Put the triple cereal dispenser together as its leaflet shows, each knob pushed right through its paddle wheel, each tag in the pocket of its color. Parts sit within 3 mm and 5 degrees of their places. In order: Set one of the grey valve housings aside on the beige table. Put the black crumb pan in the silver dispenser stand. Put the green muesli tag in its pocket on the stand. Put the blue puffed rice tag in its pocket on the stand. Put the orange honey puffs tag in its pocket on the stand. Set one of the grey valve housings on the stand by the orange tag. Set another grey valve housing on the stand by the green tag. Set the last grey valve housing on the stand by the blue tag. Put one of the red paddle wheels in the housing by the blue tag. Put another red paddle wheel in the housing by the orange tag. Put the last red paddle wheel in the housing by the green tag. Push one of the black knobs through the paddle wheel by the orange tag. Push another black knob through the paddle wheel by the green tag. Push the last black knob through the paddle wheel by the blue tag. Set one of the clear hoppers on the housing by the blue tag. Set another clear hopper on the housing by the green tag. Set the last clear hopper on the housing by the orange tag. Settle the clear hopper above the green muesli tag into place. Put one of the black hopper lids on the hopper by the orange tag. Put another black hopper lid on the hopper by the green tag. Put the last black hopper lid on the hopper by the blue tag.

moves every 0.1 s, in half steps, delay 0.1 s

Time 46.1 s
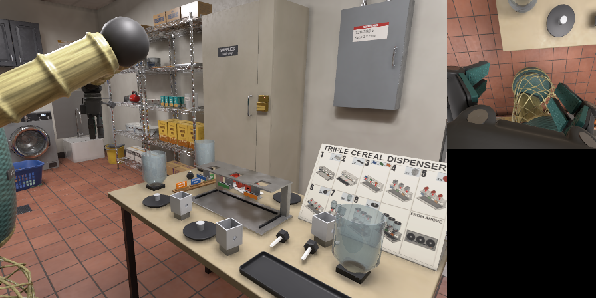C514 R369555524501600500541499409112e440477429

hold
R500494500
R500482500e500484500
R500468500e500466500
R498454500e500456500
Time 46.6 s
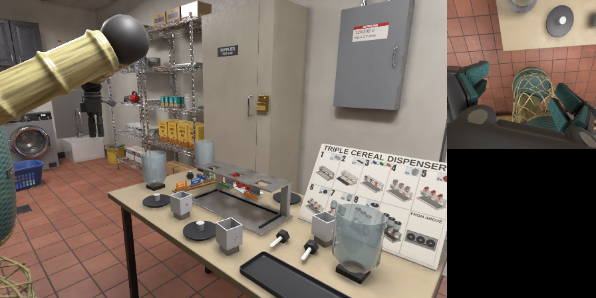C514 R370551524500600500541500409112e440473429

R498448500e498454500
R500452500e498456500
R500458500e500458500
R500460500e500458500
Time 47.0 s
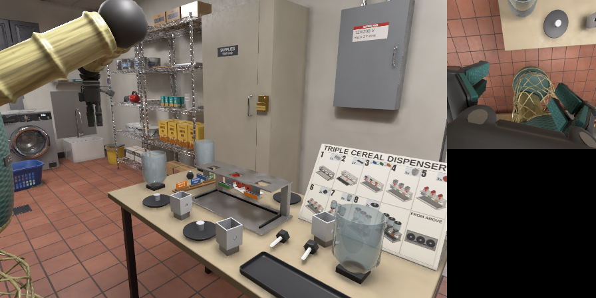C514 R369541524501600500541500409112e439464429

R500460500e500458500
R500460500e500460500
R500468500e502464502
R500482500e502476502
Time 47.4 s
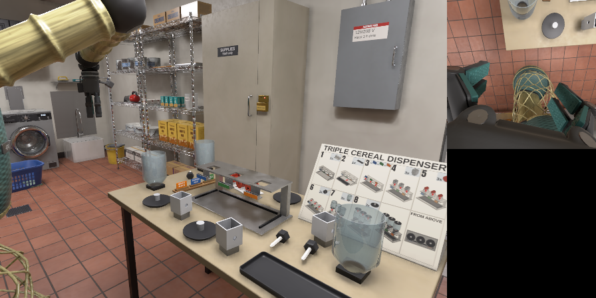C514 R370533524501600500541500409112e440455429

hold
hold
hold
hold
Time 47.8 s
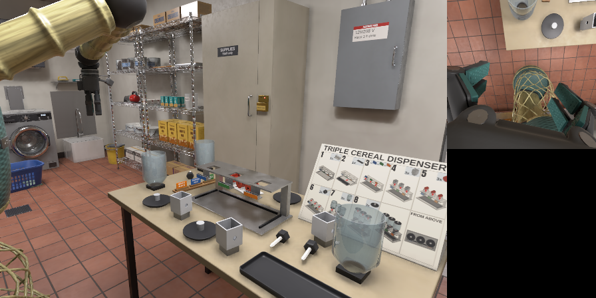C514 R370532524501600500541499409112e440454429

hold
B502500496
B505500485
B510500472
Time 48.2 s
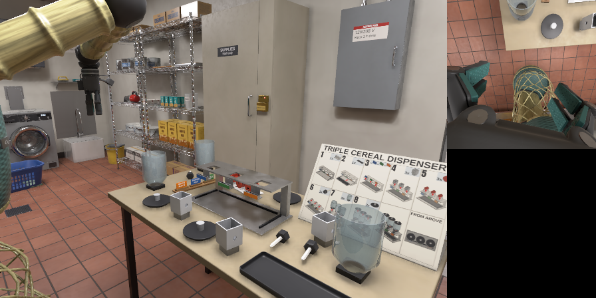C514 R372532524501600500539499408112e441454427

B515499459
R504500499 B519499447
B522499438
B525498432
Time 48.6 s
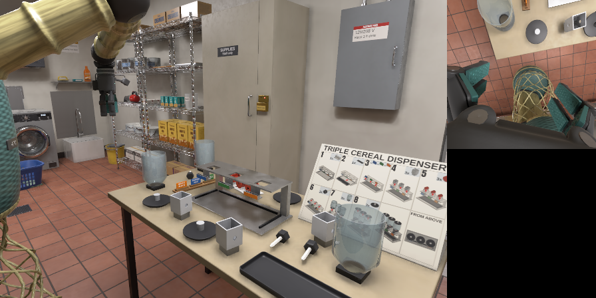C514 R395532514501600499525499403112e448454408

B527498426
B527498425
B528498424
R498498498 B527498428
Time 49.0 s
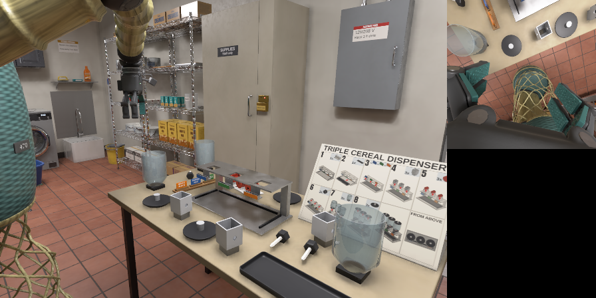C514 R426532494500600499503499400112e454454379

B524498433
B521499441
B518499452
R497500503 B514499462
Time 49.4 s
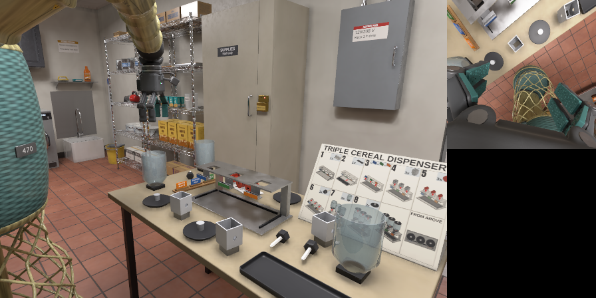C514 R446532473500600500485500401112e454454355

R499500504 B509500475
B504500489
R497500505 B503500503
R497500503 B505500516
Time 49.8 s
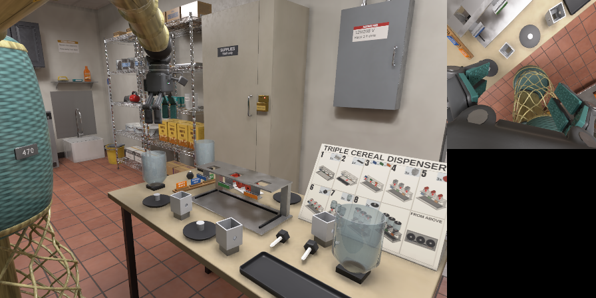C514 R451532468500600500481500402112e454454350

B508500528
B512500540
R499500504 B515500551
B518501561
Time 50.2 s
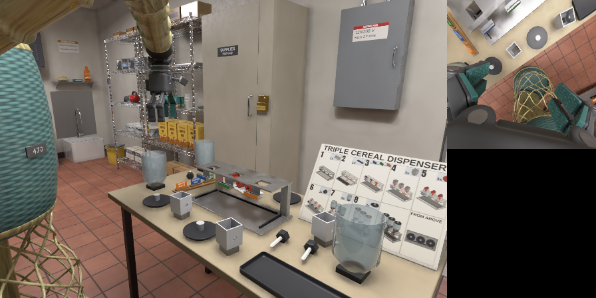C514 R449532480500600500492500400112e465454363

B521501569
B523501574
B524502577
B524502580
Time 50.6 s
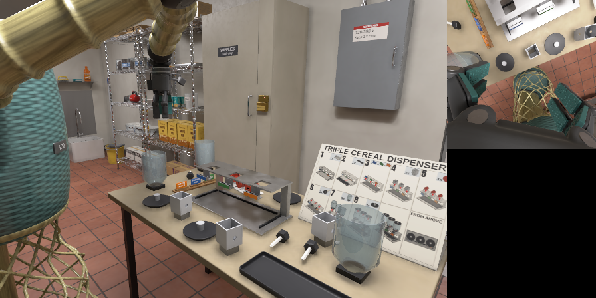C514 R443532504500600500513500401112e484454393

B524502578
R498500502 B524502575
B523501571
B521501565
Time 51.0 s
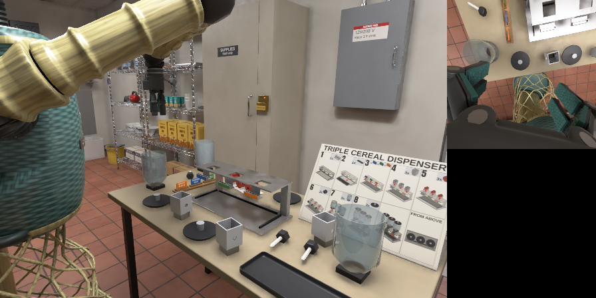C514 R431532526500600500535499406112e496454427

B518501557
B514501547
R500498498 B511501536
B508500523
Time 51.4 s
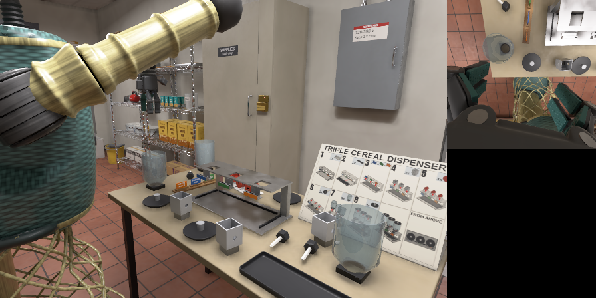C514 R421532539501600499548499413112e499454450

B504500510
R503500497
hold
hold
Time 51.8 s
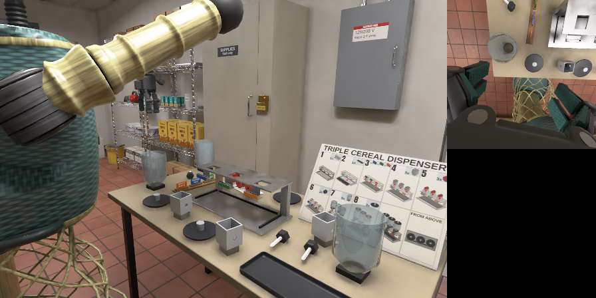C514 R420532540501600500550499413112e500454452

hold
hold
hold
R507510489500498500464
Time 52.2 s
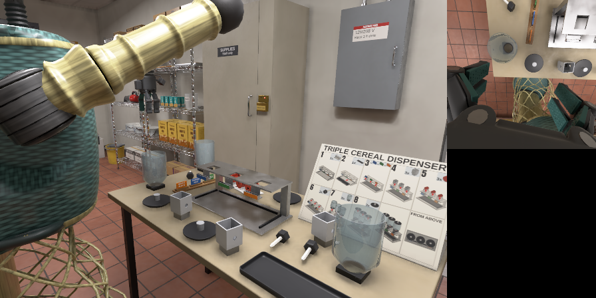C514 R420532540501600500550499413112e500454452

R517526479500496500500
R534550458500492500500
R546572441500488500500
R555584428500486500500
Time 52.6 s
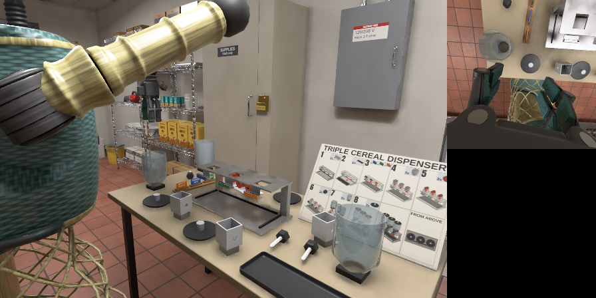C514 R427542531501600500555499416076e507459446

R558588425500486500500
R556590424500486500500
R556590424500484500500
R558588425500484500500
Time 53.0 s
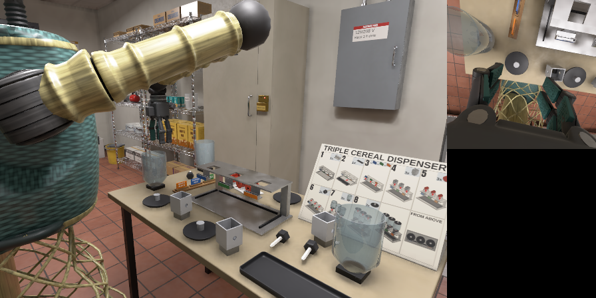C514 R439561515500600500564500423076e519470432

R558590425500486500500
R556590424498486500500
R555588426498486500500
R555584428500486500500e531552423
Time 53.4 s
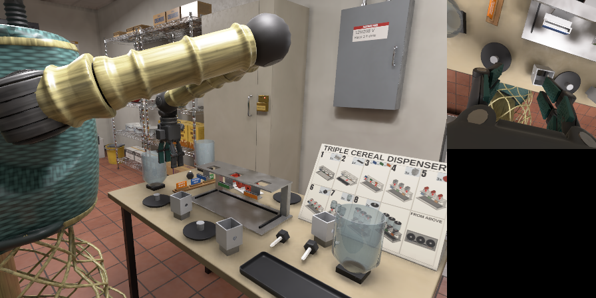C514 R451581499500600500572500431076e527481416

R552578434500488500500e526550428
R538560449e518536447
R523538468e509522467
R511516486
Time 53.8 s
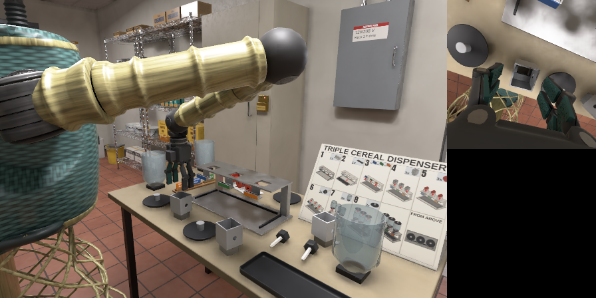C514 R460594488499600500576501435076e532489403

hold
R500500500
hold
hold
hold
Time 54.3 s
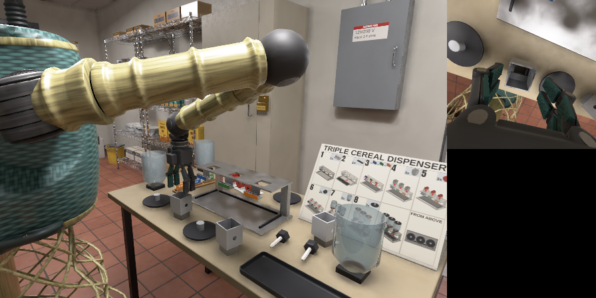C514 R460595487500600500576500435076e532489403

hold
R500498502
hold
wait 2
R498518502500498500500
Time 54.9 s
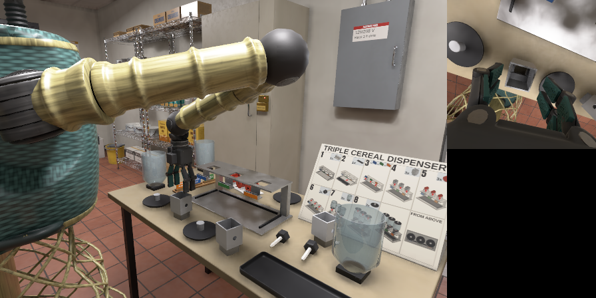C514 R460595487500600500576500435076e532489403

R495536503
R496544501500498498500
R498540500
R498534500e502530509
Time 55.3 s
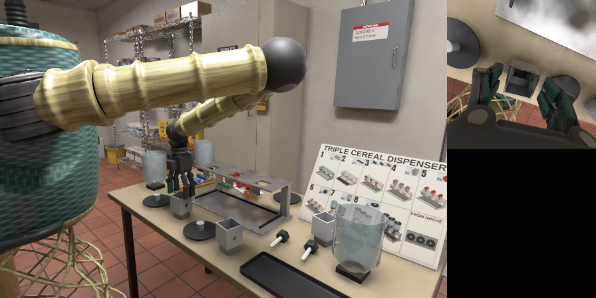C514 R459603487500600500577500436076e532494406

R500528500
R500518500
hold
hold
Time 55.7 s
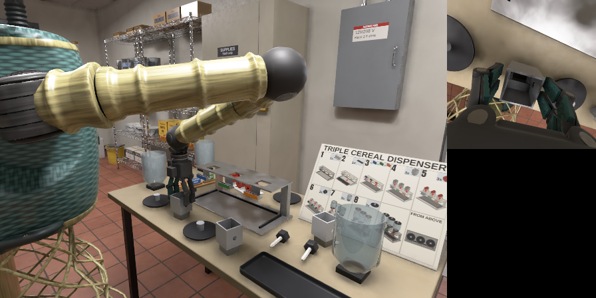C514 R459607487500600500577500436076e532498407

hold
R500500500500500500460
R500500500500500500460
R500500500500500500460
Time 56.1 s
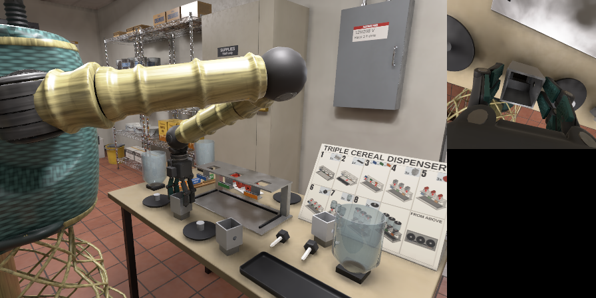C514 R459607487500600500577500436057e532498407

R500500500500500500460
R500498500500500500490
R500484500500500500490
R495470503500500500490
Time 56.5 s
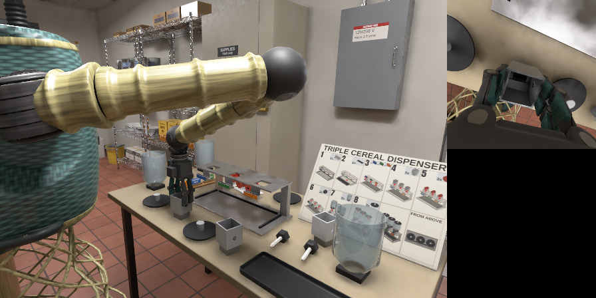C514 R459606487500600500577500436057e532497407

R470462516
R438462529
R407474541e476498597
R389486547
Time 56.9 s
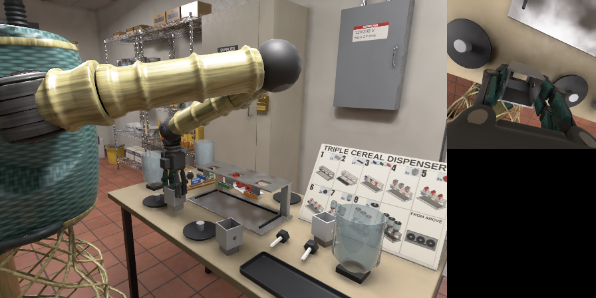C514 R448599493501600500577500436057e529493419

R384494550
R385494558500500502500
R391496568e441520626
R401500578e437524619
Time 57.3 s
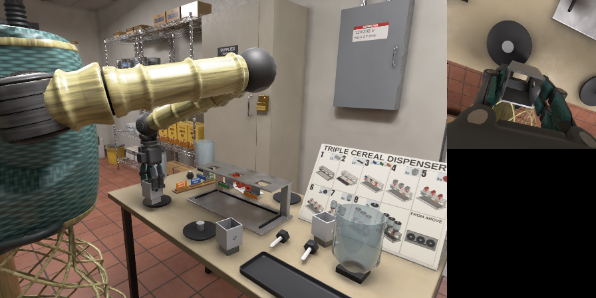C514 R423598505501600499576499436057e518495447

R408504590e435526610
R415508596e430526603
R422514595e430528593
R429516589e433528581
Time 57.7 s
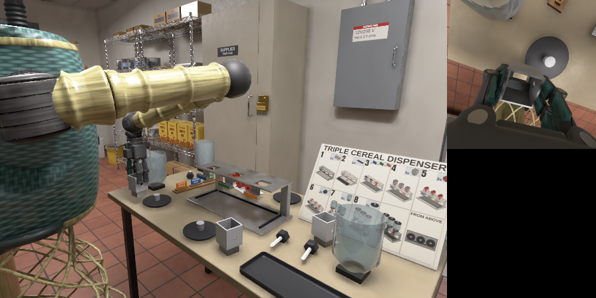C514 R405599525501600499576499436057e503501470

R448514568
R466506544
R485502519
R497500505
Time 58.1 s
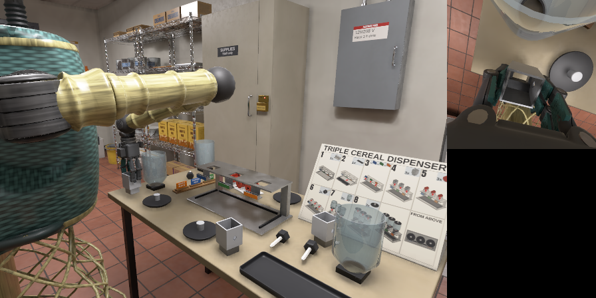C514 R396601535500600500577499436057e495504479

hold
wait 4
R500500498
hold
hold
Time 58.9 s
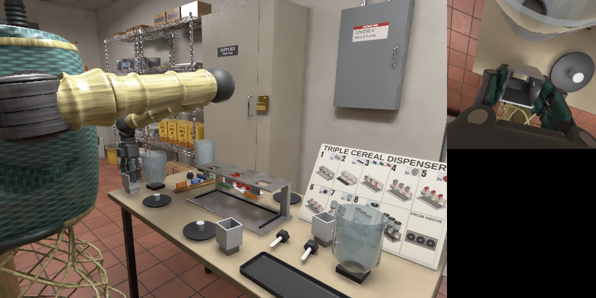C514 R397602535500600500577500436057e495504479

hold
R500514500
R498526500
R498526500
R500520500
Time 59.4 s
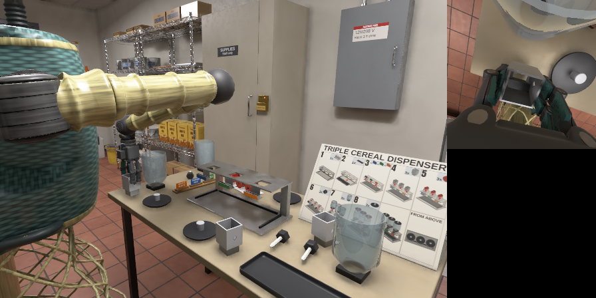C514 R396605535500600500577500436057e494506480

hold
hold
hold
R500500500500500500516
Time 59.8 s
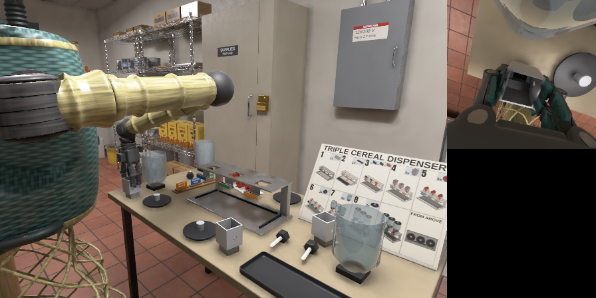C514 R396607535500600500577500436057e494507480

hold
hold
hold
R500496500
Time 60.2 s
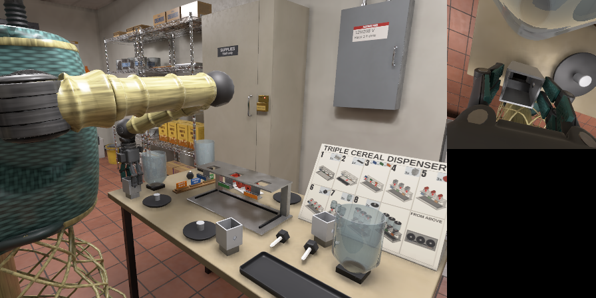C514 R396607535500600500577500436073e494507480

R500480500
R500460500
R500450500
R500454500
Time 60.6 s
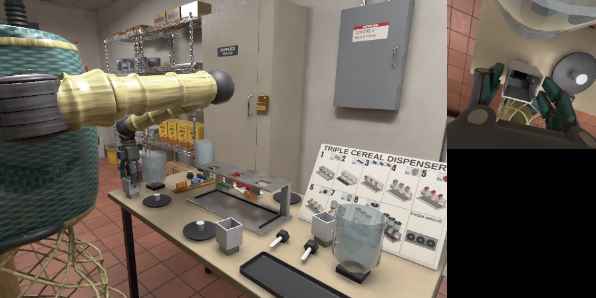C514 R397601535500600500577500436073e495502479

R498472500
R500490500
hold
hold
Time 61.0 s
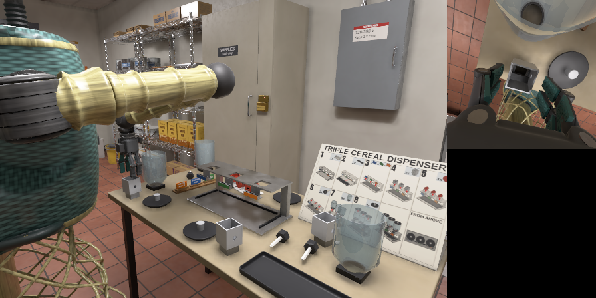C514 R396596535500600500577500436073e495500478

R515500489500500500460
R534502477500502500460
R566502459500510500460
R592500445500520500472e569494419
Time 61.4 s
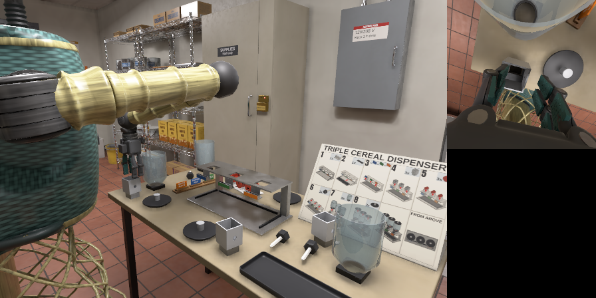C514 R404597531500600500575500433033e501499472

R607496434500526500500e583492395
R608496430500528500500
R608494428500530500500
R609492426498532500500
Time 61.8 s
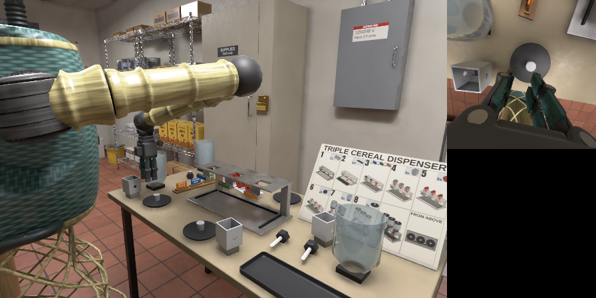C514 R427596516500600501559501420030e518496448

R608492421498532500500e560486370
R604492419498530500500e553490364
R601494416498530500500e542488364
R599494415498530500500e535488358
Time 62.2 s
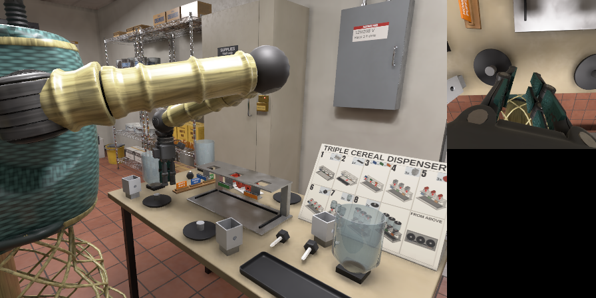C514 R449594498500600501539501408030e529494419

R599492413498530500500e527488352
R598494411498530500500e516492352
R594496410498532500500e509494350
R592498408498532498500e501496347
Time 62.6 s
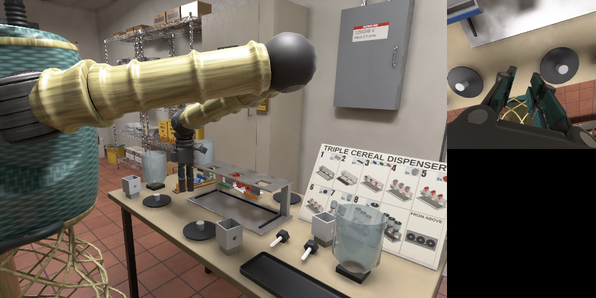C514 R470593479499600500517501402030e533492386

R591498405498530498500e491500344
R589500403498530500500e480504348
R590502401498530500500e470508350
R585502402498530500500e463510354
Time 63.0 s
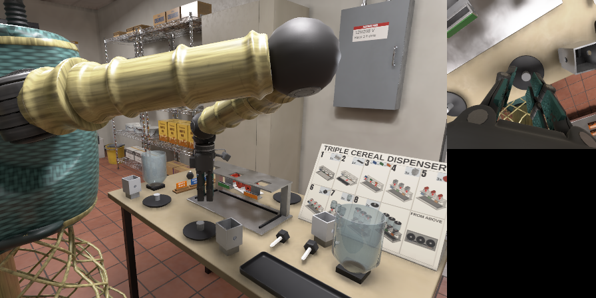C514 R489593458499600501495501400030e529493352

R584506400498532500500e454516357
R583508395498532498500e446520365
R579512395498530498500e441522370
R576514396498530500500e437528379
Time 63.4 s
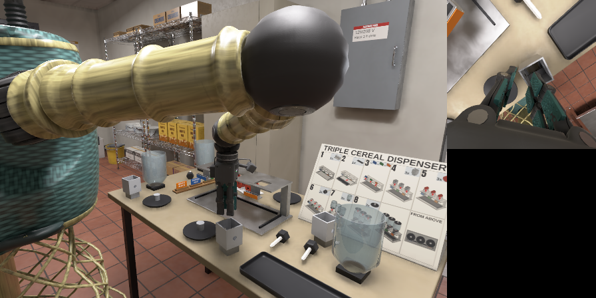C514 R506595436500600501472501404030e518498322

R573518393498530500500
R573520391498530498500
R569524390498530498500
R565530391498530500500
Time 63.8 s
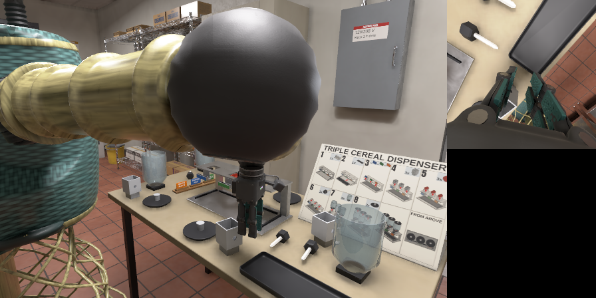C514 R522599412500600501451501413030e502505299

R563534389498532500500
R562538389498532500500
R554540393498528498500
R551542401498524498500
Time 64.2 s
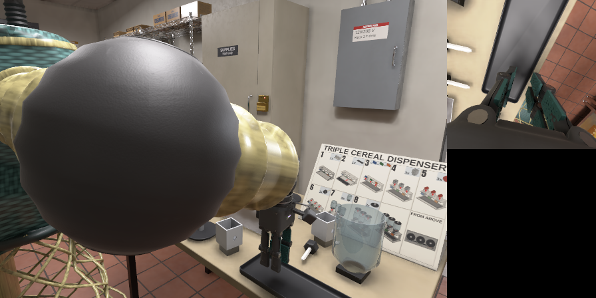C514 R534608389499600501433500426030e487512284

R539530427498514500500
R525520452
R513508480
R503502495498500498500
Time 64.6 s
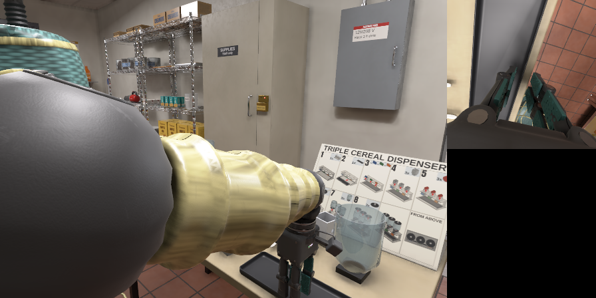C514 R540613377499600501428500430030e481515280

hold
R500498502
hold
hold
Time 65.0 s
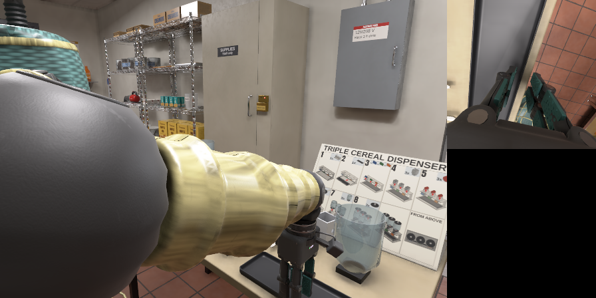C514 R540613377500600500428500430030e481515280

R500498502
R501498504
hold
R500498502
hold
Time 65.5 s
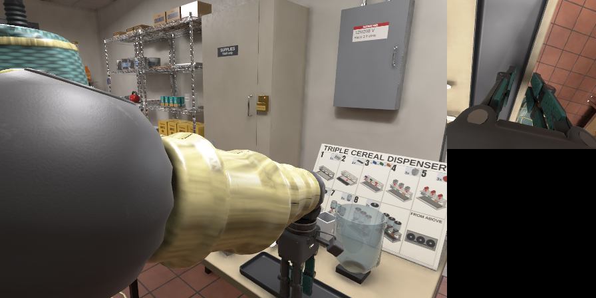C514 R540613378500600500428500430030e482515280

hold
R498518500
R497538497
R496542499
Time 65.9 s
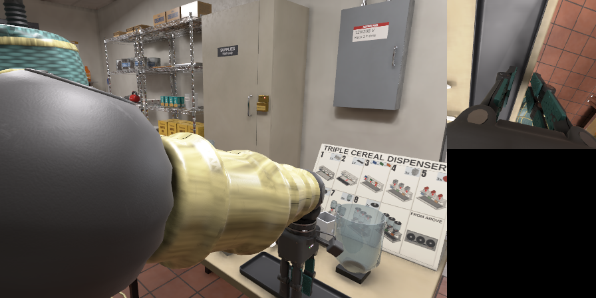C514 R540615377500600500428500430030e483515281

R498534500
R498520500
hold
hold
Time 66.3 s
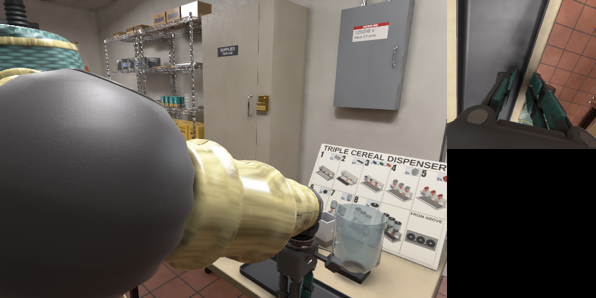C514 R540621377500600500428500430030e484514282

R500498502
hold
R500500502500500500470
hold
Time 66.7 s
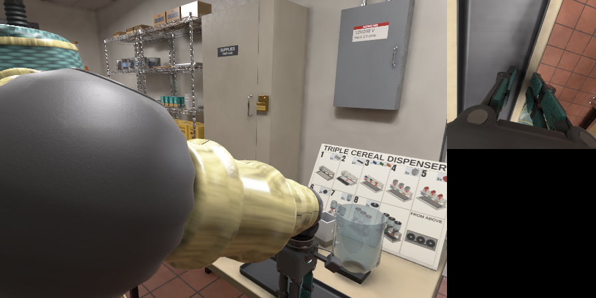C514 R540621377500600500428500430030e484514282

hold
hold
hold
hold
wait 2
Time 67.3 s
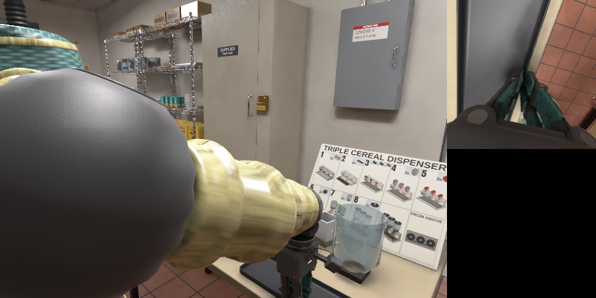C514 R540621377500600500428500430002e484514282

R500490500
R500474500
R495448505
R489416514
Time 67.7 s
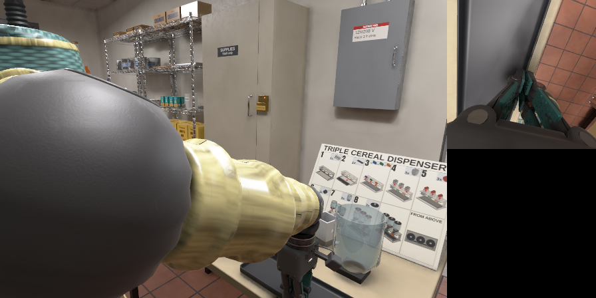C514 R540618377500600500428500430002e482515281

R477396530
R462392549
R448400568
R437414582
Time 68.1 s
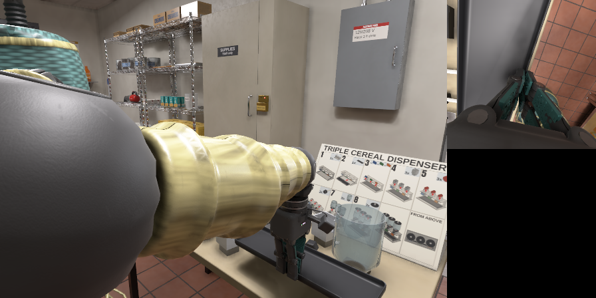C514 R534597385501600500428501430002e481513280

R428428595e551470538
R425444600500498502500
R421458605
R418468609
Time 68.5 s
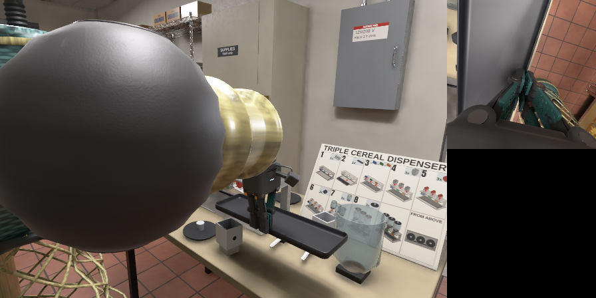C514 R519583404500600499429500430002e494505291

R416478610
R416488612e585456607
R416496612
R416506612
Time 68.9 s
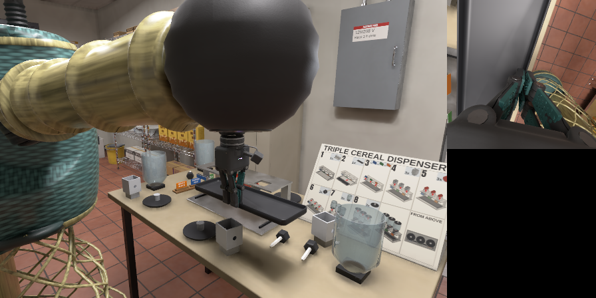C514 R502579427500600499429500430002e512494314

R418516611
R418524611e569484659
R420532609e560498665
R423544608e549510669
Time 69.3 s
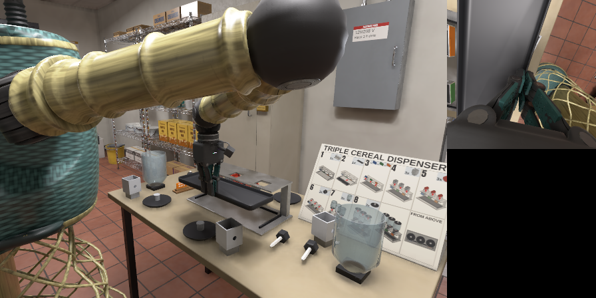C514 R485582451501600499429500430002e528489349

R428556605e539524666
R434568602e530538658
R462576588
R505580569
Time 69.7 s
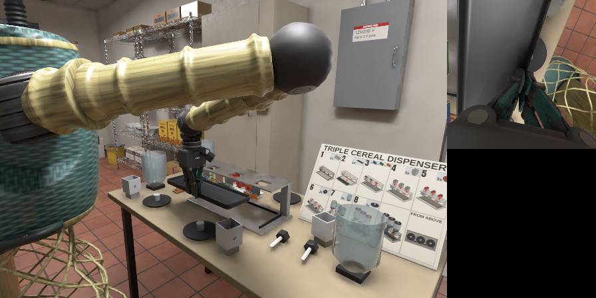C514 R471595472500600499429499430002e534496382

R549562546
R580530528e502516480
R583506514e500508465
R562498508e501498469
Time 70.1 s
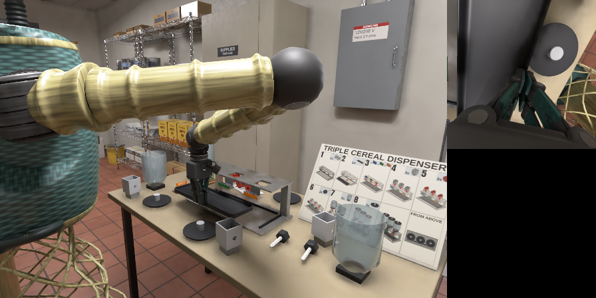C514 R483606481499600500429499430002e534501382

R534498503
R514500503
R502500500
hold
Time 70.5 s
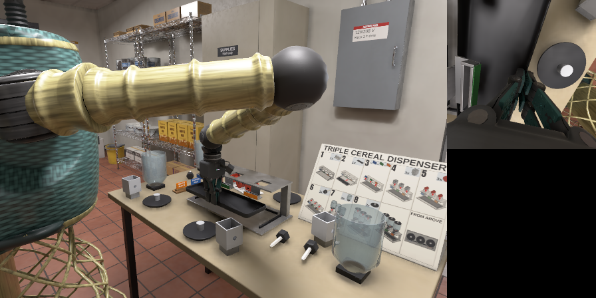C514 R489606482500600500429500430002e534500381

hold
hold
hold
R496500499
hold
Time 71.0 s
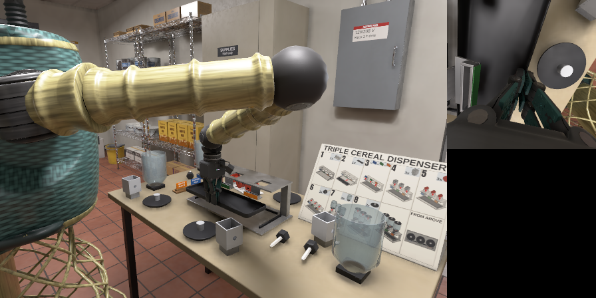C514 R489606481500600500429500430002e534500381

hold
hold
R500520498
R501540496
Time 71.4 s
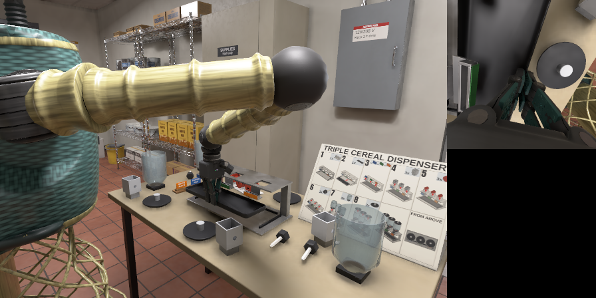C514 R489607481500600500429500430002e535501381

R500550498
R502546500
R500536498
R500520500
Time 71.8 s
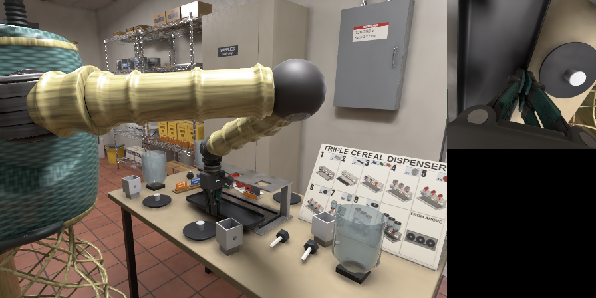C514 R489617481500600500429500430002e535506383

R498512500e501518496
R498508500e501512496
R500504500
R500502500500500500500
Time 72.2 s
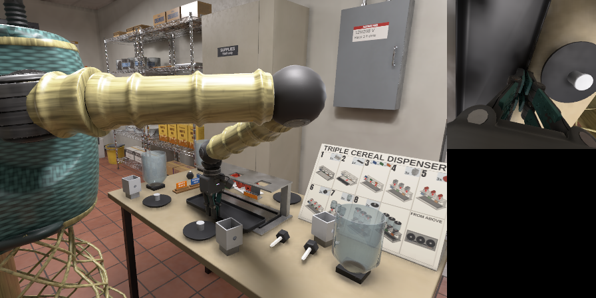C514 R489619481500600500429501430002e535508383

hold
hold
R498502502
R497502503
R497502503
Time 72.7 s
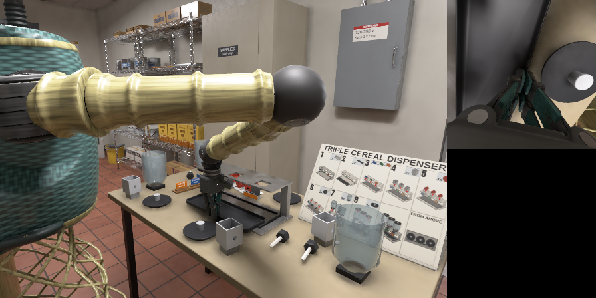C514 R489619481501600501429501430002e535508383

hold
hold
R498502502500500502510
hold
hold
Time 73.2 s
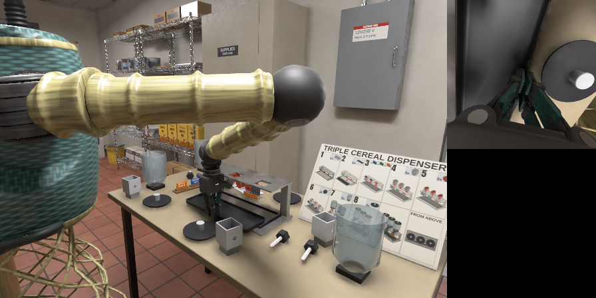C514 R489619481500600500429500430016e535509383

hold
R504498501505500495500
R509494506511498486500
R514490511519498478500
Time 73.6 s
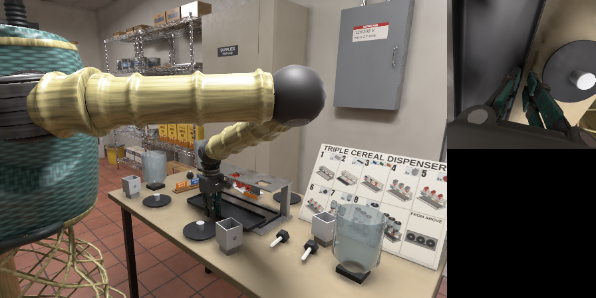C514 R490619482505600504429506430016e535508383

R517488516529500472500
R519490516534500469500e498522471
R519494516534500467500
R518498518534500467500
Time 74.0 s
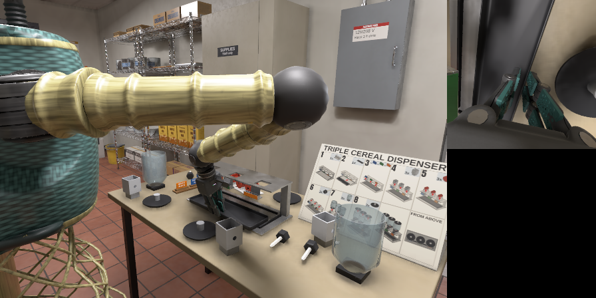C514 R494616485526593526434537434016e535511378

R518500520532500466500
R518500520532500466500e497558485
R518502520532500468500e496566481
R518502518526500477500e495552485
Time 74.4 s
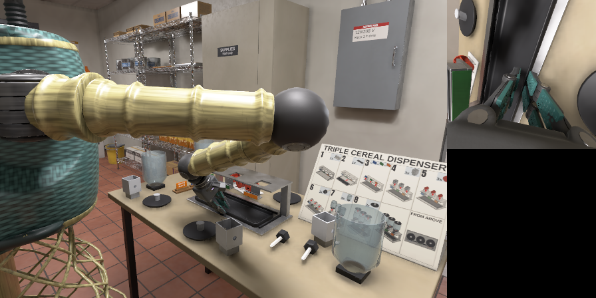C514 R497617490546576545446565446016e534522374

R518500518516500485500e499524496
R513500513
R505500507
hold
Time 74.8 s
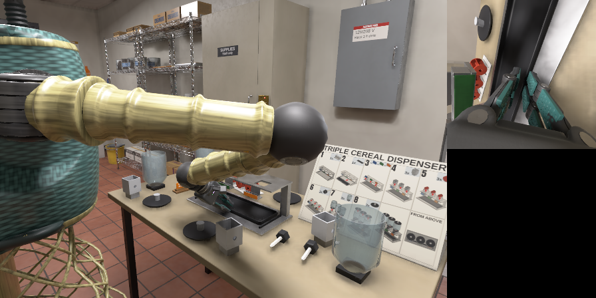C514 R500617492551570550451571450016e534525374

R500500500
hold
R497494497
R490484490
R482470482
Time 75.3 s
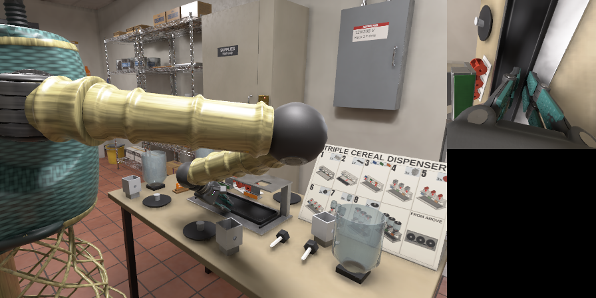C514 R500616492551570550451571450016e534524374

R473460474
R467452472
R462448477
R452442495503506507500e501486513
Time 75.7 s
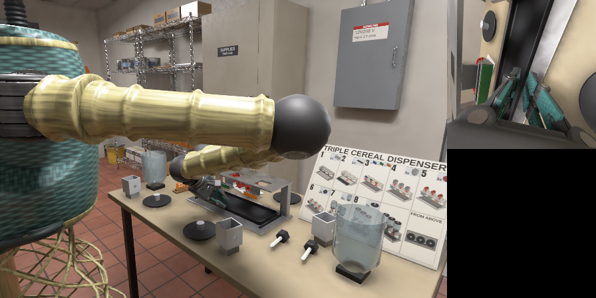C514 R494607486551570551451572450016e534519371

R439438523504518519500e503496550
R431434552505530532500
R430434577507540541500
R433436592507546544500e498508620
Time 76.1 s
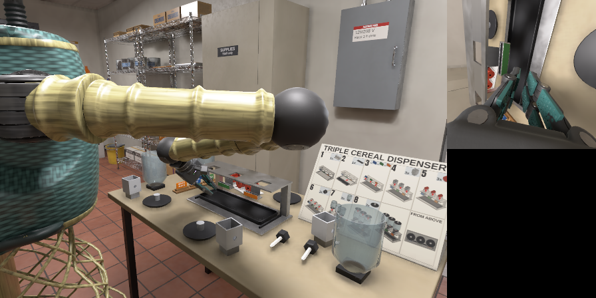C514 R481593493546576546432563462016e535518386

R439442599504548546500e492512621
R450452608501550543500e484516626
R458460616499552541500e479528622
R469474622497554540500
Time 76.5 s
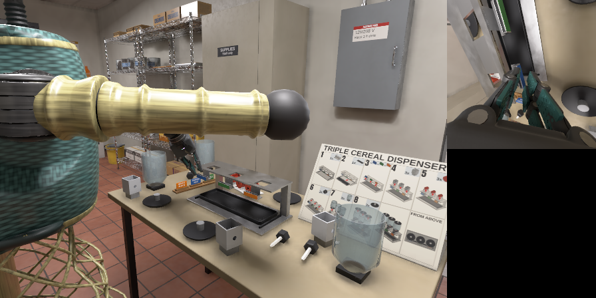C514 R469582515533589532407537494016e532522412

R481490625498554538500
R495510624495556534500e463542602
R506530620493558531500e456554597
R518548615492558529500e455560584
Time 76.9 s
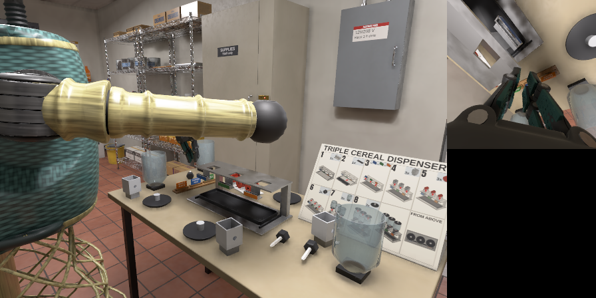C514 R466581541518597517406512533016e524531436

R526564606490558526500
R530576597489556522500
R532582587488552518500
R528570570491538512500
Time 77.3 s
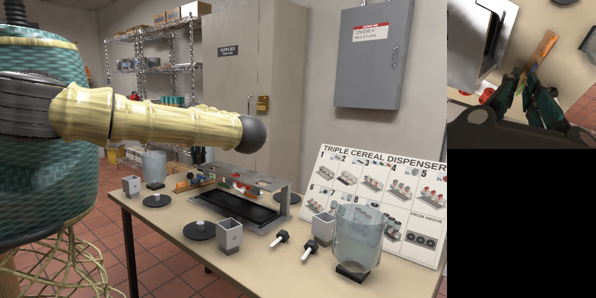C514 R471595563503600503427501569016e513542452

R517546551
R510524531502504498500
R506510511
hold
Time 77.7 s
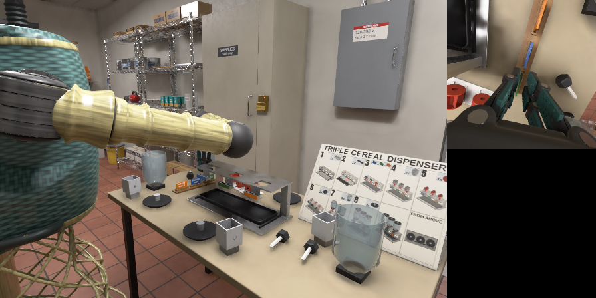C514 R474604573499600499437500578016e508545458

hold
hold
hold
R507514506500500500506
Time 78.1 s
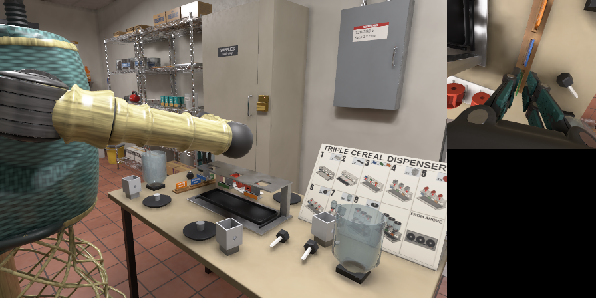C514 R474604573500600500437500577016e509545457

R513528513
R513540515e488520508
R512542511e489524506
R507536506
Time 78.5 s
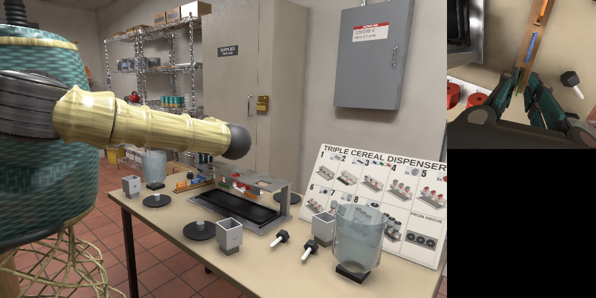C514 R477610575499600500437500577022e506549459

R502528502
hold
R500504500
hold
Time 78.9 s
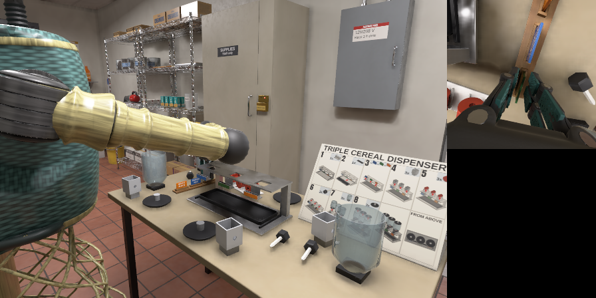C514 R477615576500600500437500577022e506550459

hold
R498500500500500500478
hold
hold
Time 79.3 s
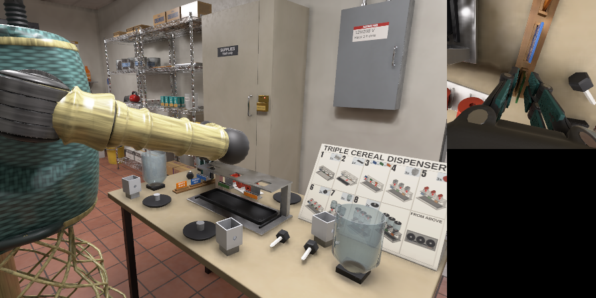C514 R477615576500600500437500577015e506551459

R500498500
R500496500
R500482500
R500464498
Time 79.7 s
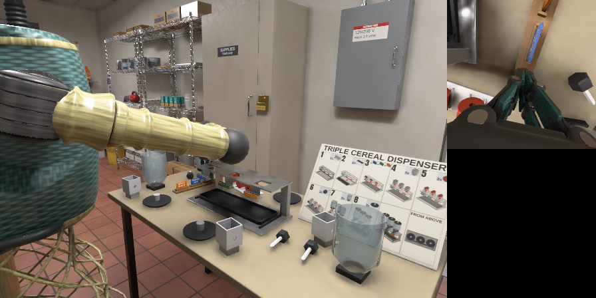C514 R477615576500600500437500577003e506550459

R502432490500496500500
R506406481500488500500e523456487
R513390460498466498500e535444473
R518394438495446497500e542438458
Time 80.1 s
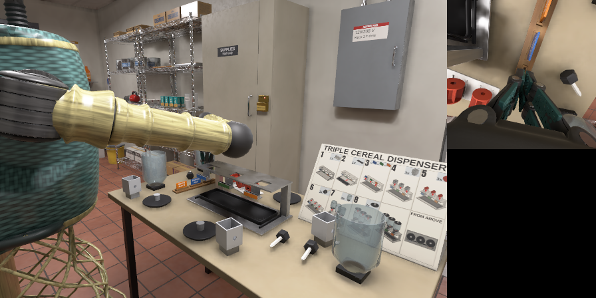C514 R478599573500600500431500573003e511541455

R524402419495434497500e547440445
R527414406492432498500
R530434394492432498500
R533448387492432500500
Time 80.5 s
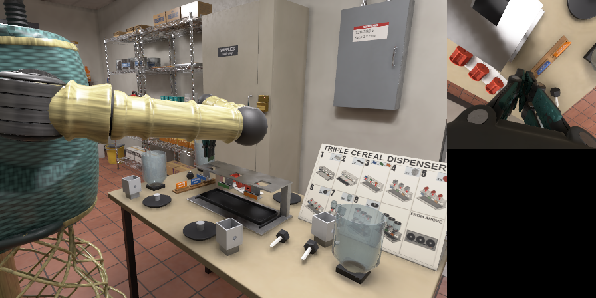C514 R483579555504600498406504533003e522528440

R535466381490432500500e545470397
R536480377490432500500e543448391
R536492375490432500500e537444387
R536498373489432502500e530466384
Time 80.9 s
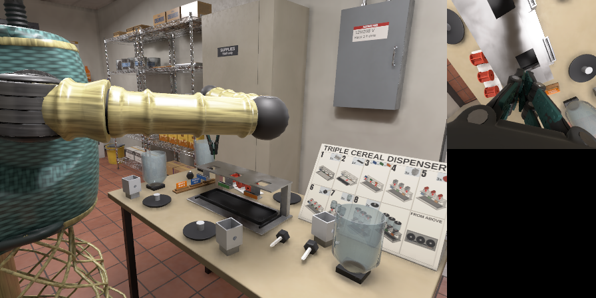C514 R491572530507600495402506483003e531518417

R536508373487432501500e522492382
R538512375489436502500e515498385
R534524385489448502500e511502388
R529536398491462502500e506510399
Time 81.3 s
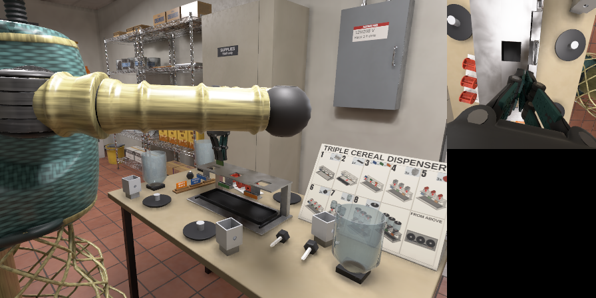C514 R498574503509599492420502440003e535518392

R520534439496478501500e500508436
R505534477e499516477
R500518500
R498512502
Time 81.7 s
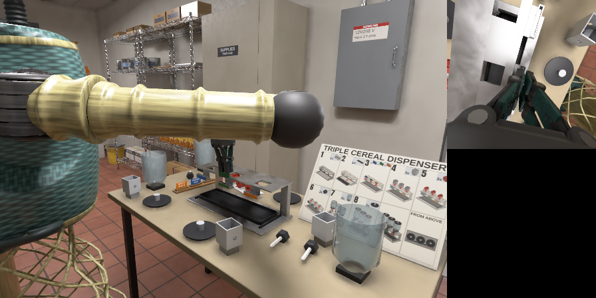C514 R501581492509599491429500429003e535520384

hold
R500500498
hold
hold
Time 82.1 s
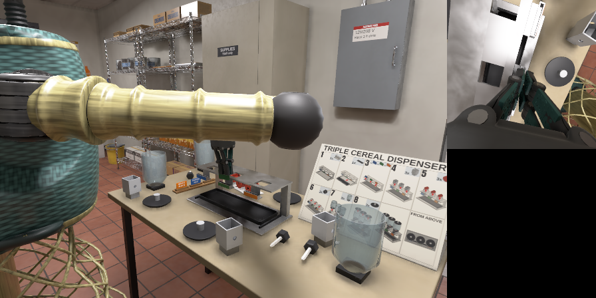C514 R501582492509599491429500429003e535520384

R502506498
R505514497
R503516497
R500512500
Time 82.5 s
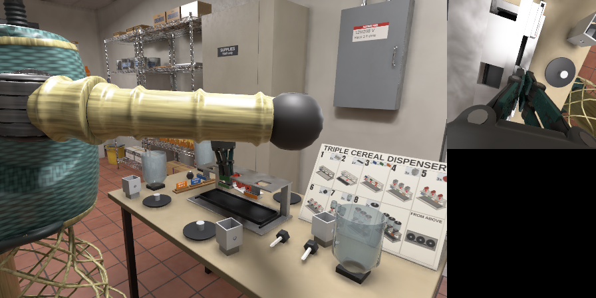C514 R502584491509599491429500429003e535521383

R498508502
R497508503
R497508503
R498508502
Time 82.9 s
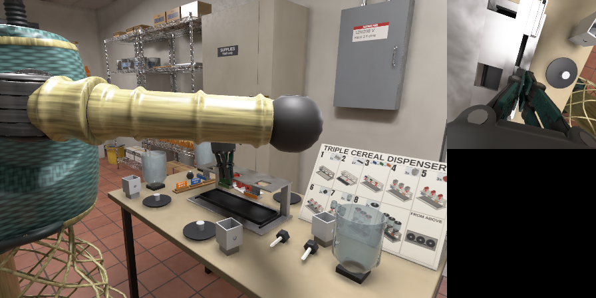C514 R502586492509599491429500429003e535522384

R500508500503500505500
R503510497508500508500
R505510495512500513500
R503508495513500513500
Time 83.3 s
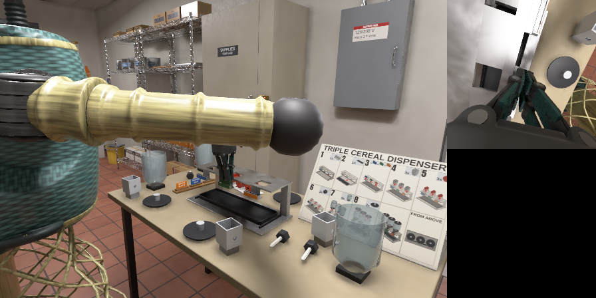C514 R502588491505600494429500429003e534524379

R503504497508500508500
hold
hold
R500502502500500500510
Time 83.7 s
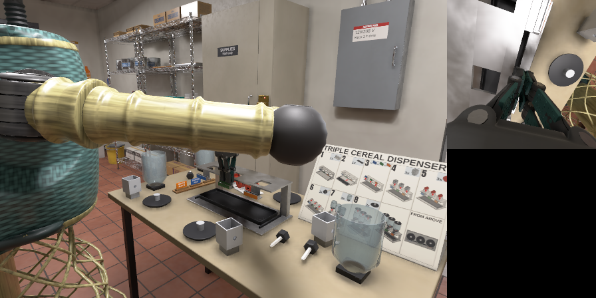C514 R502588491500600499429499429003e534525375

R500502500500500500506e500506502
Re500506502
hold
R500496502
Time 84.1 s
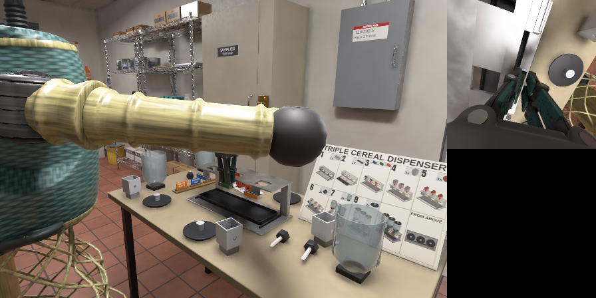C514 R502589491500600499429499429012e534526375

R498484500
R498468500
R494446507e502476509
R489430522500496500500e503474523
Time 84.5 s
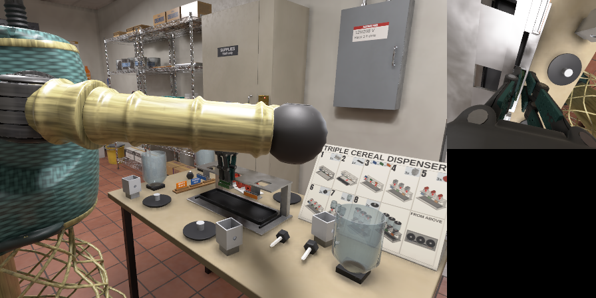C514 R502584491500600499429500429012e534523376

R475444558500480500500e504476566
R459468593500462500500e501486607
R453484612500448500500e497490626
R454486615500442500500e491486623
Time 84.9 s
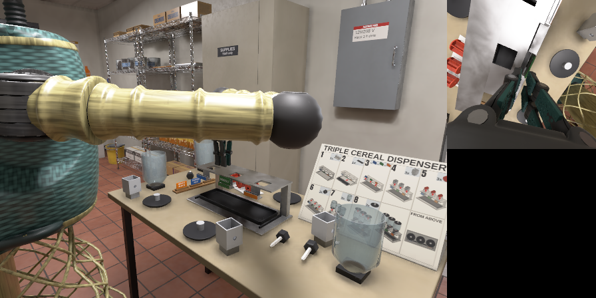C514 R496573505500600499444499417012e535519395

R451492612500440500500e482498625
R452494614502440500500e478496618
R450512614502440500500e473502615
R453526610502440500500e468510610
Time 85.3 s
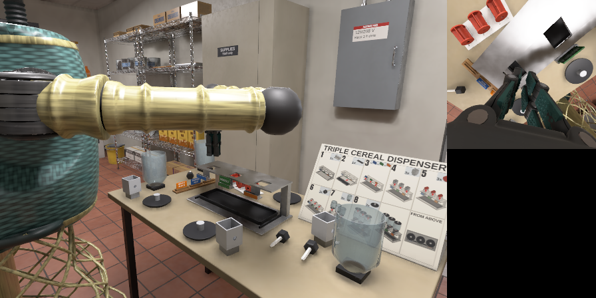C514 R486573530500600499486499401012e530518422

R456538605502440498500e463522602
R459556600502440498500
R464576590502440500500
R468586581504442501500
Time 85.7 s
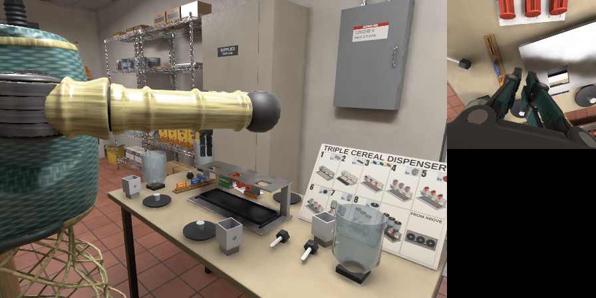C514 R477582552500600499530499405012e521524443

R470590571504446499500
R474586562502454498500e461546555
R479566547502472498500
R487544530
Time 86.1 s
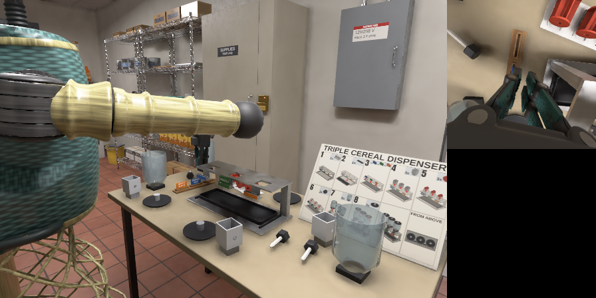C514 R471600567500600499562499422012e513532456

R497518514
R499506504
hold
hold
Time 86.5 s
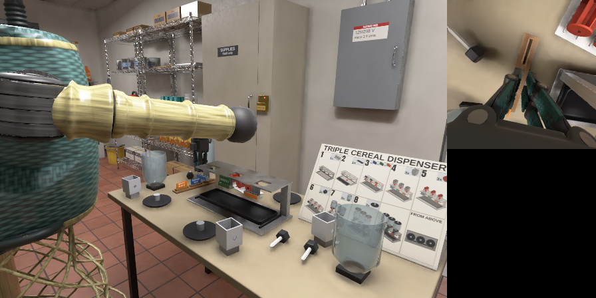C514 R470604570500600500563500423012e512533458

R491514494500500500510
R484530488
R483540486
R486540489
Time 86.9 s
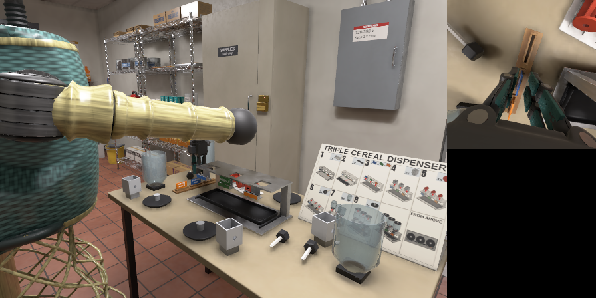C514 R467609568500600500563500423022e511536457

R491536494
R497528497
R500516500
hold
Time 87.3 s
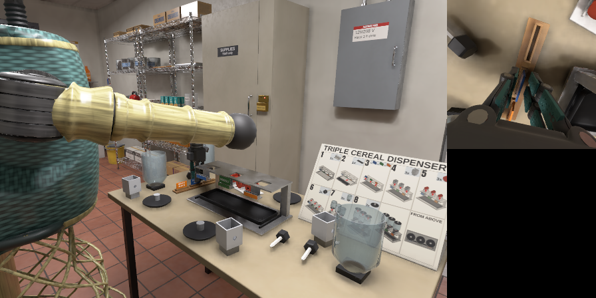C514 R466615567500600500563500423022e511539457

hold
hold
R500500500500500500478
hold
hold
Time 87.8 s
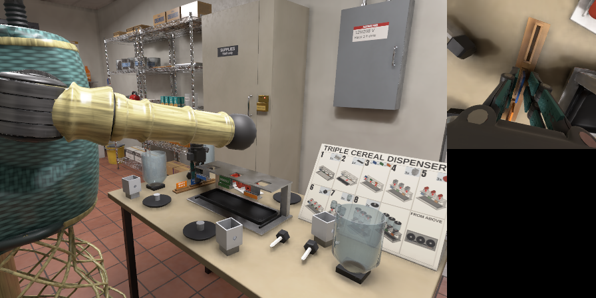C514 R466615567500600500563500423003e511539457

hold
hold
hold
R498490500
R498476500
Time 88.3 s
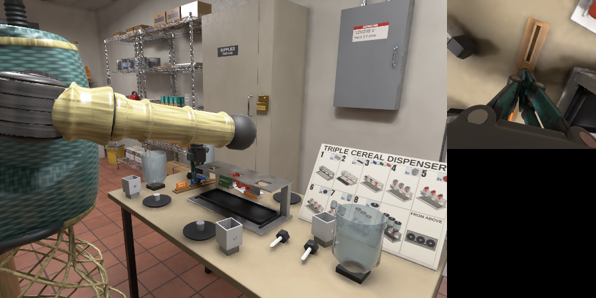C514 R466615567500600500563500423003e511538457

R501450496500502500500e507482495
R503420488500504500500e515466487
R508402471498524500500e523450479
R511396449497556497500e530446466
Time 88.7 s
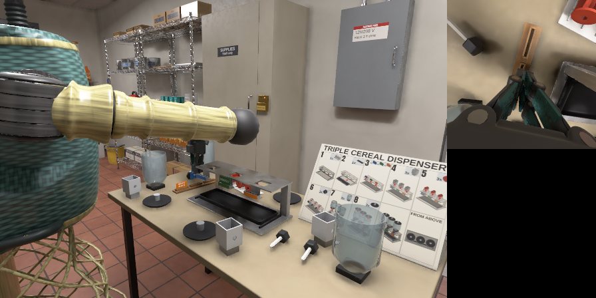C514 R467599564501600500557500418003e514531454

R516402430495580495500e536450451
R521408416493588494500e538452441
R523418407493588492500e537454436
R522430400495588493500e536460428
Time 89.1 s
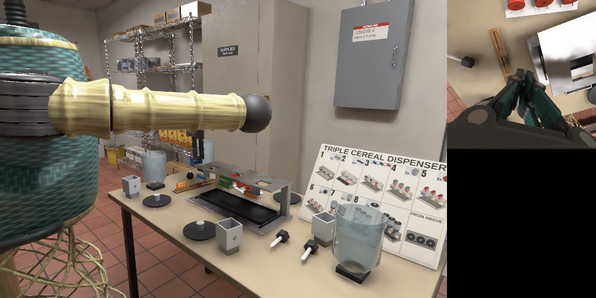C514 R471580547504600497500497400003e522521441

R524444393496588491500e537470418
R527460385496588491500e534480413
R526494391498576491500e530494412
R523534405498558491500e524516419
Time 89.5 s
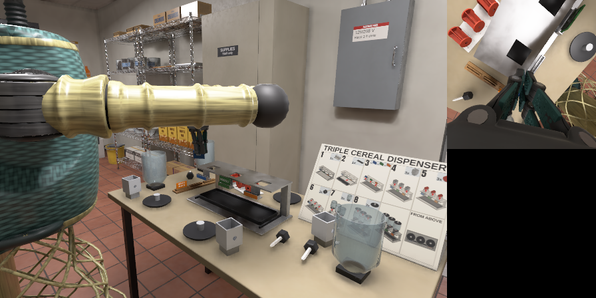C514 R476571524508599493442499419003e530516423

R515554434497536495500
R506550471498518498500
R501530494
R498514500
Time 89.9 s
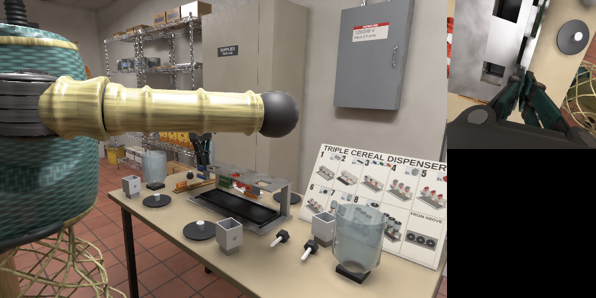C514 R478581515509599491429500430003e531521416

hold
hold
hold
R502508500
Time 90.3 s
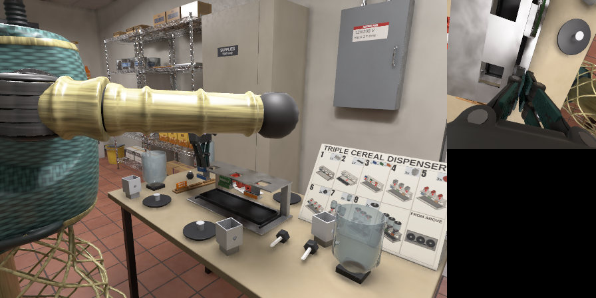C514 R478581515509599491429500430003e531521415

R502516498
R502516498
R500512500
R498508502
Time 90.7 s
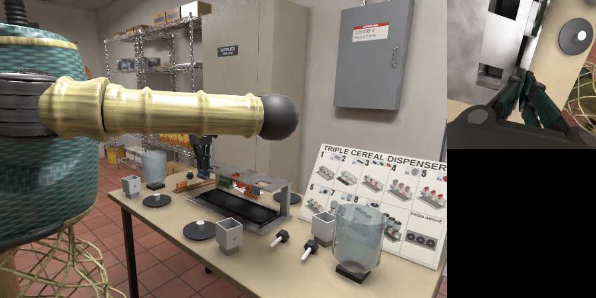C514 R479584515509599491429500430003e531522415

R498508502
R498508502
R498508502500500502500
R500508500503500505500
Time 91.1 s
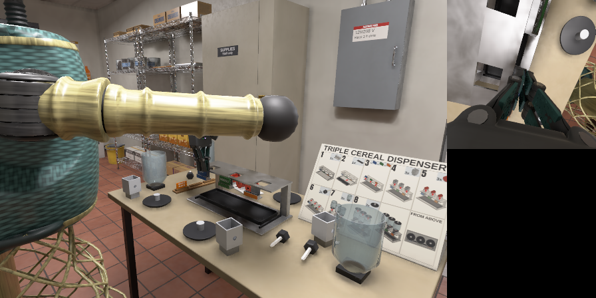C514 R478586515509599491429500430003e531523415

R503510497508500508500
R503512495512500513500
R505508495513500513500e506528454
R505506497508500508500e502522474
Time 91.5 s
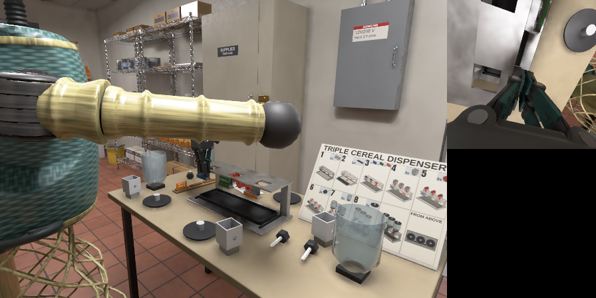C514 R479588514501600498429499430003e532528408

hold
hold
R498502500500500500510
R500502500500500500506
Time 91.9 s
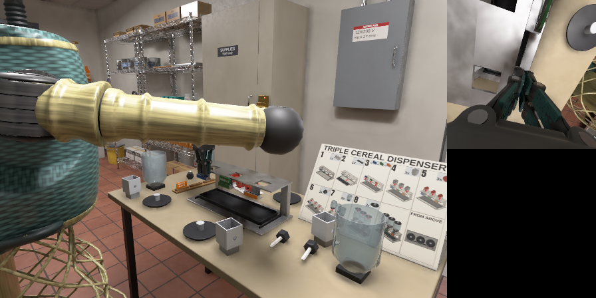C514 R479588514500600500429500429005e532529407

hold
hold
R498496500
R498484498
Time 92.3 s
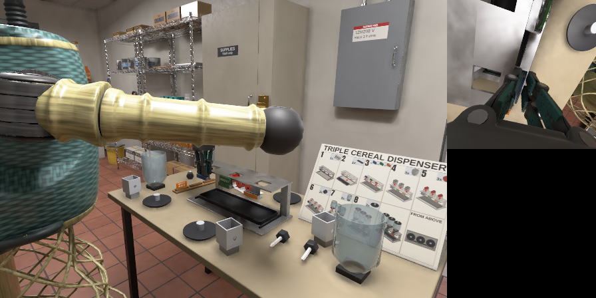C514 R479588514500600499429499429012e532529407

R498468500
R495446505
R488434516500496500500e500466520
R471450547500472500500e489480559
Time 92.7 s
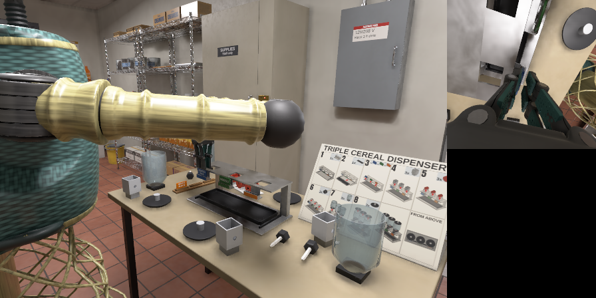C514 R478578516500600500430500429012e533523409

R454484578500444500500e480490592
R446506595500426500500e473496605
R449516591500418500500e467506601
R453530584502414500500e465512593
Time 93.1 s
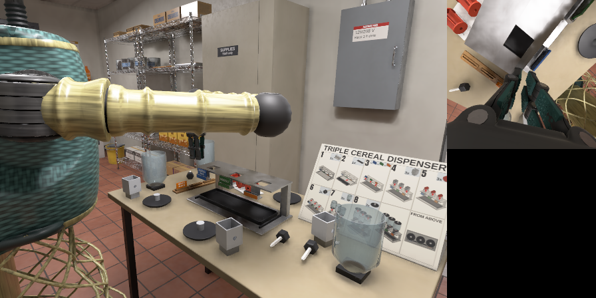C514 R468577533500600499472499404012e527522429

R456546578502412500500e466520581
R460564571502412500500e466524572
R466574562502416498500e469528559
R470582553504420499500e468538552
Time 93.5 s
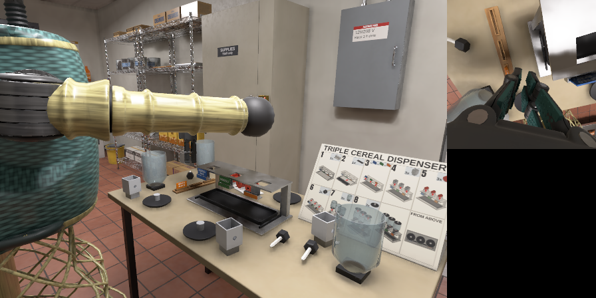C514 R459590549500600499535499406012e520527445

R473580547504432501500e470540544
R480564536502460500500
R486542526
R493518513502498498500
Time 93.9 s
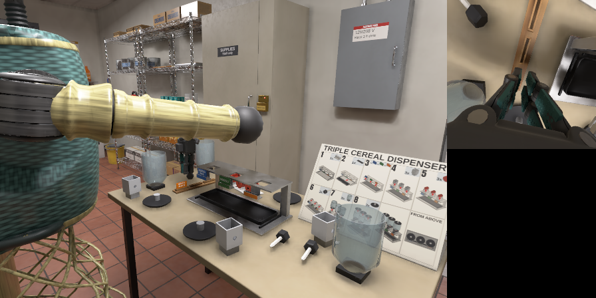C514 R455603557500600499563499423012e514533453

hold
hold
hold
R492514492500500500510
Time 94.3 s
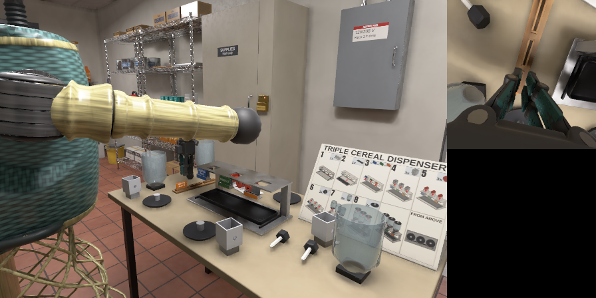C514 R455604557500600500563500423012e514533453

R485528486
R483538484
R487540487
R492536492
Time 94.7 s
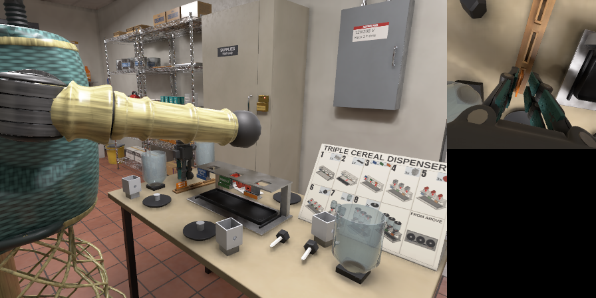C514 R451611554500600500563500423022e514537453

R497530497e497522497
R498516500
hold
hold
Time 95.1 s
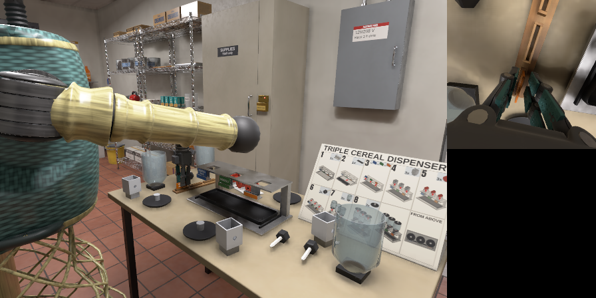C514 R451615554500600500563500423022e513540453

hold
R502500500500500500478
hold
R500500500
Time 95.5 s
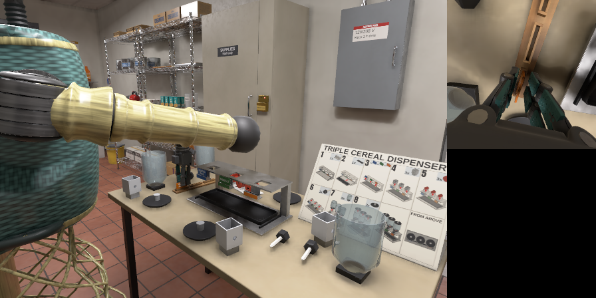C514 R451615554500600500563500423008e513540452

hold
R498496500
R500482500
R500462500
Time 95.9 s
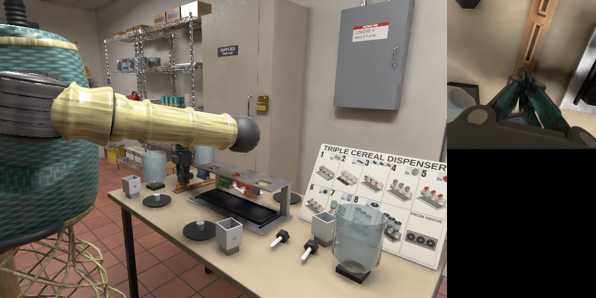C514 R451614554500600500563500423003e513539453

R503430497500502500500
R507404489500508500500e514454491
R523390472498522500500e524450473
R539394453496538499500e532446456
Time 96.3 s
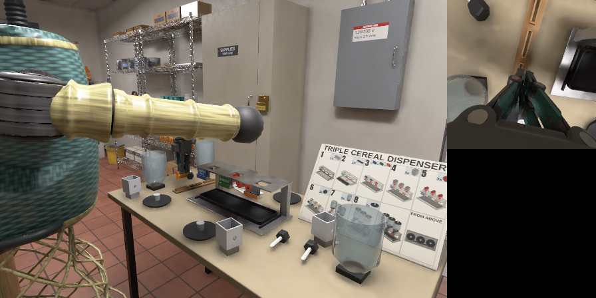C514 R453595551501600500557500418003e517530449

R557406437497544497500e538448439
R566420424495546497500e542452423
R572436414495546497500e543458409
R577446411497546497500e541468398
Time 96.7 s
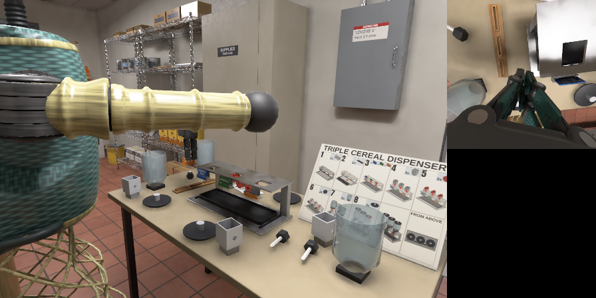C514 R467577536503600498527497404003e526519433

R580458407497546495500e535474397
R585466404497548495500e532474390
R586474400497548495500e527480385
R586480400497546495500e522486384
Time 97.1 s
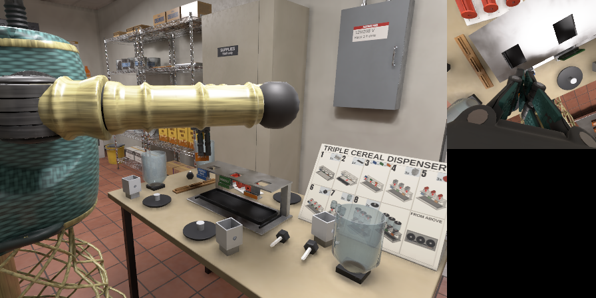C514 R484570516505600496493496400003e533514409

R585486402497546495500e515488385
R585496402497546495500e510496381
R586502400497546493500e506498382
R586506400497546493500e499500385
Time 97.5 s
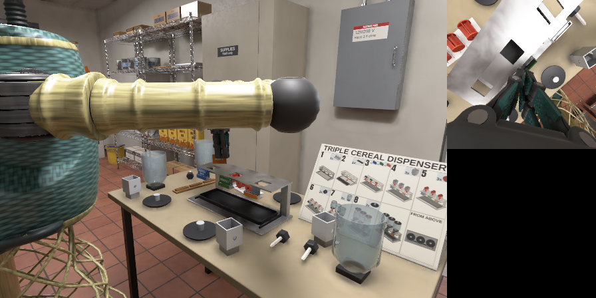C514 R502568494507600493460496408003e535513384

R585510402499546494500e493500386
R583520404499544494500e489504391
R575536412499536494500
R563552428499526494500
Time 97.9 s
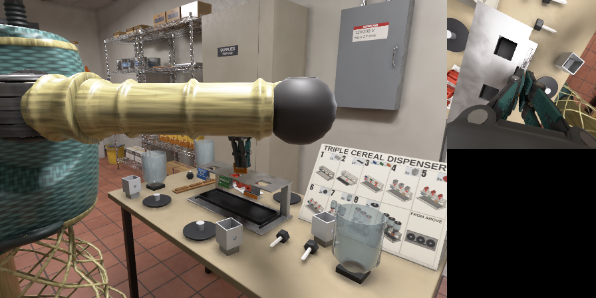C514 R520573474508599491434499425003e533514360

R538550457499514496500e490526455
R513538487e496524483
R500520502e500512500
R497506503500500500500e501500504
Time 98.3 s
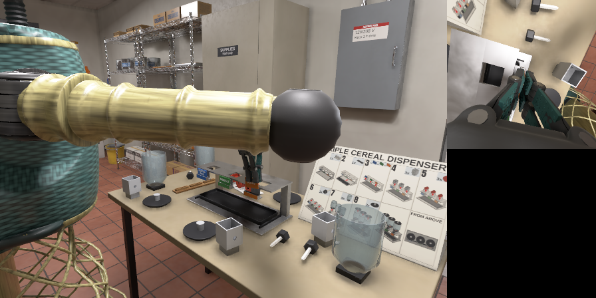C514 R525581469509599490429500429003e531518355

hold
hold
hold
hold
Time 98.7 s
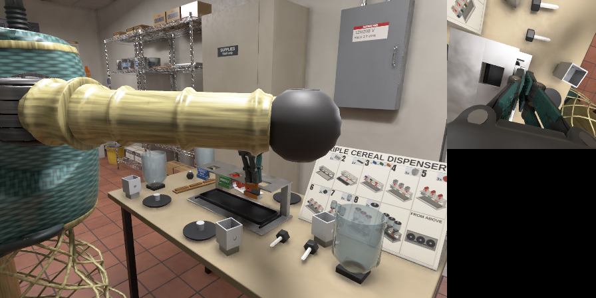C514 R525581468509599490429499430003e531518355

hold
R498502502
hold
hold
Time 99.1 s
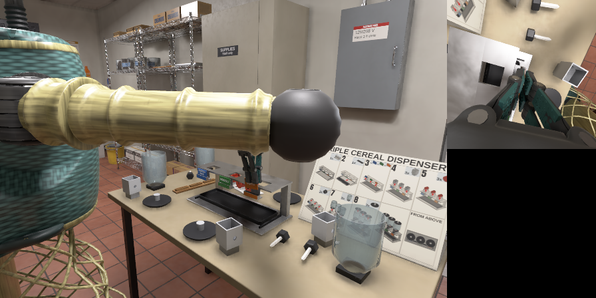C514 R525581469509599490429500430003e531518355

R500498500
hold
R502504500
R502514498
R502518498
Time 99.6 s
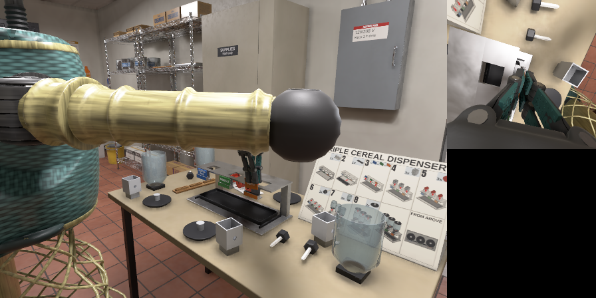C514 R525582469509599490429500430003e531518355

R500514500
R498508502
R497508503
R497508503
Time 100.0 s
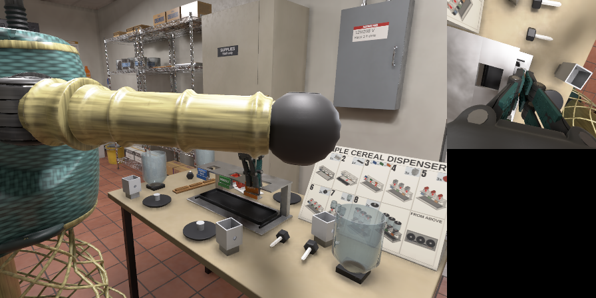C514 R525585468509599490429499430003e531519355

R498508502
R500508500503500503500
R500508498507500506500
R503508497510500510500
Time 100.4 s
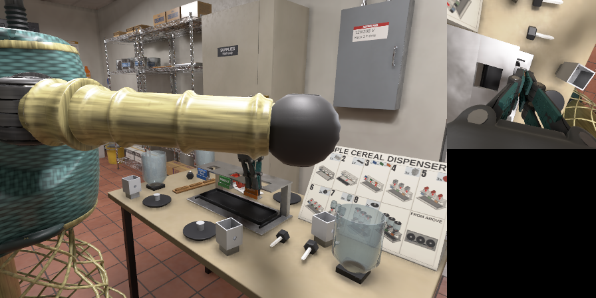C514 R525587469508599492429500430003e531520353

R503510497512500513500
R503508497510500510500
R502506498
hold
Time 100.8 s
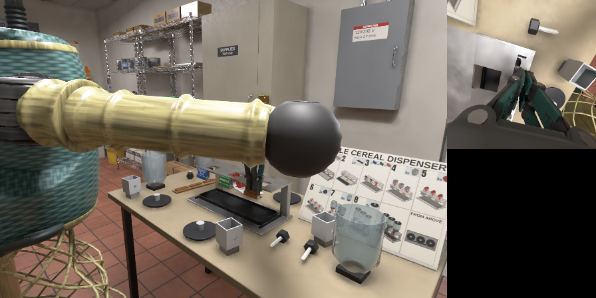C514 R526588468500600499429499430003e530522348

hold
R500504500500500500510
R500504500500500500506
hold
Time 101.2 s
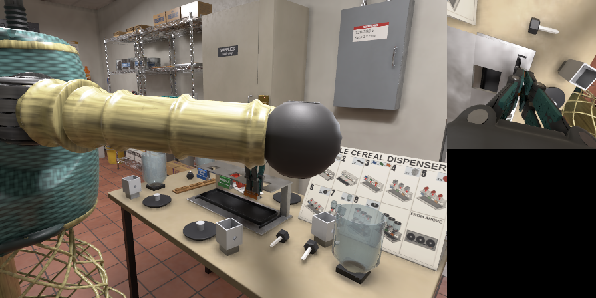C514 R526589468499600499429499429016e529522348

R500498502
R500488502
R498474500e500494500
R498462498e499488494
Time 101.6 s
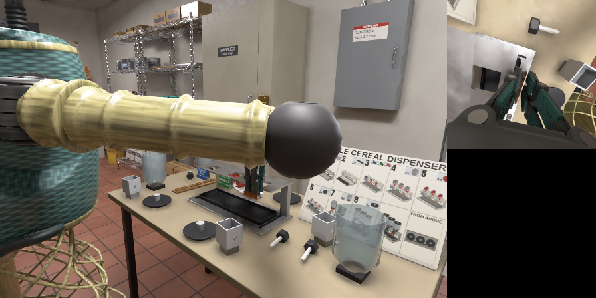C514 R526587468500600499429499429012e530522348

R498458498e500484500
R498468500e500486498
R498486502e500494498
hold
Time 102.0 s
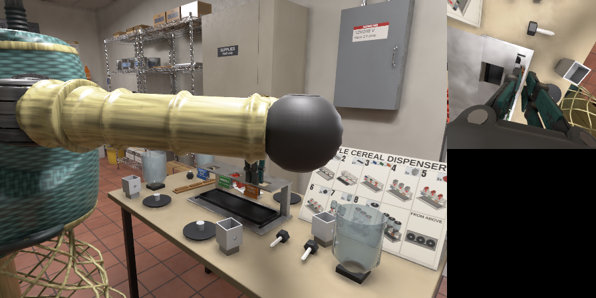C514 R525580467500600499429499429012e529519348

hold
R513502495500500500540
R532506487500502500540
R564510471500508500540
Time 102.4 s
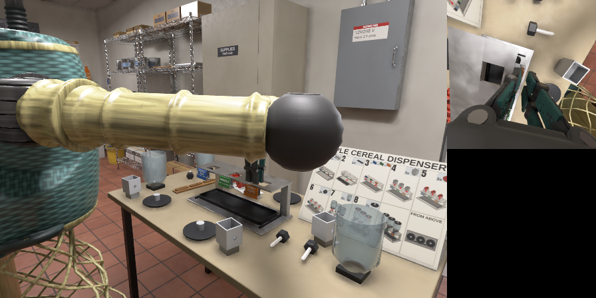C514 R527580467500600499429499429026e529519346

R593514459500512498538e487510464
R611516453500516498500
R616518450500520500500
R615522452500520500500
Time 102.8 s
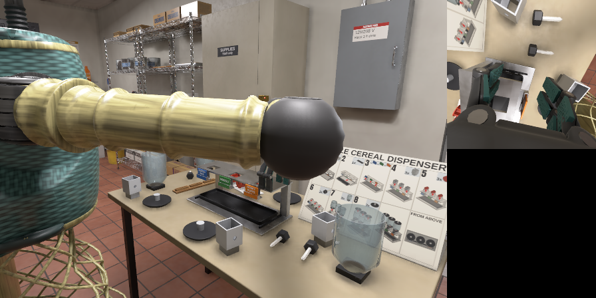C514 R548583458500600499422499437076e527520339

R613528451500520498500
R606540454500518498500e494520489
R597546458500516498500
R572538469500510498500
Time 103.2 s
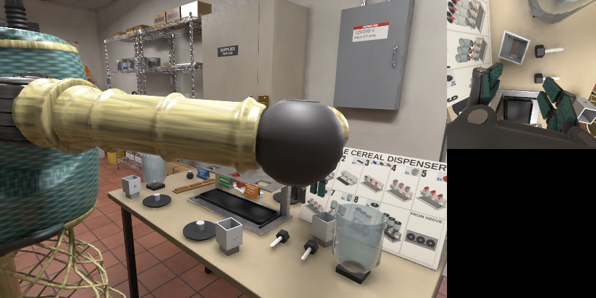C514 R571591448499600500414499448076e526523337

R547522482
R520508492
R504502499
hold
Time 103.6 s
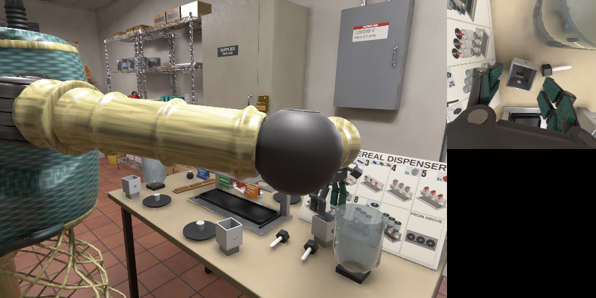C514 R580595444499600500413499451076e526524337

hold
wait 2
R500498502
R500496502
hold
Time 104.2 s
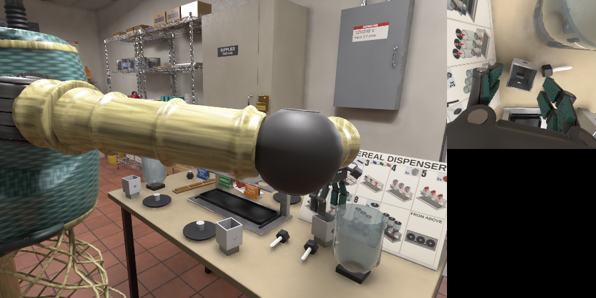C514 R580595444500600500413500451076e526524337

hold
hold
R498518500
R498536500
R498544500500498500500
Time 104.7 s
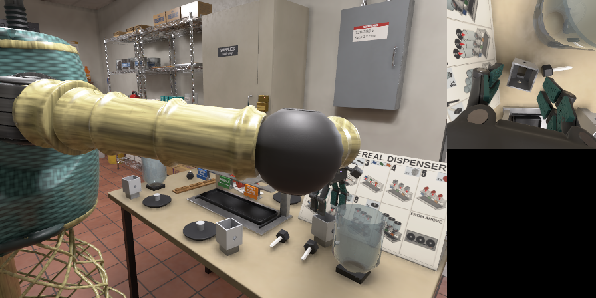C514 R580597444500600500413500451076e526525338

R498540502
R498534502
R500528500
R500516500
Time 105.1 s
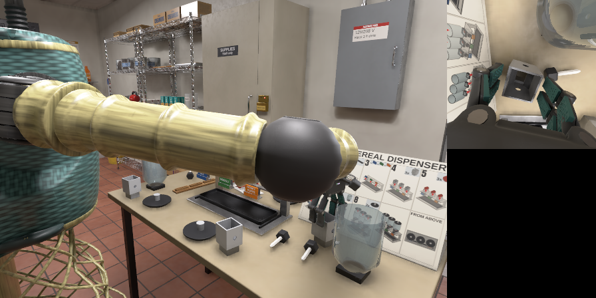C514 R580606444500600500413500450076e526527338

R500506500
hold
hold
R498498500500500500460
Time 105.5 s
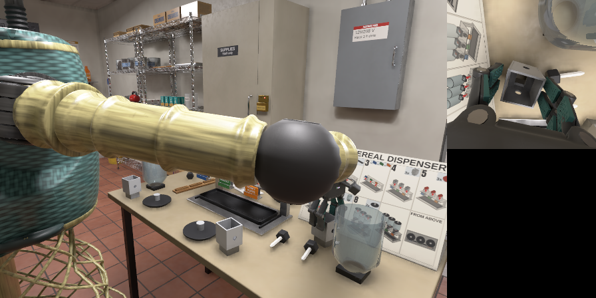C514 R580607444500600500413500450076e526528339

R498500500500500500460
R500500500500500500460
R500498502500500500460
R500496502500500500490
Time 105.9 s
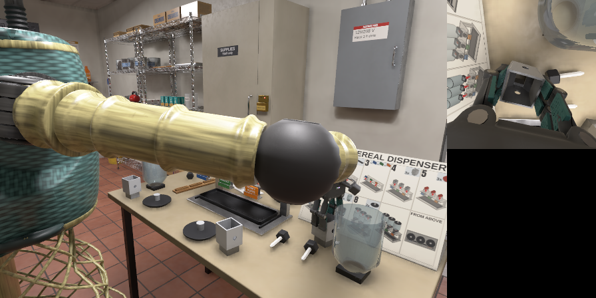C514 R580607444500600500413500450057e526528338

R498484502500500500490e498504498
R496466501500502500490
R488440508500510500500
R477416520502522498500
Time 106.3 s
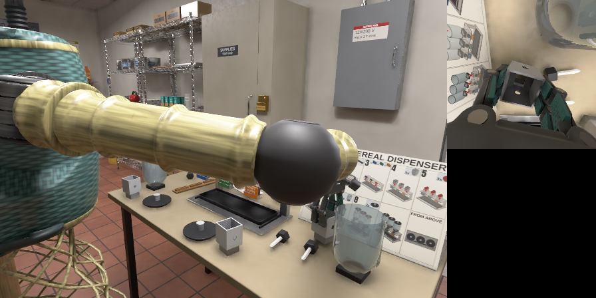C514 R579600444500600500412500453057e525526337

R458400532504542501500
R443394543505560503500e502472500
R435396551505570503500
R428404556507572506500
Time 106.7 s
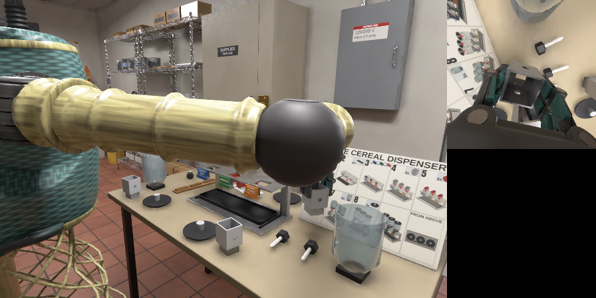C514 R568579452501600504400501491057e526519337

R421410562507574508500
R416420565507572508500e512476531
R409432570507572508500e513484536
R406450573507570508500
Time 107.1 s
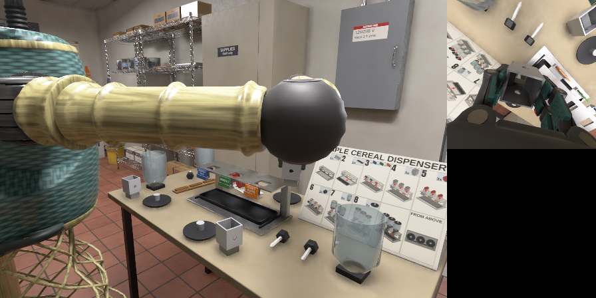C514 R551562466501600509410496544057e528514343

R409488570507558508500
R423526561505542507500
R455542535503522505500
R483538513
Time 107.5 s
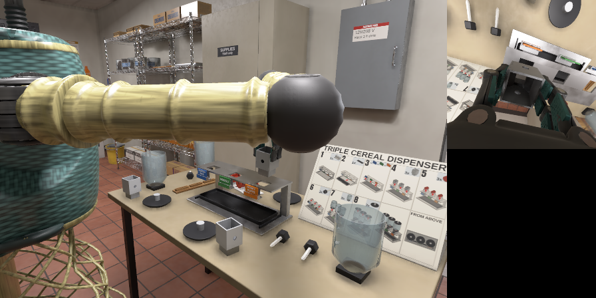C514 R535564478500599512429492570057e530514351

R498522500
R500508500
Re499510504
hold
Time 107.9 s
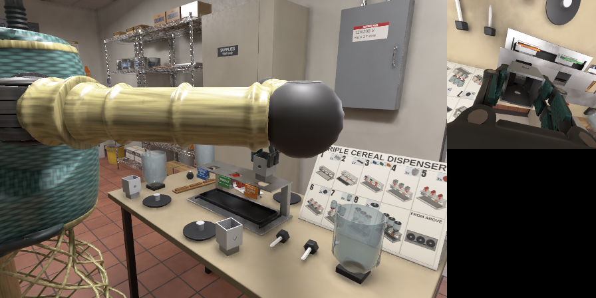C514 R535567478500599513429491570057e530515351

hold
hold
R498498500
hold
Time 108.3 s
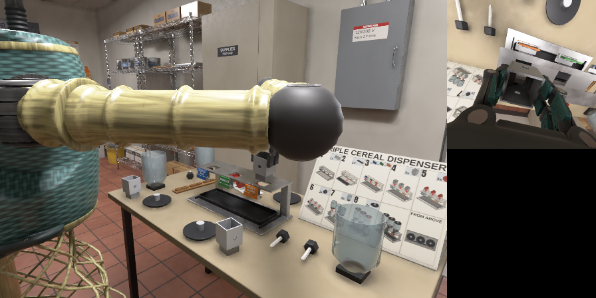C514 R535567478500599513429491570057e530516351

R498498498
hold
hold
hold
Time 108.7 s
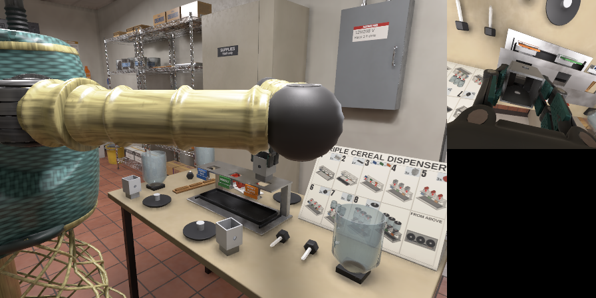C514 R535567478500599513429491570057e530516350

R497508503
R495516505
R497516505
R498512502
R499508496
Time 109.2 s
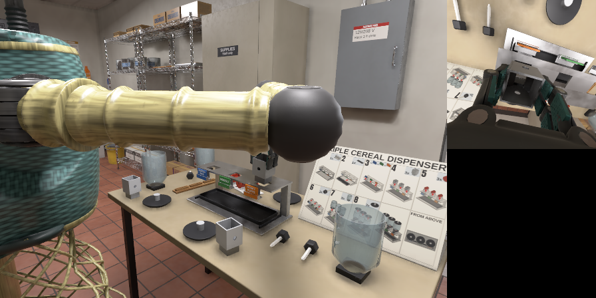C514 R535569479500599513429491570057e530517351

R498506489
R499510494
R500516500498500500500
R500520508488500499500
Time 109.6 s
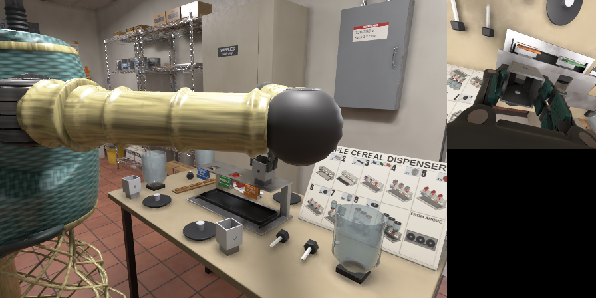C514 R534571477499599513429490570057e530518350

R501524515480500498500
R499524514480500498500
R500522510486500499500
R499512506
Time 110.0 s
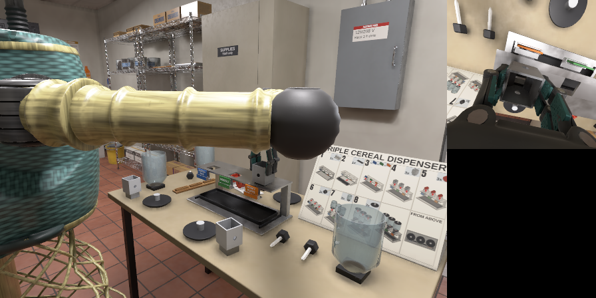C514 R534576480500600501429499571057e532517359

R500502502498500500500
hold
R500502502
R500502502500500500519
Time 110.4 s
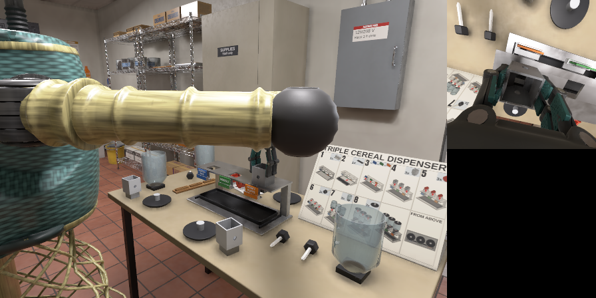C514 R534577480500600500429500571057e533517360

hold
R500500500
hold
R500496500
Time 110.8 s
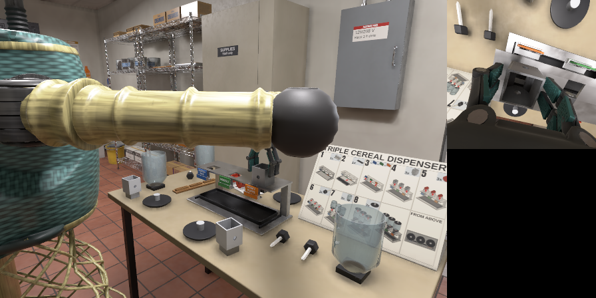C514 R535577480500600500429500571076e533517360

R500486500
R498470500
R498446500e502484500
R493432494500498500500e499480496
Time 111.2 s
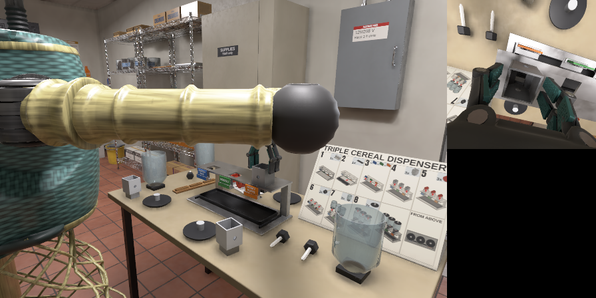C514 R535571480500600500429500571076e533515360

R475454464500482500500
R454490430500462500500
R442518409500438500500
R440534409500422500500e473518410
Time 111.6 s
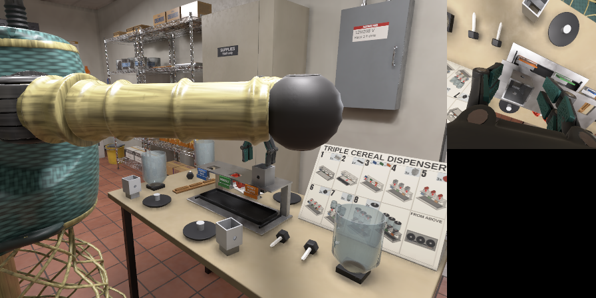C514 R526567467501600500413501550076e529513347

R440546411498414502500
R440552411498414502500
R444560412500416502500
R447570417500416500500e459532419
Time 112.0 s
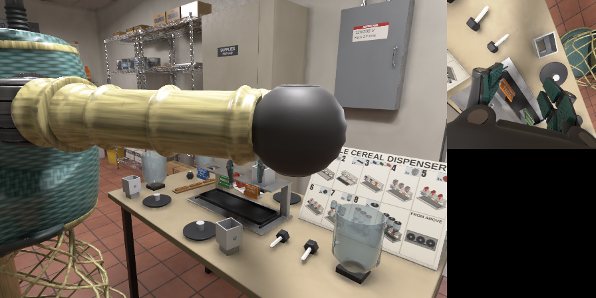C514 R514578448501600500401501488076e522517328

R452576428500422500500
R460576438498434502500
R469558454498460502500
R478536471
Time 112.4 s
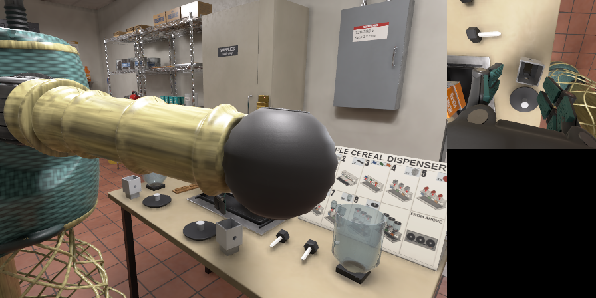C514 R505593435500600500417500445076e515522316

R489516485
hold
R500500500500500500500
hold
R498502500
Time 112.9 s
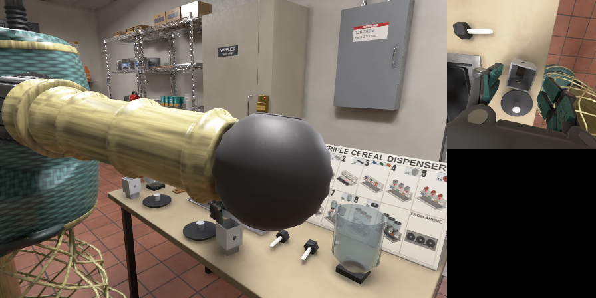C514 R504595433500600500417500444076e513523314

R500516502
R500532502
R500540502500498500500
R500540500
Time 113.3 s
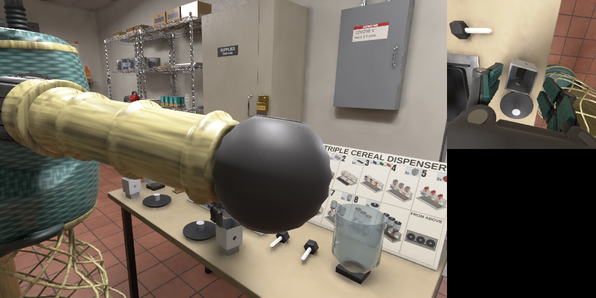C514 R504600433500600500417500444076e514525315

R500536500e499520504
R500528502
R500516502
hold
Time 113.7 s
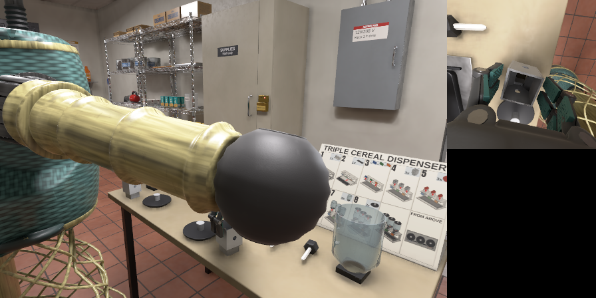C514 R504607433500600500418500443076e514528315

hold
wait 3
R500500500
hold
hold
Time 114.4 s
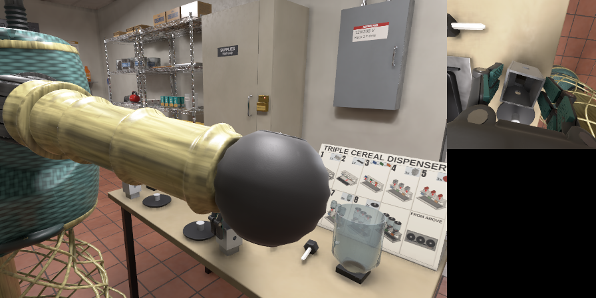C514 R504607433500600500418500443076e514528315

hold
R500500502500500500460
R500500502500500500460
R500500500500500500460
R500498500500500500460
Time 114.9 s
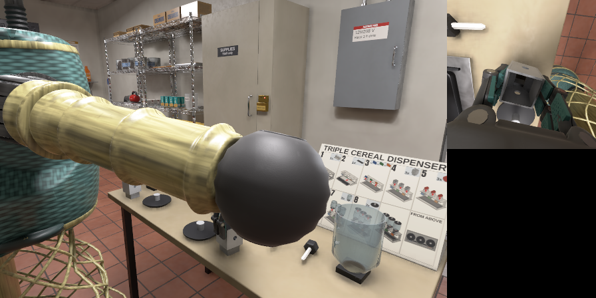C514 R504607433500600500418500443057e514528315

R500500500500500500490
R500500502500500500490
R500492502500500500490
R500478500
R499458506500504500500
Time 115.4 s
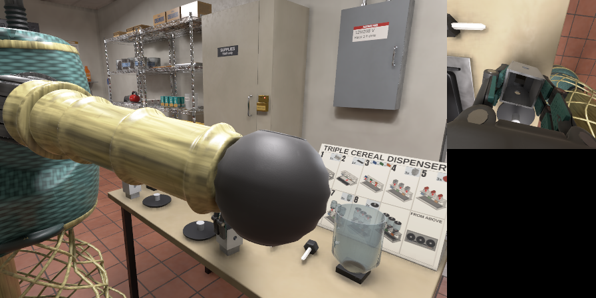C514 R504606433500600500418500443057e514527315

R500436520500510500500
R503420542502524500500e520482529
R507414563504546501500
R509414580504560501500
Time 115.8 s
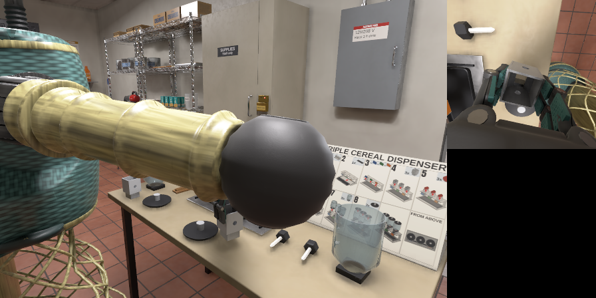C514 R505592439500600501411501455057e518523321

R508418592505564503500
R507426598505564503500e542480589
R508432602505566503500e540484595
R512440605507566504500e534484596
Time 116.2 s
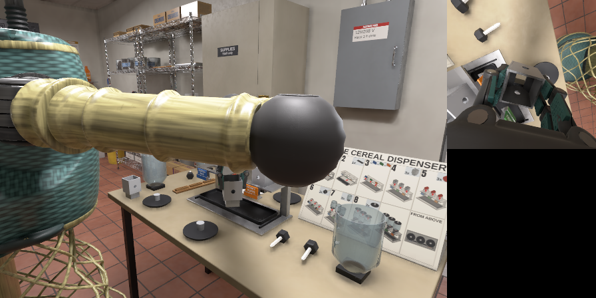C514 R507575459500600505400500502057e527518340

R511444609507566504500e532482597
R510450611507564506500e528482603
R509460615507564506500e524488606
R512474611507558506500
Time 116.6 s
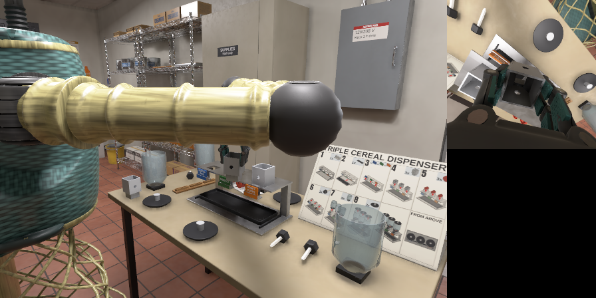C514 R509564482499600509413495548057e533514362

R510502603505544503500
R508522575504526501500
R504532536502510500500
R501528506
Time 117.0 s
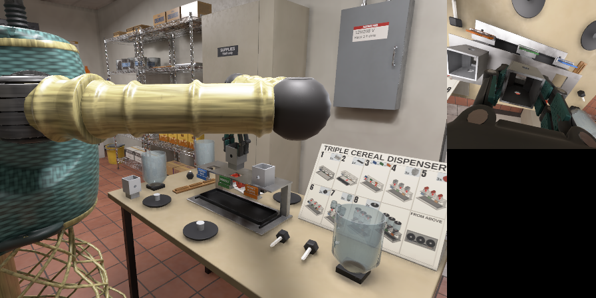C514 R511564501500599511430492570057e535514377

R498514498
hold
hold
R500500498
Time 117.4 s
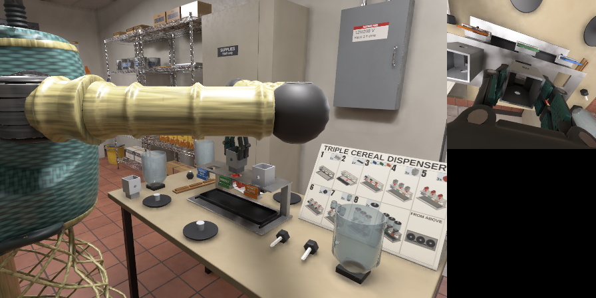C514 R511567501500599512429491570057e535515376

hold
R501500496e501506496
Re499506496
hold
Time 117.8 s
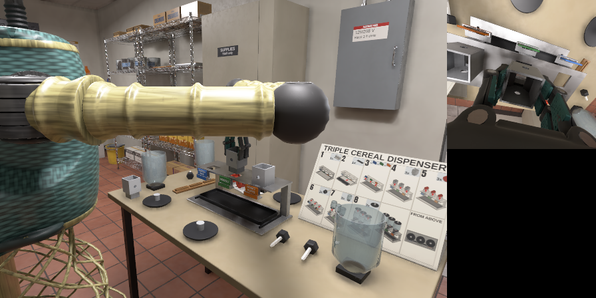C514 R511568501500599512429491570057e535516376

R500496500
hold
hold
R499504504
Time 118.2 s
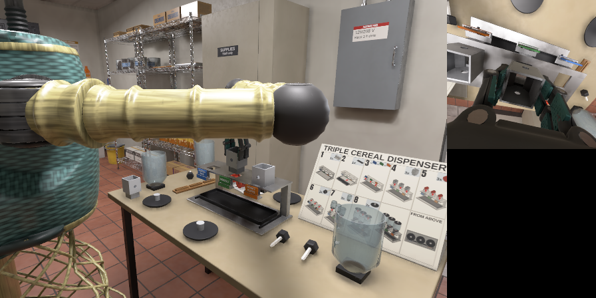C514 R512567501500599512429491570057e535516376

R498506508
R499508506
R500508502
R500508500
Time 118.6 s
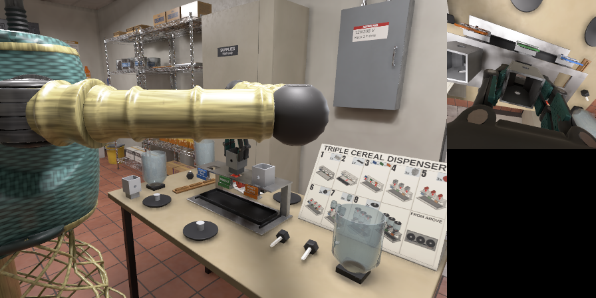C514 R511569502500599512429492570057e535517377

R498508500
R499506496
R498506489
R500510492
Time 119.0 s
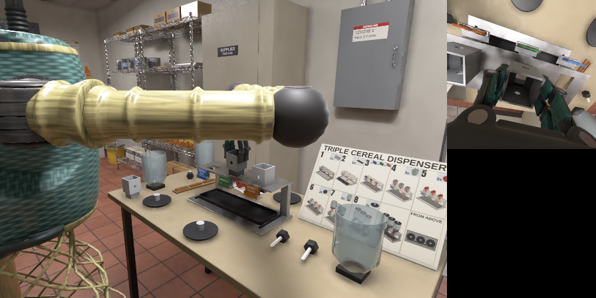C514 R511570501500599512429491570057e535517375

R500516498497500497500
R501522506486500497500
R501526513478500497500
R501526513480500498500
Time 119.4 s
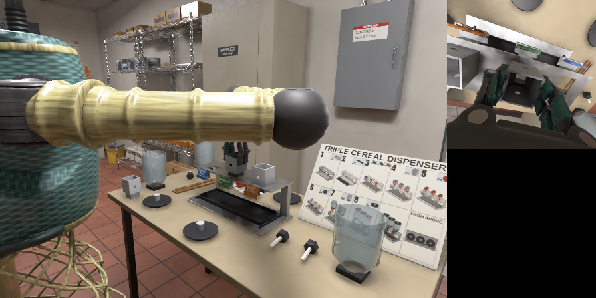C514 R511574502500600508429494570057e535517381

R500524508486500497500
hold
R500504500
hold
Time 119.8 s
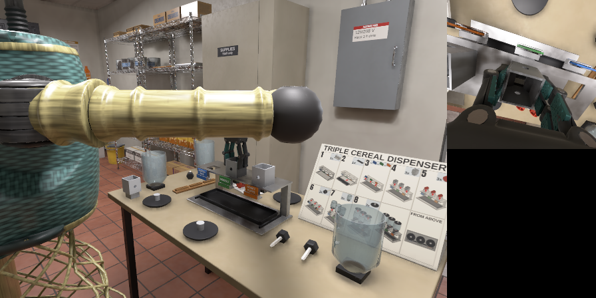C514 R511577503501600500429501571057e535517385

hold
R500502500498500500519
hold
R500500500
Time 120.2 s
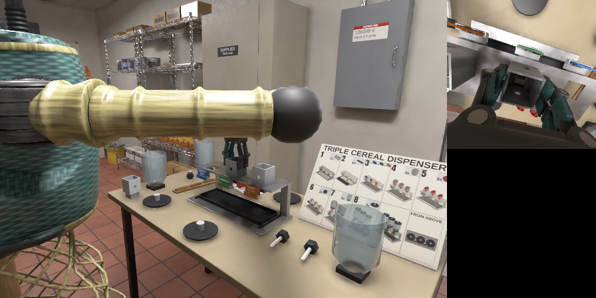C514 R511578503501600499429501571077e535517386

hold
R500492500
R500478500e500496500
R498458502e502490500
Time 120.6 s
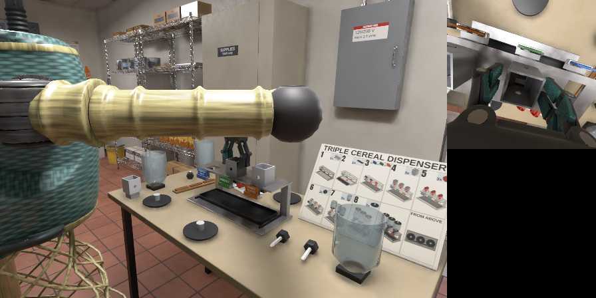C514 R511576503501600499429501571076e535517386

R496438501
R469440510
R426468518
R395496530500498500500
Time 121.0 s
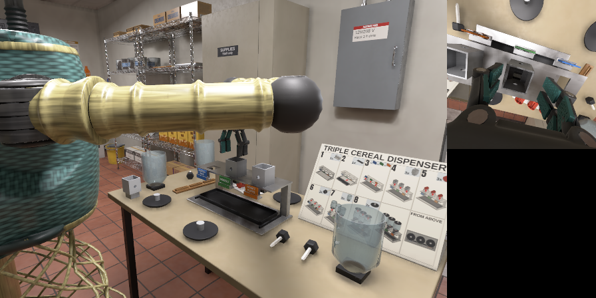C514 R504565505501600500429501571076e535511390

R384514534e495506571
R382524531500498502500e494520572
R382528531500496502500e490518580
R382528533e488514583
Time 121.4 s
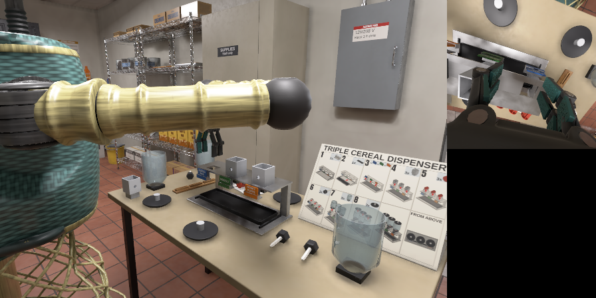C514 R479569512501600500428501569076e534513405

R380532533e482522592
R382528531500498502500
R382530531500496502500
R382530531e469522595
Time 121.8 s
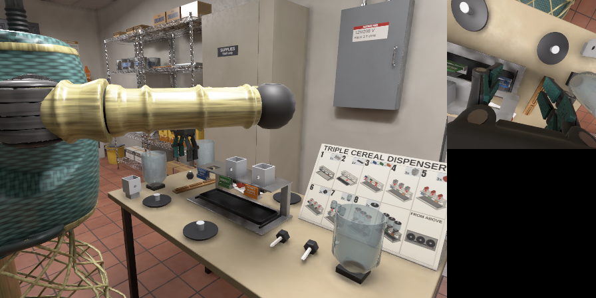C514 R454576519501600499427501568076e529517426

R382532531502498502500e462524596
R382532531502498502500e458526595
R382534531502496500500e452528598
R384536532e446532597
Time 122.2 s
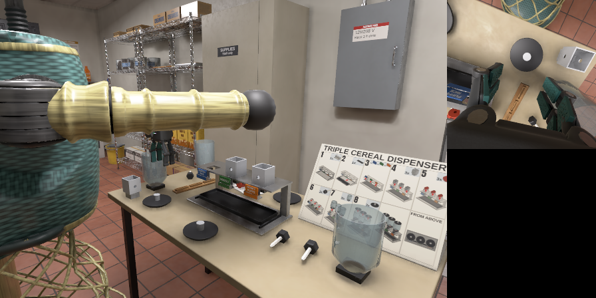C514 R429583526501600500425501567076e519522447

R384540532500498502500
R389542531500498502500
R394542528
R411534521502498500500
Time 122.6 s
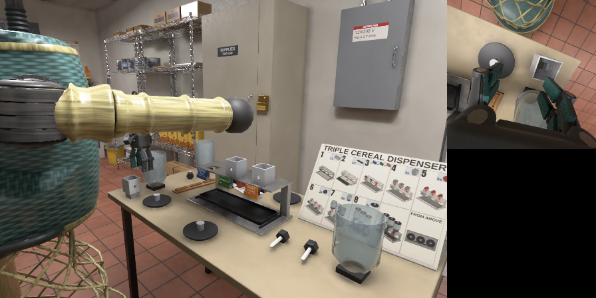C514 R405592532501600499424501565076e505528468

R439522517
R467514509
hold
hold
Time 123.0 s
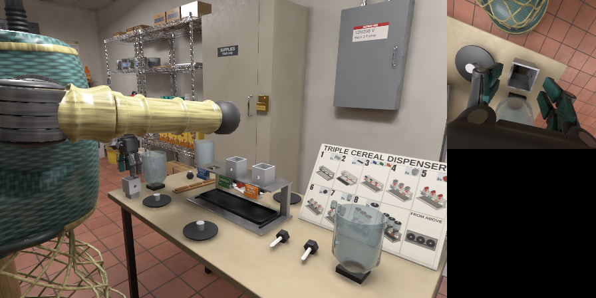C514 R396595535501600500424501565076e499530474

R500498500
hold
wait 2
R500500502
hold
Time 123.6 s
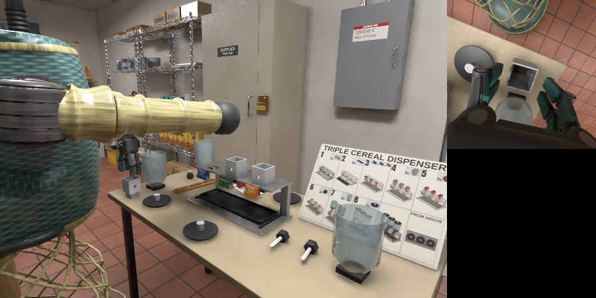C514 R396595535500600500424500565076e499530474

hold
hold
R500516500e501520496
R500534500e498524498
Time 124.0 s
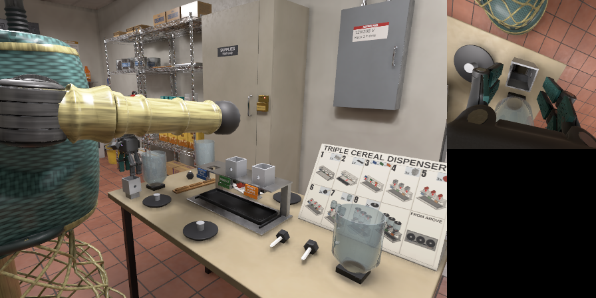C514 R396596535500600500424500565076e499532474

R500542500e498524498
R500540500
R500536500
R500530498
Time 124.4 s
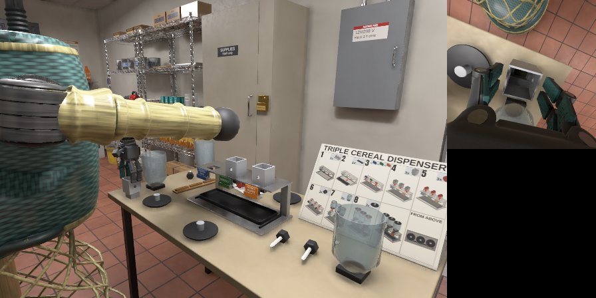C514 R396605535500600500424500565076e499536474

R500518498
hold
hold
hold
R500500500500500500460
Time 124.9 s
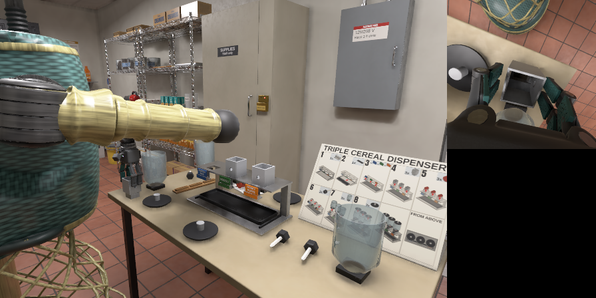C514 R396607535500600500424500565076e499537473

R500500500500500500460
R500500500500500500460
R500500500500500500460
R498500500500500500490
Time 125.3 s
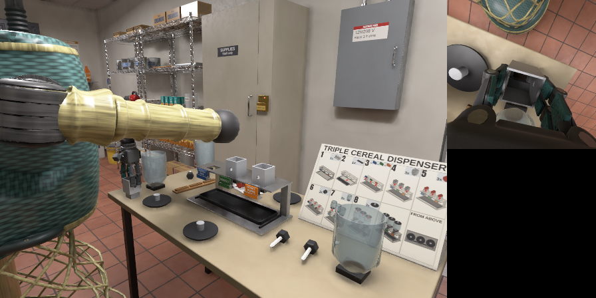C514 R396607535500600500424500565057e499537473

R498500500500500500490
R500492500500500500490
R500478500
R510458500500496500500
R531440497500490500500
R561430495498476498500
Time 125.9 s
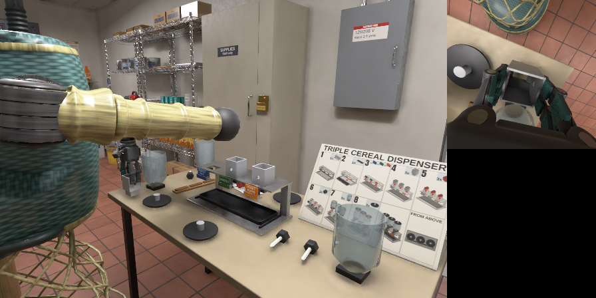C514 R397601535500600500423500563057e501532472

R586428492498458498500e551446448
R600432491499446496500e555446436
R607436491499442494500e552446434
R610438492497440493500
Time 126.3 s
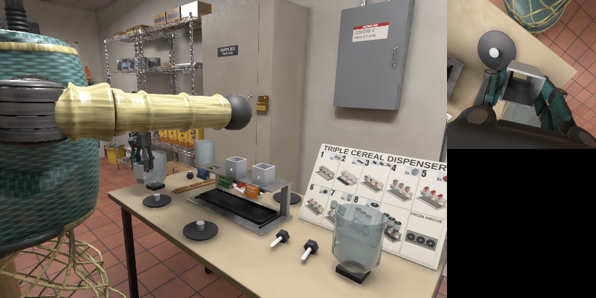C514 R416586533502600500407502536057e512520459

R613442490497442493500
R613446490497442495500
R613448490495442495500e536460428
R615450491495442493500e532466429
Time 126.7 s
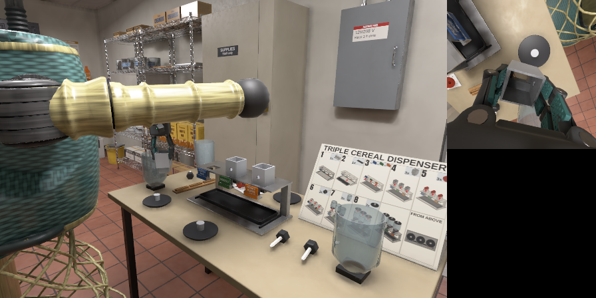C514 R440574531506600500400506492057e522510443

R617454491495440493500e531468427
R617456491495442493500e525474432
R619460491495442493500
R615476491495448495500
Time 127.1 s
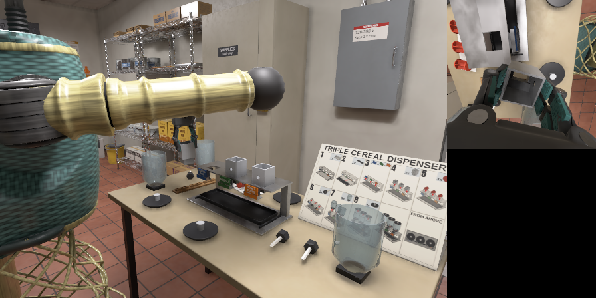C514 R465564529510599500413509451057e528504427

R608498491495460495500
R579520493497476497500
R537530498498490498500
R506526501
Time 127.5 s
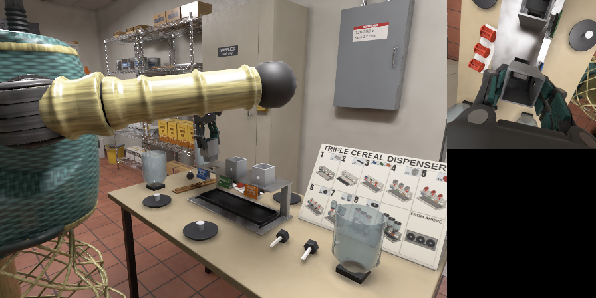C514 R486565527512599500429508430057e530504418

hold
hold
Re500506500
hold
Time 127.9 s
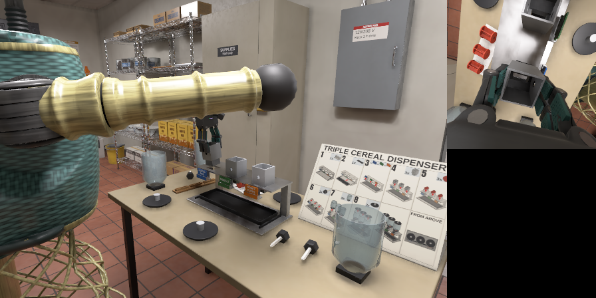C514 R486567527513599500429509430057e530505419

hold
R504502499500498500500
R506508499
R506510499
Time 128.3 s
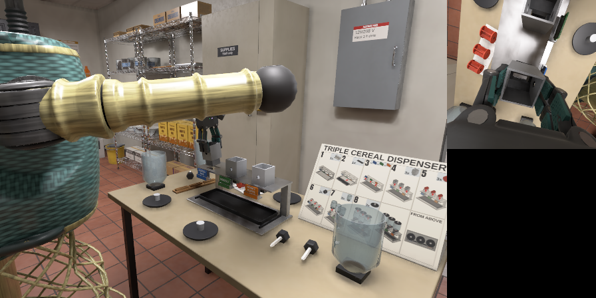C514 R486568527513599500430509429057e531506418

R502510500
R498508500
R498506500
R494506501
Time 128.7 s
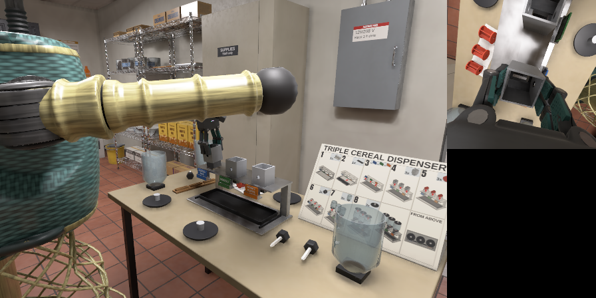C514 R486570527513599500430509429057e531507418

R489506502
R492510500
R500514500500500502500
R508520500500500510500
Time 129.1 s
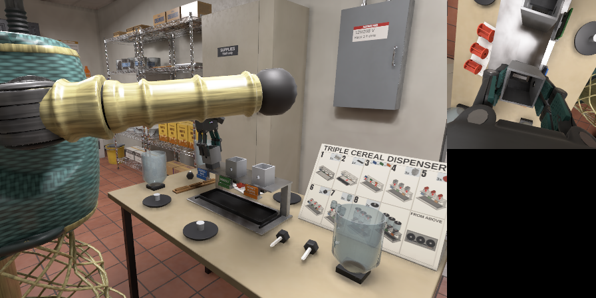C514 R485572527513599501430510429057e531508419

R514522501498500518500
R514524501498500518500
R510520502499500512500
R504512501
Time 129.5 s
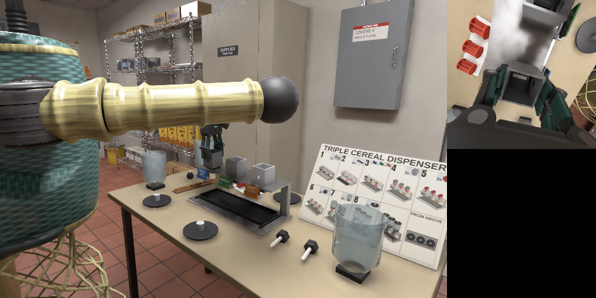C514 R488577527502600499429501429057e531514416

hold
R500502500500500500500
hold
R500502500500500500516
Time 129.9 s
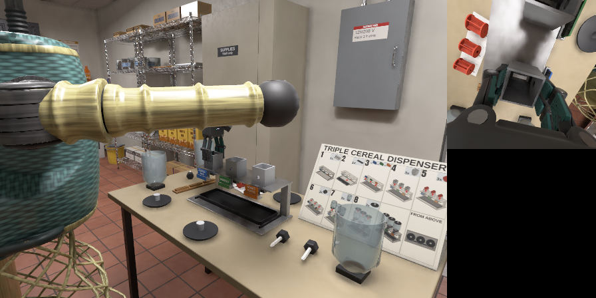C514 R488577527500600499429500429057e532514416

hold
hold
hold
R498496500
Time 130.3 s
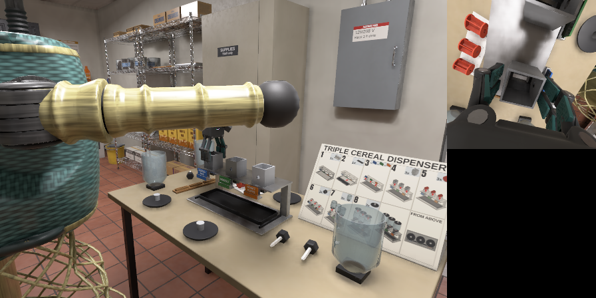C514 R488578527500600499429500429073e532514416

R498478500e500496500
R500460500e500488498
R500452500
R500454500
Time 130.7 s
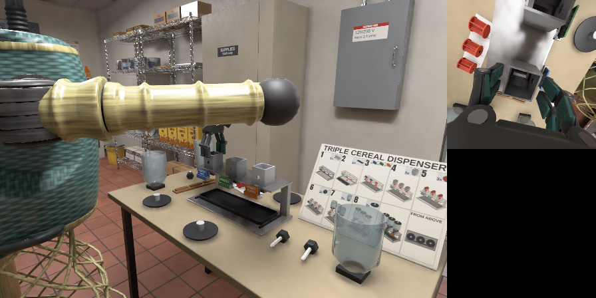C514 R488571527500600500429500429073e532512415

R500470500
hold
hold
hold
R505502513500500500460
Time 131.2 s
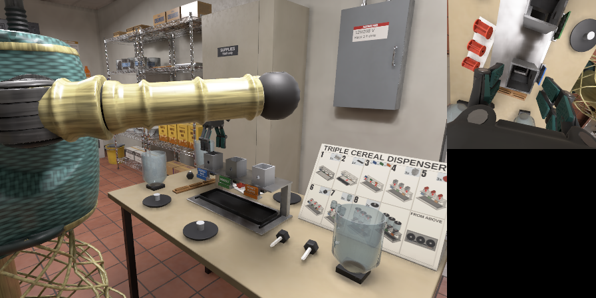C514 R488567527500600499429500429073e531509415

R512500529500496498460
R523492552500480490460
R530484570502460480460
R534488579502448472500e477472565
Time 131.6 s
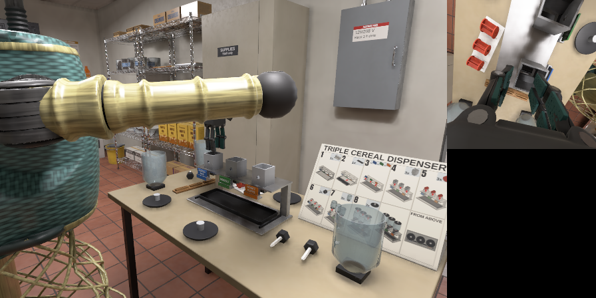C514 R492566535505600500437503422027e529506424

R536500580499440467500e476476564
R536514576496438464500e474478564
R535526573494438462500e472480563
R531536570491440459500e470482563
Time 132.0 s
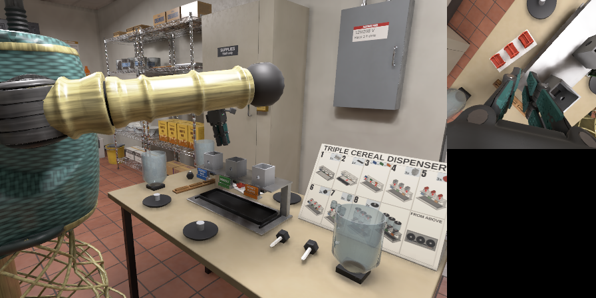C514 R500567552527596504477511403015e523502438

R530542566489442459500e471488559
R527550561484444460500
R526558557479446458500
R525564555475446457500
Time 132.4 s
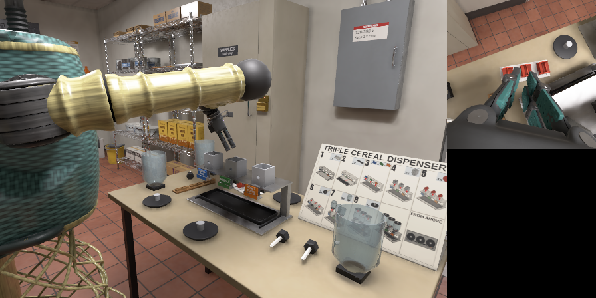C514 R507577566550586510521499402015e516500451

R522568550474450459500
R518576541477460466500e466524554
R513582532483472476500
R508568518490486488500
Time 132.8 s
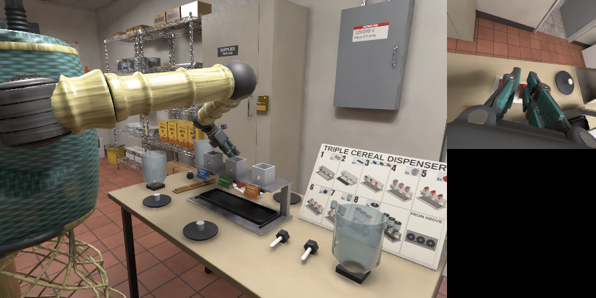C514 R511592576567573515547473416015e508504464

R503544505
R498520498
R498508498
hold
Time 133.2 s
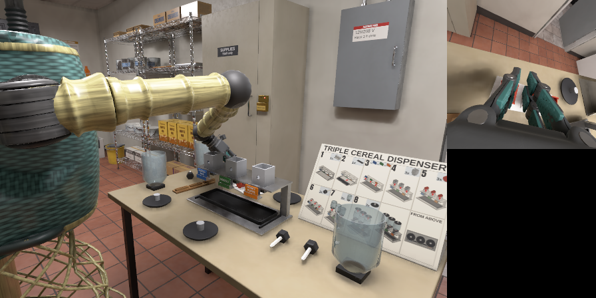C514 R512600577569571515550469419015e507507466

hold
R496516507
R493532513
R496538509
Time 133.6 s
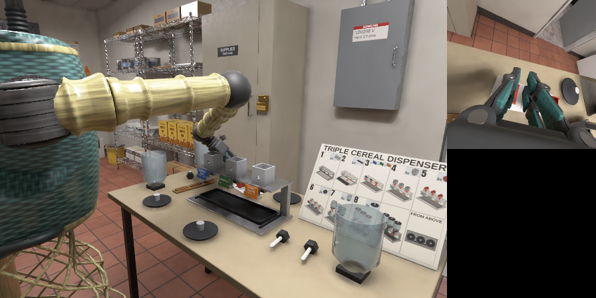C514 R512603578569571515550469419015e506510467

R500530500
R501518496
hold
hold
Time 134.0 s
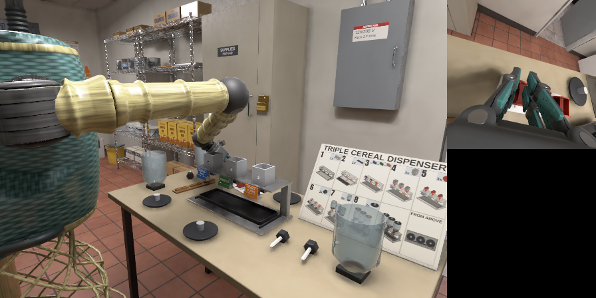C514 R512608578569571515550469419015e506512468

hold
R500498500500498500485
hold
R500500500500500500500
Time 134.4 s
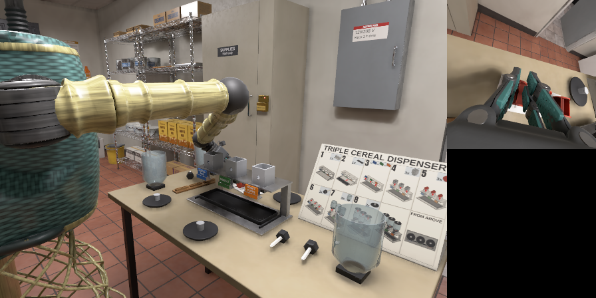C514 R512608578569571516550469419005e506512468

hold
R498498500
R500486500
R500468498e506486493
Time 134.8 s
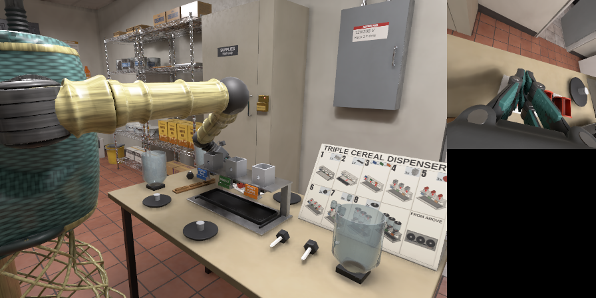C514 R512608578569571516550469419001e506511468

R496448491e512472482
R491430484502498500500
R487414468505496503500
R478406452509494506500
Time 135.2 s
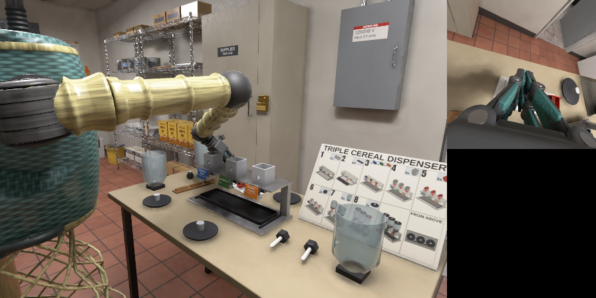C514 R510596576568571518551471419001e510502462

R475402437510490508500e542434419
R472402432510490510500e543438409
R471404428512490511500e540440402
R467406427512490511500e537444400
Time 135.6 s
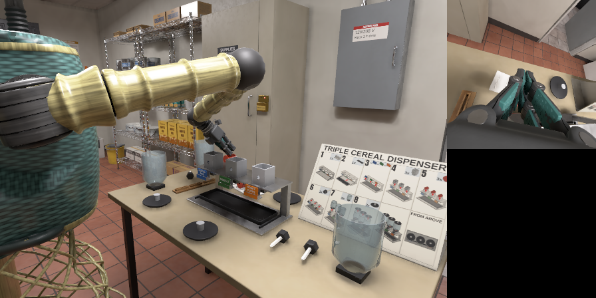C514 R505575563562573528558481421001e518488443

R466410423510488510500e530450400
R467414419510488508500e527454395
R464420414512490509500e524460393
R460430411512490511500e522470392
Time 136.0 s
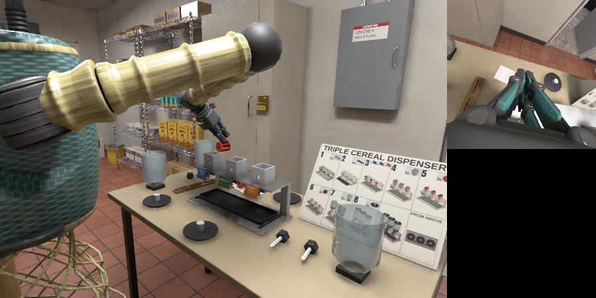C514 R497556546555574540566492425001e524478420

R462466414508492510500e518488408
R468502423505494505500e516504430
R481528455e512516466
R493532484
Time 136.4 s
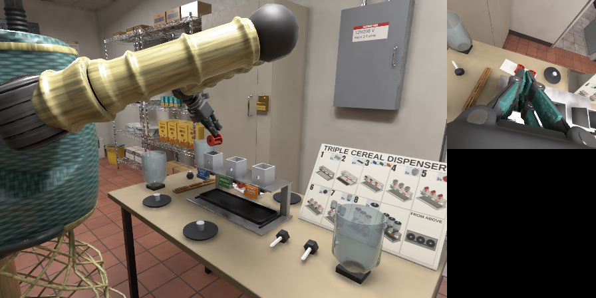C514 R490551529548574547570500429001e528478406

R498522500
hold
hold
R500500500
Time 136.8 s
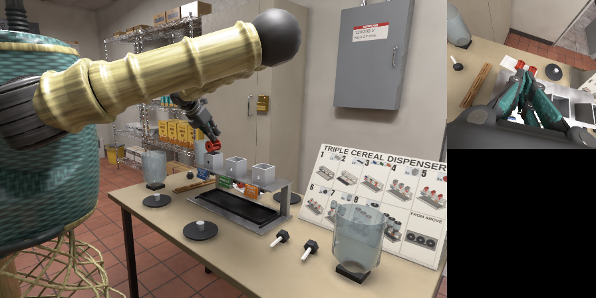C514 R489555528548574547570499429001e528479406

hold
hold
hold
R498500502
hold
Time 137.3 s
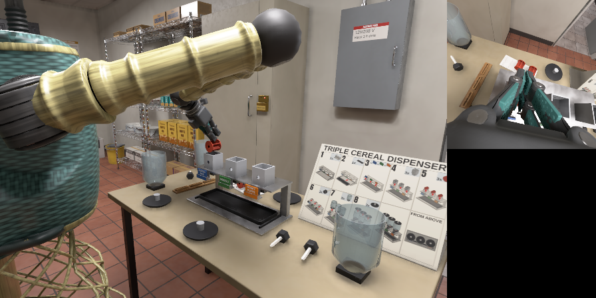C514 R489555528548574547570499429001e528479406

hold
hold
R500502502502500502500
R501504504
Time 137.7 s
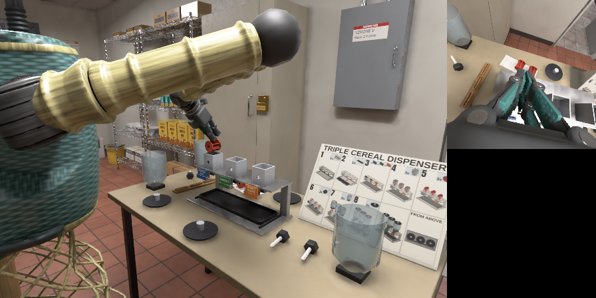C514 R489555528548574547570500429001e528479406

R501506504
R498506502
R498510500
R500518500
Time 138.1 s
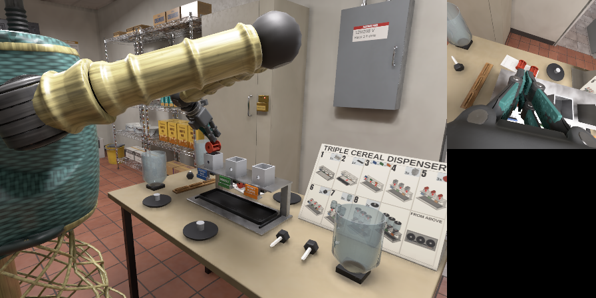C514 R489557529548574547570501429001e528480407

R500528500
R500536500e507526506
R498542500e506530510
R498546498e506532510
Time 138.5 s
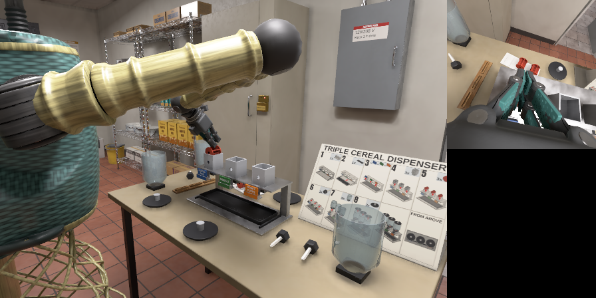C514 R489564529547574547570501429001e529485409

R500544500e507530506
R500538500
R500522500
hold
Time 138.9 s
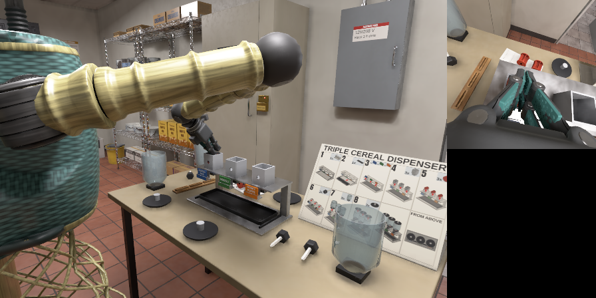C514 R489572529548574547570501429001e530490410

hold
R500486500
R498472500
R498460500
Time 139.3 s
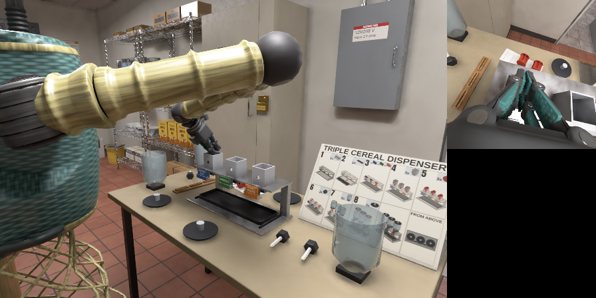C514 R489569529547574547570501429001e530488409

R498456500e496476491
R500454500e496478489
R500456500
R500460500
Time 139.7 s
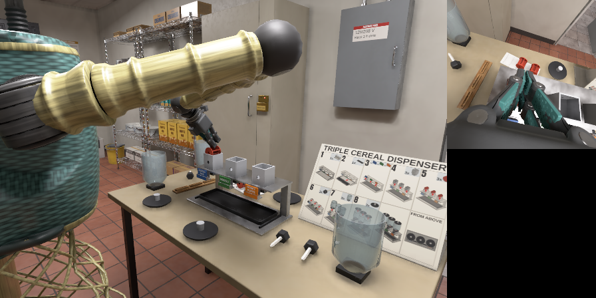C514 R489559528547574547570501429001e529482407

R498466498498500498500
R500480498
R500492500
hold
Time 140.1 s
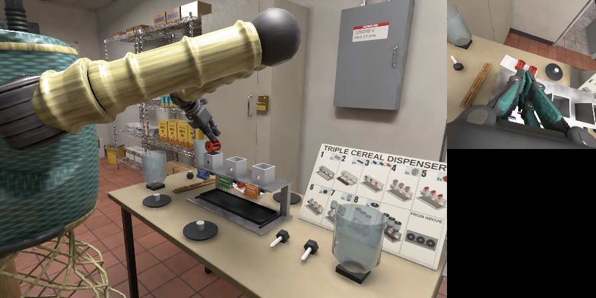C514 R489555528548574547570500429001e528479406

hold
R499504504502500502500
R499510504503500503500
R500516502
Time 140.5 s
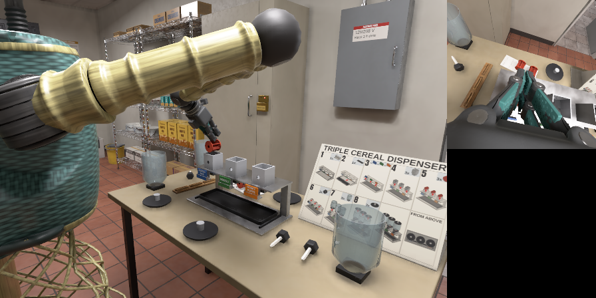C514 R489556529547574548570501429001e528480406

R500518500e506520501
R500526500
R500536500
R500544500
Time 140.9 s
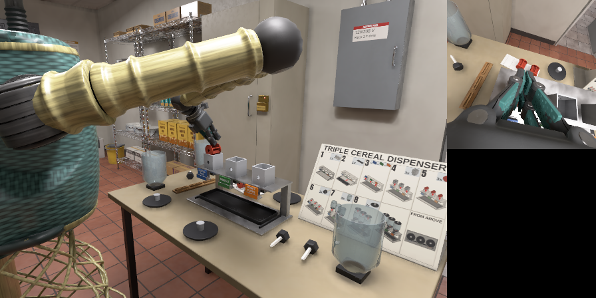C514 R490561529547574548570502429001e529484407

R498546500
R498542500e507534508
R500538500e505530507
R500524500
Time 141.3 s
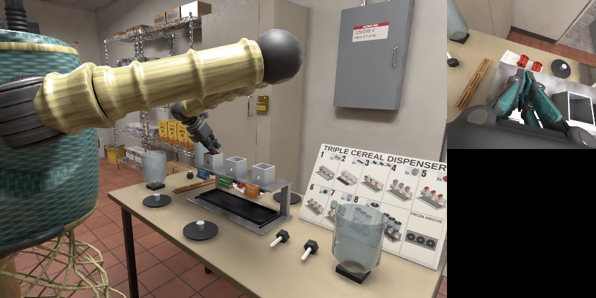C514 R489571528547574548570502429001e530490409

hold
hold
hold
R500486500
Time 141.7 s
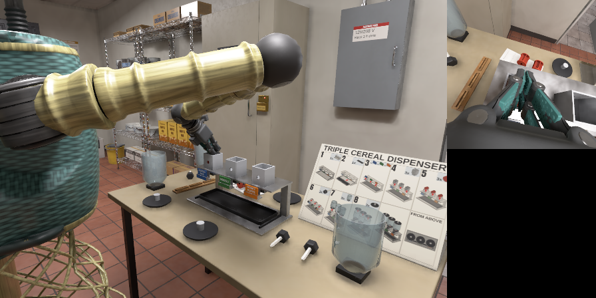C514 R489572529547574548570502429001e530490410

R500470500
R498458500
R498456500e496476491
R500458502e498480489
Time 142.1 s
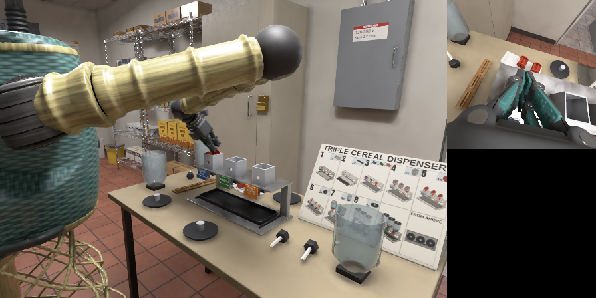C514 R489564528547574548570502429001e529485408

R500458500
R500460500498500500500
R498466498497500497500
R500480498
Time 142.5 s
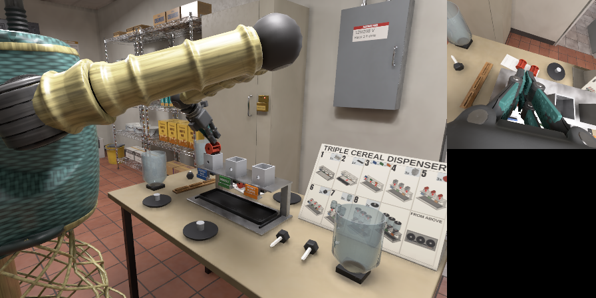C514 R489556528548574547570500429001e528479406

R500492500
hold
hold
R498504502502500500500
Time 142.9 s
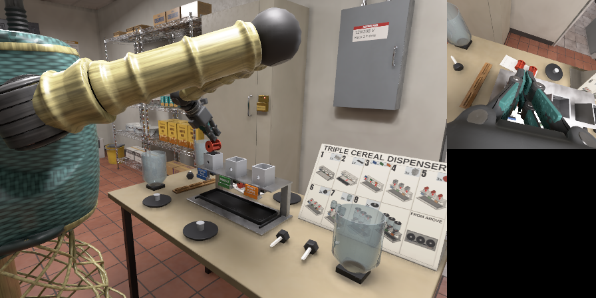C514 R489555528548574547570500429001e528479406

R497510503504500501500
R499514504
R500518502e506518501
R500528500e505522505
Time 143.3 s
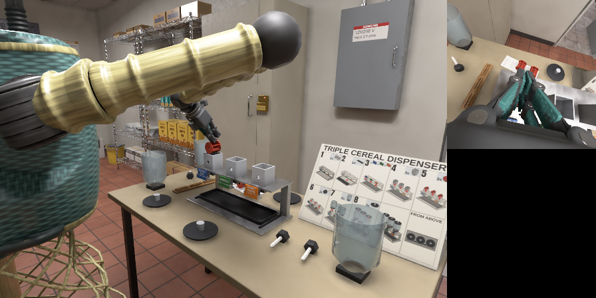C514 R489558529548574548570501429001e529481407

R500536500e507526506
R500542500
R498546500
R498544500
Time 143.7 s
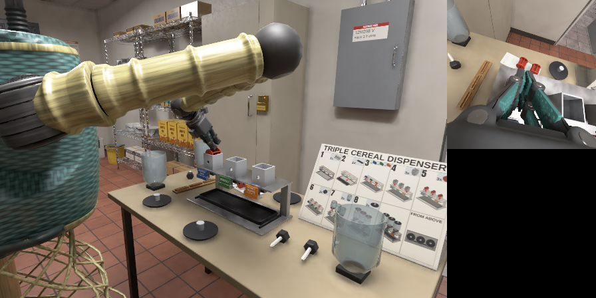C514 R489566529548573548570501429001e530487409

R500538498
R500522498
hold
hold
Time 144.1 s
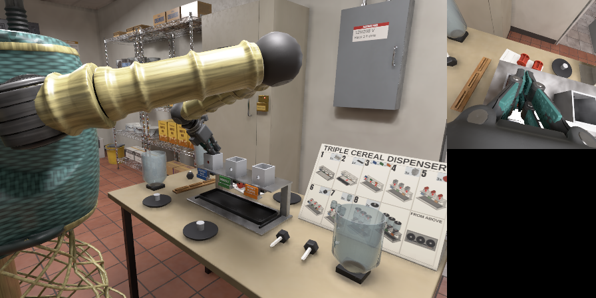C514 R489572528548573548570501429001e530490410

R500500500500500500510
R500500500500500500509
hold
hold
R500492502e500500498
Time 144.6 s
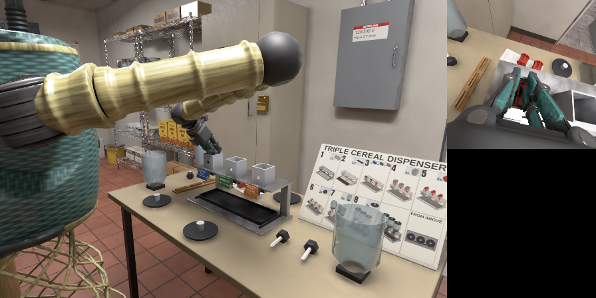C514 R489572528548573548570501429015e530490410

R500478502e499492496
R502454500e496476489
R504426501e495456478
R515424505504510511500e495466474
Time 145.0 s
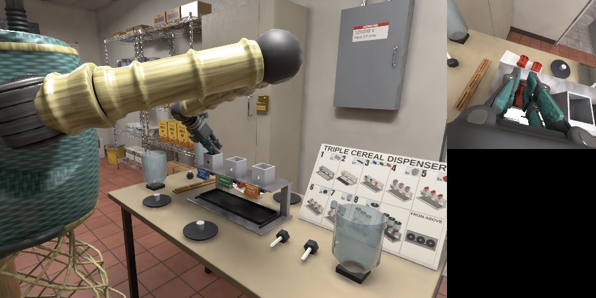C514 R490565529548573548570501429015e529485407

R536444514512530529500e502496474
R549472519515548544500e512526474
R551492518515556552500e512542482
R544504516513558554500e510544490
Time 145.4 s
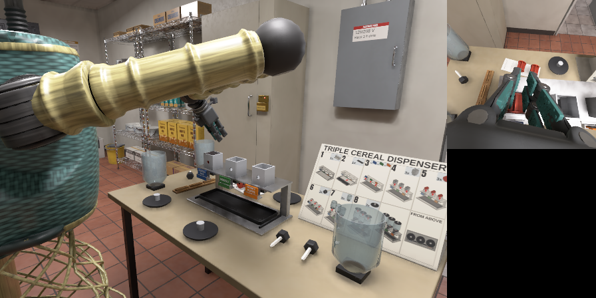C514 R497555531541580543547522415015e531488402

R542512515509560551500e511550496
R540516515504560548500
R536522514500562547500
R532524513496562546500
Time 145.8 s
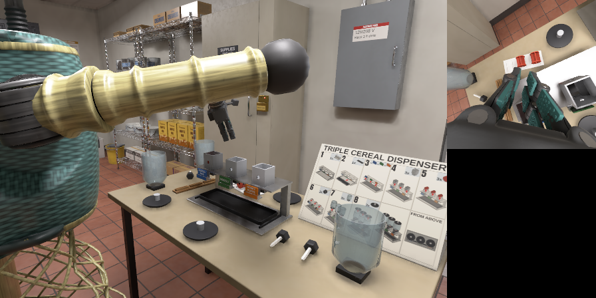C514 R506557534525591532494535406015e532497404

R530528511492562543500
R528530510489562543500e500540527
R526530510485562540500e499540533
R525532508482562537500
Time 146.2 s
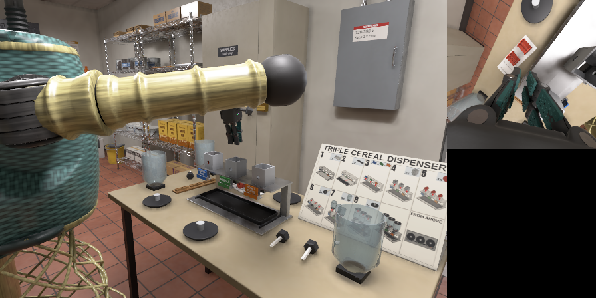C514 R513564537506598518443518420015e533505409

R523532509478562534500
R521536509473562531500
R521536507469562528500
R519536506468562526500
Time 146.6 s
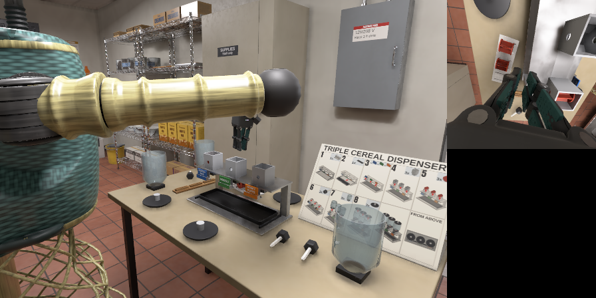C514 R518571538486599502412488455015e531510418

R517534506464562523500
R517538506461562520500e483526558
R517540508458562515500e481532557
R517540506455562510500
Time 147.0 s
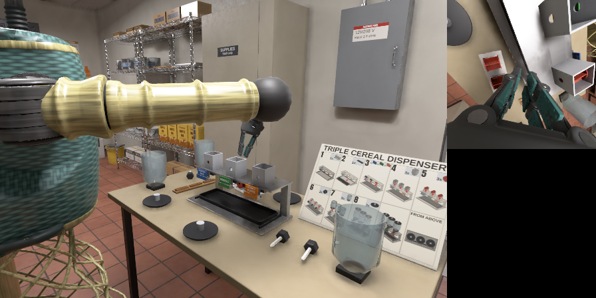C514 R522579540467593486406467505015e527516430

R517538506453560508500
R515544505450560505500
R515544505446560502500
R517546506447558499500
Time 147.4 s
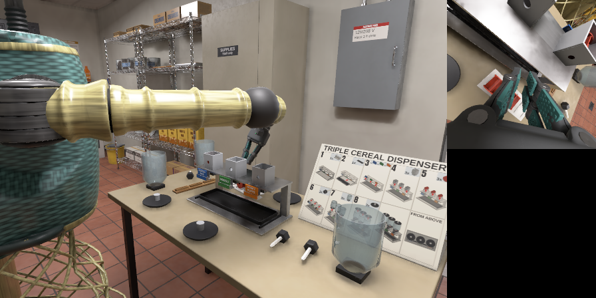C514 R525588541452583473422474557015e521521443

R519552506448554495500
R521550507458540495500
R521542509480518496500
R515530505
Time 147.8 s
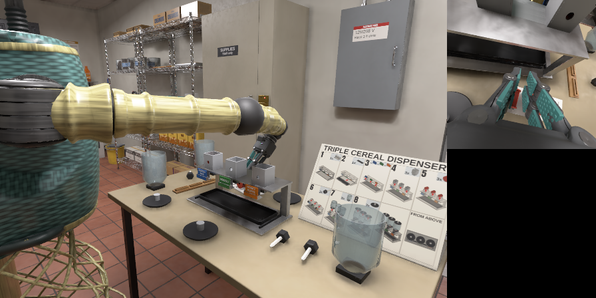C514 R530598542442574465448499585015e513529456

R508514502
hold
hold
R500500500500500500500
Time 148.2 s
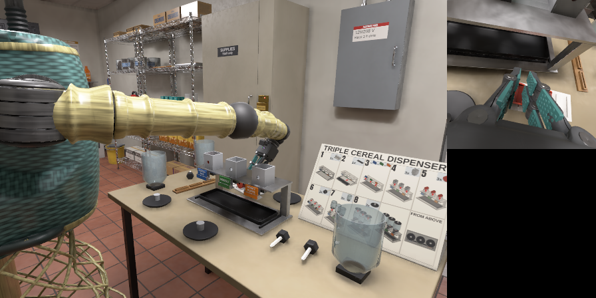C514 R531601543443574465447500585015e512530458

R500498500
hold
hold
R498518498500498500500
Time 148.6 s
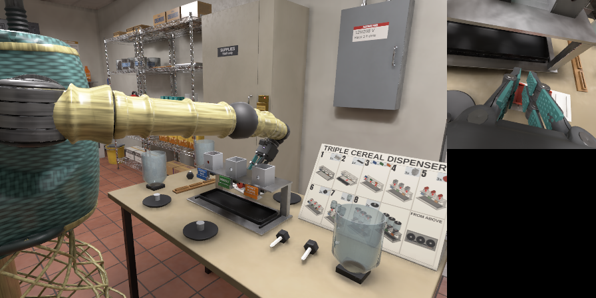C514 R531600543443574465448500585015e512530458

R497534495500496500500
R497538495
R500528498
R500516498
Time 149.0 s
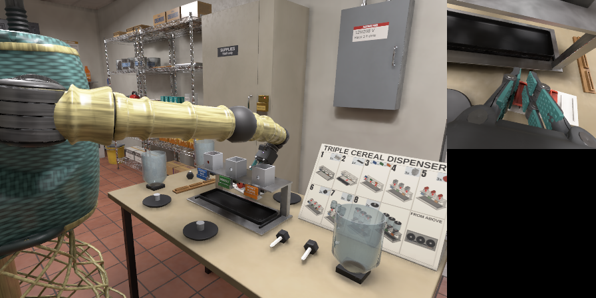C514 R531607542443574464446500584015e511534459

R500506500
hold
hold
hold
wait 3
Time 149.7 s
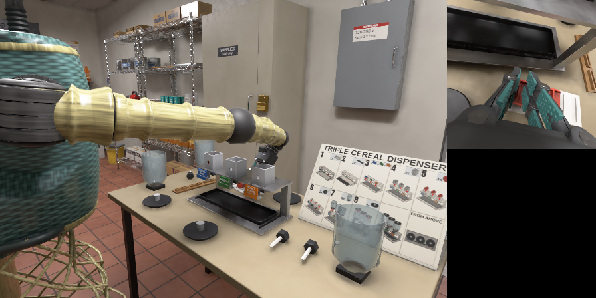C514 R531608542444574464446500584015e511535459

hold
R500498498500500500485
hold
hold
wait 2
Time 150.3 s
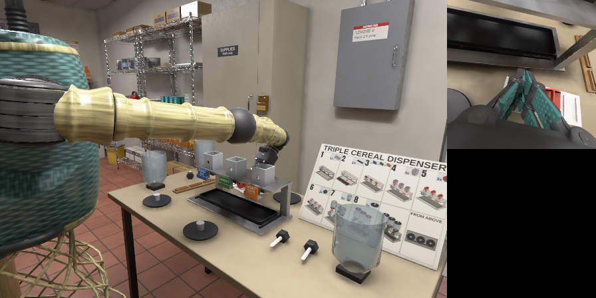C514 R531608542444574464446500584001e511534459

hold
R498492500
R498478500
R501456496502498500500
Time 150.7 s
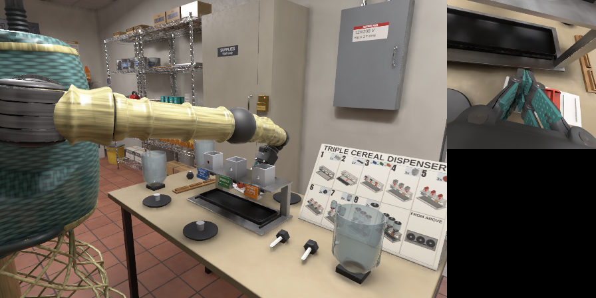C514 R531607542444574464446500584001e512533458

R500436490506494501500
R500428482520480502500
R502436474538460504500
R503444470550446505500
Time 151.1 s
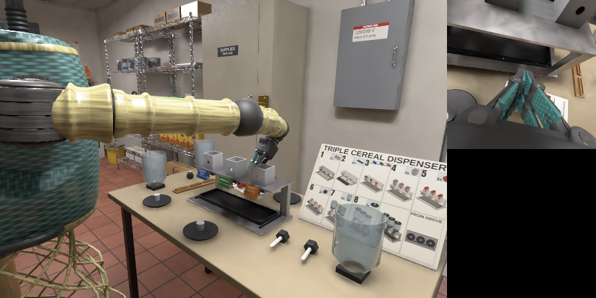C514 R531594539447578466437491577001e519523447

R503448468554440504500
R503450466553438500500
R503454466550438495500
R501456466547438492500
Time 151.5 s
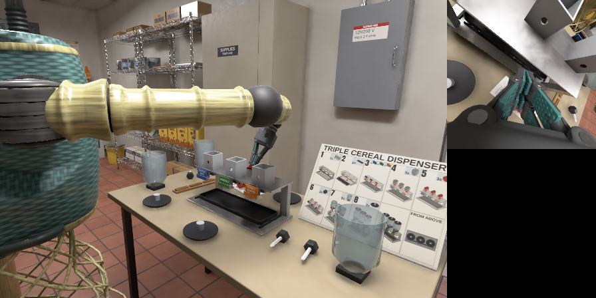C514 R532584532460589477411469534001e528515427

R501458466543438489500e526484411
R504460464540438484500
R502464464537438482500
R502464464535438479500
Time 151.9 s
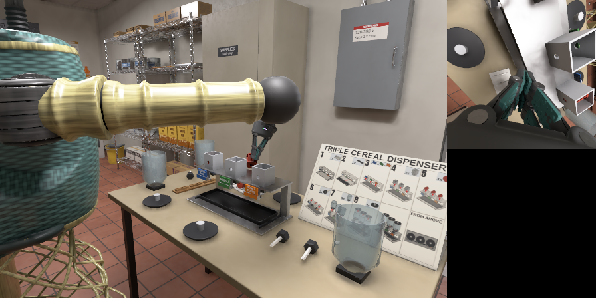C514 R533575524477597492405476480001e533510407

R502464464532438476500
R504464464528436474500
R502466464523436470500
R502468462520438467500e501490420
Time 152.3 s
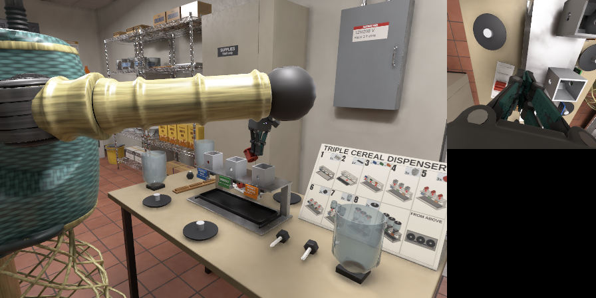C514 R533568517496600508424502435001e535506390

R503466460518438463500
R503468460515438462500
R503466460511438459500
R503468458507438459500
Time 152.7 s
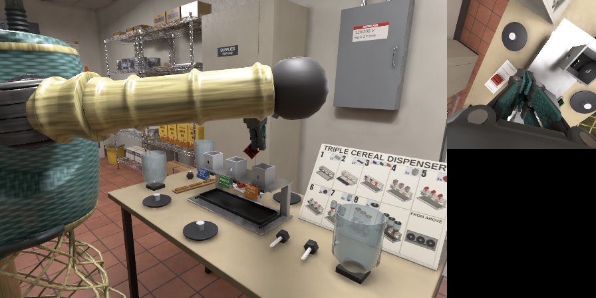C514 R534561508516596523465527410001e534503373

R502468455504438456500e488490424
R502470453498438452500
R502470453494438452500
R503470451490438451500
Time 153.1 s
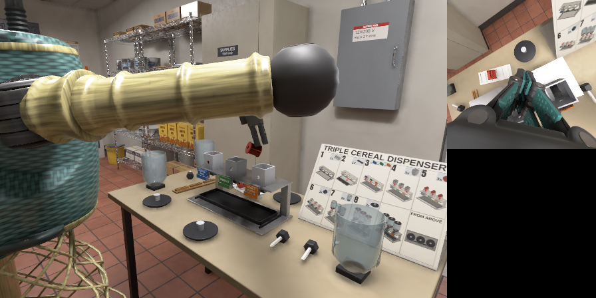C514 R534554498534587536520531407001e531500356

R501472449487440448500e478488425
R502482443486448452500e476498425
R502496435486460462500e473504418
R502512445489474475500
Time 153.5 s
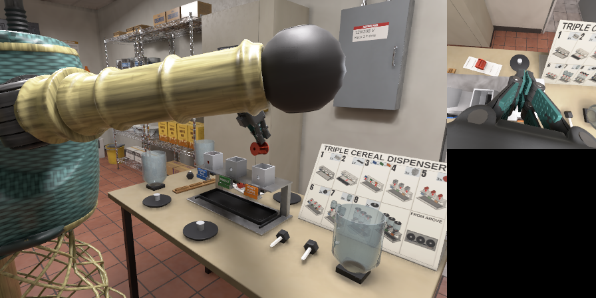C514 R535549487546576545563507423001e526498340

R500528471494488489500
R501526496
hold
R498502502
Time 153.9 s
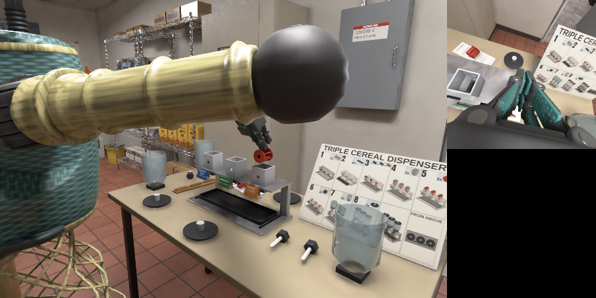C514 R535554481548574546570499428001e524500336

hold
hold
R502510502502498500500
R503518503504498501500
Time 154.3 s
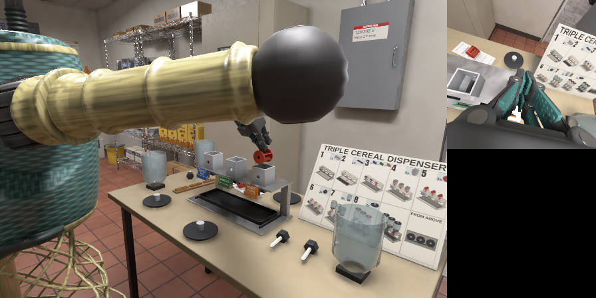C514 R535554481548574547570499428001e524501335

R504520501
R502518500
R500526502
R498534502
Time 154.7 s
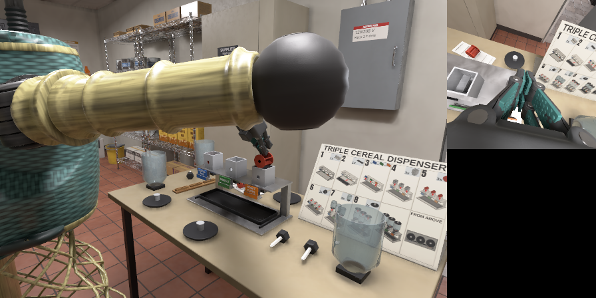C514 R536559481548574548570501429001e524503335

R498542500e503528503
R500546500
R500544500
R500536500
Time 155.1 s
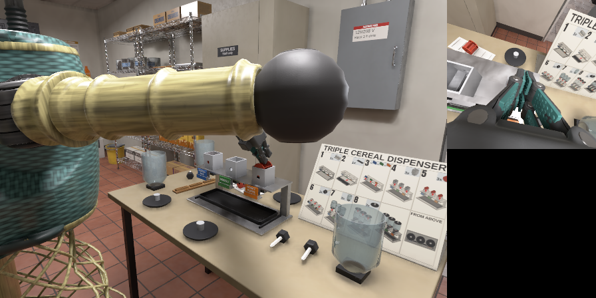C514 R536568481548574548570501429001e525508336

R498522500
hold
hold
hold
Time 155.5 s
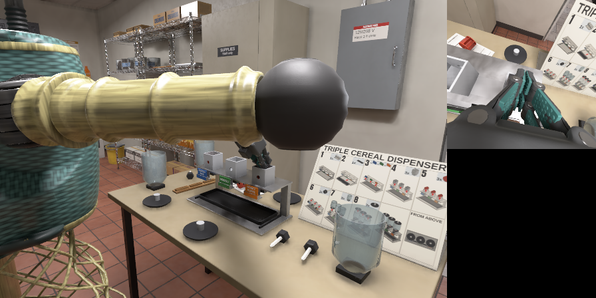C514 R535572481548574548570501429001e525509336

R500500502500500502510
R500500502500500500509
hold
R498500500
R498498500
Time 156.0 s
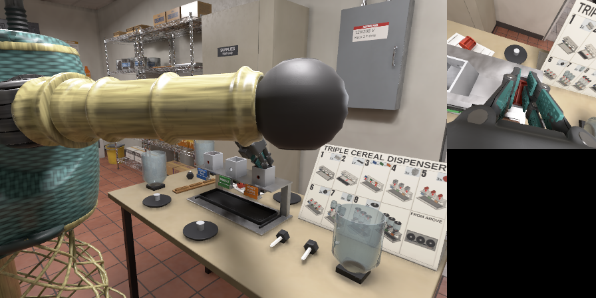C514 R536572481548574548570501429015e525509336

R500486500
R500470500
R500452502e497480495
R498444502e497480497
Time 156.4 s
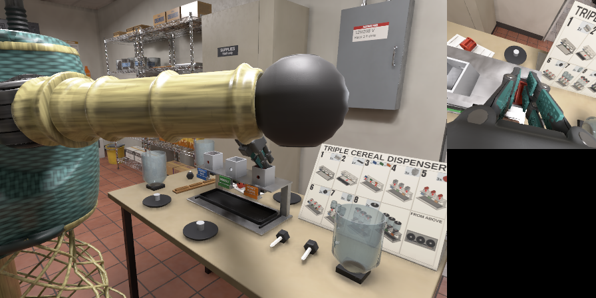C514 R536568481548574548570501429015e525506336

R498448502
R500458500
R500476500
hold
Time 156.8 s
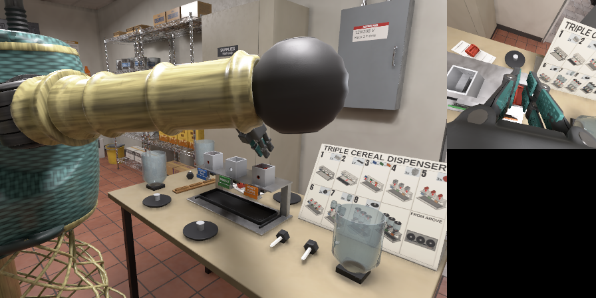C514 R536557481548574548570501429015e524502335

hold
hold
hold
B500500498
B500500490
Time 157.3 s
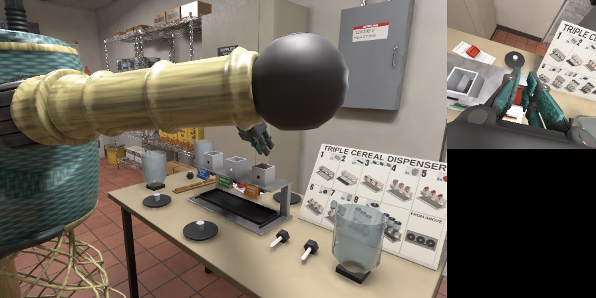C514 R536557481548574548570501429015e524502335

B500500477
B500500465
R499498496 B500500455
B499500445
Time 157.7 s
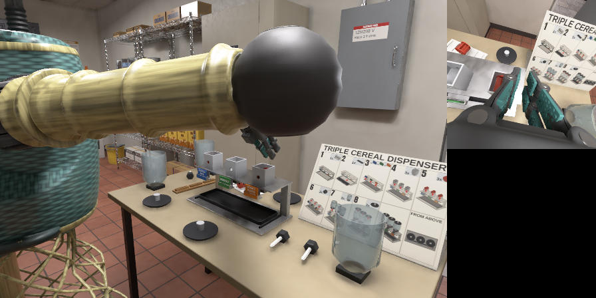C514 R540557464552574543563501422015e515502319

R500500498 B499500437
B499500429
B499500424
R498498500 B499500422
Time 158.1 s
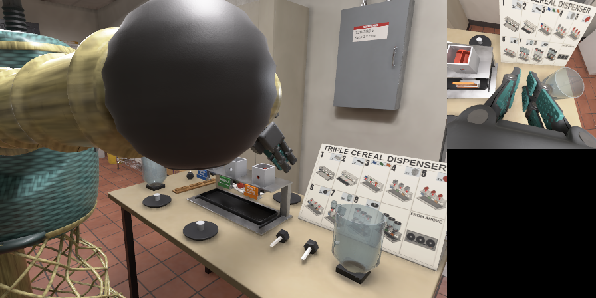C514 R544557426560574532546501411015e489502290

B499500422
B499500423
B499500424
B499500429
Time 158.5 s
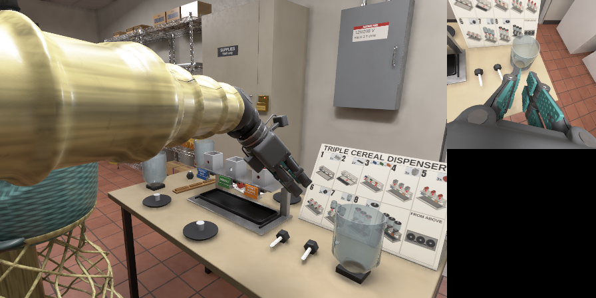C514 R539557384565574517524501403015e454502264

B500500437
B500500445
B499500454
R501500504 B499500465
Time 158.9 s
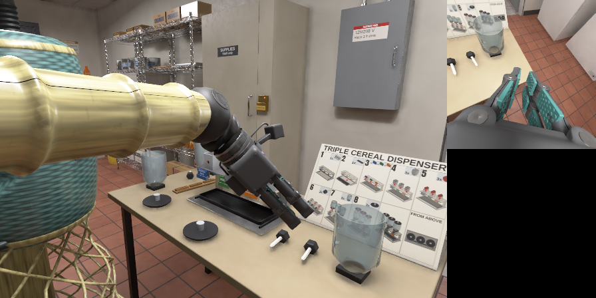C514 R530557355567574506508501400015e426502251

B500500477
hold
R503502505 B500500502
R501500504 B500500512
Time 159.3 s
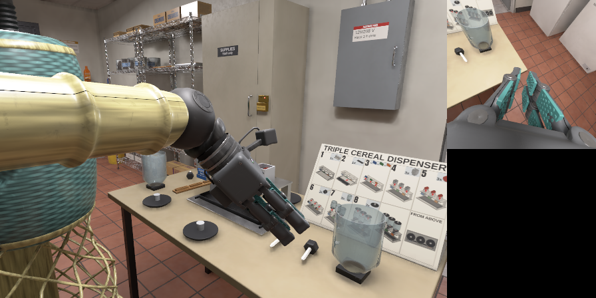C514 R527557349568574504504501400015e420502249

B500500522
R502498502 B500500532
B500500541
R501500504 B500500549
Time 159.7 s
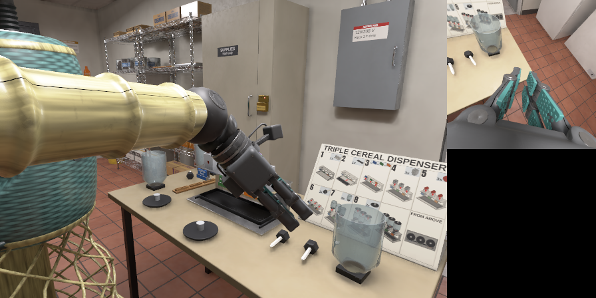C514 R533557364567574509513501401015e435502255

B500500556
R501500504500498500500 B500500564
B500500570
B500500574
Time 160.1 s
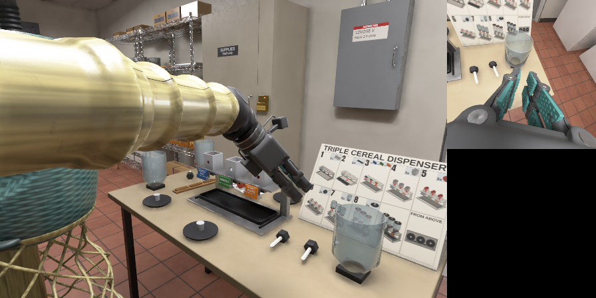C514 R542557397564574522532501405015e466502271

B500500577
B500500580
B500500582
B500500582
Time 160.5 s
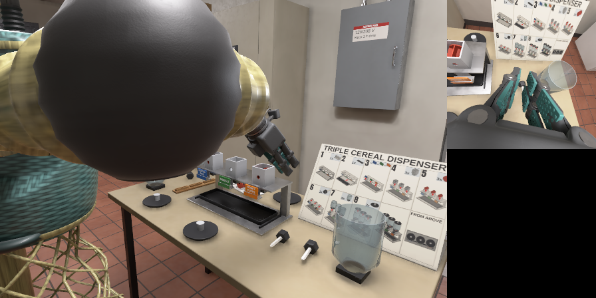C514 R543557440557574537553501415015e499502300

B500500581
B500500580
B500500575
B500500570
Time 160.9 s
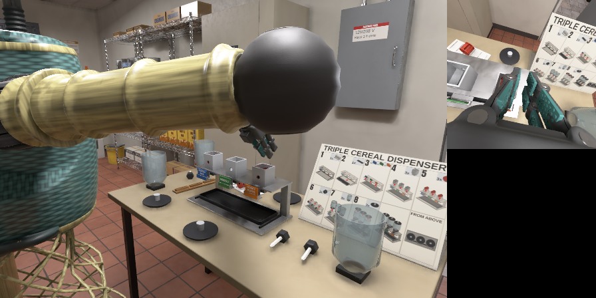C514 R534557483547574549571501430015e524502336

B500500564
B500500558
B500500550
B500500542
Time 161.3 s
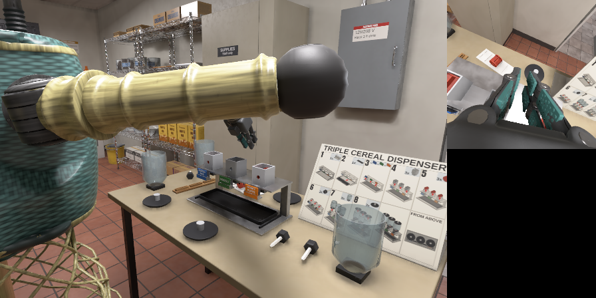C514 R521557512538574556583501444015e537502366

R500498498 B500500533
B500500523
R500500498 B500500513
R501500496500502500500
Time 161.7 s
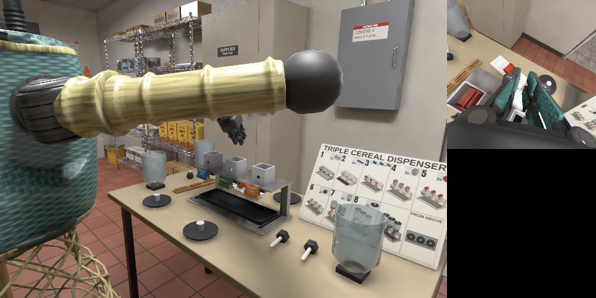C514 R514557524533574559587501450015e541502379

hold
hold
hold
hold
Re497482503
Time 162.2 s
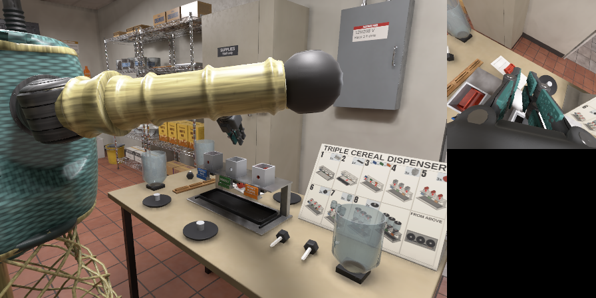C514 R514557523534574559586501449015e541502379

Re495464503
Re495458505
Re495458503
Re492452507
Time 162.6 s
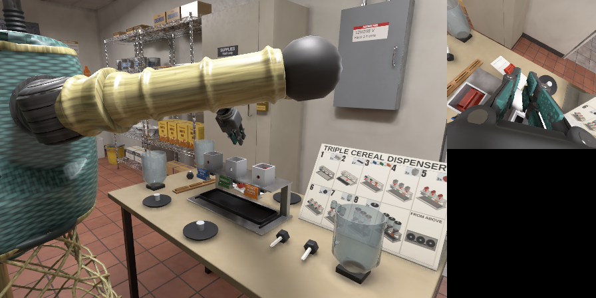C514 R514557523534574559586501449015e540494380

Re492454507
Re490450510
R498498502e489448512
Re487448513
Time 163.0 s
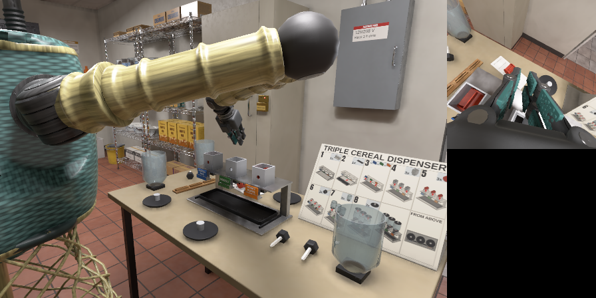C514 R514557523534574559586501449015e538484381

R498500502e487450513
Re487452512
Re484448515
Re485452513
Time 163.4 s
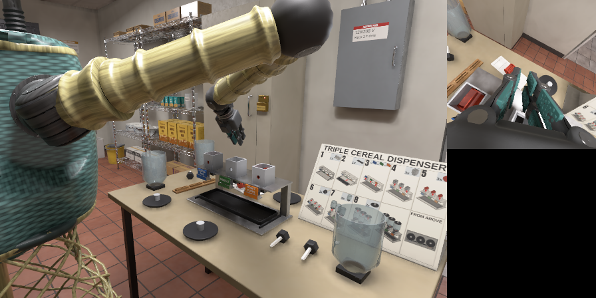C514 R514558523534574559586501449015e535473384

hold
hold
R500500500
hold
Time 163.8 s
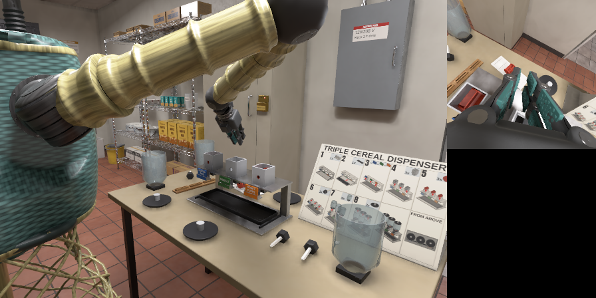C514 R514557523534574559586501449015e534470385

hold
R502510511
R505522522499502504500
R508532530503518521500
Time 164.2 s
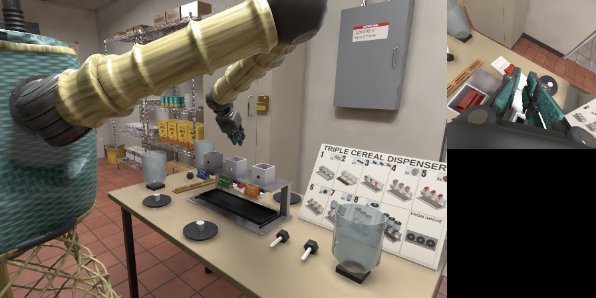C514 R515560525533574558586502449015e534470388

R505532532506536538500
R504528528505548550500
R505524524504556556500e510528527
R503520523502558556500e508526528
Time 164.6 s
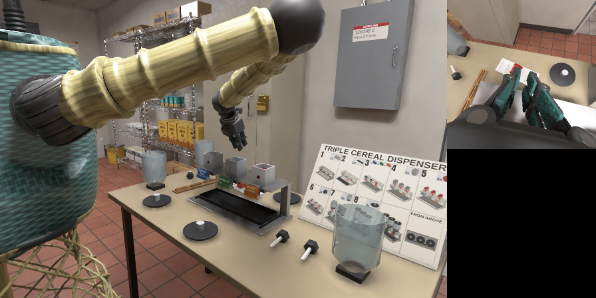C514 R516566532525582551558529424015e536476395

R503520523498558555500e508524530
R503520523495558552500
R503520521491560551500
R503520521487560548500
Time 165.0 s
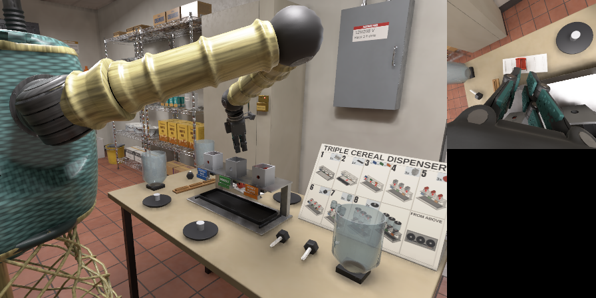C514 R517571536511591540506539408015e537480402

R503520521484560546500
R502520519480560543500
R502518519479560540500
R502520519475560539500
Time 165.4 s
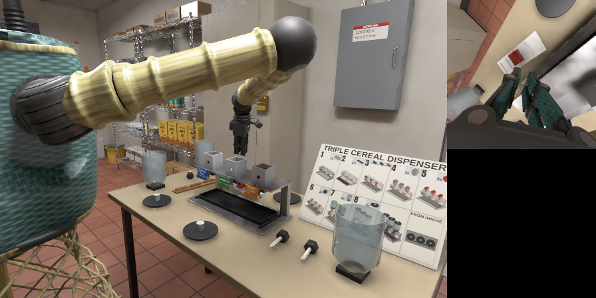C514 R518575540495597525454520414015e537483412

R504520519471562537500
R504522519468560532500
R502520519465560529500
R502520519461560526500
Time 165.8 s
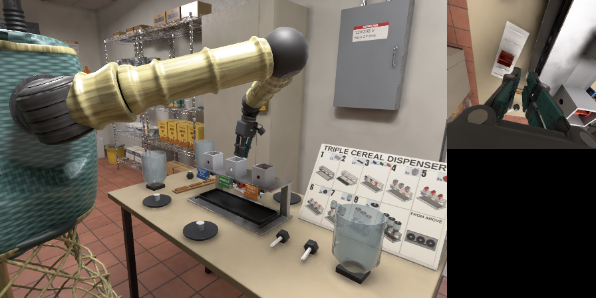C514 R519579544478597509419487443015e536486425

R502522517460560522500
R502522517459560520500
R500522516455560517500
R502524517452560512500
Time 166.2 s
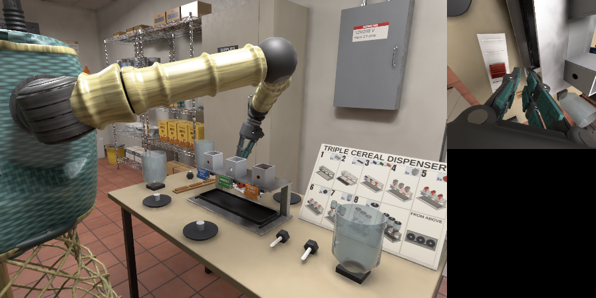C514 R519584548463593492408463492015e533489440

R502524519451560510500
R502524517449560507500
R502524517446558502500
R502526517445558498500
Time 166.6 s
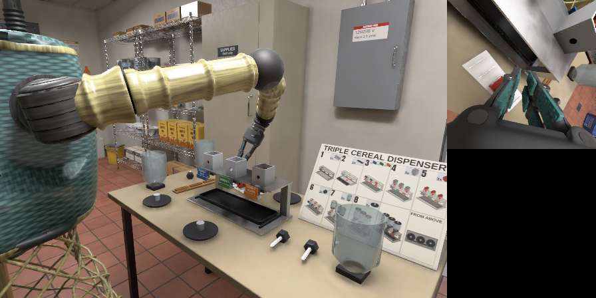C514 R520589551451584477419466547015e527494456

R500528516444556496500
R502530519446552492500e474562560
R503536521451546491500
R505538522469528493500
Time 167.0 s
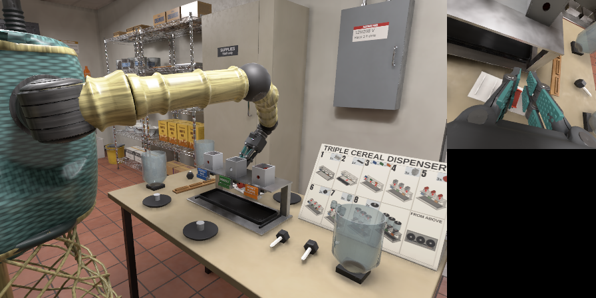C514 R521596556444575466444495583015e521506469

R505532522488510497500
R501518513
R499508504
hold
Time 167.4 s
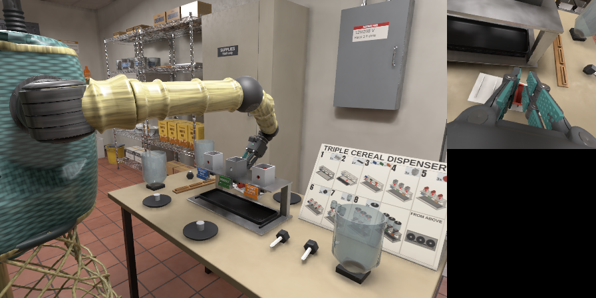C514 R522600559443574465448500585015e517511474

hold
R498516498
R499534494500496498500
R499540494
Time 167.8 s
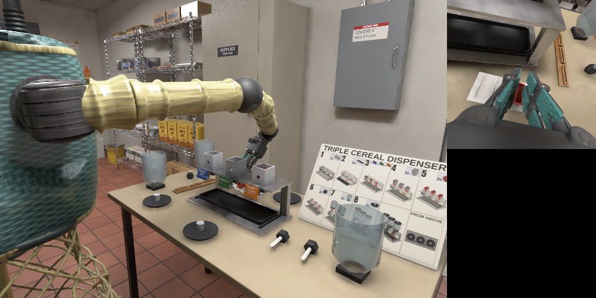C514 R521604558444574464447500585015e517513474

R500532498
R500518500
hold
R498500500
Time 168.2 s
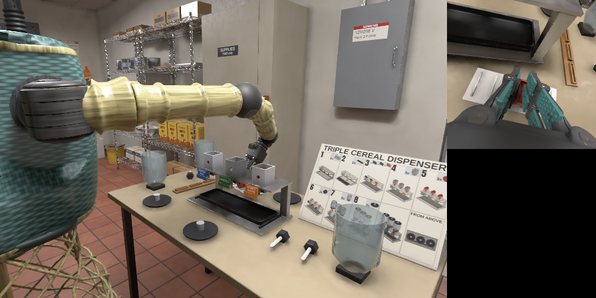C514 R522608558444575464446500584015e517516475

hold
hold
hold
R500498500500500500485
hold
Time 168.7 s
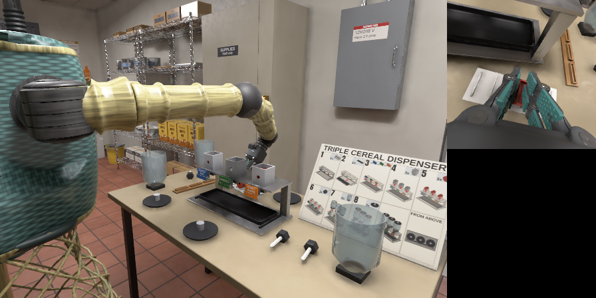C514 R521608558444575464446500584014e517516475

hold
hold
hold
hold
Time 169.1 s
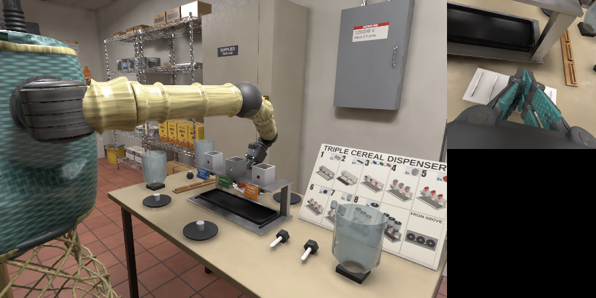C514 R521608558444575464446500584001e517516475

R500492500
R500478500
R498458498
R498438491
R496418481500498500500
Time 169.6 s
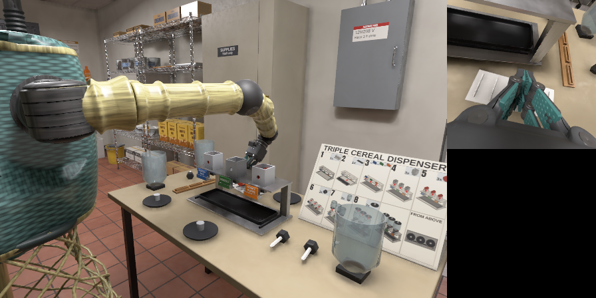C514 R521602557444575464446501584001e519510473

R493400468500494500500
R490392455500490502500
R488392444500490502500
R488396432500490500500
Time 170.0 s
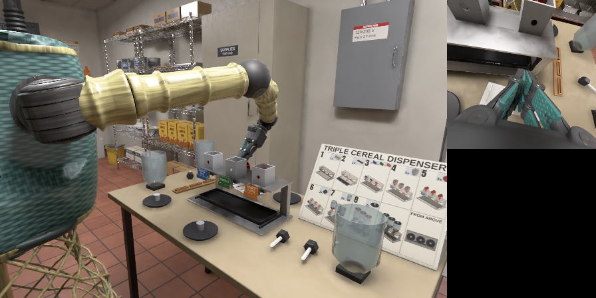C514 R520581550446575462442500581001e524492461

R486402423500490500500
R484408415498488502500
R482416408498488502500
R481426402498490502500
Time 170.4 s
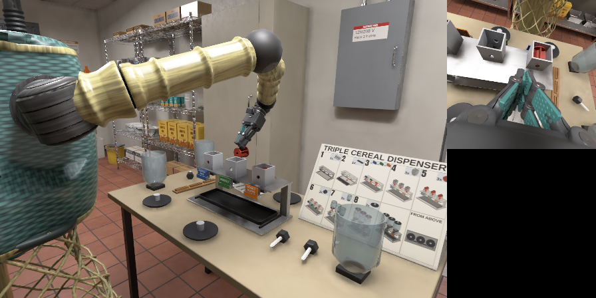C514 R517561533450576458436500577001e528476442

R481436393498490502500
R481460393498490502500
R479488399498492502500
R484512425
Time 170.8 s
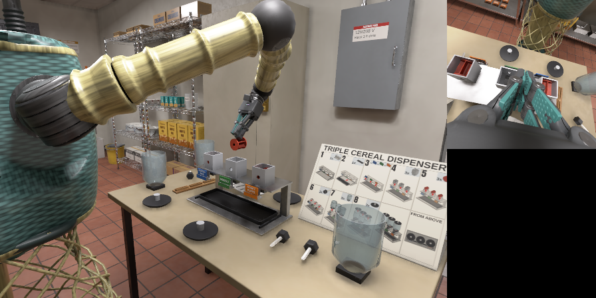C514 R512550510453575454431500572001e531467421

R494526464
R499526494
R500514502
hold
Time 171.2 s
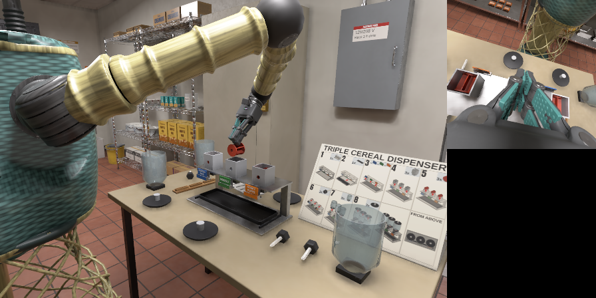C514 R511555503453574453430501571001e532468418

hold
R500500500
R500502502500498500500
R498504498498498498500
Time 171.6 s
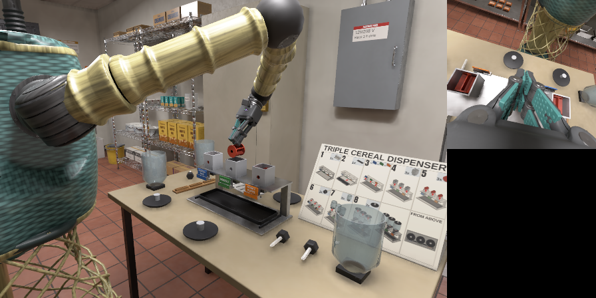C514 R511555503453575453430500571001e532468418

R497506495
R499506496
R500508498
R500514500
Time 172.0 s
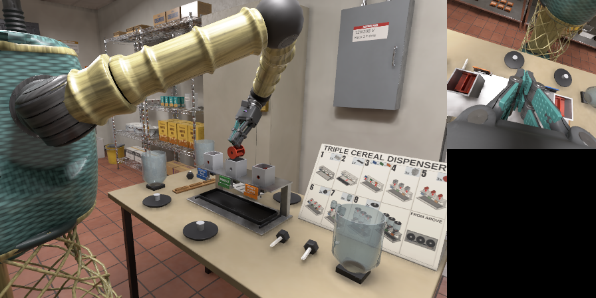C514 R511556502454575452429502571001e532469418

R498522502
R498530502
R500538500
R500544500
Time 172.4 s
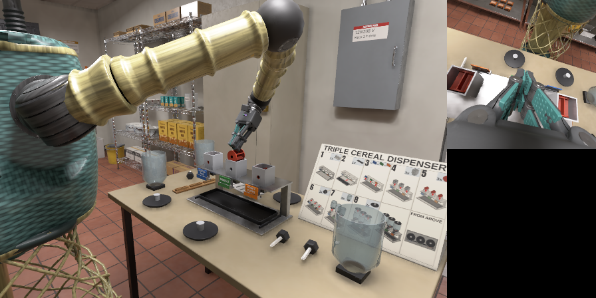C514 R511562502454575452429502571001e533471420

R500544500
R500542500
R500532500
hold
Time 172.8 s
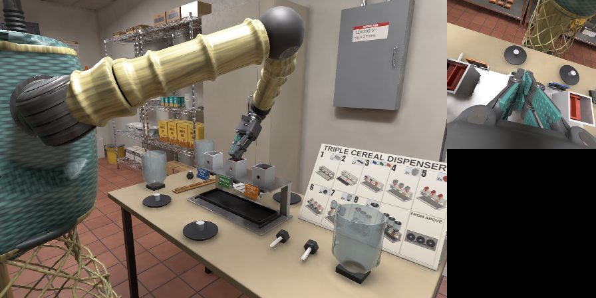C514 R511571502454575452429502571001e534475422

hold
R500500500
hold
R500500500500500500510
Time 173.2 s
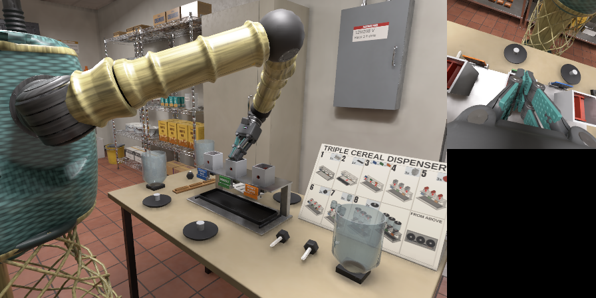C514 R511572502454575452429501571001e534476422

R500500500500500500509
hold
hold
R498488500
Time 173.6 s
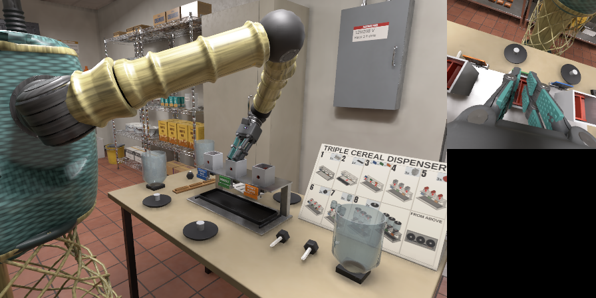C514 R511572502454575452429501571015e534476422

R498472500
R500458500
R500456500
R498466502
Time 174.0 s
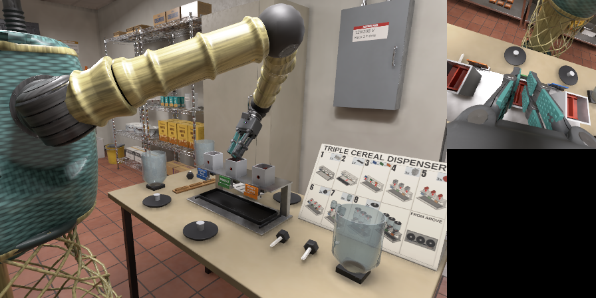C514 R511565502454575453429501571015e533472420

R498482502
hold
hold
R503504484500498500540
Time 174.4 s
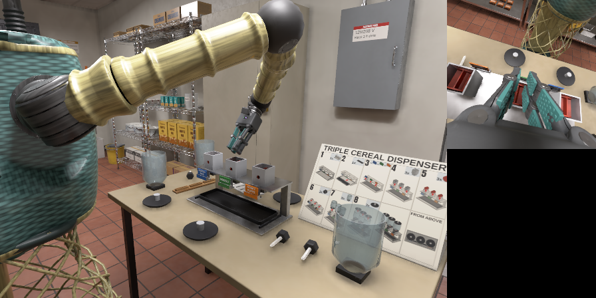C514 R511562502454575452429501571015e532471420

R507504467500498500540
R511502433505498497540
R515500405510498492529
R519500387515496489500
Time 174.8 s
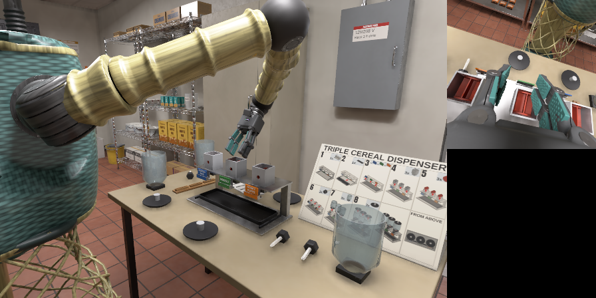C514 R513563489457578454428501570055e534470405

R525508387515496489500
R536520391517496487500e499524356
R548530396517494487500
R559542402517494487500
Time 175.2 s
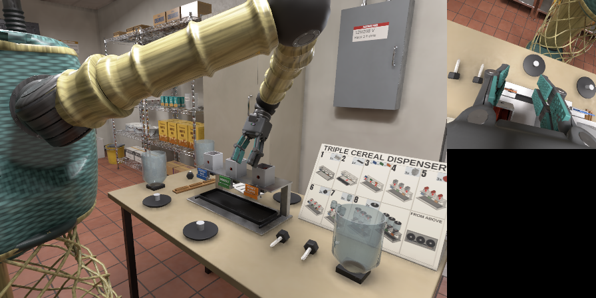C514 R521567466465586464426498567056e533474375

R567550412516494485500
R572558424516494485500
R578562433516494485500
R582568442516494485500
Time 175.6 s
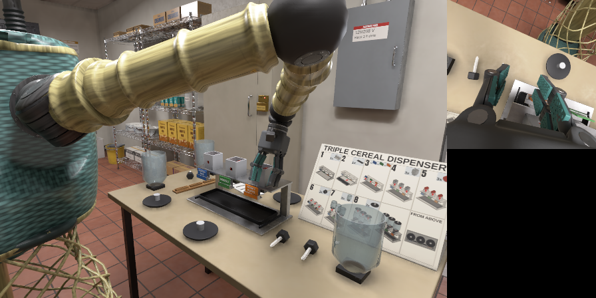C514 R536579448475593474423497564056e530484352

R585572451514494485500
R587576460514494485500
R587576468516494485500
R586574472514494485500e495540474
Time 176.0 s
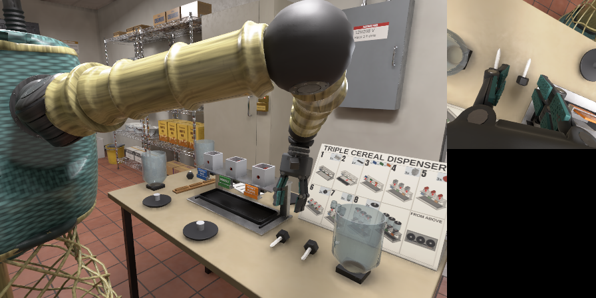C514 R554595439485598484420498560056e528493343

R579570475511494486500
R560552480
R540532486503498495500
R518514494
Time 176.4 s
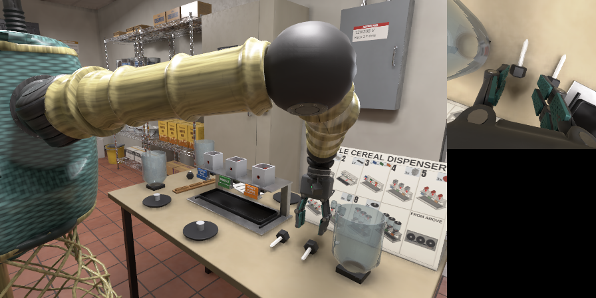C514 R567607434491599489418499558056e529498342

hold
hold
R500498502
R500502502
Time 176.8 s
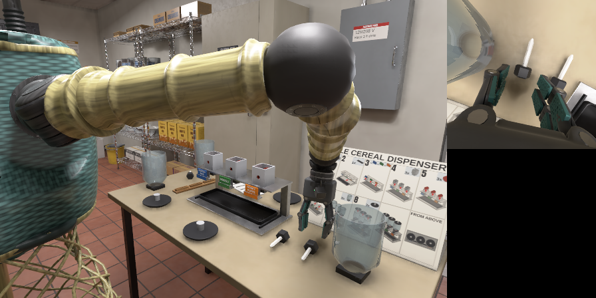C514 R568608434492599489418500557056e529498341

R499518504
R499534504
R500542502
R498542500
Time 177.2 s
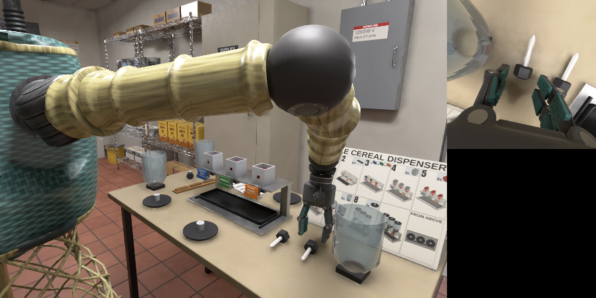C514 R568614435492599489418500557056e530499344

R498538502
R498530502
R500516502
hold
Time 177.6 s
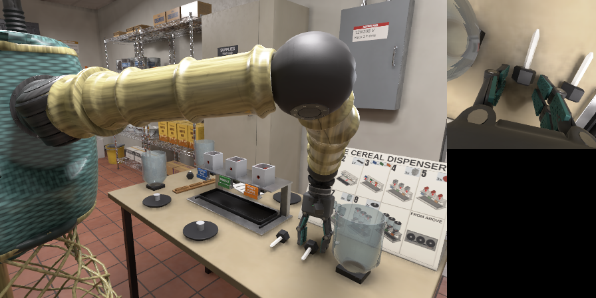C514 R568621435492599489418500557056e532500347

hold
R498498500
hold
hold
R500500500500500500460
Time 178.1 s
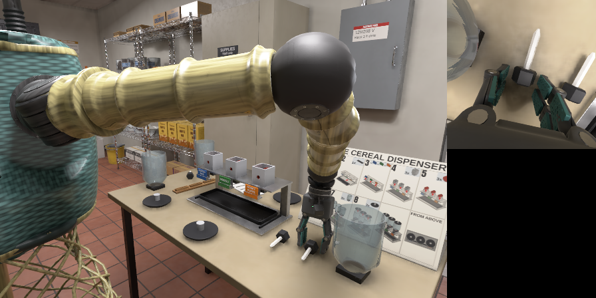C514 R568621434492599489418500557056e531500347

R500498502500500500460
R500498502500500500460
R498498500500500500490
R498492500500500500490
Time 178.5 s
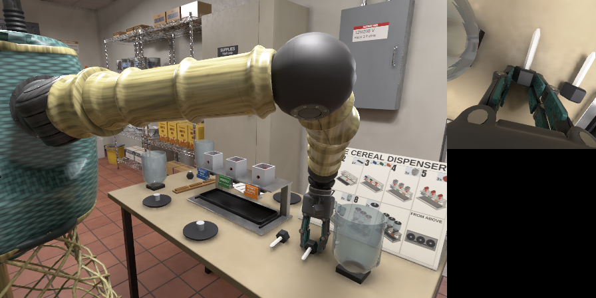C514 R568621435492599489418500557038e531500347

R498478500500500500490
R491458504500496500500
R476440507502486500500
R462436512504466501500
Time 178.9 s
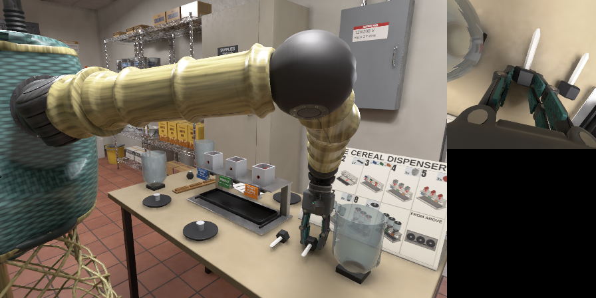C514 R567615435492599489417499555038e529499343

R454444512508440502500
R449452515510420502500
R449456515510414502500
R449456515508414502500
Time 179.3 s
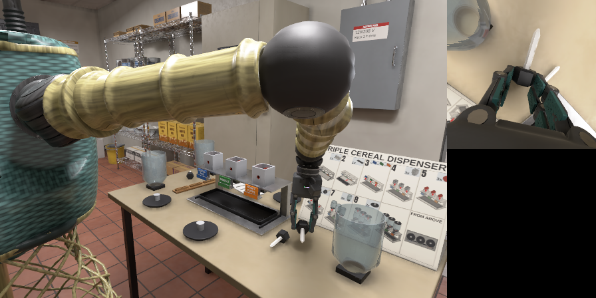C514 R557603438496600493401497511038e526499336

R449456515508414502500
R447456517506414499500
R447456517507412497500
R448456515505412497500
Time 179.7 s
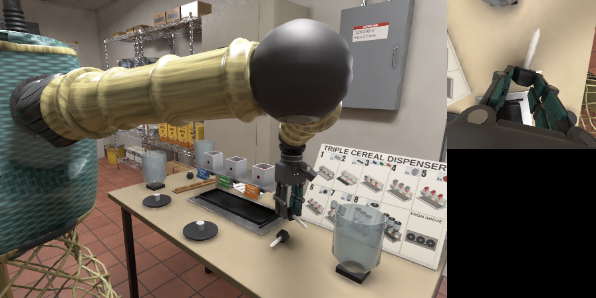C514 R546594441500600497414498448038e523500330

R448456515505414497500e490510481
R447456517503414495500
R448458515503414495500
R447458517501414494500
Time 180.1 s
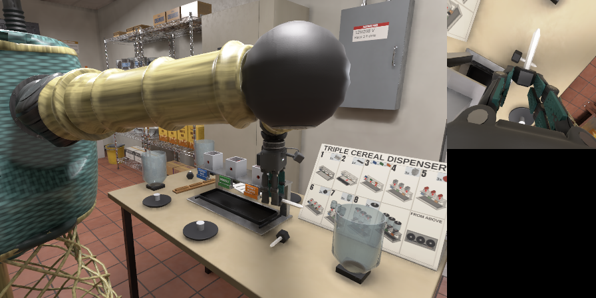C514 R535584445504600501463502407038e521501327

R447458517502414492500
R445460517500414492500
R445462517500414492500
R443472518500416490500
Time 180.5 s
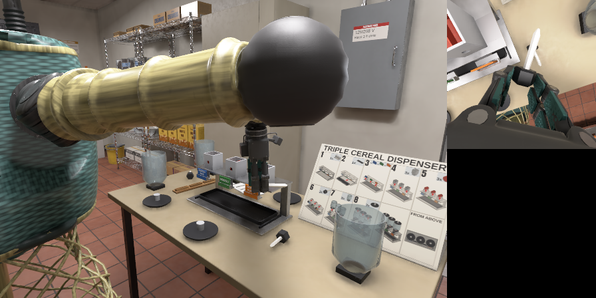C514 R524575448508600505526503404038e520499326

R438486519498420489500
R449504515498440491500
R471526510499472496500
R491530504
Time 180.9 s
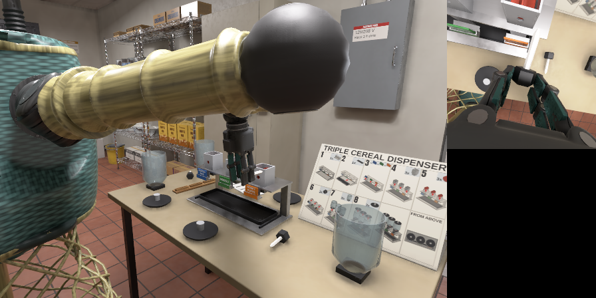C514 R512574451511599509570499429038e521496329

hold
hold
hold
R498498502500500500500
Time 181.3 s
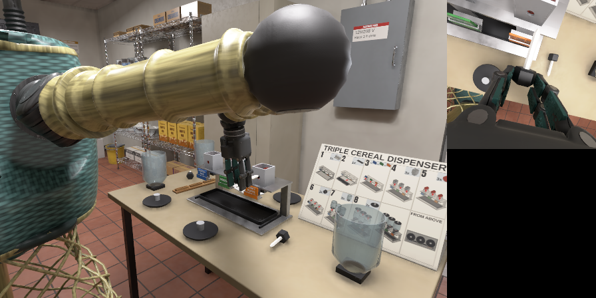C514 R512577451511599509570499429038e522496329

hold
R499502504
R494514519
R491524533498500500500e525472553
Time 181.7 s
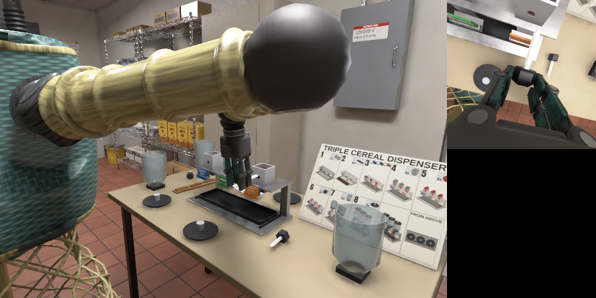C514 R512578452510599509570499429038e523495332

R499518534e523476552
R507506524
R512498513
R513498513
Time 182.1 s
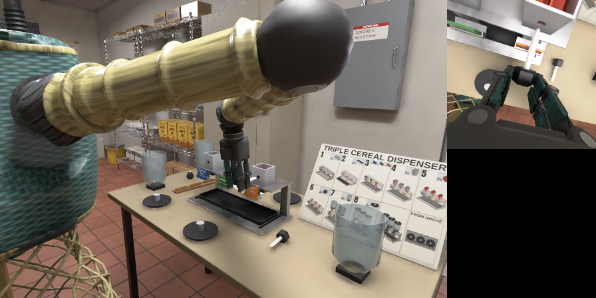C514 R512581458511599508570498429038e526491340

R520500523
R526500530
R531500534
R533498536
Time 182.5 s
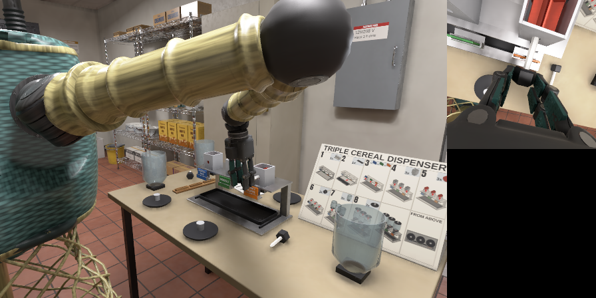C514 R517581463511599508570498429038e529487346

R531498534
R528498529
R516498518
hold
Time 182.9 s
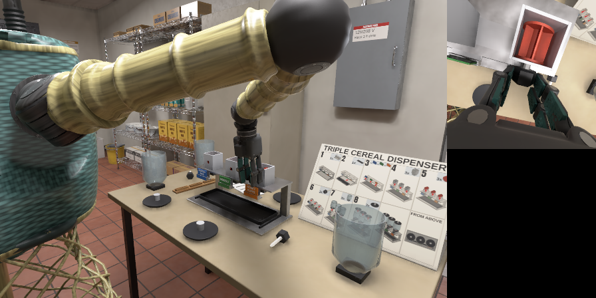C514 R524581470510599508570498429038e530484352

hold
hold
hold
R500500502500500500518
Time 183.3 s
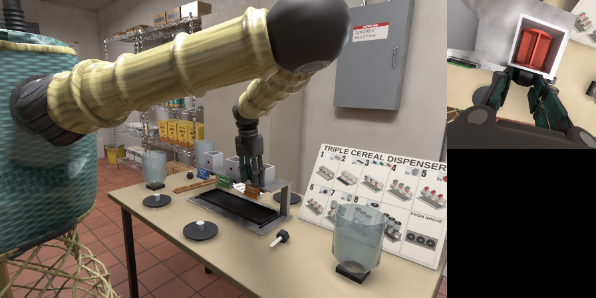C514 R524581470511599508570498429038e530484352

hold
hold
R498498500
R498496500
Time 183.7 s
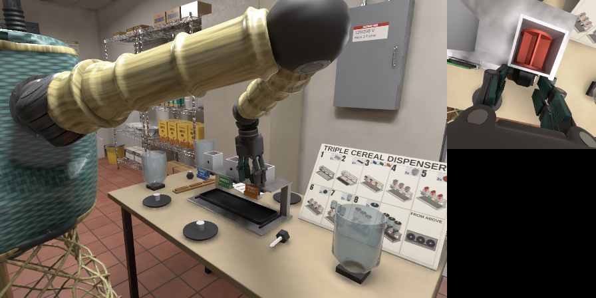C514 R524581470511599508570499429056e530484352

R498486500
R496470499
R496446499
R501428494
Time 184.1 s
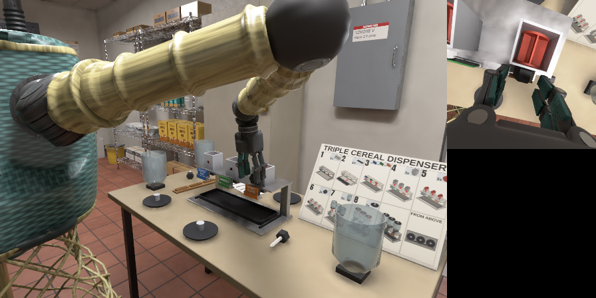C514 R524575470511599509570499429056e529482350

R524438477498500502500e484506460
R550464458497498503500
R574498443497496505500
R584526435495496505500
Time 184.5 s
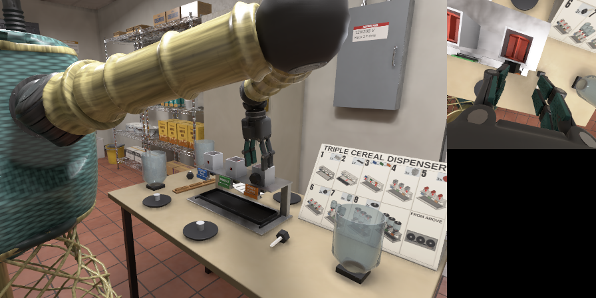C514 R533566462508599508571499430056e525487339

R577556439493496505500
R562582450493496505500
R545602465493496505500
R530614474493496505500
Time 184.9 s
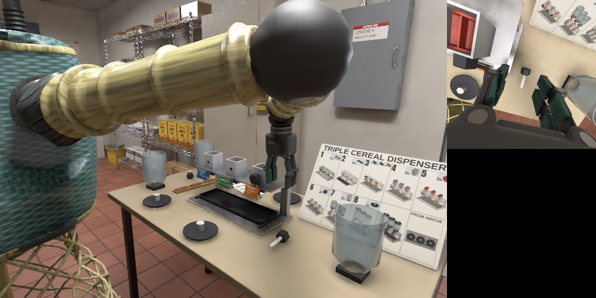C514 R547582451503600503574500432056e524495334

R518614484495496505500
R510606492495496503500
R503582497498498502500e516514528
R500554500
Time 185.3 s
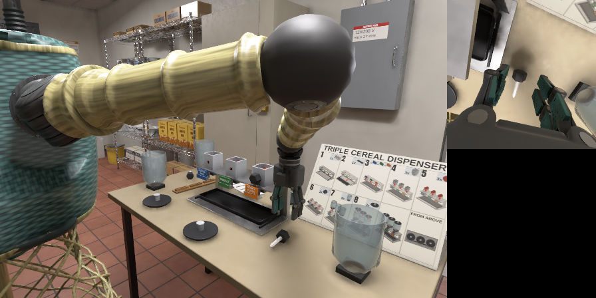C514 R550604448500600500575500434056e528497341

R498524502
hold
hold
hold
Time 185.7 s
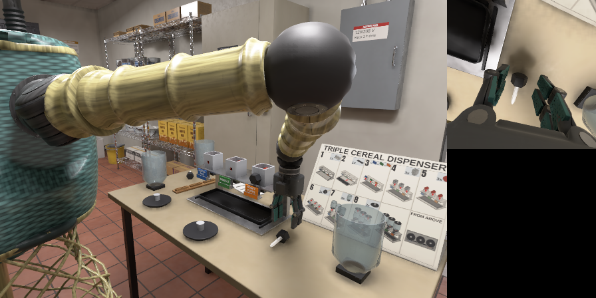C514 R550607448500600500575500434056e529498342

R499520504500498500500
R499538506
R497546503
R498542502
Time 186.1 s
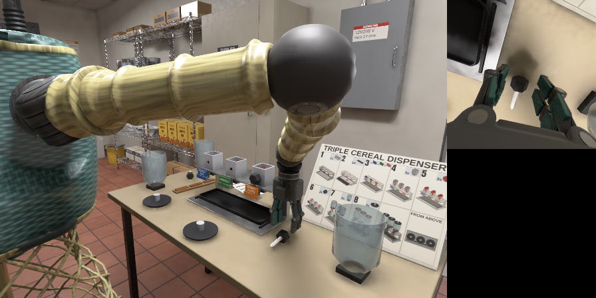C514 R550614449500600500576500435056e530498345

R498536500500498500500
R500530500
R498518500
R498506500
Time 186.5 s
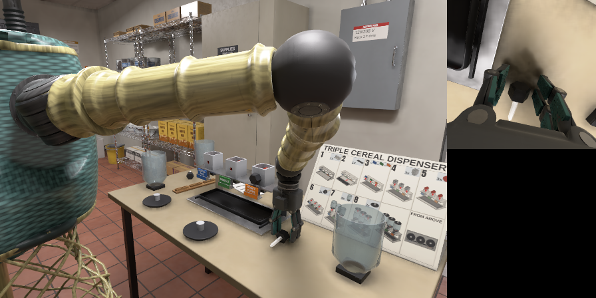C514 R550621449500600500576500435056e532499348

hold
R500498502
hold
hold
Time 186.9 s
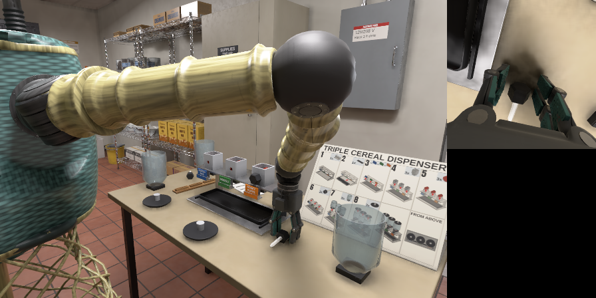C514 R550621449500600500576500435056e532499348

R498498500500500500460
R498498500500500500460
R500500500500500500460
R500500502500500500460
R500500502500500500490
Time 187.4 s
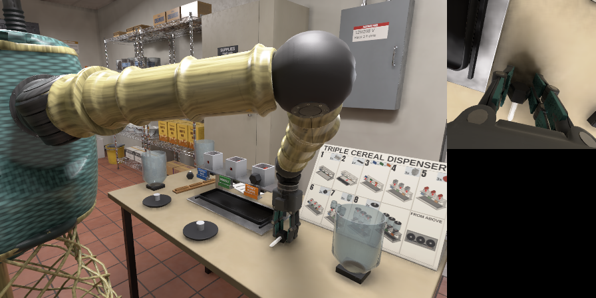C514 R550621449500600500576500435038e532499348

R500500500500500500490
R500492500500500498490
R498476500
R487460495500508500500
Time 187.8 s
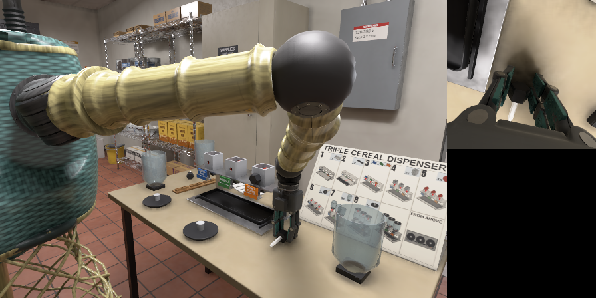C514 R550620449500600500576500435038e531499347

R464446486500522502500
R444446484500542500500
R436456484498566500500
R433464487498584502500e483514466
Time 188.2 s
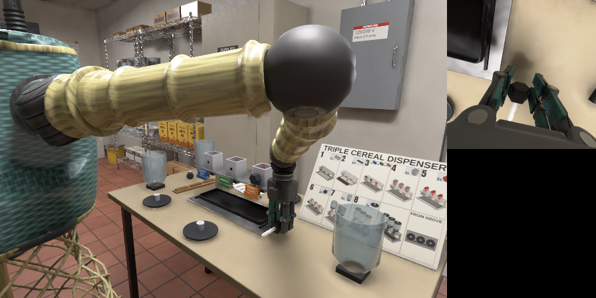C514 R541609446501600501560500420038e527499338

R434468494500590502500
R435468498500590502500
R434466502500588502500
R435468506500588502500
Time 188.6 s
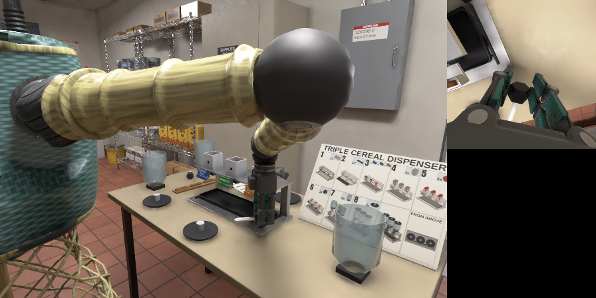C514 R528602445501600500497500400038e524501333

R436468510500588502500
R438466519500586502500
R441468526500584502500
R444468529500584502500e514480530
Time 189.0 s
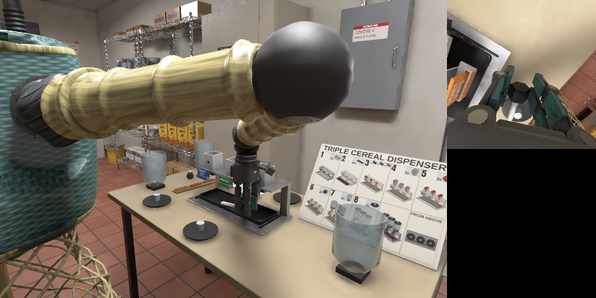C514 R514595448501600500438500422038e526497336

R446468533500586502500
R449470538500586500500
R453472545500584500500
R454474549502586500500
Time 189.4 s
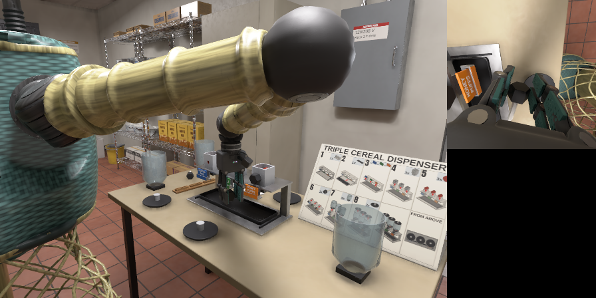C514 R503588455501600499404500474038e530490347

R458474552502586500500e519466570
R463476557502588502500
R467480564502588502500
R466482568500586500500
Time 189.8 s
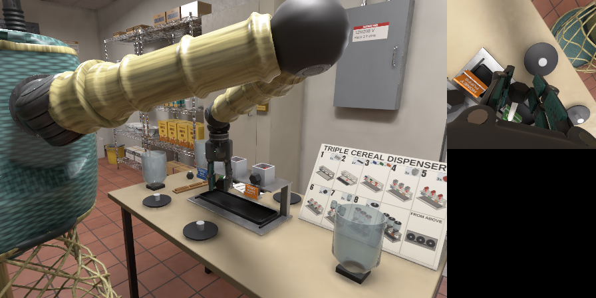C514 R495583467500600499407500537038e534482364

R467484564500570500500
R470484553502538500500e504476566
R478488534502512500500e503490542
R489494514
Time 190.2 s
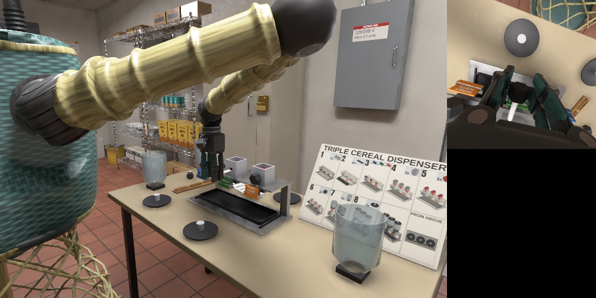C514 R488580479501600499429501571038e535476380

hold
hold
R502504502
R505508503
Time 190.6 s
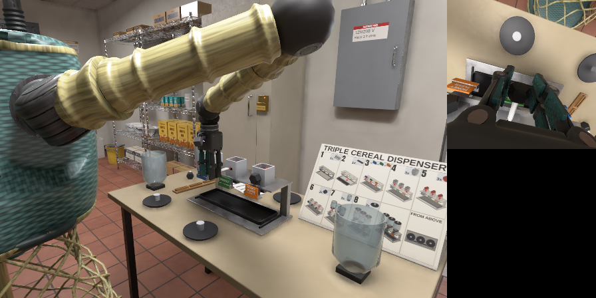C514 R488580480500600500430500571038e535476381

R507506506
R507502506
R508500508
R514498511
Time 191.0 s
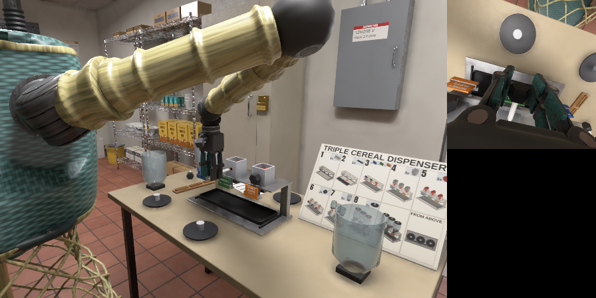C514 R489581482500600500429500571038e535476381

R520498521
R526500528
R531500536
R533498536
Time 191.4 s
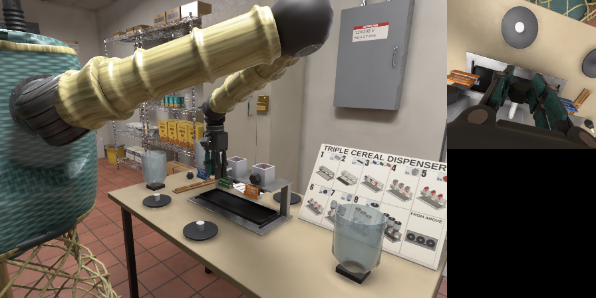C514 R494581486500600499429500571038e536476385

R533498534
R530498531
R516500520
R505500507
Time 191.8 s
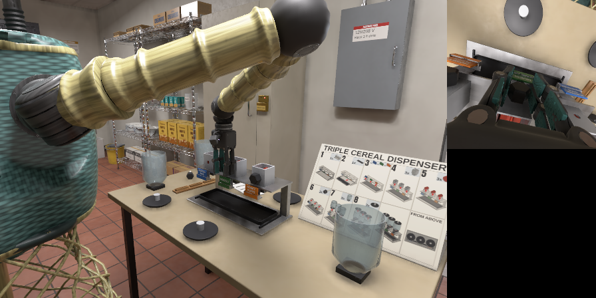C514 R501581493500600499429500571038e536475389

R500498500
hold
R500500500500500500518
hold
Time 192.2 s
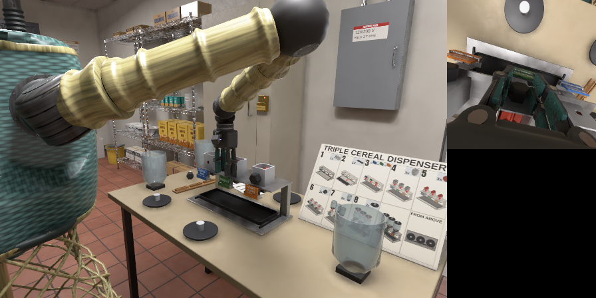C514 R501581493500600500429500571038e536475389

hold
R498498500
R498496500
R498484500
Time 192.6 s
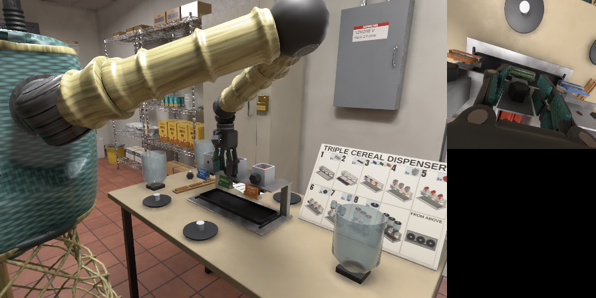C514 R501581493500600500429500571056e536475389

R496468499e497494487
R497442497
R493426505
R480428536500494500500
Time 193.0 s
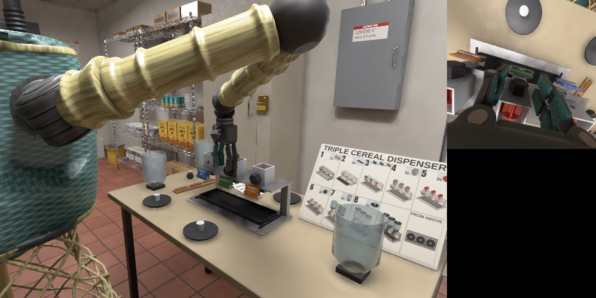C514 R501572493500600500430500571056e534471385

R461444575500488500500
R451468602498480500500
R444486613498474500500e490484629
R444498615500472500500
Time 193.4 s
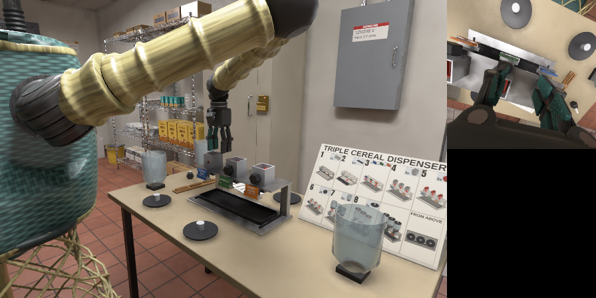C514 R493562510501600499422501563056e532464407

R444508615502472502500
R444514615502472500500
R443522617502470500500
R444530613502470500500
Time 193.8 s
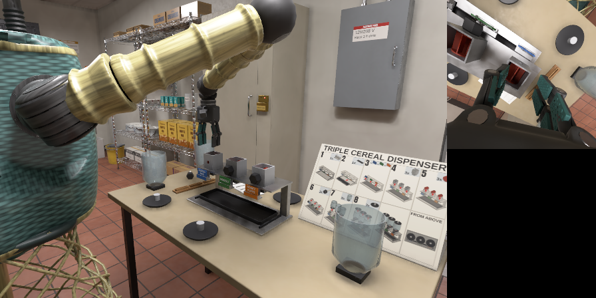C514 R481563534501600499411501545056e526465435

R447540611502472500500
R450550606502472500500e469548612
R451560602502472500500
R452572596504472501500
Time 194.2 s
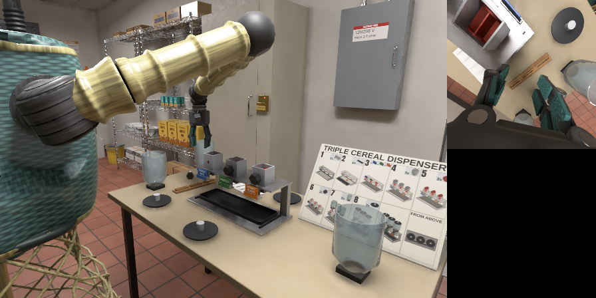C514 R470572557500600498403500525056e519474460

R455580592504472501500
R461588585502470498500
R464594580502472498500
R466598570504474501500
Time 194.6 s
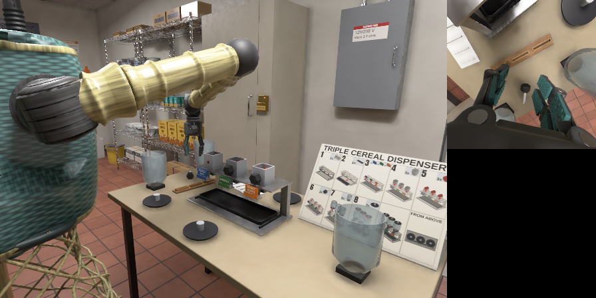C514 R460589577500600499400500504056e509489480

R472592563504478501500
R479570547502486498500
R485542531
R493520515
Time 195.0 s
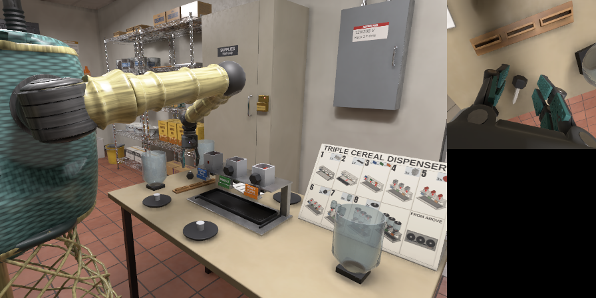C514 R455606589500600499400500491056e502501491

R499506504
hold
hold
R500520500
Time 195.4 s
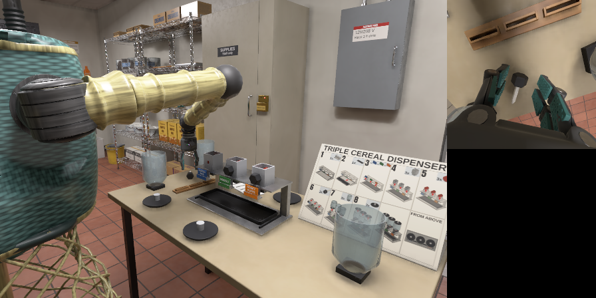C514 R454608590500600500400500491056e502501491

R502538498500498500500
R502546498
R502544498
R500540498
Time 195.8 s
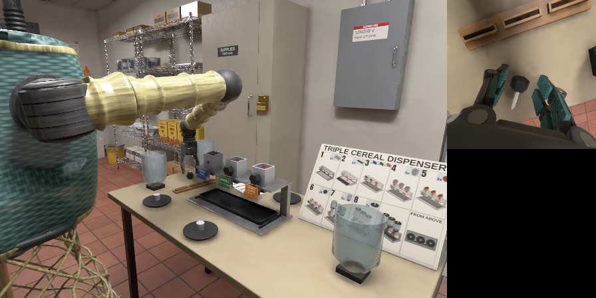C514 R454615590500600500401500490056e501507492

R498532500
R498518500
R500506500
hold
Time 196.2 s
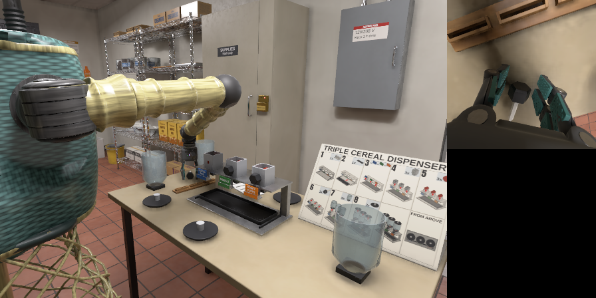C514 R454621590500600500401500490056e501509493

hold
R500498500500500500460
R500498500500500500460
R500498500500500500460
R500500500500500500460
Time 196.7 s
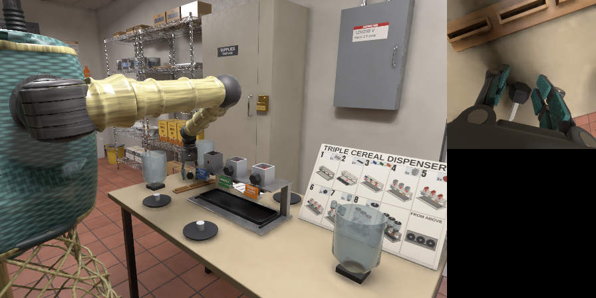C514 R454621590500600500401500490038e501509493

R500500500500500500490
R498500500500500500490
R498492500500500500490
R500478500
R494462489500502500500
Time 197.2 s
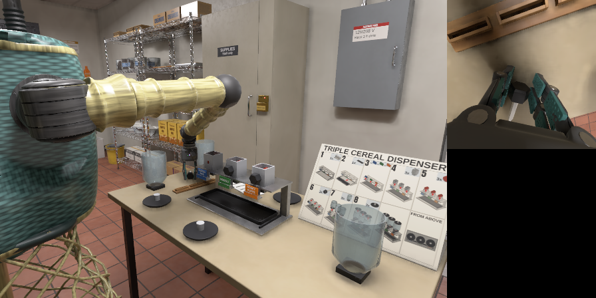C514 R454620590500600500401500490038e501508492

R480448469500504500500
R470440442500512500500
R468438415500524500500
R472440397500532502500
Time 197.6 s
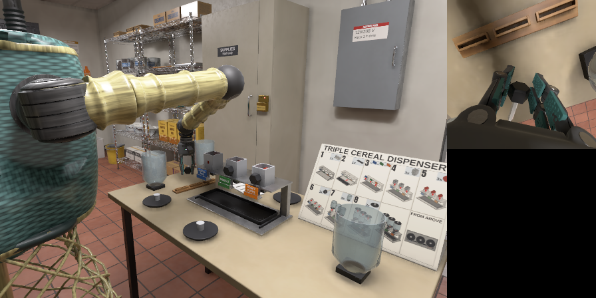C514 R450608581501600501400501497038e506496486

R479442391498534502500
R486442386498534502500
R495442386498534502500
R503440386498536502500
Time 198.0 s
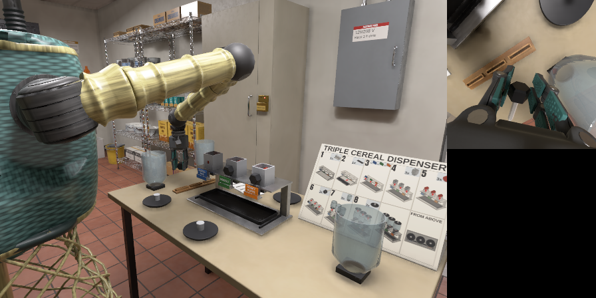C514 R446596558500600502402500521038e513480472

R509442385496536501500e536444414
R517442387496536501500e535448405
R523444386498534500500e533446399
R531446388498534500500e532452390
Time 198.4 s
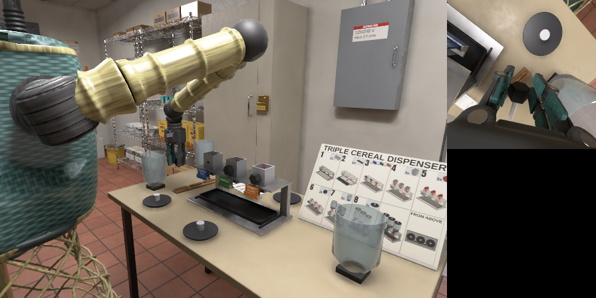C514 R448583534500600501411499546038e521468451

R539452388498536502500
R550468396496534501500
R562490407496530499500
R556512431498522500500
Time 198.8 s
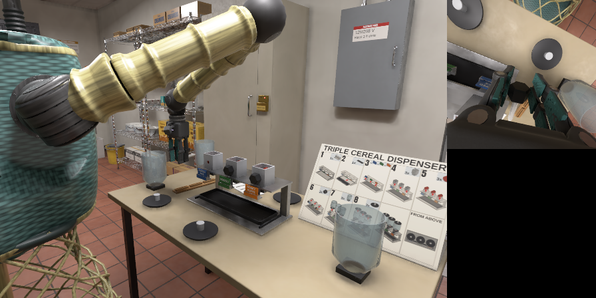C514 R457575511500600501425499566038e527462426

R537526463498512500500
R517528487
hold
hold
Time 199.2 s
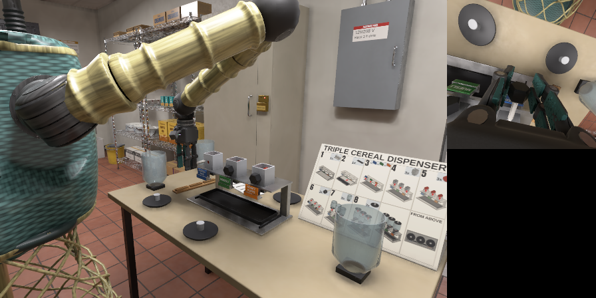C514 R464580503500600500431500572038e530464421

hold
hold
R503506505
R506510510
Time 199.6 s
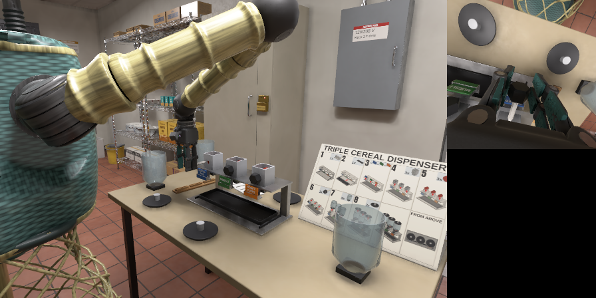C514 R464580503500600500431500572038e530464421

R508508510
R508502508
R508500510
R512500513
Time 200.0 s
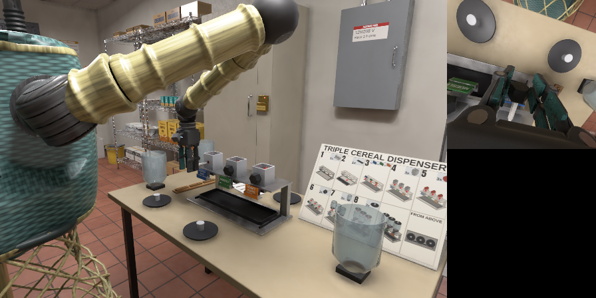C514 R466581505500600500431500572038e530465422

R520500521e506510499
R527498526
R534498532
R535500534
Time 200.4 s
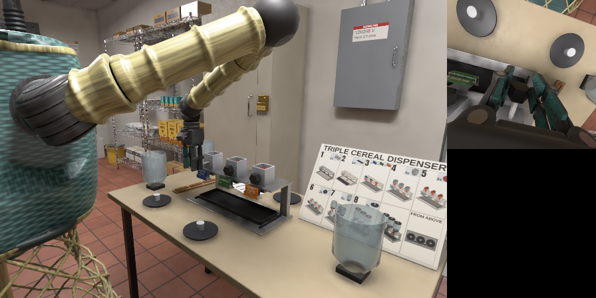C514 R471581510500600500431500572038e531467423

R533500534
R530498529502500498500
R517498516
R505500505
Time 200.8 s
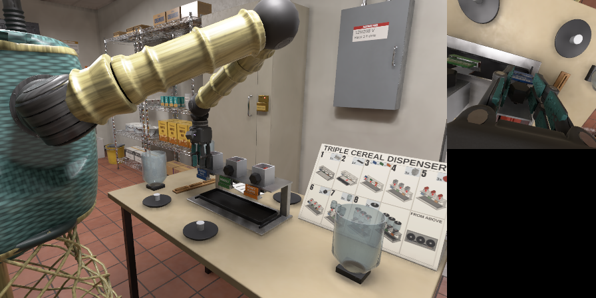C514 R478581517500600500431500572038e531468424

hold
hold
R500498500500500500516
hold
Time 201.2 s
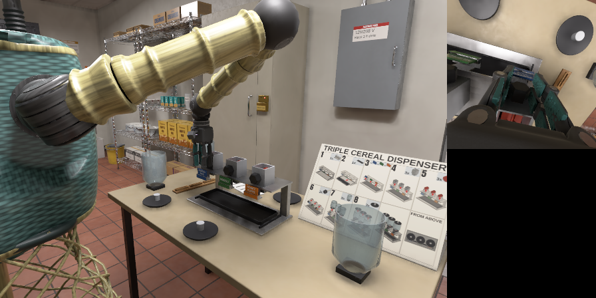C514 R478581517501600501431500572038e531468424

hold
hold
R498498502
R498486500
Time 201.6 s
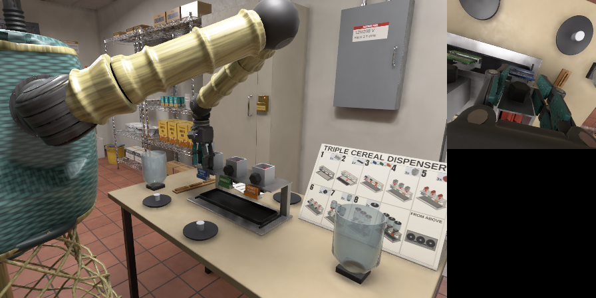C514 R478581517500600501431500572054e531468424

R497470497
R497444497
R492428500
R469438520
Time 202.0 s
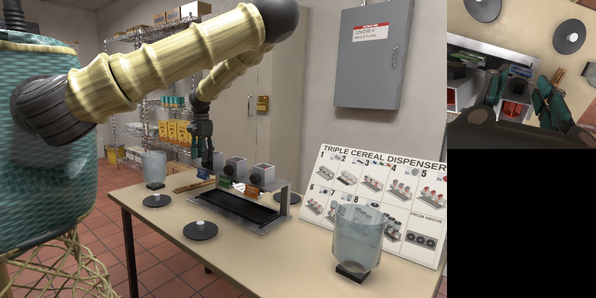C514 R477570516501600501431500572054e529463420

R442460540498498500500e478480553
R422492558498496500500e472492588
R407514568500496502500
R400524570500494502500
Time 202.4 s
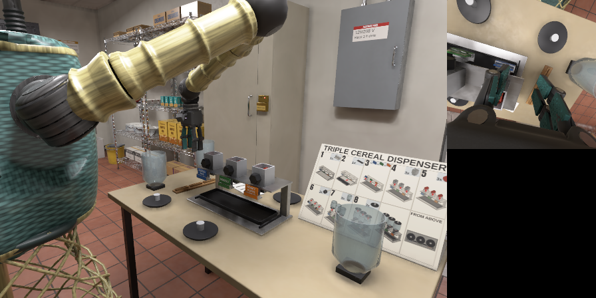C514 R462567528500600500429500571054e523459437

R400526570
R402524571502496500500
R400522570502494500500
R403520569e445520602
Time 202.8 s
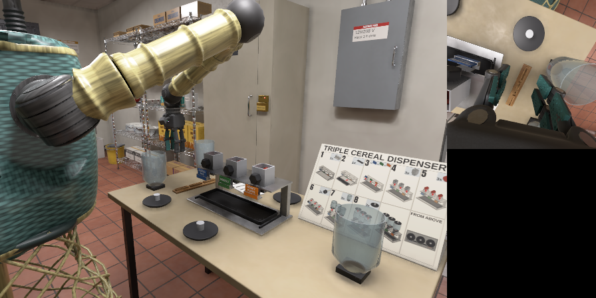C514 R441572543501600500426501568054e511460462

R410516564502496502500e448522589
R432512548e457514564
R459506530e471508539
R480502514e488506518
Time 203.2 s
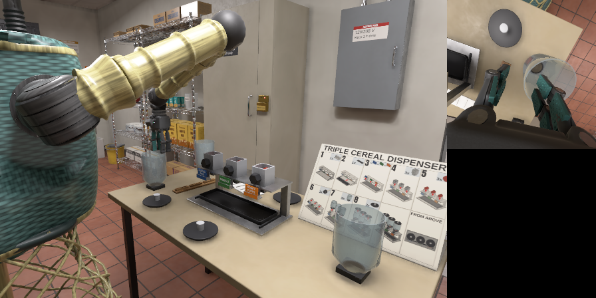C514 R426574553500600500425500566054e502463476

hold
R500500500
R500500498500500500500
R500502500500500500476
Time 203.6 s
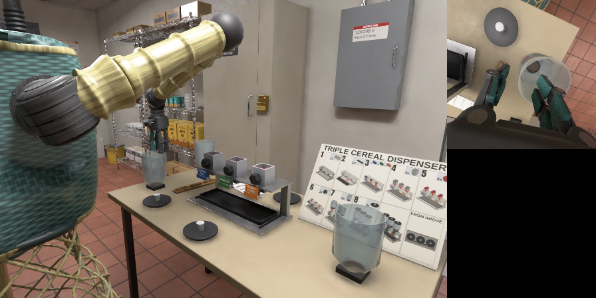C514 R425574554500600500425500566054e501464477

R500516500
R502530500500502500500
R502538498
R502536500
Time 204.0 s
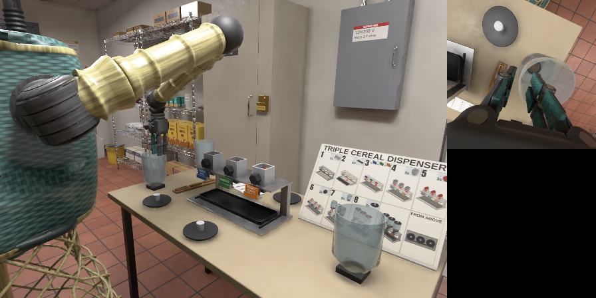C514 R425580554500600500426500567030e501466479

R500534498
R500528500
R498516500
hold
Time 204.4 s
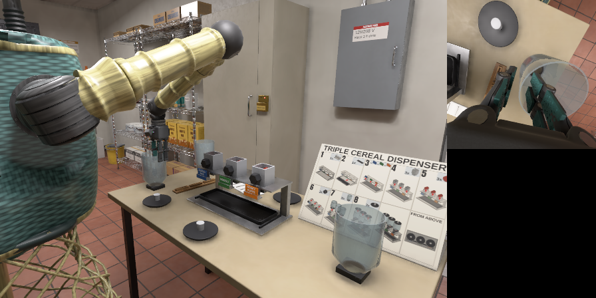C514 R426586554500600500426500567030e501469480

hold
hold
R500500502500500500470
hold
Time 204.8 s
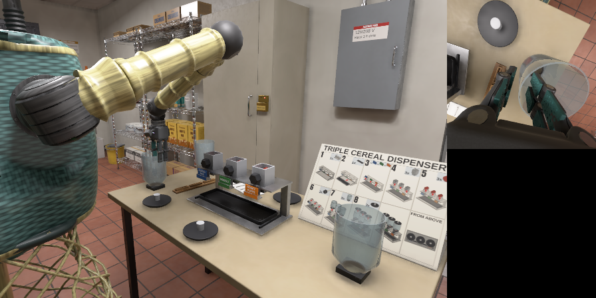C514 R426586554500600500426500567028e501469480

hold
hold
R500498500
R500484498
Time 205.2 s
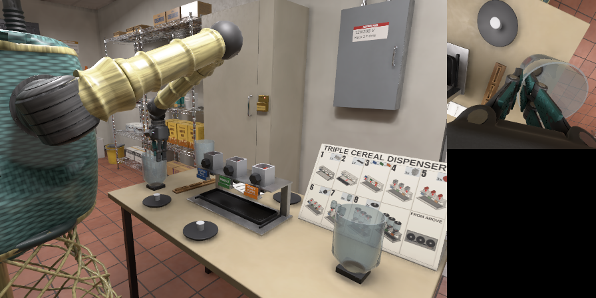C514 R425586554500600500426500567008e501469481

R503466497
R518438492500500500500
R538418484498500500500
R563404473496502501500
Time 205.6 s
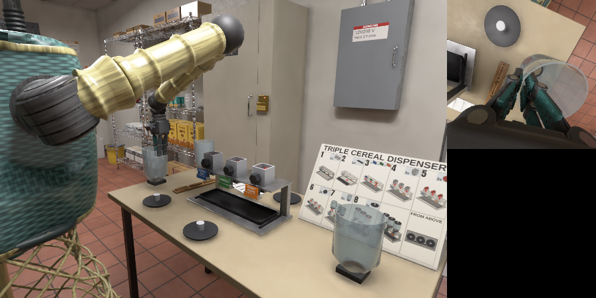C514 R430574552500600500426501567008e504463474

R580402464494504501500
R589404460494504501500
R593408459494504499500e544474405
R595412460492504498500e539478406
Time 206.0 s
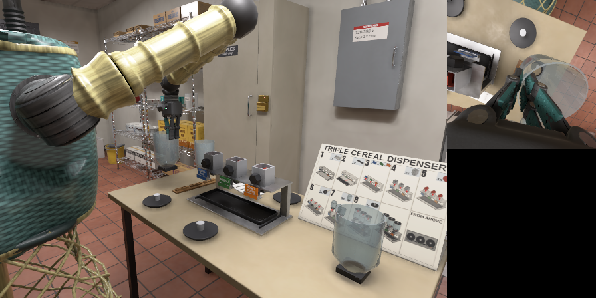C514 R448554544500600496428503569008e513455454

R599412459492502500500
R600416457494502501500
R602418455494504499500
R602422455492504498500
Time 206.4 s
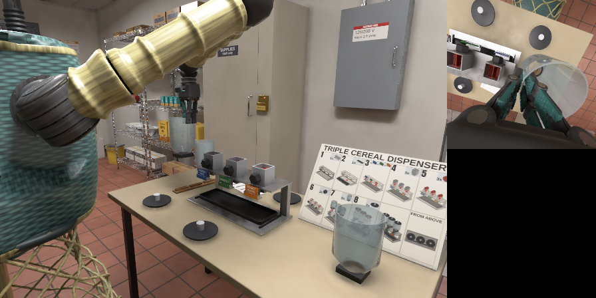C514 R469536535500600491429506570008e519451434

R604426455492504498500
R604448457494502499500
R595474460496502499500e522514437
R561504475
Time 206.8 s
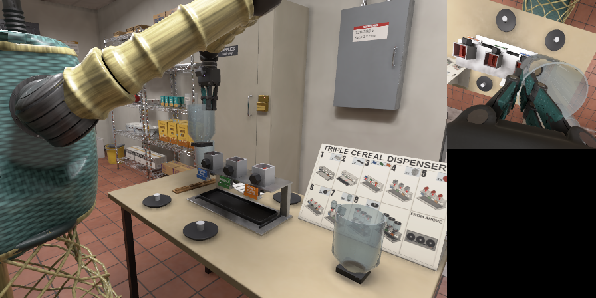C514 R490525525500599487430509571008e523451419

R525524491
R502522500
hold
hold
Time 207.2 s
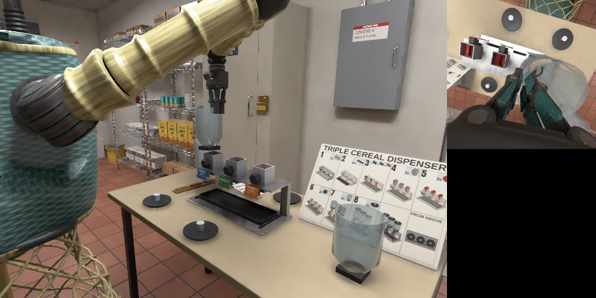C514 R493529524501599486431510571008e524452418

hold
hold
hold
R507500504
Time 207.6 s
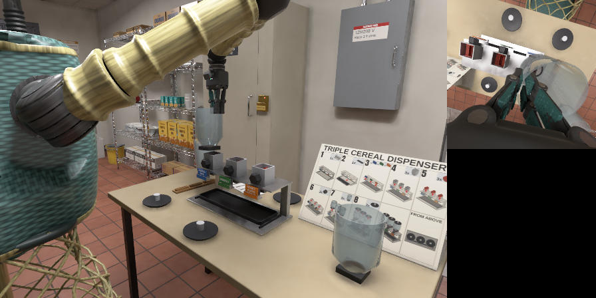C514 R493529524500599486431510571008e524453417

R517502506
R521504505500498502500
R518502504
R510502502
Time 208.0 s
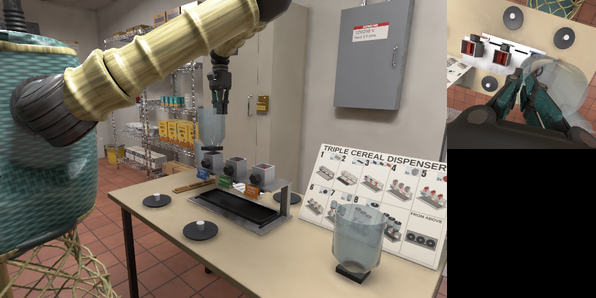C514 R497529525500599486430510571008e525454418

R502504500
R500506500
R500508500
R498508491
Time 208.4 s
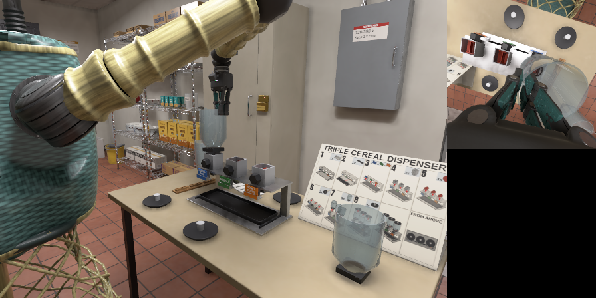C514 R498531525500599486430510571008e525454418

R498508483
R499508487
R499510496502500500500
R500512492506500499500
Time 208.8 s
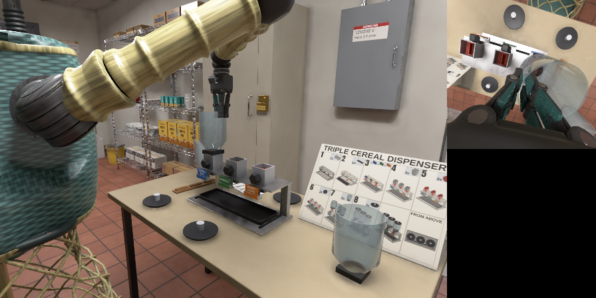C514 R498533523500599487430509571008e526455415

R502512484514500501500
R501512476518500502500
R501512476518500502500
R501508486510500502500
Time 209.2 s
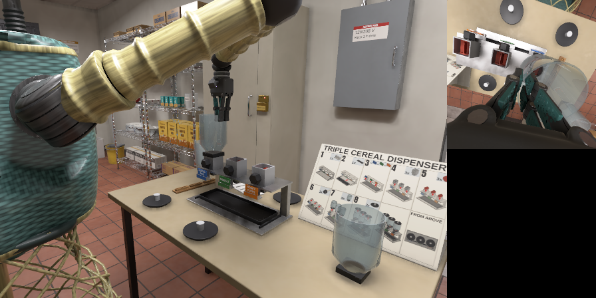C514 R498536519499600499430501571008e529458405

hold
hold
R498502502500500500522
R500502498
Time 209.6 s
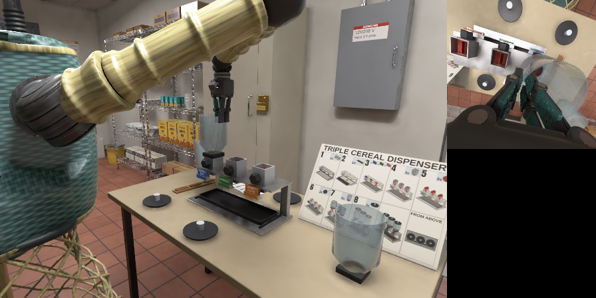C514 R498536518499600500430500571008e529459404

R500502498
R500500502
R497496503
R498484502
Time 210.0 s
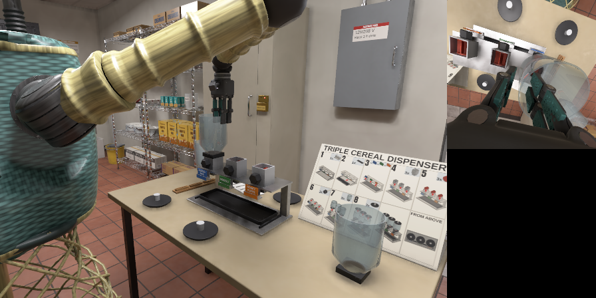C514 R498537518499600500430499571030e529459404

R500466500
R499440504
R495426515e488476510
R487440559e484476554
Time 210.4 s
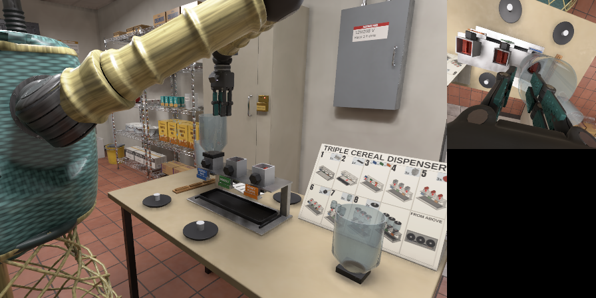C514 R498525519499600500430499571030e527455403

R481468602e478480600
R477502630498502500500e474490627
R475524630e473504629
R476540626
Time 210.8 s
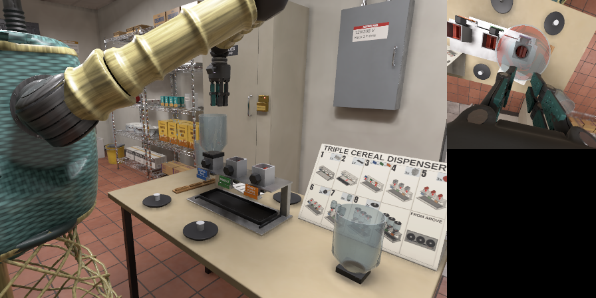C514 R494523544499600499431500572030e522453428

R477548624502502498500
R476558626
R476566626
R478572620
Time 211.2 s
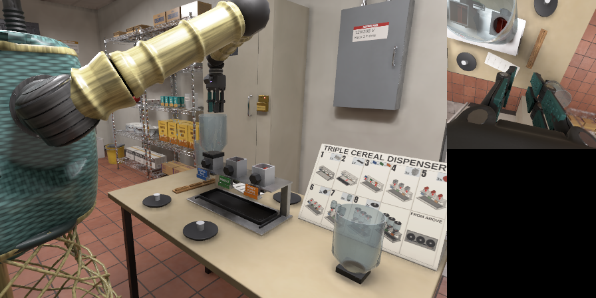C514 R489535570499600499431500573030e515459454

R479574614502502498500
R478578610
R478582608502502498500
R481588606
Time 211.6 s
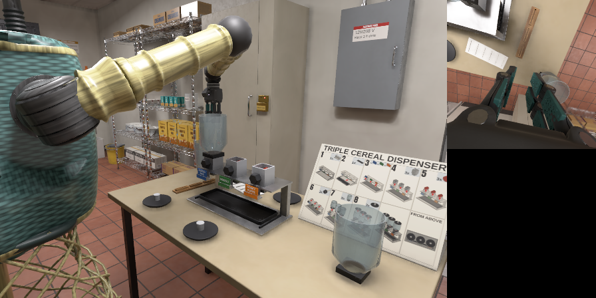C514 R485551594499600498432501573030e505471478

R481592602504502499500
R483594597
R484586589502502498500
R487566567
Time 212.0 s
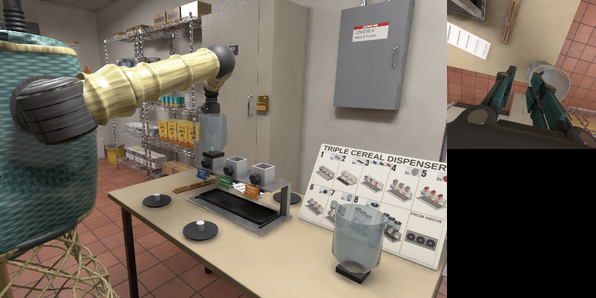C514 R481569614499600499433500574030e492489497

R490542545
R495518521
hold
hold
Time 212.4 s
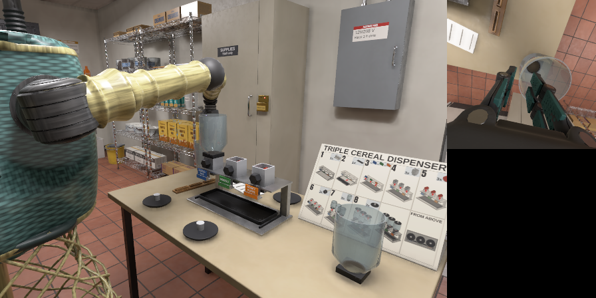C514 R480574620499600499433500574030e486494502

hold
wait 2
R502500498
hold
hold
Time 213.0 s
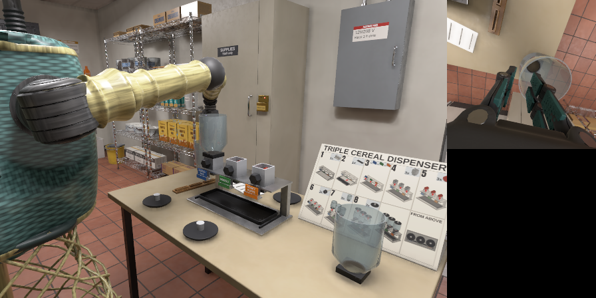C514 R480575620500600500433500574030e487494502

hold
R498516498500498500500
R498532498
R500538498500498500500
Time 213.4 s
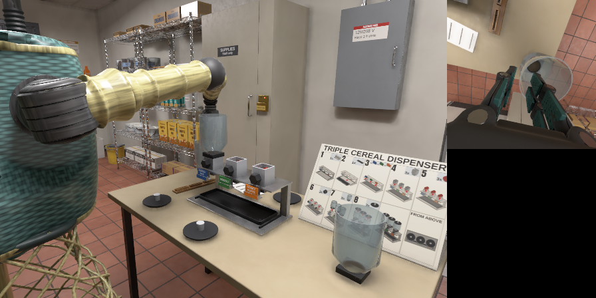C514 R480577620500600500433500574030e487496502

R500536500
R498532500
R498528500
R500516500
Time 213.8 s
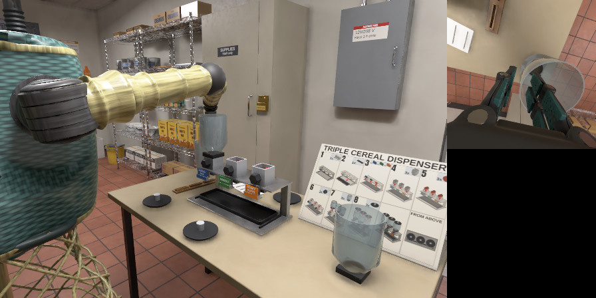C514 R480584620500600500432500573030e487500503

hold
hold
hold
R500500500500500500470
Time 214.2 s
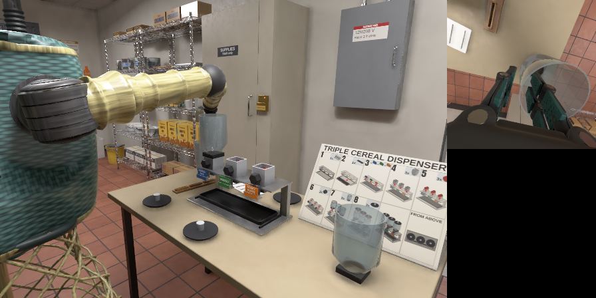C514 R480586620500600500432500573030e487500503

hold
hold
hold
R500496500
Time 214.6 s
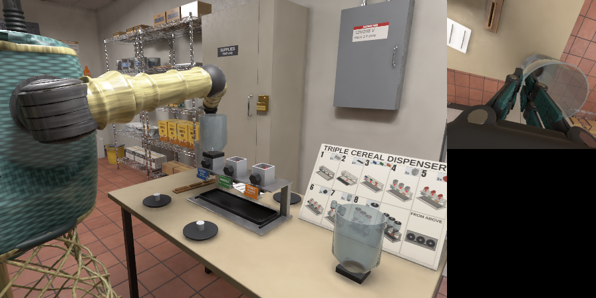C514 R480586620500600500432500573008e487500503

R500484500
R507468497
R533450491
R566440482
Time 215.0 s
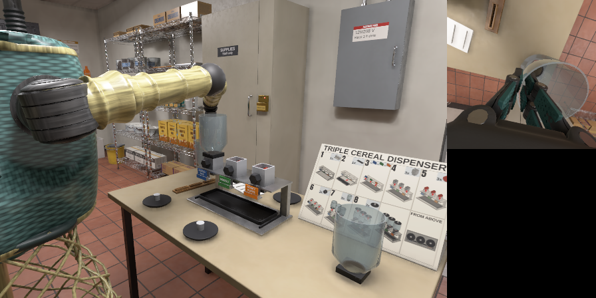C514 R482582619500600500432500573008e488497501

R590440463502500502500
R599448440501498504500
R595452423501498504500
R591450414501500504500
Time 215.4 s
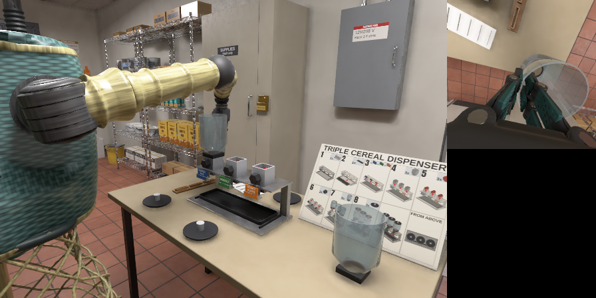C514 R501570610498600500431499573008e502490489

R582452406499500504500
R577454400499500504500
R570454395499500506500
R565452393
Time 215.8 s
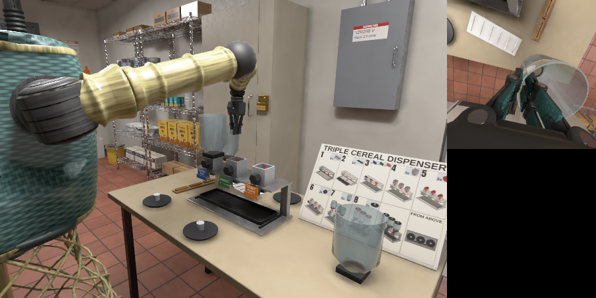C514 R518560589496600501432497573008e517482467

R560454388499500504500
R552454385499498504500
R547452381499498506500
R540452382499500506500
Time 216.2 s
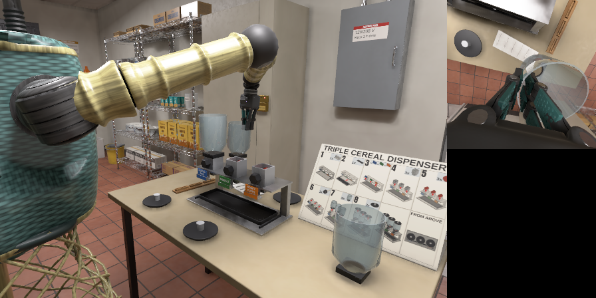C514 R530551565493600501431495572008e528475443

R533452380
R525454379499500504500
R519452377499498506500
R513454376499498506500
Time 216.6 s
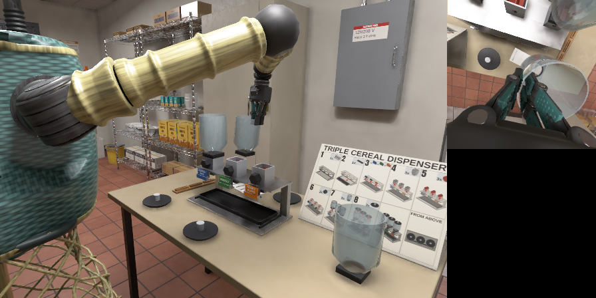C514 R537541539491600501431493572008e533471416

R505454374499500506500
R497456374
R487458372499500504500
R479464374499498506500
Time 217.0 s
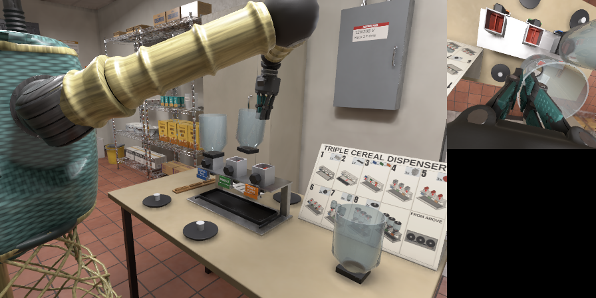C514 R538532512488599501431491572008e534469388

R467478380e493520384
R462494395497500503500e492528398
R473512437
R489524477
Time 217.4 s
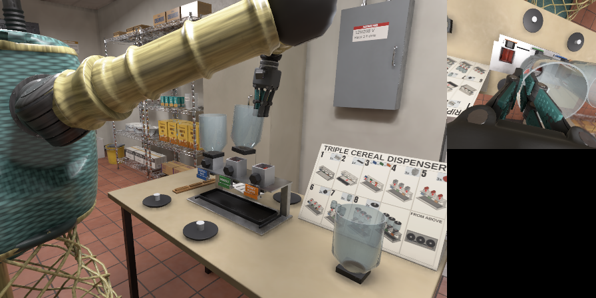C514 R531528488486599501431489571008e532474367

R498520500
R500508502
hold
hold
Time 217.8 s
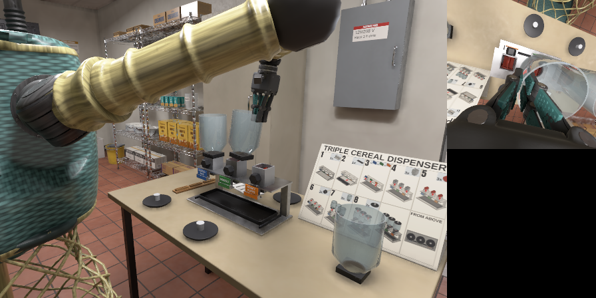C514 R531532487485599500431490572008e532475367

R497498503
hold
R497498503
R495498505
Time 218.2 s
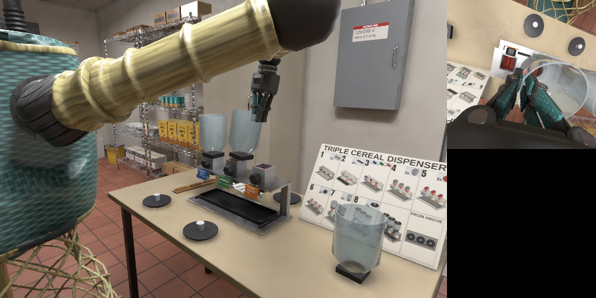C514 R531532487485599500431490572008e532475367

hold
hold
hold
R495500515
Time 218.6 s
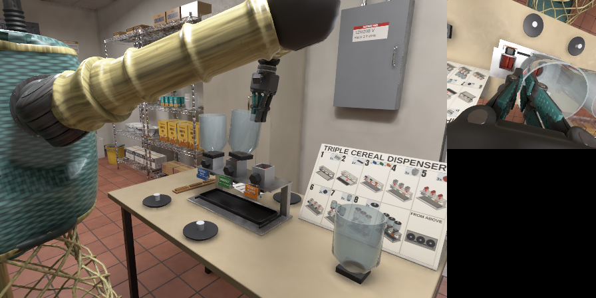C514 R530532488485599500431490572008e532475368

R489500530
R486502536500498500500
R489502530
R494502517
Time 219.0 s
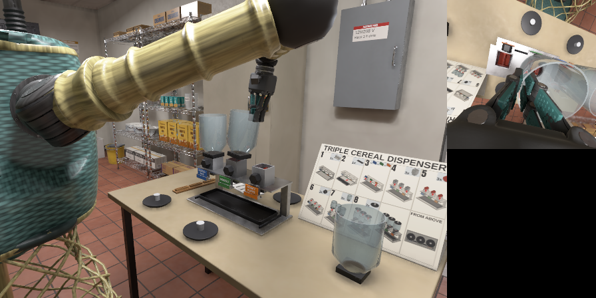C514 R529532494485599499430490571008e533472374

R499502506
R498504500
R496506499
R490508500
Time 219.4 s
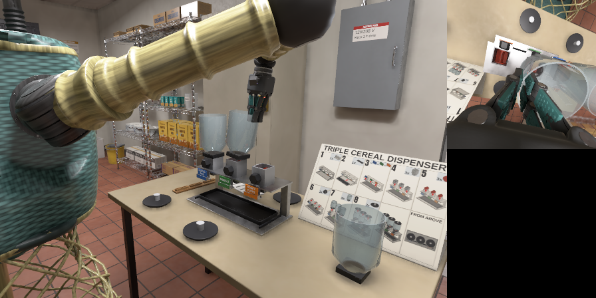C514 R528533495485599500430490571008e533473375

R484508500
R487508501
R492508500
R488506499501500494500
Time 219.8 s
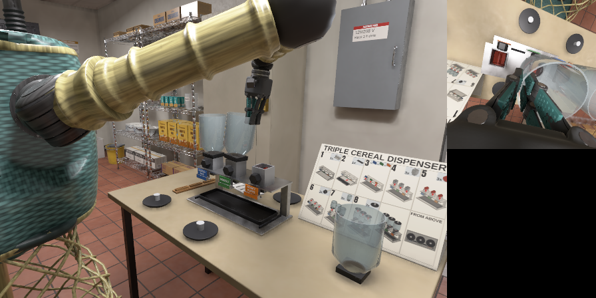C514 R526536495486599500430490571008e533473375

R480502500501500486500
R475500501500500482500
R475502503500500484500
R483502502
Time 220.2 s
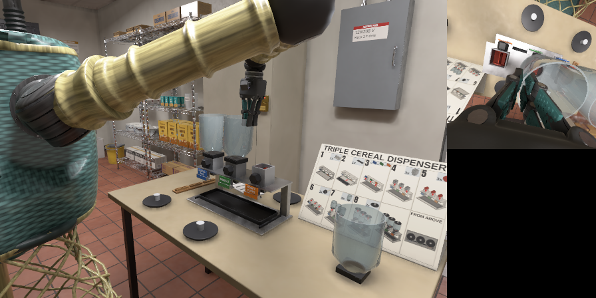C514 R522537495496600500430498571008e532470376

R494500501500500498500
hold
hold
hold
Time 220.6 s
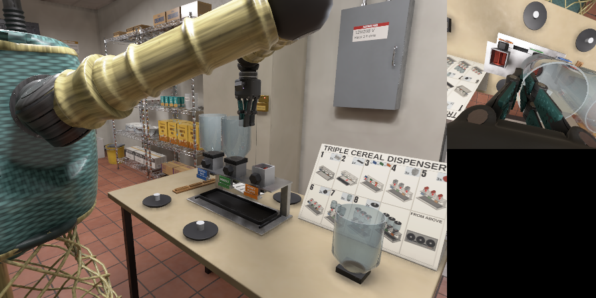C514 R521537495499600500430499571008e532470375

R500500500
hold
hold
hold
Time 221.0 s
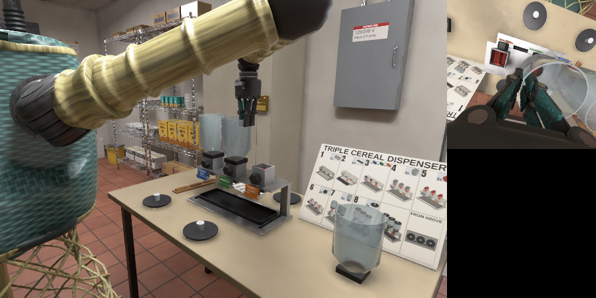C514 R521537495499600500430499571008e532470375

hold
R498500500498500498520
hold
hold
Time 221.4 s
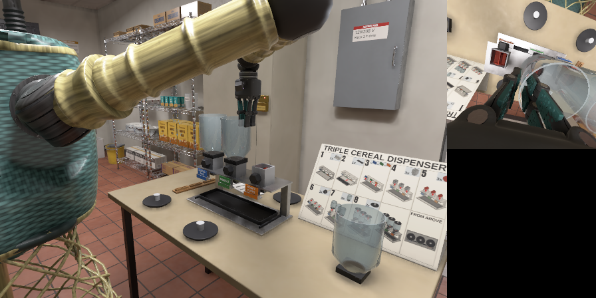C514 R521537495499600500430500571028e532469376

hold
R500490502
R500476502
R498458500
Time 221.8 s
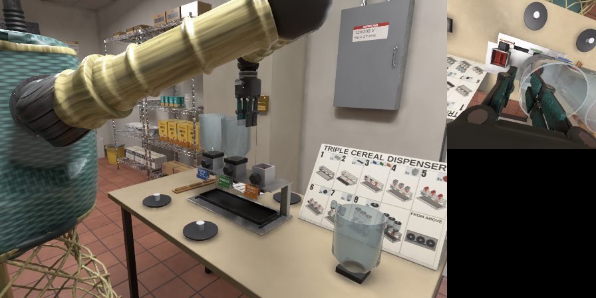C514 R521535495499600500430500571028e532468376

R498444500
R498442500e494486499
R500448502
R500464502
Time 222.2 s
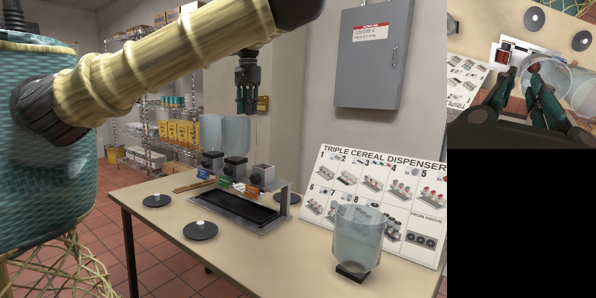C514 R521523495500600500430500571028e530465375

hold
R498498500
hold
hold
hold
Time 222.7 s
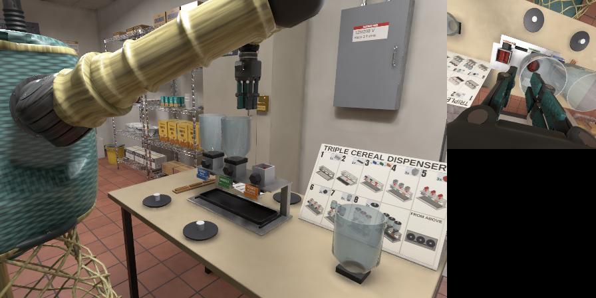C514 R521521495499600500430500571028e530464375

hold
R500498498
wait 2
R498500500
hold
B500500501
R500500500 B500500505
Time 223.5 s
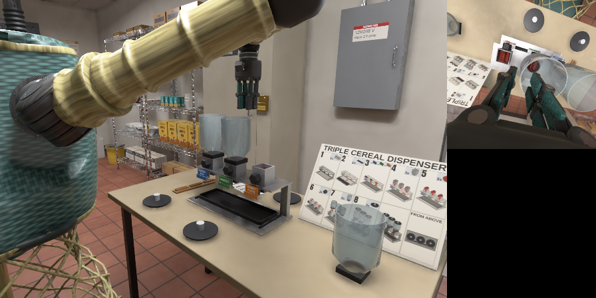C514 R521521494499600500430500571028e530464375

B500500512
B500500521
R497500503 B500500530
B500500538
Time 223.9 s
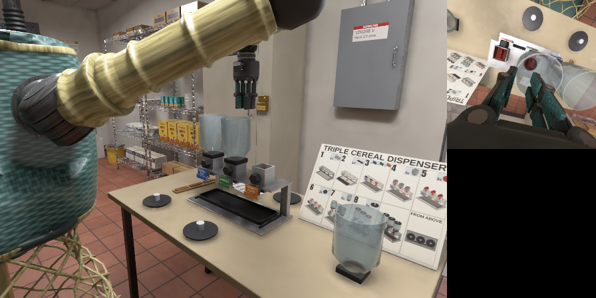C514 R518521501499600500427500568028e533465385

B500500545
R498498502 B500500552
B500500559
R497500503 B500500565
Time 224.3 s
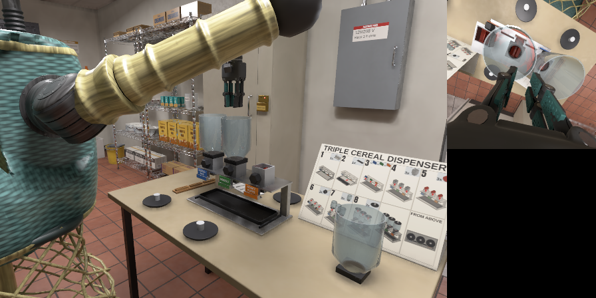C514 R505521523499600500418500557028e537464411

B500500571
B500500575
B500500579
B500500582
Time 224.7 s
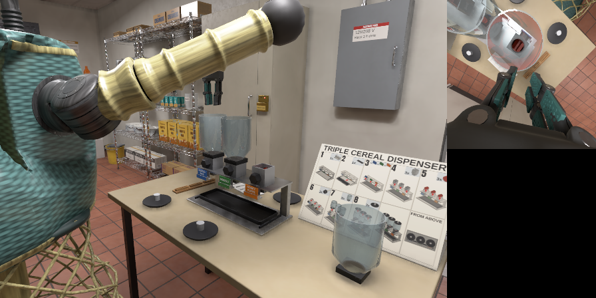C514 R481521552500600499407500538028e535464451

B500500583
R496498501 B500500584
B500500584
B500500583
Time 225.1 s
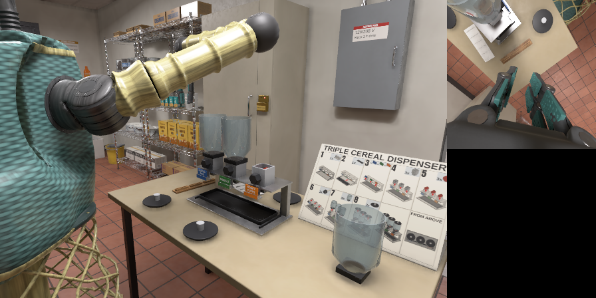C514 R445521578500600499401500514028e523464493

B500500580
B500500578
R500500498 B500500574
B500500568
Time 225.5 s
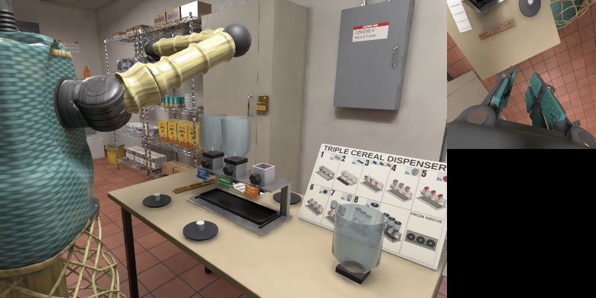C514 R407521593500600499400500490028e503464529

B500500564
B500500558
B500500550
R500498498 B500500542
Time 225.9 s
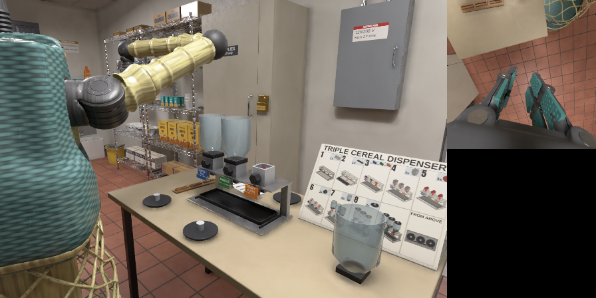C514 R375521599500600499404500472028e482464552

R502498498 B500500535
B500500527
R502500500 B500500518
R502500498 B500500509
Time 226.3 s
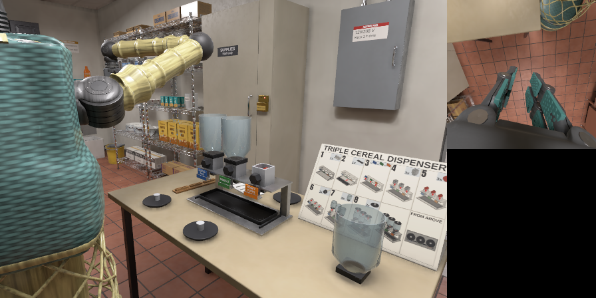C514 R358521600500600499407500463028e472464561

B495500503
R502498498 B484500500
B470500499
B457500499
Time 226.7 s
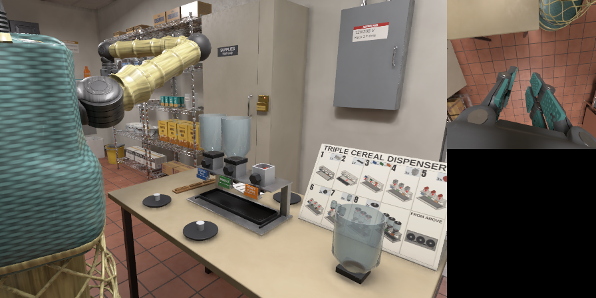C514 R359522596500600499407500462028e474464555

B448500500
B444500500
B443500500
B447500500
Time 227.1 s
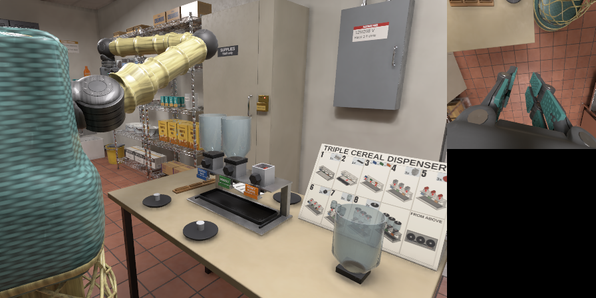C514 R368521575500600499407500462028e483464534

B457500500
B470500500
B484500499
B495500496
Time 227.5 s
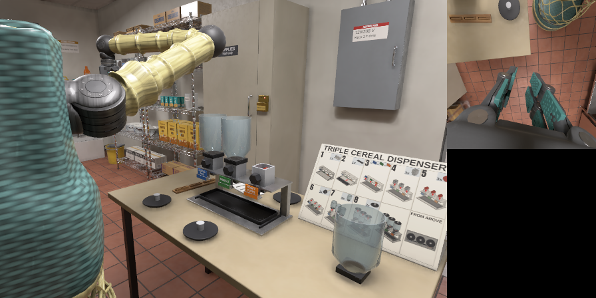C514 R374521559500600500407500462028e488464522

B500500489
B501500481
B500500472
R503498497 B500500463
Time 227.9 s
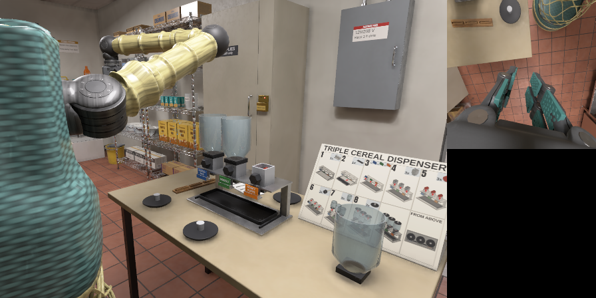C514 R381521559500600499406500466028e495464515

B501500456
R502500500 B501500448
B501500442
B500500435
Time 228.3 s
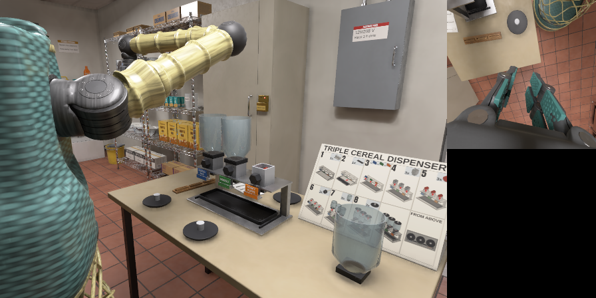C514 R406521557500600499402500479028e514465496

B500500430
B500500426
B500500422
R500500498 B500500419
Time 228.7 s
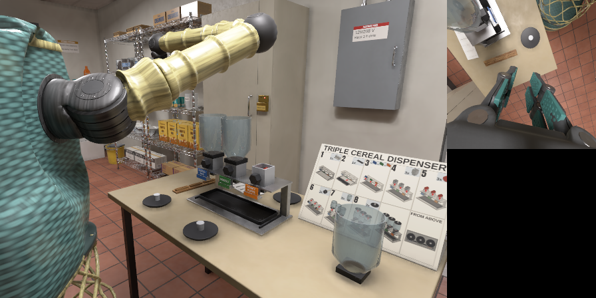C514 R442521547500600499400500501028e535465464

B500500418
B500500416
B500500416
B500500418
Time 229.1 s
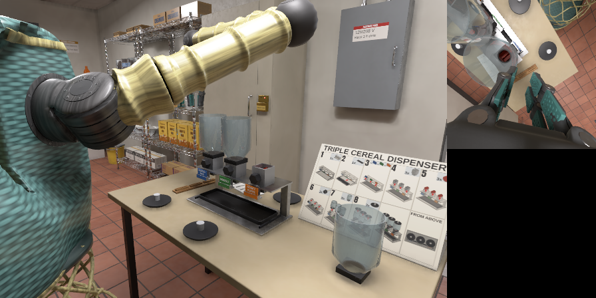C514 R480521526500600499403500525028e550465422

B500500420
B500500423
B500500426
B500500431
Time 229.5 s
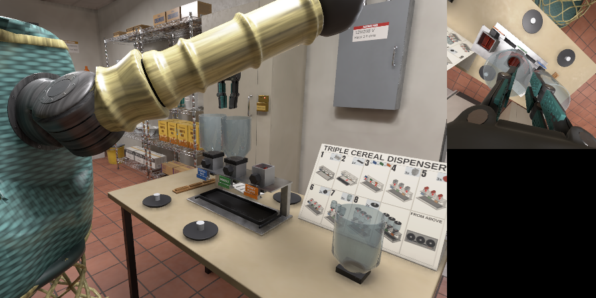C514 R510521498499600500412500547028e554465381

R498498502 B500500436
B500500443
B500500450
R497500503 B500500458
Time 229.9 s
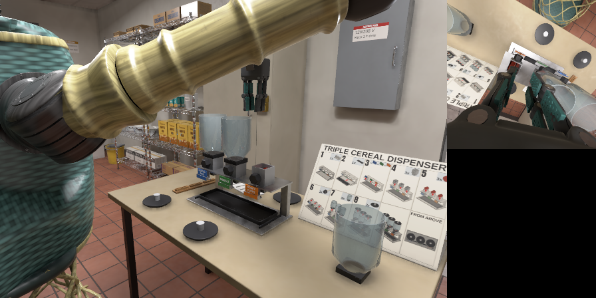C514 R529521472499600500422500563028e551465351

B500500465
B500500474
B500500483
R497500503 B500500492
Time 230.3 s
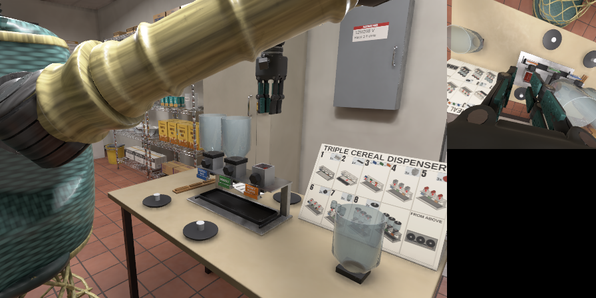C514 R537521457499600500428500570028e547465337

hold
hold
hold
R498498500
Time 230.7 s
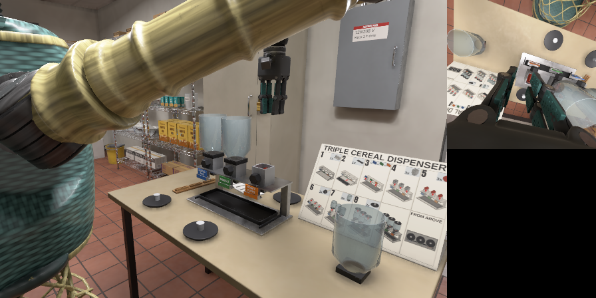C514 R537521456499600500429500570028e547464337

hold
hold
hold
hold
R510510494500488500500
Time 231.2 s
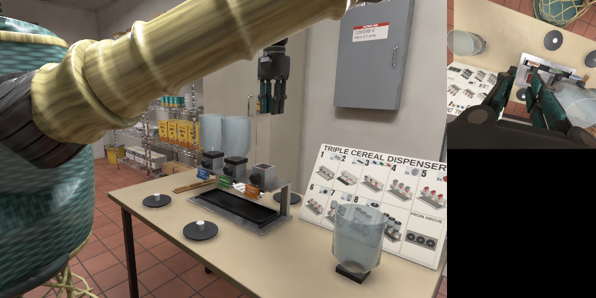C514 R537521456499600500429500570028e547464337

R522522484500472500500
R543544471500450500500
R562560460500428500500
R572570454502418500500
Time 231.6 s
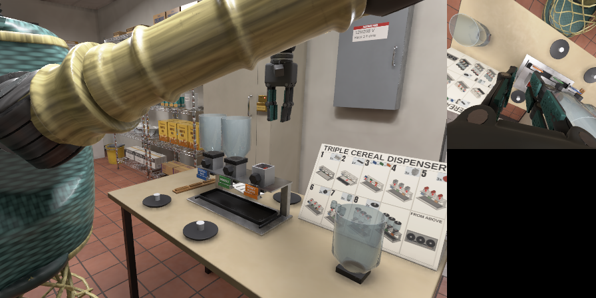C514 R546530451499600499409500541028e549472331

R574572453502414498500
R572570452500414498500
R572570452500414498500
R572572454500414498500e501552459
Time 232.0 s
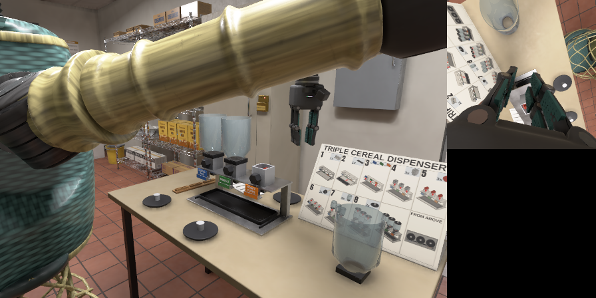C514 R561545440499600500402499478028e550484321

R572572452500414498500e500552463
R574570453500414498500
R571568456500416498500
R569568456500418498500
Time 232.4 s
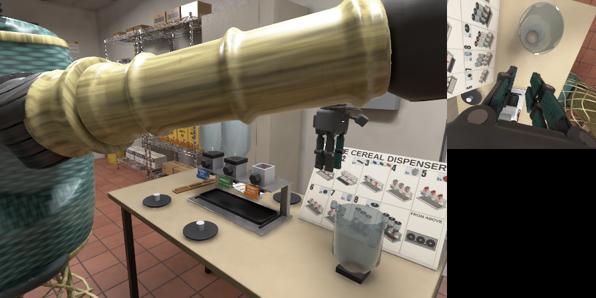C514 R577561430499600500434499425028e550494314

R570570454500422498500
R560558460500442498500
R543542473500472498500
R524522485
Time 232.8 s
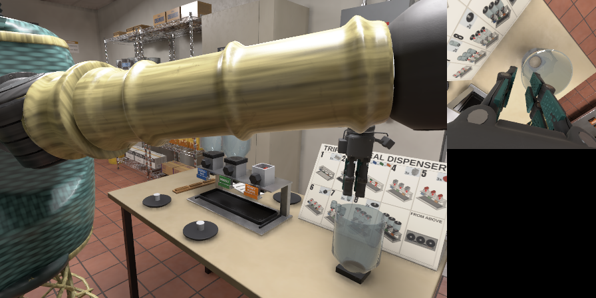C514 R590574422499600500470499405028e549499310

hold
R500498502
hold
hold
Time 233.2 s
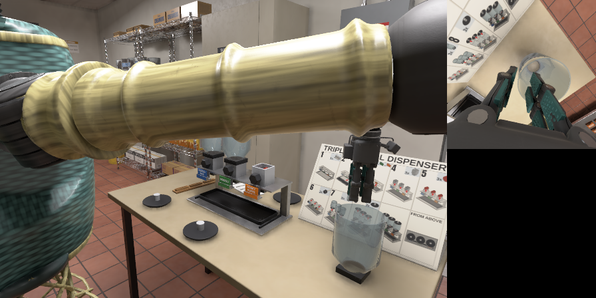C514 R591575421500600500470500404028e549499310

R500514502500504498500
R502528502
R500536502500502500500
R500534502500502500500
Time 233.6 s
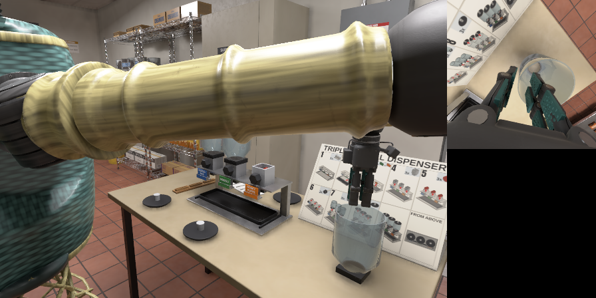C514 R591580421500600500469500405028e550500311

R500530500
R498526500
R498516500
hold
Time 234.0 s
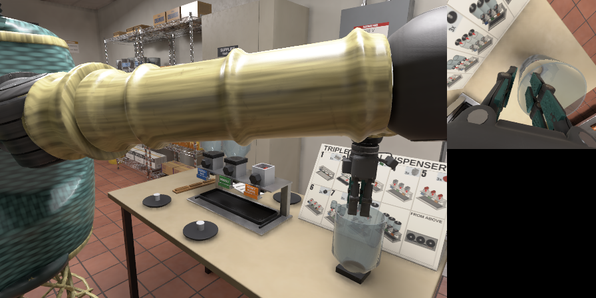C514 R591586421500600500468500405028e550501311

hold
hold
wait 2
R500498502500500500472
hold
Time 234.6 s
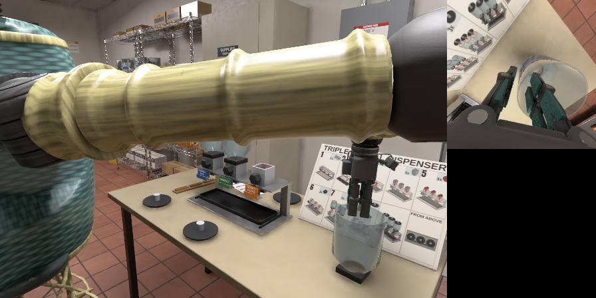C514 R592585421500600500468500405026e550501311

hold
R498500500
hold
hold
R498492500
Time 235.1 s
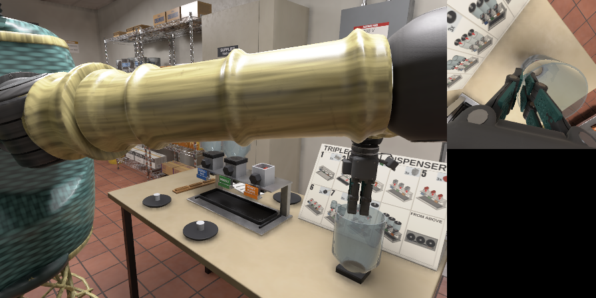C514 R592585421500600500468500405008e550501311

R498478500
R492456508e500498500
R482436525e502490509
R468424544500498502500e507476526
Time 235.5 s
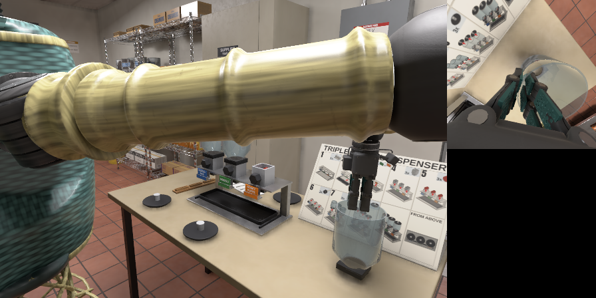C514 R591579422500600500468500405008e550500311

R453416565499498504500
R442420577499498506500
R439426583499498506500
R438430585501498506500
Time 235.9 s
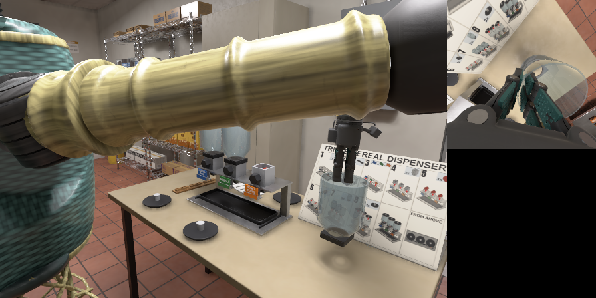C514 R581563436497600500469499405008e552492322

R438430587501498506500
R436432586498498508500
R436432586499498506500
R436432586501498506500
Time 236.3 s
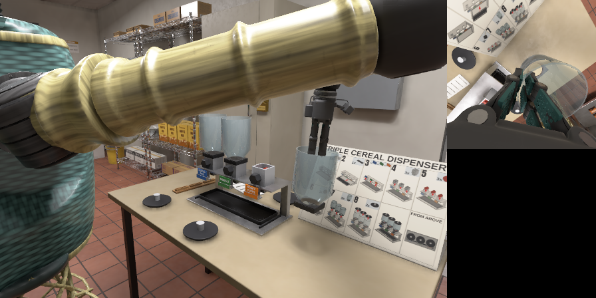C514 R567548455492600499470497405008e554483338

R438434587501498506500e501470578
R435434588501498506500e498470582
R435438588501498506500
R436442586501498506500
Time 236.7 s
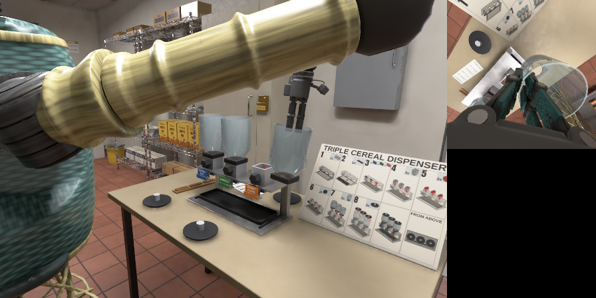C514 R554534473488599500472496404008e553475356

R437458582
R453484563500498502500
R479512530
R497522505
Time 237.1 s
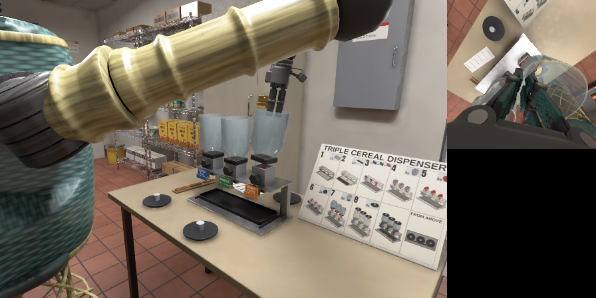C514 R543528489486599499473495404008e551471369

hold
R500502498
hold
hold
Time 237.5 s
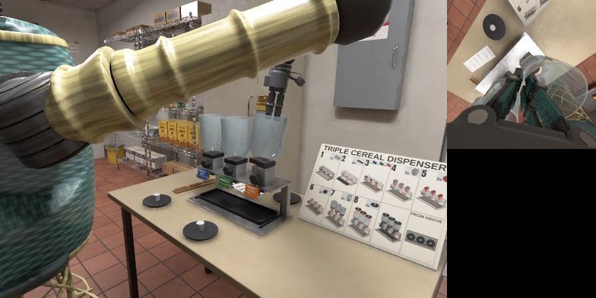C514 R543530489486599500473496404008e552472368

R507500508500502500500
R515502518500504500500
R517502524
R514502521500502500500
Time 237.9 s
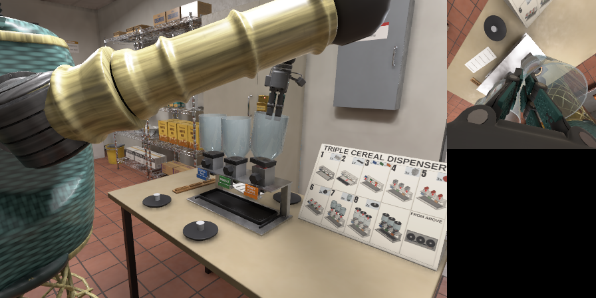C514 R545531491486599500471496404008e552473371

R508502512500502500500
R502504502
R498506500
R496508501
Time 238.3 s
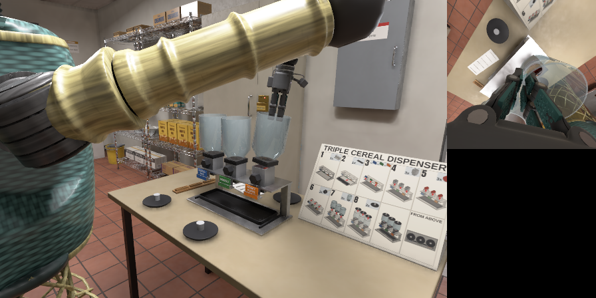C514 R547532493486599500470496405008e552473373

R489508502
R484508500
R488508499
R494508499
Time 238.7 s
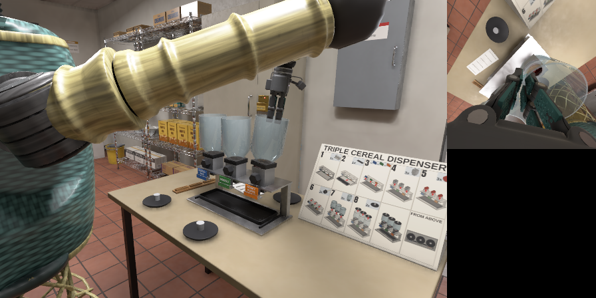C514 R545534493486599500470496405008e552473373

R488506499499500494500
R479504502499500485500
R473504502500500482500
R473506500500500484500
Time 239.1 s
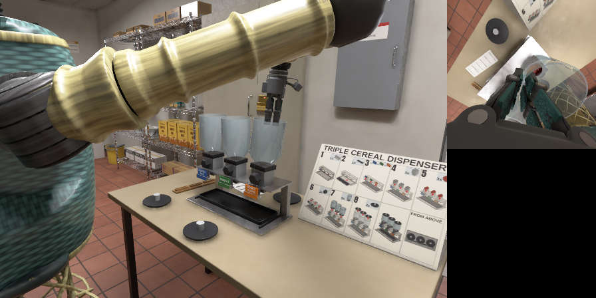C514 R542536493493600500470498404008e551471373

R484504500498500489500
hold
R500502500
hold
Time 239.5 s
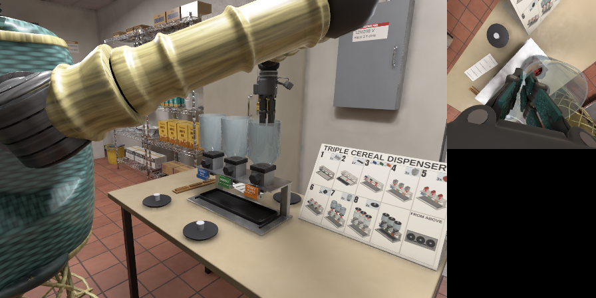C514 R539536493500600499470499404008e550469374

R498502500502500498520
hold
hold
R500500500
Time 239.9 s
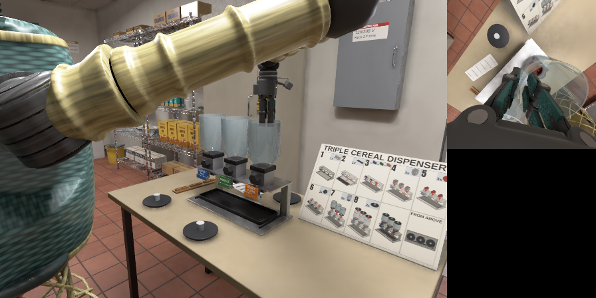C514 R539537493501600500470501404028e550469374

R500496500
R500484500
R500468500
R498460500
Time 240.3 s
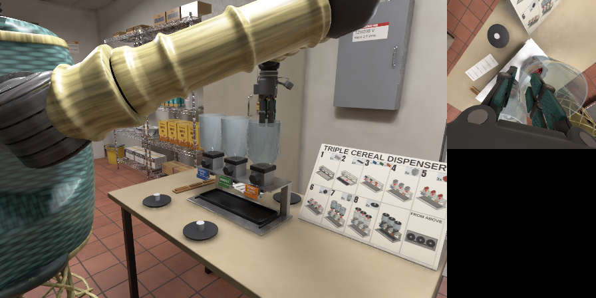C514 R539535493501600500470501404028e550468373

R498462500
R498478502
hold
hold
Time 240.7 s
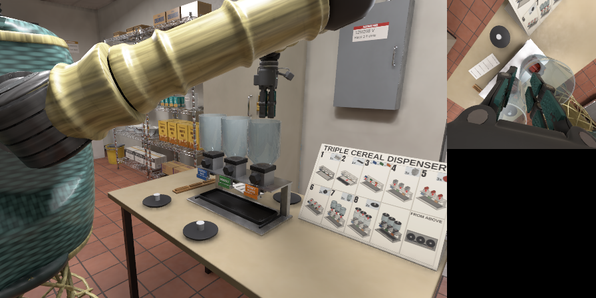C514 R539528493501600501470501404028e549466373

hold
R498486500
R495472503
R482468518
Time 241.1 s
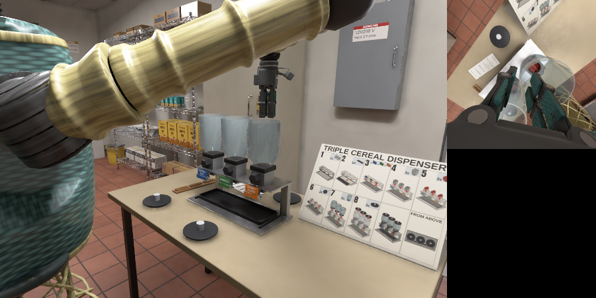C514 R539527493501600501470501404028e548465373

R463476537498498500500
R442494559
R426510574500496500500
R421514579
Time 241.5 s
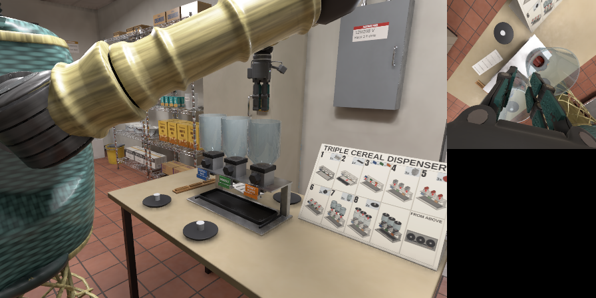C514 R530523503501600500471500404028e544462386

R427508572500498502500e478502579
R443504555500498502500
R464504535
R482500515
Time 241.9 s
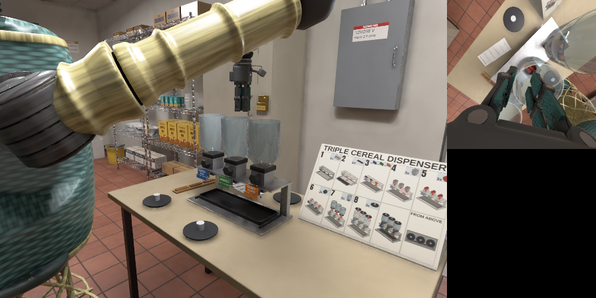C514 R516525516500600499473499404028e540461400

hold
R500498500
hold
R500502500
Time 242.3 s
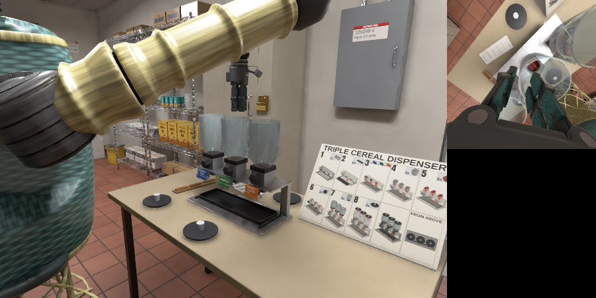C514 R515525518500600499473499404028e540461400

R500516498
R502530498
R502538498
R502538500
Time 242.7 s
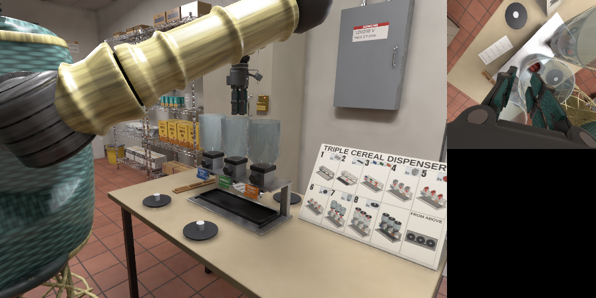C514 R515530517500600500473500404028e541464400

R500534500
R500526500
R498516500
hold
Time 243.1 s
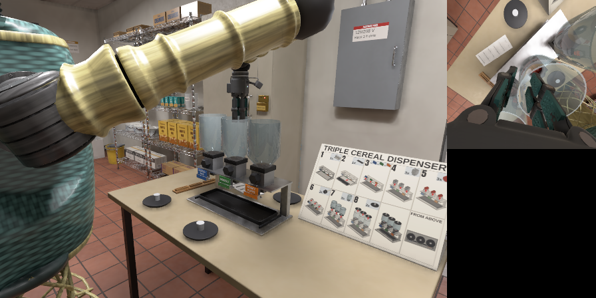C514 R516536517500600500473499404028e542466401

hold
hold
R500498500500500500472
hold
hold
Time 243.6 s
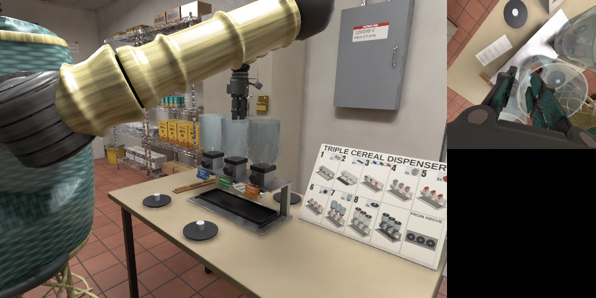C514 R515536517500600500473500404022e542466401

hold
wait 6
R500498500
R500496498
R501496496
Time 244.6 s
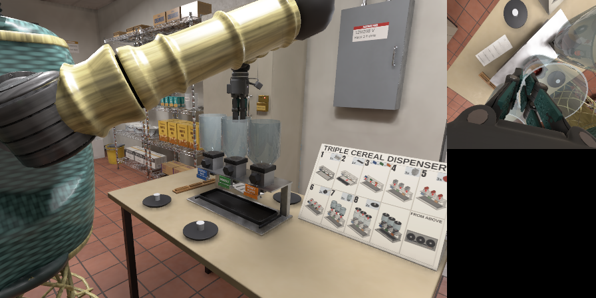C514 R516536517500600500473500404008e542466400

R499496496
R498500498
hold
R500502500
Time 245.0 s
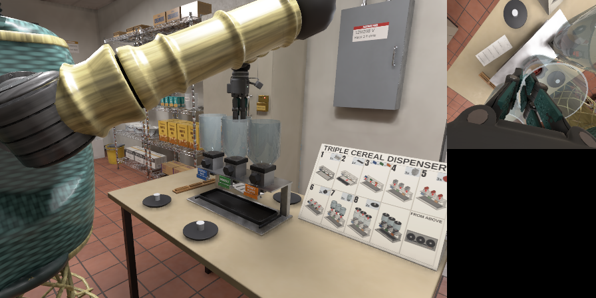C514 R516536517500600500473500404008e542466400

hold
hold
hold
R498500500500500498537
hold
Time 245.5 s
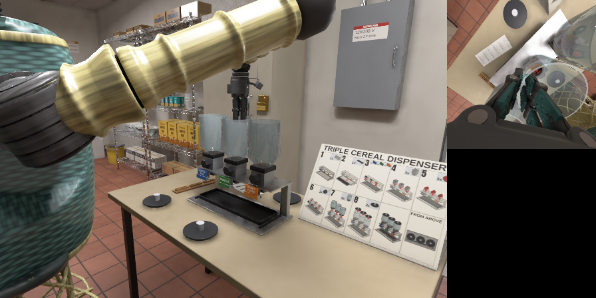C514 R516536517500600500473500404008e542466400

hold
hold
R500496500
R500484500
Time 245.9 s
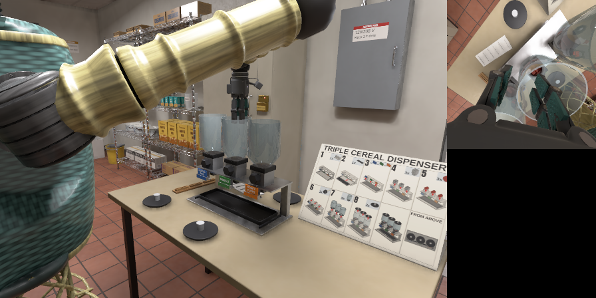C514 R516536516500600500473500404046e542466400

R500468500
R500446500
R506432501
R539446507502504502500
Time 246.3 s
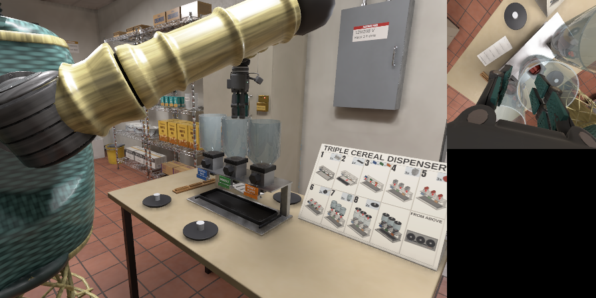C514 R516528516500600500473500404046e541461399

R577476513503508505500
R597526517505514505500
R597564517505518505500
R587588515505520507500
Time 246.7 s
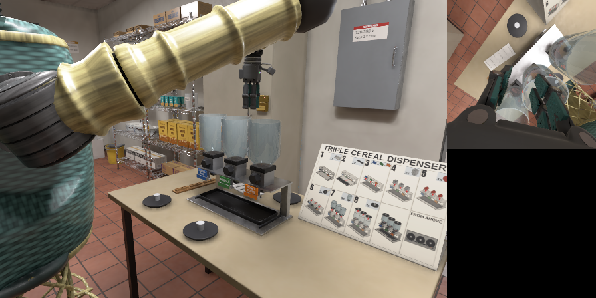C514 R532527519497600503466502406046e543467398

R581596514507520508500
R573604514507520506500
R569608513507520506500
R563610512505518505500
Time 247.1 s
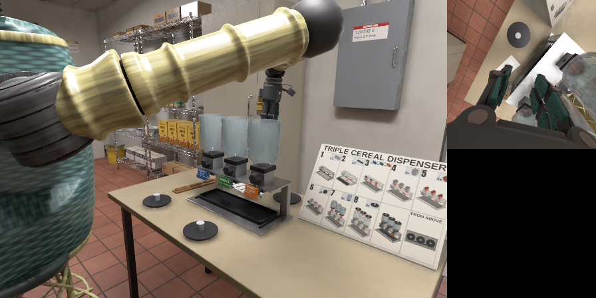C514 R549547522492599507453502412046e548480399

R557614509505518507500
R551616509507520508500
R547618508507520508500
R539620507505520507500
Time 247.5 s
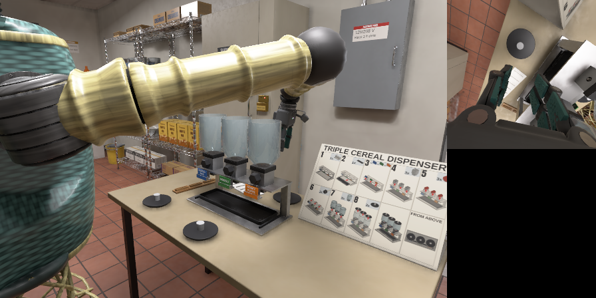C514 R561571524488599512441502419046e551495401

R534622505505520507500
R525622506505518507500
R518614504505514507500
R508586502503508503500
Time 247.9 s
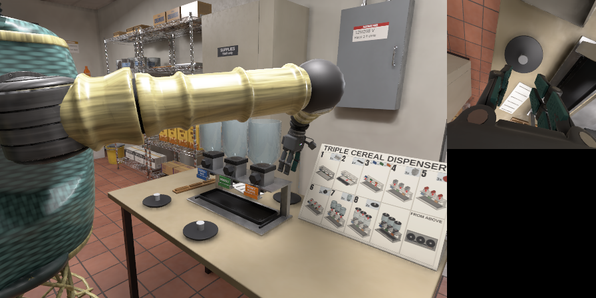C514 R568596526483597516431500428046e551510404

R502556500
R498526500
hold
hold
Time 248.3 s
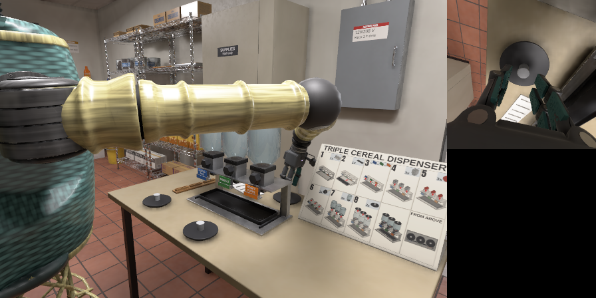C514 R568607526483597517429500429046e551514404

hold
R498514500
R496530499
R496538499
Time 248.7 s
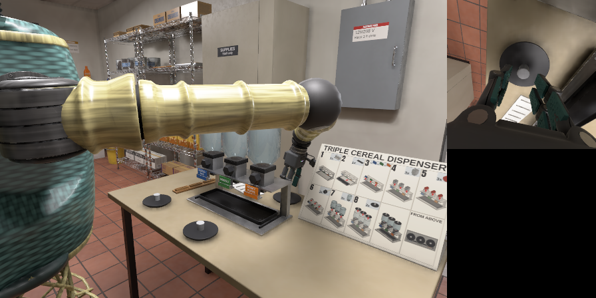C514 R568609525483597517429500429046e551516404

R500536500
R500530500500502500500
R498526500
R498516500
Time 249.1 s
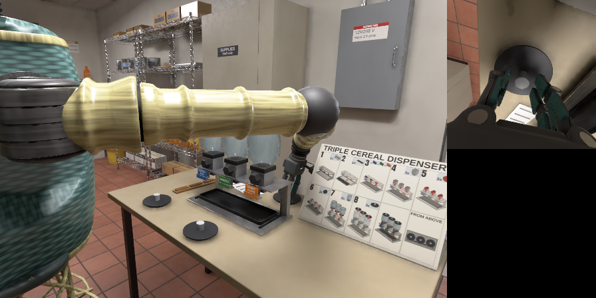C514 R568616525483597517429500430046e551519406

hold
hold
hold
hold
hold
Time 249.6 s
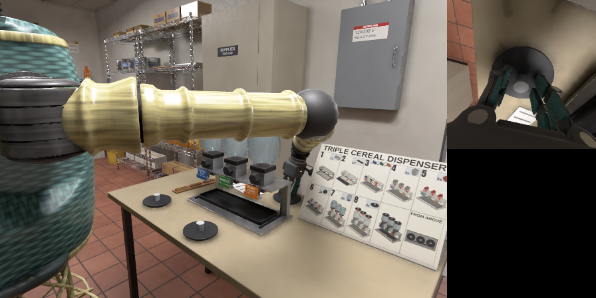C514 R568618525483597517429500430046e551520406

R500498500500500500460
R500498502500500500460
R500500502500500500460
R498500500500500500474
hold
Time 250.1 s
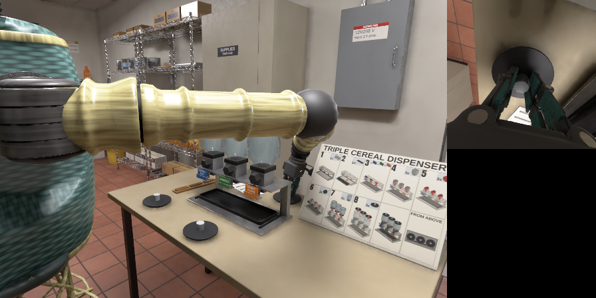C514 R568617525483597517429500430024e551520406

hold
R500492500
R500476500
R500450498
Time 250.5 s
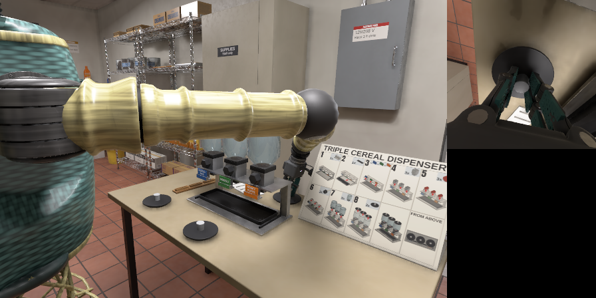C514 R568617525483597517428500430024e551519405

R503420495
R507394489
R508376481
R510370475
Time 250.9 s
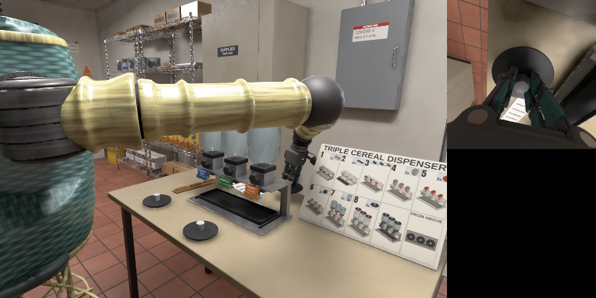C514 R569598524484597518428501430024e553507399

R508368473
R505368466
R502368464
R499370459
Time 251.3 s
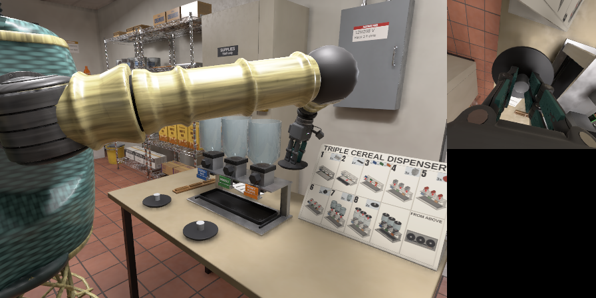C514 R571570517484597518428501430024e554493389

R496374454
R491376449
R485378446498500500500
R477380439
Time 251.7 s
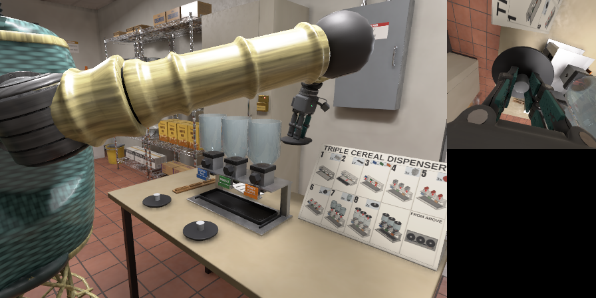C514 R570544507484597518428501430024e554481377

R466386433
R449404425
R430426419
R412460425
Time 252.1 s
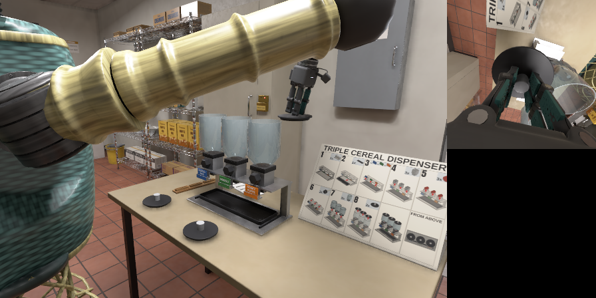C514 R561522492485597518428502431024e552472360

R399498439
R409518457
R432514475
R460504485
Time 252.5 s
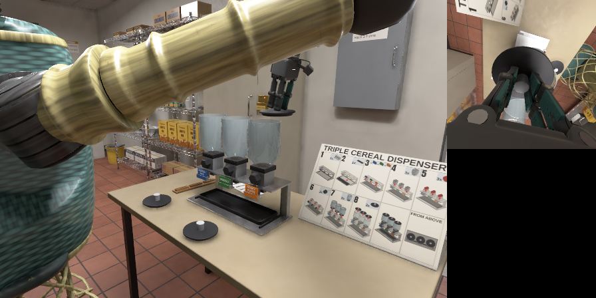C514 R542521480485597518428501431024e551471350

R483502494
hold
hold
hold
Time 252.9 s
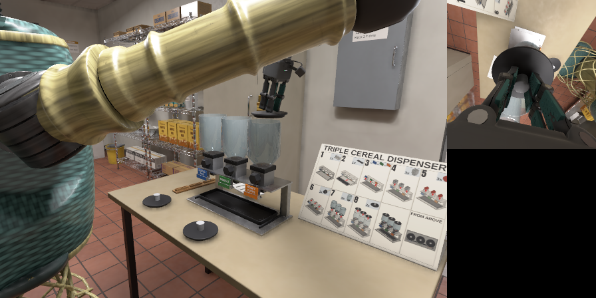C514 R539521479484597517428500430024e551471349

R485504505
R474510508500500498500
R478514507
R489512504
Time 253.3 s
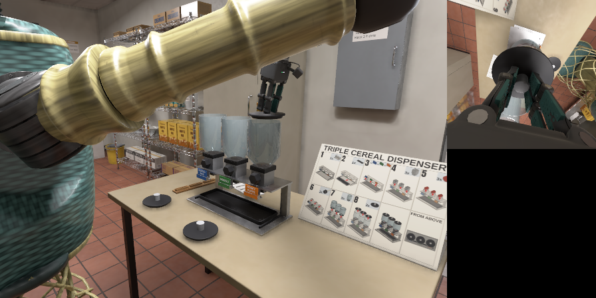C514 R536523480485597517428501430024e551471350

R498514500
R500516500
R500516500
R500514498
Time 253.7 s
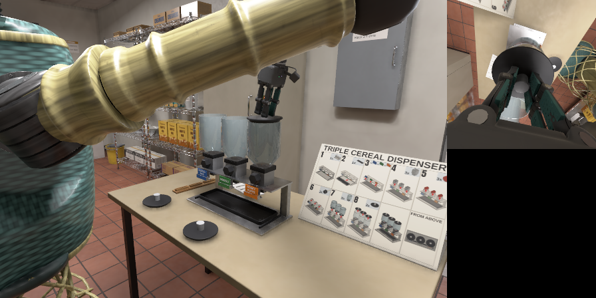C514 R535526480484597517428501430024e552472350

hold
hold
hold
R500502502500500500521
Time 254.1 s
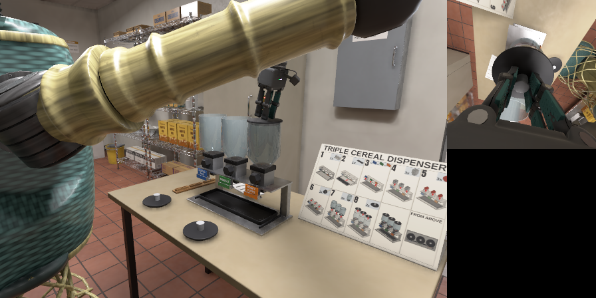C514 R535527480484597517428501430024e552472350

hold
hold
hold
R498496500
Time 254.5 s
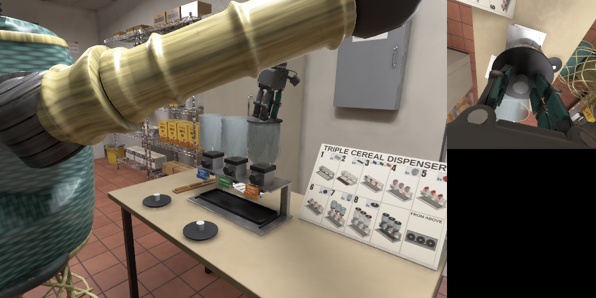C514 R535528480484597517428501430045e552472350

R498482500
R496466499
R484444497
R468434489500498498500
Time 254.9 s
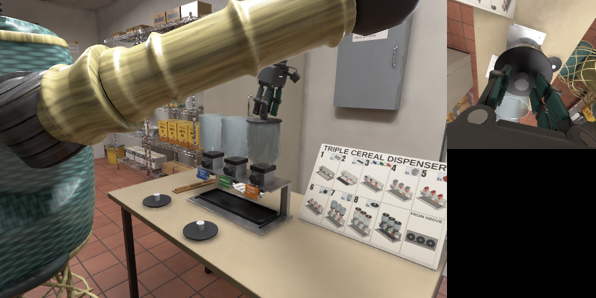C514 R535523480484597518428501431045e551470349

R430458474499488496500e491482486
R394498460498478491500e495492485
R385536456498474491500
R395564458498472491500
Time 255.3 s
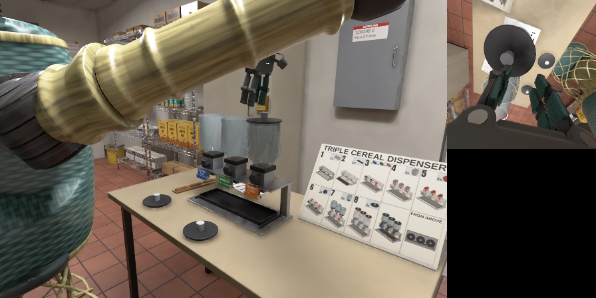C514 R518517474487598516436504423045e550467346

R408590463496470491500
R421604468496468491500
R434614475495468493500
R445620480495470493500e515534536
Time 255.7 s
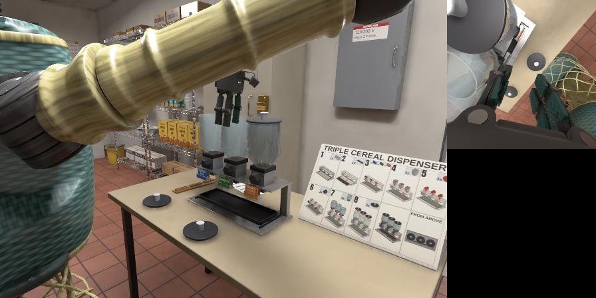C514 R500536466491599511455506411045e551470350

R455624482495470493500e518544541
R460626485495470493500
R464628486495470493500
R468628489495470493500
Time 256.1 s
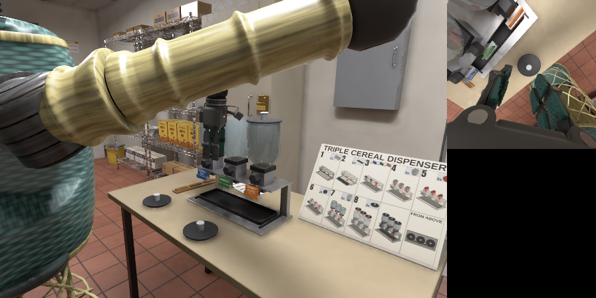C514 R490563462495600506477505403045e554479361

R470626489495470495500e511552560
R474626490495470495500e508558563
R474626490497472495500e507560561
R475616490497476495500e504558558
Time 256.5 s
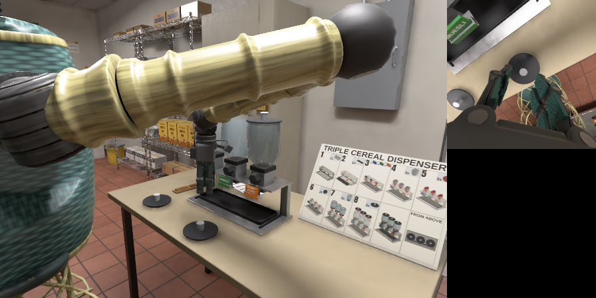C514 R484591460498600501499501400045e556491374

R481586492499486496500e501546543
R487554495e501534525
R493522496e500516508
hold
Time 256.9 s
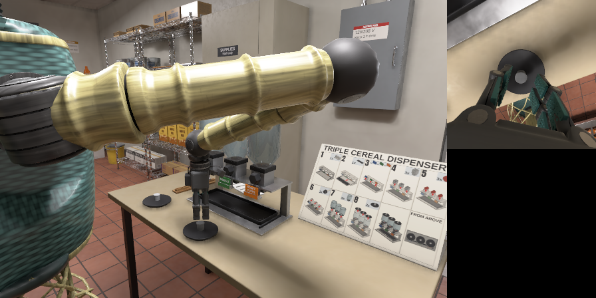C514 R480608458500600500508500400045e556499381

R500498500
R500500502
hold
hold
R500514502
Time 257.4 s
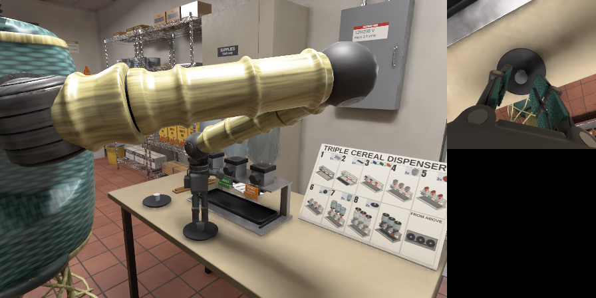C514 R480608458500600500508500400045e556499381

R500528502
R500536502
R498534502
R498530500
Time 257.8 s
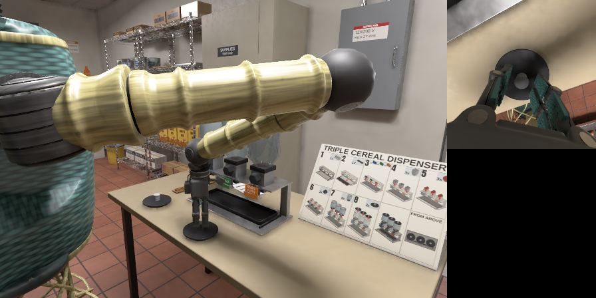C514 R480615459500600500508500400045e556502383

R500524500
R500516500
hold
hold
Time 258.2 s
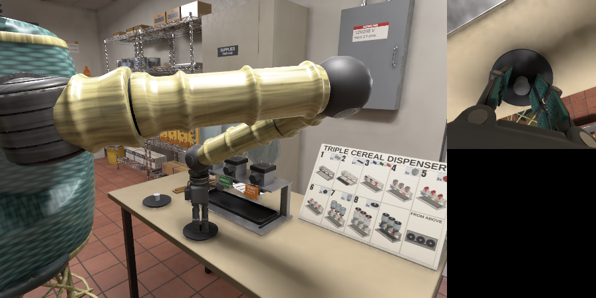C514 R480618459500600500508500400045e556504384

hold
hold
R500498500500500500460
R498498500500500500460
R498500500500500500460
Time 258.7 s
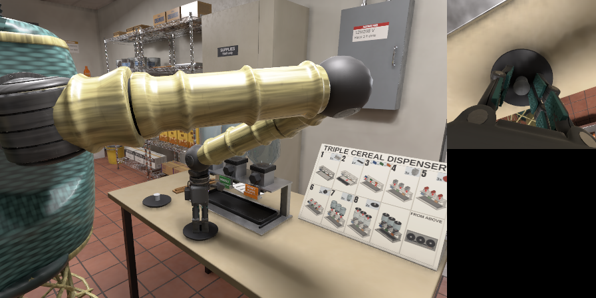C514 R480618459500600500508500400024e556504384

hold
R500498502
R500486502
R500468500e500486490
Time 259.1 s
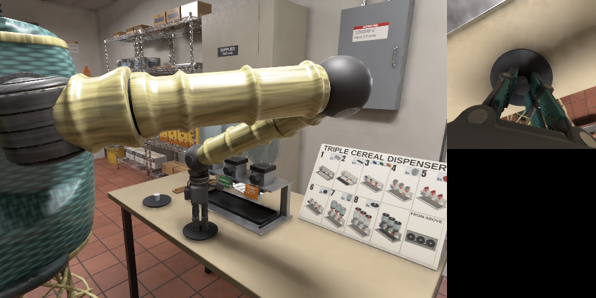C514 R480617459500600500508500400024e556503384

R500440500500502500500e500470480
R502414502500506500500e497450477
R501394504498514500500e495436474
R503382507498522502500e492432470
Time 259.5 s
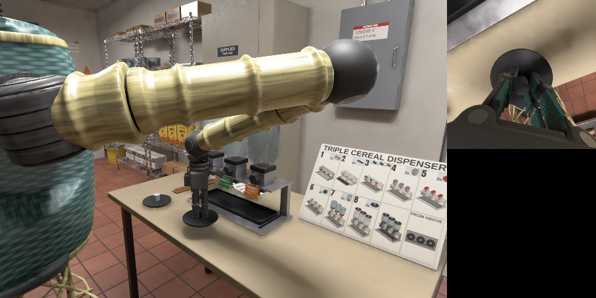C514 R480600459500600501503501400024e556494379

R507376508498526502500e491430465
R510374510500526500500e487430466
R511376515500526500500e487436468
R510376519498526500500e485438474
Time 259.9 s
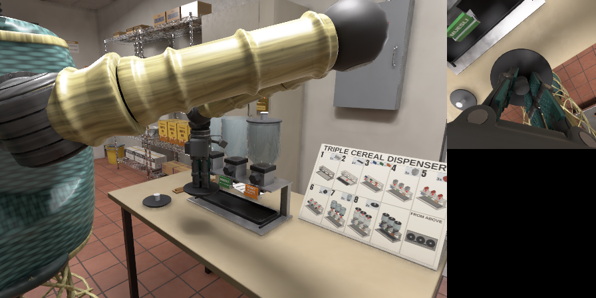C514 R483574461500600501483501401024e554480371

R514376521498526500500
R517378524498526500500
R521380527498526500500
R526382532500524500500
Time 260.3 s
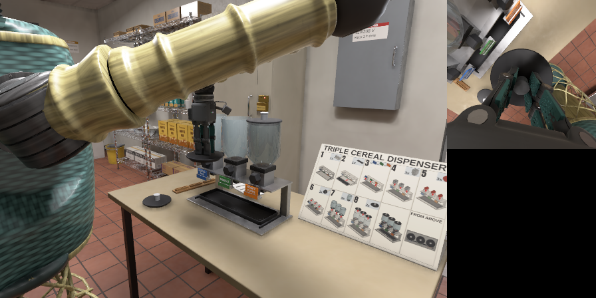C514 R486548466500600500465500406024e550466367

R530386539500524500500e480456496
R535390545500526500500e480460508
R543398557498526500500e480460518
R551412567498526500500e479464530
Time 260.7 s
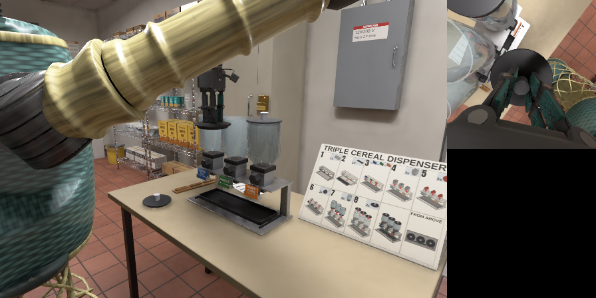C514 R494524476500600499448499415024e545457368

R560442579500526498500e484478544
R568472589500526498500
R569514587500522498500
R562542579500520498500
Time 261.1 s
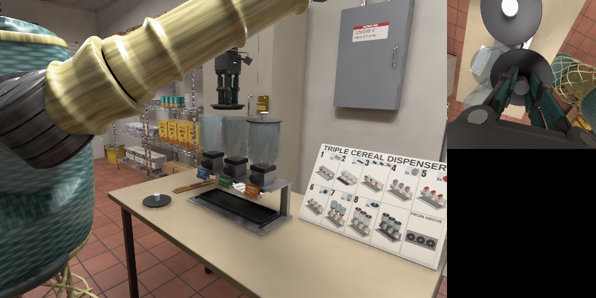C514 R508517493500600498433498426024e543455379

R546540559502512498500
R533520538502506498500
R515506518
hold
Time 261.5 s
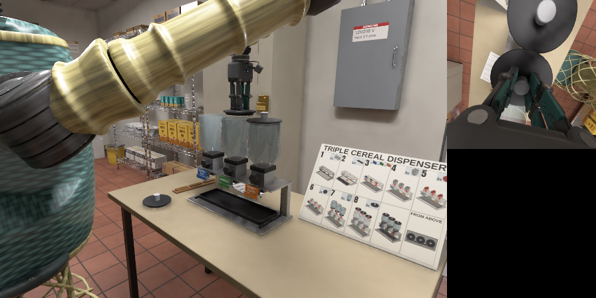C514 R515522502500600499428499430024e542457386

hold
hold
R489504506500500498500
R477508511503500497500
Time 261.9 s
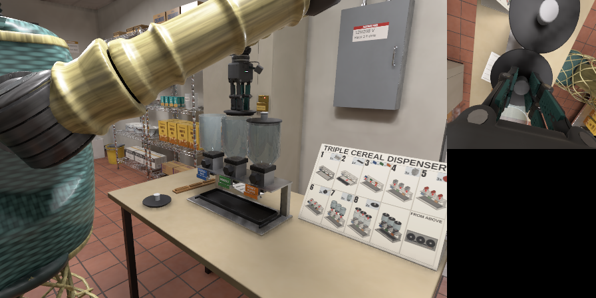C514 R515523503500600499429500430024e542457386

R479510510
R491508504
R500512500
R500516500
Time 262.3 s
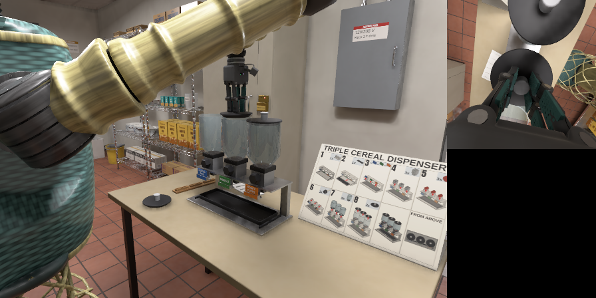C514 R512525504502600500429502430024e542457388

R500516500
R498512500
R500508500
hold
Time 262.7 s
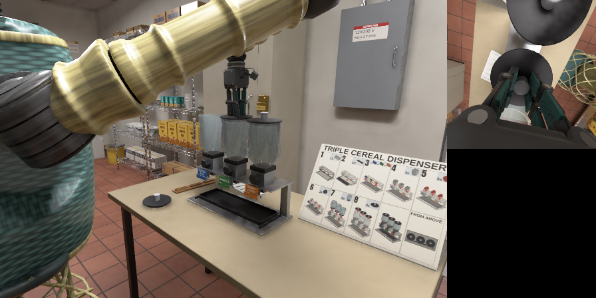C514 R512528504502600500429501430024e542458388

R500500500
hold
R498500500500500500522
hold
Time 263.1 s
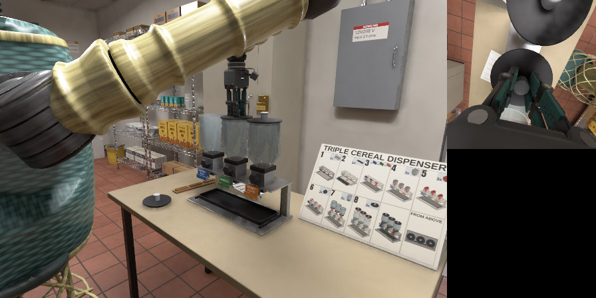C514 R512528504501600500429501430024e542458388

hold
R500500500
R500498500
R500484500
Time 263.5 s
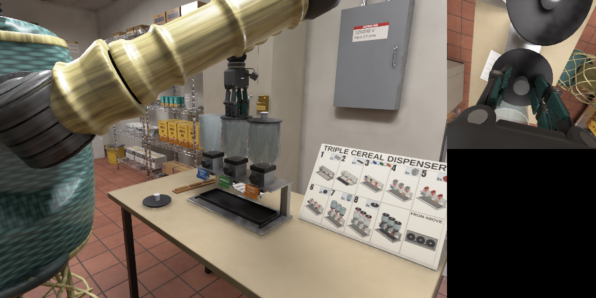C514 R512528504501600500429501430046e542458388

R496466499
R485442493
R471434483500498500500
R436466467500488500500
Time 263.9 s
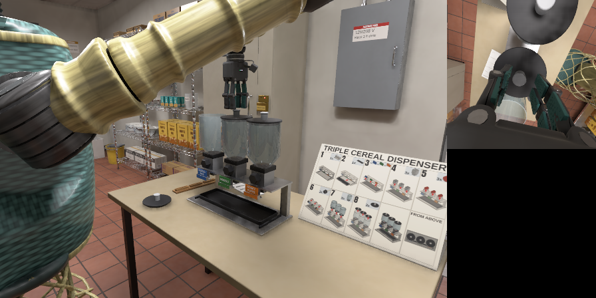C514 R509518502501600500429501430046e540454386

R403514456500480500500
R388550461500476500500e500506508
R387566473498474500500e500514529
R390578486498472502500
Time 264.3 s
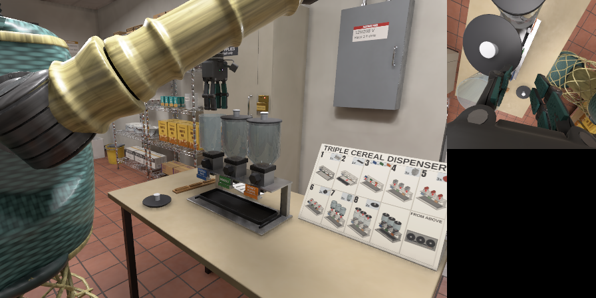C514 R487525494502600501442502419046e540453387

R394586497500472502500
R401592505500472502500
R403598511500472502500
R409600521500474502500
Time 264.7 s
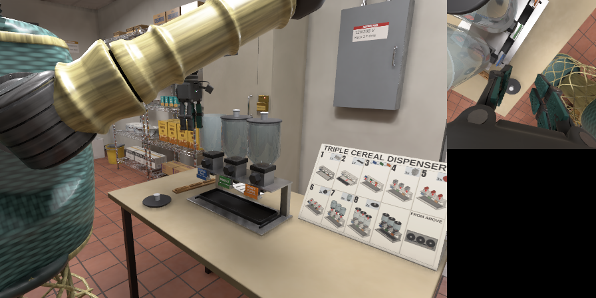C514 R466544495502600500460501409046e537458403

R416604527500474502500
R421606532500472502500
R426608537500472502500e474564599
R431610542502472502500
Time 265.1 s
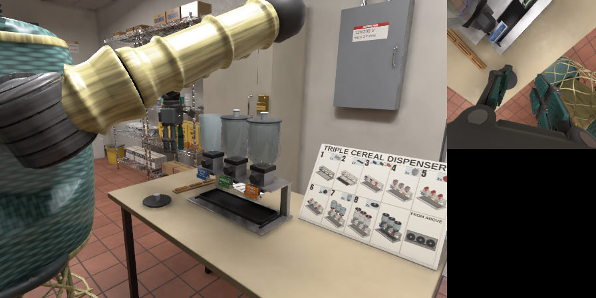C514 R449566501501600499478500402046e531468424

R437612545502474502500
R440614548502474500500
R444612549502474500500
R448610550502474500500
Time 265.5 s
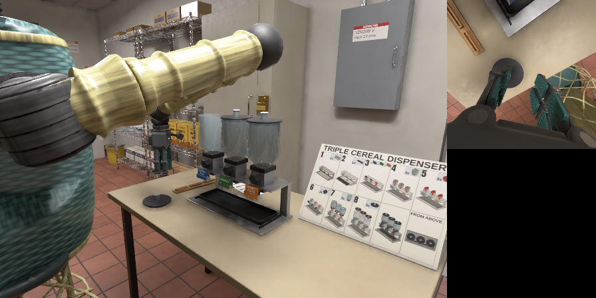C514 R437590511500600499498499400046e523483443

R453604547502478500500
R462578535502486500500
R475550519
R488522510
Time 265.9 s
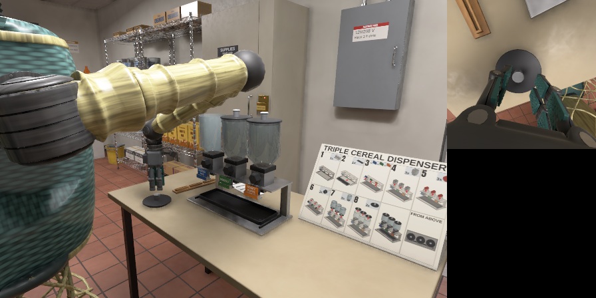C514 R429607518501600499509499400046e515495454

hold
hold
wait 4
R500500498
hold
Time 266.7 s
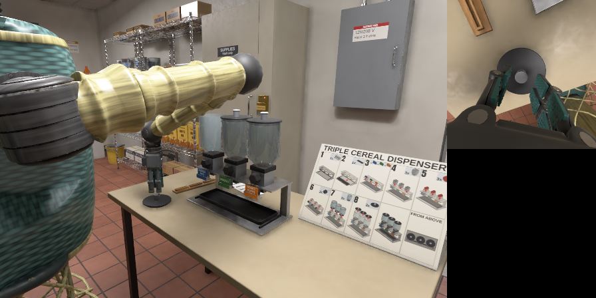C514 R428608519500600500509500400046e514496455

hold
hold
R502516502
R502530502
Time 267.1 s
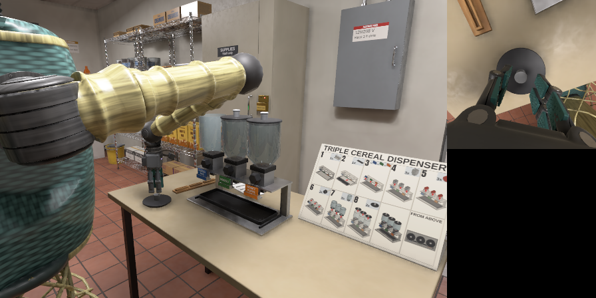C514 R428609519500600500509500400046e514496455

R500536500
R500534500
R500530500
R500526500e502526502
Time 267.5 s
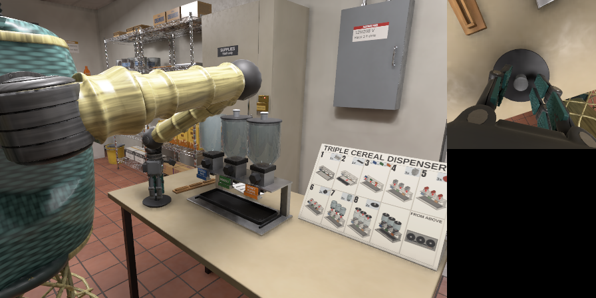C514 R429616519500600500509500400046e514501456

R500514500e504518499
Re502504498
R498500500
hold
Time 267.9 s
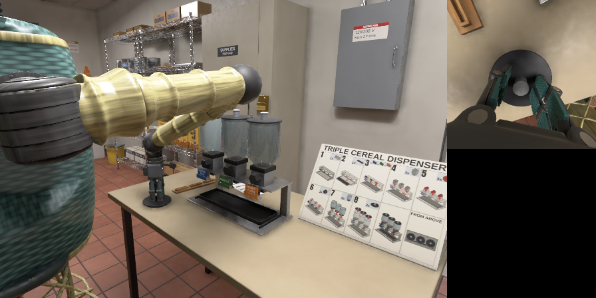C514 R429618519500600500509500400046e514503456

hold
hold
R500500500500500502460
R500500500500500500460
R500500500500500500460
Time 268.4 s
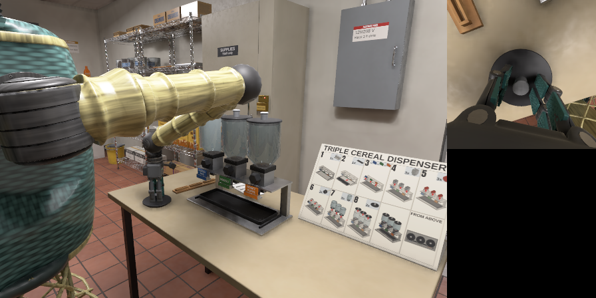C514 R429618519500600500509500400041e514503456

R498498500500500500468
hold
hold
R500492500
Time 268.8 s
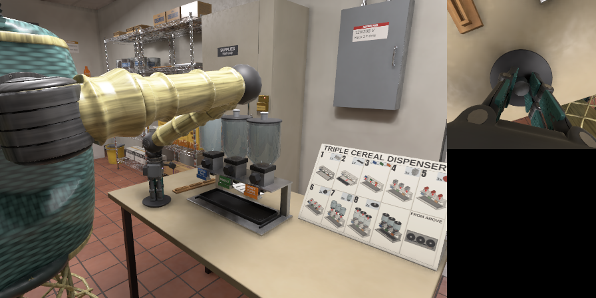C514 R428618519500600500509500400024e514503456

R500478500
R502454500500502500500
R508428500500504500500
R514404501500510500500
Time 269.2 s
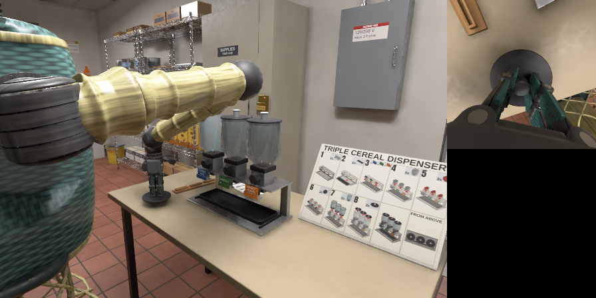C514 R429609519500600500507500400024e515497454

R518388500500518500500
R520380502498524500500
R524378503498526500500
R526378504498526500500
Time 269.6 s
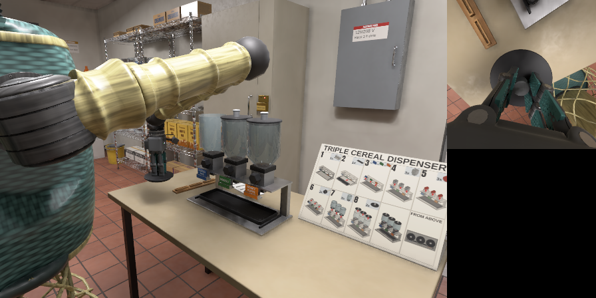C514 R434584519500600500491500400024e519482447

R528378502498526500500
R532378503498526500500
R536380504500526500500
R540382505500526500500
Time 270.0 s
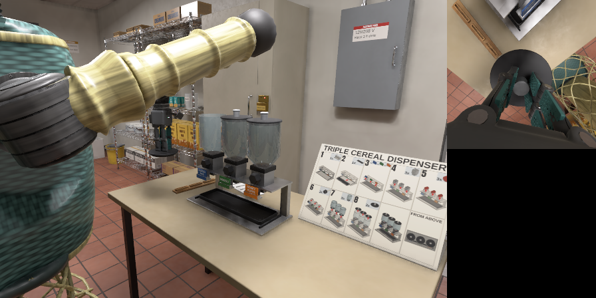C514 R440558520500600500472500404024e521467437

R546384506498526500500
R552388505498526500500
R558390507500526500500
R566398506500526500500
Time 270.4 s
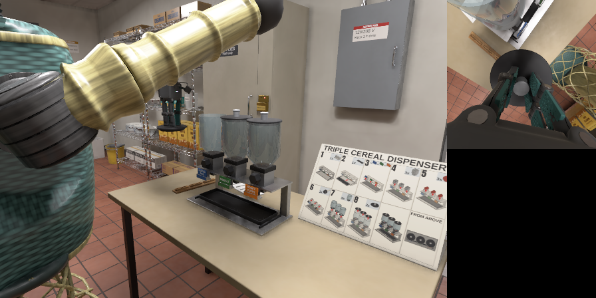C514 R451534521500600500454500411024e523456426

R580406510500526498500
R594430511498526498500
R608460512498526500500
R614494513500526500500
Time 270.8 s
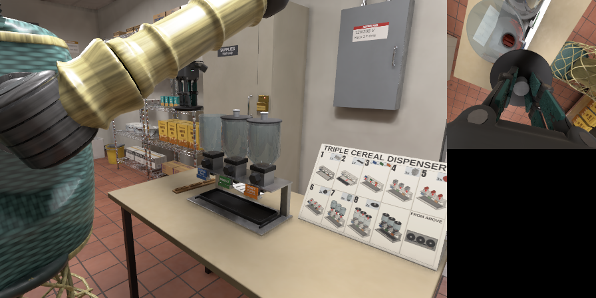C514 R471519523500600499438500422024e526451417

R612524513500524498500
R592530510500516498500
R562514508
R534498503500502498500
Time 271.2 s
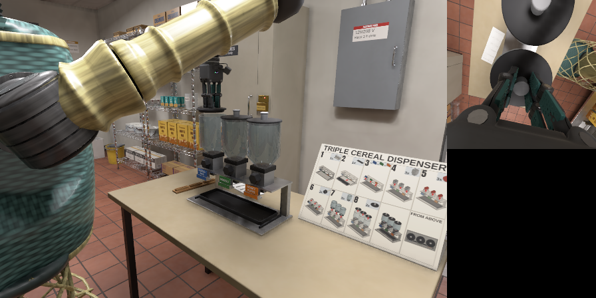C514 R491523525500600499429499430024e531456412

R512496501
hold
hold
hold
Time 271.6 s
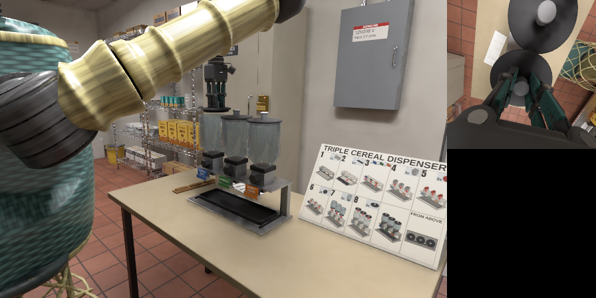C514 R493522525501600499428500430024e531455412

R488504508502500500500
R479510514504500501500e499510512
R481514512
R491512504
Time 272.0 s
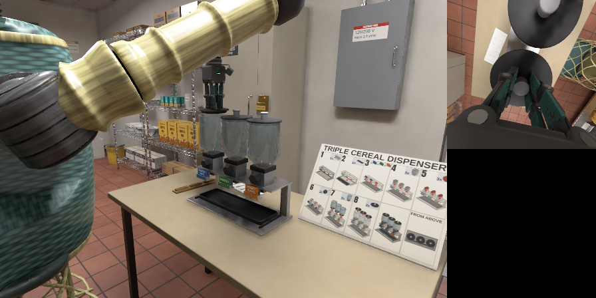C514 R490524527501600501428501430024e531457414

R498514500
R500516498
R500516500
R498512500
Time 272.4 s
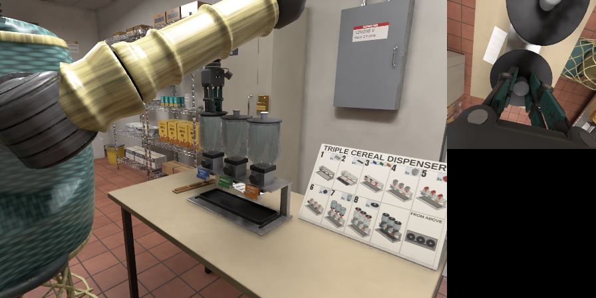C514 R489528527500600501428501430024e532458414

R498506498
R498502498
hold
hold
R500502500500500500525
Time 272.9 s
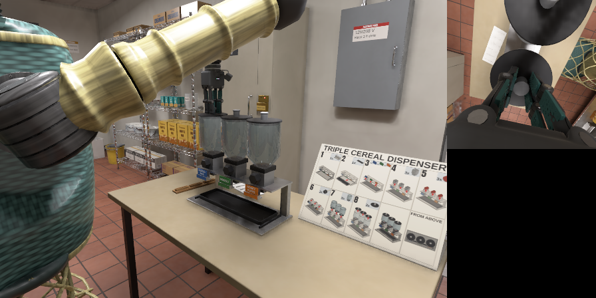C514 R489528527500600501428501430024e532458415

hold
R500500500
hold
R498496500
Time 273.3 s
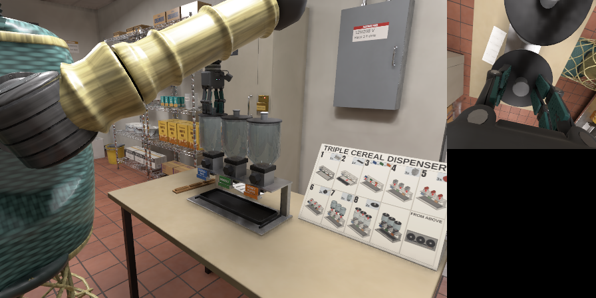C514 R489529527500600501428501430049e532459414

R498484500
R498466500
R495438495
R483420484
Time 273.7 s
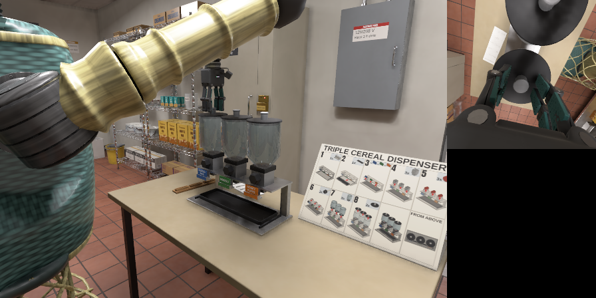C514 R489524527500600501428501430049e531455413

R455426455
R424446426
R414456415
R418458418
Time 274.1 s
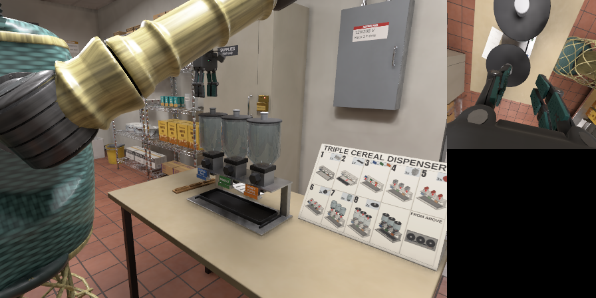C514 R478509516501600502428501430049e529446405

R440468440
R462478461
R482490482
hold
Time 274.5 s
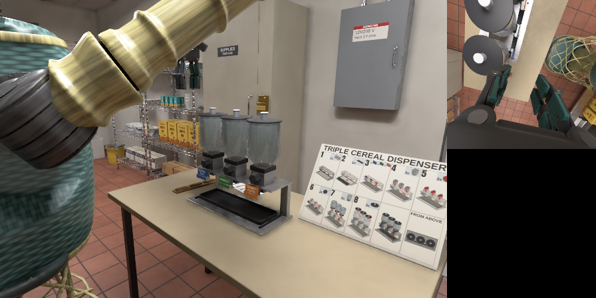C514 R467503504501600502428502430049e528441400

hold
hold
hold
hold
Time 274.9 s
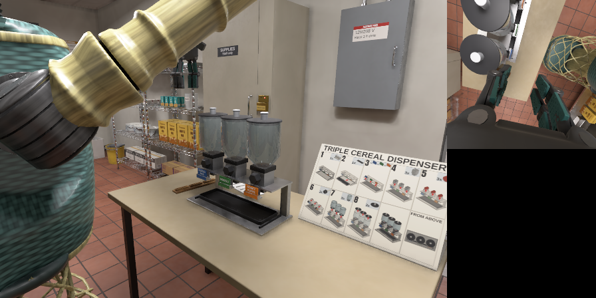C514 R466503504500600501428501430049e528441400

hold
hold
hold
hold
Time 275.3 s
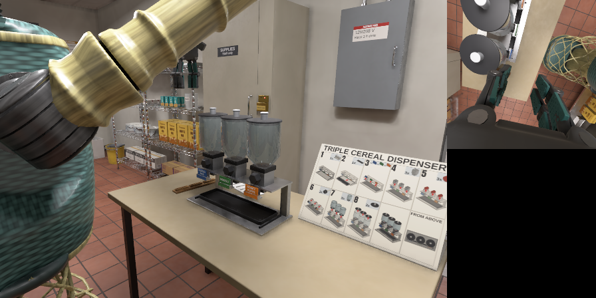C514 R466503504500600501428501430049e528441400

hold
hold
hold
hold
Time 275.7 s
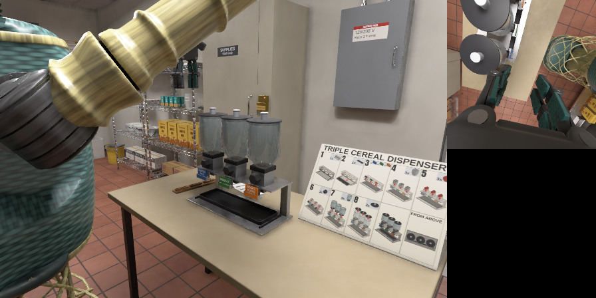C514 R466503504500600501428501430049e528441400

done
